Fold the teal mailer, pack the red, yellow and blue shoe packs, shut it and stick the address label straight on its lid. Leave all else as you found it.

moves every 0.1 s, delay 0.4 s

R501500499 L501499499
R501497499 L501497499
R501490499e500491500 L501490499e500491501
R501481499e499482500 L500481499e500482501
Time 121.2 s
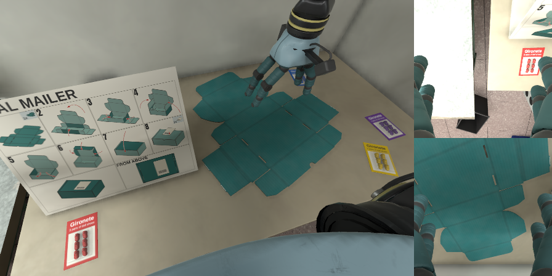C555 R543573335500600500404500472112t519434631i519566631m481566631r481434631e604514288 L374564278500600500596500529112t519566631i519434631m481434631r481566631e390510203

R500471499e499474500 L500471499e500474501
R500467499e499470500 L500466499e500471501
R500467499e499470500 L501467499e500470501
R501469499e499470500 L501469499e500470501
R501472499e500471500 L501472499e500471500
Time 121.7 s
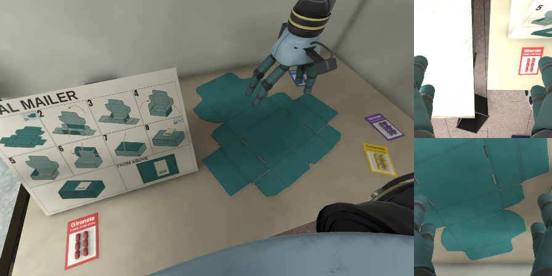C555 R544572335500600500404500472112t519434631i519566631m481566631r481434631e604512288 L374564278500600500596500529112t519566631i519434631m481434631r481566631e390509203

R501478499e500472501 L501478499e499473500
Re500481502 L501486499
hold
hold
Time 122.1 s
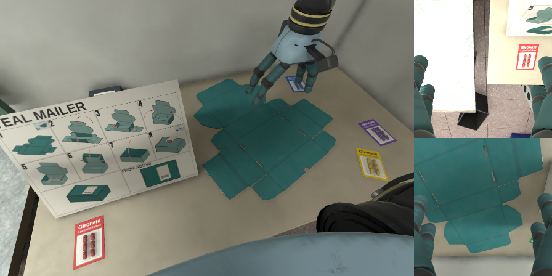C555 R543571335500600500404500472112t519434631i519566631m481566631r481434631e604512288 L374563278500600500596500529112t519566631i519434631m481434631r481566631e390509203

hold
hold
hold
R502499502502500501500
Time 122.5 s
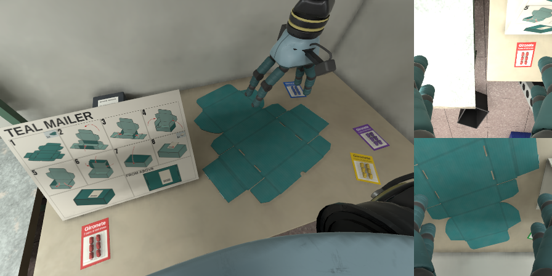C555 R543573335500600500404500471112t519434631i519566631m481566631r481434631e604514289 L374565278500600500596500529112t519566631i519434631m481434631r481566631e390510203

R504500509505501501500
R507501520510502502500
R511502532516502503500e507504494
R516501544522502505500e510506491
R520499554528502506500e513509488
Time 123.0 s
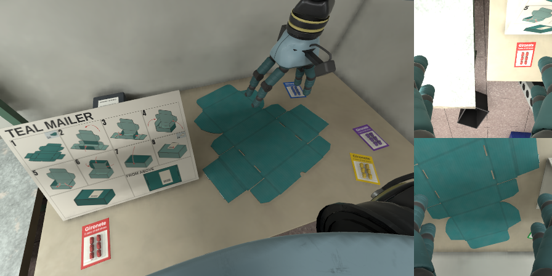C555 R544573336500600501404500472112t519434631i519566631m481566631r481434631e605514288 L374565278500600500596500529112t519566631i519434631m481434631r481566631e390510203

R524496562534501506500e516513486
R527491568539498506500e518518485
R528486571543495505500e520522485
R526480570546490504500e521526485
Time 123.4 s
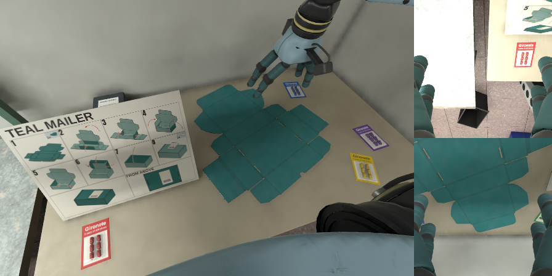C555 R548574351495597524403501474112t519434631i519566631m481566631r481434631e607516286 L374565278500600500596500529112t519566631i519434631m481434631r481566631e390510203

R520475564549485502500e520530486
R511471555551480500500e519533487
R502468544552475496500e518538489
R494466532551472492500
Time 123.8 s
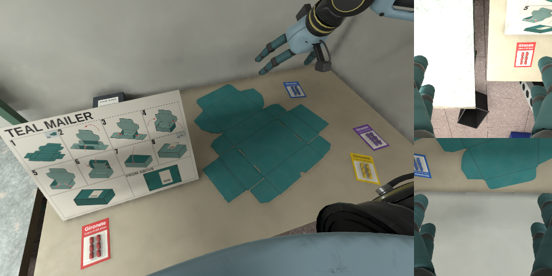C555 R556571370489581557404507472112t519434631i519566631m481566631r481434631e613522282 L374564278500600500596500529112t519566631i519434631m481434631r481566631e390510203

R486468522550469487500
R476473511549467482500
R463483501547465477500
R448496489545462471500
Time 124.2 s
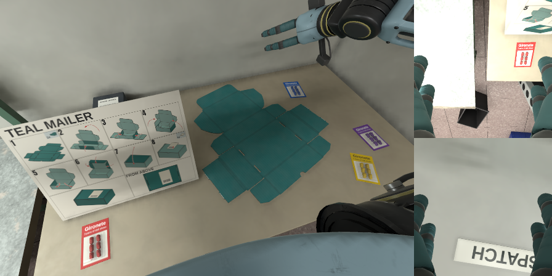C555 R558561387474543586412527460112t519434631i519566631m481566631r481434631e618532278 L374564278500600500596500529112t519566631i519434631m481434631r481566631e390510203

R433512478542459466500
R424529469539456461500
R419546462536453456500e484533531
R422562457533453451500e479522536
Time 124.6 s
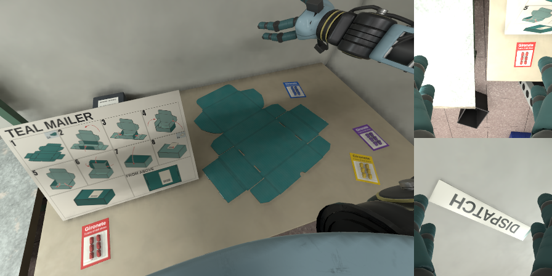C555 R549553390448509585438565456112t519434631i519566631m481566631r481434631e620545279 L374565278500600500596500529112t519566631i519434631m481434631r481566631e390510203

R431574456531454446500e477515536
R447582460529456443500e475506537
R466585469528459440500e473500537
R487582481526463438500e473493535
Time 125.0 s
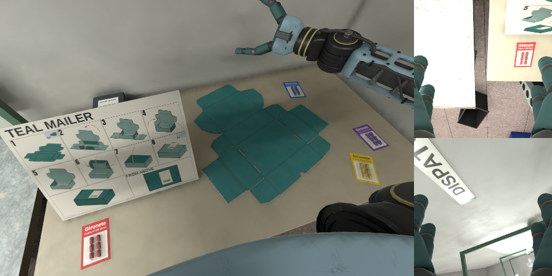C555 R525564380418509556491595471112t519434631i519566631m481566631r481434631e616556287 L374565278500600500596500529112t519566631i519434631m481434631r481566631e390510203

R505573493526469438500e473489532
R522561506525474440500e474485529
R533546517524480443500e476483525
R540531525523484447500e478481522
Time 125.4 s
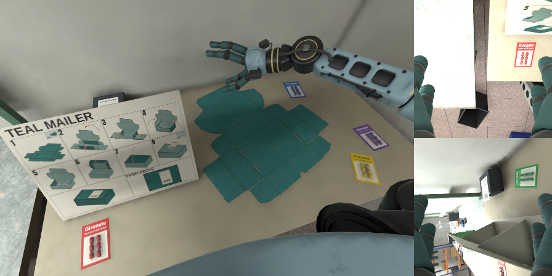C555 R511593368420555524559579515112t519434631i519566631m481566631r481434631e609557298 L374564278500600500596500529112t519566631i519434631m481434631r481566631e390510202

R542517530522488452500e481481518
R541505531520492458500e481480515
R537497528517495465500e486483511
R530493523514497472500e488487509
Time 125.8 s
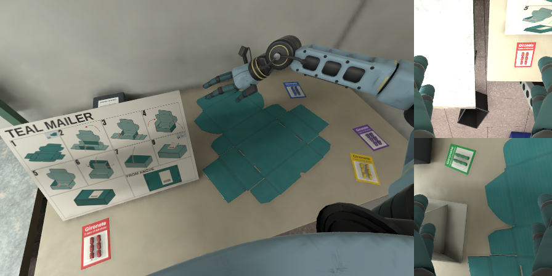C555 R519608371452584526583534543112t519434631i519566631m481566631r481434631e602553306 L374565277500600500596500529112t519566631i519434631m481434631r481566631e390510202

R522492517511498480500e491489506
R514494511507499487500e494494504
hold
hold
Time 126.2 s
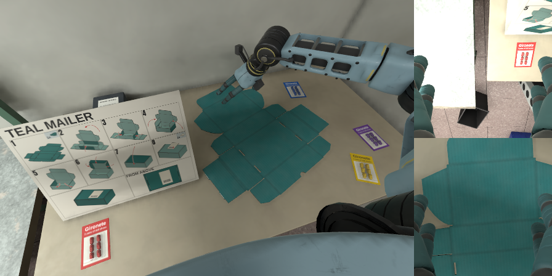C555 R532609380486591540585490552112t519434631i519566631m481566631r481434631e598548309 L374565277500600500596500529112t519566631i519434631m481434631r481566631e390510202

hold
hold
R500499499
hold
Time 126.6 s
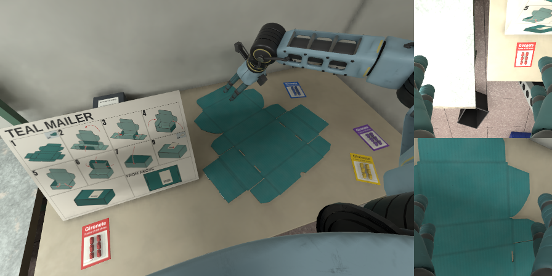C555 R535608383495589545582478552112t519434631i519566631m481566631r481434631e596546310 L374565277500600500596500529112t519566631i519434631m481434631r481566631e390510202

B499498500
B497492500
B494481500
B490468499
B486457499
B482448499
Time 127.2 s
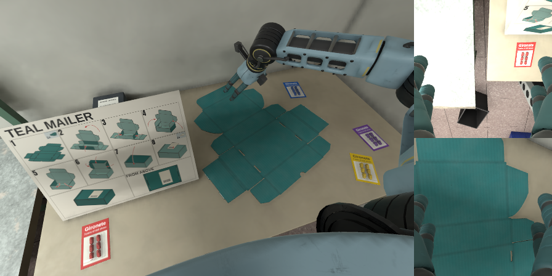C555 R536608383496589545582477552112t519434631i519566631m481566631r481434631e597546310 L374565277500600500596500529112t519566631i519434631m481434631r481566631e391510202

B480442499
B479438499
B479436499
B479436499
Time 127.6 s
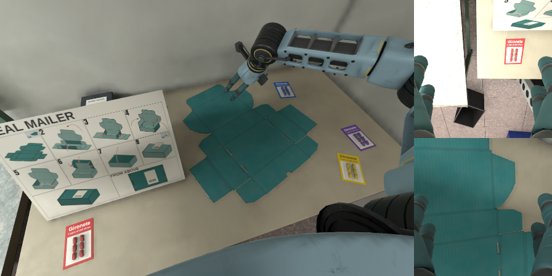C555 R536608383496589545582478552112t519434631i519566631m481566631r481434631e597546310 L375565277500600500596500529112t519566631i519434631m481434631r481566631e391510202

B480438499
B481443499
B483450499
B486460499
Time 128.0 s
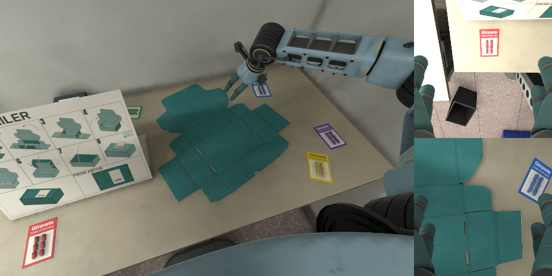C555 R535608384496589545582478552112t519434631i519566631m481566631r481434631e596546311 L374565277500600500596500529112t519566631i519434631m481434631r481566631e390510202

B490471499
B494482500
hold
hold
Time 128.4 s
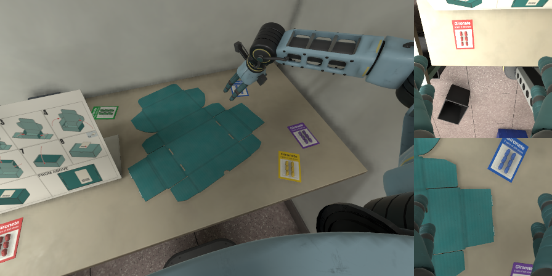C555 R535608384495589545582478552112t519434631i519566631m481566631r481434631e595546311 L374564278499600500596501529112t519566631i519434631m481434631r481566631e388510202

hold
hold
hold
hold
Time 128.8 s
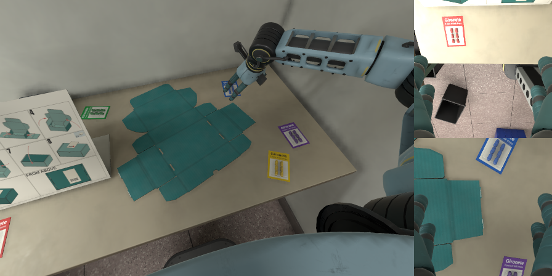C555 R535608384495589545582478552112t519434631i519566631m481566631r481434631e595546311 L374565278500600500596500529112t519566631i519434631m481434631r481566631e389510202

hold
hold
hold
hold
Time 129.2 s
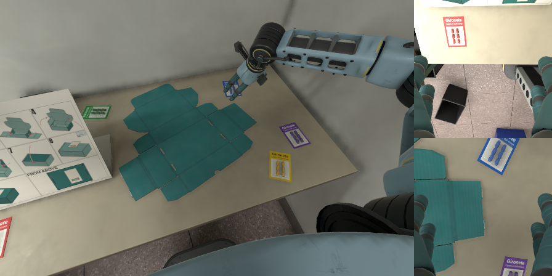C555 R535608383495589545582478552112t519434631i519566631m481566631r481434631e596546310 L374564277500600500596500529112t519566631i519434631m481434631r481566631e390510202

hold
hold
L500501498500499500500
L498505496501496498500e496506498
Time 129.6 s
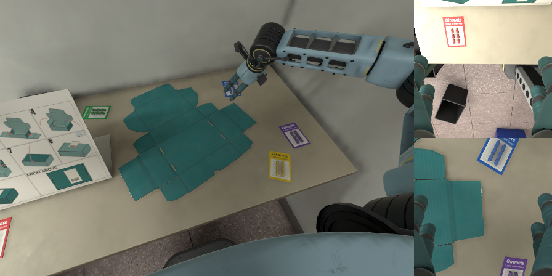C555 R535608383496589545582478552112t519434631i519566631m481566631r481434631e596546310 L374565277500600500596500529112t519566631i519434631m481434631r481566631e390510202

L496514492501492496500e491516494
L494525489501486493500e486528490
L496539489501481490500e480542489
L502552493500478487500e476555491
L513564501498477485500e473567499
L530572514496479485500e472576512
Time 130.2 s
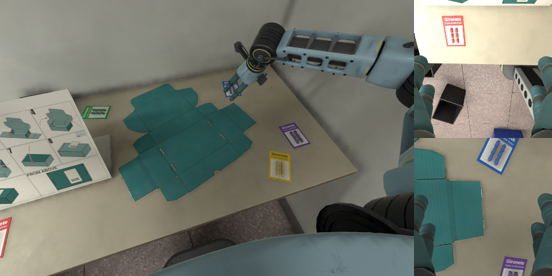C555 R535608383495589545582478552112t519434631i519566631m481566631r481434631e596546310 L373567276502600501594498533112t519566631i519434631m481434631r481566631e388514200

L549574529493483486500e473579529
L568570543492488489500e477579548
L585560553491494495500e484576567
L596547558492499502500e493557584
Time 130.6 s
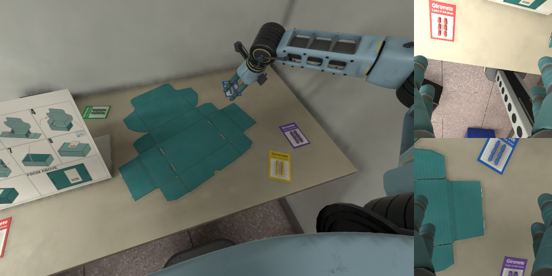C555 R535607384495589545582478552112t519434631i519566631m481566631r481434631e596546311 L374582275516599503583485554112t519566631i519434631m481434631r481566631e381532199

L602532558494503511500e502536596
L599518553497506520500e511510603
L589508544501507527500e520491601
L574501535506507531500e527477592
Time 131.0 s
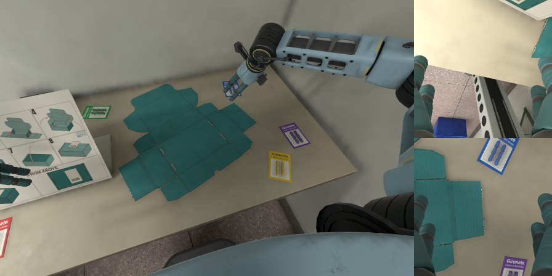C555 R535608384496589545582478552112t519434631i519566631m481566631r481434631e596546311 L394604287527596496573482566112t519566631i519434631m481434631r481566631e375556215

L557497528510506533500e531469579
Re498499501 L541494522513505532500e533464565
L527493517514504528500e531464550
L517493513513503523500e529468538
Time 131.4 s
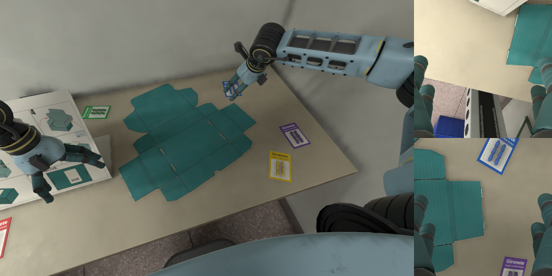C555 R535608383496589545582478552112t519434631i519566631m481566631r481434631e596546310 L423611302508599491578499562112t519566631i519434631m481434631r481566631e379557245

L509494509510502517500e521475525
L504496505507501511500e514483515
Le508492508
hold
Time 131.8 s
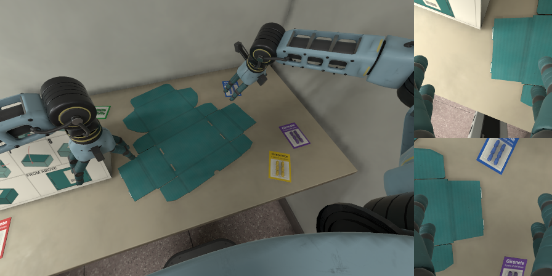C555 R535607383496589545582478552112t519434631i519566631m481566631r481434631e596545310 L435609310475597503579518559112t519566631i519434631m481434631r481566631e389546263

hold
hold
hold
hold
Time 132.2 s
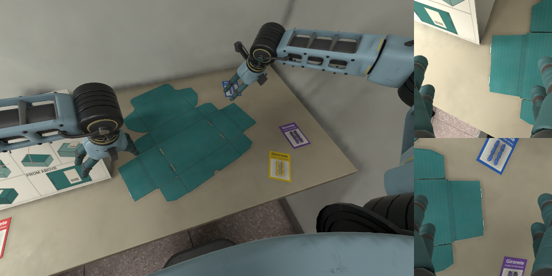C555 R535608383496589545582478552112t519434631i519566631m481566631r481434631e596545310 L436608312464593511577523560112t519566631i519434631m481434631r481566631e392542267

hold
L499499498
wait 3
R496504502t500506500i500494500m500494500r500506500 L500504504t500494500i500506500m500506500r500494500
R493508505t500512500i500488500m500488500r500512500 L500508509t500488500i500512500m500512500r500488500
R490512508t500512500 L500512513t500488500i500512500m500512500r500488500
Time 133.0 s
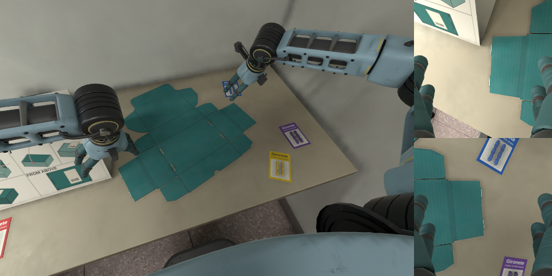C555 R535608383495589545582478552112t519434631i519566631m481566631r481434631e596545310 L436608312463592511577523560112t519566631i519434631m481434631r481566631e392543267

R489513510t500511500i500489500m500489500r500511500 L500514515t500489500i500511500m500511500r500489500
R489514510t500511500i500489500m500489500r500511500 L500514516t500489500i500511500m500511500r500489500
R489514510t500511500i500489500m500489500r500511500 L500514516t500489500i500511500m500511500r500489500
R488513509t500511500i500489500m500489500r500511500 L500513516t500489500i500511500m500511500r500489500
R489513509t500511500i500489500m500489500r500511500 L499514516t500489500i500511500m500511500r500489500
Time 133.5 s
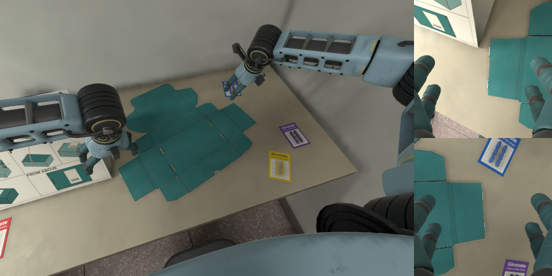C555 R533610385496589545582478552094t519446631i519555631m481555631r481445631e593546312 L436611315463592511577523560094t519554631i519445631m481445631r481555631e394544269

R489513509t500511500i500489500m500489500r500511500 L499514516500500499500t500489500i500511500m500511500r500489500
R488513510t500511500i500489500m500489500r500511500 L499514516t500488500i500511500m500511500r500489500
R489514510t500512500i500488500m500488500r500512500 L500514516t500488500i500512500m500512500r500488500
R488514510t500512500i500488500m500488500r500512500 L500514516t500488500i500512500m500512500r500488500
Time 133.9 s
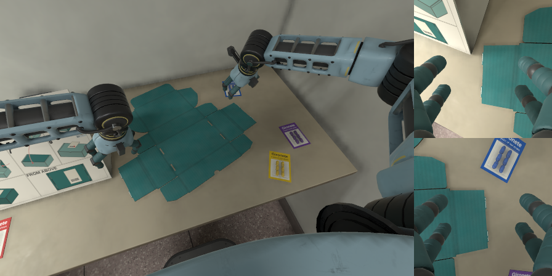C555 R530615388496589545582478552069t519458631i519544631m481544631r481456631e588548315 L436615320463592511577524560069t519542631i519456631m481456631r481544631e396546271

R489514510t500512500i500488500m500488500r500512500 L500514516t500488500i500512500m500512500r500488500
R489514509t500506499i500488499m500488499r500512499 L500513516t500494500i500512500m500512500r500488500
R489513509501499500500t500505499i500494499m500494499r500506499 L500514515t500496500i500506500m500506500r500494500
R488513509 L500514515t500498499i500503499m500503499r500497499
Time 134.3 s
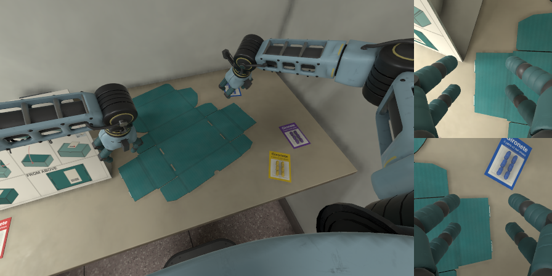C555 R527619392496589545582478552043t519472632i519531632m481531632r481469632e583550317 L436620325464593510577523560043t519528631i519469632m481469632r481531632e399549273

R488514510t500506499i500494498m500494498r500506498 L500514516t500494499i500506498m500506498r500494498
R488514509t500499500i500499500m500499500r500501500 L499514516t500499500i500502500m500502500r500498500
R490514509t500503499i500493498m500493498r500507498 L499514515
R491514508t500498501i500500501m500500501r500500501 L498513514
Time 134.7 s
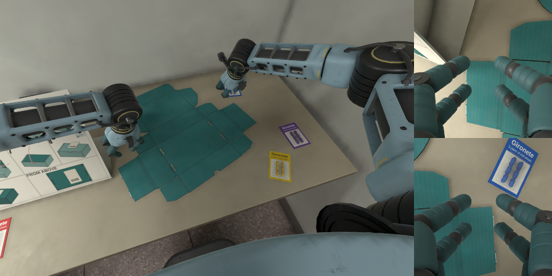C555 R523624395495589545582478553023t519481631i519520631m481520631r481480631e578553319 L436624330464593510577523560023t519519631i519480632m481480632r481520632e402551276

R492513507 L497513511
R493514505 L495514509
R494513504 L494514506
R495513503i500501500r500499500 L493513504
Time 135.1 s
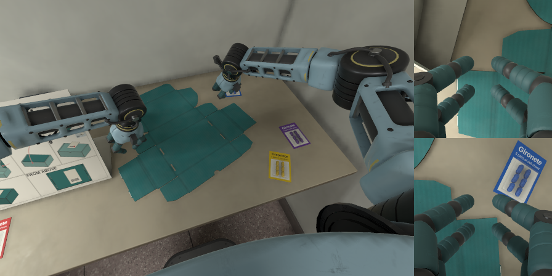C555 R520628398495589545582478553017t519483630i519516630m481516630r481484630e573555321 L436629335464593510577523560019t519517631i519482631m481482631r481518631e405554278

R497513501 L492512501
R498512500 L491511500
R499512499 L491510498
R500512499 L491510497
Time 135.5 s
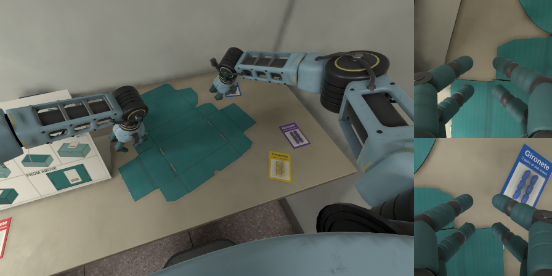C555 R518633400495589545582478553019t519482631i519517631m481518631r481483631e568558321 L435633338464593510577523560020t519518631i519482631m481482631r481518631e407556279

R500512499 L491510497
R500511499 L491510497
R500509498 L491510497
R500505498 L492509496
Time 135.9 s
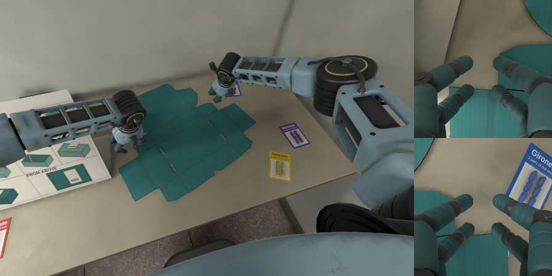C555 R517637401495589545582478553020t519482631i519518631m481518631r481482631e567560321 L432637339464593511577523560020t519518631i519482631m481482631r481518631e406557278

L494506497
hold
hold
hold
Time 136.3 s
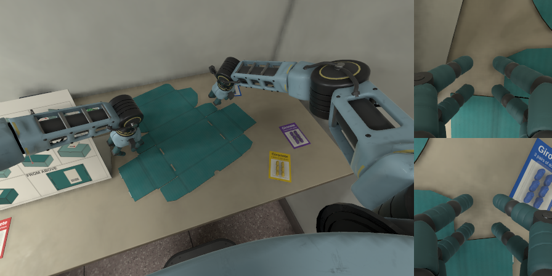C555 R517640401495589545582478553020t519482631i519518631m481518631r481482631e565562321 L430640338464593511577523560020t519518631i519482631m481482631r481518631e405559277

L500500499
hold
hold
hold
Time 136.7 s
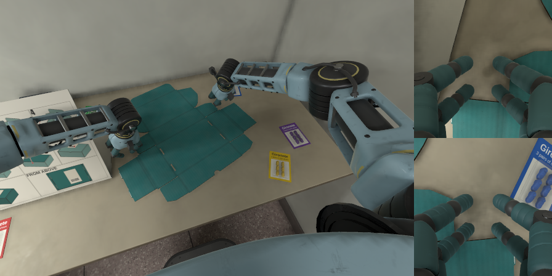C555 R517641401495589545582477553020t519482631i519518631m481518631r481482631e565562321 L428641338464593511577523560020t519518631i519482631m481482631r481518631e404559277

R500498498
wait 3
R500499498
R500501498 L500502498
R500503498 L500504498
R500506498 L500506498
R500507498 L500507498
R500507498 L500507498
R500499499 L500499499
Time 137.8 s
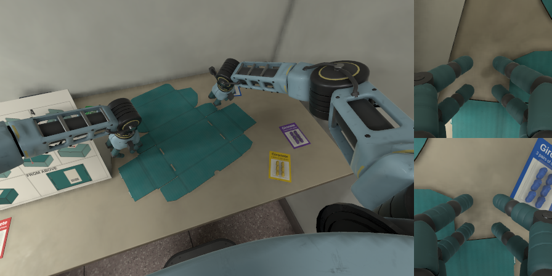C555 R517641401495589545582477553020t519482631i519518631m481518631r481482631e565562321 L428642338464593511577523560020t519518631i519482631m481482631r481518631e404559277

R500497498 Lr500501500
hold
hold
hold
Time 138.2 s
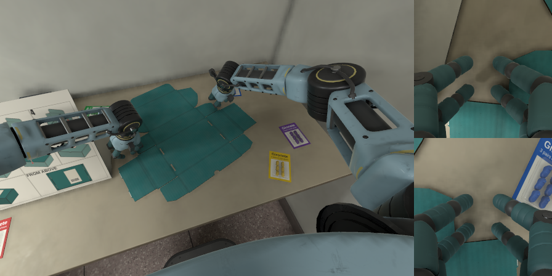C555 R517643401495589546582478553020t519482631i519518631m481518631r481482631e565563321 L429643338464593511577523560020t519518631i519482631m481482631r481517631e405560277

hold
R500499498 L500500498
R500500494500499501500 L504501496
R500502488 L508502493
R503502481499500500500 L512502490
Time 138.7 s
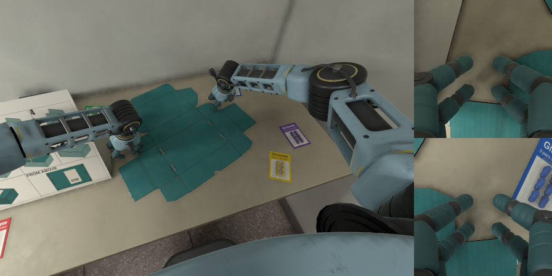C555 R517642401495589545582477553020t519482631i519518631m481518631r481482631e565563321 L428643338464593511577523560020t519518631i519482631m481482631r481518631e405560277

R505501475498501499500 L514501487500501500500
R509500472498503499500 L513501484500502500500
R512500470498503498500 L511501482499503500500
R515501468498504498500 L509501480499503500500r500503502
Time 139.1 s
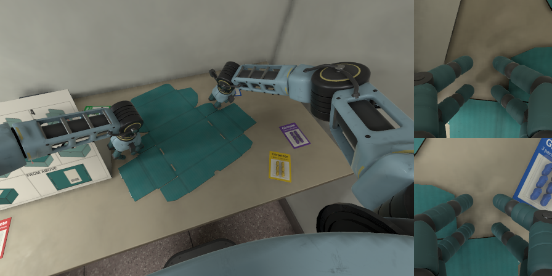C555 R517643398494589545582478553020t519482631i519518631m481518631r481482631e568562321 L430643336464593511577523560020t519518631i519482631m481482631r481517630e405560277

R517501465498505498500r500498501 L508501478499504499500r500504502
R517500461497505499500 L508501475499505499500
R517500457497506499500r500496502 L506501473499505499500r500505502
R512500453497506499500 L502501470499506500500r500506502
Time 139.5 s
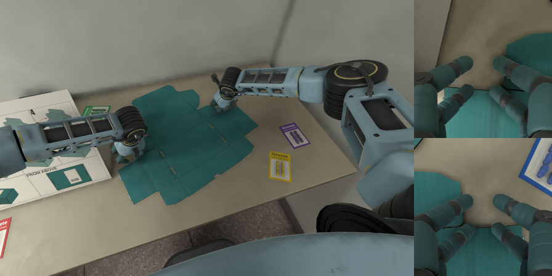C555 R520643390497590544583478551020t519482631i519518631m481518631r481484630e574560320 L434643332464593511578523558020t519518631i519482631m481482631r481515630e404560276

R507501450498507498500 L496501468499506500500
R500501448498506498500r500495501 L490501466499506500500r500506502
R495501447497507498500 L484501465499506500500r500507502
R491501446497506498500r500493502e500499500 L480502464498505500500
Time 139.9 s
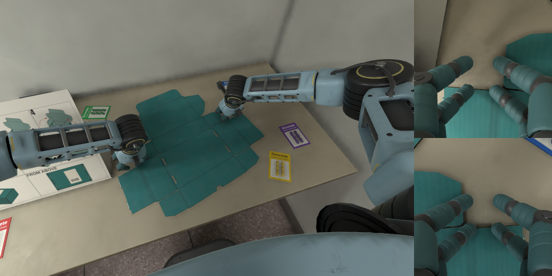C555 R525643378500591542585478547020t519482631i519518631m481518631r481484631e583559317 L436643325466593513581523553020t519518631i519482631m481482631r481516631e400559274

R489501446497507499500 L478502464498505500500
R488501445497506499500r500492502 L479502464498506500500
R489501445497506499500r500491502 L480502464498506500500
R492501446497506498500 L483502465499506500500r500505501
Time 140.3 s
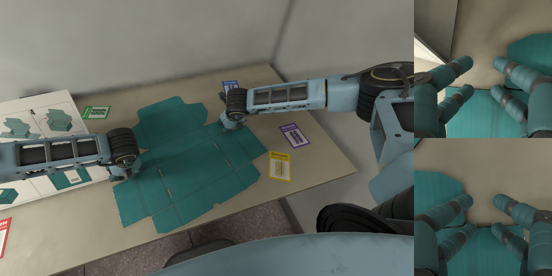C555 R525643363505592540588477542020t519482631i519518631m481518631r481485630e586559316 L432643315467593514585523548020t519518631i519482631m481482631r481518631e393558268

R496501447497507498500r500490502 L488502466499506500500
R502501450497507499500 L494502469499506500500
R507501452497506499500r500490502 L500502471498506500500
R512501456497506499500r500490502 L505502474498505500500
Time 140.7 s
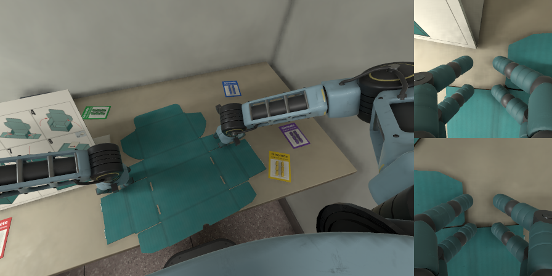C555 R522643347508593537590478537020t519482631i519518631m481518631r481485630e586559316 L426643305468594515588523542020t519518631i519482631m481482631r481518631e386557260

R514501460497506499500 L508502476498505500500r500506502
R514501464497505499500r500490502 L509502479499504500500
R513502468497505499500 L509501482499504500500r500507502
R511502473 L508501484499503500500r500508503e500499501
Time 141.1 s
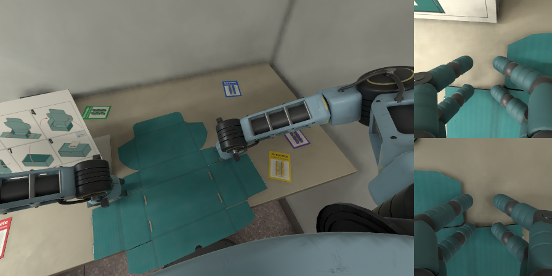C555 R523643332511593534592477531020t519482631i519518631m481518631r481483631e587561315 L425643296469594516590523537020t519518631i519482631m481482631r481517631e383556254

R509502478498503498500r500492502e502502499 L506501487499503500500r500509503
R506502485 L504501491
R504499491499502499500t500494500i500506500m500506500r500486502 L503498495t500505500i500495500m500495500r500516502
R501483497500504502500t500490500i500510500m500510500r500480501 L501483500500498499500t500517500i500483500m500483500r500530500
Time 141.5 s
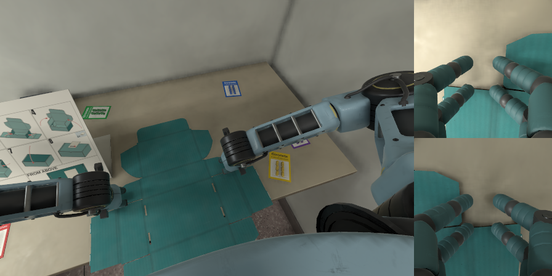C555 R527643321514594531594478527020t519482631i519518631m481518631r481481631e590562313 L428643290470594516592523532020t519518631i519482631m481482631r481516630e382557253

R498466500501509505500m500510500r500478501 L500467508500493498500t500528500i500472500m500472500r500547496
R491461499503519511500 L504464522501481496500t500531499i500468499m500468499r500556491
R484468496504529517500r500501499 L509471536502469493500t500522499r500526496
R478478494505536522500r500508499e501499500 L514481547503460491500r500503500
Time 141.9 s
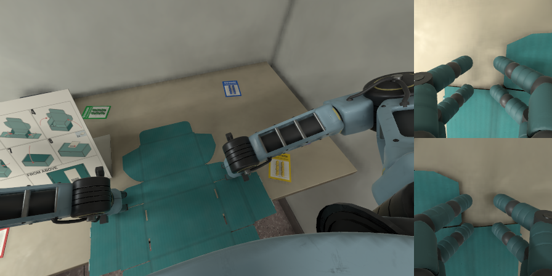C555 R529642319515594530594477525028t519478631i519522631m481521631r481478631e591562313 L428642289471594516592523531029t519523631i519478632m481478632r481520631e382556253

R475485493506540525500r500510499 L517488552503456490500t500504500r500490504
R473488491506542526500 L518491554504454489500i500498500m500498500r500490503
R472490488506542527500 L518492554504453489500r500494502e523503531
R471493484506542527500 L518492553504453489500e523506528
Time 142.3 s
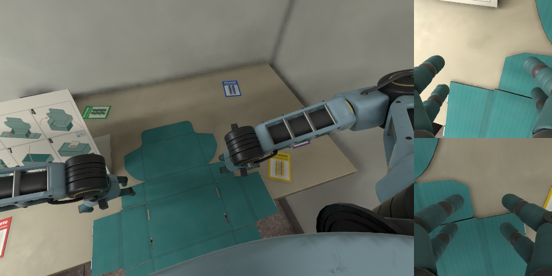C555 R525632318508595530600491501040t519472631i519528631m481528631r481465632e593560312 L430633298473596510582518554088t519553631i519448631m481448631r481564627e384553256

R470497480506542527500 L517492553504453489500e524505527
R467504474506543527500 L517492553504453489500
R463512467506543527500 L518494553505454489500
R458522457506543527500e436545506 L523497555505454489500
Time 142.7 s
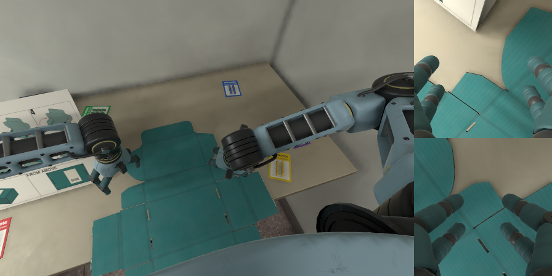C555 R516628315497593536589519458040t519472631i519528631m481528631r481471631e591563312 L436631314481598501548508587092t519554631i519446631m481446631r481555631e391554265

R457528451506541526500e422539505 L531502554505457490500
R467523459505530519500e434526503 L545514548504466492500
R480514474503518512500 L554524538503478495500
L547523524
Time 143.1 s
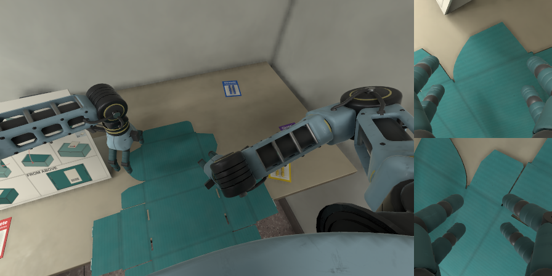C555 R505631307490589545554543428040t519472631i519528631m481528631r481471631e579574314 L442629330492600498502502600092t519554631i519446631m481446631r481554631e399557273

hold
hold
hold
L500501499
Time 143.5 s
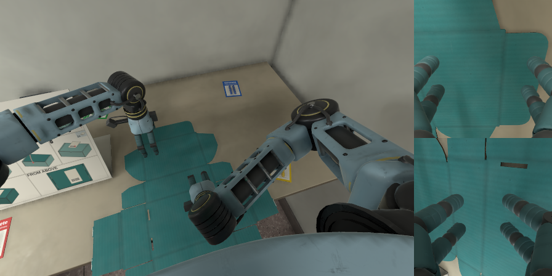C555 R497637297489585552526553419040t519472631i519528631m481528631r481471631e563581315 L456634343500600499472501596092t519554631i519446631m481446631r481554631e414562282

hold
hold
hold
R501500500
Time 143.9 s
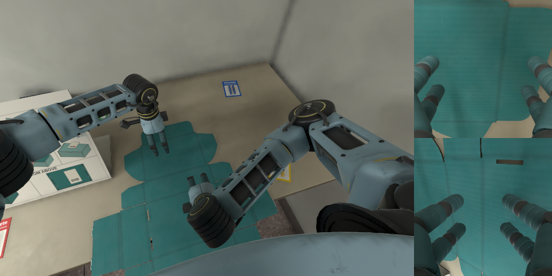C555 R497637297489585552525553419040t519472631i519528631m481528631r481471631e562581315 L459636344500600500471500596092t519554631i519446631m481446631r481554631e417563283

R501501500
hold
hold
hold
hold
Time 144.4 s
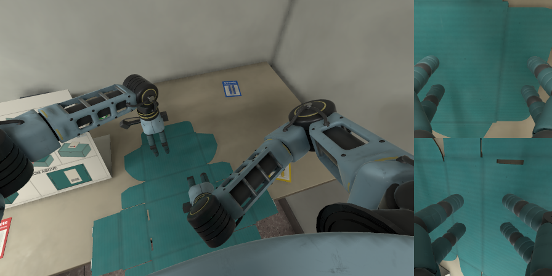C555 R497637297489585552525553419040t519472631i519528631m481528631r481471631e562581315 L459636344500600500471500596092t519554631i519446631m481446631r481554631e417563283

R501480495e491483509
R502461492t500494500i500506500m500506500r500495500e483465517
R501445494500497499500t500488500i500512500m500512500r500489500e482452520
R497442503500494497500r500489500e490452517
R490454524500487495500e509454512
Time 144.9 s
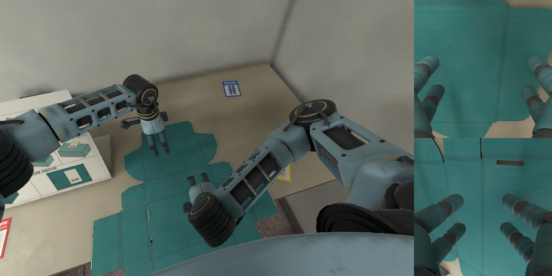C555 R497637297489585552525553419040t519472631i519528631m481528631r481471631e562581316 L459636344500600500471500596092t519554631i519446631m481446631r481554631e416563283

R484469546500480493500
R487483562500472491500
R498488569500466490500
R516491563500461489500
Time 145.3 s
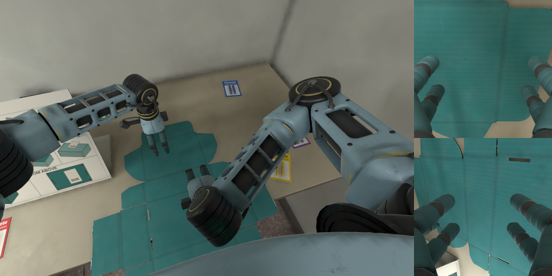C555 R496621298487585551531552420061t519461631i519538631m481539631r481462631e559567321 L459636344500600500471500596092t519554631i519446631m481446631r481554631e417563283

R535491554500458488500
R551492544500457488500
R561492536500457488500
R566492532500457488500
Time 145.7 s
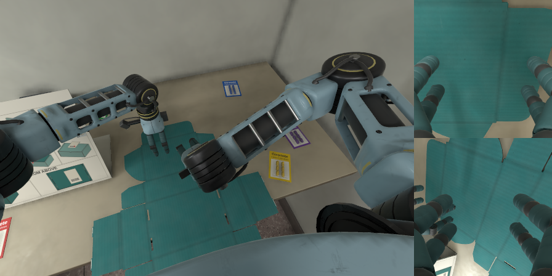C555 R494617316482588545559546434063t519460631i519540631m481540631r481460631e574555320 L459636344500600500471500596092t519554631i519446631m481446631r481554631e417563283

R568492530500457487500
R568493529500457487500
R565493527500459487500
R548495519500469491500
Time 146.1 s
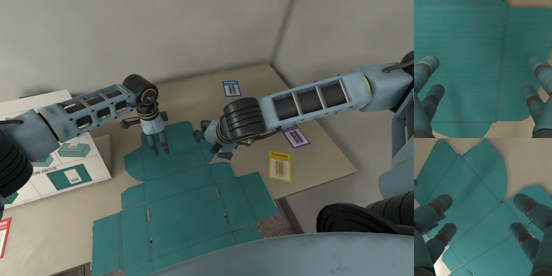C555 R511615329475591534587536467063t519460631i519540631m481540631r481460631e599549308 L459636344500600500471500596092t519554631i519446631m481446631r481554631e416563283

R528496511
R511498504500491497500
hold
hold
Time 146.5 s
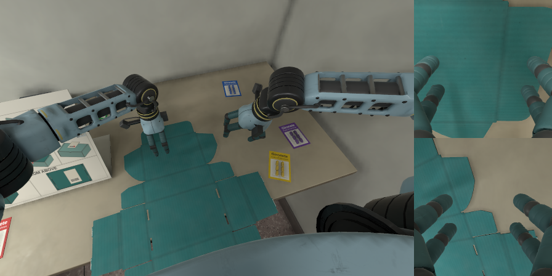C555 R530613337475594523597524507063t519460631i519540631m481540631r481460631e613549293 L459636344500600500471500596092t519554631i519446631m481446631r481554631e416563283

hold
hold
hold
hold
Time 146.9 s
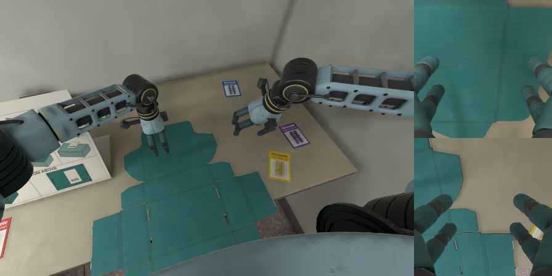C555 R533612338475595521597522514063t519460631i519540631m481540631r481460631e614549291 L459636344500600500471500596092t519554631i519446631m481446631r481554631e416563283

R499499498
hold
R499499498
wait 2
B497500500
B486500500
B472501500
R500497495501500500500 B457501501
B446502501
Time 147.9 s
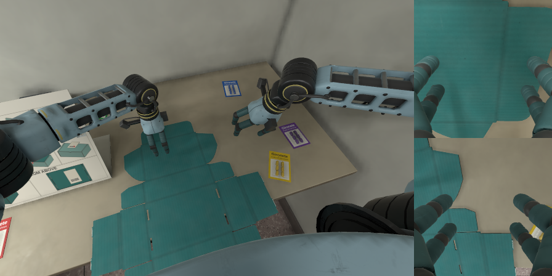C555 R533612338476595521597522514063t519460631i519540631m481540631r481460631e614549291 L459636344500600500471500596092t519554631i519446631m481446631r481554631e416563283

B439502501
B438502500
R499501501 B440501501
B446501501
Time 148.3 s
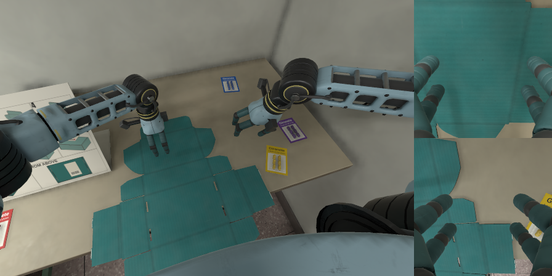C556 R534612337476595520597522514063t519460631i519540631m481540631r481460631e615549286 L459636343500600500471500596092t519554631i519446631m481446631r481554631e417562278

B456501501
B469501500
B484501500
hold
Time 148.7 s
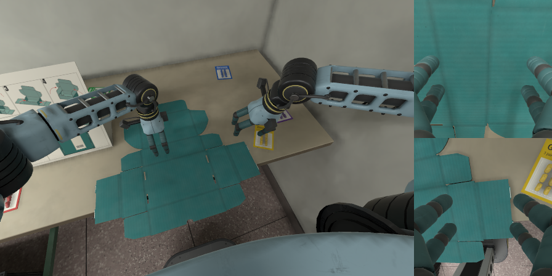C555 R533612339476595521597522514063t519460631i519540631m481540631r481460631e614549290 L459636345500600500471500596092t519554631i519446631m481446631r481554631e417563281

hold
hold
hold
hold
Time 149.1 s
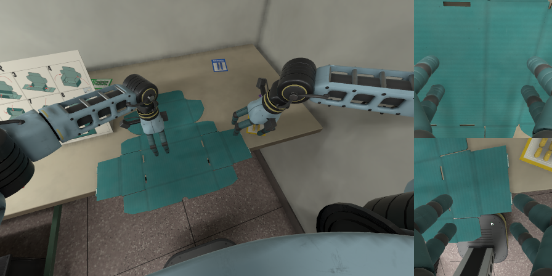C555 R533612339476595521597522514063t519460631i519540631m481540631r481460631e613549294 L459635345500600501471499596092t519554631i519446631m481446631r481554631e416563285

hold
hold
hold
R482501491500513504500t500508500i500492500m500492500r500509500
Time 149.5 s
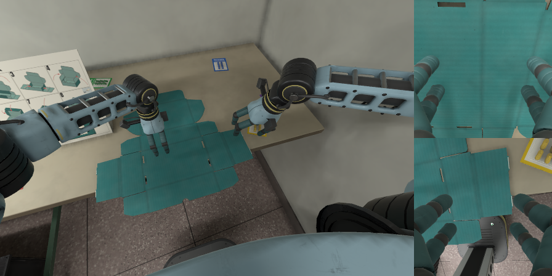C555 R533612338476595521597522514063t519460631i519540631m481540631r481460631e614549291 L459636344500600500471500596092t519554631i519446631m481446631r481554631e416563282

R464502482501525508500t500503500i500495500m500495500r500505500
R449504473501536511500t500512498i500481497m500481497r500519497
R443507469501540513500t500505500i500495500m500495500r500505500
R444512465501542514500t500505500i500495500m500495500r500505500
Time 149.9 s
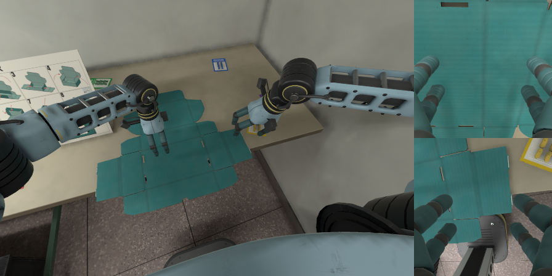C555 R533612338476595521597522512061t519461631i519539631m481539631r481461631e613549292 L459636344500600500471500596092t519554631i519446631m481446631r481554631e416563283

R449518461501543515500t500505499i500493499m500493499r500507499e450515544
R456527456500543515500t500514496i500479494m500478494r500521494e443525541
R462535450500543515500t500504499i500495499m500494499r500505499e438536537
R469543445501542515500t500497502i500506502m500506502r500494502e433550528
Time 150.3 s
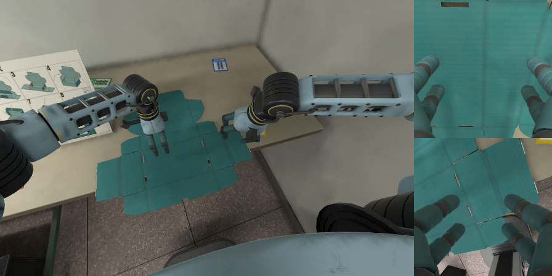C555 R519614332476592531593531481041t519470631i519528630m481528630r481473630e605550303 L459636344500600500471500596092t519554631i519446631m481446631r481554631e416563283

R475548442501541514500m500513503e432561517
R479552440501541514500e431567505
R482551441501538514500e429557499
R487538455501528510500e445539496
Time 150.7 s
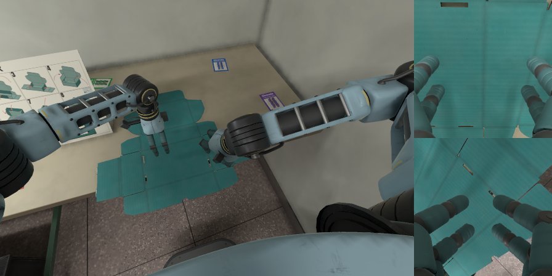C555 R506623319479589542571543444022t519478629i519517628m481516628r481483628e587559315 L459636344500600500471500596092t519554631i519446631m481446631r481554631e416563283

Re466519497
R497508488500507503500
hold
hold
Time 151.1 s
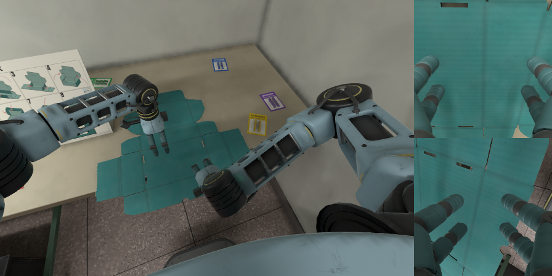C555 R499640301487585551532552421040t519472632i519528631m481528631r481473631e566577317 L459636344500600500471500596092t519554631i519446631m481446631r481554631e416563283

R500500499
R500502499 L500501499
R499514501e493496503 L503512501
R498525504e491496503 L507523502
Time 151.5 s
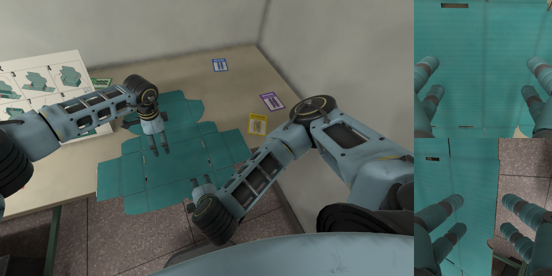C555 R498642298488585552526553419040t519472632i519528631m481528631r481472631e563579316 L459636344500600500471500596092t519554631i519446631m481446631r481554631e417563283

R496525513e493493504 L507528502
R494516520 L505525501
R495498518499500500500 L502522500
R497482512499500501500 L501518499
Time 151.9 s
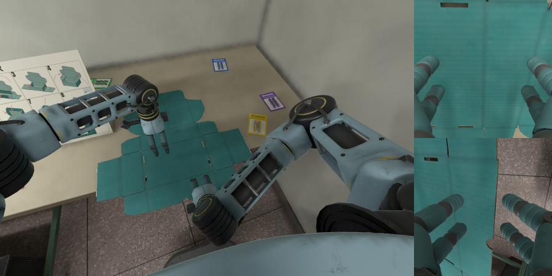C555 R498644298488585552526553419040t519472632i519528631m481528631r481472631e561579317 L459637345500600500471500596092t519554631i519446631m481446631r481554631e418564283

R498472507498500502500 L500513499
R499468506498499503500
R497468510497499502500
R496468515497499502500i500498499
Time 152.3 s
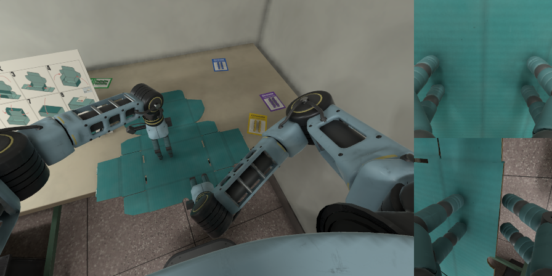C555 R497648303488585551526552419040t519472632i519528631m481528631r481472631e561576318 L461645345500600500471500596092t519554631i519446631m481446631r481554631e421568284

R494470519i500497499m500497500
R493473523498500501500i500496499
R492478527497500500500i500495499m500495500
R491482530497500499500i500494499e507480504
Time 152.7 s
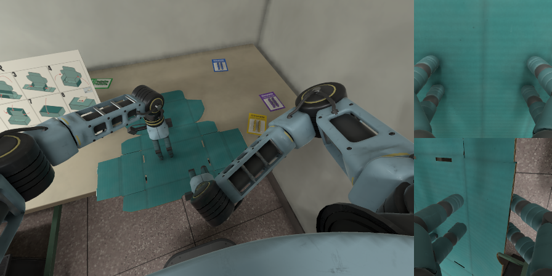C555 R496638307486586549525551418043t519472632i519531632m481531631r481472631e565571320 L461645346500600500471500596092t519554631i519446631m481446631r481554631e422568285

R490487533497500499500i500493499m500493499 Li500501501
R489493534497500499500i500492499m500493499 Lm500501501
R489499535m500492499
R489505534498500499500i500492499m500493499
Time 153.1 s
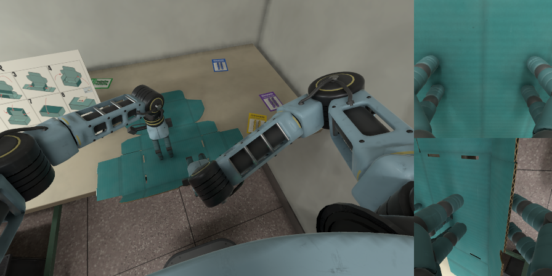C555 R494631314485587546525549416043t519472632i519532631m481532632r481472631e568565321 L461645347500600500471500596092t519554631i519446631m481446631r481554631e422568285

R490512532498500499500i500492498m500493498 Li500501501
R490517530498500499500
R491522527 Lm500501501
R493525523499500500500m500495499 Li500501501r500500501
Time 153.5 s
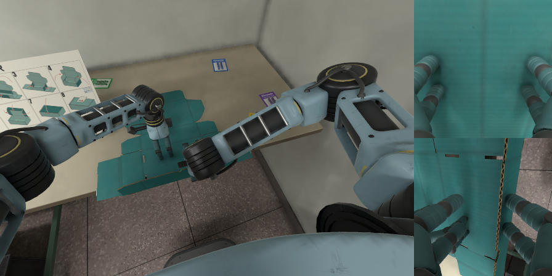C555 R491630322486589544526546415042t519472632i519530631m481529632r481472631e569562322 L461645347500600500471500596092t519554631i519446631m481446631r481554631e422568285

R495521516
R497515512i500495500m500497500 L500511499
R500502502m500498501 Lr500498501
R503489492503500501500i500497502m500499502e504493501 Li500498500m500498500
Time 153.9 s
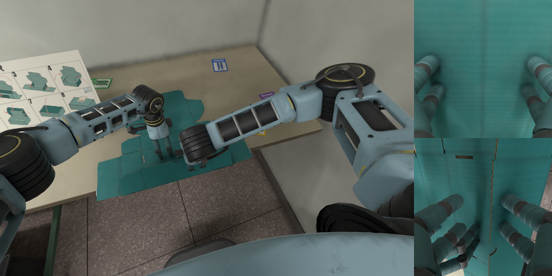C555 R489634330487590541526543414039t519472632i519527630m481526630r481472631e567564322 L461645347500600500471500596092t519554631i519446631m481446631r481554631e422568285

R507482478505500502500 Lm500497500r500496500
R513476467505499502500t500495500i500503502m500505502r500495500 L500509498i500498500
R525466465505496502500i500504501m500507501 L506495485
R536458473506490502500i500506501m500508500 L512481470500500500500
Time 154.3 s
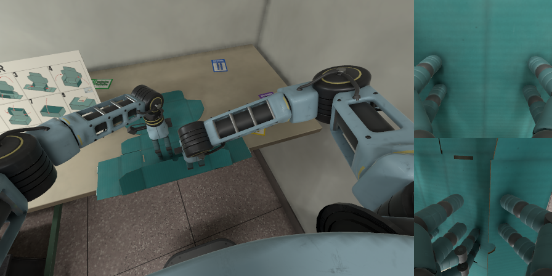C555 R488635332487591540526542413038t519472632i519526629m481525629r481472631e567564323 L461645347500600499471501596091t519555631i519448632m481448632r481556631e422568286

R545464492506478502500i500505501 L522479450m500498500
R549477510506466503500i500504500 L527484439r500500501
R549491525506457503500 L525503445m500500499r500501500
R547499535506453504500 L517518461
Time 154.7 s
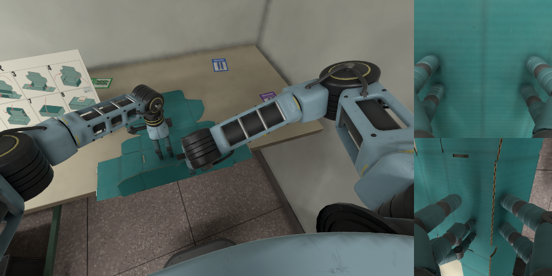C555 R493627322485589544527546416045t519468632i519529632m481529632r481469631e574560320 L462645344500600499471501596092t519554631i519446631m481447632r481554631e419567283

R541503543507452504500 L509520479
R535506550507451505500i500500499
R524509558508452506500e514492485
R513512567508453506500 L500504497
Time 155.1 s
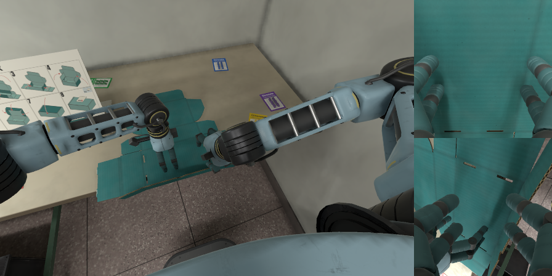C555 R507620325468586540552552432050t519467632i519533632m481533631r481468631e601553306 L469641329500600501471499596092t519554631i519445631m481445631r481553631e412566281

R498516576509456506500
R486520582508458505500 Li500499499
R476522581507460505500
R471522577506462505500 Lt500498500
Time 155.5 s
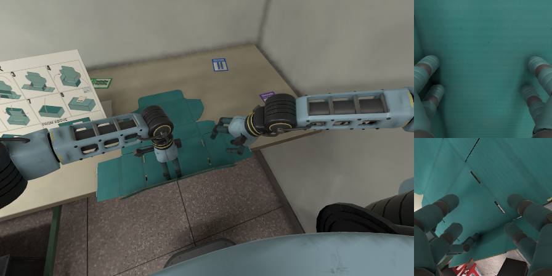C555 R517623339448583522576556468050t519467632i519533631m481533631r481468631e610551297 L470645326500600500471500596092t519555631i519446631m481446631r481555631e412567280

R473517558505470505500
R480511533
R488505512502491503500 Lm500501501r500499501
Li500500501
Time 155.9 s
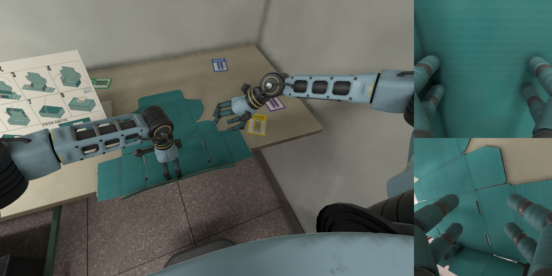C555 R514631367439579500579561512050t519467632i519533631m481533631r481468631e593557312 L470645325500600500471500596092t519555631i519446631m481446631r481555631e412567280

Lt500498501
Li500499501
Lr500498500
Lr500497500
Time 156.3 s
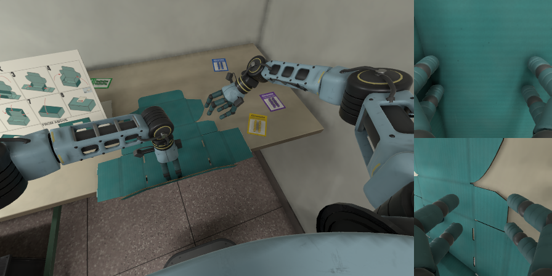C555 R510633375437577492574563525050t519467632i519533631m481533631r481468631e580563317 L470645325500600500471500596092t519554631i519446630m481445631r481555631e413567280

R498507500 L499504498503500501500
R497519502500499500500 L500503497506500502500
R497523502 L500503496510500503500
R498519501 L500502496512500503500
L500502495513500503500i500499500m500501500
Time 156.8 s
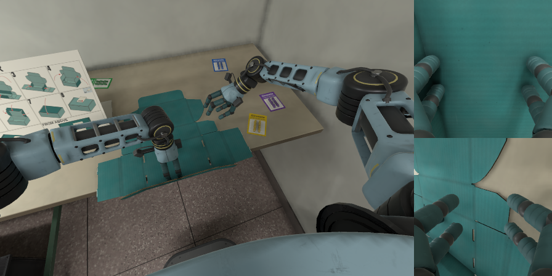C555 R509633375437577492573563526050t519467632i519533631m481533631r481468631e580563317 L470645325500600500471500596091t519554631i519446631m481446631r481554631e413567280

R499503499 L500502495513500504500
R494500498 L500502496511500503500t499500500
R486499495
R478499492 Lr500499500
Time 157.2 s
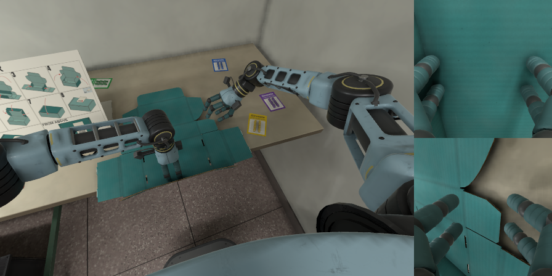C555 R508639376436577491573563526050t519467632i519533631m481533631r481468631e576567318 L470645325497600509472491595091t519553631i519446631m481446631r481553631e411566280

R474499491 Lt500499500r500500501
R477499492 L499504500498500499500i500498500r500501500
Rt500501499i500499500m500499500r500501500 L498505501492500497500t501500500
R489494496501500497500t500503499i500496500m500496500r500505499 L498506502487500496500
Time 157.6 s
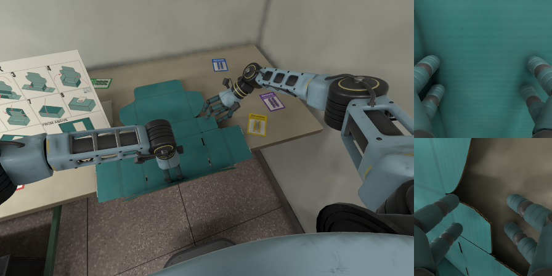C555 R506640375437577491573563526050t519467632i519533631m481533631r481468631e575567318 L470644324494598519472480594091t518554631i519447631m481446631r481553631e410566279

R488485495503501493500t500507499i500491499m500490499r500510499 L498507503484500495500i500497499
R482478493504501489500t500512497i500482496m500481496r500518495e494471508 L498508502486500495500
R476475492505501486500t500517495i500474492m500473492r500525492e487465509 L498511501
R471478490505501484500t500512497i500481495m500480494r500518494e480467508 L499511499
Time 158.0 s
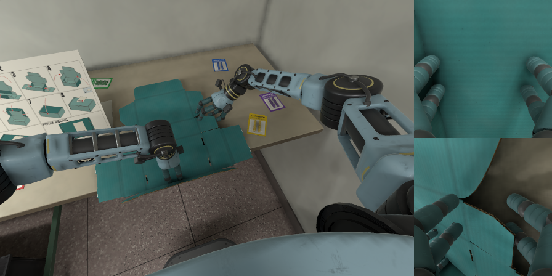C555 R500639373437577491573563527048t519468631i519532631m481533631r481468631e573567319 L470645325496599513472487595091t519554631i519447631m481446631r481554631e411566280

R468484489506501484500t500496502i500505503m500504502r500494503e471473509 L499511498
R466492489505501485500t500493504e465478507 Li500499500
R465500490505501487500t500494503i500511505m500511505r500488505e462485505
R466508490504501488500t500500501i500500501m500499501r500500501
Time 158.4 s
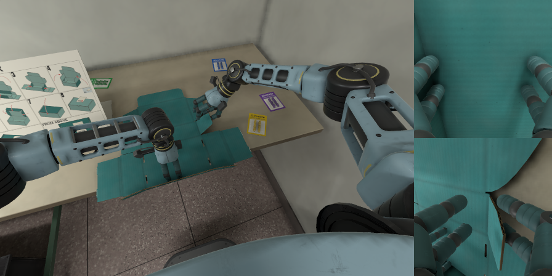C555 R495634372445584495580554528016t519482628i519514627m481516628r481487627e571558321 L470645325500600501472499596092t519554631i519445631m481446631r481554631e412567280

R469516490504501489500t500505499i500491498m500490498r500509498
R473522491504501489500r500509498 Lt499500500i500499501
R476526492504501490500t500500501i500503501m500501500r500497501
R482523494503501492500t500498501r500493502
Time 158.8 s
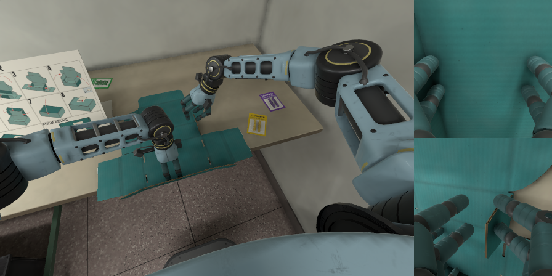C555 R485632369459591500587539530027t519477631i519521631m481523631r481479630e560552324 L470645326500600500472500596092t519554631i519446630m481446631r481554631e412568281

Rm500507502 L499511498500500500500
R501499500501500500500t500497500i500506501m500508502r500494501
R513482504499499506500t500501500i500501500m500504501r500499500
R525472507497499509500m500501500 Lm500501501
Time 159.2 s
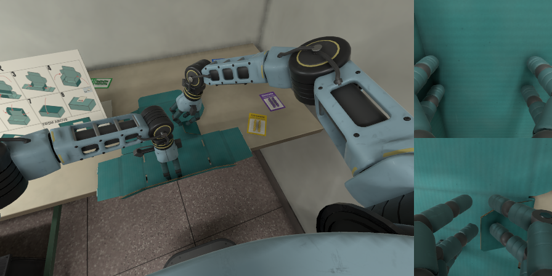C555 R477638367470595504591528530019t519480631i519515630m481516630r481485630e548554323 L470645326500600500472500596092t519554631i519445631m481446631r481554631e413567281

R534472508495499509500t500502500m500499500 Li500500501
R537480500495499501500m500498500r500501500
R536490489497500487500m500498500
R533498478498500475500 Lt500499501
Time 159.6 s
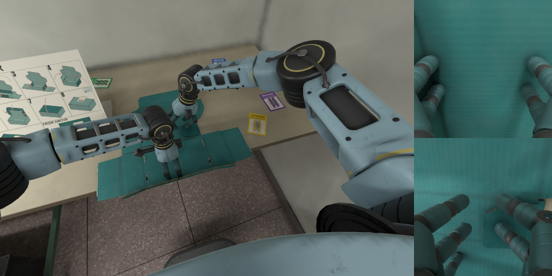C555 R478638367470595504591528530026t519479631i519521631m481523631r481479631e552553324 L470645326500600500472500596092t519554631i519445631m481446631r481554631e413567281

R531503472499500468500t500501500i500499500m500498500 L499511498m500500501
R525504475499500471500t500505500i500495500m500495500r500504500
R517502484500500480500m500495500
Rt500505500i500495500m500495500r500504500
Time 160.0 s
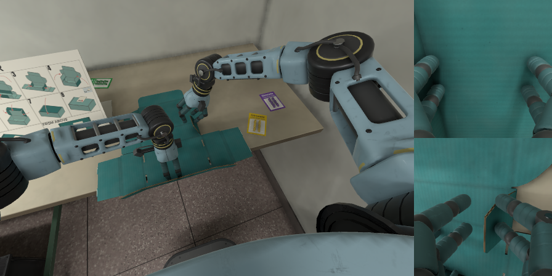C555 R488632366470595500591528530024t519480631i519521631m481521631r481479631e560548324 L470645326500600500472500596092t519554631i519446631m481446631r481554631e412567281

Rt500505500i500495500m500494500r500504500
Rt500505500i500495500m500495500r500504500
Rt500505500i500495500m500495500r500504500
Rt500505500i500495500m500494500r500504500 Li500501500
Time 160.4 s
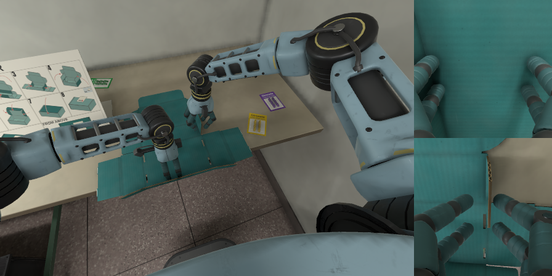C555 R496633359497600499595503530017t519484631i519517631m481517631r481482631e556543324 L470645326500600500472500596092t519554631i519445631m481446632r481554631e413567281

Rt500505500i500495500m500495500r500504500
Rt500505500i500495500m500494500r500504500 Lm500501500
Rt500504500i500497500m500495500r500504500
Rt500499500i500500499r500504501
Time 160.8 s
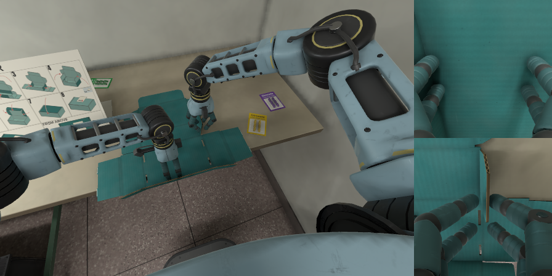C555 R497633359499600500596501530006t519490631i519512631m481512631r481487631e555543324 L470645326500600500472500596092t519554631i519445631m481446632r481554631e413567281

R500501500i500500499r500504500
Rt500499499r500505500
Rt500512495i500484493m500485492r500513493
Rt500520490i500472484m500473483r500525484 Lt499499500i500501500
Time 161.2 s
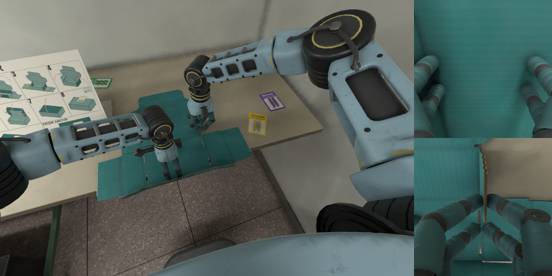C555 R497632359499600500596501530000t519493632i519510632m481506631r481491631e555543324 L470645326500600500472500596092t519554631i519446631m481446631r481554631e413567281

Rt500525486i500465477m500465474r500532476
R501499494502500500500t500523486i500466476m500467475
R504498485505500501500e513491499 Lr500500501
R506499475507500502500i500466476e522493499 Li500502501
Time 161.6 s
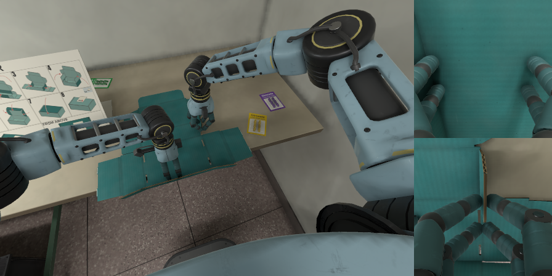C555 R497633359499600499596501530000t519495630i519508631m481504631r481494631e555543324 L470645326500600500472500596092t519554631i519446631m481446631r481554631e413567281

R507502469508500503500e528495498 Lm500500501
R508506466508500503500e526499498 Lt500499501
R508511465508500503500e522502498
R508516466508500502500e518509499
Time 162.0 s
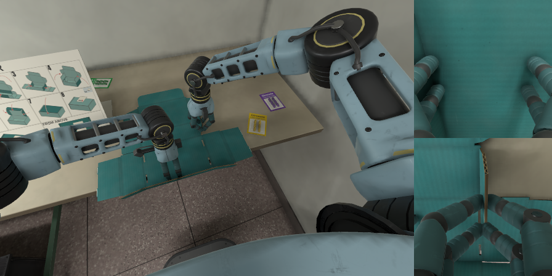C555 R497632357499600502595500530000t519496630i519508631m481504631r481494630e558541323 L470645326501600500472500596093t518554631i519445631m481446631r481554631e413567281

R508520468508500503500e516511499 Lm500501500
R507524471508500503500e511518500
R507528475507500503500e510521500 Li500503501
R505527480505500502500t499521487e509525500
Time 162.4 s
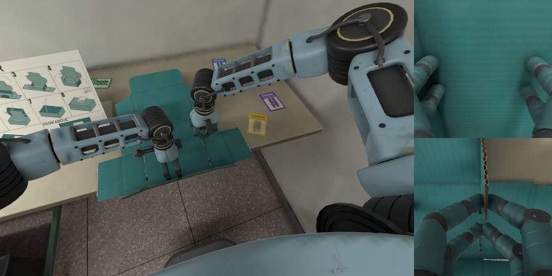C555 R499633348496599513595500530000t519496630i519508631m481504631r481494630e566541323 L470645326501600500472500596092t518554631i519445631m481446631r481554632e412568281

R503523487503500502500e505521500 Lr500500499
R501517493e502515500
R501510496e500508500
Re500504500
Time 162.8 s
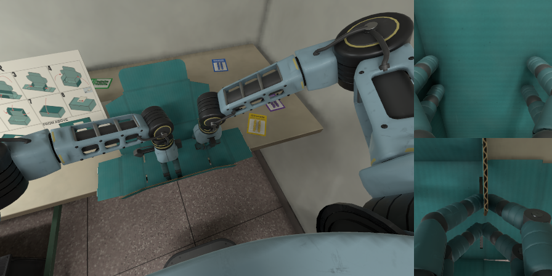C555 R501640341493597523595500530000t519496630i519508631m481504631r481494630e569546323 L470645326500600500472500596092t518554631i519446631m481446631r481554632e413568281

Lm500500501
hold
hold
R500507499 L497495499t500493500i500509501m500508501r500492501
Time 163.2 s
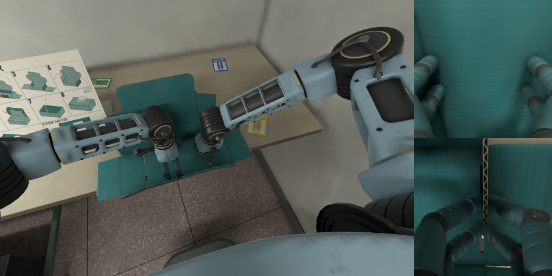C555 R501643339491596525595501530000t519496630i519508631m481504631r481494630e570548323 L470645326500600500472500596093t518555631i519446631m481446631r481554631e413567281

R500509500 L494481499t500488500i500513500m500512500r500487500
R500509501 L486468498501497498500r500487500e481481494
L478461496501495496500t500489500i500511500m500511500r500488500
R500509500 L465469492501491492500t500488500i500512500m500511500r500488500
L456481489502487490500t500488500i500512500m500512500r500488500
L449491486502485488500t500489500i500511500m500512500r500489500
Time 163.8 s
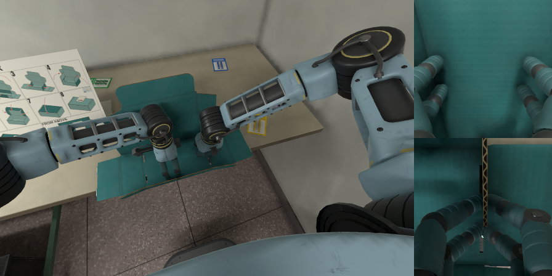C555 R501643338491597525595501530000t519496630i519508631m481503630r481494630e570548322 L469641325500600500471500596073t518545631i519455631m481455631r481545631e410565280

L446496484502484487500t500495499i500508499m500508499r500492499
L445498483502484486500t500485496i500523494m500523494r500477494
L445499483502484486500t500496499i500506499m500506499r500495499
L445499484502483486500t500489498i500515497m500515497r500486497
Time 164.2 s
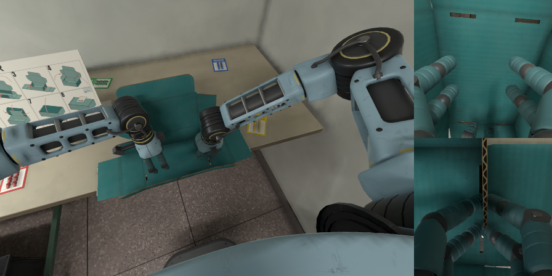C555 R502644339492597525595501530000t519496630i519508631m481503630r481494630e570548323 L458634323509600503461501592048t518532631i519467631m481467631r481532631e397562272

L445499485502483486500t500506502i500491502m500492502r500509502
L444501493503483487500m500492502r500509502
L444503504503485488500
L454507528502489491500
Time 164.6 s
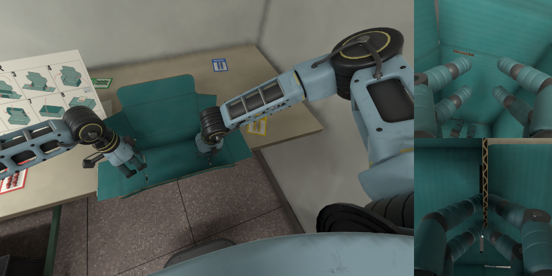C555 R502644339492597525595501530000t519496630i519508631m481503630r481494630e570549323 L441633318523597508446506584026t518523629i519481629m481480629r481519629e384562255

L470509547501496494500
L495510546501506498500e517508538
L517509530502513501500
L526508504507515505500
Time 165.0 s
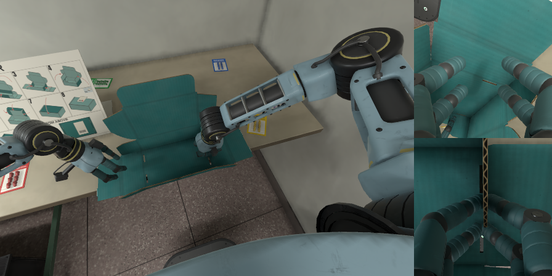C555 R502644339492597525595500530000t519496630i519508631m481503630r481494630e570549323 L425633319534593515434512574039t518528631i519473631m481473631r481527631e378562243

L526507483512514508500
L525507472516512510500
L528506470518512512500r500499500
L534507476519513515500
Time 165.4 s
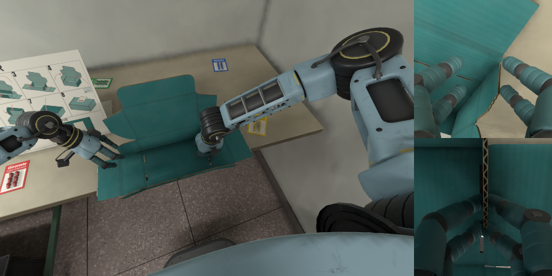C555 R502644338492597525595501530000t519496630i519508631m481503630r481494630e570549322 L427637328536592514442510581039t518528631i519472631m481472631r481529631e383564252

L539506485519514518500
L542506496518513520500r500497500
L542504507516511521500
L538503517515506521500r500496500
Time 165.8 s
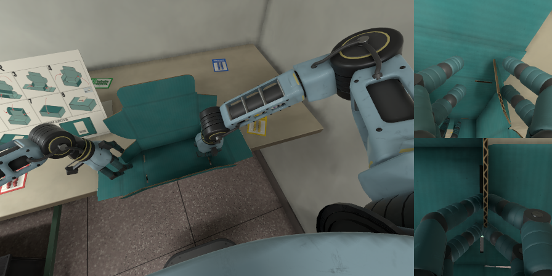C555 R502644339492597525595500530000t519496630i519508631m481503630r481494630e570549323 L433638321527593526452490587040t518528631i519472631m481472631r481530631e380564246

L533503525514501519500e528514543
L526503532514498517500
L519502535513497515500
L512501527509497511500
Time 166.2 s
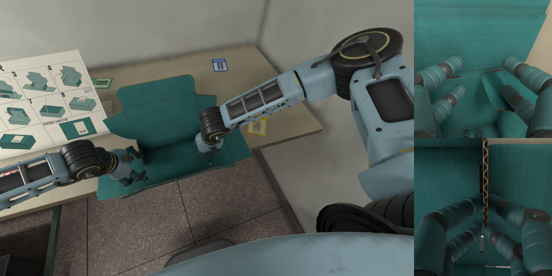C555 R502644339492597525595500530000t519496630i519508631m481503630r481494630e570549323 L445640321512591540467466588040t518528631i519472631m481472631r481528631e384567252

L505500514504498505500r500501500
L495499490497501496500
L483497470490503487500t500495500i500504500m500505500r500498500
L465496460485502480500
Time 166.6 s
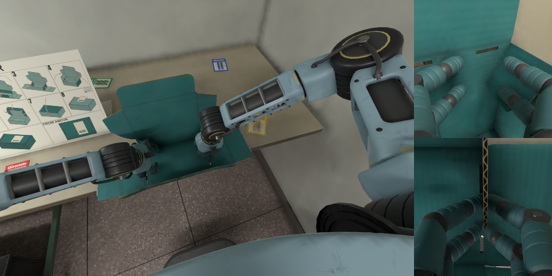C555 R502643339492597525595501530000t519496630i519508631m481503630r481494630e570548323 L451641331496586552473449582040t518528631i519472631m481472631r481525631e392571264

L449495458483500476500i500504500m500504500
L438493456t500496499i500507499m500507499r500492499e462474427
L434493452494501492500t500491497i500515496m500515495r500484495e469474423
L443498443500502500500t501500500i500500501m500499500r500501500e478477423
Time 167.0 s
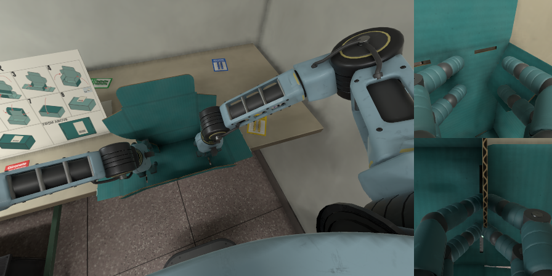C555 R501643339492597525595501530000t519496630i519508631m481503630r481494630e570548323 L448640325503589546470457585034t518525631i519474631m481475631r481524631e387569258

L459506436502503505500t500497501i500502501m500501501r500500501
L485513441502503505500t500499500i500502500m500502500r500498500
L509515455t500498501i500501501m500500501r500500501
L528512477t500495499i500509498m500508498r500492498
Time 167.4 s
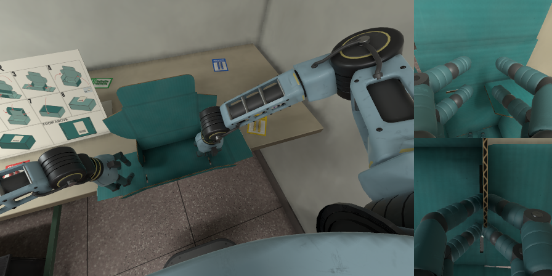C555 R502643339492597525595501530000t519496630i519508631m481503630r481494630e570548323 L430639311515592537466470589018t518518629i519484629m481485629r481514629e376561235

L534507498t500502501i500498501m500498501r500502501
L523501515498500500500t500501501i500498501
L509496527497500499500t500502501
L499492534495500498500m500498501
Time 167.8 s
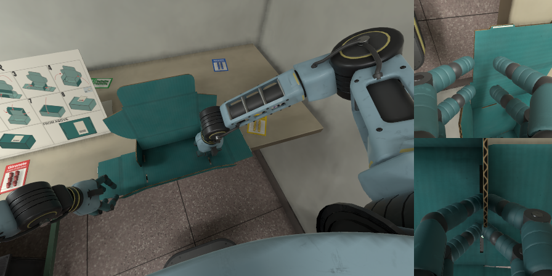C555 R502643339492597525595500530000t519496630i519508631m481503630r481494630e570549323 L428642296512591539469466589017t519517631i519484630m481484630r481516630e375560224

L498490538495501498500
L505488538495504499500e507497535
L513488536496507500500e509497538
L522488531496510501500
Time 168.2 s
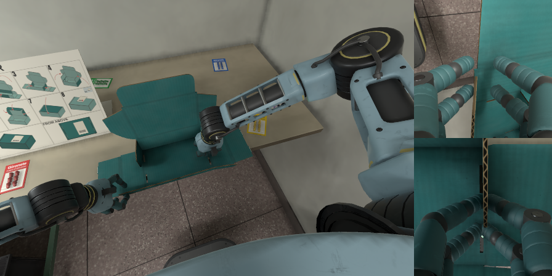C555 R502643339492597525595500530000t519496630i519508631m481503630r481494630e570548323 L433642302513592536469469590020t519518631i519483631m481481631r481517631e376563232

L528489527497514503500m500502500
L531491521497522506500
L533494517498532509500t500494500i500505500m500507500r500496501
L534497512497539511500
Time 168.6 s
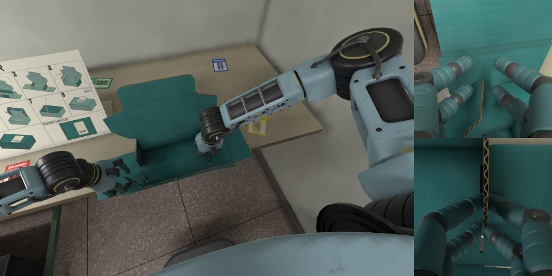C555 R502644339492597525595500530000t519496630i519508631m481503630r481494630e570549323 L435639312515594531474474593020t519518631i519482631m481481632r481517631e378562243

L534499508497543512500i500505500m500507499r500496500
L533501504497545511500t500494500i500505500m500507499r500495500e523495537
L532503500497546510500t500494500i500505500m500507499r500494500
L530505497497547509500i500505500
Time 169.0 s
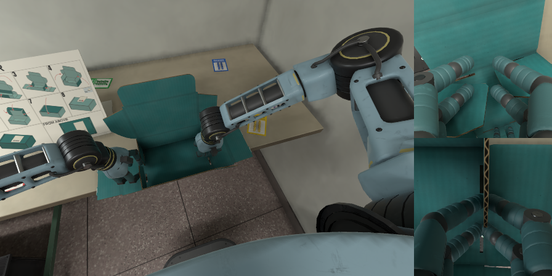C555 R502644339492597525595500530000t519496630i519508631m481503630r481494630e570549323 L445637318516596523503476597013t519514631i519485631m481484632r481515631e384562255

L528507494497547508500t500495500i500505500m500506500r500495500
L526509490497546507500t500496500i500505500m500505500r500494500
L524510487497544506500t500494498i500508497m500508497r500492497
L517508489497532504500t500485492i500522488m500521488r500478488
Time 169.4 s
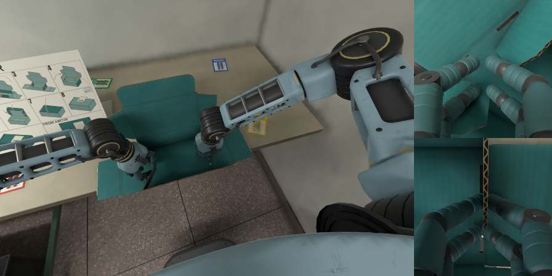C555 R502644339492597525595501530000t519496630i519508631m481503630r481494630e570549323 L455638318513598513550482585001t519508631i519490631m481491631r481510631e391561265

Lt500479487i500531479m500530480r500469479
Lt500476485i500534475m500533476r500466475
Lt500477486r500467476
L501501499500501500500t500481488i500530479m500529480r500471479
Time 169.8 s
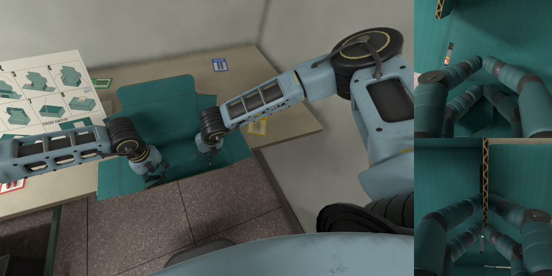C555 R502644339492597525595501530000t519496630i519508631m481503630r481494630e570549323 L462640315510599505584489554000t519505631i519493631m481494631r481506631e397561271

Lt500487492i500522487m500520487r500479487
L500501500t500494496i500512493m500511493r500489493
L500501500t500500499i500503498m500501498r500498498
Lt500500499i500502498r500499498
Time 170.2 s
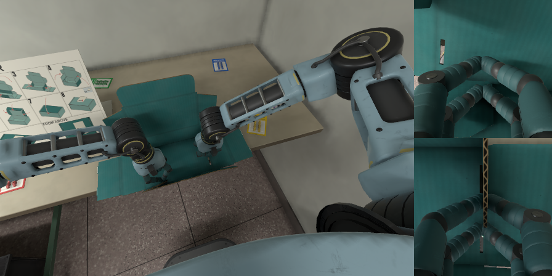C555 R502644339492597525595501530000t519496630i519508631m481503630r481494630e570549323 L463641314510599503587490548000t519503630i519494631m481495630r481505631e397561272

L499500501500498500500m500501499
L493497505501487498500
L487493510502474497500
L480491512503462495500
L476490512503456494500e481496481
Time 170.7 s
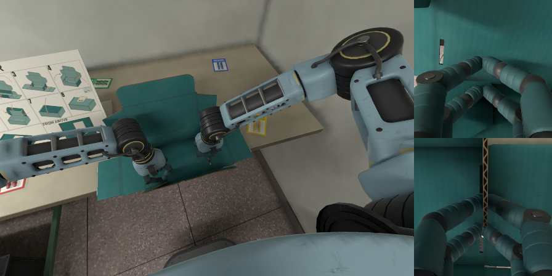C555 R502644339492597525595501530000t519496630i519508631m481503630r481494630e570549323 L463641314510599503587490549000t519506630i519493630m481494630r481507630e397562272

L472489508503454492500r500497499
L469484505503454491500
L467471501504460493500
L468457499505471496500
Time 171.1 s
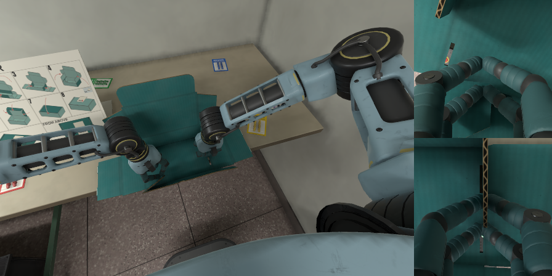C555 R502644339492597525595501530000t519496630i519508631m481503630r481494630e570549323 L458638317512599509567485572000t519506630i519493630m481494630r481507630e393561268

L476458499505497505500t500503500i500498500m500498500r500502500
L487468501505525514500t500513501i500488501m500488501r500512501
L497482502504547522500t500520501i500481501m500481501r500519501e508483514
L503490503503558526500m500482501e512482521
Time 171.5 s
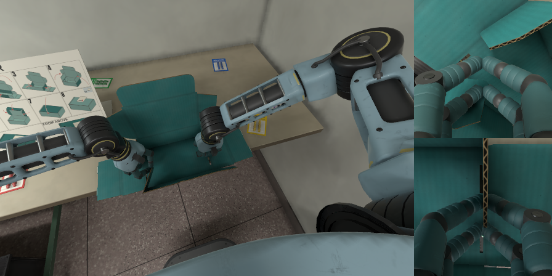C555 R502643339492597525595501530000t519496630i519508631m481503630r481494630e570548323 L449631318514597519529478593000t519506630i519493630m481494630r481507630e386558259

L506494503503562527500m500489500
L506496503502562527500t500503500i500496500m500495500
L505497502502547520500m500499500r500501500
L503499502501529513500t500499500
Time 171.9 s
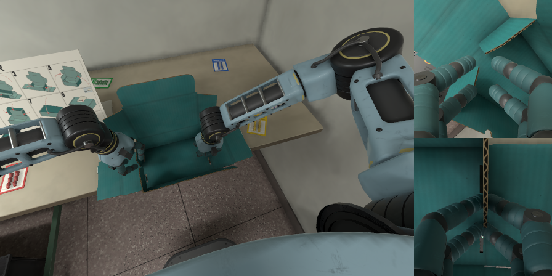C555 R502644339492597525595501530000t519496630i519508631m481503630r481494630e570549323 L446623319504598521561481577028t519523631i519478631m481479631r481521631e386553260

Li500501500
Lm500501500r500499500
hold
L500500500t500499500i500501500r500499500
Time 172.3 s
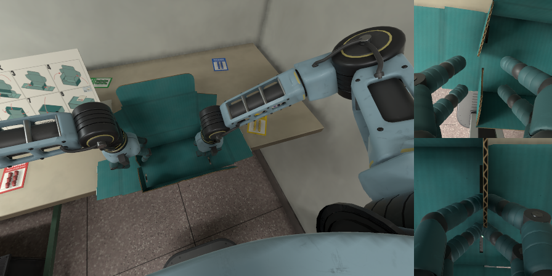C555 R501643339492597525595501530000t519496630i519508631m481503630r481494630e570548323 L447621319493597524595498533035t519526631i519474631m481475631r481526631e389549265

L500502500t500496500i500505500m500504500r500495500
L498514501497500499500t500495500i500506500m500504500
L497529502494500498500t500495500m500504500r500495500
L497538503494500498500t500495500i500506500m500504500r500495500
L498539502t500495500i500506500m500504500r500495500
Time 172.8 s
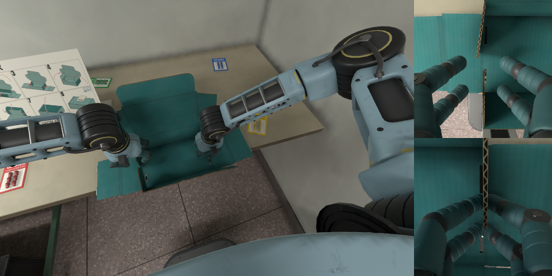C555 R502643339492597525595501530000t519496630i519508631m481503630r481494630e570548323 L447621319492597525596500529033t519525631i519475631m481475631r481525631e390549265

L499529501t500495500m500504500r500495500
Lt500495500i500506500m500504500r500495500
Lt500495500i500506500m500504500r500495500
Lt500495500i500506500m500504500r500495500
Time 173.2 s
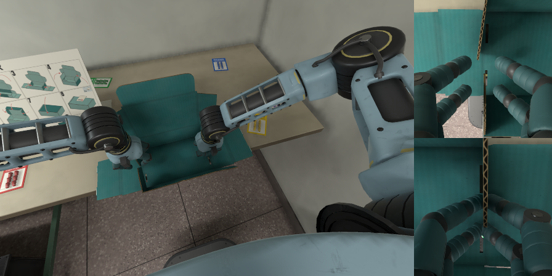C555 R502643339492597525595501530000t519496630i519508631m481503630r481494630e570548323 L446629320494598520596500529021t519519631i519482631m481480631r481519631e391553267

L500501500t500495500i500506500m500504500r500495500
Lt500495500i500506500m500504500r500495500
Lt500495500i500506500m500504500r500495500
L500501500t499500500i500501499m500499500r500495500
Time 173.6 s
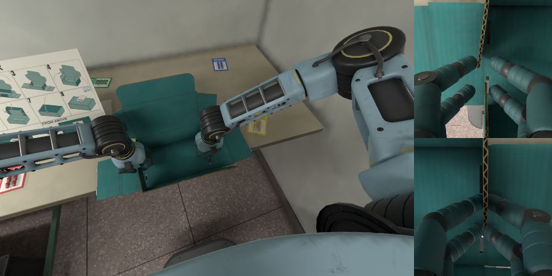C555 R502643339492597525595501530000t519496630i519508631m481503630r481494630e570548323 L446634320494598519596500529008t519513631i519488631m481484631r481513631e391555267

L500504503t500499500i500503499m500501500r500499500
L499509506502500500500t500496498i500508496m500505498r500496498
L499513508503500501500t500492496i500513494m500510496r500492495
L499516508t500490495i500515493m500512495r500489494
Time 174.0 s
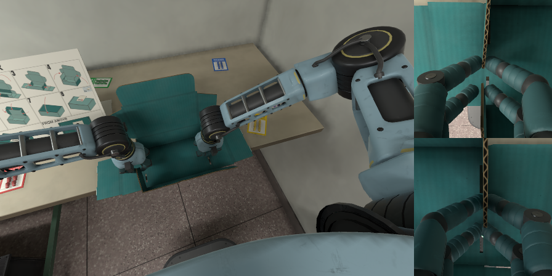C555 R502643339492597525595501530000t519496630i519508631m481503630r481494630e570548323 L446635320494598519596500529000t519508632i519492632m481489631r481508631e391555267

L500518508503500501500
L500520508503500501500t501492497m500510496e506507505
L500523506r500491496e507509505
L499524504e506509504
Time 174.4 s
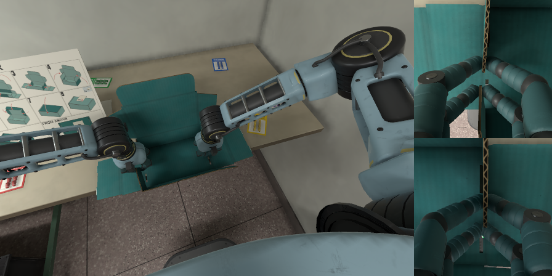C555 R501643339492597525595501530000t519496630i519508631m481503630r481494630e570548323 L446636321494597521596500529000t518507631i519494631m481490630r481505630e392556268

L499520502e505509503
L499515500500500500500e503506502
hold
hold
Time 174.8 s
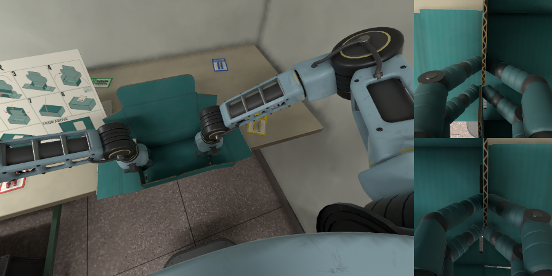C555 R501644339492597524595501530000t519496630i519508631m481503630r481494630e570549323 L446641324493597525596500529000t519507630i519494631m481490630r481505630e393559269

hold
hold
Rt500523485i500464474m500467474r500533476 Lt500489495i500518491m500514494r500487493
Rt500518490i500471482m500473482r500527483 Lt500482490i500528482m500525486r500476485
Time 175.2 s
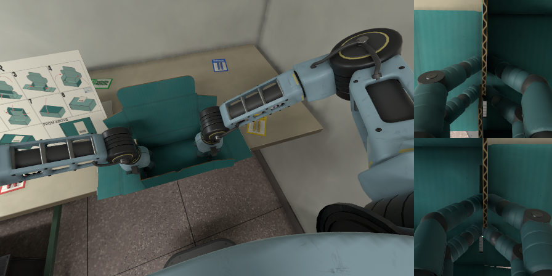C555 R501644339492597524595501530000t518496630i519508631m481503630r481494630e569549323 L446644324492596526596500529000t519507630i519494631m481491630r481505630e394559270

Rt500506497i500489495m500490495r500510495 Lt500476485i500536473m500533477r500468476
Rt500499500i500501500m500501500r500499500 Li500537472r500468476
Rt500497500i500503500m500503500r500497500 Lm500533477
Rt500495500i500505500m500505501r500495501 Lt500476485
Rt500483500i500515499m500519501r500484501
Rm500523502r500481502
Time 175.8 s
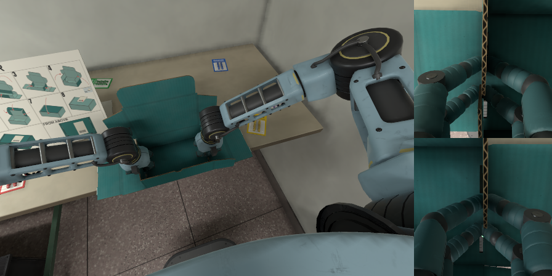C555 R501644339492597524595501530000t518495630i519510631m481504630r481493630e570549323 L446644324492596525596500529000t519506630i519494631m481491629r481504629e394559270

Rt500489501i500508500m500525502r500478503
Rm500527504r500476504
Rm500525504r500477504
R501502501i500499500m500522503r500479503
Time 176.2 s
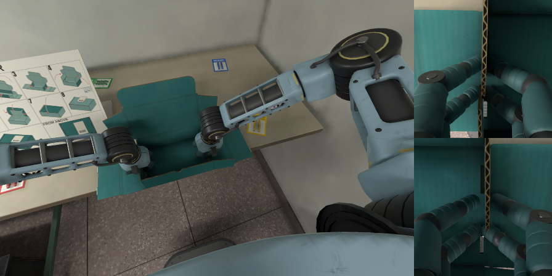C555 R501644339491597524595501530022t518482630i519520631m481507627r481490627e570549323 L446644324492597525596500529000t519506630i519494631m481491629r481504629e394559270

R502481499m500520503r500481503 L500508499502500500500
R504458496500504500500m500517503r500484503 L501508499504500501500
R510444491496517504500m500503502r500497502 L501508498506499501500
R518445486491532507500m500489501r500511500e537475487 L501507498507499502500
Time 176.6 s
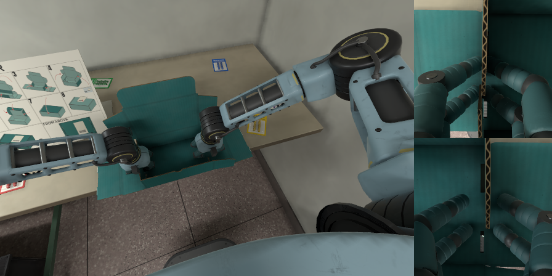C555 R501644339492597524595501530028t518478631i519523631m481523629r481476629e570549323 L446644324492596525596500529000t519506630i519494631m481491629r481504629e394559270

R525458484486545511500m500485500r500515499
R529470484484554513500
R531479484483558514500m500493499
R532486484482559514500 L500508499502500500500
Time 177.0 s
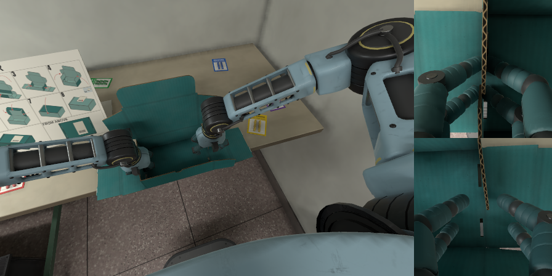C555 R504631336492597522598505517028t518478631i519522631m481535632r481465632e577543320 L446643323491595529596500529000t519506630i519494631m481492629r481504629e394559269

R533493483482560514500r500502500e548508471
R534501483481559514500t500504500i500496500m500495500r500505500
R535512484482558513500
R533523486483553512500t500504499i500495499m500495499r500504499
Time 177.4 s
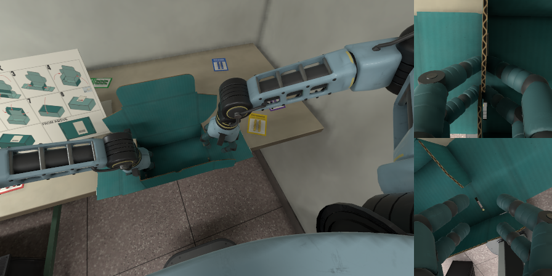C555 R514622330486598511586518453028t518478631i519522631m481523631r481477631e591542314 L446643323490595531596500529000t519506630i519494631m481492629r481504629e393559268

R524533492488539509500t500509497i500486496m500487496r500513496
R513538499493523505500t500501500i500499500m500499500r500501500
R502533510497511502500t500499501
R495524520500504501500
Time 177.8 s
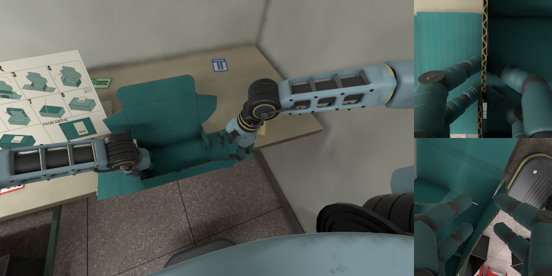C555 R523625326477597505547515413021t518482631i519519631m481519631r481481631e605547303 L446644323490595531596500529000t519506630i519494631m481492629r481504629e393560269

R489513528502501501500e482499519
R485504531503500501500t500499500
R478498529504501501500
R472495524506501501500
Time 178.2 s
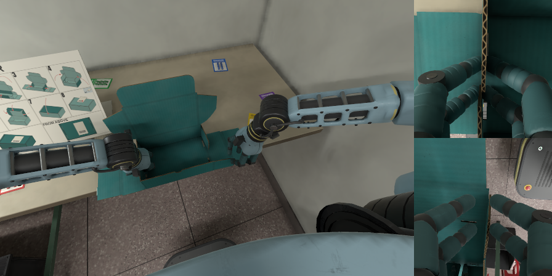C555 R525635328473596504528511405017t518483631i519517630m481517631r481483630e606551302 L446644323490595531596500529000t519506630i519494631m481492629r481504629e393560269

R467493514507501502500
R463492504507500502500
R462494496501496498500
R461497490492491494500t500505500i500496500r500504500
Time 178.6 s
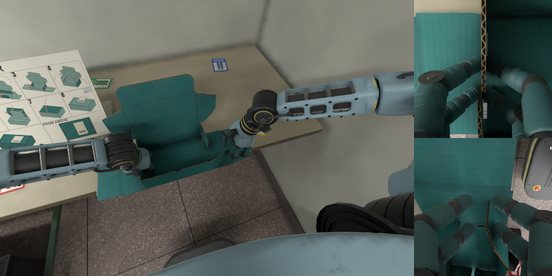C555 R520636336472596507527515405019t518482631i519518631m481519631r481482631e599550308 L446644323490595531596500529000t519506630i519494631m481492629r481504629e393560269

R462501486485486490500
R464504481480483488500t500505500i500496500r500504500
R468505475479481489500t500505500i500496500m500501500r500504500
R474506471480483491500t500505500i500496500r500504500
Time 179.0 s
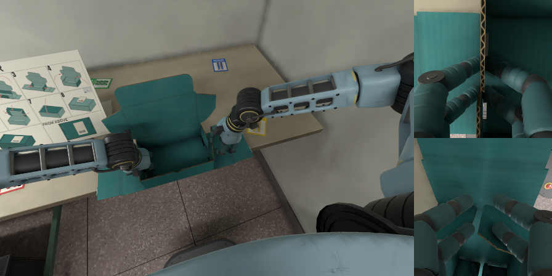C555 R509634337473596509530517406018t518483631i519517631m481518631r481483631e591549314 L446644323490595531596500529000t519506630i519494631m481491629r481504629e393560269

R482504477486487494500t500505500i500496500r500504500
R492502487493494498500t500505500i500496500r500504500
R506498506505504503500t500505500i500496500r500504500
R520494522515513507500t500493500i500506500m500499500r500493500e534487490 Le501505500
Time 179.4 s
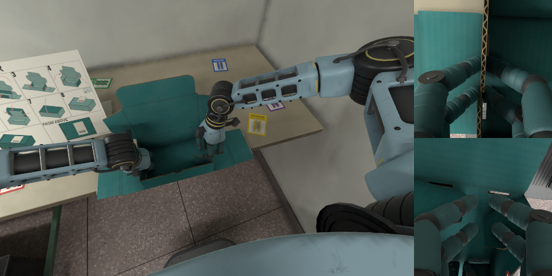C555 R500636330485598485548493412007t518490631i519512631m481518631r481488631e575551321 L446644323491595531596500529000t519507630i519494631m481492629r481504629e393559268

R540489529523518513500t500488500i500509500m500500501r500491500e562484477
R554485527527515517500e581488462
R560485514525499520500e589495448
R556487501520484519500
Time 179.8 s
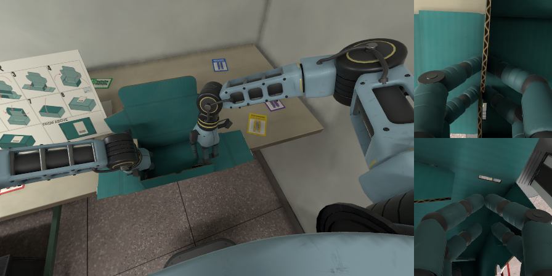C555 R500636329485598484548493413000t518494631i519510631m481518631r481491631e575551321 L446644323491595531596500529000t519507630i519494631m481492629r481504629e394559268

R539491495514480513500m500500499
hold
R508498497
hold
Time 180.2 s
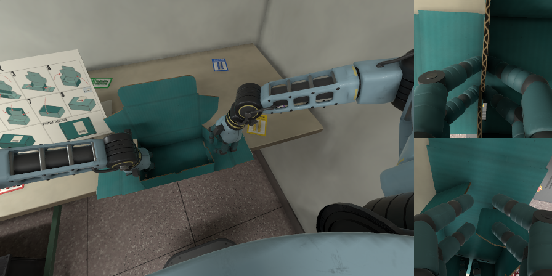C555 R516631336467594510542524412020t518482631i519518631m481518632r481482631e599548308 L446644323490595531596500529000t519506630i519494631m481492629r481504629e393559268

hold
hold
R509501496505485505500t500494500i500506500m500506500r500494500
R519502491511470509500t500482500i500518500m500518500r500482500
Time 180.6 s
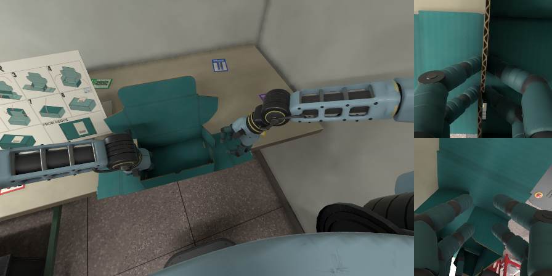C555 R521631335460591512550533420020t518482631i519518631m481518631r481482631e607550301 L446644323490595531596500529000t519506630i519494631m481492629r481504629e393560269

R528503488515457513500t500479500i500521500m500522500r500479500
R532504487518451515500
R534507488519449516500m500510500
R535512489519448517500
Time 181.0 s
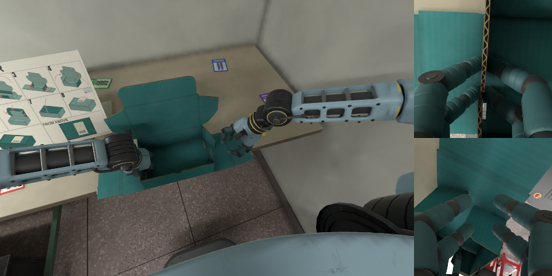C555 R523631334456589510558537427031t518476631i519523631m481523631r481477631e610550297 L446644323491595531596500529000t519506630i519494631m481492629r481504629e394560269

R536519491519448517500
R535526493518451517500
R525531495514463513500
R511532495510477509500
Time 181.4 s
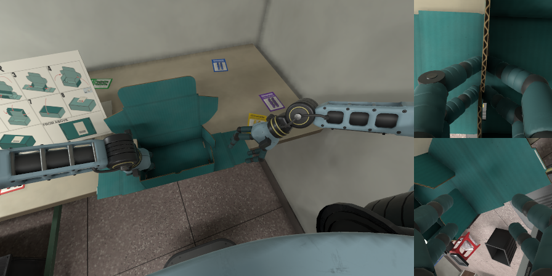C555 R533633330440580498577557472062t518460631i519539631m481539631r481461631e617553287 L446644323490595531596500529000t519506630i519494631m481492629r481504629e393560269

R494525494
R483512493503495501500
R482490494501498499500
R486469496501499498500
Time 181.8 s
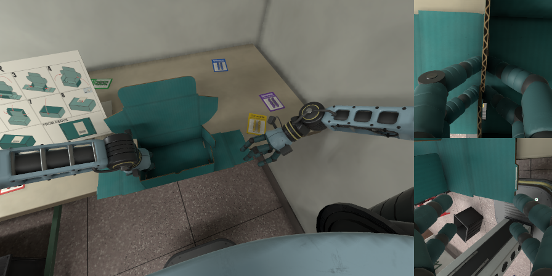C555 R541641328433572482571569514063t518460631i519540631m481540631r481461631e615555289 L446644323490595531596500529000t519506630i519494631m481492629r481504629e393560269

R488454497501500497500
R487448497501500496500
R481447497501500496500
R474449498501500496500
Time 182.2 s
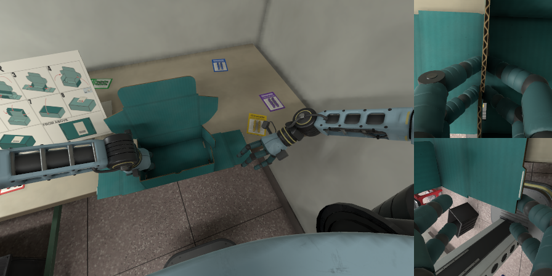C555 R537641326433572481569570519064t518460631i519540631m481540631r481461631e614556290 L446644323490595531596500529000t519506630i519494631m481492629r481504629e393560269

R467453499501500496500
R462457499501500496500
R456462498501500496500i500497501
R452467497501500496500
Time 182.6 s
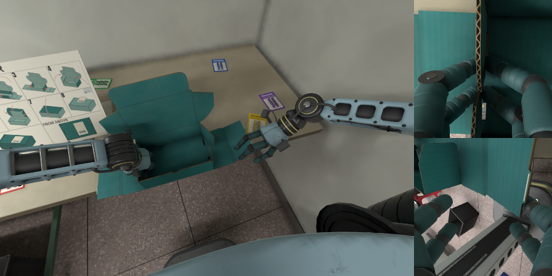C555 R531624326437575482573566519065t518460631i519542631m481540631r481461631e617553286 L446644324491595531596500529000t519506630i519494631m481491629r481503628e393560269

R448473496501499496500i500496501e475486535 Le501505500
R446479495501499496500i500494500e469484539
R443486494502499496500
R440492494502500496500i500488500
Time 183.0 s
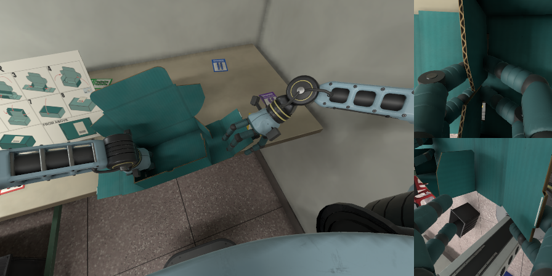C555 R521613326440578483575563520067t518460631i519543631m481540631r481461631e614551292 L446644324491594532596500529000t520505629i519493631m481490629r481502628e393560269

R438501493502500496500i500480501
R443507494502499495500i500488503r500501500 Lt498480488i500539470m500534476
R478507503505499492500t500505499i500481504m500493500r500508500
R518505513508499488500t500511498i500472504m500486498r500517498e501490498
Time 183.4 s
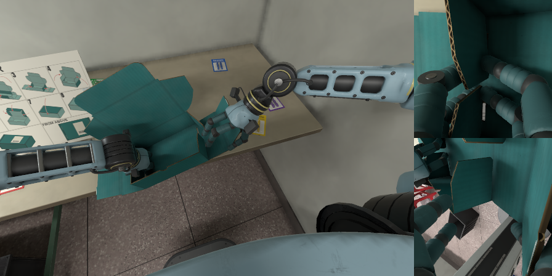C555 R506607325445582485579557521082t518460631i519558629m481541631r481461631e603545304 L445643324491594533596498529000t521503628i519492632m481490630r481503628e391560268

R556500523510500486500t500516498i500463504m500481497r500524496e528493478
R576498527511500486500t500497501i500479502m500509501r500495501e540498467
R584500529509500489500t500491501i500487499m500519501r500487501
R586502530507500492500m500525501
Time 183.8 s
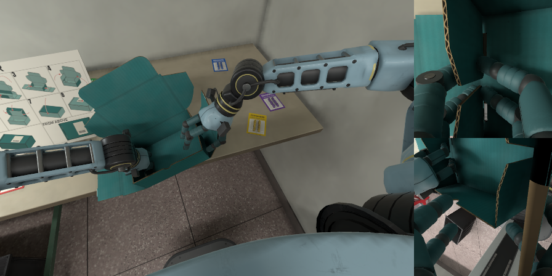C555 R497609324453587488585549522078t518464631i519558629m481531631r481466631e595542311 L446643324491594532596499529000t520500626i519489633m481491629r481503628e393559268

R586506530504500494500m500518499
R584511529503500496500i500502500m500505500
R569527524502500498500i500504500m500497500
R551546518501500501500
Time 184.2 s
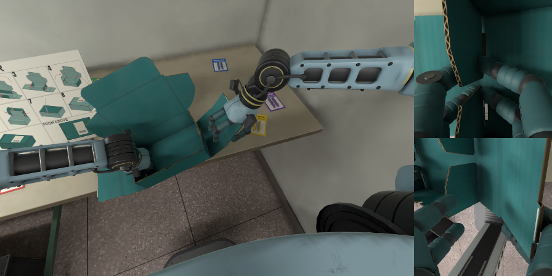C555 R524609334464593498590535526057t518462631i519535631m481540631r481463631e607543300 L446644324490594532596500529000t520500627i519489633m481491629r481503628e393560268

R529562512500500503500m500495500
R511566508499500504500
R488545502501500502500
R469517498503501500500
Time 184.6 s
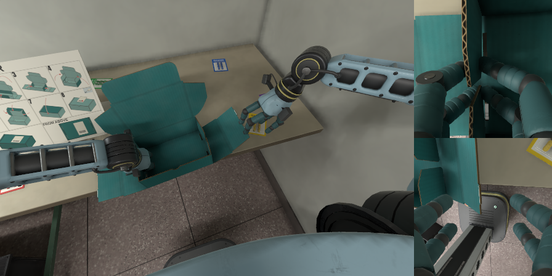C555 R542615341465594500590534527060t518461631i519537630m481542631r481461631e615548289 L446644324490594532596501529000t520501627i519489633m481491629r481503628e393560269

R455491495505501498500
R449477494506501497500
R446472494508502496500
R444473495509502495500e473484530
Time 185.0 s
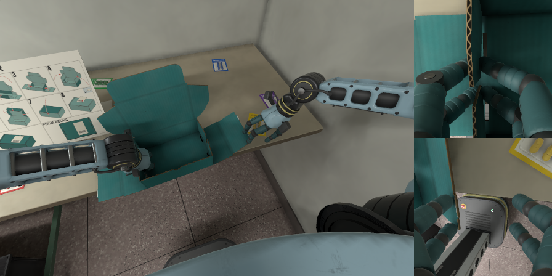C555 R542630343462593500589536527061t518461631i519538630m481539631r481461631e613550293 L446644323489594532596501529000t520501627i519489633m481491629r481503628e393560269

R442477495511502495500e465482534
R441483495513502493500
R440489497517503491500
R442495498522504488500i500500501
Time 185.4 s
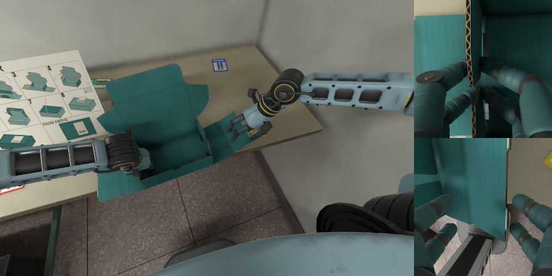C555 R526623342466594507591530528062t518461631i519539630m481539631r481461631e607547301 L446644324489594532596501529000t520501627i519489633m481491629r481503628e393560269

R450505496525505488500
R461515493525505489500
R475525493519504493500
R487530495m500498501
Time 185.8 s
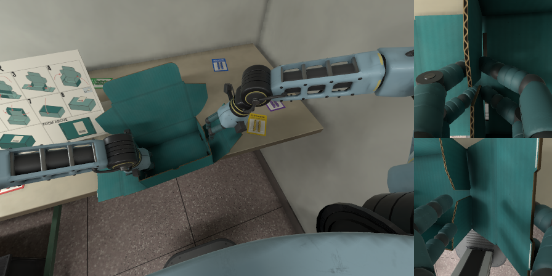C555 R507619341478594526595514529063t518461631i519540631m481540631r481461631e592542313 L446643324490594532596501529000t520501627i519489633m481491629r481503628e393560269

R495525498m500497501
Re493505503
Rm500497500
Rm500497500
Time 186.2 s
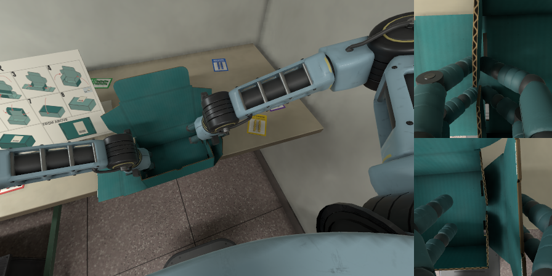C555 R500624340488589544596501527062t518461631i519539631m481541631r481461631e576543321 L446643324490594532596501529000t519501627i519489633m481491629r481504628e394560269

hold
hold
R500501500500500500500
hold
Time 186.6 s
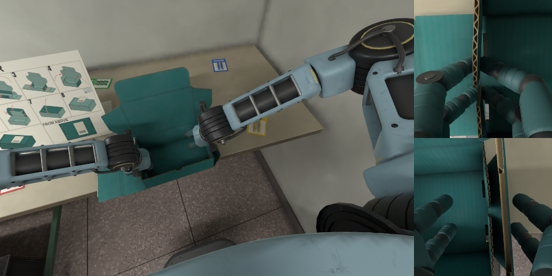C555 R499628340487588545596500526062t518461631i519539631m481539631r481461631e574545321 L446644323490594532596501529000t519501627i519489633m481491629r481504628e394560269

R500503500t500503500i500496499m500496499r500504500
R501508500t500507500i500491499m500491499r500510500
R501514500t500513499i500480497m500480497r500520498
R501517500t500521496i500469492m500468492r500532492
R500518501i500473492m500471492
R499518502t500494501i500510502m500509502r500489502
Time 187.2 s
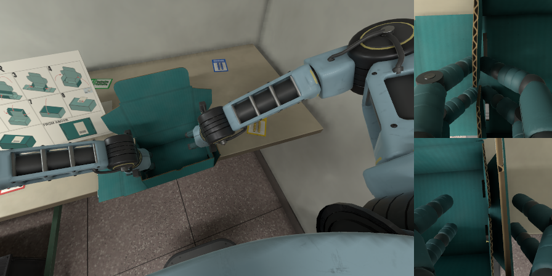C555 R500629340487589545596500527057t518463631i519536631m481536631r481464631e574545321 L446644323490594532596501529000t519501627i519489633m481491629r481504628e394560269

R498523504i500522504m500519503r500479505
R498527506i500526505m500523503
R499526508t500503501i500503501m500502501r500502502
R499518508502500504500t500504500i500501500m500501500r500505500
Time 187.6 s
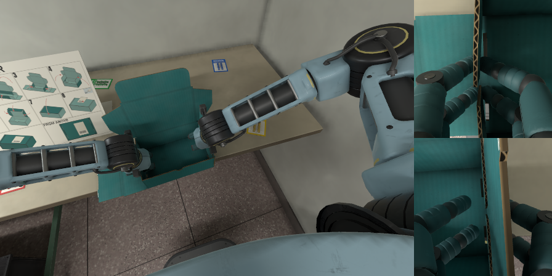C555 R500632341488589544596500526018t518481628i519515627m481517628r481489626e573547322 L446644324489594532596501529000t519502628i519489633m481491629r481504628e394560269

R497514508501501506500t500505500i500501500m500499500r500505500 L501508499
R496512508500501508500t500505500m500500499r500506500
R496510507500502508500i500499500m500499500
R496509507500502508500t500505500i500499500m500499500r500505500
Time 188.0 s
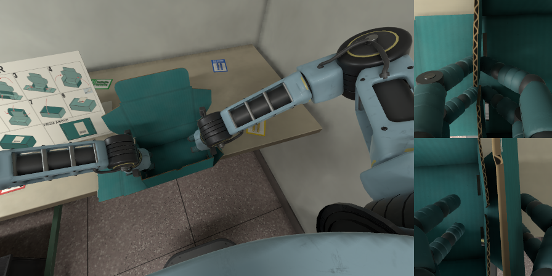C555 R501636342490589544596498528055t518472631i519544631m481542631r481475631e571548323 L445644325489594532596501529000t519502628i519489633m481491629r481504628e393560270

R497508507500503508500t500505500i500499500r500506500
R496507507500503508500t500505500i500499500r500506500
R497507507500503508500t500505500i500499500r500506500
R496507506500503507500t500505500r500506500
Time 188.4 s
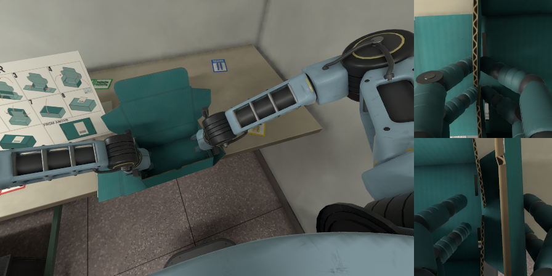C555 R501637342486589543596502529054t518477631i519547631m481547630r481480631e574549322 L445644324489594532596501529000t519502628i519489633m481491629r481504628e393560270

R496507506500503506500t500505500r500506500
Rt500505500r500506500
R495506504t500505500r500501499
Rt500505500
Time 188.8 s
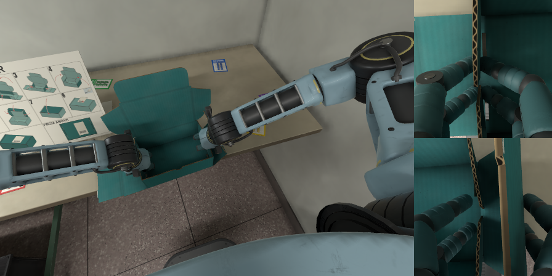C555 R502637343481589542595506529049t518483631i519548631m481547631r481486631e578549321 L445644324489594532596501529000t519502628i519489633m481491629r481504628e393560270

Rt500501500r500503499
Rt500509496i500482500m500481500r500518493
R495507504501504502500t500519489i500464495m500464495r500532482
R496509504501504499500t500525484i500453489m500452488r500540472
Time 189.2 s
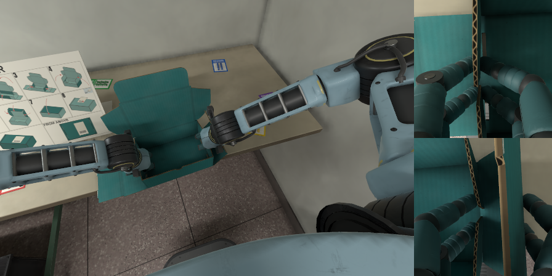C555 R503637343480589541595508529044t518488631i519548631m481547631r481487631e579549320 L445644324489594532596501529000t519502628i519489633m481491629r481504628e393560269

R497512505503503497500t500524485
R499515506504503495500t500523486m500458488
R501517506504503495500
R503519507504502495500
R504520507504502497500
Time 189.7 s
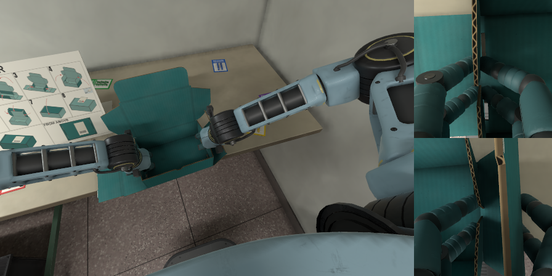C555 R503636343483589541596504529034t518491629i519541631m481538631r481491631e577549321 L446644324490594532596501529000t520502628i519489633m481491629r481504628e393560270

hold
hold
hold
R501502504499500500500 L501502503
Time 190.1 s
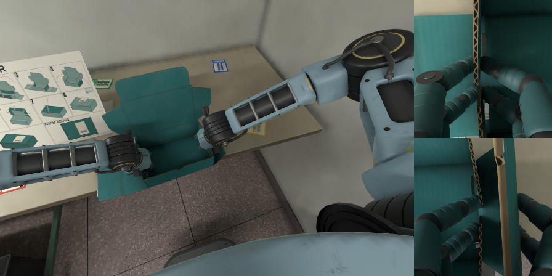C555 R503636344491589544596495528031t519492629i519539632m481536631r481491631e573549323 L446644325490594533596500529000t520502628i519489633m481491629r481504628e394560270

hold
R502503504500500501500 L501502503500500500500
hold
hold
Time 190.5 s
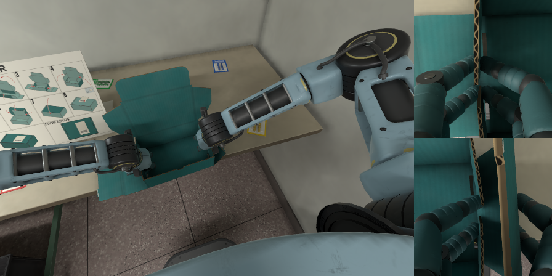C555 R503637344493589545596493528030t519493629i519539632m481536631r481491631e572549324 L446644325490594533596500529000t520502628i519489633m481491629r481504628e394560271

hold
R503507504
hold
hold
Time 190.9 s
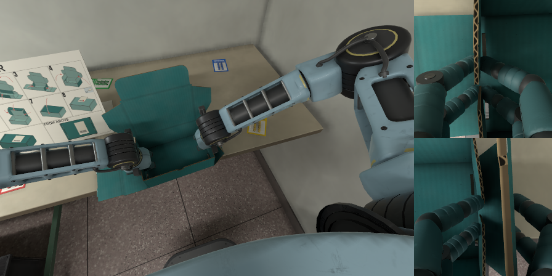C555 R503635342495590544595491529024t518494628i519535632m481530631r481492631e572548323 L447643324490594532596500529000t520502628i519489633m481491629r481504628e394560269

R504505504t500510495i500480496m500482496r500521488 L501506501
R504500505500500504500t500501500i500498500m500498500r500502499 L501508501
R505487507494498508500t500498500i500502500m500502500r500498500
R506470509487495513500t500497500i500504500m500503500r500497500
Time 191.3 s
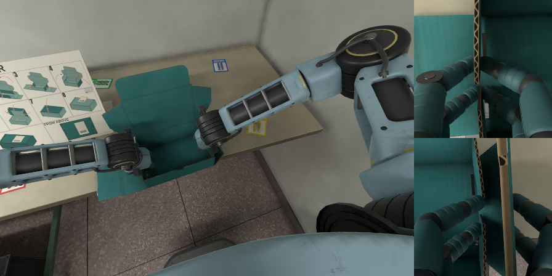C555 R503635342495590544595491528023t518495628i519534632m481530631r481493631e572548323 L447644324490594532596500529000t520502628i519489633m481491629r481504628e394560270

R509454508480493516500t500487500i500509499m500508499r500488499 L500507500
R514445504477493517500t500473500i500520499m500521499r500470497
R522441499475494516500t500469498i500514499m500523498r500469495
R531443496474495514500t500473497i500506499m500521497r500474494
R544456497477495511500t500490499i500496499m500506499r500488497
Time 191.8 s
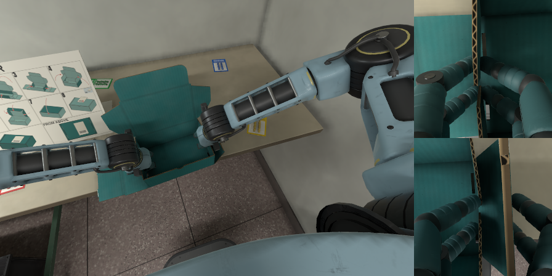C555 R503631343488592537595500531034t518487630i519537632m481534632r481486633e580544319 L447644324490594532596500529000t520501628i519489633m481491629r481504629e394560269

R557473502482496508500t500503502i500492500m500494501r500502501
R568492508i500491500m500488501r500508503e543511462
R575507513t500506502i500492500m500487501e541514460
R578517516i500494500m500489500e534515462
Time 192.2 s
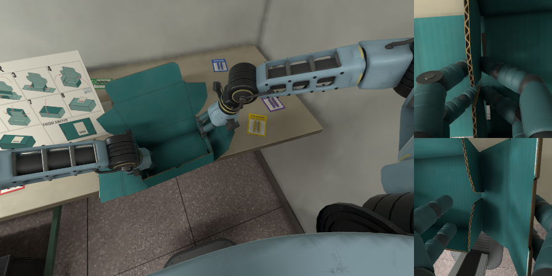C555 R510615343472595512591523534080t518454629i519551631m481556630r481454629e596541310 L446644324490594532596500530000t520501627i519489633m481491629r481504628e394560269

R576521516499500501500e528515465
R557517512500500500500
R534510506
hold
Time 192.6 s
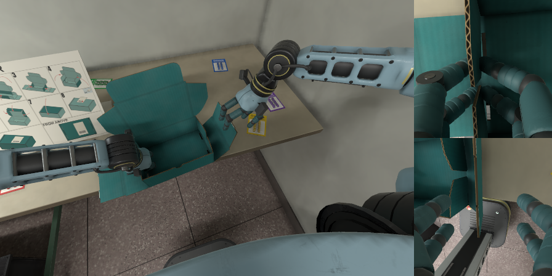C555 R530612345466594500589532533065t518460631i519542631m481545631r481459631e609545298 L446644324490594532596500529000t520501627i519489633m481491629r481504628e394560269

R504501500m500499500
hold
hold
hold
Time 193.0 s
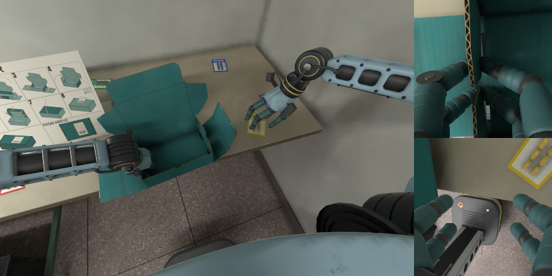C555 R546617348465594500588533533062t518461631i519539631m481540631r481461631e614548291 L446644324490594532596500529000t520501627i519489633m481491629r481504628e393560269

hold
R498500500
hold
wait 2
R495516507499498502500 L498507498498498499500i500542468
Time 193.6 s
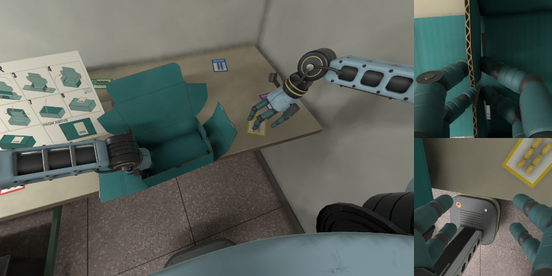C555 R547617348465594500588533533062t518461631i519539631m481540631r481461631e614548291 L446644324490594532596500530000t520501627i519489633m481491629r481504628e394560269

R491534515499497503500 L498508499497496498500
R487549522498495504500 L498508499495495498500
R484552523499495504500 L498509499495494498500
R476539518500496503500 L497510499495493498500
R468521510502498502500e477503524 L497510499495493497500
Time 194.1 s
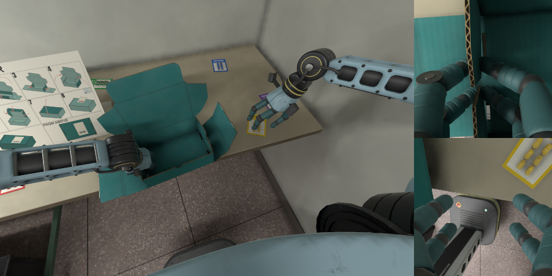C555 R547619350465593499588534534062t518461631i519539631m481540631r481461631e612548294 L446644324490594532595500530000t520501627i519490633m481491629r481504628e394560269

R461501502503499501500e483497517
R459487496504500499500e485492513 L498510499497497498500
R457478493506501498500e488487510
R457474491507501498500
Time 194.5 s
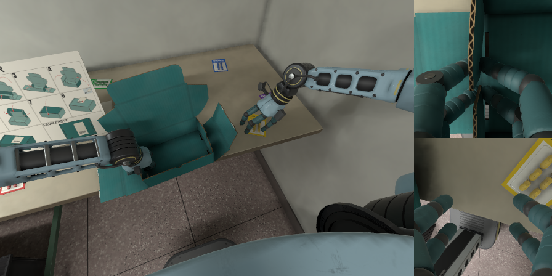C555 R541633356461592495585538537062t518461631i519539631m481539631r481461631e604551303 L446645324489596526593501536000t519501627i519490633m481491629r481504628e394561270

R456475490508502497500
R455477490509502497500
R453481490510502496500
R452484490511502496500
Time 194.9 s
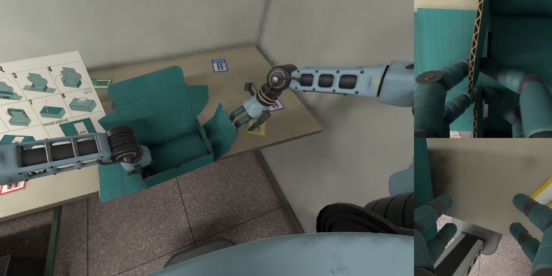C555 R529629356462592500585535539062t518461631i519539631m481539631r481461631e600548307 L446645324490597524592500539000t519501627i519489633m481491629r481504628e395561270

R450488492513502495500
R452492494514503495500
R463495496512503496500
hold
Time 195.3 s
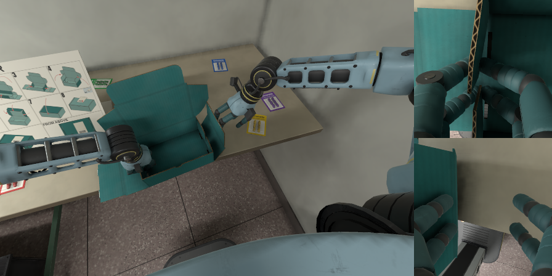C555 R516622353466593509587528540062t518461631i519539631m481539631r481461631e594543312 L446644324489597523592500540000t519501627i519489633m481491629r481504628e395561270

hold
R496500500r500496500
Rr500495500
Rr500494500
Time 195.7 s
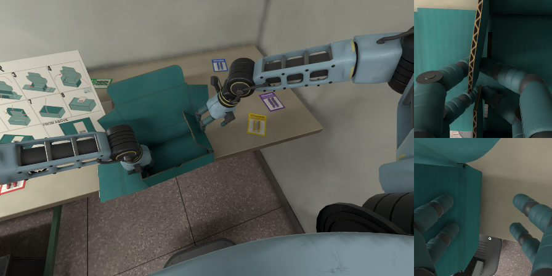C555 R503620352471593522589518541062t518461631i519539631m481539631r481464631e585539317 L446644324490597523592500540000t519501627i519489633m481491629r481504628e395561270

R497501499501500500500
R490504494509503496500r500494500
R483508489517506493500r500494501
R480514488519506493500r500494501
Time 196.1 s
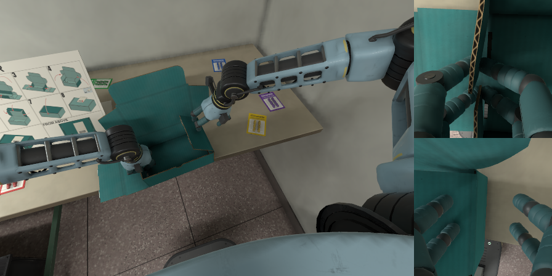C555 R502619352471593524590517541062t518461631i519539631m481539631r481463631e585539317 L446644324489597523592501540000t519501627i519489633m481491629r481504628e395561270

R482520490516505495500e467503512
R488525495r500495500
R495527498
R498522500r500497500
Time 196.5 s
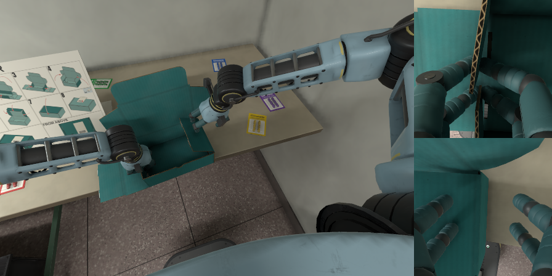C555 R499621350476591533591509539062t518461631i519539631m481539631r481461631e579539319 L445644324489597523592501540000t518501627i519489633m481491629r481504628e395561270

Rr500499500
Rr500501500
Rr500502500
hold
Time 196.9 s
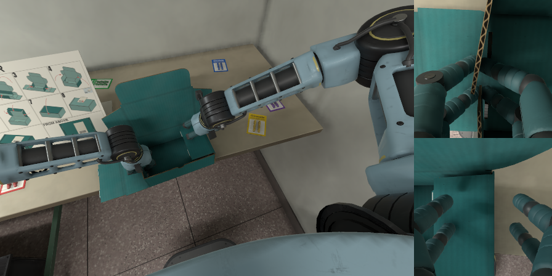C555 R496628349480588544593503537062t518461631i519539631m481539631r481457631e573542321 L446645325489597523592501540000t518501627i519489633m481491629r481504628e395561271

R500501500r500503500
R500502500t500501500i500499500m500498500r500505500
R503505499t500503500i500494500m500494500
R505510499t500509499i500486499m500486499r500513499
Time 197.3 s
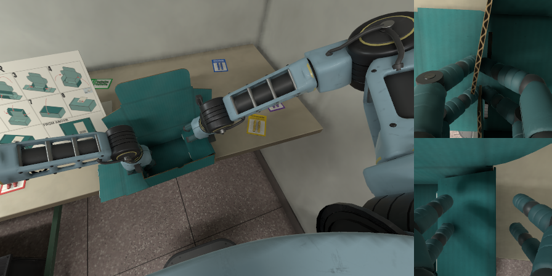C555 R496630349480588544593503537062t518461631i519539631m481539631r481457631e572543322 L446645324489597523592501540000t518501627i519489633m481492629r481504629e395561271

R505515499501501499500t500518497i500473495m500473495r500527496
R504518500t500528492i500461486m500461486r500543487
R501519502t500498501i500505501m500505501r500504500
R499519504500500500500i500517503m500517503
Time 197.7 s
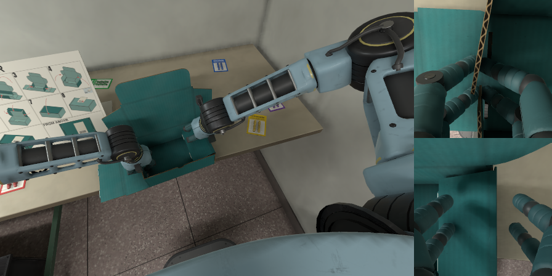C555 R497631348480588544593503537058t518462631i519537631m481537631r481458631e573543322 L446645324489597523592500540000t518501627i519489633m481492629r481504629e395561271

R496519504i500524505m500524505r500485503
R496517506t500503501i500501502m500501502r500496502
R499511506500500501500t500505500i500496501m500496501r500499501
R501505505500500502500i500495500m500495500r500500501
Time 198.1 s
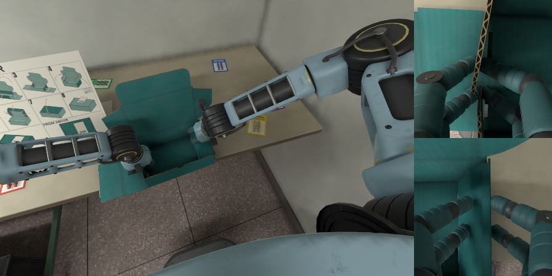C555 R498636349481588545593502536022t518479629i519517628m481517628r481478629e572546322 L445645324489597523592501540000t518501627i519489633m481491629r481504628e395561270

R503501504499500503500t500506500i500494500m500495500r500500499
R503500503499500503500t500503500i500494500m500494500
R503500503498500503500t500501500e512505498
R503499503499500503500i500494500m500494500e513508496
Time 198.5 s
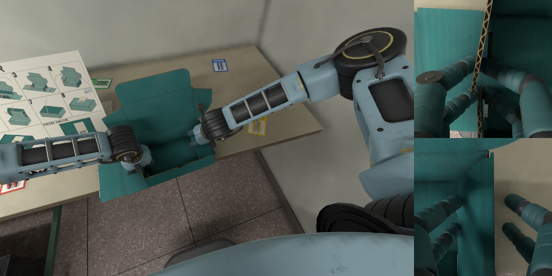C555 R497640350480588544593503536037t518474631i519527631m481527631r481467631e571549322 L446645324489597523592500540000t518501627i519489633m481492629r481504629e395561271

R503499503498500504500i500494499m500494499
R504499503499500504500i500494500m500494500r500500501
R504499503499500504500i500494500m500495500
R504499503499500504500i500495500m500495500
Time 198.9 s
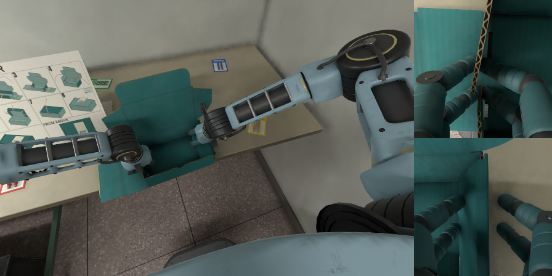C555 R498640351477587543593506536032t518474632i519522631m481522631r481466631e574550322 L446644325490597523592500540000t518501627i519489633m481492629r481504629e395561271

Rt501502499i500495500m500495500
Ri500495500m500495500
Ri500495500m500495500
Rt500502500i500495500m500495500
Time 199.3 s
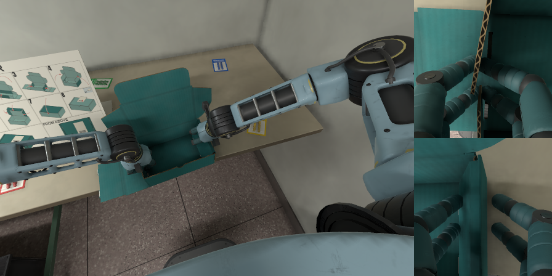C555 R499639351474587542593510536028t518472632i519515631m481516631r481465631e578551321 L446644325490597523592500540000t518501627i519489633m481492629r481504629e395560270

Rt500501500i500495500m500495500
R500501501500501499500i500495500m500495500
R501502502501501497500t500502499i500498499m500499499r500502499
R502504502502501495500t500513496i500485492m500485492r500519496
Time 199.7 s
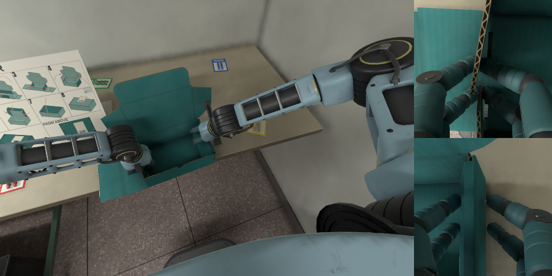C555 R499639352472587541592513537023t519471632i519509631m481510631r481465632e579551320 L446644325490597523592500540000t518501627i519489633m481492629r481504628e395560270

R503505502503500493500t500524492i500473482m500473482r500535489
R503506502503500491500t500530488i500467474m500466474r500542483
R504507502503500490500t500528489m500469476
R505508502503501490500m500470477
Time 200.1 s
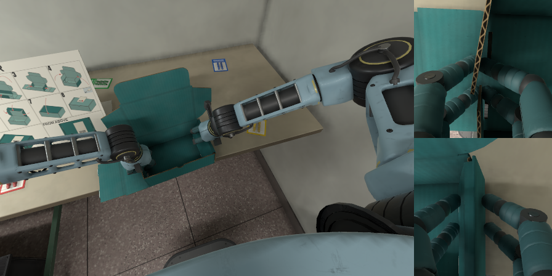C555 R500640352473587542593511536020t519470632i519506631m481508631r481464631e578551320 L446644324490597523592500540000t518501627i519489633m481492629r481504628e395560270

R504508502503501492500t500524491r500534486
Rt500519493i500473478m500475480r500524490
hold
hold
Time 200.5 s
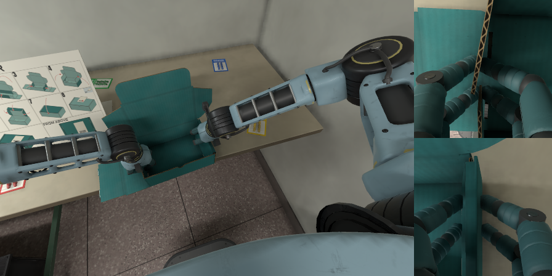C555 R501641352480587544593503537006t519478628i519500628m481501628r481477629e574551322 L446644325490597523592500540000t518501627i519489633m481492629r481504629e395561271

hold
R502507501t499517495i500477483m500479484r500522492
R502508501t499513497i500481487m500483489r500516495
R502510501t499510498i500485490m500487492r500512497
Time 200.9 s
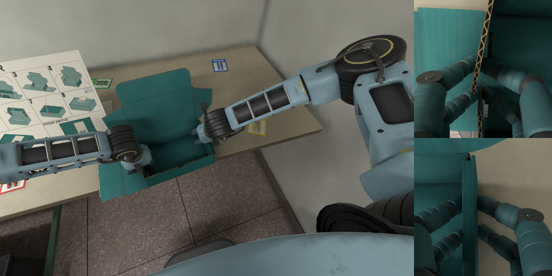C555 R501641353484587547593498536003t519480628i519499627m481499627r481479628e573551322 L446644325490597523592500540000t518502627i519489633m481492629r481504629e395561271

R501512501t500509498i500487492m500489493r500509497
R501514501t500508498i500488492r500510497
R501516501t500507499i500490494m500491495r500509498
Rt500506499i500491495m500492496r500508499
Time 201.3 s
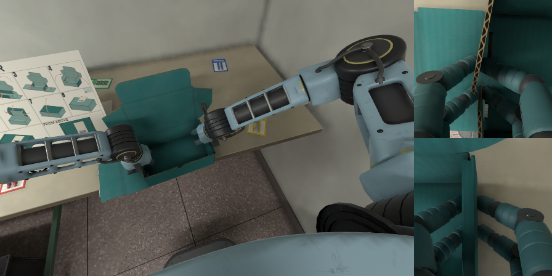C555 R501641353484587547593498536004t519479629i519499627m481499627r481479629e573551322 L446644325490597524592500540000t518502627i519489633m481492629r481504629e395561271

Ri500492496m500494497r500507499
hold
Rt500506499i500493497r500507499
Rm500495497
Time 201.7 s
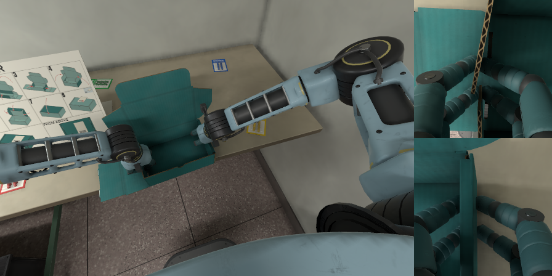C555 R501643353484587547593498536004t519478629i519498626m481498626r481477629e572552323 L446644325490597523592500540000t518502627i519489633m481492629r481504629e395561271

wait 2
Rt499513496i500485490m500486491r500516495
R501508500t499521491i500475480m500476482r500529487 Lt500486492i500534479m500526485r500475484
Rt500521491i500474479m500476481 Lt500495498i500513495m500509496r500491496
Rr500529487 Lt500501500i500499500m500499500r500501500
Ri500475480 Lt500503500i500497500m500497500r500503500
Lt500505500i500495499m500495500r500505500
Lt500519502i500485497m500481502r500519502
Lt500520503m500477504r500523504
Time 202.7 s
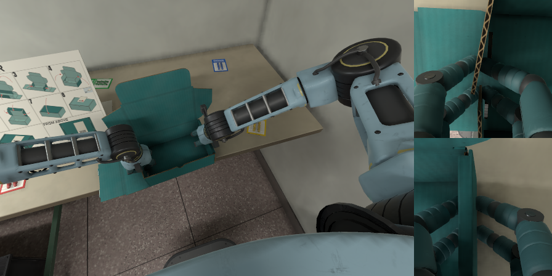C555 R501643353484587547593498536003t519479629i519498626m481498626r481478628e572552322 L446644325490597523592500540000t518502628i519488633m481491628r481504628e395561271

Lt500515503i500491499m500473505r500527505
Li500498499m500471505r500528505
Li500501500m500469505r500530505
L499503499m500470504r500528504
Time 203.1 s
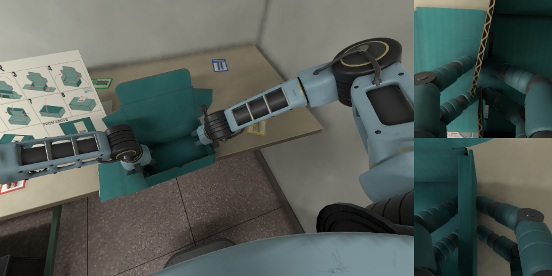C555 R501643353484587546593498536003t519479629i519498626m481498626r481478628e573552322 L446645325490597522592500540029t518520630i519475631m481487626r481510626e395561271

L499484497i500501500m500472503r500525504
L498462492501500500500t500508500i500494500m500467500r500528501
L494443485501501496500t500516500i500485500m500466495r500527498
L487438475501502491500m500495500r500505500e465469460
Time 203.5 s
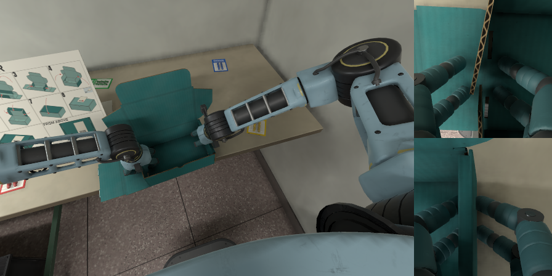C555 R501643353484587546593498536003t519479629i519498626m481498626r481478628e572552322 L446644325491597522592500540032t518524631i519475631m481474629r481525629e395561271

L473457462502504480500t500510500m500512501r500493500
L461482451502505470500m500520503r500487501
L452504443503507462500
L450519441504507458500
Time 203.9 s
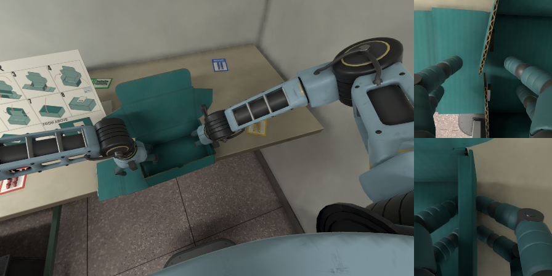C555 R501643352484587546593498536003t519479629i519498626m481498626r481478628e573552322 L444631320494597523592497539055t518536631i519465631m481440628r481553630e389554265

L451532445505507456500
L455542454506505457500
L466546470506502467500
L481544485505500480500
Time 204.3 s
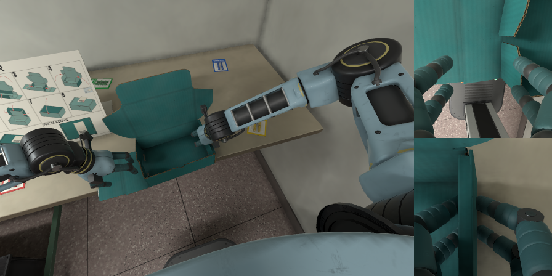C555 R501643353484587546593498536003t519479629i519498626m481498626r481478628e573552322 L433629305528593523588465532063t518540631i519461631m481458631r481541631e375554233

L500532498
L514516505
L517491507500500500500
L514469505499500502500
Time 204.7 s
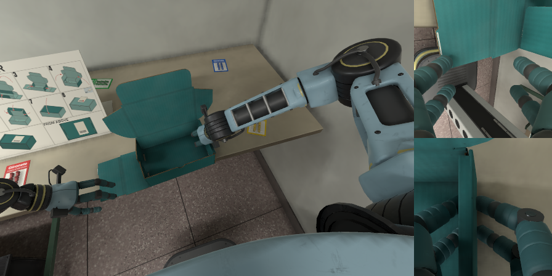C555 R501643353484587546593497536003t519479629i519498626m481498626r481479628e573552322 L423641293562574525569433526063t518540631i519460631m481459631r481540631e375558219

L512454505499500503500
L513447505499500503500
L518447509499500504500
L523449514498500504500
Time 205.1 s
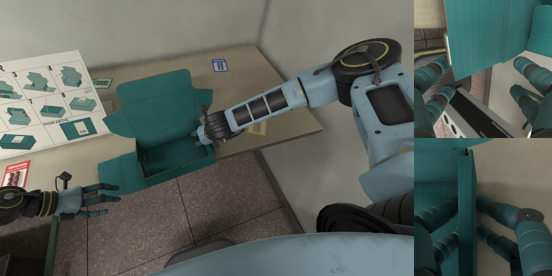C555 R501643353484587546593498536003t519479629i519498626m481498626r481479628e573552322 L426642295564572525568431526063t518540631i519460631m481459631r481540631e375559220

L528453519498500504500e498490516
L532457523498500504500
L536462525498500504500
L540467527498500504500
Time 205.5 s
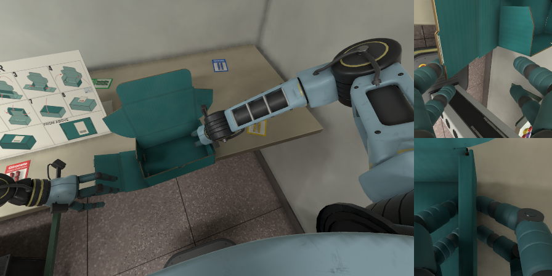C555 R501643353484587546593497536003t519479629i519498626m481498626r481478628e573552322 L431627297561575525570434527064t518540631i519459631m481459631r481540631e375555217

L543474528498500504500i500503501
L546479530499500504500
L548487531499500504500i500504500
L550493531499500504500e517492560
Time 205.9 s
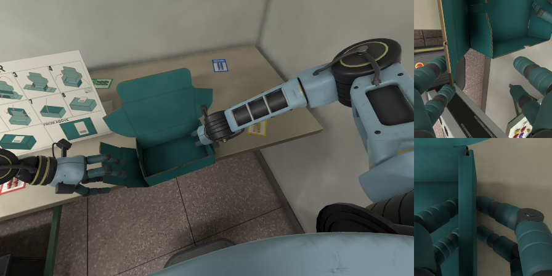C555 R501644353484587546593498536003t519479629i519498626m481498626r481478628e573552322 L441615304558579523573438529065t518540631i519458631m481459631r481540631e374552226

L550502530499500505500e523493562
L544507526498500507500t500499500m500501500r500498500e525492556
L513506512498500511500t500496500i500506500m500507500r500493500e515491531
L477502497498499515500t500494499i500509499m500509499r500490499e499488498
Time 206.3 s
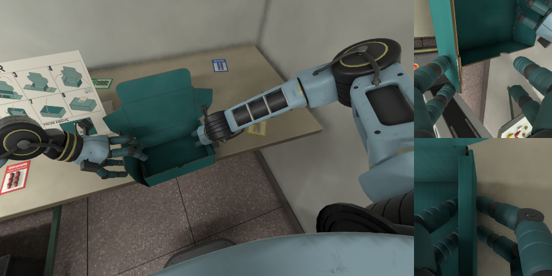C555 R501644353484587546593497536003t519479629i519498626m481498626r481478628e573552322 L454610313554582521576442530064t518540631i519460631m481459631r481540631e378550243

L448497485499498517500t501500500i500501500m500502500r500501500e486488471
L432497478499498517500t500502500i500497500r500503500e482492458
L426500475499499515500m500496500e480496448
L424503474499499512500
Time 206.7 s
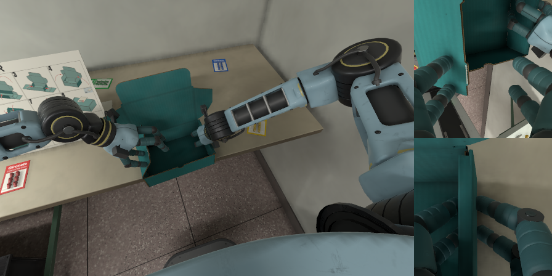C555 R501644352484587546593498536003t519479629i519498626m481498626r481478628e573552322 L461611318545587519581451531057t518537631i519464631m481463631r481536631e383547255

L424507473500499508500
L424509473500499506500
L424511472
L427511473500500504500
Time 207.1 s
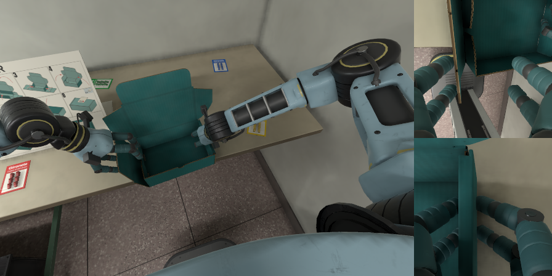C555 R501644353484587546593498536003t519479629i519498626m481498626r481478628e573553322 L440611311531593520587464532061t518538631i519461631m481461631r481538631e377546241

L446509480
L468505487
hold
hold
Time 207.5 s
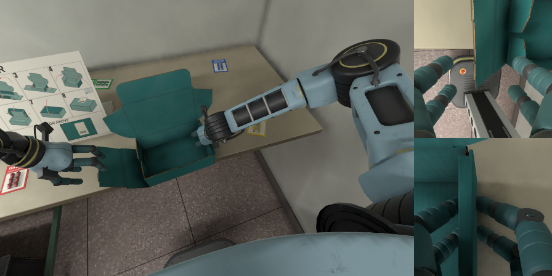C555 R501644353484587546593498536003t519479629i519498626m481498626r481478628e573553322 L417614304526594521589468533061t518539631i519461631m481461631r481538631e374549223

hold
hold
L500500500
hold
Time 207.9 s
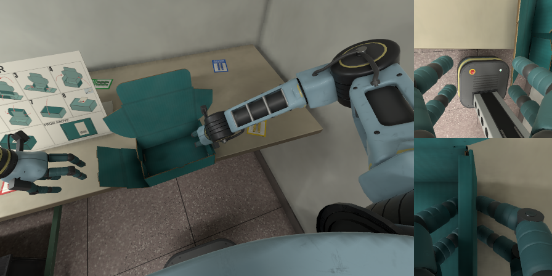C555 R501644353484587546593498536003t519479629i519498626m481498626r481479628e573553322 L409615301525595521589469533061t518539631i519461631m481461631r481538631e374550218

L499511501501500499500
L497531502501500497500
L494549503502500496500
L493561504502501495500
L501553507502501496500
L517532513e500505526
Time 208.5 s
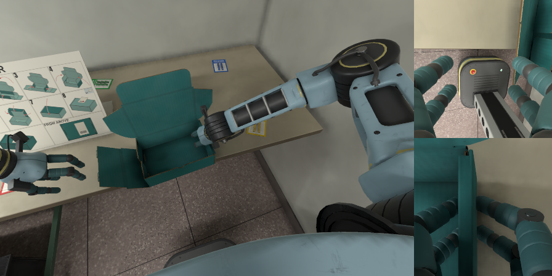C555 R501644353484587546593498536003t519479629i519498626m481498626r481478628e573553322 L408618301526594521589468532061t518539631i519461631m481461631r481538631e374550218

L531507519502500500500e500498527
L539487522502499503500
L541476523503499505500
L541471524503498507500r500501500
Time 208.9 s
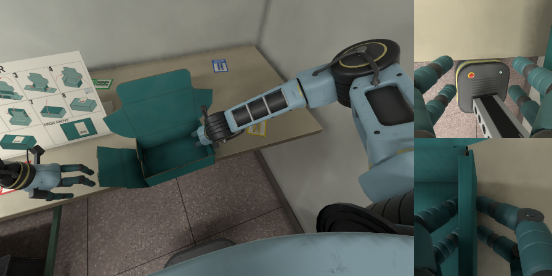C555 R501644353484587546593497536003t519479629i519498626m481498626r481479628e573553322 L409634303531593522588464531061t518539631i519461631m481461631r481538631e375553223

L542471526504498508500
L544474527504498510500
L546478529505498510500
L547483530505498511500
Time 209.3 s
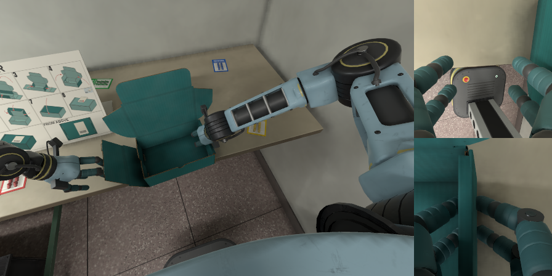C555 R501643353484587546593498536003t519479629i519498626m481498626r481479628e573552322 L420628310527593525589466531061t518539631i519461631m481461631r481538631e375551232

L547489531507497515500e526486561
L546493533510496521500
L542502529512495524500
L537512522513495524500r500504501
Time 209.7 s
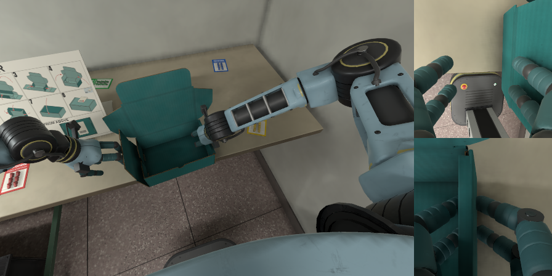C555 R501643353484587546593498536003t519479629i519498626m481498626r481478628e573552322 L433621318516594529591475532061t518539631i519461631m481461631r481539631e378548245

L528522513511496519500r500508501
L516530506r500509501
L507529502504499506500r500509500
Lr500507500
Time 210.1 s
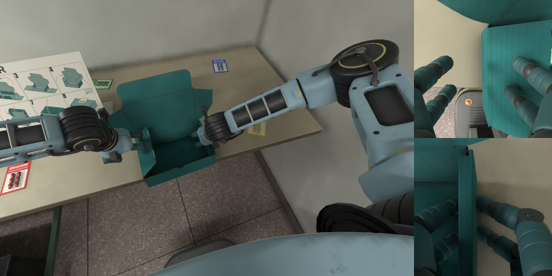C555 R501645353484587546593498536003t519479629i519498626m481498626r481479628e572553322 L445622327494592539594492534061t518539631i519461631m481461631r481533630e390546265

Lr500505500
hold
Lr500501500
Lr500499500
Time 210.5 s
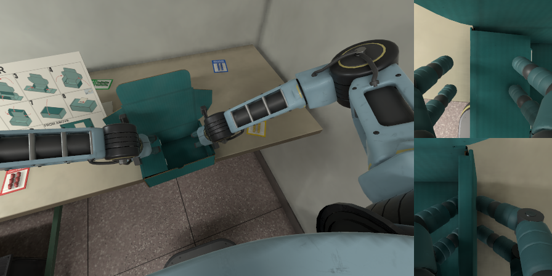C555 R501644352484587546593498536003t519479629i519498626m481498626r481478628e572553322 L449630328484588544593500536061t518539631i519461631m481461631r481541631e396550272

L500501500r500498500
L500504500t500499500i500501500m500501500r500496500
L499509500r500495500
L499515500t500495500i500505500m500505500r500495500
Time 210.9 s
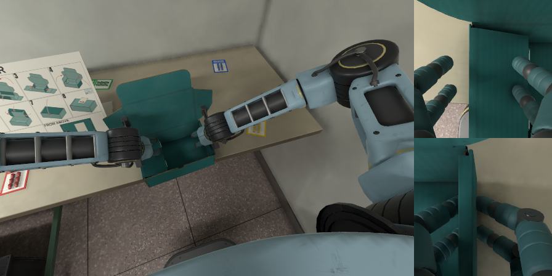C555 R501644352484587546593498536003t519479629i519498626m481498626r481478628e572553322 L449630328484588544593500536061t518539631i519461631m481461631r481543631e396550272

L498518500i500505500r500495500
L498519501t500496500i500505500m500505500r500495500
L498518503t500499500i500501500m500501500r500499500
L499517504t500496499i500506499m500506499r500494500
L498517505t500495499i500508499m500508499r500492500
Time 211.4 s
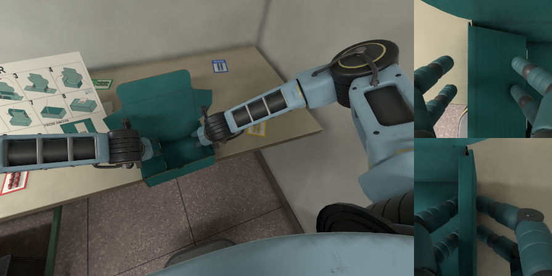C555 R501645353484587546593498536003t519479629i519498626m481498626r481478628e572553322 L448633328484588544593500536057t518536631i519463631m481463631r481540631e396552273

L498513505t500494499i500509499m500509499r500490500
L496508504501500499500t500494499i500508499m500508499r500491499
L495503502t500494499i500507499m500507499r500491499
L494500501502500497500t500494500i500506499m500506499r500492499e494497495
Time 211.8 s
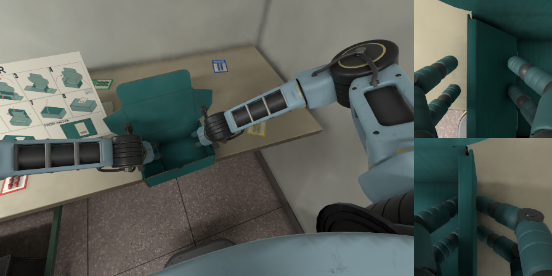C555 R501645353484587546593498536003t519479629i519498626m481498626r481478628e572553322 L448638329484588544593500535049t518532631i519467631m481467631r481537631e397555273

L495499500502500497500t500495500i500505499m500505499r500491499
L496499500502500496500t500496500i500504500m500504500r500491499
L496499499t500496500i500504500m500504500r500491499
L496499499501500496500t500496500i500505500m500505500r500490499
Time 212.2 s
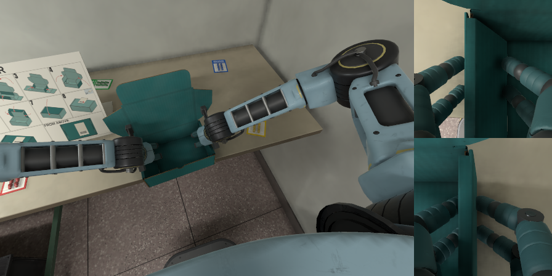C555 R501644352484587546593498536003t519479629i519498626m481498626r481478628e572553322 L447641330484588545594499535032t518525630i519476630m481476630r481531630e397556272

L496499499501500496500t500495499i500506499m500506499r500489498
L496499499502500496500t500494498i500507498m500507498r500488497
L496499499t500493498i500508498m500508498r500488497
L497499499501500498500t500492498i500508498m500508498r500488497
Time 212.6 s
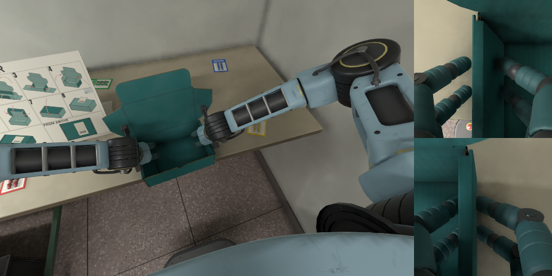C555 R501644352484587546593498536003t519479629i519498626m481498626r481478628e573553322 L446640330488588546593494535023t518520630i519481629m481481629r481527631e395554271

Lt500491498r500487497
Li500507498m500508497r500485496
L498499500t500490497i500508497m500509497r500484495
Lt500489496i500509496m500511496r500483494
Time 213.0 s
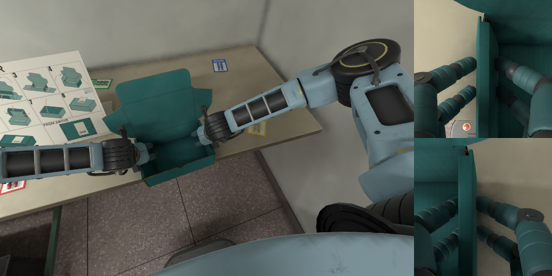C555 R501644352484587546593498536003t519479629i519498626m481498626r481478628e573553322 L445640330491587548593490535015t518518630i519487628m481486629r481522630e393555269

L497500500499499502500t500488496i500511496m500512495r500482494
L496502499498499504500t500487495i500512495m500513494r500481493
L495504499497499507500i500513494m500514494r500479492
L494506498497500509500t500486494i500514493m500515493r500478491
L493508498496500510500t500485494i500515493m500515493r500477491
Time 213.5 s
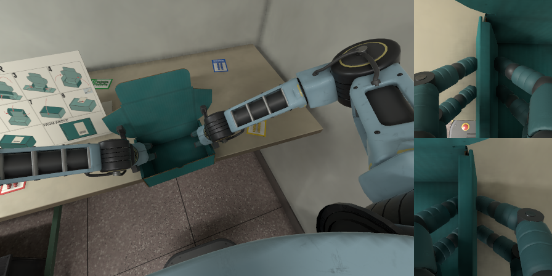C555 R501644352484587546593498536003t519479629i519498626m481497626r481478628e572553322 L445640330492587548593490535013t518518630i519488629m481487629r481522631e393555268

L492510497496500510500t500485494i500516492m500516492r500475490
L491510497496499509500i500518491m500518491r500473489
Lt500484494i500519490m500519490r500472489
L491510497t500483493i500520489m500520489r500470488
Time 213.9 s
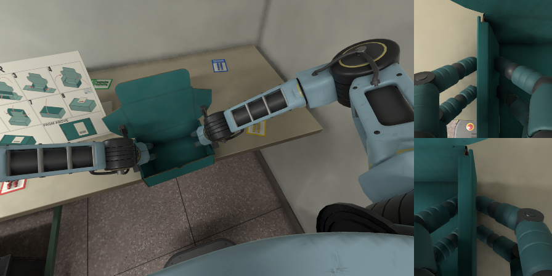C555 R500644352484587546593498536003t519479629i519498626m481497626r481478628e572553322 L444640330486588546594497535013t519517630i519488629m481488629r481523630e394554271

Li500521488r500469487
Lt500482492i500522487m500521487r500468486
Lt500481492i500523486m500522487r500467485
Li500524486m500523486r500466485
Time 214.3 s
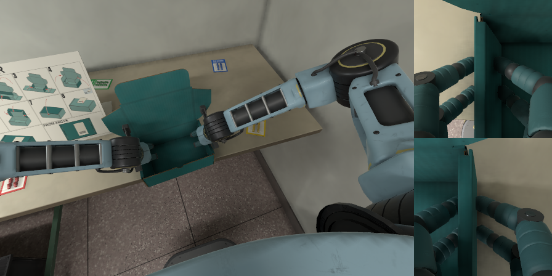C555 R500644353484587546593498536003t519479629i519498626m481497625r481478628e571553322 L444640330481588545594502535012t519517629i519488629m481489628r481523630e396554273

L494509498498499502500t500490496i500513494m500512494r500482494
L499506500499499499500t499500500i500499500m500499500r500500501
L502505501500500498500t500502500i500498500m500498500r500502500
L502504502500500498500t500504500i500495500m500496500r500504500
L502502502t500494499i500509497m500509497r500487497
L502498501t499483494i500524489m500524489r500471490
L501496500500500499500t499475489i500535479m500534479r500460481
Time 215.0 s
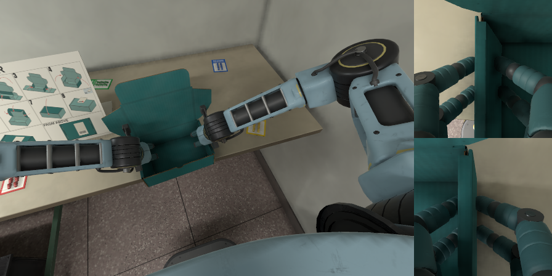C555 R501644353484587546593498536003t519479629i519498626m481497626r481478628e572553322 L444640330482588544593501536016t519519629i519487629m481487629r481525630e396555273

L500496500501500498500t500482493i500527486m500527485r500470488
L500497499501500497500i500526485m500527485
L502498500502500496500t500486494i500525484m500526483r500483492
L501498500502500495500t500484492i500528481m500529480r500480489
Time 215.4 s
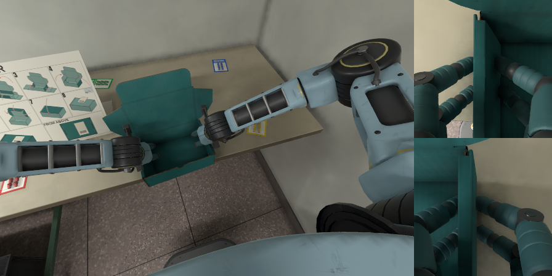C555 R501644353484587546593498536003t519479628i519498626m481498626r481478628e573553322 L445640330483588544593500536007t519514628i519490628m481490628r481516628e397555273

L501498500502500495500
L501498500502500495500i500527482
L500498500502500495500t500483491i500526482
L500498500502500495500
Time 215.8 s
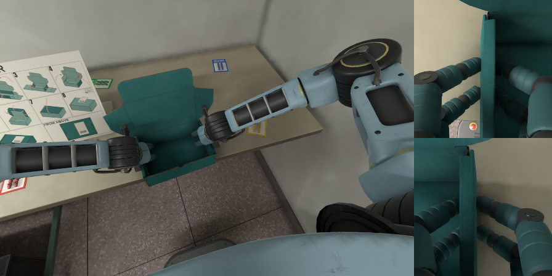C555 R501644353484587546593498536003t519479628i519498626m481498626r481478628e573552322 L445640330486588546593496536003t519513628i519494627m481493627r481512627e395555271

hold
L500500500501500499500
L500502500499500503500
L499504499498500506500
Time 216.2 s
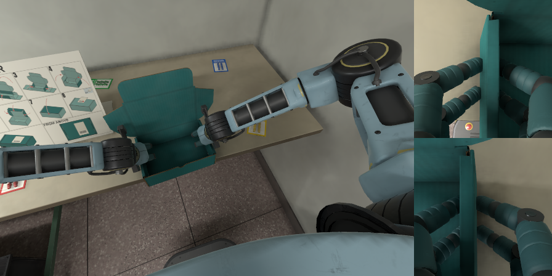C555 R501644352484587546593498536003t519479628i519498626m481498626r481478628e573553322 L444640330490588547593492536003t519514628i519494627m481493627r481512627e393555269

L498505499497499508500
L497506499497499509500
L496506498497499509500t500481491i500524483m500526482r500478488
L496505498497499508500
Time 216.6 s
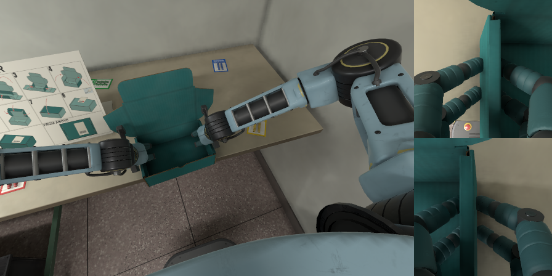C555 R501644352484587546593498536003t519479628i519498626m481498626r481478628e573553322 L444640330489588547593493535003t519514628i519495627m481494627r481513628e393555269

hold
hold
L496505499499500502500
Le502499502
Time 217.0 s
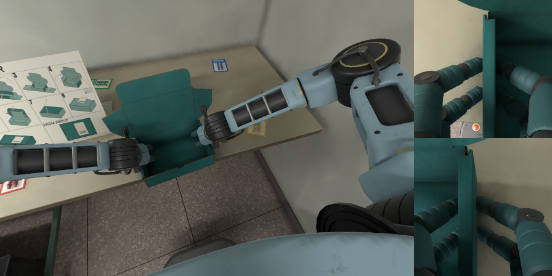C555 R501644352484587546593498536003t519479629i519498626m481497626r481478628e572553322 L443641329481588544593503536003t519514628i519495627m481495627r481514628e396555272

hold
hold
Li500525483m500524483r500476488
hold
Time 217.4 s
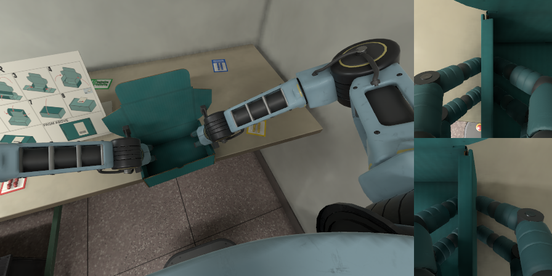C555 R501644352484587546593498536003t519479628i519498626m481497626r481478628e572553322 L443641330479588544593504535003t519514628i519494627m481495627r481515628e397555273

Lt500486494i500520488m500519489r500482493
L497506499t500489496i500516491m500514492r500486495
L497508499t500491497i500513493m500511494r500490497
L497510499t499493498i500511494m500509495r500492498
L497512499t499494498i500509496m500508496r500494499
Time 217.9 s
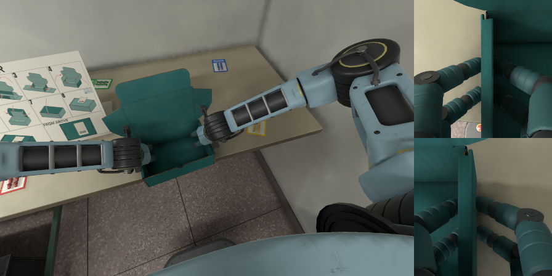C555 R501644353484587546593498536003t519479628i519498626m481497626r481478628e572553322 L443641330479588544593504535003t519514628i519494627m481495627r481515628e397554273

L497514499t499495498i500508496m500507496r500491497
L497514499t500495499i500507497m500506497r500491497
Li500506497m500505498r500492497
L498509499t500495499m500504498
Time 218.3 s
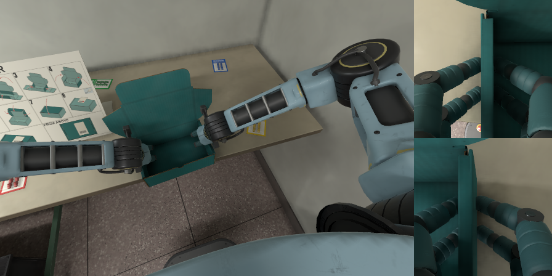C555 R501644353484587546593498536003t519479628i519498626m481497626r481478628e572553322 L443642330479587544593505535004t519514628i519494627m481495627r481516628e397555274

Li500505498r500493498
hold
hold
R501504500 L498504500t500495499m500504499
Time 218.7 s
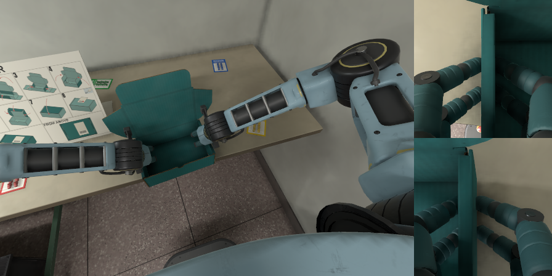C555 R501644353484587546593498536003t519479628i519498626m481497626r481478628e572553322 L443643330479587544593505535005t519515629i519494627m481495626r481516628e398556274

R500501499 L498501499i500505498
R500501493500502499500 L495501495499504500500r500494498
R499501486500505499500 L492501491499508500500m500504498
R499501480500506499500 L491501490
R499501477500507499500
R500501482 L495502494500503501500
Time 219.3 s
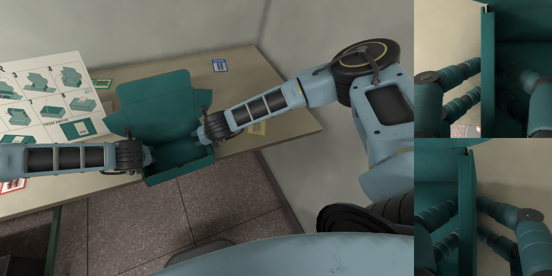C555 R501644352484587546593498536003t519479629i519498626m481497626r481478628e572552322 L443643329479588543593505535005t519515629i519494627m481495627r481517628e398556273

hold
hold
hold
hold
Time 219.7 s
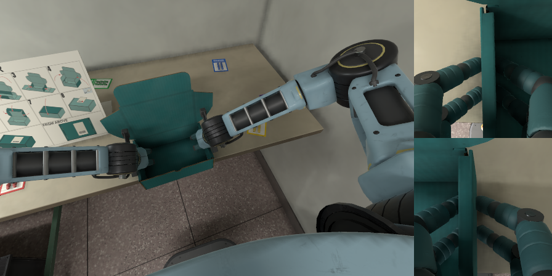C555 R501643347487587547595497531003t519479629i519498626m481497626r481478628e572553321 L442643327482588544596505529005t519516629i519494627m481495627r481517629e395554270

B501500500
B507496500
B518488500
B531480500
R502503504499501500500 B542474500
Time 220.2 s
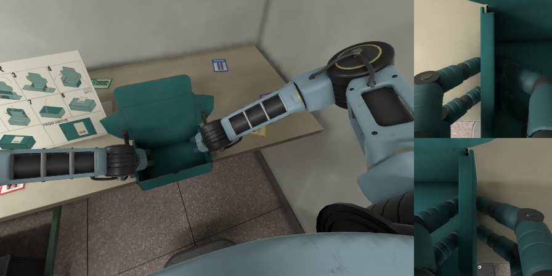C555 R501643345488587547596497529003t519479628i519498626m481497626r481478628e571554322 L441643327482588545596505528005t519515629i519494627m481495627r481517628e395554270

B548470499
L500502501499499500500 B549469499
R501501500 B545472499
B537477500
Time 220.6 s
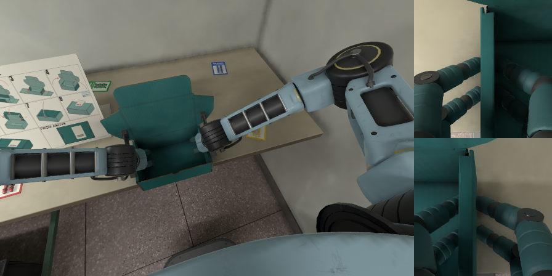C555 R501643346489587547596497529003t519479629i519498626m481497626r481478628e572554326 L442643328482587545596505528005t519515629i519494627m481495627r481517628e396555275

B526483500
L499501498 B513492500
hold
hold
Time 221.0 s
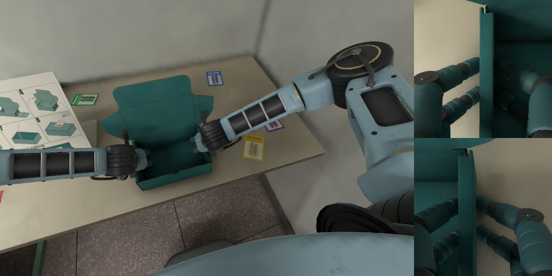C555 R500644345488588547596498529003t519479629i519498626m481497626r481478628e571554323 L441643326482588544596505528005t519515629i519494627m481494627r481516628e395554272

hold
hold
hold
R501499501500500500500t500513496i500484489m500485490r500518493 L500499500t500497499i500503499m500503499r500497500
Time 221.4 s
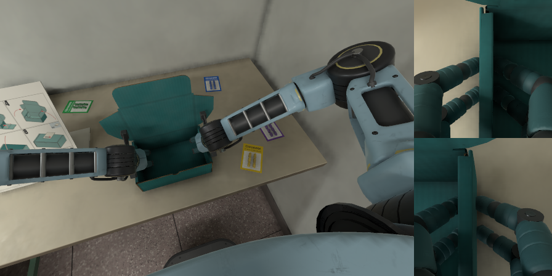C555 R501643345488588547596498529003t519479629i519498626m481497626r481478628e571554321 L441643326482588544596505529005t519515629i519494627m481494627r481516628e395554270

R501498500t500502499i500497498m500497498r500503499 L500497500t500499500i500501500m500501500r500499500
Rt500498500i500502500m500502500r500498500 Lt500502500i500498500m500498500r500502500
R500495499t500497500i500504500m500504500r500497500 L501494499t500504500i500496500m500496500r500504500
R497479494t500493501i500512502m500513502r500493501 L505478497t500509500i500487501m500487501r500509500
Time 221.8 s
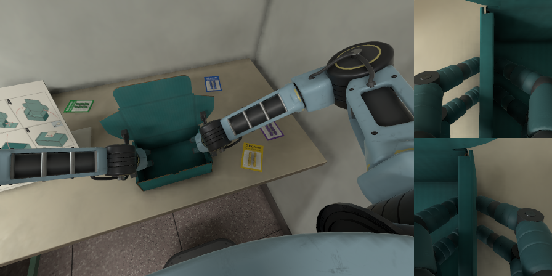C555 R501644345488588547596497529003t519479629i519498626m481497626r481478628e571554322 L441643327482588544596505529005t519515629i519494627m481494627r481516628e395555270

R495460489t500490502i500528503m500528504r500490502 L509458493t500503501i500491502m500491502r500504501
R498444485500503500500t500492502i500525504m500525504r500492502 L507441490t500511501i500483502m500482502r500512501
R505439484500507500500i500520502m500520503 L498436487t500521501i500474502m500474503r500522502
R517451485499519501500t499487500i500522501m500523501r500486500e512477496 L473449489t500520501i500476502m500475503r500519502e474472466
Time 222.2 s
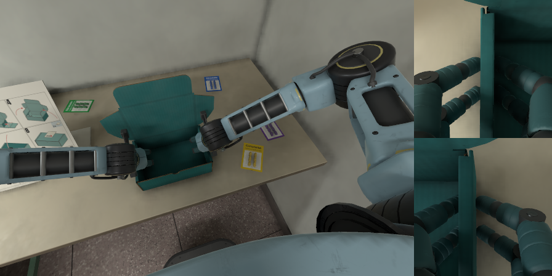C555 R501643345489588547596497529009t519476629i519501627m481500626r481475629e572553321 L442642326482588544596506529011t519518629i519491628m481492627r481519629e395553270

R527468487499531502500t499483501i500523501m500524501r500483501e509486497 L446467492i500482501m500482501r500513501e468481452
R533486489498541502500t500487500r500487500 L425485494499499499500i500491500m500490500e464491441
R535497491498546502500t500494500i500512500r500493500 L414496493e464499432
R536503492498548502500 L411501487499499498500e470508429
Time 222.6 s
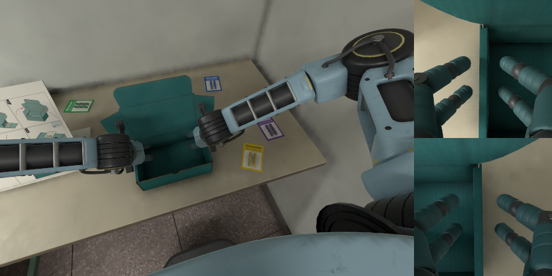C555 R501627341490588547597498525043t519467631i519526631m481526630r481467631e576545320 L443626324482588544596505529047t519534631i519471631m481471630r481534631e390545265

R537506492498549502500 L411504479e475517424
R538506493498549502500 L413504471499499499500i500499500e482518423
R539506493499549502500 L415505463499499499500
R539507493499549502500 L417505458
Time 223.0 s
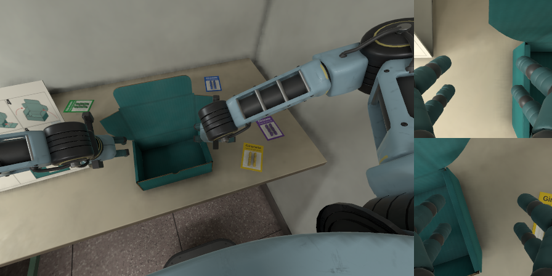C555 R511622338506588546599501485078t519452631i519546631m481547631r481453631e578545320 L421620322483588544596504529068t519543631i519458631m481458631r481542631e379543246

R539507494498549502500 L418505456499498499500
R539507494498549502500 L419505455
R538507494498549502500 L419505455
R539507494498549502500 L419505455499499500500
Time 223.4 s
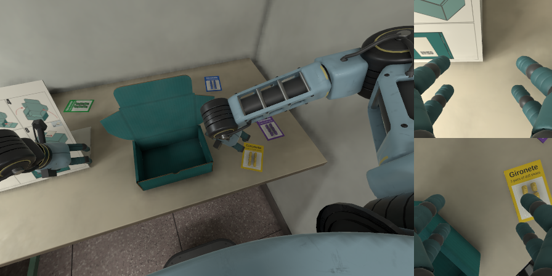C555 R522624336525590536579502439079t519452631i519548631m481548631r481452631e581547319 L395622314485589543596503529069t519543631i519457631m481457631r481542631e374549222

R539507494498548502500 L419504454499499499500e511510466
R540507495498548502500 L419504454e509509475
R538506495498546502500 L419504454499499499500e506507484
R528505496499534502500 L420505454e503504493
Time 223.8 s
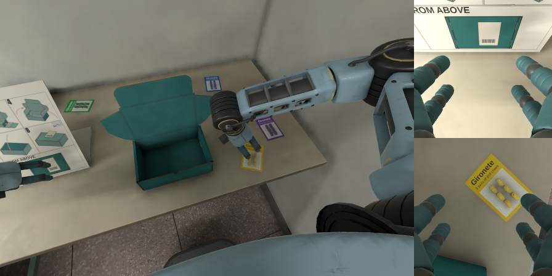C555 R534626334537591518539502408079t519452631i519548631m481548631r481452631e587551317 L370624302485590542595501531069t519543631i519457631m481457631r481542631e377553204

R517503497 L424504457499499500500e499501502
L444502468
R503500499500503500500 L466501481
hold
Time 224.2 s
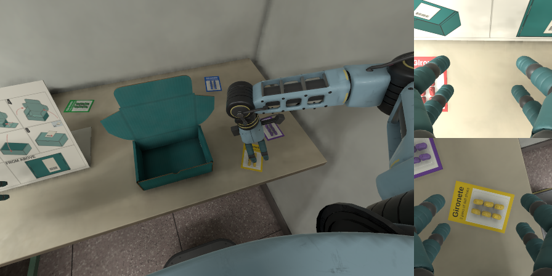C555 R546628332538592497489501401079t519452631i519548631m481548631r481452631e595553312 L345625288487590541595500531069t519543631i519457631m481457631r481542631e379555197

hold
hold
hold
hold
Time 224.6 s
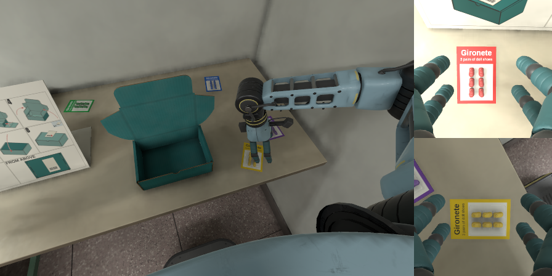C555 R548629331537593492478500403079t519452631i519548631m481548631r481452631e596553311 L328626279487591540595499532069t519543631i519457631m481457631r481542631e379555198

hold
R502500499 L502499500
R503500499 L503499500
hold
L502499500
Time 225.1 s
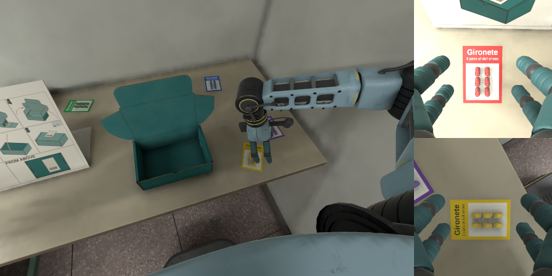C555 R548629331537593492478500403079t519452631i519548631m481548631r481452631e596553311 L327626279486591540595500532069t519543631i519457631m481457631r481542631e379555198

hold
hold
L501514501
L501529501
L501539502
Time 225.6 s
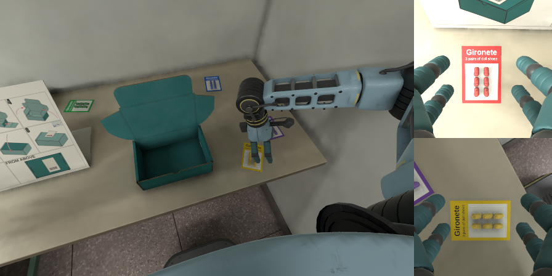C555 R549629331537593492478500403079t519452631i519548631m481548631r481452631e597553311 L327626279486591540595500532069t519543631i519457631m481457631r481542631e379555198

L501540502
L501536501
L501530500t500494500i500506500m500506500r500494500
L501521499t500488500i500512500m500512500r500488500
L501513499t500488500i500512500m500512500
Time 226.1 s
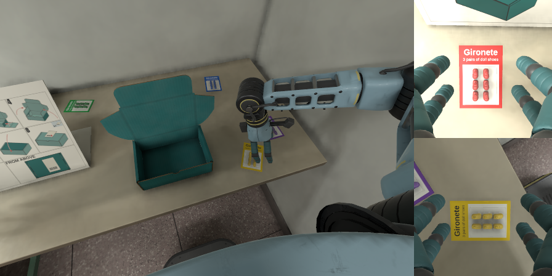C555 R549629331537593492478500403079t519452631i519548631m481548631r481452631e597553311 L327635280487591540595500532069t519543631i519457631m481457631r481542631e377554202

Lt500488500i500512500m500512500r500488500
Lt500489500i500512500m500512500r500488500
Lt500495500i500505500m500501500r500499500
Lt500495500i500505500r500500499
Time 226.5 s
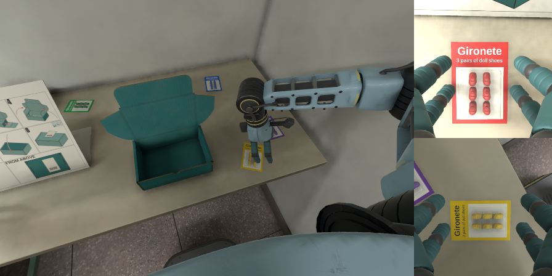C555 R549629331537593492478500403079t519452631i519548631m481548631r481452631e597553310 L327644280487591540595500532055t519535631i519464631m481463631r481536631e376554207

Lt500498499i500502499m500504499r500496499
Lt500495499i500507498m500509499r500491499
L501503499t500493498i500512497m500514498r500485498
Li500511497m500515498r500484498
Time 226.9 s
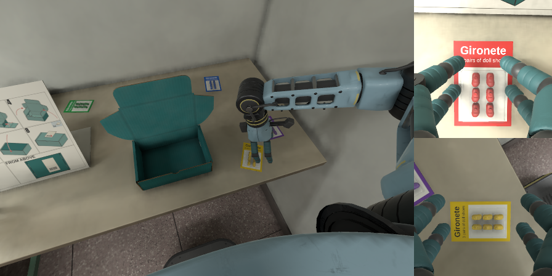C555 R549629331537593492478500403079t519452631i519548631m481548631r481452631e596553311 L327644280486591540595500532034t519524631i519474631m481466632r481535632e375554208

L501499499
L501493499t500498499m500515497
L501475499
L501458499500500500500e504497478
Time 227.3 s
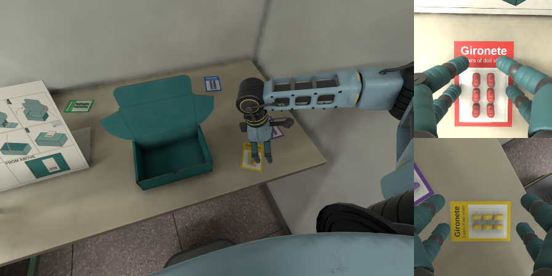C555 R549629331537593492478500403079t519452631i519548631m481548631r481452631e596553311 L327644280486591540595500532021t519519630i519482629m481466631r481535631e375554208

L501459498
L501472498
hold
hold
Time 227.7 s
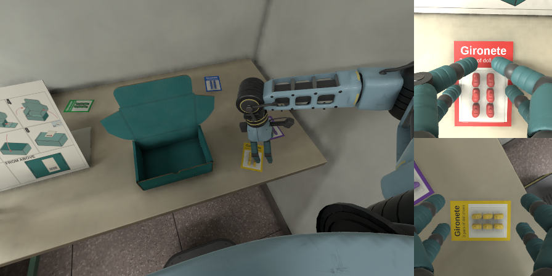C555 R549629331537593492478500403079t519452631i519548631m481548631r481452631e597553310 L328639280487591540595500532012t519516629i519487628m481466631r481535631e377554204

hold
hold
hold
hold
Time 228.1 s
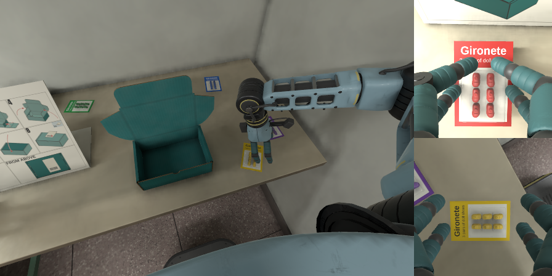C555 R549629331537593492478500403079t519452631i519548631m481548631r481452631e596553311 L327633280486591540595500532012t519516629i519487628m481466631r481535631e377553201

hold
hold
L501499499
hold
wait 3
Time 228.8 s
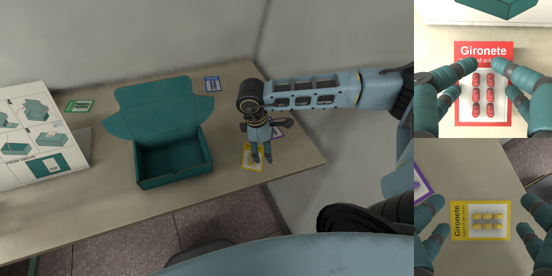C555 R549629331537593492478500403079t519452631i519548631m481548631r481452631e597553311 L327633280487591540595500532012t519516629i519487628m481466631r481535631e377553201

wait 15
L525493508
L549487517
L570481524500501500500
L578478527
L581477528
L582477529
L583477529
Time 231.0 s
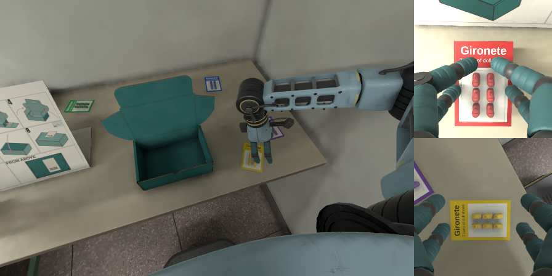C555 R549629331537593492478500403079t519452631i519548631m481548631r481452631e597553311 L338631283487591539595500532012t519516629i519487628m481466631r481535631e379553198

L583478528501501500500
L583478528
L583479528
L583481529500501499500
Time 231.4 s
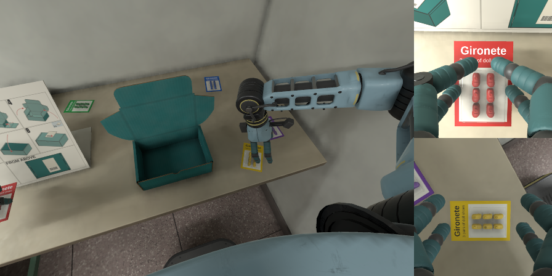C555 R549629331537593492478500403079t519452631i519548631m481548631r481452631e596553311 L362624292486591539595501532012t519516629i519487628m481466631r481535631e379553197

L584485529
L584490529500502499500e492495567
L584494529e497494576
L584499528e505493582
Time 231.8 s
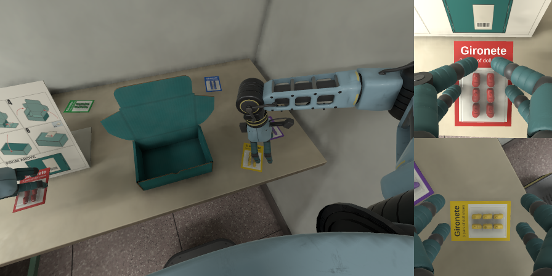C555 R549629331537593492478500403079t519452631i519548631m481548631r481452631e596553311 L387618301486591540595501531012t519516629i519487628m481466631r481535631e376552206

L584502528e513495587
L584504528e522498589
L584505528e532501588
L584506528500501499500e542503584
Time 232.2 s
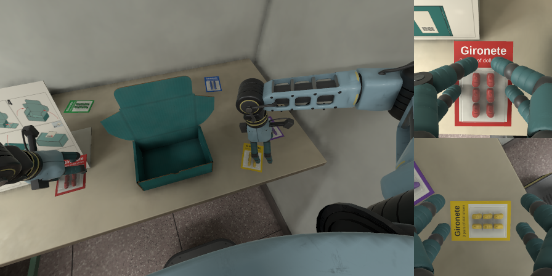C555 R549629331537593492478500403079t519452631i519548631m481548631r481452631e596553310 L412616309487591540595501530012t519516629i519487628m481466631r481535631e375550228

L585506528
L585506528501502499500
L583508527
L576515525
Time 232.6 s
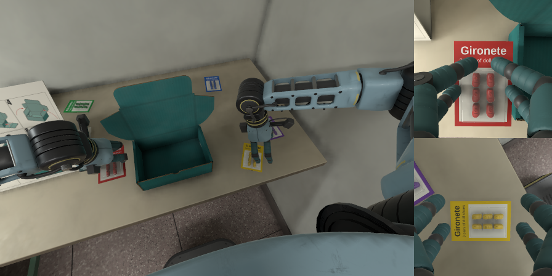C555 R549629331537593492478500403079t519452631i519548631m481548631r481452631e596553310 L437617318487591539596501530012t519516629i519487628m481466631r481535631e383549255

L564525521
L543538515
L524549508
L509553503
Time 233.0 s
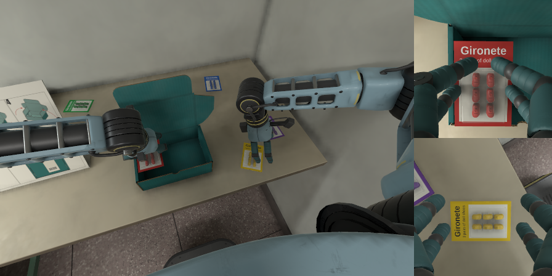C555 R549629331537593492478500403079t519452631i519548631m481548631r481452631e596553310 L462619327487591540596501528012t519516629i519487628m481466631r481535631e401552275

L501551500
L498541499
L498530499
L498518499
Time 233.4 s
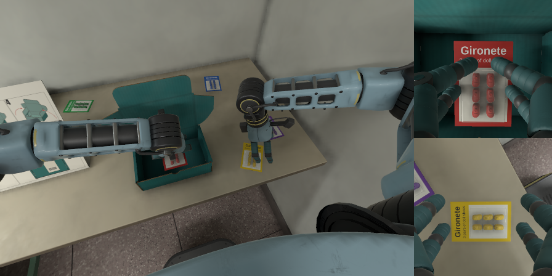C555 R549629331537593492478500403079t519452631i519548631m481548631r481452631e596553310 L473632330488591540596501528012t519516629i519487628m481466631r481535631e412560281

Lt500501500i500499500
L499502499t500507502i500493502m500510499r500490499
L498500499t500518503i500481504m500499500r500499500
Lt500524502i500473503m500492500r500507500
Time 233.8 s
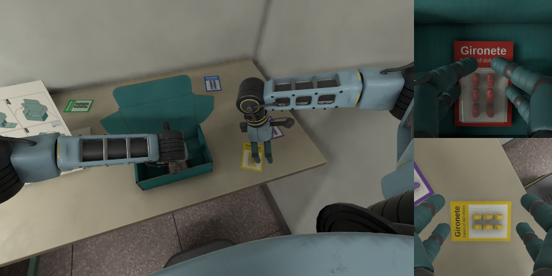C555 R549629331537593492478500403079t519452631i519548631m481548631r481452631e596553310 L473643331488591540596500528012t519516629i519487628m481466631r481535631e414566281

Lt500520501i500476502m500491500r500508500
Lm500490500r500509500
L499500499m500492500r500508500
Lm500493500r500506500
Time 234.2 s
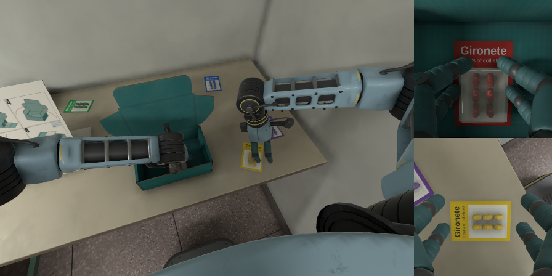C555 R549629331537593492478500403079t519452631i519548631m481548631r481452631e596553310 L473643331488591540596500528049t519534631i519469631m481464631r481536631e414566281

hold
Lm500497500
Lm500499500
Lm500502500r500501500
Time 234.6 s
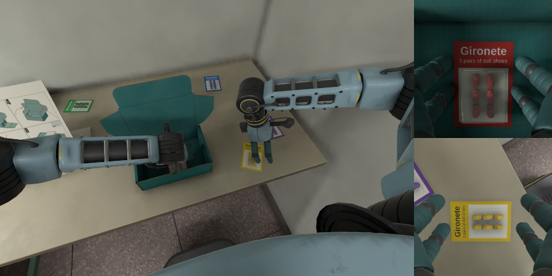C555 R549629331537593492478500403079t519452631i519548631m481548631r481452631e596553310 L473643331488591540596500528067t519542631i519458631m481456631r481543631e414566281

Lr500499500
L498500499m500503500
L498500498m500503500r500498500
Lm500503500
Lm500503500r500497500
Lm500503500r500497500
L499500499r500497500
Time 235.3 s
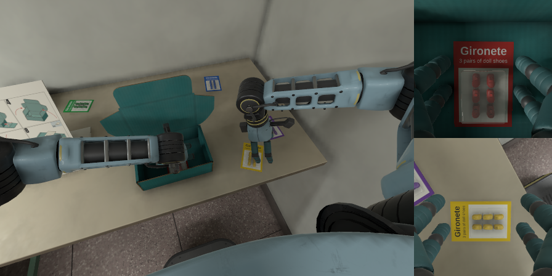C555 R549629331537593492478500403079t519452631i519548631m481548631r481452631e596553310 L473643331488591540596500528068t519542631i519458631m481455631r481545631e414566281

Lm500503501r500497500
Lr500497500
R498508499 L500488497r500497500
R497522500 L501468493m500502500r500499500e494481501
R495535500 L501447490m500500499r500501500
R495540500 L501434487m500499500
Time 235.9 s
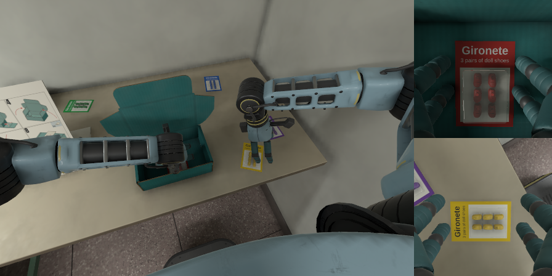C555 R549629331537593492478500403079t519452631i519548631m481548631r481452631e596553310 L473643330488591540596500528068t519542631i519458631m481458631r481542631e413566281

R496538499 L489432487501499501500t500512500i500488500m500486500r500513500
R497533499 L469435488503497502500t500524500i500476500m500475500r500524500
R498526499t500511500i500489500m500489500r500512500 L448441491505495503500t500521500
R499518499e492504504 L432447493507494504500t500514499m500484499
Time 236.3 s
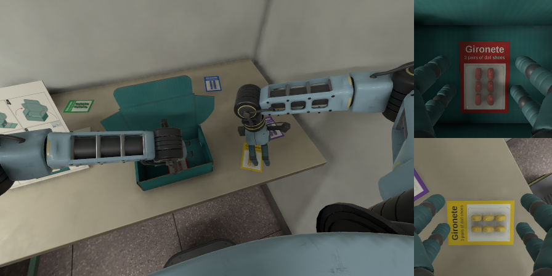C555 R548637331537592491477500403079t519452631i519548631m481548631r481452631e593556312 L473632328488591541596500528068t519542631i519458631m481460631r481541631e411559281

Rt500511500i500489500m500501500r500513501e494503503 L423451495507493505500r500507499
R499512500t500512500i500489500r500514501 L420455497507493505500
Rt500510500i500489500r500514501 L419456499507493505500r500501500
Rt500505500i500495500r500514501 L419456498508493505500
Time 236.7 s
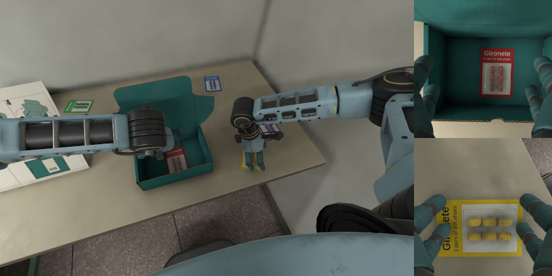C555 R547645332537593492477501403066t519460631i519541631m481546631r481454630e591559314 L461613326485588544595500531112t519564631i519436632m481436631r481564631e400550275

Rt500504500i500495500m500500501 L418456498508493506500
Ri500497500r500514501 L418456497508492506500
L417457500508492506500e478495440
L416459503508492505500e483498443
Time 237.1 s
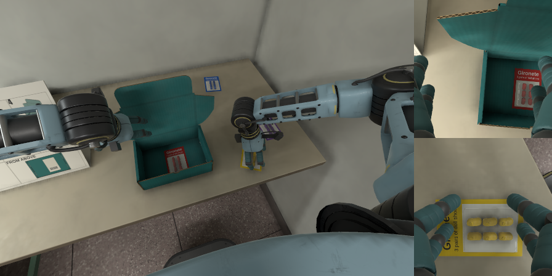C555 R547645333536593493477502403043t519471631i519530631m481548630r481457630e591558314 L437599326478584550593501538112t519566631i519434631m481434631r481566631e385544259

R499510498 L415464509509492505500e488499450
R499506497r500509501 L415468514509492505500
R500493497t500504499i500494499m500492501r500507501 L415473519509492506500
R501474498t500507498i500489497m500487501r500512500 L414477524509492506500
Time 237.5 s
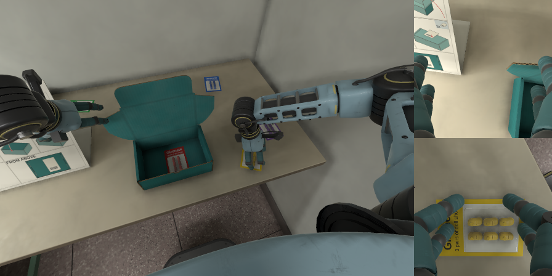C555 R547645333536593493477502403039t519473631i519528631m481549630r481458630e591558314 L412586326470578555589503545112t519566631i519434631m481434631r481566631e377542241

R502464498t500510497i500485496m500483500r500515499 L414479526510492506500
R502467498t500506498m500485499r500514498 L415479525510492506500
Ri500494498m500488498r500511498 L415479524510492506500
Rt500491502i500512503m500493500r500501501 L415480525510492506500
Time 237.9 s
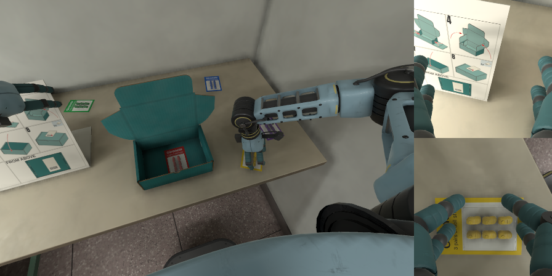C555 R547643331536593492478501403032t519476631i519524631m481544631r481463631e592558313 L387576331462571559585502552112t519566631i519434631m481434631r481566631e375543229

L415481528510492506500
Ri500512503m500499501r500497502 L415482528510492507500e504497525
L429485523509493506500e505494523
L453489514e504495517
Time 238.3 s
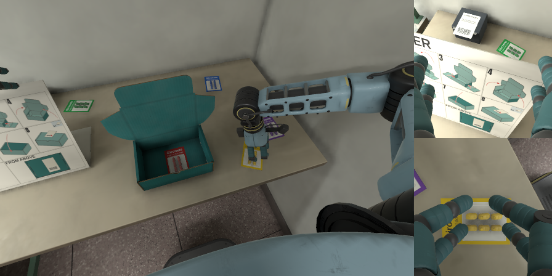C555 R547635331537593492478501403018t519481629i519515628m481528630r481476629e594555312 L360570339454563562581501559112t519566631i519434631m481434631r481566631e375543230

Le502499511
hold
hold
hold
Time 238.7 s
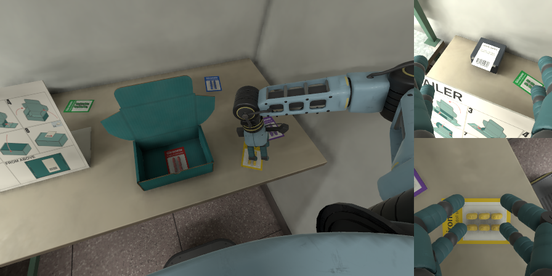C555 R548635331537593492478500403037t519473631i519526631m481527631r481473631e594555312 L336565347446555564576500565112t519566631i519434631m481434631r481566631e376542235

hold
hold
hold
hold
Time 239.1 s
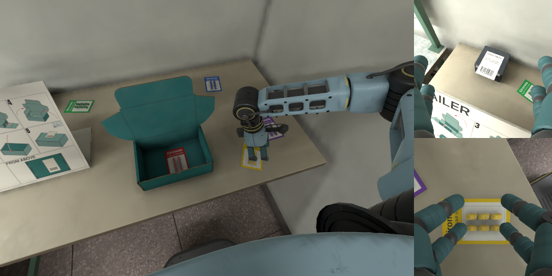C555 R547636331537593492478500403037t519473631i519527631m481527631r481473631e594555312 L335565348445554564576500565112t519566631i519434631m481434631r481566631e376543236

L503499499
hold
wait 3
R501487499t500488500i500513500m500512500r500488500
R502477499t500479500i500521500m500521500r500479500
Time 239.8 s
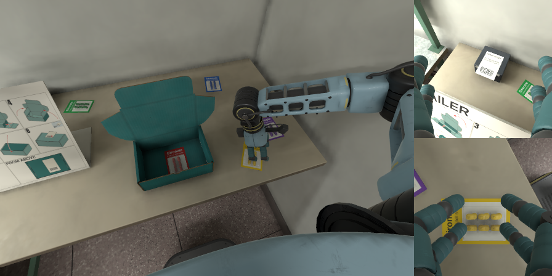C555 R548636331537593492478500403037t519473631i519527631m481527631r481473631e594555312 L336565348445553564576500565112t519566631i519434631m481434631r481566631e376543236

R502477499i500520500
hold
R501493499
hold
hold
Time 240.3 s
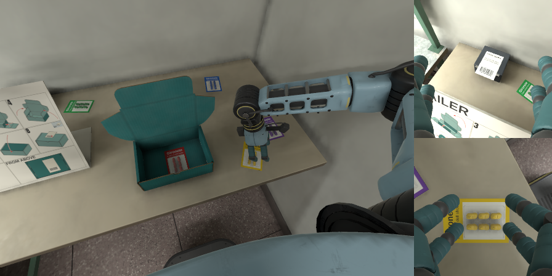C555 R548632331537593492478500403063t519459631i519539632m481539631r481461632e595553311 L336565348445553564576500565112t519566631i519434631m481434631r481566631e376543236

hold
R500515501
R500531503
R500542505500501500500
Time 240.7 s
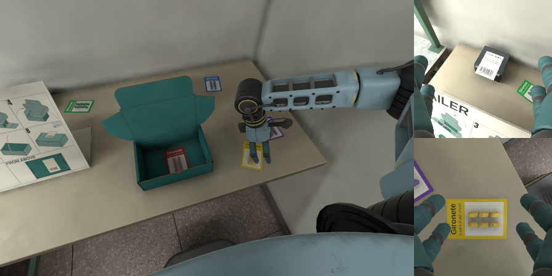C555 R548629331537593492478500403079t519452631i519548631m481548631r481452631e596553311 L336565348445553564576500565112t519566631i519434631m481434631r481566631e376543236

R500543504 L501500500
R500538503
R500531501t500507500i500495500m500494500r500505500
R500522500t500513500i500489500m500488500r500511500
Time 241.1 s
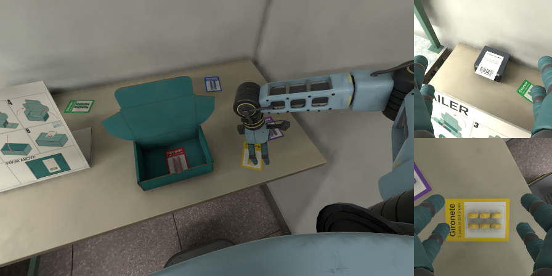C555 R548636332537592491477500403079t519452631i519548631m481548631r481452631e594555312 L336565348445553564576500565112t519566631i519434631m481434631r481566631e376543237

R500514499t500513500i500489500m500488500r500512500
Rt500512500i500489499m500501500r500513500
Rt500510500i500488500m500502501r500514501
R501513501t500505500i500489500r500514501
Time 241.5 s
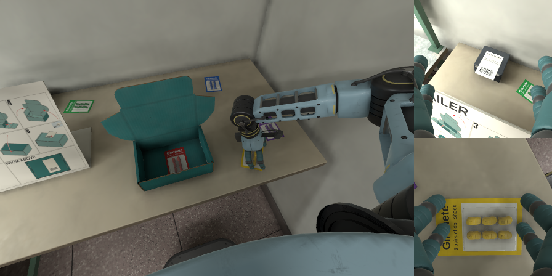C555 R547645333537592492476501403071t519458631i519544631m481547631r481453631e591559314 L336565348445553564576500565112t519566631i519434631m481434631r481566631e377543237

Rt500504500i500495500m500500501r500514501
Rt500502500i500496500r500514501
hold
Rr500514501
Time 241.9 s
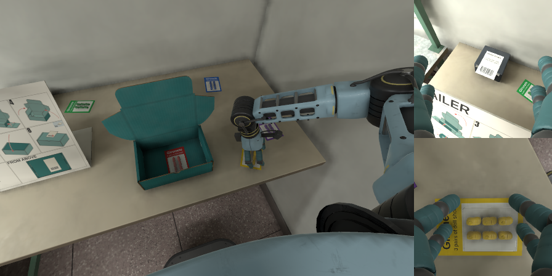C555 R547645334536593493477501403044t519471631i519531631m481548630r481456630e591560314 L336566348445553564576500565112t519566631i519434631m481434631r481566631e376543238

R500512498
R500509498
R500502498i500499500m500496501r500503501
R501485497t500504500i500494499m500490502r500508501
R501468497t500507498i500488497m500485501r500514500e507485498
R502465498t500509498i500486496m500482500r500517499e507483498
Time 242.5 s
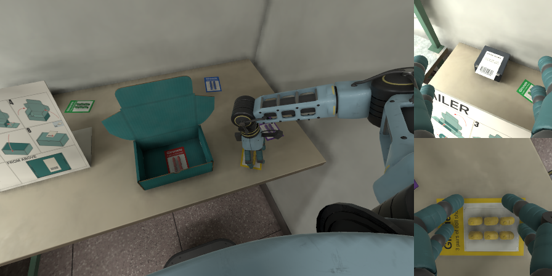C555 R547645335536593493477502403039t519473631i519527631m481549630r481457630e591559314 L336566348445553564576500565112t519566631i519434631m481434631r481566631e376543238

R502473497m500485499r500514499
Rt500494502i500509502m500497500r500503501
Rt500492502i500512503m500495500r500501501
hold
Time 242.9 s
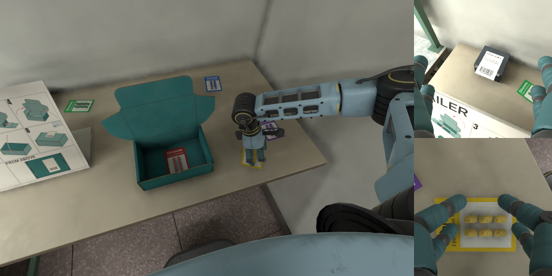C555 R548639333536593492477501403024t519479630i519519629m481537631r481468630e593556312 L336565348445554564576500565112t519566631i519434631m481434631r481566631e377543236

hold
R501487500t500494500i500508500m500503500r500495500
R501477499t500482500i500519500m500516500r500483500 L501499498
R501477499t500480500i500521500m500520500r500480500
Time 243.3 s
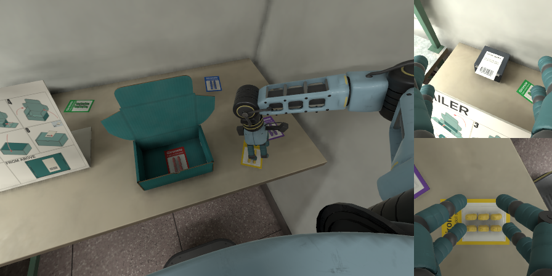C555 R548635333537593492477500403035t519474631i519525631m481529631r481472631e594554312 L336565348445553564576500565112t519566631i519434631m481434631r481566631e376543237

R501485498
hold
Rr500496500
Rt500499500
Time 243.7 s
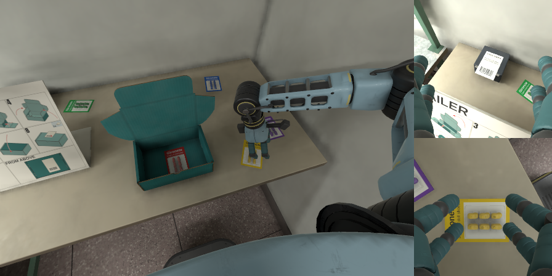C555 R548631333537593492477500403064t519459632i519539631m481539631r481461631e595553311 L336565348445553564576500565112t519566631i519434631m481434631r481566631e376543237

hold
hold
R501515502
R500531504
R500541505
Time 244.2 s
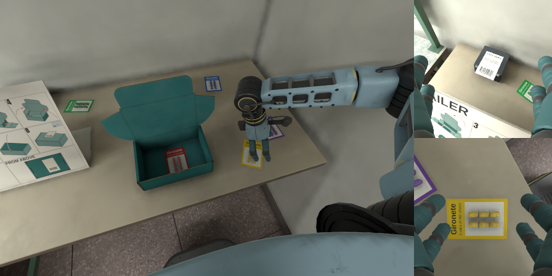C555 R548629332537593491477500403079t519452631i519548631m481548631r481452631e595552311 L336565348445553564576500565112t519566631i519434631m481434631r481566631e376543237

R499543504
R500538503
R500532501t500505500i500494500m500494500r500506500
R500522500t500511500i500488500m500488500r500512500
R500515499t500511500i500488500m500493500r500513500
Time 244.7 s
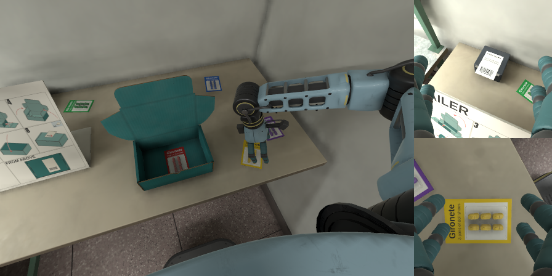C555 R548637334537592491477500403079t519452631i519548631m481548631r481452631e592556313 L336565348445553564576500565112t519566631i519434631m481434631r481566631e376543237

R501515500t500511500i500488500m500500501r500514501
Rt500512500i500488500r500514501
Rt500505500i500495500r500515501
Rt500505500i500495500
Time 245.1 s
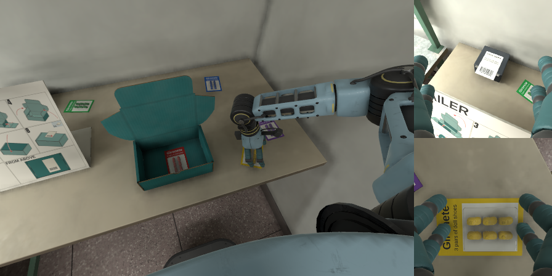C555 R547645335537593492477501403066t519459631i519541631m481546630r481453630e590559315 L336565348445553564576499565112t519566631i519434631m481434631r481566631e377543238

Rt500503500i500496500m500499501r500515501
R500514498
hold
hold
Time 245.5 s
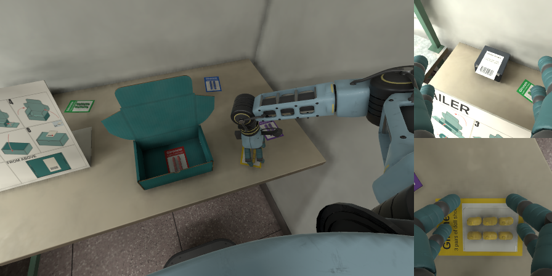C555 R547645336536593493477501403045t519470631i519531631m481548630r481455630e591559315 L336565348445553564576499565112t519566631i519434631m481434631r481566631e376543239

R500510498t500502499i500498499m500495501r500504501
R500503498t500505498i500493498m500489501r500510501
R501486498t500508498i500488497m500484501r500516501
R501469499t500508498i500487497m500482501r500519500e507484498
R502466499t500507499i500490498m500483500r500518500
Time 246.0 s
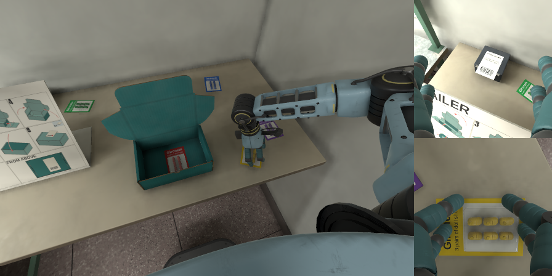C555 R547645336536593493477502403038t519473631i519527631m481548630r481455630e591559315 L336565348445553564576499565112t519566631i519434631m481434631r481566631e376543238

R502473497t500506499i500492498m500487499r500514498
Rt500491502i500512503m500487500r500510500
Rt500490502m500485500r500512500
Rm500483500r500514500
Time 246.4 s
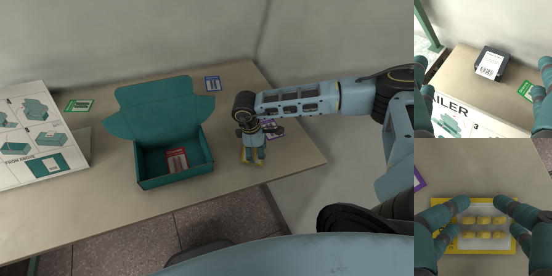C555 R548639334536593492477501403018t519481629i519515628m481539631r481463631e593556312 L336565348445554564576500565112t519566631i519434631m481434631r481566631e377543236

Rm500482499r500516499
Rm500480497r500519498
Rm500479497r500521498
Rm500477496r500523497
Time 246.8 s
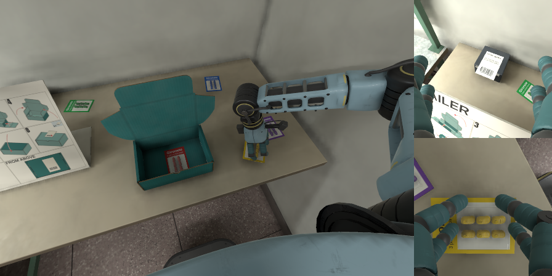C555 R548636334537593491477500403035t519474631i519525631m481537632r481463632e593554312 L336565348445553564576500565112t519566631i519434631m481434631r481566631e376543237

Rm500475495r500524496
Rm500474494r500526495
Rm500472494r500528494
Rm500471493r500529493
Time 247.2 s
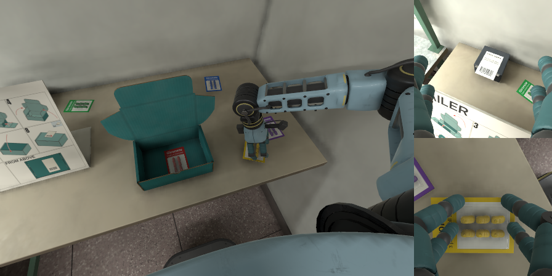C555 R548636334537593491477500403037t519473631i519527631m481537632r481463632e593554312 L336565348445553564576500565112t519566631i519434631m481434631r481566631e376543236

Rm500469492r500531492
Rm500468491r500533491
Rm500466491r500534491
Rm500465490r500535490
Rm500463489r500537489
Rm500462488r500538488
Rm500461487r500540487
Rm500459486r500541486
Rm500458484r500542484
Rm500457484r500543484
Rm500456483r500544483
R500500499500499500500t500502500i500497500m500469491r500531491
R488493498500490500500i500496499m500487497r500513497
R471483497500476500500t500505499i500491498m500488497r500512497
R455474496501463500500t500507498i500487497m500484497r500516497
R446469495501456499500t500507498i500489497
R443468495501453499500t500504499
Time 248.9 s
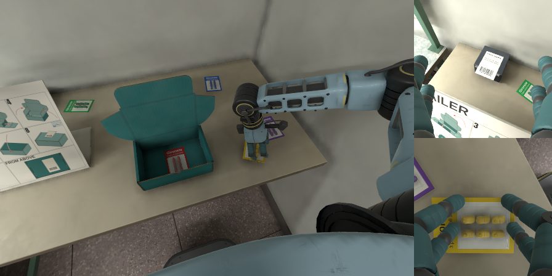C555 R548636334537593492477500403036t519474631i519526631m481536632r481464632e593554313 L336565348445553564576500565112t519566631i519434631m481434631r481566631e376543236

R442468495501452499500i500497499
R443471495500452499500
R443475495500451500500e463484510
R443480495500451500500e463485509 Le501497501
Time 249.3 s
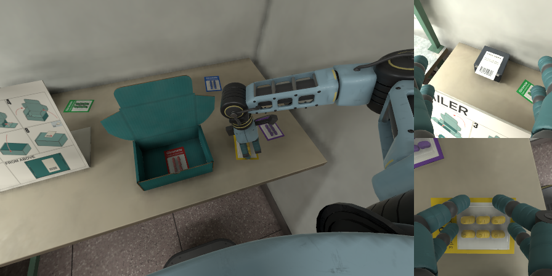C555 R533627334538592508519501402016t519482629i519514628m481537631r481463631e584551318 L336565348445553564576500565112t519566631i519434631m481434631r481566631e377543236

R443485495501451500500
R443490495501452500500
R444496495501452500500
R444501496501452500500
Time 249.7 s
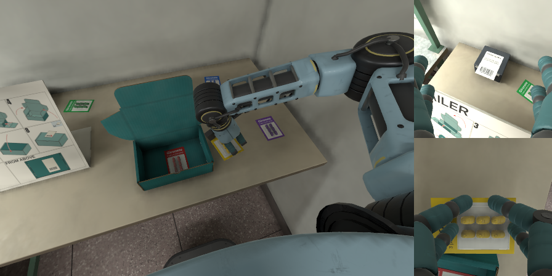C555 R517619333531592524560501420015t519482629i519513628m481537631r481463631e572546321 L336564348445553564576500565112t519566631i519434631m481434631r481566631e377543237

R444504496501451500500
R444507497501451500500
R445511497500452500500
R454523497500460500500
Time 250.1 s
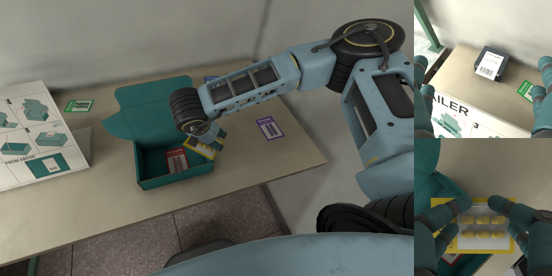C555 R499617333516592537591500459015t519482629i519513628m481537631r481463631e562545323 L336565348445553564576500565112t519566631i519434631m481434631r481566631e377542236

R468538498500472501500
R483549499500483501500
R493552500e489524499
R499545499
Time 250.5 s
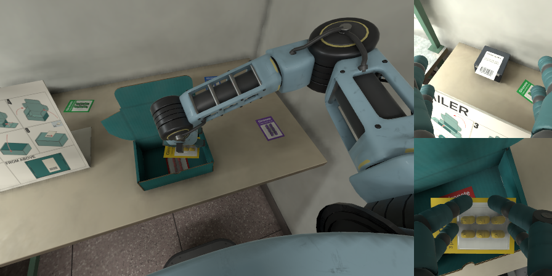C555 R481619332497592540600499509015t519482629i519513628m481537631r481463631e554546323 L336565348445553564576500565112t519566631i519434631m481434631r481566631e377542236

R502535499
R502522499
R502512499
R502504500t500496501i500505501m500487498r500513498
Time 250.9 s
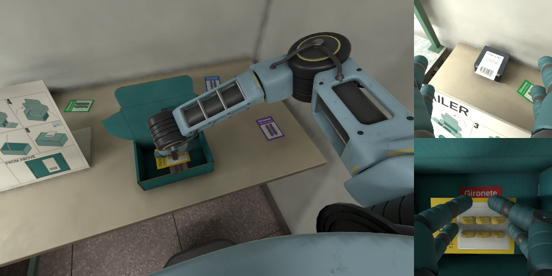C555 R475633332489592539596499529015t519482629i519513628m481537631r481463631e550553323 L336565348445553564576500565112t519566631i519434631m481434631r481566631e377542236

R502501500t500485503i500518504m500498500r500502500
R502500500t500474502i500531503m500507500r500492500
Rt500475501i500530502m500510500r500490500
Rm500510500r500490500
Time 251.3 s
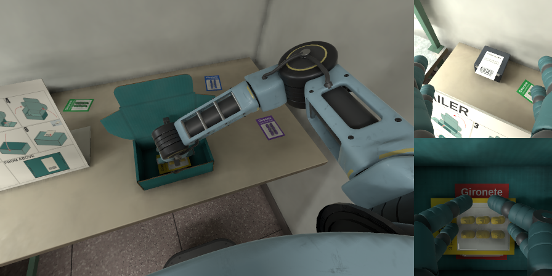C555 R475639332489591539596500529015t519482629i519513628m481537631r481463631e549554323 L336564348445553564576500565112t519566631i519434631m481434631r481566631e377542237

Rm500506500
Rr500497500
hold
Rr500501500
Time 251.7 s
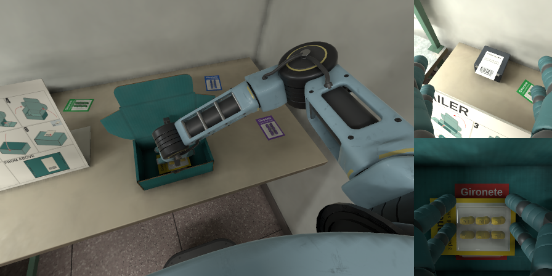C555 R475639332489592539596500529067t519457631i519540631m481543631r481457631e549554323 L336564348445554564576500565112t519566631i519434631m481434631r481566631e377542237

hold
R501499499
R502485496
R503466492t500502500i500497500m500499500r500502500
R508448491t500504500m500496500r500504500
R514440491500501500500
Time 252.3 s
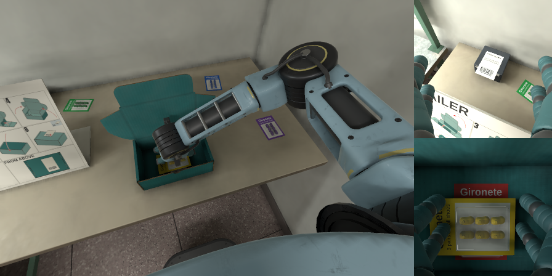C555 R475639332489592539596500529077t519453631i519546631m481547631r481453631e549554323 L336564348445553564576500565112t519566631i519434631m481434631r481566631e377542236

R531450500500502500500t500502500i500496500m500497500r500503500
R550468512500503500500t500501500i500499500m500500499r500501500
R566487524500504500500m500499500r500501500
R576498531500505500500e573492487
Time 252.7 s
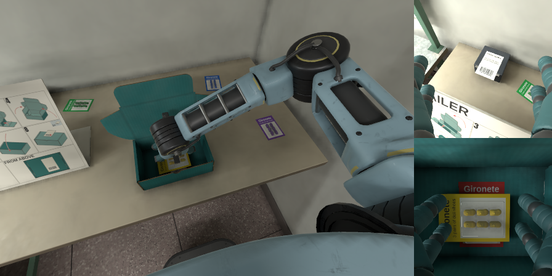C555 R476627330488591539596500529072t519456631i519544631m481545631r481455631e553548323 L336564348445553564576500565112t519566631i519434631m481434631r481566631e377542236

R579504533500506500500m500499500
R580505533500506500500
R580506532500506500500
R580506533500505499500
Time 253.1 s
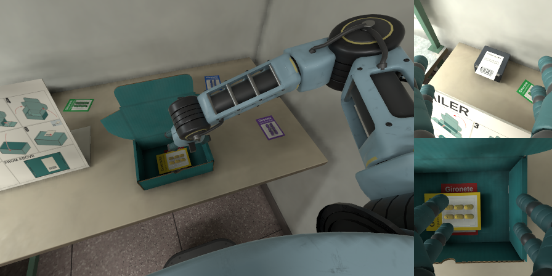C555 R493619335489591539597500526070t519457631i519543631m481544631r481457631e571543322 L336564348445553564576500565112t519566631i519434631m481434631r481566631e377542237

R576507538500505499500
R570507545501506499500e541505470
R551507556501506500500e518502486
R528506567501505500500e492498506
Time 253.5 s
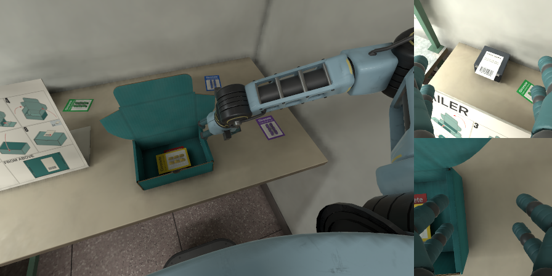C555 R516621345491591539598501520070t519457631i519543631m481543631r481457631e593544313 L336564348445553564576500565112t519566631i519434631m481434631r481566631e377542237

R503505574501505500500
R482503578501504499500
R469502578501504500500
R462501576501503500500
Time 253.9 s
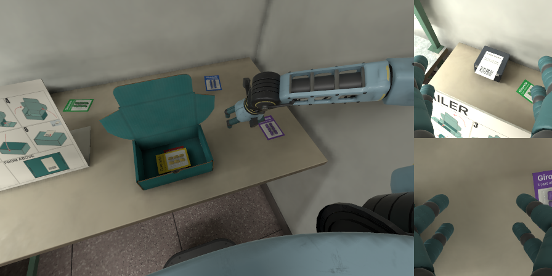C555 R534623361493591540599501514070t519457631i519543631m481543631r481457631e601545306 L336564348445553564576500565112t519566631i519434631m481434631r481566631e376542237

R467500559
R477500536
hold
hold
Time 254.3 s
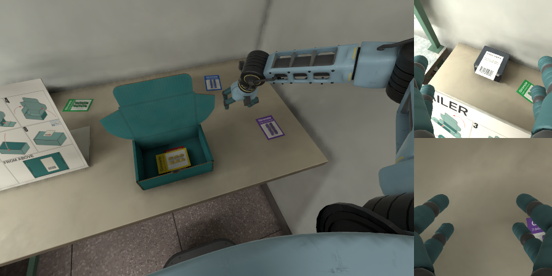C555 R529624384496592540599500510070t519457631i519543631m481543631r481457631e586546316 L336564348445553564576500565112t519566631i519434631m481434631r481566631e377542236

R498499500
hold
hold
hold
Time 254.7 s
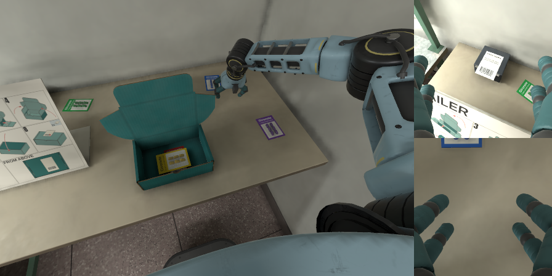C555 R524624394496591540600500509070t519457631i519543631m481543631r481457631e577548320 L336564347445553564576500565112t519566631i519434631m481434631r481566631e377542236

B501500500
B507500500
B518500500
B529500500
B539500500
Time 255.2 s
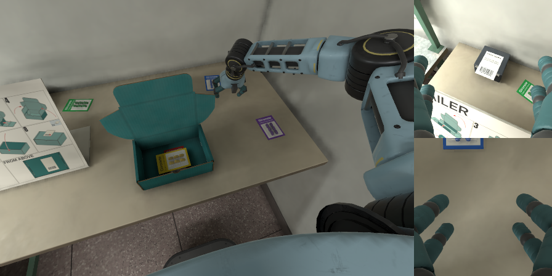C555 R523624394496591541600500509070t519457631i519543631m481543631r481457631e577548320 L336564348445553564576500565112t519566631i519434631m481434631r481566631e377542236

B546500499
B550500499
B551500500
B549500500
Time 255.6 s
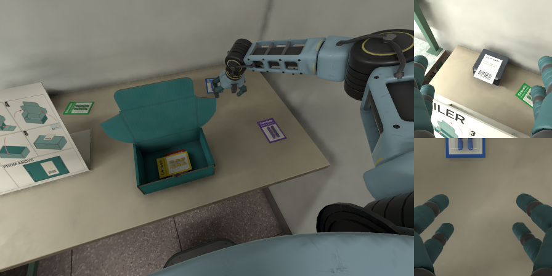C555 R523624395496591541600500510070t519457631i519543631m481543631r481457631e575548324 L336563348445553564576499565112t519566631i519434631m481434631r481566631e376542240

B544500500
B537500500
B528500500
B516500500
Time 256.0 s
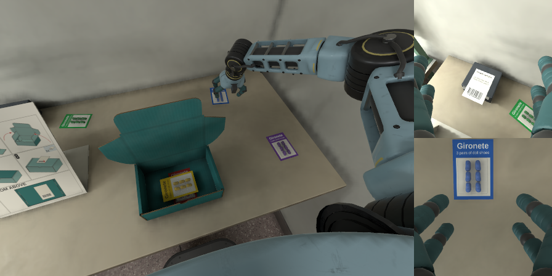C555 R523625394496591541600500509070t519457631i519543631m481543631r481457631e576548322 L336564348445554564576500565112t519566631i519434631m481434631r481566631e376542238

hold
hold
hold
hold
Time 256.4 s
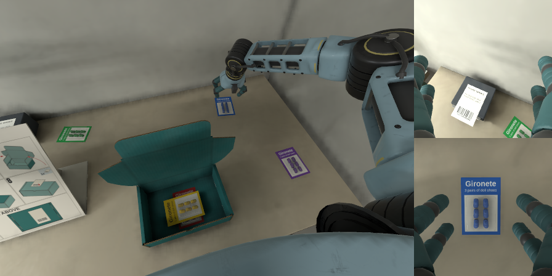C556 R523625393496591540600500509070t519457631i519543631m481543631r481457631e577547319 L336564347445554564576500565112t519566631i519434631m481434631r481566631e377542235

hold
hold
hold
hold
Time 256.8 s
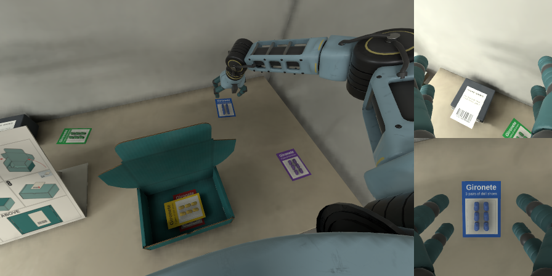C555 R523624394496591541600500510070t519457631i519543631m481543631r481457631e576548321 L336563347445553564576499565112t519566631i519434631m481434631r481566631e376542237

hold
hold
hold
R500515499
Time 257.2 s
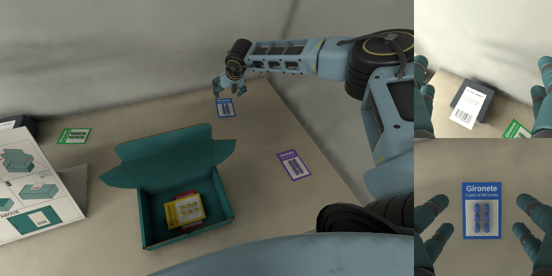C555 R523624394496591541600500510070t519457631i519543631m481543631r481457631e577548320 L336564347445554564576500565112t519566631i519434631m481434631r481566631e377542236

R499529499
R498540498
R498542499
R499537498500500500500
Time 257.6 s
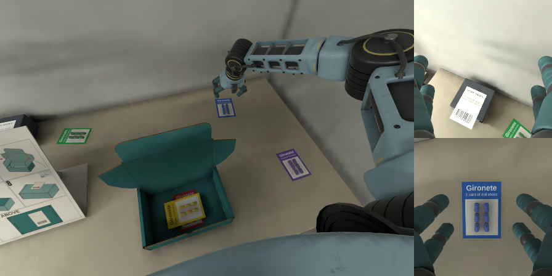C555 R523625394496591541600500510070t519457631i519543631m481543631r481457631e576548320 L336564348445553564576500565112t519566631i519434631m481434631r481566631e377542236

R500531499t500506500i500494500m500494500r500506500
R501521498t500512500i500488500m500488500r500512500
R501514499t500512500i500488500m500488500
Rt500512500i500488500m500488500r500512500
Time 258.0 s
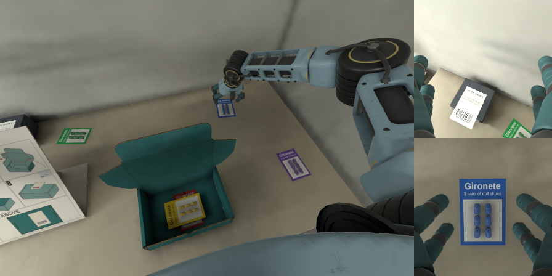C555 R522636394496591540600500509070t519457631i519543631m481543631r481457631e573554321 L336564348445553564576500565112t519566631i519434631m481434631r481566631e377542236

Rt500512500i500488500m500488500r500512500
Rt500501500i500498500m500496500r500504500
Rt500501499i500496499m500491498r500509498
Rt500502499i500493498m500485497r500514497
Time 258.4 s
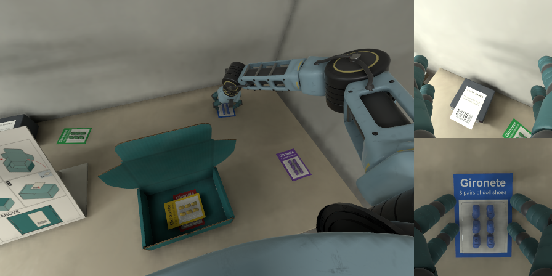C555 R522643394496591540600500509049t519468631i519533631m481534631r481465631e571557321 L336564347445553564576500565112t519566631i519434631m481434631r481566631e377542236

Rt500504499r500515497
Rt500504499i500493498
R501501499i500497499
R501497499
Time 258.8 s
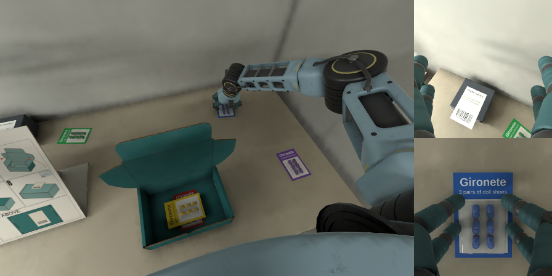C555 R522643394496591541600500509038t519473631i519527631m481535631r481466631e571557322 L336564348445553564576500565112t519566631i519434631m481434631r481566631e377542237

R501491499
R501473499
R501457499
R501460498m500485497
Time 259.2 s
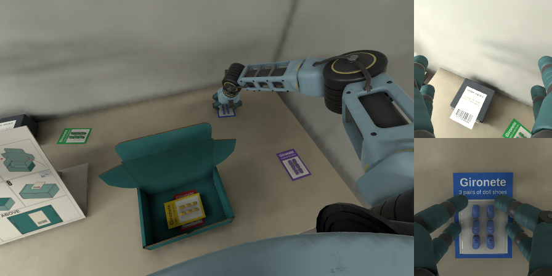C555 R522643394496591540600500509026t519477630i519520629m481534631r481466631e571557321 L336564348445553564576500565112t519566631i519434631m481434631r481566631e377542237

R501473498
hold
hold
hold
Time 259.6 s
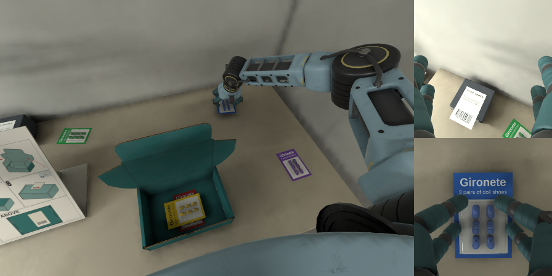C555 R522633394496591541600500509026t519477630i519520629m481534631r481466631e574552321 L336564347445553564576500565112t519566631i519434631m481434631r481566631e377542236

hold
hold
hold
hold
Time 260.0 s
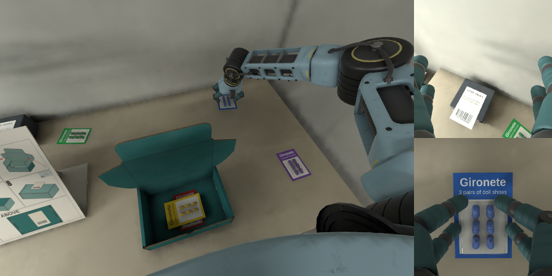C555 R522631394496591541600500509026t519477630i519520629m481534631r481466631e575551321 L336564348445553564576500565112t519566631i519434631m481434631r481566631e377542236

hold
B499500500
B497500500
B496500500
B494500500
B493500500
B492500500
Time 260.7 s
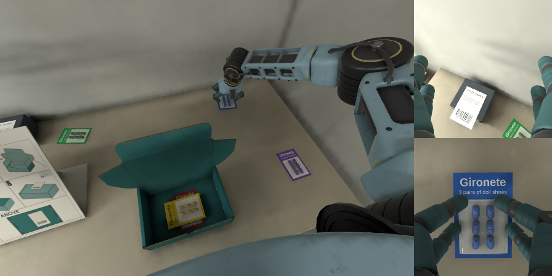C555 R522631393496591540600500509026t519477630i519520629m481534631r481466631e575551320 L336564347445554564576500565112t519566631i519434631m481434631r481566631e377542236

B491500500
B490500500
B490500500
B490500500
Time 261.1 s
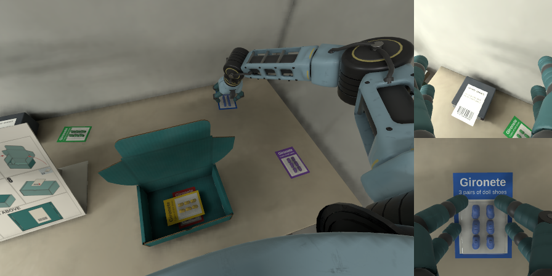C555 R522631394496591541600500509026t519477630i519520629m481534631r481466631e575551321 L336564347445553564576500565112t519566631i519434631m481434631r481566631e377542236

B489500500
B489500500
B489500500
B490500500
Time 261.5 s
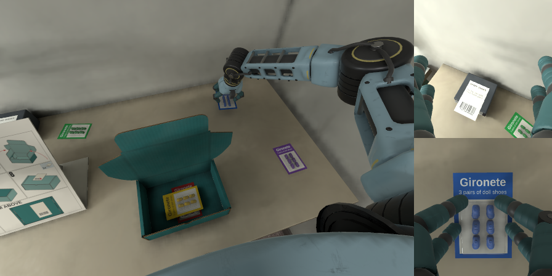C555 R522631394496591541600500509026t519477630i519520629m481534631r481466631e575551321 L336564347445553564576500565112t519566631i519434631m481434631r481566631e377542236

B490500500
B491500500
B492500500
B493501500
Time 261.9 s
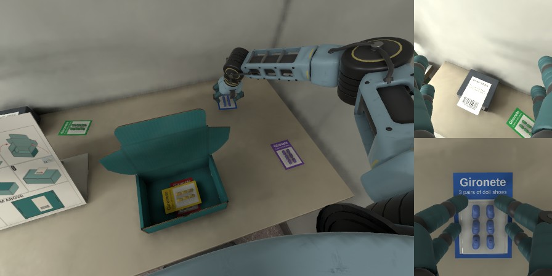C555 R522631394496591541600500509026t519477630i519520629m481534631r481466631e575551321 L336564348445553564576500565112t519566631i519434631m481434631r481566631e377542236

B494501500
B495500500
B496499500
hold
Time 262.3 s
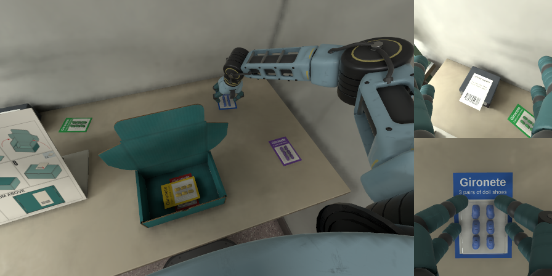C555 R522631394496591541600500509026t519477630i519520629m481534631r481466631e575551321 L336564348445553564576500565112t519566631i519434631m481434631r481566631e377542236

hold
B499500500
B498500500
B496500500
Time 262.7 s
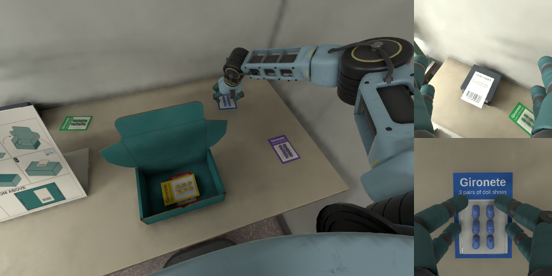C555 R522631394496591541600500509026t519477630i519520629m481534631r481466631e575551321 L336564348445553564576500565112t519566631i519434631m481434631r481566631e377542237

B495501500
B493501500
B492500500
B491500501
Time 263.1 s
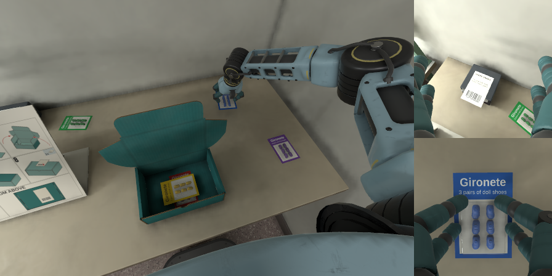C555 R522631393496591540600500509026t519477630i519520629m481534631r481466631e575551320 L336564347445554564576500565112t519566631i519434631m481434631r481566631e377542236

B490500501
B490500500
B490500500
B489500500
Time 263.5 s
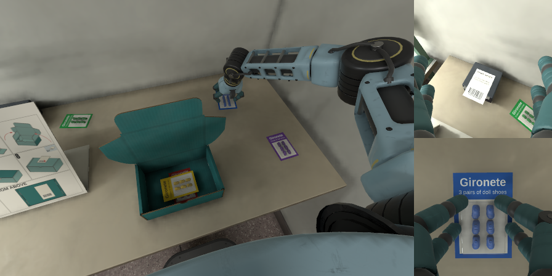C555 R522631394496591541600500509026t519477630i519520629m481534631r481466631e575551321 L336564347445553564576500565112t519566631i519434631m481434631r481566631e377542236

B489500500
B489500500
B490500500
B490500500
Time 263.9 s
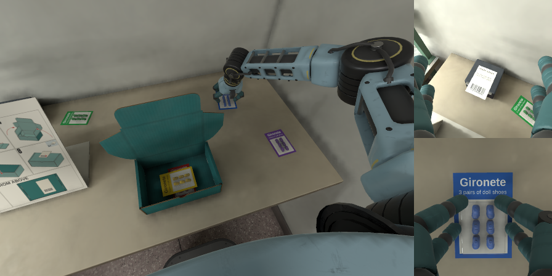C555 R522631394496591540600500509026t519477630i519520629m481534631r481466631e575551321 L336564347445553564576500565112t519566631i519434631m481434631r481566631e377542236

B491500500
B491500500
B492500500
B494500500
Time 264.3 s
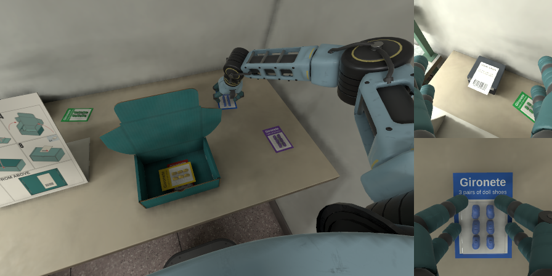C555 R522631394496591541600500509026t519477630i519520629m481534631r481466631e575551321 L336564348445553564576500565112t519566631i519434631m481434631r481566631e377542236

B496500500
B497500500
hold
B499500500
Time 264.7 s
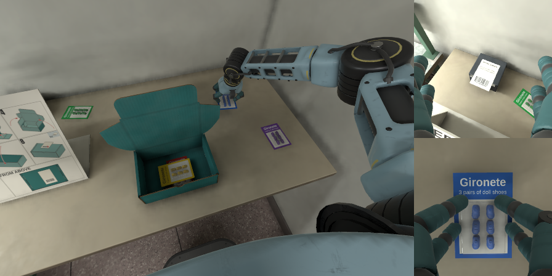C555 R522631394496591541600500509026t519477630i519520629m481534631r481466631e575551321 L336563348445553564576500565112t519566631i519434631m481434631r481566631e377542237

B498500500
B496500500
B495500500
B493500500
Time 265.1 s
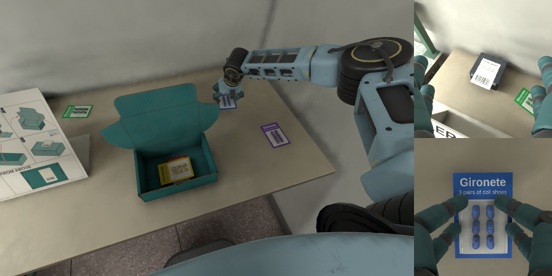C555 R522631394496591540600500509026t519477630i519520629m481534631r481466631e575551321 L336564348445553564576500565112t519566631i519434631m481434631r481566631e377542236

B492500500
B490500500
B490500500
B489500500
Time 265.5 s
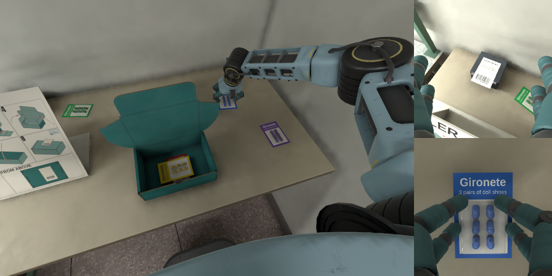C555 R522631394496591540600500509026t519477630i519520629m481534631r481466631e575551321 L336564347445553564576500565112t519566631i519434631m481434631r481566631e377542236

B490500500
B490500500
B491500500
B492500500
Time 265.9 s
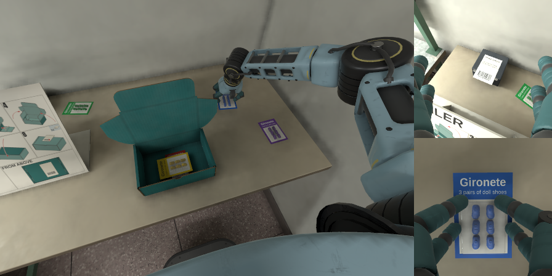C555 R522631394496591541600500509026t519477630i519520629m481534631r481466631e575551321 L336564347445553564576500565112t519566631i519434631m481434631r481566631e376542237

B494500500
B496500500
B498500500
hold
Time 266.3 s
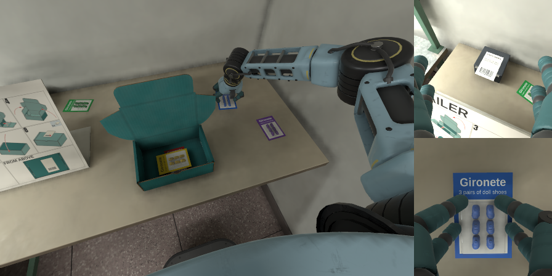C555 R522631394496591541600500509026t519477630i519520629m481534631r481466631e575551321 L336564348445553564576500565112t519566631i519434631m481434631r481566631e377542236

hold
hold
hold
hold
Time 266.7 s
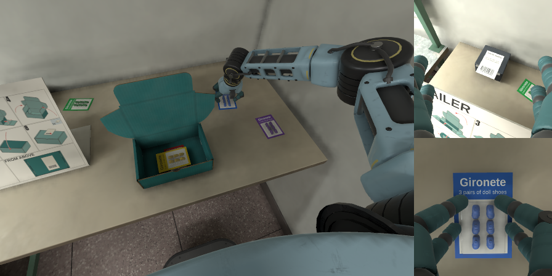C555 R522631394496591541600500509026t519477630i519520629m481534631r481466631e575551321 L336564348445553564576500565112t519566631i519434631m481434631r481566631e377542236

hold
hold
hold
hold
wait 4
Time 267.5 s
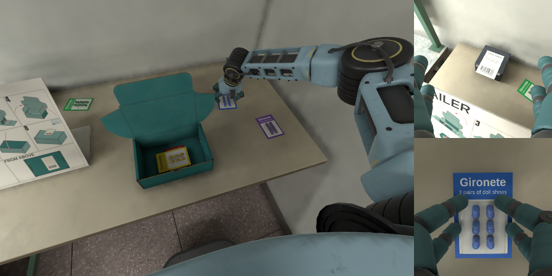C555 R522631394496591541600500509026t519477630i519520629m481534631r481466631e575551321 L336564348445553564576500565112t519566631i519434631m481434631r481566631e377542236

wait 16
R503499496 L504499499500500499500t500499500i500501500m500502500r500498500
R516495479 L516500497497497494500t500495500i500505500m500505500r500494500
R530491459500499500500 L531501495495495487500m500505500
R543487442 L544502493493493482500t500495500i500504500m500505500r500495500
R547484433500498500500 L552502492492492479500t500495500i500504500m500505500r500495500
R543482427 L554503491491491478500t500495500i500504500m500505500r500495500
R532480424499497500500 L553504492490491478500t500496500i500504500m500505500r500495500
R510477425499496500500 L552505492490491478500t500496500i500504500m500505500r500495500
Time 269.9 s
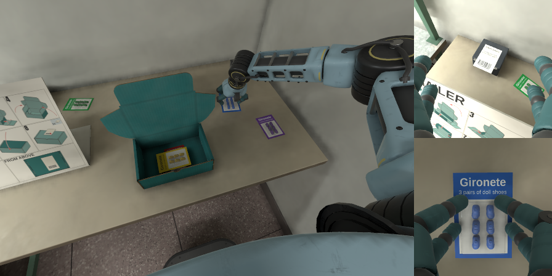C555 R529629385496591541599500510026t519477630i519520629m481534631r481466631e586548316 L343565346448561560573495568106t519561631i519439631m481439631r481560631e377541237

R487474427499495500500e522495479 L552505492490491477500t500496500i500504500m500505500r500495500
R465471433499495500500e501489499 L552505492491491477500t500496500m500504500r500495500e508491518
R451471439499495500500e482485515 L551505492491491477500t500496500i500503500m500504500r500495500
R441473444499495500500 L550506493491491477500t500496500i500503500m500505500r500495500
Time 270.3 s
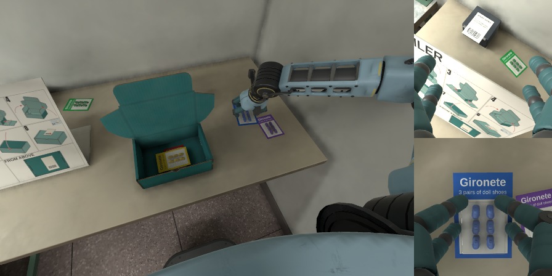C555 R539623363495591541599500513026t519477630i519520629m481534631r481466631e604547304 L358566344459577549564486576096t519555631i519443632m481445631r481555631e378539242

R435478449499494500500 L548509494490492477500t500496500i500503500r500495500
R429484457499494500500 L546513496490492478500t500496500i500503500m500505500r500495500
R424492464499494500500 L544516497491492478500t500496500i500504500m500505500r500495500
R420502474499495500500e417494536 L540520500491492479500t500496500m500505500r500495500
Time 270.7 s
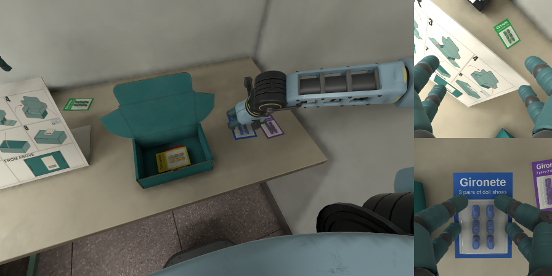C555 R526614344493591541598500518026t519477630i519520629m481534631r481466631e602543305 L374568342474589538552480583088t519551631i519447632m481449631r481549631e380536246

R417510482500496500500e414500530 L537523501492492479500t500496500i500504500m500505500r500495500
R416516488500496501500e412507521 L533526503492492480500t500496500i500504500m500505500r500495500
R419521491500496501500e418515513 L530528504493493481500t500495500m500505500r500495500
R434531494e432522506 L527529505493493482500t500495500i500504500m500505500r500495500
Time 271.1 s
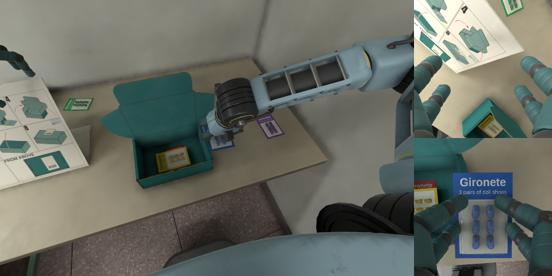C555 R504611333491591540597499524026t519477630i519520629m481534631r481466631e583540317 L388572340492596527540478589080t519546631i519450632m481455631r481544631e383537251

R453541496500497501500e450526502 L525531506493493483500t500495500i500504500m500505500r500495500
R473547497e467527500 L525531506493493483500t500495500m500505500r500495500
R487546498 L525531507494493484500t500495500i500504500m500505500r500495500
R496538499 L525530507494494485500t500495500i500504500m500505500r500495500
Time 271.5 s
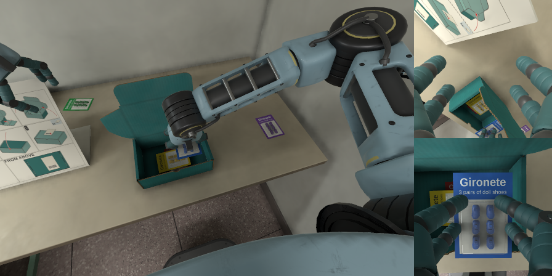C555 R478619331490592539596499527026t519477630i519520629m481534631r481466631e557543323 L399583342512598519527479594069t519540631i519454631m481460631r481538631e385540255

R500528500 L524527507495495487500t500495500i500504500m500505500r500495500
R501517499 L524525507496496489500t500495500i500504500m500505500r500495500
Rt500499500 L524522508497497492500t500495500i500504500m500505500r500495500
R501502499500500501500t500495501i500505501m500490499r500509499 L524519509499498495500t500495500i500504500m500505500r500495500
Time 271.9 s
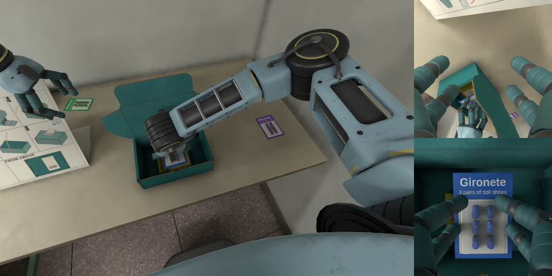C555 R473631330489591539596499528026t519477630i519520629m481534631r481466631e548551323 L406591344526596514518482597061t519535631i519458631m481465631r481534631e387545260

R501498499t500487501i500515502m500501500r500499500 L524516509499499497500t500495500i500505500m500505500r500495500
Rt500483501i500521502m500507500r500493500 L524514509t500495500i500505500m500505500r500495500
Rt500485501i500519502m500508500r500492500 L523512509t500494500i500505500m500505500r500495500
Rm500508500r500492500 L517508506t500494500i500505500m500505500r500495500
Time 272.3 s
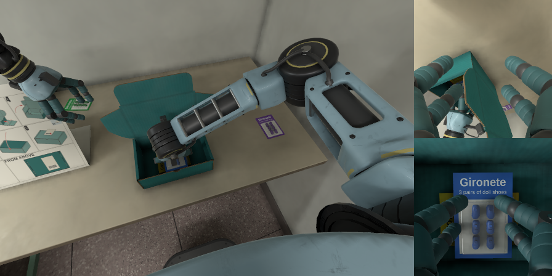C555 R473635330489591539596500529028t519476630i519520629m481534631r481466631e548553323 L413598346535593511512484598051t519529631i519462631m481470631r481529631e389549263

Ri500506500m500504500r500496500 Lt500494500i500505500m500506500r500495500
Rt500499500 Lt500494500i500505500m500506500r500495500
L502500499t500494500i500506500m500505500r500495500
Lt500494500i500506500m500506500r500495500
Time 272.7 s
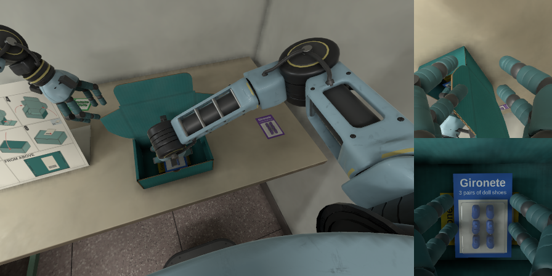C555 R473635330488591539596500528066t519458631i519541632m481541631r481459631e548553322 L420603349536593510512485598038t519522631i519468632m481476631r481522631e392551267

Lt500494500i500506500m500505500r500495500
Lt500494500i500506500m500506500r500495500
Lt500494500i500506500m500506500r500495500
Lt500494500i500506500m500506500r500495500
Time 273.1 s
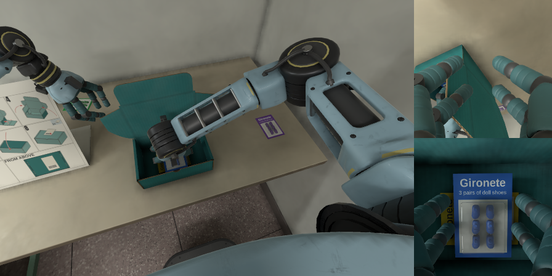C555 R473634330488591539596500528068t519458631i519542631m481542631r481458631e548553323 L420603349536593510512484598026t519516631i519473632m481482631r481518631e393551267

Lt500494500i500506500m500506500r500495500
Li500506500m500506500r500495500
R501497499 Li500506500m500506500r500495500
R502482495 Li500506500r500495500
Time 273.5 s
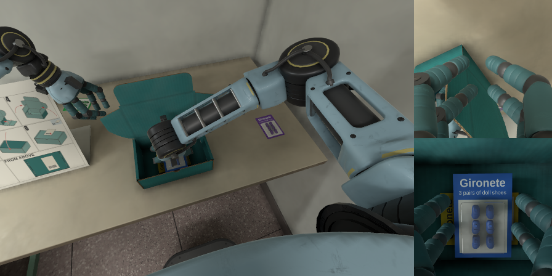C555 R473634330488591539596500528068t519458631i519542631m481542631r481458631e548553323 L420603349536593510512484598013t519509631i519480632m481488631r481512631e392551267

R504462491t500504500i500496500m500496500r500504500 Li500506500r500496500
R505443490499503501500t500511500i500488500m500489500r500511500 Li500506500
R504432492497507501500t500512500m500489500r500511500 Li500506499
R502425499494516503500t500512500i500488500m500488500r500512500 Li500506499
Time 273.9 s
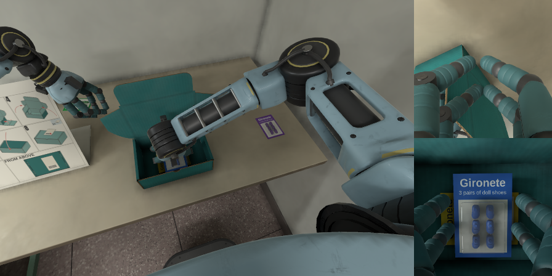C555 R473632330488591539596500529068t519458631i519542631m481542631r481458631e548552323 L420603349536593510512484598001t519504631i519487632m481494632r481507632e393551267

R500420508490524505500t500512500i500488500m500488500r500512500 Lt500497499i500504498m500506498r500494498
R498417514488530506500t500502499i500497499m500497499r500503499 Li500504498m500507497r500494497
R498415518486534507500t500506498i500491498m500491498r500509498e502471495 Lm500506497
R498415519485536507500t500501500i500498500m500498500r500502500e497469493
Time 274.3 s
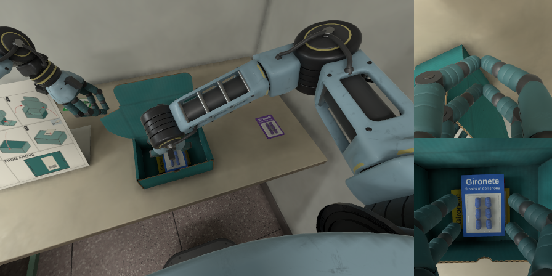C555 R474615328489592538597502523046t519469631i519532631m481532631r481468631e552544323 L420603349536593510512484598000t519505632i519491632m481493632r481507632e392551267

R498417520485537508500t500506499i500493499m500493499r500507499
R497426521484539508500t500507499i500491498m500491498r500510498 Lt500497498m500506497
R497438522484540509500t500500501i500499500m500499500r500501500 Li500505498
R497455524483541509500t500502500i500496499m500495499r500505499
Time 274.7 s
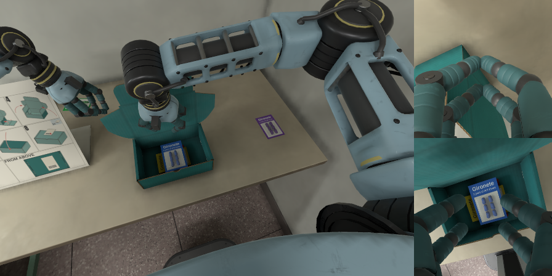C555 R473591333494596528599510489031t519476630i519524630m481524630r481476630e553535321 L420603349536593510512484598000t519504631i519491631m481494632r481506632e392551267

R498470524483542509500t500498501i500503501m500503501r500497501 Lr500494497
R498484525483542509500i500502501m500502501r500498501
R498493524483542509500
R499500524484542509500
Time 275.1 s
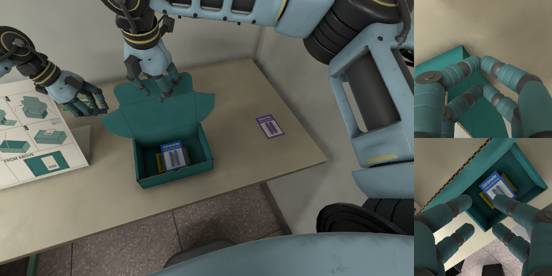C555 R472570339493599514585513448023t519479631i519519630m481519630r481481630e551528320 L420603349536593510512484598000t519504631i519491631m481494631r481506632e392551267

R499503523484541509500
R500503518488531507500
R500502510493519504500
Lm500505498r500495498
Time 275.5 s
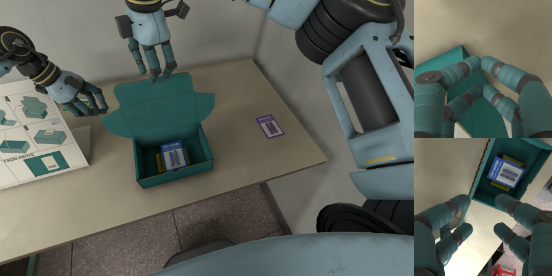C555 R471566347487599500553507415025t519479631i519521631m481521631r481480631e548529319 L420603349536593510512484598000t519504631i519491631m481494631r481506631e392551267

hold
Lt500498499
hold
R502501499t500504500i500496500m500496500r500504500
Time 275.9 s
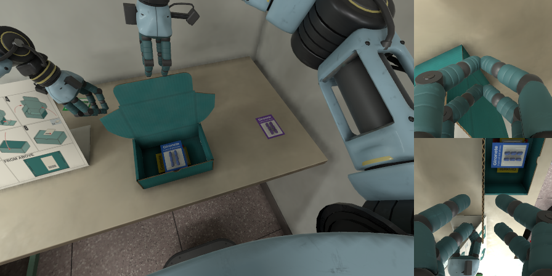C555 R471567351481598494528499404025t519479631i519521631m481521631r481479631e548531320 L420603349536593510512484598000t519504631i519491631m481494631r481506631e392551267

R502509499 Li500504498
R502519499499500500500t500504500m500496500r500504500 L502499499m500504498r500496498
R502527498t500504499i500494498m500493498r500507498 L502499499501500500500
R502530498t500503500i500498500m500497500r500503500 Lm500504497
R502524498t500504500i500496500m500496500r500504500
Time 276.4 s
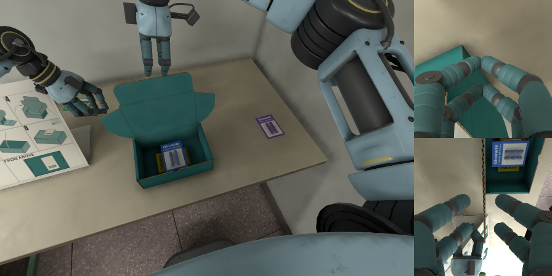C555 R471567351480598494527500404023t519481631i519520631m481520631r481481631e548531320 L420603349536593510512484598000t519504631i519491631m481494631r481506631e392551267

Rt500503501i500498501r500503501
Rt500504501i500497501m500497501r500503501 Lm500504498r500496498
Rt500504500i500496500m500496500r500504500
Rt500505500i500496500m500496500r500505500
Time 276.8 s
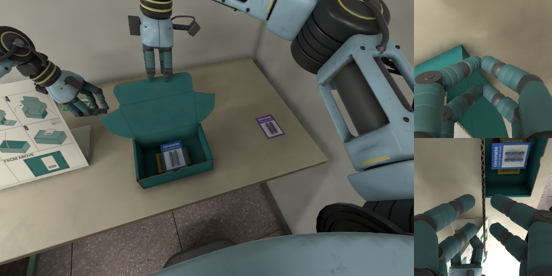C555 R471576351481598493527499404013t519486631i519515630m481514630r481486630e550535321 L420603349536593511512484598000t519504631i519491631m481494631r481506631e392551267

Rt500506500i500495500m500495500r500505500
Rt500505500i500496500m500496500r500505500
Rt500501500i500496500m500501500r500504500 L502500497500499500500t500498499
Rt500506497i500493497m500492497r500507497 L506500487499497500500m500504498r500497498
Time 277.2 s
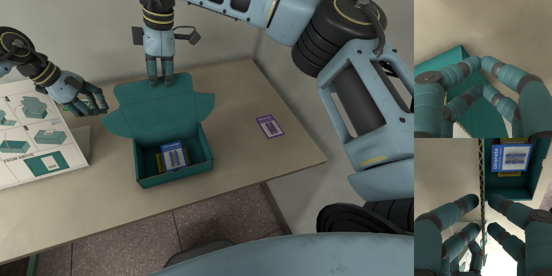C555 R471578351481598493527499404006t519490631i519512631m481511631r481489631e550536321 L420603349536593511512484598000t519504631i519491631m481493631r481506631e392551267

Rt500515491i500478487m500477487r500521487 L511500474498493500500
Rt500524485i500467476m500465476r500532476 L515499462497487499500
Rt500525484i500464473m500464473r500535473 L517498456495482498500i500503498
R501500498i500465474r500534474 L522498456494477497500
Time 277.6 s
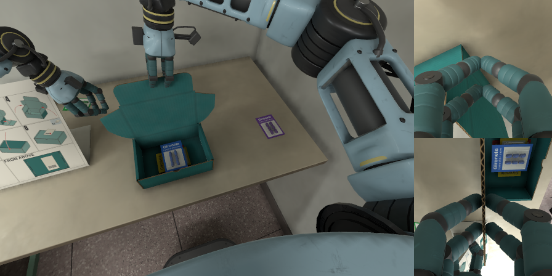C555 R471578351481598493527499404000t519493632i519509631m481510631r481493631e550536321 L421603349536593511511484598000t519504631i519491631m481493631r481506631e391551266

R501501499m500464473r500533475 L528499459493475496500e483495473
R501502500i500467475r500532475 L534500465495471496500m500503499
L539501470497468496500
L542501477501465497500
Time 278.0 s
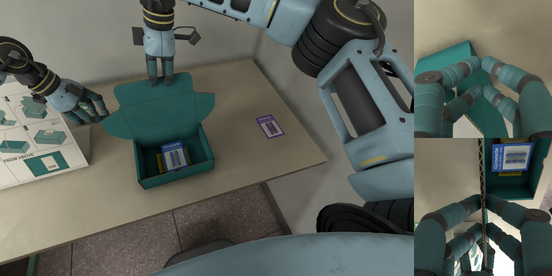C555 R471578351481598493528498404000t519494630i519507630m481508631r481496630e550536321 L424603339535593513498487599000t519504631i519491631m481494630r481507630e384550256

L544501484504462497500m500502499
L543501493507460497500
L542501502509460495500
L538502511511460494500
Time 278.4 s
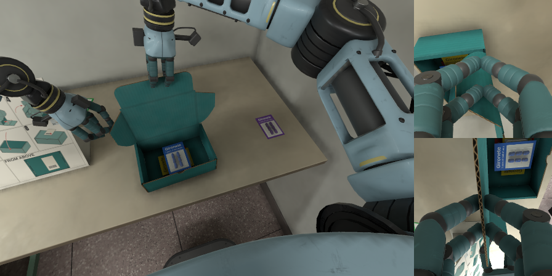C555 R471578351481598493528498404000t519494630i519507630m481508631r481496630e550536322 L434603329533592520468492594000t519504631i519491630m481494630r481507630e380549249

L534502518513460492500
L527503524514461491500e516507529
L520502527515462490500
L512502524513472491500r500497499
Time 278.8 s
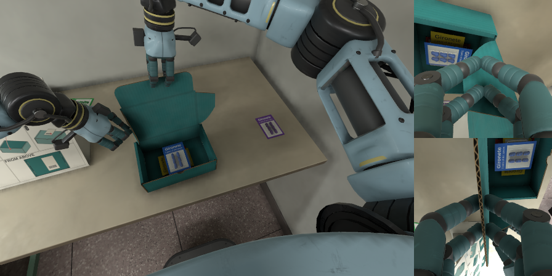C555 R471578351481598493528499404000t519494630i519507630m481508630r481496630e550537322 L446604327523590538432487573000t519504631i519491630m481494630r481507630e381549252

L505500518
L501500510504492497500
hold
hold
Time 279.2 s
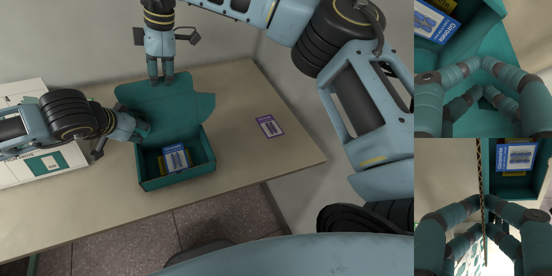C555 R471577351480598493527499404000t519495630i519507630m481508630r481495630e550536322 L453604335511582557409486538000t519504631i519491630m481493630r481506630e386551260

Rt500523485i500465474r500534473 L500499499500501500500
L498498489496510503500r500498499
L494497477491522506500
L487496470487532509500
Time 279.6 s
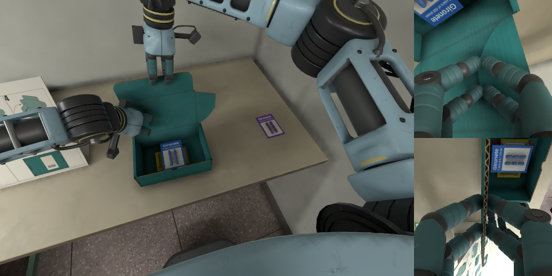C555 R471577351480598493527499404000t519495630i519507630m481507630r481495630e550536322 L454604338508578562405488527000t519504631i519491630m481493630r481506630e387551261

R500501498500499500500 L481496469486538509500
L473496475486541508500e486489473
L466496481487543506500e488492475
L455496488489541503500e490495477
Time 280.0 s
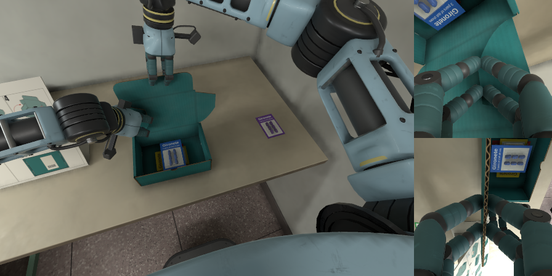C555 R471577351480598493527499404000t519495630i519508630m481507630r481495630e550536322 L453603335512581557409486539000t519504631i519491630m481493630r481507630e385549257

L448496491491538501500
L457496495494527500500
L473497497
Li500504499r500497499
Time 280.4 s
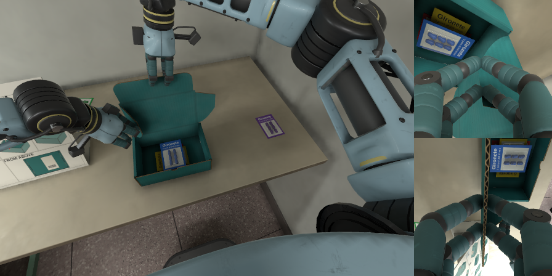C555 R471578351480598493527499404000t519495630i519508630m481507630r481495630e550536322 L445604327524590537434487574000t519504631i519491630m481493630r481507630e380548249

hold
hold
hold
Rt500518489i500471480m500470479r500529480 L499485496499501502500
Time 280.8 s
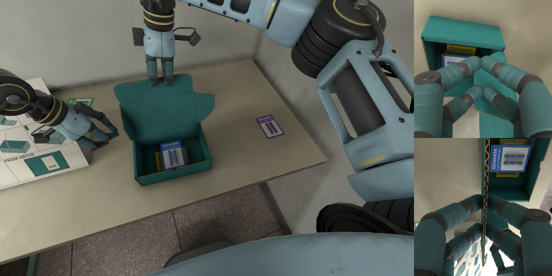C555 R471578351480598493527499404000t519495630i519507630m481507630r481495630e550536322 L433603325532592523457493590000t519504631i519491630m481493630r481507630e379548245

Rt500507497i500488494m500488494r500512494 L498470493499503503500t500503500i500500499m500499500r500501500
Rt500499500i500501500m500501500r500499500 L498457491498504504500t500511501i500493500m500489501r500511501
R502498499t500497500i500503500m500503500r500497500 L499451491498504505500t500517501i500487501m500483501r500517501
R504485499502501501500t500495500i500504500m500504500r500495500 L502450495497504505500i500487501m500484501r500516501
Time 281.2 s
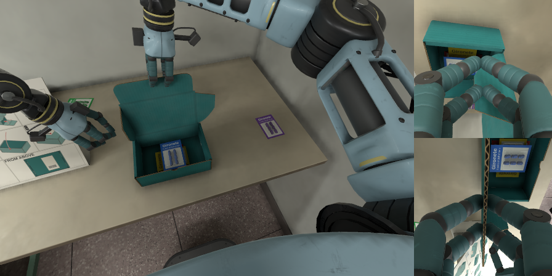C555 R471578351480598493527499404000t519495630i519508630m481507630r481495630e550536322 L432602325532592522458493591000t519504631i519491631m481493630r481507630e379548245

R508470500504502501500t500484500i500515500m500515500r500484500 L505450502497505505500m500490500r500510500
R519460505506500503500t500484500i500515500m500515500r500484500 L511452511497505505500i500496500m500496500r500504500
R532461511506497504500t500488500i500510500m500511500r500488500 L516455518497505506500
R550474520504492506500t500496500m500504500r500495500 L521460524497505506500m500501500r500499500
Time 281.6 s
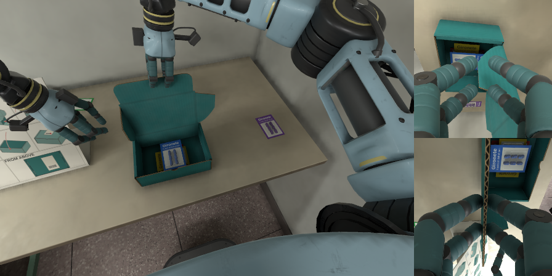C555 R471577351480598493527499404003t519492630i519511631m481510631r481492630e550536322 L431589323529594519462493592021t519519632i519482631m481481631r481520631e379543245

R564488528503487507500 L524464529497505506500i500501500
R573502534502483507500t500500501 L527468532498505505500e535477542
R573514537502481507500t500503501i500496501m500496501r500504501 L530473532498504505500m500501500r500499500
R564529539502481507500i500496500m500496500 L534480531499503504500
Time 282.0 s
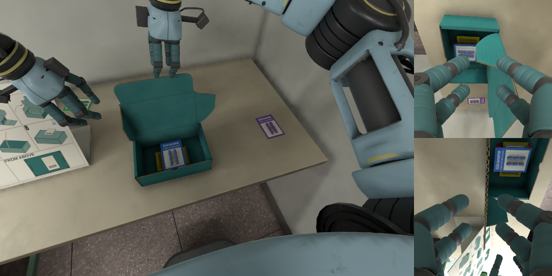C555 R478566354477597499529506404030t519477630i519523631m481523631r481477631e558532321 L435575327524596515467494594027t519522632i519478631m481477631r481523631e384537254

R551545540501482507500t500505500i500496500m500495500r500504500 L538488528m500501500r500499500
R537559539501483507500t500505500i500495500m500495500r500505500 L542497526t500499499m500501500r500499500
R524570534502485506500t500505500i500495500m500495500r500506500 L544503524
R511577519502489504500t500505500m500495500 L545506523
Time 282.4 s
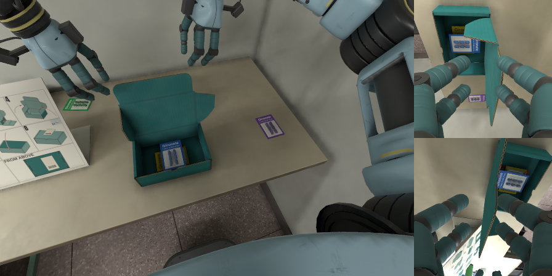C555 R499569365469595496545510411026t519479631i519521631m481521631r481479631e573537320 L443566337520597511472495596027t519522632i519479631m481478631r481522631e395530266

R500576504502493502500t500505500i500495500m500495500r500505500 L543507521
R496557495t500505500i500495500m500495500r500506500 L532505514
R496533494t500505500i500495500m500495500r500506500 L519503507
Rt500505500i500495500m500495500r500506500 L507501501501500500500
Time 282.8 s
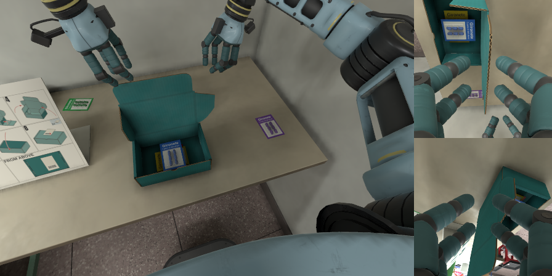C555 R508591376464593490559515421014t519485631i519516631m481515631r481486631e575547320 L457566346519598510473495596026t519521631i519479631m481479631r481521631e406529275

R498504497t500505500i500495500m500495500r500506500
Rt500505500i500495500m500495500r500505500
Ri500495500m500495500
Rt500503499i500496498m500495498r500505498
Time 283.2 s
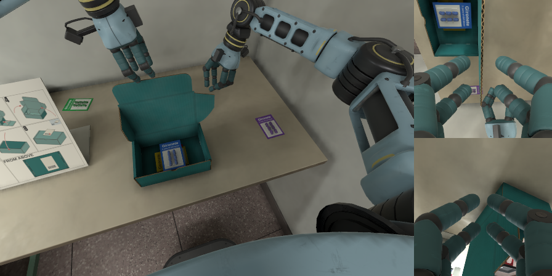C555 R507602375463593490561516422004t519491631i519511631m481510631r481491631e576553320 L464568349519598510473495596025t519521631i519479631m481479631r481521631e413529279

Rt500512494i500483491m500482491r500518490
R499499498t500507497i500490496m500490496r500511495 L499499498
R498498498t500504498i500495498m500494497r500507497 L498499498
Rt500503499m500495498r500506498
Rt500503499i500495498
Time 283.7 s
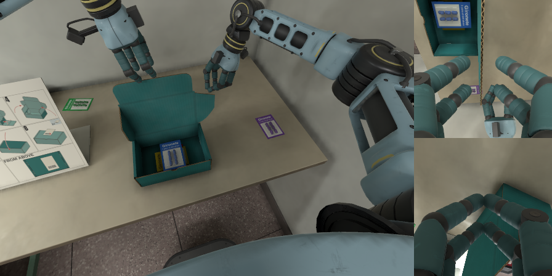C555 R507603375464593491561516422000t519495631i519507631m481506631r481495631e576553320 L464568349519598511473494596025t519521631i519479631m481479631r481521631e413529279

Ri500495498
Rt500503498m500495497r500506497
Ri500496498
Rr500505497
R500500498t500502499m500495498 L499505498499501500500t500496500i500505500m500505500r500495500
R499500496 L498514498497501499500
L498524498t500498500i500502500m500502500r500498500
R499500496 L498530498497500499500t500495498i500509497m500509497r500491497
Rm500496498 L499527498t500496500i500505500m500505500r500495500
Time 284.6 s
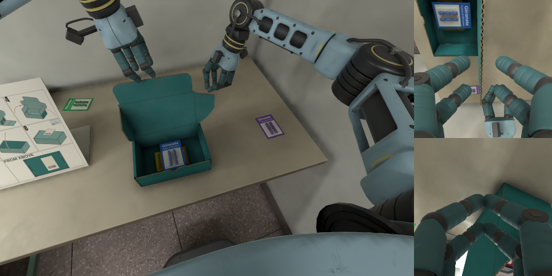C555 R507602375464593491561516422000t519495631i519507631m481507631r481495631e576553320 L463568349519598511473494596025t519521631i519479631m481479631r481521631e413529279

L499518498i500505500
Rr500504498 Li500503501m500503501r500498501
Lt500497501i500504501m500504501r500496501
Lt500496500i500505500m500505500r500496500
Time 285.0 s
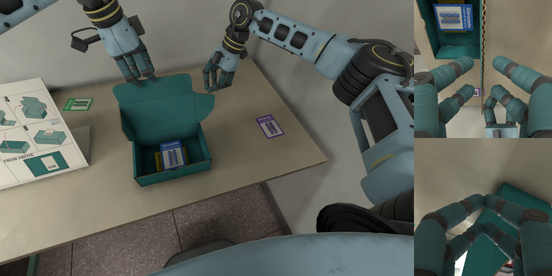C555 R507603374464593491561516422000t519494631i519507631m481507631r481495631e576553320 L463574348520598508474498597014t519516630i519485630m481485630r481515630e412533280

Lt500496500i500505500m500505500r500495500
Ri500497498 Lt500495500i500506500m500506500r500495500
Lt500496500i500504500r500495500
R501499491499502500500t500502499 Lt500498499i500504498m500504498r500496498
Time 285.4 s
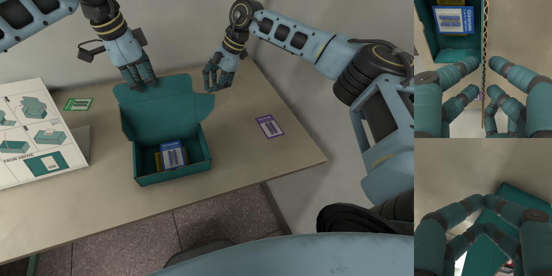C555 R507603374464593491561516422000t519494631i519507631m481507631r481494631e576553320 L463578348520598507474498596007t519512631i519490631m481489631r481511631e412534280

R503499478499505499500e516497495 Lt500489494i500519489m500519489r500481489
R506500465497510499500e531496488 Lt500480488i500532478m500532478r500468478
R509500456496516499500r500504498 Lt500476484i500536471m500536471r500463471
R507500452494521499500 L500500498t500477485i500535472r500464472
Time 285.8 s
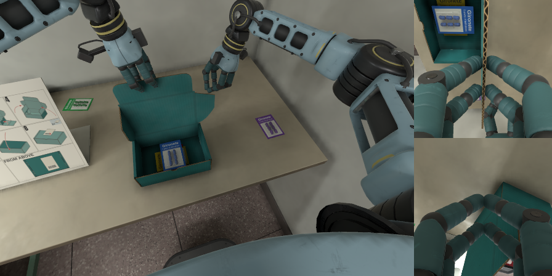C555 R507603374464593491561516422000t519494631i519508630m481507631r481494631e577553320 L463578348520598507474498596000t519509632i519493632m481492632r481509632e412534280

R501500450492525499500m500497498 L500501498r500465473
R493501451493528500500r500504498 Li500534474r500466474
R486501453495531501500 Li500533475m500536472
R479501457498534503500
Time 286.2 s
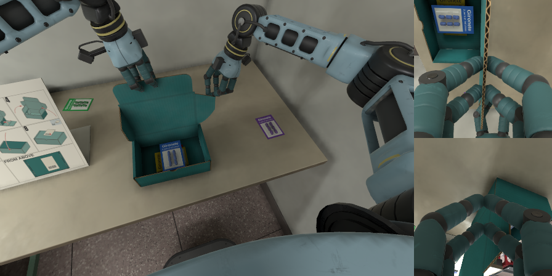C555 R509603364463593493552514416000t519495631i519508630m481507631r481494631e587552315 L463578348520598507474498597000t519508630i519495630m481494631r481506630e412534280

R474501461501537504500r500504498
R469501468503539506500
R465501475505540508500m500498499
R462501485506540510500r500504498
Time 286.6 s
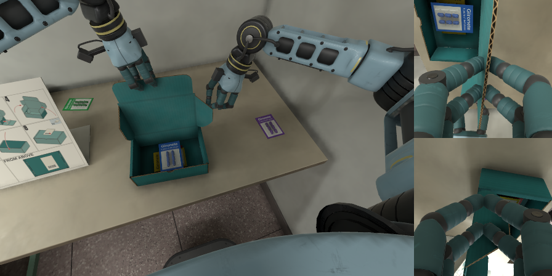C555 R507603351462593498525508403000t519495631i519508630m481507630r481494631e594551312 L463578348520598507475498597000t519508630i519496630m481494631r481506630e411534280

R462502494506540512500
R464502503507539515500
R467502511507539517500
R474501513507532516500e474512510 L501501499
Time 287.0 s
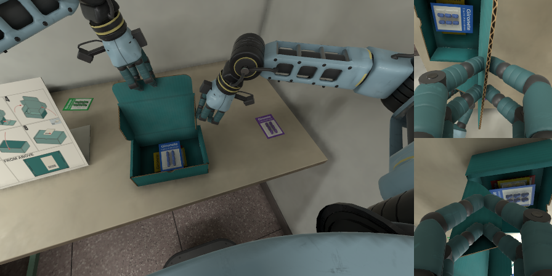C555 R498604342461590518484512402000t519495631i519508630m481507630r481494631e592551313 L463578348520598507474498597000t519508630i519496630m481494631r481506630e411534280

R482500513505521511500r500503499e482508507
R491499509503511506500e489502504
R496500505
hold
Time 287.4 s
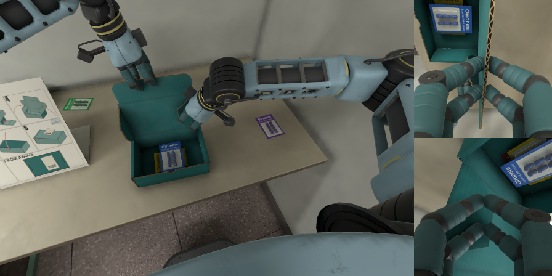C555 R487604344461583540445514418000t519495631i519508630m481507630r481494630e584555317 L463578349520598507474498597000t519508630i519495630m481494631r481506630e412534280

hold
R505499496499494497500r500502499
R514498488496483492500
R524497483494472487500
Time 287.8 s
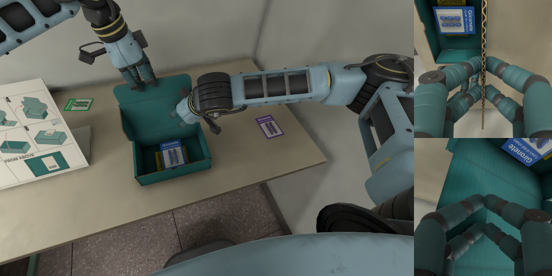C555 R484605347461578548433512427000t519495631i519508630m481508630r481495630e581556318 L463579349520598507473498596000t519507629i519495630m481495630r481507631e411534280

R531496483493464485500 Lt500478487i500534474r500465473
R535496489492460486500
R538496498492457488500
R542496509492458490500
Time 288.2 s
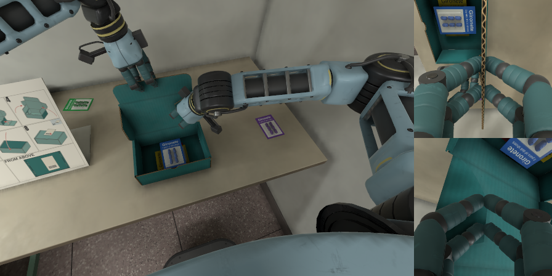C555 R486605345460581544440513421000t519495631i519508630m481508630r481494630e585554317 L463578349520598507473498596000t519507629i519495630m481495630r481507631e412534280

R548496519493460493500
R544496521495468495500
R531497514
R516498507498490499500
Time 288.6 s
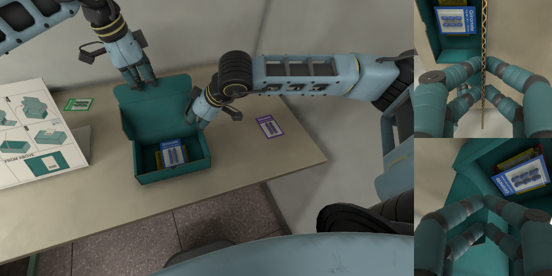C555 R496604342460589521478513403000t519495631i519508630m481507630r481494630e593552312 L463578349520598507474498596000t519507629i519495630m481495630r481507630e411534280

hold
hold
Rr500503499
hold
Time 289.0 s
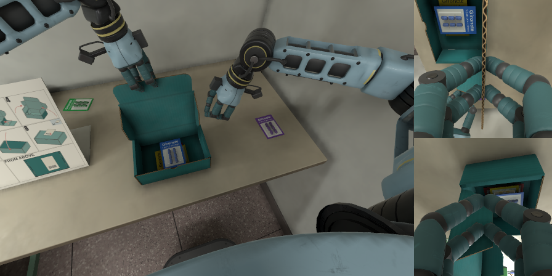C555 R508604347461592503510508401000t519495631i519508630m481507630r481494630e598551309 L463578348520598507474498596000t519507629i519495630m481494630r481507630e411534280

R502507490501498499500t500500499i500498499m500498499r500502499
R505521475501494496500t500495500i500503500m500504500r500496500
R508534461501491494500t500490501i500508501m500509501r500490501
R508542453501490493500t500489501i500510501m500511501r500488501
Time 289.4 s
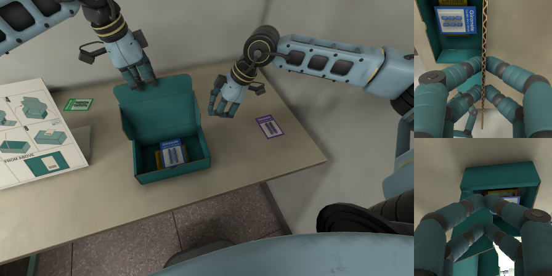C555 R509603347461592502512507401000t519495631i519508630m481507630r481494630e598551309 L463578349520598507474498596000t519507629i519495630m481494630r481507630e411534280

R502544456501491495500t500493501i500507501m500508501r500491501e503509497
R492543465500494496500t500497500m500503500r500496500
R486539477500496498500 L499501499507500502500
R486535487m500499500 L500503499518501506500
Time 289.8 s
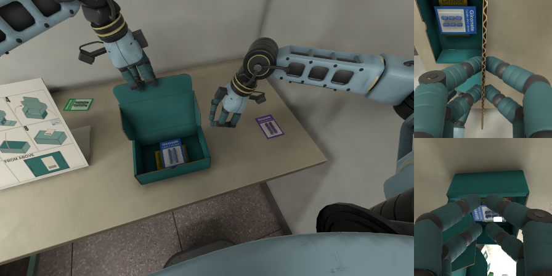C555 R511612338465594500519507402011t519486631i519513631m481514631r481487631e600553307 L463578348520598507474498596000t519507629i519495630m481494630r481507630e411534280

R491527493t500501500i500499500r500501500 L500504499527501508500
Rm500499500 L501507499531502509500
R498508498 L500510500530503509500
Rm500500501 L500515501530503509500
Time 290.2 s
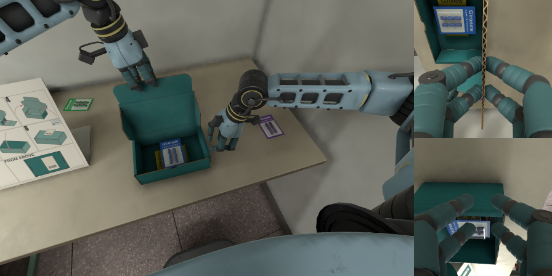C555 R508624330468595498525506403017t519483631i519516631m481517631r481483631e597557309 L463578349518598513474492596000t519507629i519495630m481495630r481507630e410534279

Rt500501500m500501502r500501500 L499520504529504510500m500532475r500462472
L499525505529504510500
Rm500502503 L499529507528503510500e491508495
L498531508527503510500e495512499
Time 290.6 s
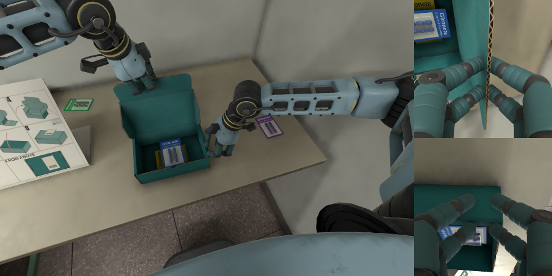C555 R507628330468595498525507403015t519484631i519515631m481514629r481484631e596558311 L462579350510590543477460589000t519508630i519495630m481497629r481509631e402532275

Rm500503503 L499530508525502509500t499477486i500534474m500533474r500463473e497515502
Rm500503503 L499528507523502508500e500519505
Rm500503503 L499525507520502507500i500535472m500534472r500464474
L499522506517501506500
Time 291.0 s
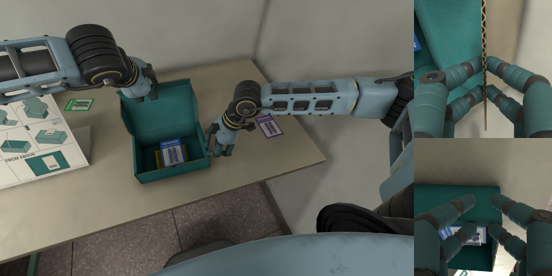C555 R507627330468595498525506403014t519485631i519515631m481514630r481485631e596558311 L462585353502573568485433573000t519508630i519495630m481496630r481508631e398534273

Rm500503503 L500519503512500505500
L502514497506499505500
L503512492501498504500t500488494i500520488m500520488r500480490
L505512488498497504500t500501500i500501500m500501500r500501500
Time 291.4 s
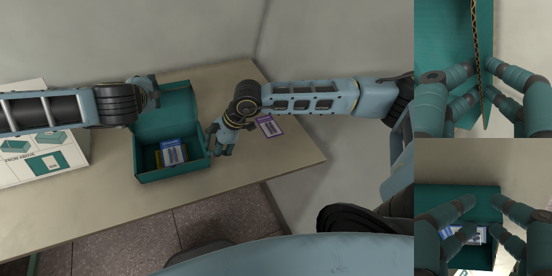C555 R507627330468595498525506403014t519485631i519515631m481514631r481485631e596558310 L461592355498556583492417555000t519507629i519495631m481495630r481508630e398539274

Rm500504503 L505513486496497503500t500503501i500498500m500498500r500503501
L505512484496496503500t500504500i500497499m500497499r500505500
R504498507501499499500 L506510483496496502500t500500499i500500499m500501499r500501500e510499507
R513486518502497499500 L506507481496496502500t500501499i500499499m500499499r500502500
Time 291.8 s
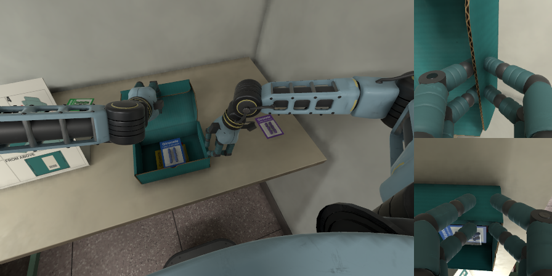C555 R507627330468595498525506403014t519485631i519515631m481514631r481485631e596558310 L462595354495550586495414550000t519508629i519493631m481493631r481508630e400542275

R517476535506487501500 L507505479496496502500t500510500i500486499m500487499r500511500
R513470552512471504500m500501500 L507505477496495501500t500513501i500484499m500484499r500513501
R504470563517456506500m500498498 L507504479497496501500t500513501m500486499r500513500
R494474569520447507500m500497498 Lt500509501i500494500m500494500r500509500
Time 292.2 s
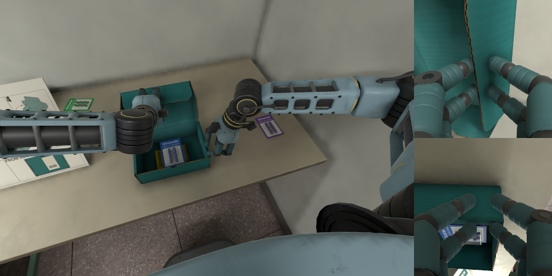C555 R509626331468595497526506404014t519485631i519515631m481517633r481485631e597558310 L463597348490553584495415553007t519513630i519490632m481490632r481512630e402542276

R484477572521442507500 Lt500503500i500502500m500501500r500502500
R475480572522441508500 Lt500493499i500511498m500511498r500489498
R465481567522441508500m500499499e439501529 Lt500491499r500486498
R455483560521443508500
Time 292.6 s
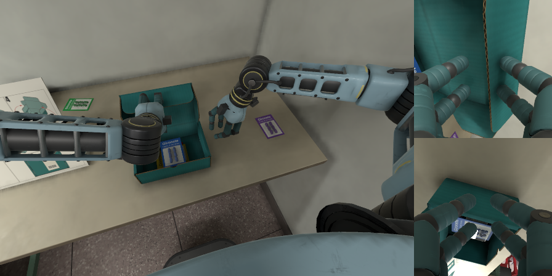C555 R511617351464593498564523426014t519485631i519515631m481516632r481485631e596556310 L465598342486556582494417555037t519529631i519475631m481476631r481528631e404542277

R443485543519450507500 Lt500495499
R431489521516460506500 Lt500496499i500503499m500503499r500493499
R423492500512470505500 Li500503500m500503500
R419494487509478503500 Lt500497500r500494499
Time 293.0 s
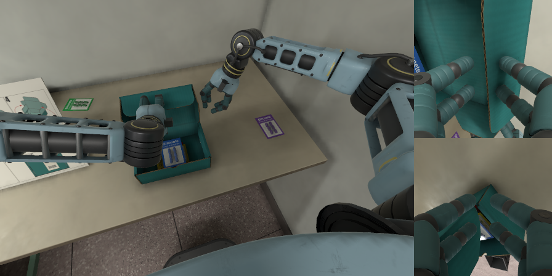C555 R501612371459591493590539482014t519485631i519515631m481515631r481485631e579556319 L465599341485556582494417556020t519521630i519485629m481486629r481520630e404542277

R418495478507485502500 Li500502500r500494499
R418497472505491501500 Lr500495499
R431498473 Lt500501500i500498500m500498500r500497499
R454499480 Li500497501m500496501r500499500
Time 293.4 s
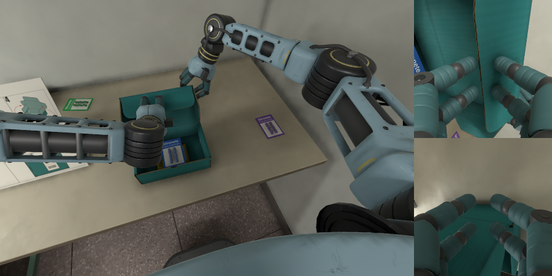C555 R482609374457590490589544515014t519485631i519515631m481515631r481485631e557556323 L466598341486556582494417556015t519519629i519488629m481488629r481518630e404542277

Lt500502500i500496501r500500501
Li500496501m500496501r500501500
R498500498500500501500 Lt500502501m500497501r500501500
Li500497501m500497501
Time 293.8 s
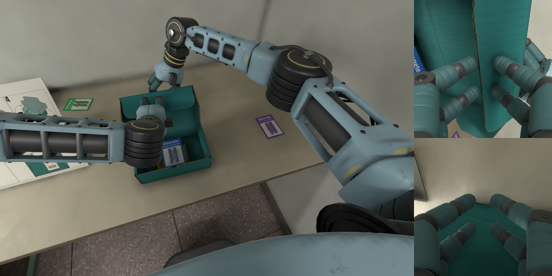C555 R459609367458590490587543523014t519485631i519515631m481515631r481485631e541556321 L466599341486556582494417556017t519519630i519486629m481487629r481518630e405542277

hold
Lr500499500
R502498495 L501501497499499500500r500499500
R505495490 L503502492499498500500i500501500m500501500r500499500
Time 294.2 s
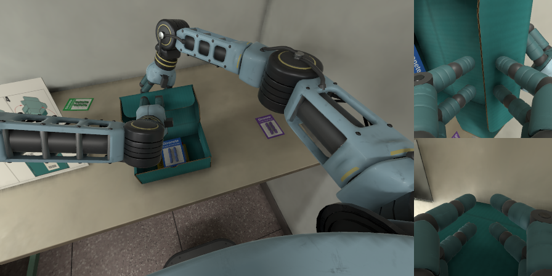C555 R458609366457590490587544523014t519485631i519515631m481515631r481485631e539556321 L465599341486556582494417556022t519522631i519483630m481483630r481521631e404542277

R507493482501500499500 L506504484499497500500t500502500i500499500m500499500r500502500
R509492474501500498500 L508507476499496500500i500498500m500498500
R509494469501500497500 L510511471499496500500
R509496468500500497500 L510514468498496500500e512509508
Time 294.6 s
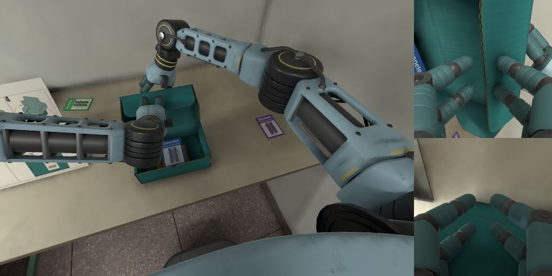C555 R458608365457590490587544523014t519485631i519515631m481515631r481485631e541556321 L466599341485556581494417556024t519522631i519482631m481483631r481521631e405542277

R509499470501500497500 L510517468497497500500e513510508
R508501473501500497500 L509520469497497500500e512510508
R507502475502500497500 L508522471496498500500
R506503476502500497500 L507523473494498500500t500499499r500498499
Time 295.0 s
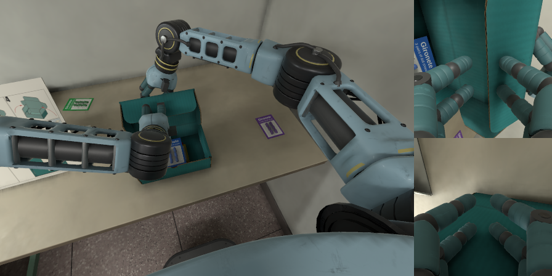C555 R460607357459591492588541524014t519485631i519515631m481515631r481485631e549555323 L468601333482557580491418556028t519525631i519481631m481481631r481525631e407544279

R505505477503500497500 L507524475493498500500r500497499
R505506478503500497500 L506525477492498499500
R505508479503501497500 L505526479492498499500t500499500
R505508479502501497500 L505527481492498498500
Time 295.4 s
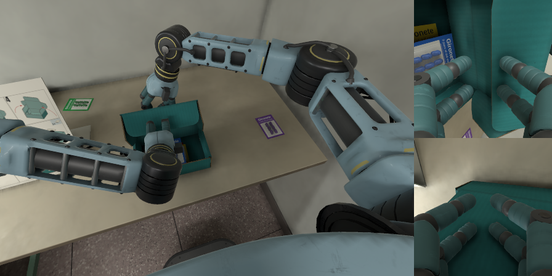C555 R462607350462592494589538524014t519485631i519515631m481515631r481485631e554554323 L470607324480560578490420559028t519525631i519480631m481481631r481524631e410548281

R505509480502501497500 L504527484492498498500r500500501
R504510481502500497500m500501501e503497500 L504527486492498498500
R504511482502500498500 L503526488492498498500t500501501
R504512483502500498500 L502525490492498498500t500502501
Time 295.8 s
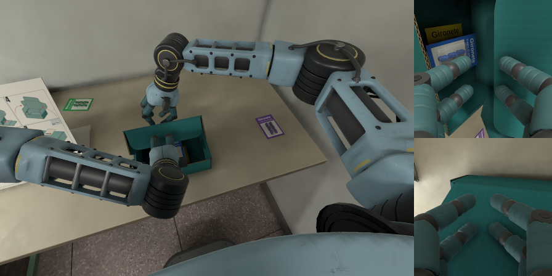C555 R464609344465594497590535525014t519485631i519515631m481515631r481485631e556553323 L472615317479565573488425565027t519523630i519480631m481481631r481522630e413552283

R504512485 L502522492493499498500r500502500
R503511488502500499500 L501517493495499499500t500503501
R503510489m500502501 L501512494
R502510490m500503501 L501509494498499499500r500502500
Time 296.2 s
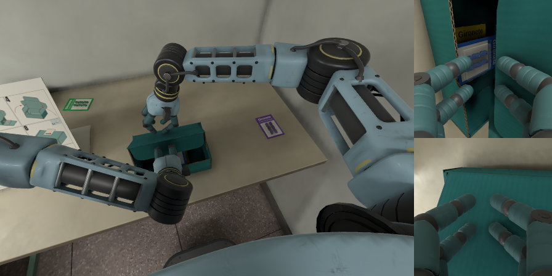C555 R465612339467594500591532526014t519485631i519515631m481514631r481485631e558552323 L473623313479572567485430570026t519522630i519480631m481481631r481522631e414557283

R502510490 L501507494498500499500t500504501
R502512490m500505501 L502505492497500499500
R503514489 L503501489
R503516487m500507502 L503495484t500505501r500503501e502498501
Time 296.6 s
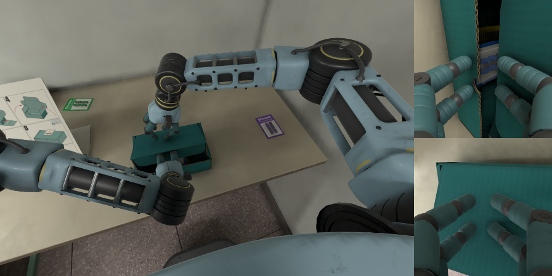C555 R466615336468595501591531526014t519485631i519515631m481513631r481485631e559553323 L474628311479575563484434573026t519522630i519480631m481481631r481522630e414560283

R503518486m500508503 L498488482
R503519486500501500500m500510504 L490480481
R503518488m500511504 L481475483t500506500
R502517490m500512505 L474471484
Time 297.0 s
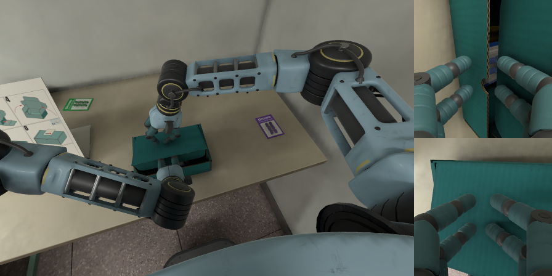C555 R467618334468595502591531526014t519485631i519515631m481510629r481485631e559554323 L474629308479576561483436575026t519522631i519480631m481481631r481522630e415561283

R501514493m500510504 L476475487t500501500i500497500m500497500r500501500
R501510495 L483483490t500497500m500496500
R501507497 Lt500496500i500496500
Rm500506502 Lm500497500
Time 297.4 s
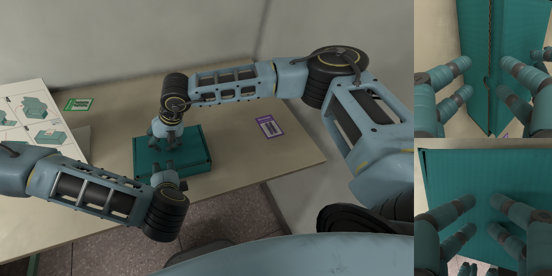C555 R468624330468595502592531526014t519485631i519515631m481516632r481485631e560556323 L469622302480577561483436575031t519528631i519480631m481481631r481524631e410558281

Rm500507502
Rm500508502
hold
hold
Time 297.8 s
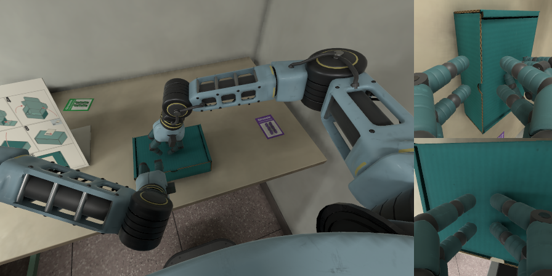C555 R468625330468595502592530526014t519485631i519515631m481515631r481485631e560557323 L466619301480577561483436575031t519525631i519477631m481477631r481524631e405555279

Rm500509503 L500499499
R499500498e499498500 L500495499e500493500
R499492498e499491500 L500488499e500486500
R499482498m500510504e499481500 L500478500e500477500
R499471498e500473500 L500470499e499470500
R500464499m500499500e501468500 L501464499e498467499
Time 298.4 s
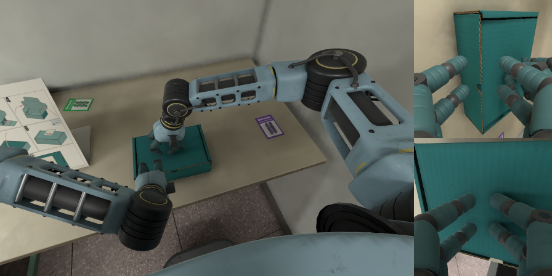C555 R468625330468595502592530526014t519485631i519515631m481514630r481485631e560557323 L466619301479577561483436575032t519524631i519476631m481476631r481524631e405555279

R500463499m500494498e500467500 L501464499e498466499
R500464499m500493497e500467500 L500464499e498466499
R500466499m500495498e500467500 L500466499e499466499
R500467499m500497499e500467500 L500467499e499467499
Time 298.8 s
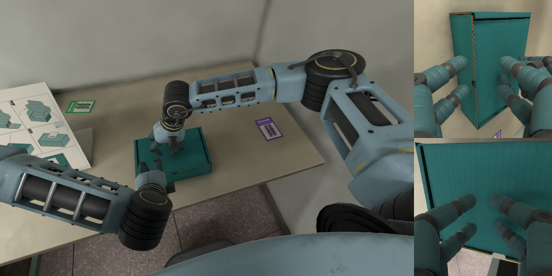C555 R468626329468595502592531526014t519485631i519515631m481523634r481485631e560556323 L466618301480577561483436575032t519524631i519476631m481476631r481524631e406553278

R501469499e499469500 L500470499e500468500
R501475499e499472500 L500475499e500472500
R501483499e499481500 L500484499e500480500
hold
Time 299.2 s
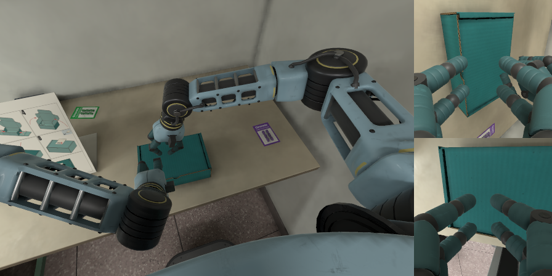C555 R468625329468595502592531526014t519485631i519515631m481516631r481485631e560555323 L466617301480577561483436575032t519524631i519476631m481476631r481524631e406552278

hold
hold
R500499499
hold
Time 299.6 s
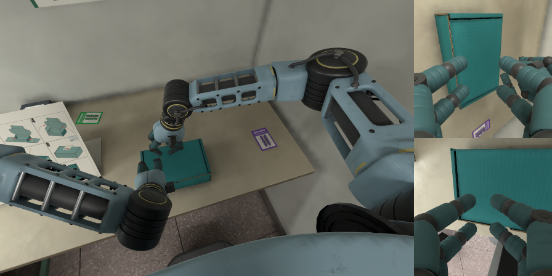C555 R468626329468595502592531526014t519485631i519515631m481515631r481485631e560556323 L466618301479577561483436575032t519524631i519476631m481476631r481524631e406553279

hold
L501499499 B501501500
B506506500
B515514501
L498500500 B525524501
B534531501
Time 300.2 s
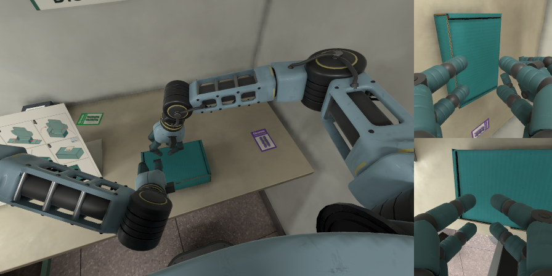C555 R468626329468595502592531526014t519485631i519515631m481515631r481485631e560557323 L466618301479577561483436575032t519524631i519476631m481476631r481524631e406554279

R495501501 B540538501
B545542502
B548546502
B550546502
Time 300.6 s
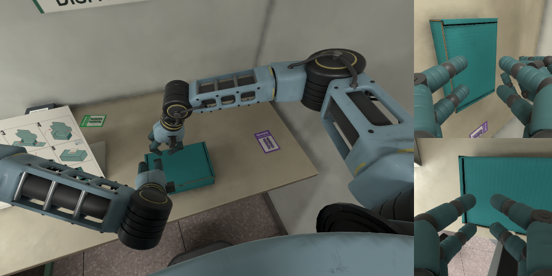C555 R467626330467594502592531526014t519485631i519515631m481515631r481485631e555557325 L465618301479576561484436575032t519524631i519476631m481476631r481524631e401554281

B549546502
B547544502
B543540502
B537534502
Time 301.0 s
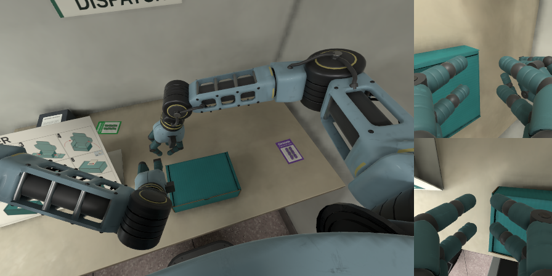C555 R468626329468595502592531526014t519485631i519515631m481515631r481485631e557557325 L466618301479577561483436575032t519524631i519476631m481476631r481524631e403554280

B529527502
B520519501
B511510500
hold
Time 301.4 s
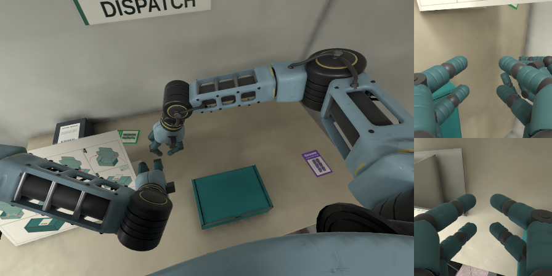C555 R468626329468595502592530526014t519485631i519515631m481515631r481485631e561557322 L467618300480577561483436575032t519524631i519476631m481476631r481524631e407554278

hold
hold
hold
hold
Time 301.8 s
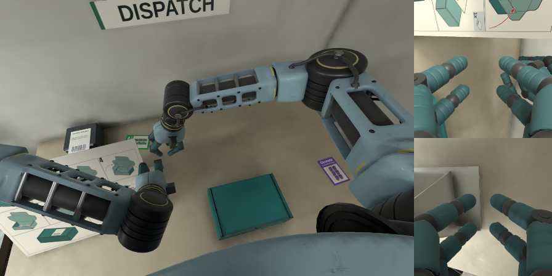C555 R469626328468595502592530526014t519485631i519515631m481515631r481485631e562557322 L467618300480577561483436575032t519524631i519476631m481476631r481524631e408554278

hold
hold
hold
hold
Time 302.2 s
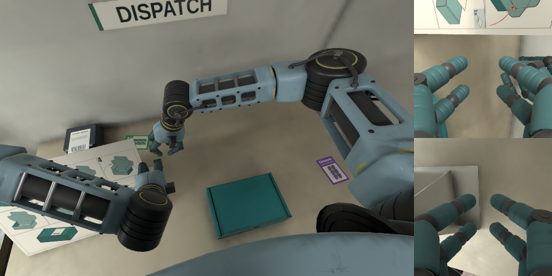C555 R468626329468595502592531526014t519485631i519515631m481515631r481485631e560557323 L466618301479576561483436575032t519524631i519476631m481476631r481524631e405554279

hold
hold
R525508509498505498500t500494500i500505500m500505500r500495500 L482484513498500499500t500506500i500493500m500493500r500506500
R550517519495510495500t500493500i500507500m500507500r500493500 L465468527495499498500t500509500i500491500m500491500r500509500
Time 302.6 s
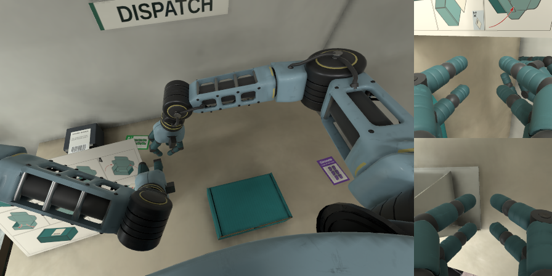C555 R468626329468595502592531526014t519485631i519515631m481515631r481485631e560557323 L466618301479577561483436575032t519524631i519476631m481476631r481524631e406554279

R572525527493514493500 L451453539493499497500
R580528530491516492500 L445447543492499496500
R583529531491516492500 L443444545493499496500
R580527530492516492500 L441444545493499496500
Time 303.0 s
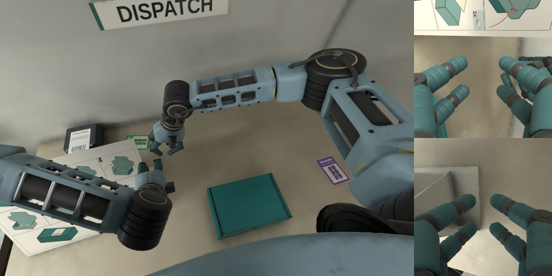C555 R471627330469595502592530524018t519483631i519517631m481517631r481483631e564557322 L464617302480577560483437576037t519527631i519474631m481474631r481526631e401551275

R560520522494512494500 L438447545492499496500e478481460
R536512513 L434453543492499496500e485485468
L427466540491499496500
L421481534491499496500
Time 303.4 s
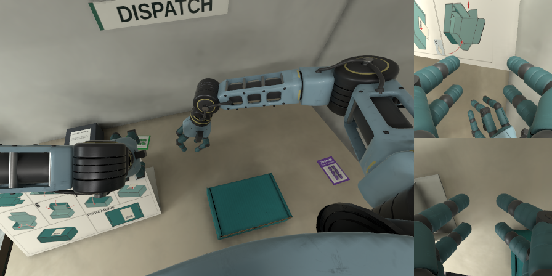C555 R494635339476597497597524506028t519478631i519522631m481522631r481478631e579559318 L448602315482583553480444581049t519533631i519468631m481468631r481533631e386541259

L416500527491499496500
L415515520491499496500
L414525516491499496500
L415531513491498497500
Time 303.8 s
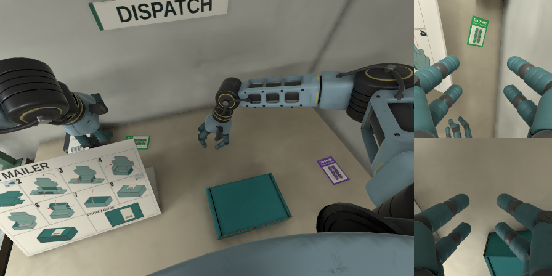C555 R506640344479598495598521497028t519478631i519522631m481522631r481478631e583560317 L428589329485589544477454585049t519533631i519467631m481468631r481533631e381538249

L419537511492498497500
L427543509493499498500
L447551505494499499500e504515512
L467558502e504517511
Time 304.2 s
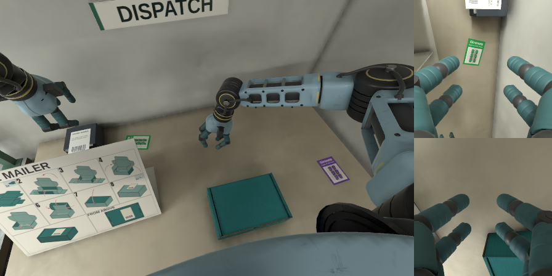C555 R507640344480598495598520497028t519478631i519522631m481522631r481478631e584560317 L402592336490593535474464590049t519533631i519467631m481468631r481533631e379542246

L485563499e504518511
L495566497
L500567496
L503567496
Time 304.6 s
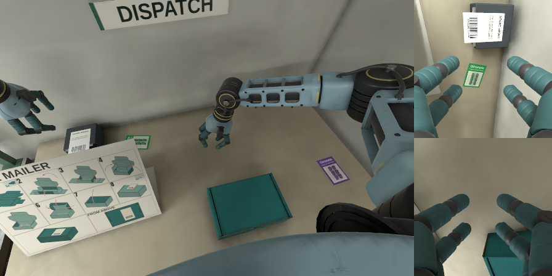C555 R507640344480598495598520497028t519478631i519522631m481522631r481478631e584560316 L381605339493596527472472592049t519533631i519467631m481468631r481533631e380546248

L503567496
L503564496
L503547496
L503528497
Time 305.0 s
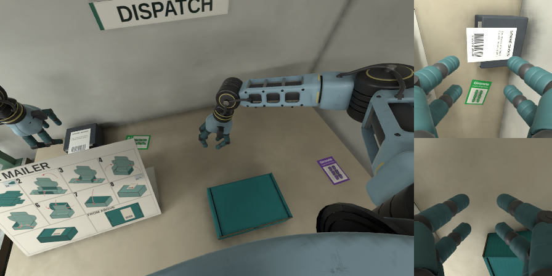C555 R506639344480598495598520497028t519478631i519522631m481522631r481478631e584560316 L378624339492596526471473592049t519533631i519467631m481468631r481533631e381553251

hold
hold
hold
hold
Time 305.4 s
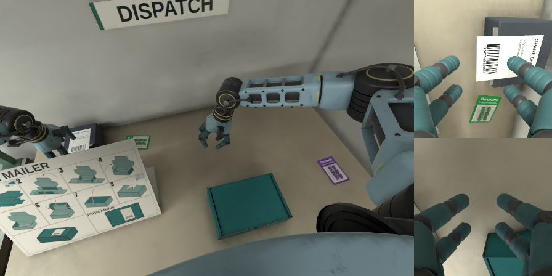C555 R507639344480598495598520497028t519478631i519522631m481522631r481478631e584560316 L379642338492596526471473592049t519533631i519467631m481467631r481533631e383559253

hold
hold
hold
R502500500 L502499499
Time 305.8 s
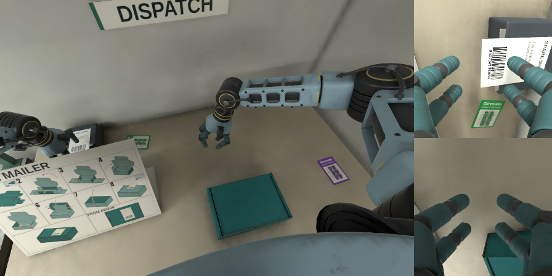C555 R506639344480598495598520497028t519478631i519522631m481522631r481478631e584560316 L379644338492596526472473592049t519533631i519467631m481467631r481533631e384560254

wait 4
L499509506500501500500
L497518513
L496524519500502500500
L495524521
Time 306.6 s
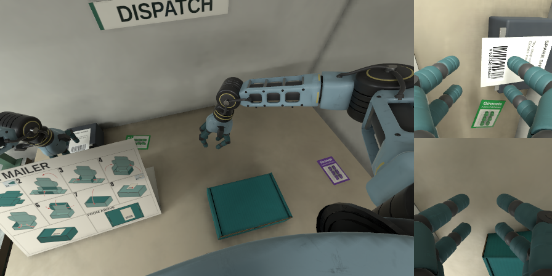C555 R507640344480598495598520497028t519478631i519522631m481522631r481478631e584560316 L379644338492596526472473592049t519533631i519467631m481467631r481533631e384560254

L495517521
L496510519501501500500
L497501513
L498495508t500495500i500505500m500505500r500495500
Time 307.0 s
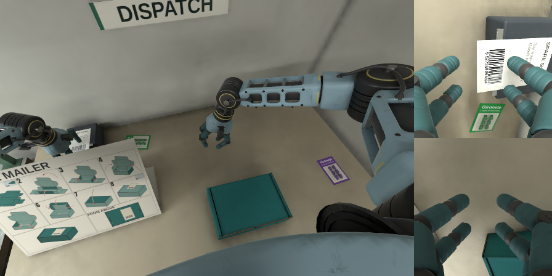C555 R507640344480598495598520497028t519478631i519522631m481522631r481478631e584560316 L378650343492596526473473592049t519533631i519467631m481468631r481533631e388564260

L500494502
Lt500495500
L501497497t500495500i500505500m500504500r500495500
L501497497t500495500i500504500m500504500r500495500
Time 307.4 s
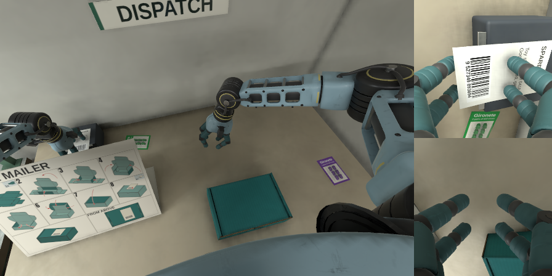C555 R507640344480598495598520497028t519478631i519522631m481522631r481478631e584560316 L377652348493596526474473593049t519533631i519467631m481468631r481533631e393567265

L502498496t500495500i500505500m500504500r500495500
L502498495t500495500i500504500m500504500r500495500
L502499494t500495500i500504500m500504500r500495500
L502499494t500495500i500504500m500504500r500495500
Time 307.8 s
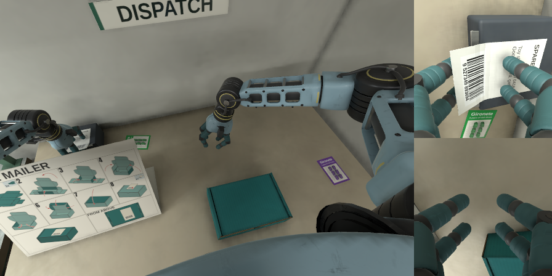C555 R507640344480598495598520497028t519478631i519522631m481522631r481478631e584560316 L377651348493596527474472593038t519527631i519473631m481473631r481527631e393567264

L502499495t500495500i500504500m500504500r500495500
L502499495t500495500i500504500m500504500r500495500
L502499495t500495500i500504500m500504500r500495500
L502499495t500495500i500504500m500504500r500495500
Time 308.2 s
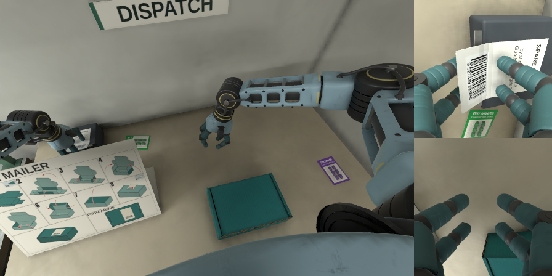C555 R507640344480598495598520497028t519478631i519522631m481522631r481478631e584560316 L377651347493596527474472592027t519521631i519477631m481477631r481522631e392566263

L502499495t500495500i500504500m500498500r500495500
L502499494t500495500i500504500r500495500
L502499494t499500500i500504500r500495500
L502500494t500501500i500504500r500495500
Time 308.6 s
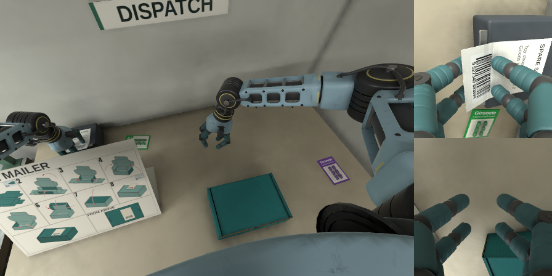C555 R507640344480598495598520497028t519478631i519522631m481522631r481478631e584560316 L377651346493596527474472592015t519514631i519482631m481482631r481516631e390566262

L502500493i500504500r500501500
L502500493i500505500r500500499
L502501493i500505500
L502501494i500505500
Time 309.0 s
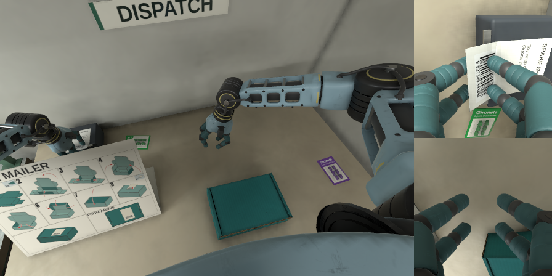C555 R507640344480598495598520497028t519478631i519522631m481522631r481478631e584560316 L378651345493596527474472592011t518513632i519486631m481479631r481513631e389565261

Li500505500r500498499
L501499496t500495499i500503499m500502500r500495499
L500489499t500492497i500506497m500506499r500490497
L499478503
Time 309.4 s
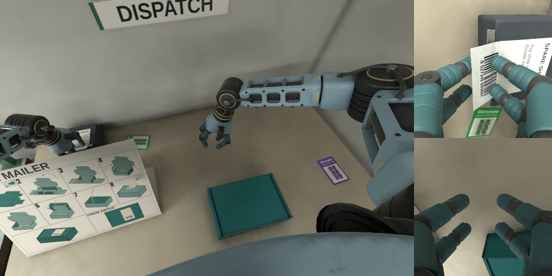C555 R507640344480598495598520497028t519478631i519522631m481522631r481478631e584560316 L378651344493596527474472592010t519516632i519490631m481479631r481516632e389565259

L498468506t500493497i500505497m500506498
L498462509t500496499i500504498
L497460510m500502499
L498459510i500503499r500498499
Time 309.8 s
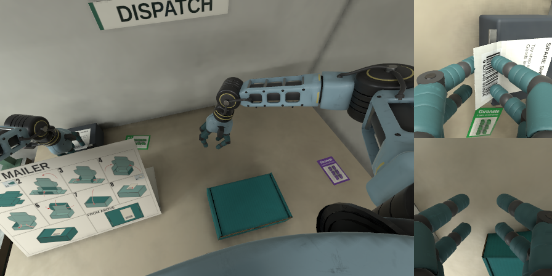C555 R507640344480598495598520497028t519478631i519522631m481522631r481478631e584560316 L378650344493596527474472592003t519513631i519494631m481482630r481513631e388564259

L498456509m500501500e501479506
L500452508i500504499e500478504
L508450509
L519452510501500501500t500498499r500499500
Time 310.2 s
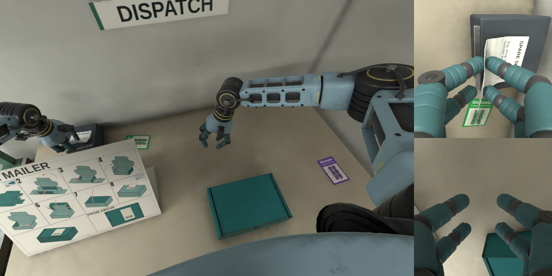C555 R507639344480598495598520497028t519478631i519522631m481522631r481478631e584560317 L377639347493596527474472592000t519509630i519496629m481486629r481507629e388560260

L536462513502500501500
L550473514t500497499
L561482515503500501500
L565487515
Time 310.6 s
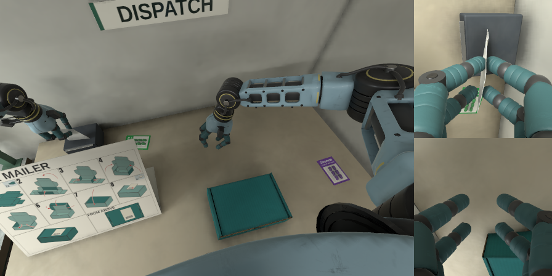C555 R507640344480598495598520497028t519478631i519522631m481522631r481478631e584560316 L378625350493596527474472592000t519510630i519496630m481486629r481506628e387553261

L567488515503500500500
L567489515503500500500
L567489515503500500500
L567489515503500501500
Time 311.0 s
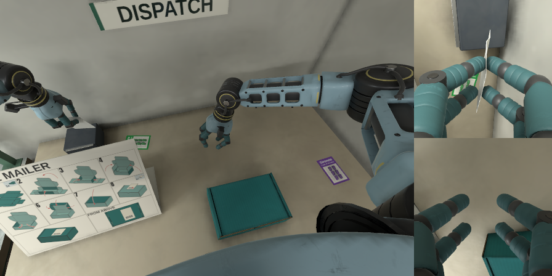C555 R507640344480598495598520497028t519478631i519522631m481522631r481478631e584560316 L392617354491595529474470592000t519510630i519496630m481487629r481505629e390549264

L567489515503500501500
L567489515504500501500e533494528
L567489516e536494526
L564490514503500500500e537495525
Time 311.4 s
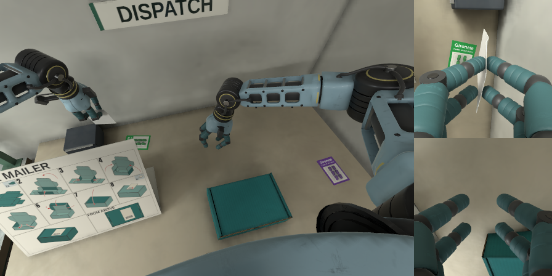C555 R507640344480598495598520497028t519478631i519522631m481522631r481478631e584560316 L415613360491594532474467591000t519509630i519496630m481487629r481505629e396548270

L547492510
L528495505502500500500
hold
R499499498
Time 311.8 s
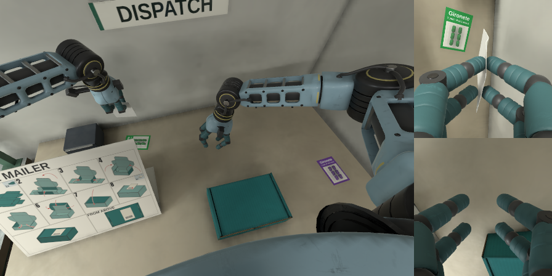C555 R507640344480598495598520497028t519478631i519522631m481522631r481478631e584560316 L432610364490593535474464590000t519509630i519496630m481487629r481505629e406546278

hold
hold
hold
hold
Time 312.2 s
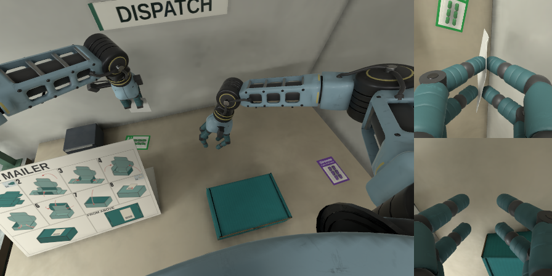C555 R507640344479598495598520497028t519478631i519522631m481522631r481478631e583560316 L441609366490593536474462589000t519509630i519496630m481487629r481505629e409545281

hold
L498500498
hold
hold
hold
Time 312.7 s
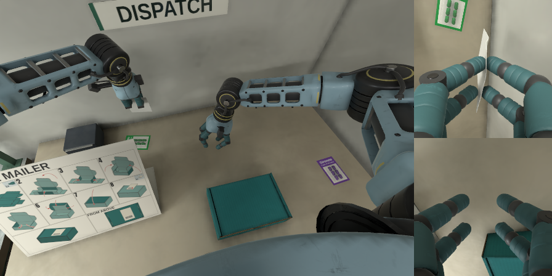C555 R507640344479598495598520497028t519478631i519522631m481522631r481478631e584560316 L442609366490593536474462589000t519509630i519496630m481487629r481505629e410546281

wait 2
B495496500
B487488500
B477479500
B469472500
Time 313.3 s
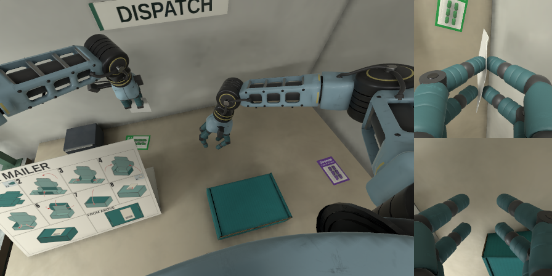C555 R507640344479598495598520497028t519478631i519522631m481522631r481478631e584560316 L441609366490593536474462589000t519509630i519496630m481487629r481505629e409546280

B461466500
B455460500
L501499499 B451456500
B450455500
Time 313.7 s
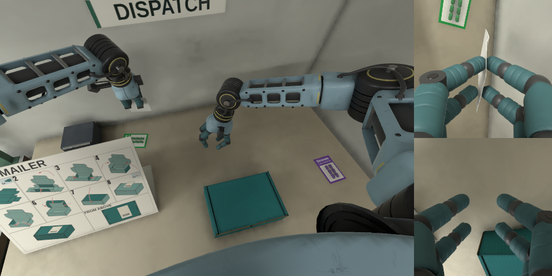C556 R508640343480598495598520497028t519478631i519522631m481522631r481478631e588560313 L442610366490593536474463589000t519509630i519496630m481487629r481505629e413545278

B450455500
B451457500
L499500499 B455461500
B461466500
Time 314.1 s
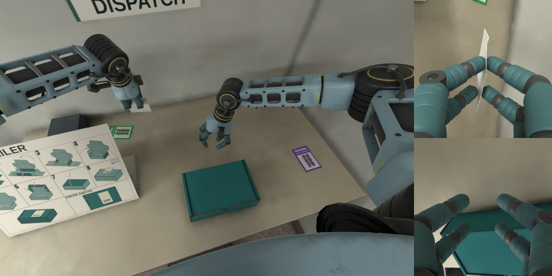C555 R507640344480598495598520497028t519478631i519522631m481522631r481478631e587560314 L441609366490593536474462589000t519509630i519496630m481487629r481505629e412545279

B469472500
Lt500498500i500505498m500501500 B477479500
B487488500
hold
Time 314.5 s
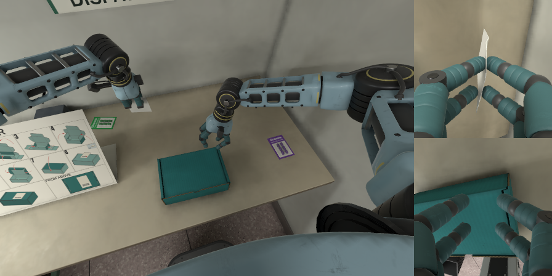C555 R506640344479598495598521497028t519478631i519522631m481522631r481478631e585560316 L441609367489593536474462589000t519509630i519496630m481487629r481505629e410546280

hold
Lt500496499m500501500r500499500
hold
hold
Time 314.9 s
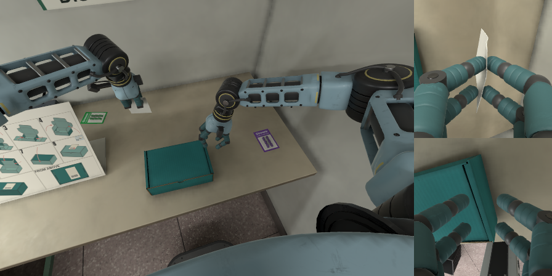C555 R506640344479598495598521497028t519478631i519522631m481522631r481478631e582560317 L441609367489593536474462589000t519510631i519496630m481487629r481505629e408546281

hold
hold
hold
hold
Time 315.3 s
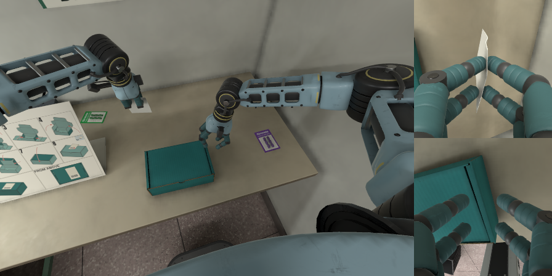C555 R507640344480598495598520497028t519478631i519522631m481522631r481478631e585560316 L442609366490593536474462589000t519509631i519496630m481488629r481505629e410545280

hold
hold
hold
L518507482507499501500
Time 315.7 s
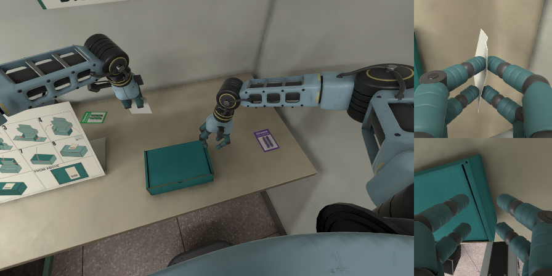C555 R507640344479598495598520497028t519478631i519522631m481522631r481478631e584560316 L441609366490593536474462589000t519509631i519496630m481488629r481504629e409546281

L536514465515498501500
L551521450521497502500
L558523442524497501500
L561524440524496501500
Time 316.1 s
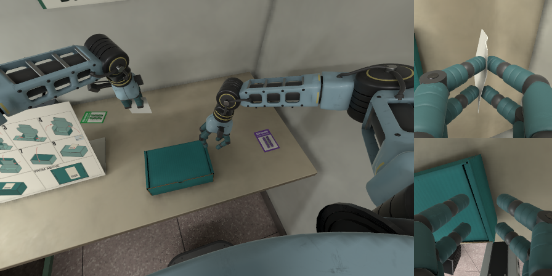C555 R507640344479598495598520497028t519478631i519522631m481522631r481478631e584560316 L441609366490593536474462589000t519509631i519496630m481488629r481504629e409545280

L563525440524496500500
L562525442524496500500
L559526445524497500500
L547529454519498499500e542534516
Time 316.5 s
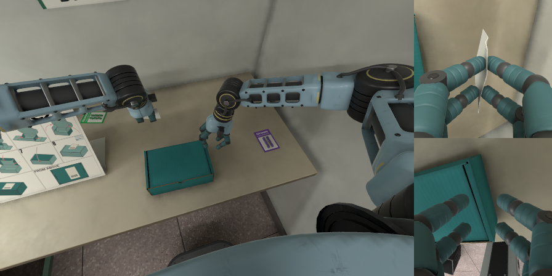C555 R507640344479598495598520497028t519478631i519522631m481522631r481478631e584560316 L455615353485583554473444578000t519509631i519496630m481488629r481504629e406546279

L533532465514499499500e534533510
L519532475e525527505
L510530482
L505525484
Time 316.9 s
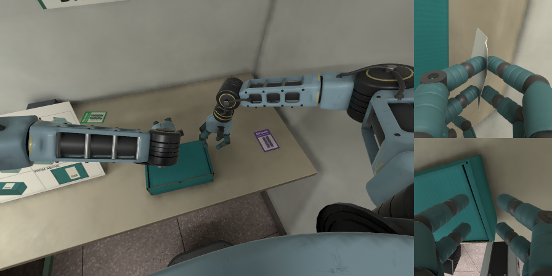C555 R507640344479598495598520497028t519478631i519522631m481522631r481478631e584560316 L473623336482567572471426561000t519509631i519496630m481488629r481504629e417556284

L503520486
L502513489
hold
hold
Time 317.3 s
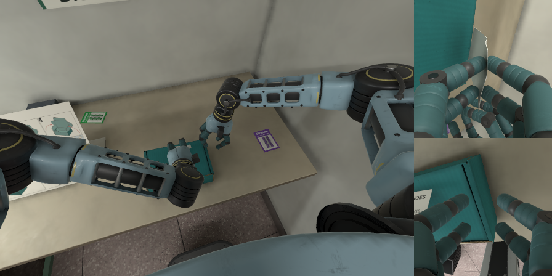C555 R507640344479598495598520497028t519478631i519522631m481522631r481478631e583560316 L480632329482560578470421554000t519509631i519496630m481488629r481504629e423564285

hold
hold
hold
R479499495502503496500 L501505496500498500500
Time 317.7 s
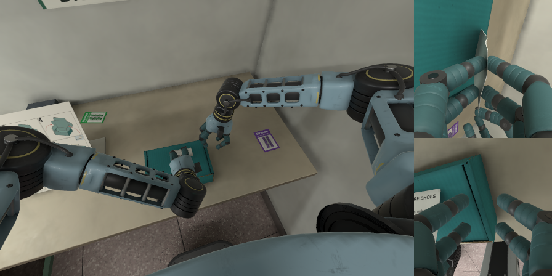C555 R507640344479598495598520497028t519478631i519522631m481522631r481478631e583560316 L481637326482560578470421554000t519509631i519496630m481488629r481504629e424566285

R459498491503505492500 L502511492500497500500
R440498488504508488500 L503516490500496500500
R433499486505508487500 L502518490
R436505486505508488500 L502519490e510511499
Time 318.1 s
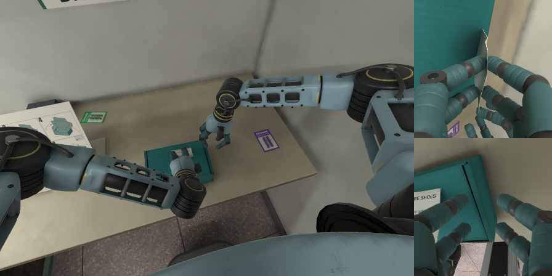C555 R507640344480598495598520496028t519478631i519522631m481522631r481478631e583560317 L481637326482560578470421554000t519509631i519496630m481488629r481504629e424566285

R444512487505507489500 L502518490e510508500
R460522490 L502514492e507505500
R475529493 Le504502500
R488531496
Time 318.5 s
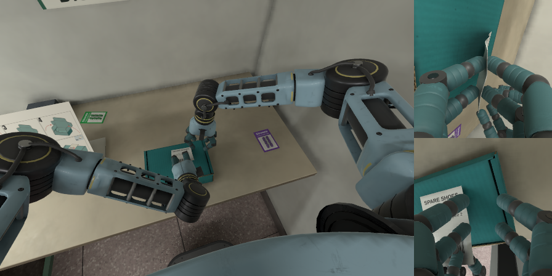C555 R490640341491600499599509490028t519478631i519522631m481522631r481478631e562561322 L481641323479560577468421553000t519509631i519496630m481488629r481504629e427571284

R496527498
R499518499
hold
Li500508497m500502500r500499500
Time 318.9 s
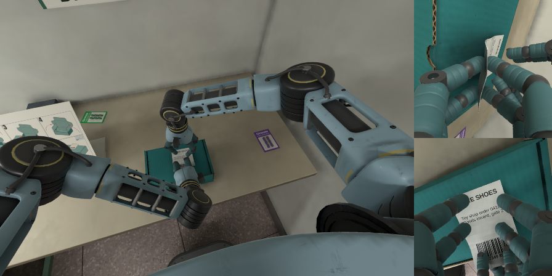C555 R478646339499600503599501485028t519478631i519522631m481522631r481478631e548565321 L482646322479560577468421553000t519509631i519496630m481488629r481504629e430572284

hold
hold
R501506499 L502497492497505505500t500498500i500504498
R501504499t500499500 L504495485493508509500t500499500i500499500m500500499r500501500
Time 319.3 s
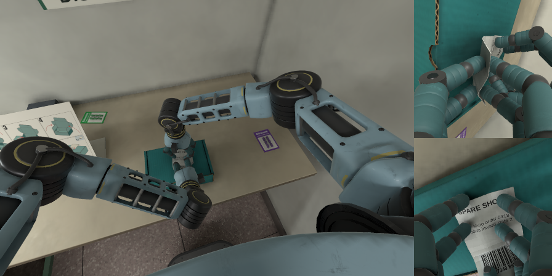C555 R477651339499600503599501485028t519478631i519522631m481521630r481478631e546567321 L482646322479560577468421553000t519508631i519495631m481487629r481504629e429572285

Rm500501502 L507493474489510509500t500502500i500498500m500498500r500503500
Rr500499501 L507492465486508507500t500501500i500501499m500500499r500501500
Rr500499502 L502491455480506502500t500503500i500501498m500498500r500502500
L491491451475503497500t500504500i500498499m500497500r500503500
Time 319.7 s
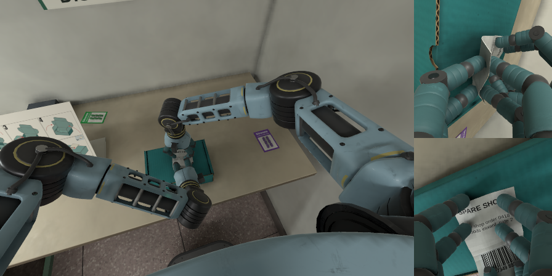C555 R477651339499600502599501485028t519478631i519522631m481522630r481478630e547567321 L482646321480561576473422556000t519508631i519493632m481487630r481504629e430571285

Rr500500501 L469489456467502493500t500516500i500482499m500483500r500516501e443474487
L447486466461501490500t500514500m500479500r500517502e419462473
L429480479459500489500m500477500r500515502e407451458
L421474490460499489500m500484499
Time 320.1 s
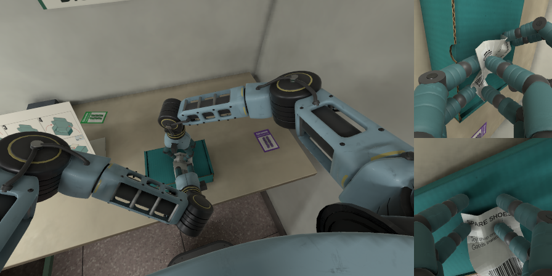C555 R477651339499600502599501485028t519478631i519522631m481522631r481477631e547567320 L483645311482570569481429568001t519510631i519493632m481485630r481506629e427569285

Rr500500499 L420468498462499488500m500490499
L425466503466499489500r500502500
Rm500499500 L446472504475499491500m500499500
L469482503m500502501r500501500
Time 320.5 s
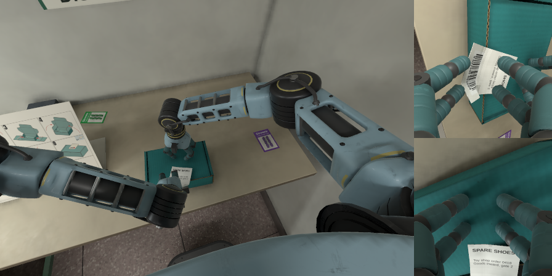C555 R477651339499600503599501485028t519478631i519522631m481523632r481478632e547567321 L468641301489592536477462590032t519524631i519476631m481465631r481522631e402556276

Rm500498500 L487492501493500497500m500504501
Lm500505501
Lm500506501
L500499500m500506501
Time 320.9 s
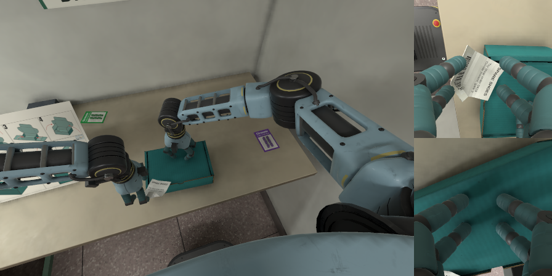C555 R478651339500600503599501485028t519478631i519522631m481523631r481478631e547567321 L447632301498600504474496597034t519525631i519475631m481459630r481524631e388548262

Rt500501500m500497500 Lm500505501
Lm500504500
Lm500503500
hold
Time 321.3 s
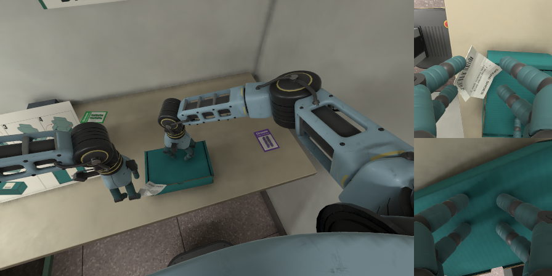C555 R477651339499600503599501485028t519478631i519522631m481523631r481478631e547567321 L445631301500600500474500597034t519525631i519475631m481465631r481524631e387548261

Rm500496500 Lm500502500
hold
Rt499501500
Lm500500499
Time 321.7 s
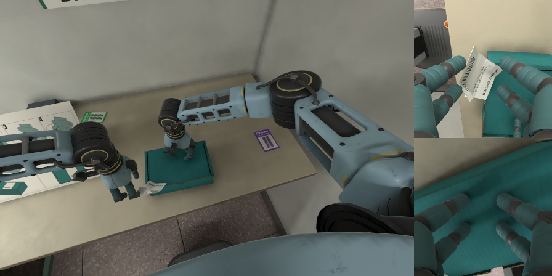C555 R477651339499600503599501485028t519478631i519522631m481523631r481478631e547567321 L445631301500600500474500597034t519525631i519475631m481469631r481524631e387547261

Lt500498500i500501500m500502500r500499500
Rm500495500 L501500499t500495500i500505500m500501500r500495500
L501500497t500495500
L501500496t500495500i500505500m500499500
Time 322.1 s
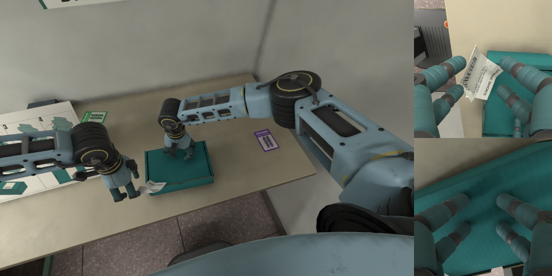C555 R477651339499600503599501485028t518478631i519522631m481523631r481478631e547567321 L445631301500600500474500597034t519525631i519475631m481470631r481524631e387547261

Rt501500500 L501500496t500495500i500505500r500495500
L501500496t500495500i500505500r500495500
L501500496t500495500i500505500
Lt500495500i500505500r500495500
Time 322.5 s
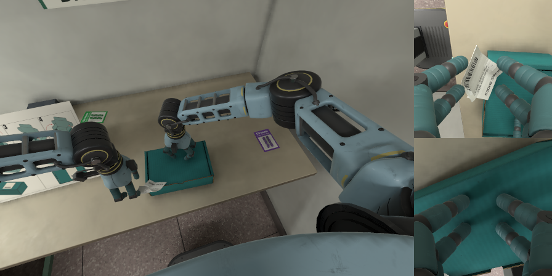C555 R478651339500600503599501485027t518478631i519522631m481523631r481478631e547567321 L445631301500600500474500597026t519520631i519478631m481471631r481521631e387548261

Rt500499500m500495499 L501500497t500495500i500505500r500495500
L501500497t500495500i500505500
L501500496t500495500i500505500r500495500
Lt500495500i500505500r500495500
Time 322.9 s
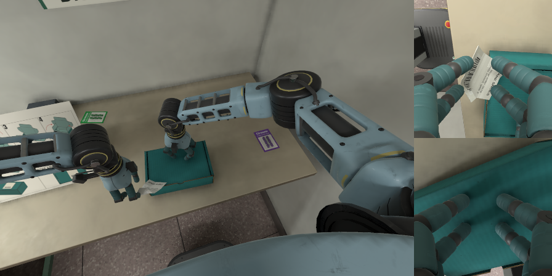C555 R478651339500600503599501485027t519478631i519522631m481522631r481478631e547567321 L445631299500600500474500597015t519515631i519484631m481470631r481516631e386548260

Rm500496500 Lt500495500i500505500
Lt500496500i500505500r500495500
Rm500498500 Li500505500r500495500
Rm500499500 Lt500497498i500503498m500505499r500497498
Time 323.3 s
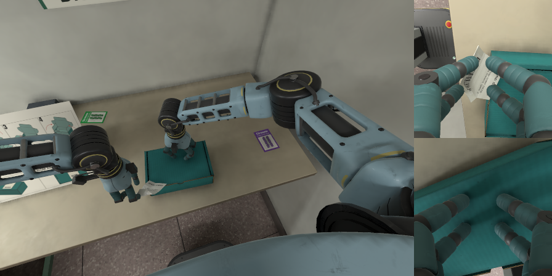C555 R478651339500600503599501485028t519478631i519522631m481521631r481478631e547567321 L445631298500600500474500597004t519509631i519489631m481470631r481511631e386548260

Li500504497m500506499r500497498
Lt500497498
Rm500500501 Lt500496498i500506498m500505499r500498499
Lt500496499m500503500
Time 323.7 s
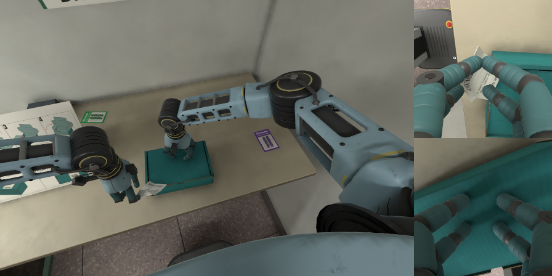C555 R478651339500600503599501485028t519478631i519522631m481520631r481478631e547567321 L445631298500600500474500597000t519506632i519492632m481470631r481505631e386548260

Rt500498501m500501501
R501503500 Lt500496499r500499500
Ri500499501m500502501
hold
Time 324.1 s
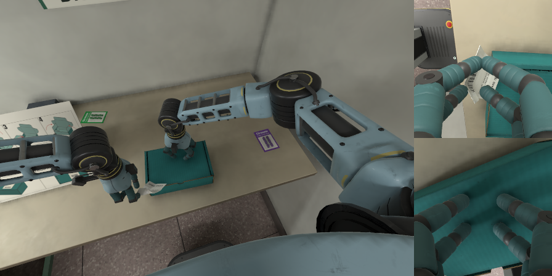C555 R478651339499600503599501485028t519478631i519522631m481520631r481478631e547567321 L445631298500600500474500597000t519505631i519492631m481476630r481504629e386548260

Ri500499500 L501500500t500496498
Rm500503500
L501500501i500505498
Rm500504500
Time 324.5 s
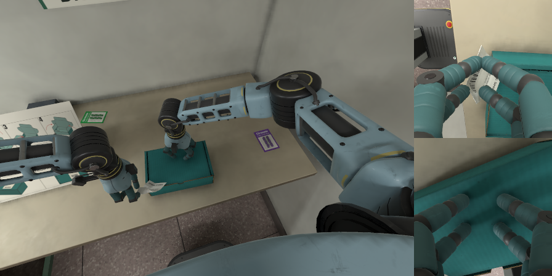C555 R478651339499600503599501485028t519478631i519522631m481520631r481478631e547567321 L445631298500600500474500597000t519505631i519492631m481477630r481503629e386548260

R501503500500500500500 Lt500497499
Rm500503501
hold
Ri500498500
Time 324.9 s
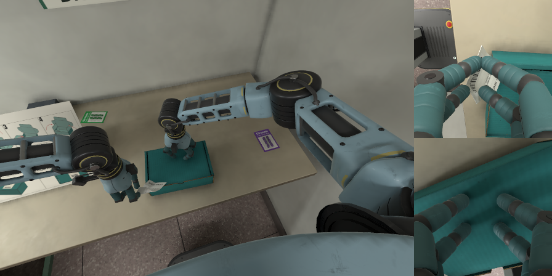C555 R477651339499600504599501485028t519478631i519523631m481521631r481478631e547567321 L446631298500600500474500597000t519505631i519492631m481477630r481502629e386548260

L501498499i500504498
L501495499t500497498
L501492500
L500489500
L500485500
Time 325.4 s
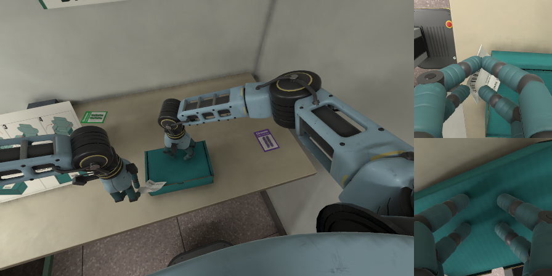C555 R477651339500600504599501485028t519478631i519523631m481522631r481478631e547567321 L446631299500600500474500597000t519505631i519492631m481477630r481502629e386548260

L500481500t500498499
L501478500
Rt500498500i500497500 L501479500
L501484500
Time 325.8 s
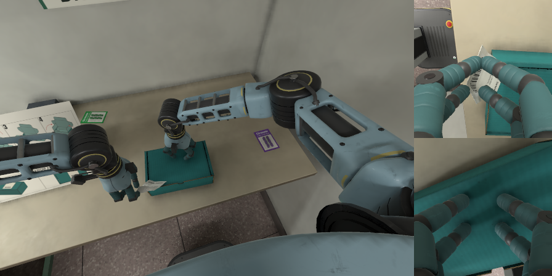C555 R477651339500600504599501485028t519478631i519523631m481522631r481478631e547567321 L446629298500600500474500597000t519505631i519492631m481477630r481502629e386546260

hold
hold
hold
Rm500503502r500500501 Li500503498
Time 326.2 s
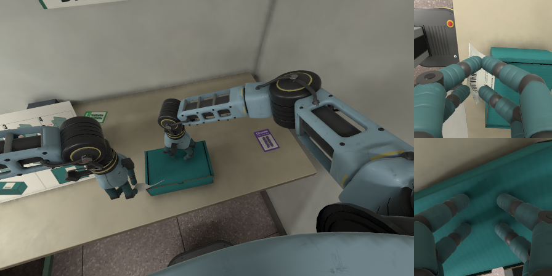C555 R477651339500600504599501485028t519478631i519522631m481522631r481478631e547567321 L446623299500600500474500597000t519505631i519492631m481477630r481502629e385544258

hold
hold
Rt500501500i500499499m500503501
Ri500501500
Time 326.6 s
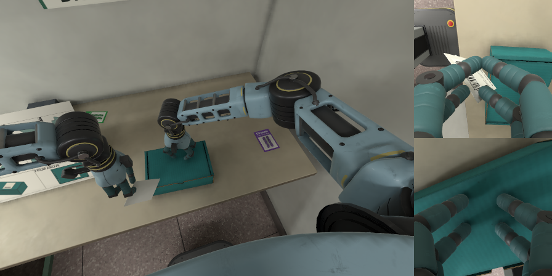C555 R477651339500600504599501484029t519477631i519522631m481522631r481478631e547567321 L446621299500600500474500597000t519505631i519492631m481477630r481502629e385544258

Ri500502500r500499500
Rm500502501r500498500
hold
hold
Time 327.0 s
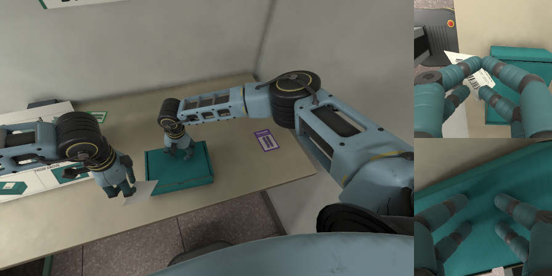C555 R477651339500600503599501485027t519477631i519520631m481522631r481479631e547567321 L446621298500600500474500597000t519505631i519492630m481477630r481502629e385544258

R503491499 L508493505503502505500e510491513
R503479500t500494500i500507500m500509501r500492501 L517487511505505510500t500498499
R501470508500494501500t500488500i500513500m500516500r500487500 L524482516508507514500
R499468518500486500500i500512500m500511499r500489500 L529481518509509516500
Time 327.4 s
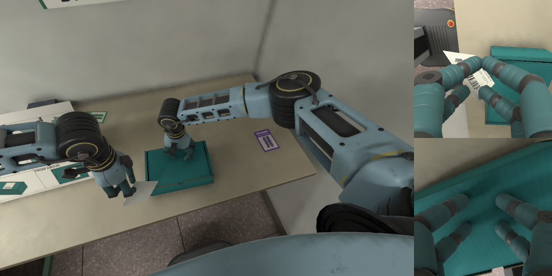C555 R477651339500600503599501485028t519477631i519521631m481522631r481478631e547567321 L446621298500600500474500597000t519505631i519492630m481477630r481502629e385544258

R496474531500477499500t500493500m500506499 L531485520510509518500
R493482539499471499500 L531490521510510519500
R491487545499467499500m500499500 L531496522511510519500
R491491545499466499500 L532500522511510519500
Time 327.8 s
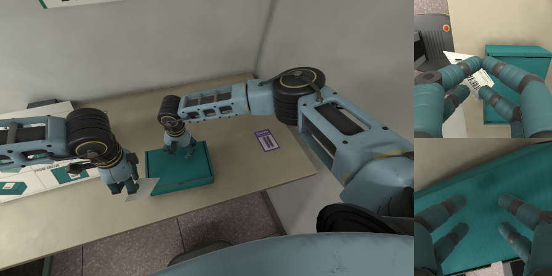C555 R478645340499600503599501487042t519470631i519529631m481532632r481470631e549563321 L450618301490599505479493598000t519505631i519492630m481477630r481502629e393539266

R493494534500474500500 L532504522511511519500
L533507521511511519500
L533509521511511519500
L533510521511510519500
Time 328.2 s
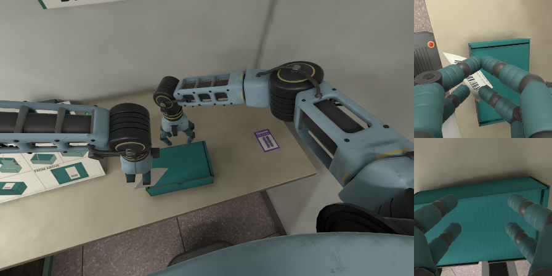C555 R476640352500600502599500517052t519466631i519534631m481535631r481466631e542562320 L459615308472595517492480598000t519505630i519492630m481477630r481502629e408536278

L532510521511510519500
L531510521511510519500
L530511522511511519500
L530511522512511519500
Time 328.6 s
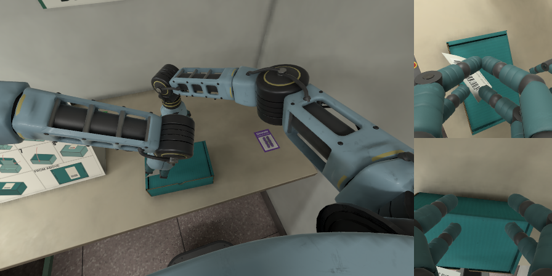C555 R474639358499600501594500534052t519466631i519534631m481534631r481466631e538563319 L468617315457585531508469595000t519505630i519492630m481477630r481502629e427537286

L531511521511511519500e551529500
L529510520511511518500e544534498
L522507514508508513500e529530497
L512504508505505508500e516519497
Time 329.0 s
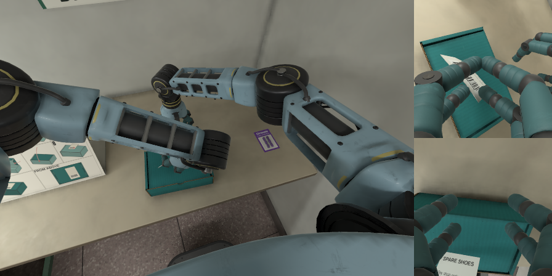C555 R474639359499600502594500534052t519466631i519534631m481534631r481466631e538563319 L477620323445570545525462589000t519505630i519492630m481477630r481502629e446541289

hold
hold
hold
hold
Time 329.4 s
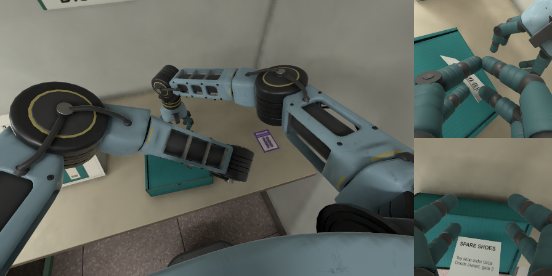C555 R474639359499600502594500534052t519466631i519534631m481534631r481466631e537563319 L485622329439555557540459582000t519505630i519492630m481477630r481502629e457550288

hold
hold
R500499499 L499500498
hold
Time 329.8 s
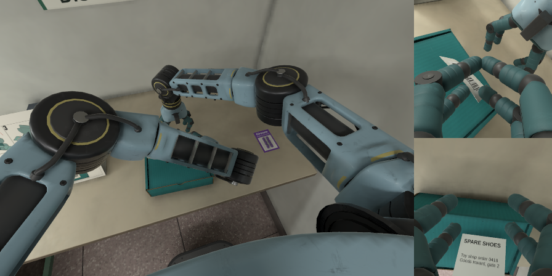C555 R474639359499600502594500534052t519466631i519534631m481534631r481466631e537563319 L486623330438553559542459581000t519505630i519492630m481477630r481502629e457551288

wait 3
L498505501500503504500e500508500
L497510502499506507500e500514499
L498516500499507507500e499520499
L500517496499505505500e498523498
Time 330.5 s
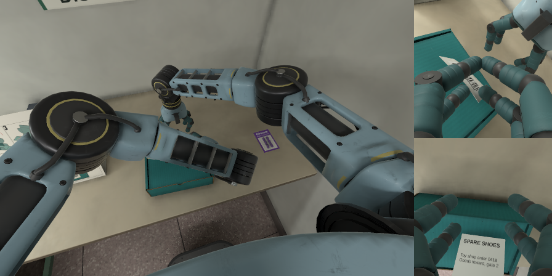C555 R474639359499600502594500534052t519466631i519534631m481534631r481466631e537563319 L486623329438553559542459581000t519505630i519492630m481477630r481502629e457551288

L502519490t500499499e497527498
L503518486e496529497
L504518485e496529496
L504517484t500498499e499526495
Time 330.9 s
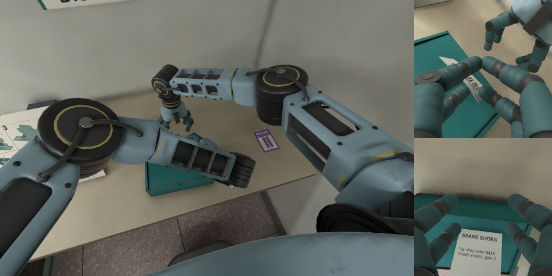C555 R474639359499600502594500534052t519466631i519534631m481534631r481466631e537563319 L485627330439550561549463579000t519505630i519492630m481477630r481502629e457556288

L503518485
L502517485
L502513489e501514496
hold
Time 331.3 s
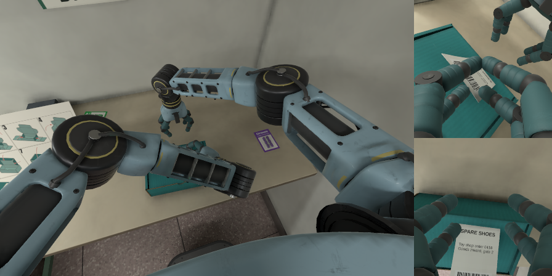C555 R474639359499600502594500534052t519466631i519534631m481534631r481466631e538563319 L486632326439549562550464579000t519506630i519492630m481477630r481502629e456564287

hold
hold
hold
hold
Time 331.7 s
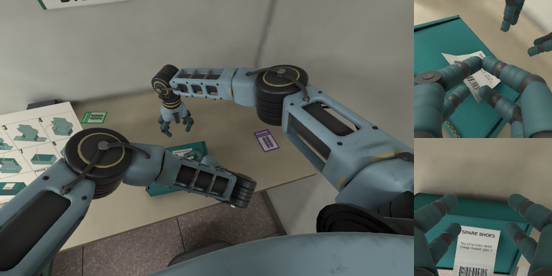C555 R474639359499600502594500534052t519466631i519534631m481534631r481466631e537563319 L487637323439549562550463578000t519506630i519492630m481477630r481502629e457569285

hold
Le496507499
Le492514497
L499500499500499500500
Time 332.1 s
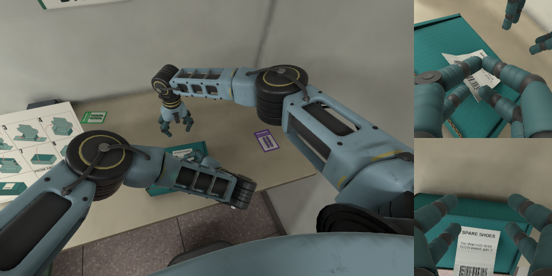C555 R474639359499600502594500534052t519466631i519534631m481534631r481466631e537563319 L487637323439549562550463578000t519506630i519492630m481477630r481502629e456569285

L499499499e494513497
L498499500500497500500
L498498500500497500500
L498500500500497500500
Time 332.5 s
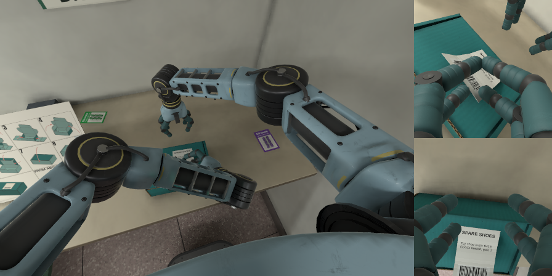C555 R474639359499600502594500534052t519466631i519534631m481534631r481466631e537563319 L487637323439549562550464579000t519506630i519492630m481477630r481502629e455572285

L499504498501497499500
L500509496
L500513494501498498500
L500514494501498498500t500497499
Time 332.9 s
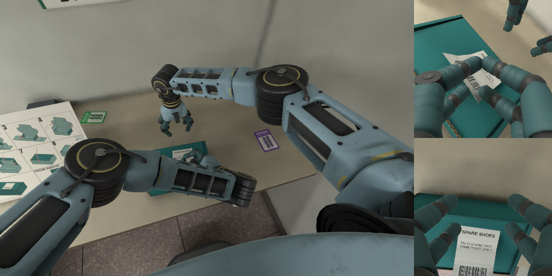C555 R474639359499600502594500534052t519466631i519534631m481534631r481466631e538563319 L487636323437549560548464580000t519506630i519492630m481477630r481502629e454574284

L500515494
L500514495500499498500
L500510497
L500505498
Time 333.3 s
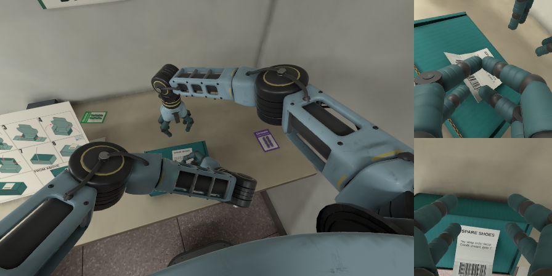C555 R474639359499600502594500534052t519466631i519534631m481534631r481466631e537563319 L487640322436550559545462581000t519505630i519492630m481477630r481502629e455576283

hold
hold
R504503481500495499500t500504500i500496500m500496500r500504500
R509507463500490499500t500507500i500494500m500494500r500506500 Lt500498499
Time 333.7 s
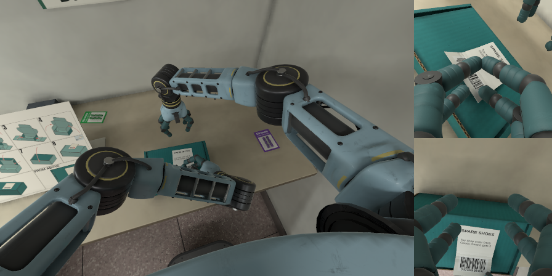C555 R474639359499600502594500534052t519466631i519534631m481534631r481466631e537563319 L487643321436551558544462581000t519505630i519492630m481477630r481502629e456578282

R512510448500485499500t500508499i500488498m500488498r500512498
R514512443500484499500t500504500i500496500m500495500r500504500
R512518450500486500500t500505500i500495500m500495500r500505500
R509524460499490500500i500497501m500496501r500504501
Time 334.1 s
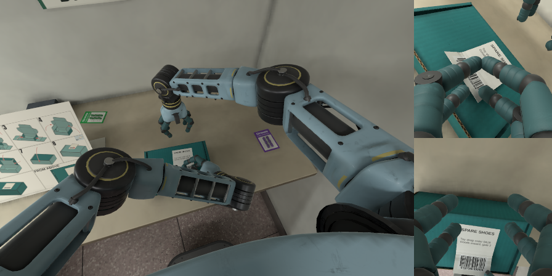C555 R475639355500600502593500537047t519469631i519532631m481532631r481468631e540563320 L487643321437551558544462581000t519505630i519492630m481477630r481502629e456578282

R506525475499494500500t500504500
R503522486t500508498i500488497m500487497r500512497
R501517493t500517494i500475490m500475489r500525490
R500512497t500500501i500500501m500501500r500499500
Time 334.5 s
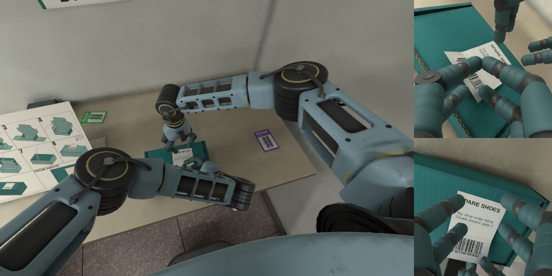C555 R478644340500600503586499551034t519475631i519525631m481525631r481475631e548563321 L487643321437551558544462581000t519505630i519492630m481477630r481502629e456578282

R500508498t500495502i500507502r500493502
hold
Rt500492502i500507502r500490503
Ri500504501m500507502r500491503
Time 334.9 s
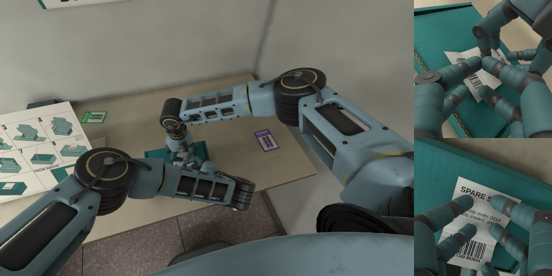C555 R479651337500600502585499553005t519487628i519509626m481508626r481491626e548566321 L487643321437551558544462581000t519505630i519492630m481477630r481502629e456578282

R501504495t500494501m500507502r500491503
R502504492i500504501m500507502r500490503
R503504489t500495501m500507501r500489503
R503504487m500506501r500489503
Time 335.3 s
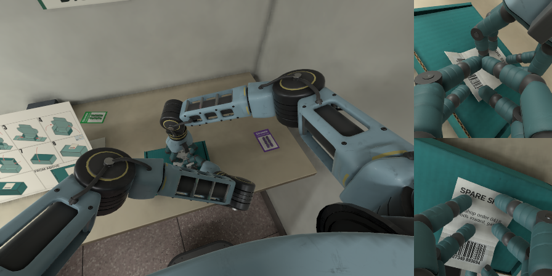C555 R479651337499600502585500553024t518480630i519520630m481518630r481483629e548566321 L487643321436551558544462581000t519505630i519492630m481477631r481502629e456578282

Rt500499501r500489503
Rt500502499i500497499m500496499r500501500
Rt500507498i500490498m500488497r500511497 Lt500499500
Rt500511497i500485496m500482495r500518495
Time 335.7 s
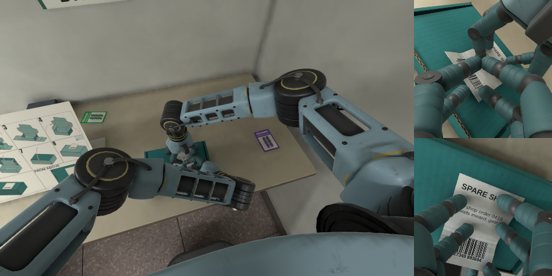C555 R479651335499600502585500553031t519475631i519523631m481524631r481479631e549566321 L487643321437551558544462581000t519505630i519492630m481477630r481502629e456578282

Ri500486495m500484495r500517494 Lt500502501i500500501m500504501r500502502
Rt500497501i500504501m500505501r500495501
Rt500493502i500510503m500511503
Rt500491503m500512504 Li500502500m500505500
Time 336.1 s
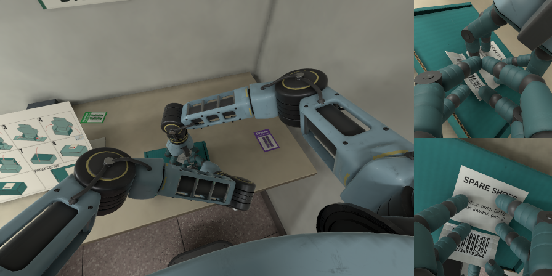C555 R480651334500600502585499553021t519481630i519518630m481517629r481483630e549566321 L487643321437551558544462581000t519506631i519492630m481477630r481502629e456578282

Rt500491503r500493502 Lt500499500m500506500
Ri500507502m500504501r500495501 Lt500501500i500499500m500506500
R499500499500500500500t500493502i500506502m500504501r500498501 Lm500505500
Ri500506502m500504501r500498501 Li500499500m500506500
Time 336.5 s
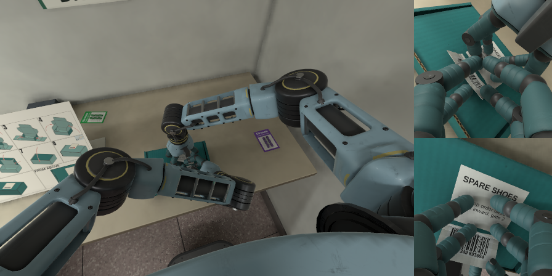C555 R480651334499600502585500553021t519481630i519517630m481519630r481481630e549566321 L487643321436551558544462581000t519507631i519492631m481481631r481504631e456578282

Lm500506500
Ri500505501m500500501r500501500 Lm500506500
Rm500499500r500501500 Lm500507499
R500502500t500498501 Lt500497499i500504498m500506497r500495498
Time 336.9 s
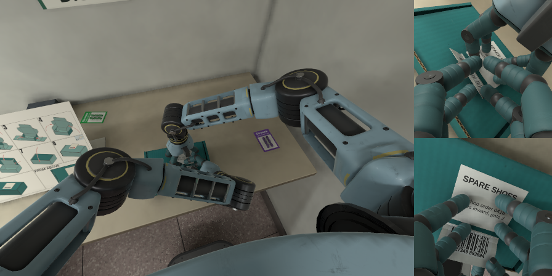C555 R480651334499600502585500553028t519477631i519521631m481522631r481478631e549566321 L487643321436551558544462581001t519508631i519491631m481486632r481505631e456578282

R500504500t500499500 Lt500495498i500507497m500509496r500492496
R500505500499500499500
R501506500t500500501i500502500 Lt500497499i500505498m500507497r500493497
Rt500501500i500501500 Lt500498499i500503499r500494498
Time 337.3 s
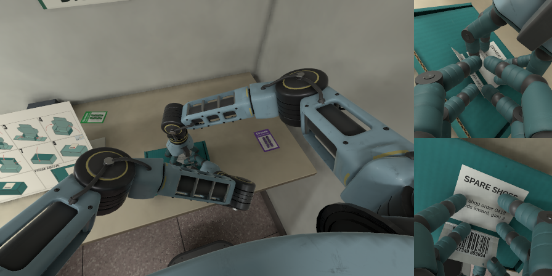C555 R480651334499600502585500553032t519475632i519524631m481523632r481478631e550566321 L487643321436551558544462581000t519508631i519492631m481488632r481506632e456578283

hold
Rt500502500
Ri500500501m500499500
Rt500503500
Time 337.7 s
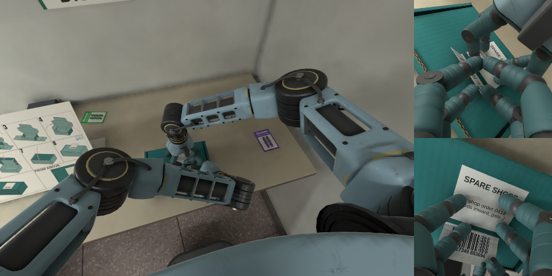C555 R479651334499600502585500553033t518475632i519524631m481522631r481478631e549566322 L487643322436551558544462581000t519506631i519493630m481489632r481505631e456578283

Ri500499501
Rt500504500
Ri500498501 Lt500499500m500506498r500495498
Rt500505500 L500499498t500503500i500499500m500502498r500501499
Rt500505499 L500499497t500508500i500493500m500496499r500509499
Rt500505499i500497500 Lt500511500i500489500m500493499r500513499
L501498497i500490501m500493500r500512500
Rt500503499m500501500 L500498497m500493500
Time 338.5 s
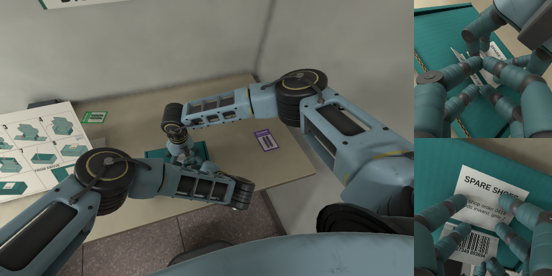C555 R479651334499600502585500553032t518476632i519524631m481522631r481478631e549566322 L487643322437551558544461581000t519507631i519493630m481489632r481505631e456578283

Rt500501499 Lm500494500r500503500
Lm500494500r500501500
Rt500498501
Rt500497501r500501500
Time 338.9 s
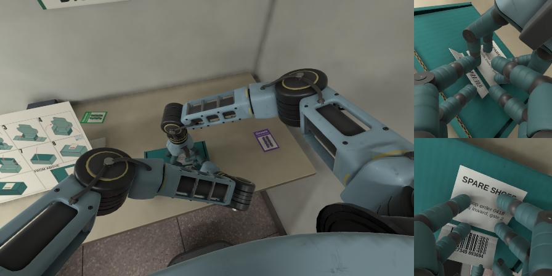C555 R479651334500600502585499553026t518480631i519522631m481521631r481477631e549566321 L487643321437551558544461581018t519517631i519483631m481484631r481517631e455578282

Rm500501500
R499505498r500501499 Lm500498500
Rt500498500m500501500 Lm500502500
Rt500497500
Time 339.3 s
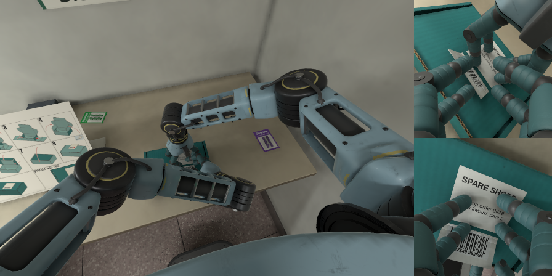C555 R479651334500600502585499553026t518480631i519522631m481522631r481477631e549566321 L487643321437551558544461581019t519518631i519482631m481481631r481518631e455578282

hold
Rt500497501r500500501
Ri500499501
L499500499
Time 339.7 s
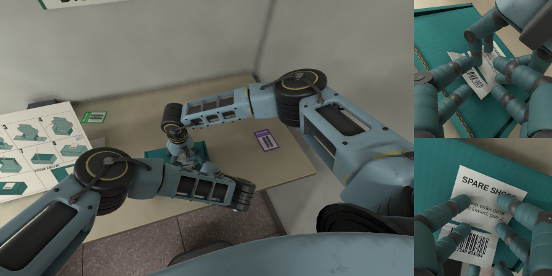C555 R480651334500600502585499553027t518479631i519522631m481522631r481478630e549566321 L487643321436551558544462581019t519518631i519482631m481480631r481518631e455578283

L500500497
Rm500499500r500499500 L500499496
L500499494
L500499494
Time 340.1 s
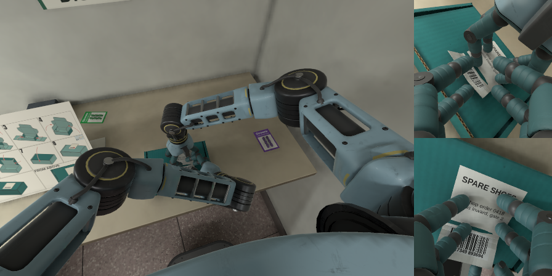C555 R479651334500600502585499553028t519478631i519522631m481522631r481479631e549566321 L487643321436551558544462581019t519518631i519482631m481482631r481518631e455578283

L500499494
L500499494
L500499494
Rm500501500 L500499494
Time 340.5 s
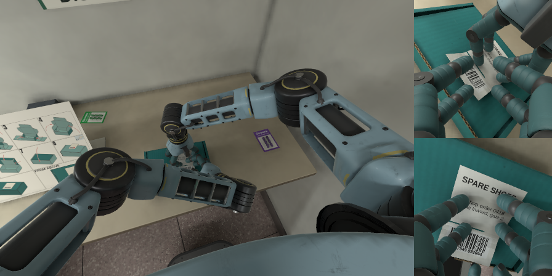C555 R479651334500600502585499553028t519478631i519522631m481522631r481478631e549566321 L487643319437551558544462581019t519518631i519482631m481482631r481518631e455578283

L500499494
L500499494
L500499494
L500499494
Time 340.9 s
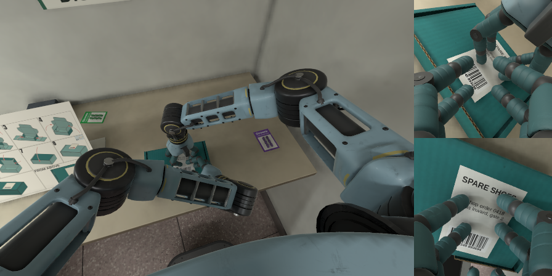C555 R479651334500600502585499553028t519478631i519522631m481522631r481478631e549566321 L487643318437551558544462581019t519518631i519482631m481482631r481518631e455578283

L500500496
Rt500497501
hold
hold
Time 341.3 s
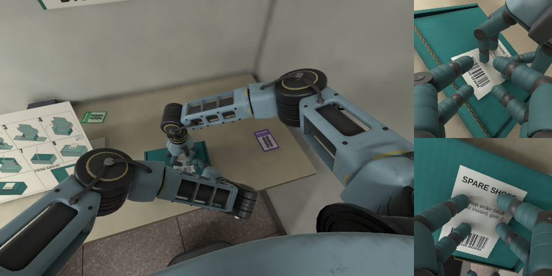C555 R479651334500600502585499553028t519478631i519522631m481522631r481478631e549566321 L488642316436551558544462581019t519518631i519482631m481482631r481518631e455578283

L486495489497497492500
L473490480494495484500e454483512
L461485472491492476500e434470515
Ri500499501 L454482469490491473500e427457513
L448480472488489471500e415455503
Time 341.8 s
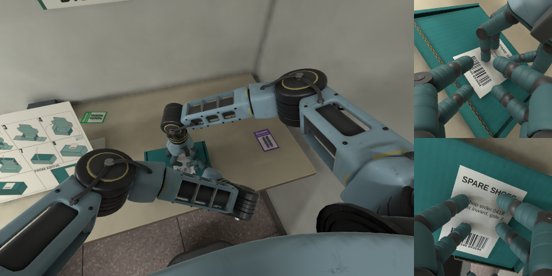C555 R479651334500600502585499553028t519478631i519522631m481522631r481478631e549566321 L487642315437552558543462582019t519518631i519482631m481482631r481518631e454578283

R500505497499501500500 L442480478487488469500e403456488
R501505491499507500500 L437480488486487467500
R502506483500513500500 L433480497486487465500t500506500i500493499m500494500r500506500
R503506475500519500500t501498501 L431479499486487464500t500518500i500481499m500482500r500518500
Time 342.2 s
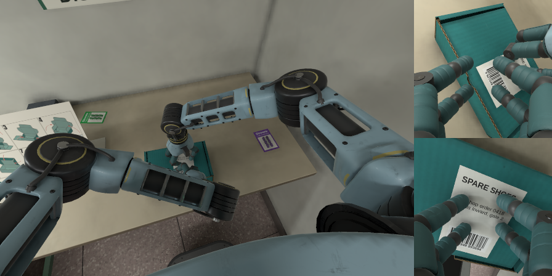C555 R480651334500600503585499553028t519478631i519522631m481522631r481478631e549566321 L473638306451575545524461589019t519518631i519482631m481482631r481518631e434568287

R505506471500522501500 L431478497486487463500t500521500i500479500m500479500r500521500
R506506471500524501500t500498501 L432478491487487463500i500483500
R506506473500526501500i500501500m500499500 L436479488488488465500r500510500
R504506482499532501500i500502501 L452484490492490474500
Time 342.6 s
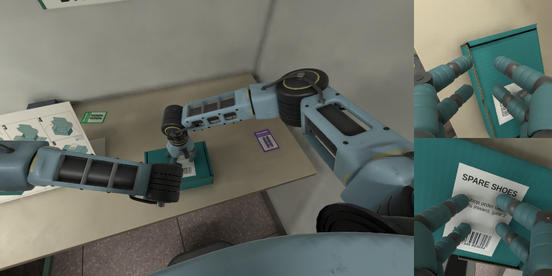C555 R480651331499600504590499544027t519478631i519521631m481522631r481478631e551566321 L457633304473592529502470595031t519524631i519477631m481477631r481523631e401557274

R503505491499538501500 L472490495496494484500
R502505498499544501500i500503501m500500501r500499501
R502505503499545501500t499500500i500503500
R501505510499539501500i500504500
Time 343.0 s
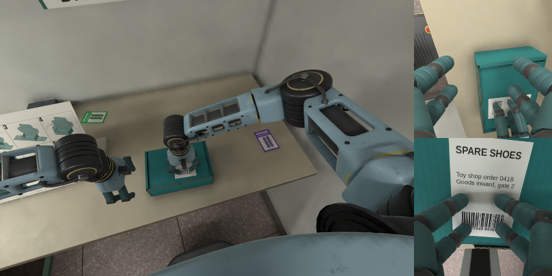C555 R481651324499600505598500519027t519477632i519520631m481522631r481479631e553567321 L438628301506599514482487597062t519539631i519461631m481461631r481539631e379553246

R499505516499530501500t500501500 L500500500
R497505522499521501500t500501500i500503500
R497505527500515500500t500501500m500497500
R497505530500511500500t500501500r500498500
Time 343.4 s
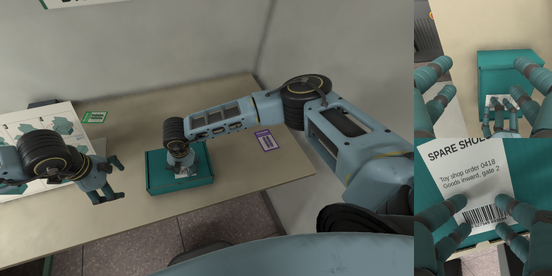C555 R481651324500600504597501476029t518476632i519521631m481523631r481479631e553569321 L435626301512598513479489597063t519540631i519460631m481460631r481540631e377553241

R497505529500508500500m500496500
R498505523500506500500t501499500i500499500r500497501
R500502515r500497501
R502490509501500501500t501497501i500498500m500497500r500497501
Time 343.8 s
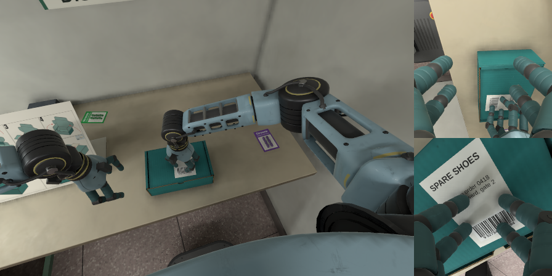C555 R480651331500600503591501457029t518479631i519524631m481524631r481479631e552570321 L435627301512598513479489597063t519540631i519460631m481460631r481540631e377553242

R506476506501497501500t501491501i500504500m500504500r500490501
R520465504500493502500t500478500i500517500m500519500r500477500
R536460502500490503500t500482500r500482500
R551463502499487505500t499489500i500513500r500489500
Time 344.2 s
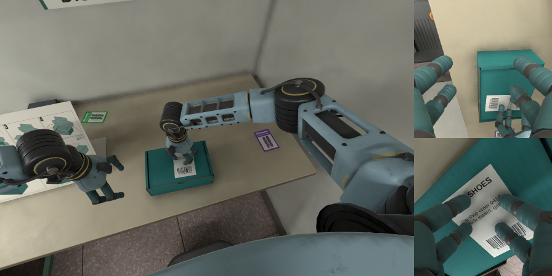C555 R479651336500600502588501453029t519479631i519524631m481521631r481479631e550570321 L435627301512598513479490597063t519540631i519460631m481460631r481540631e377553241

R560467503498486506500r500497499
R565470503497485506500
R567472504497484506500
R567472503498484505500e567482477
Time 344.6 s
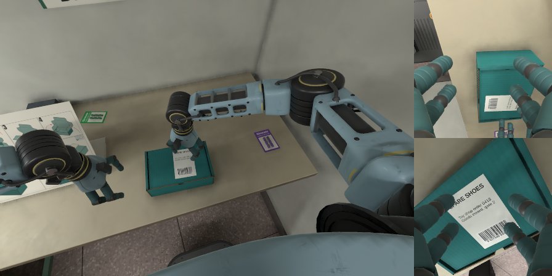C555 R487640337497600503592504461062t519460631i519538631m481537631r481460632e562564321 L435626301512598513479489597063t519540631i519460631m481460631r481540631e377553240

R563473503498485505500e561481474
R547480502498489504500e543486479
R528488500e524492487
Re510498494
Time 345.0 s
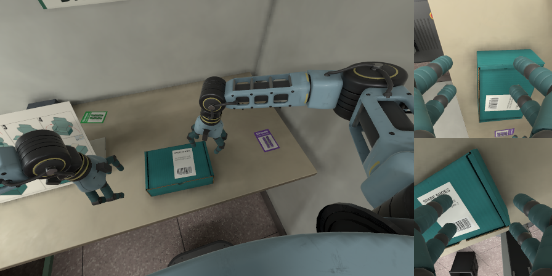C555 R506632338490599500597510476064t518460632i519540631m481539631r481460631e583559317 L435626301512598513479490597063t519540631i519460631m481460631r481540631e377553240

hold
hold
hold
R501500499
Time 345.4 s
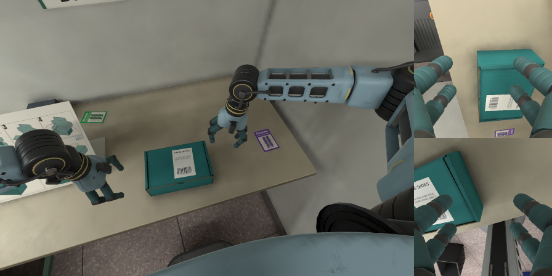C555 R518626339486599497598513485064t518460632i519540631m481539631r481460631e594555312 L435626301512598513479490597063t519540631i519460631m481460631r481540631e377553240

hold
L501499499
L501499499
hold
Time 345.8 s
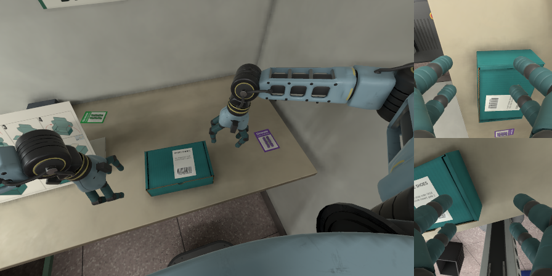C555 R518626339487599497598513486064t518460632i519540631m481539631r481460631e595556311 L435626301512598513479490597063t519540631i519460631m481460631r481540631e377553240

hold
hold
hold
hold
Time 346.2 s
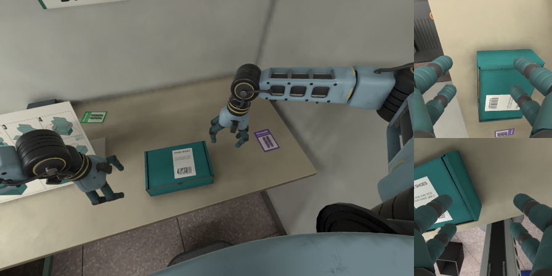C555 R518626339487599497598513486064t518460632i519540631m481539631r481460631e594556311 L435626301512598513479490597063t519540631i519460631m481460631r481540631e377553240

hold
hold
hold
hold
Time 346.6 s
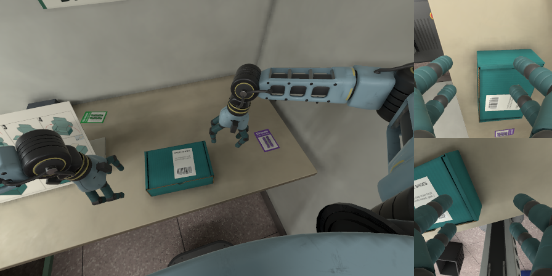C555 R518626339487599497598513486064t518460632i519540631m481539631r481460631e594556311 L435626301512598513479490597063t519540631i519460631m481460631r481540631e377553240

done
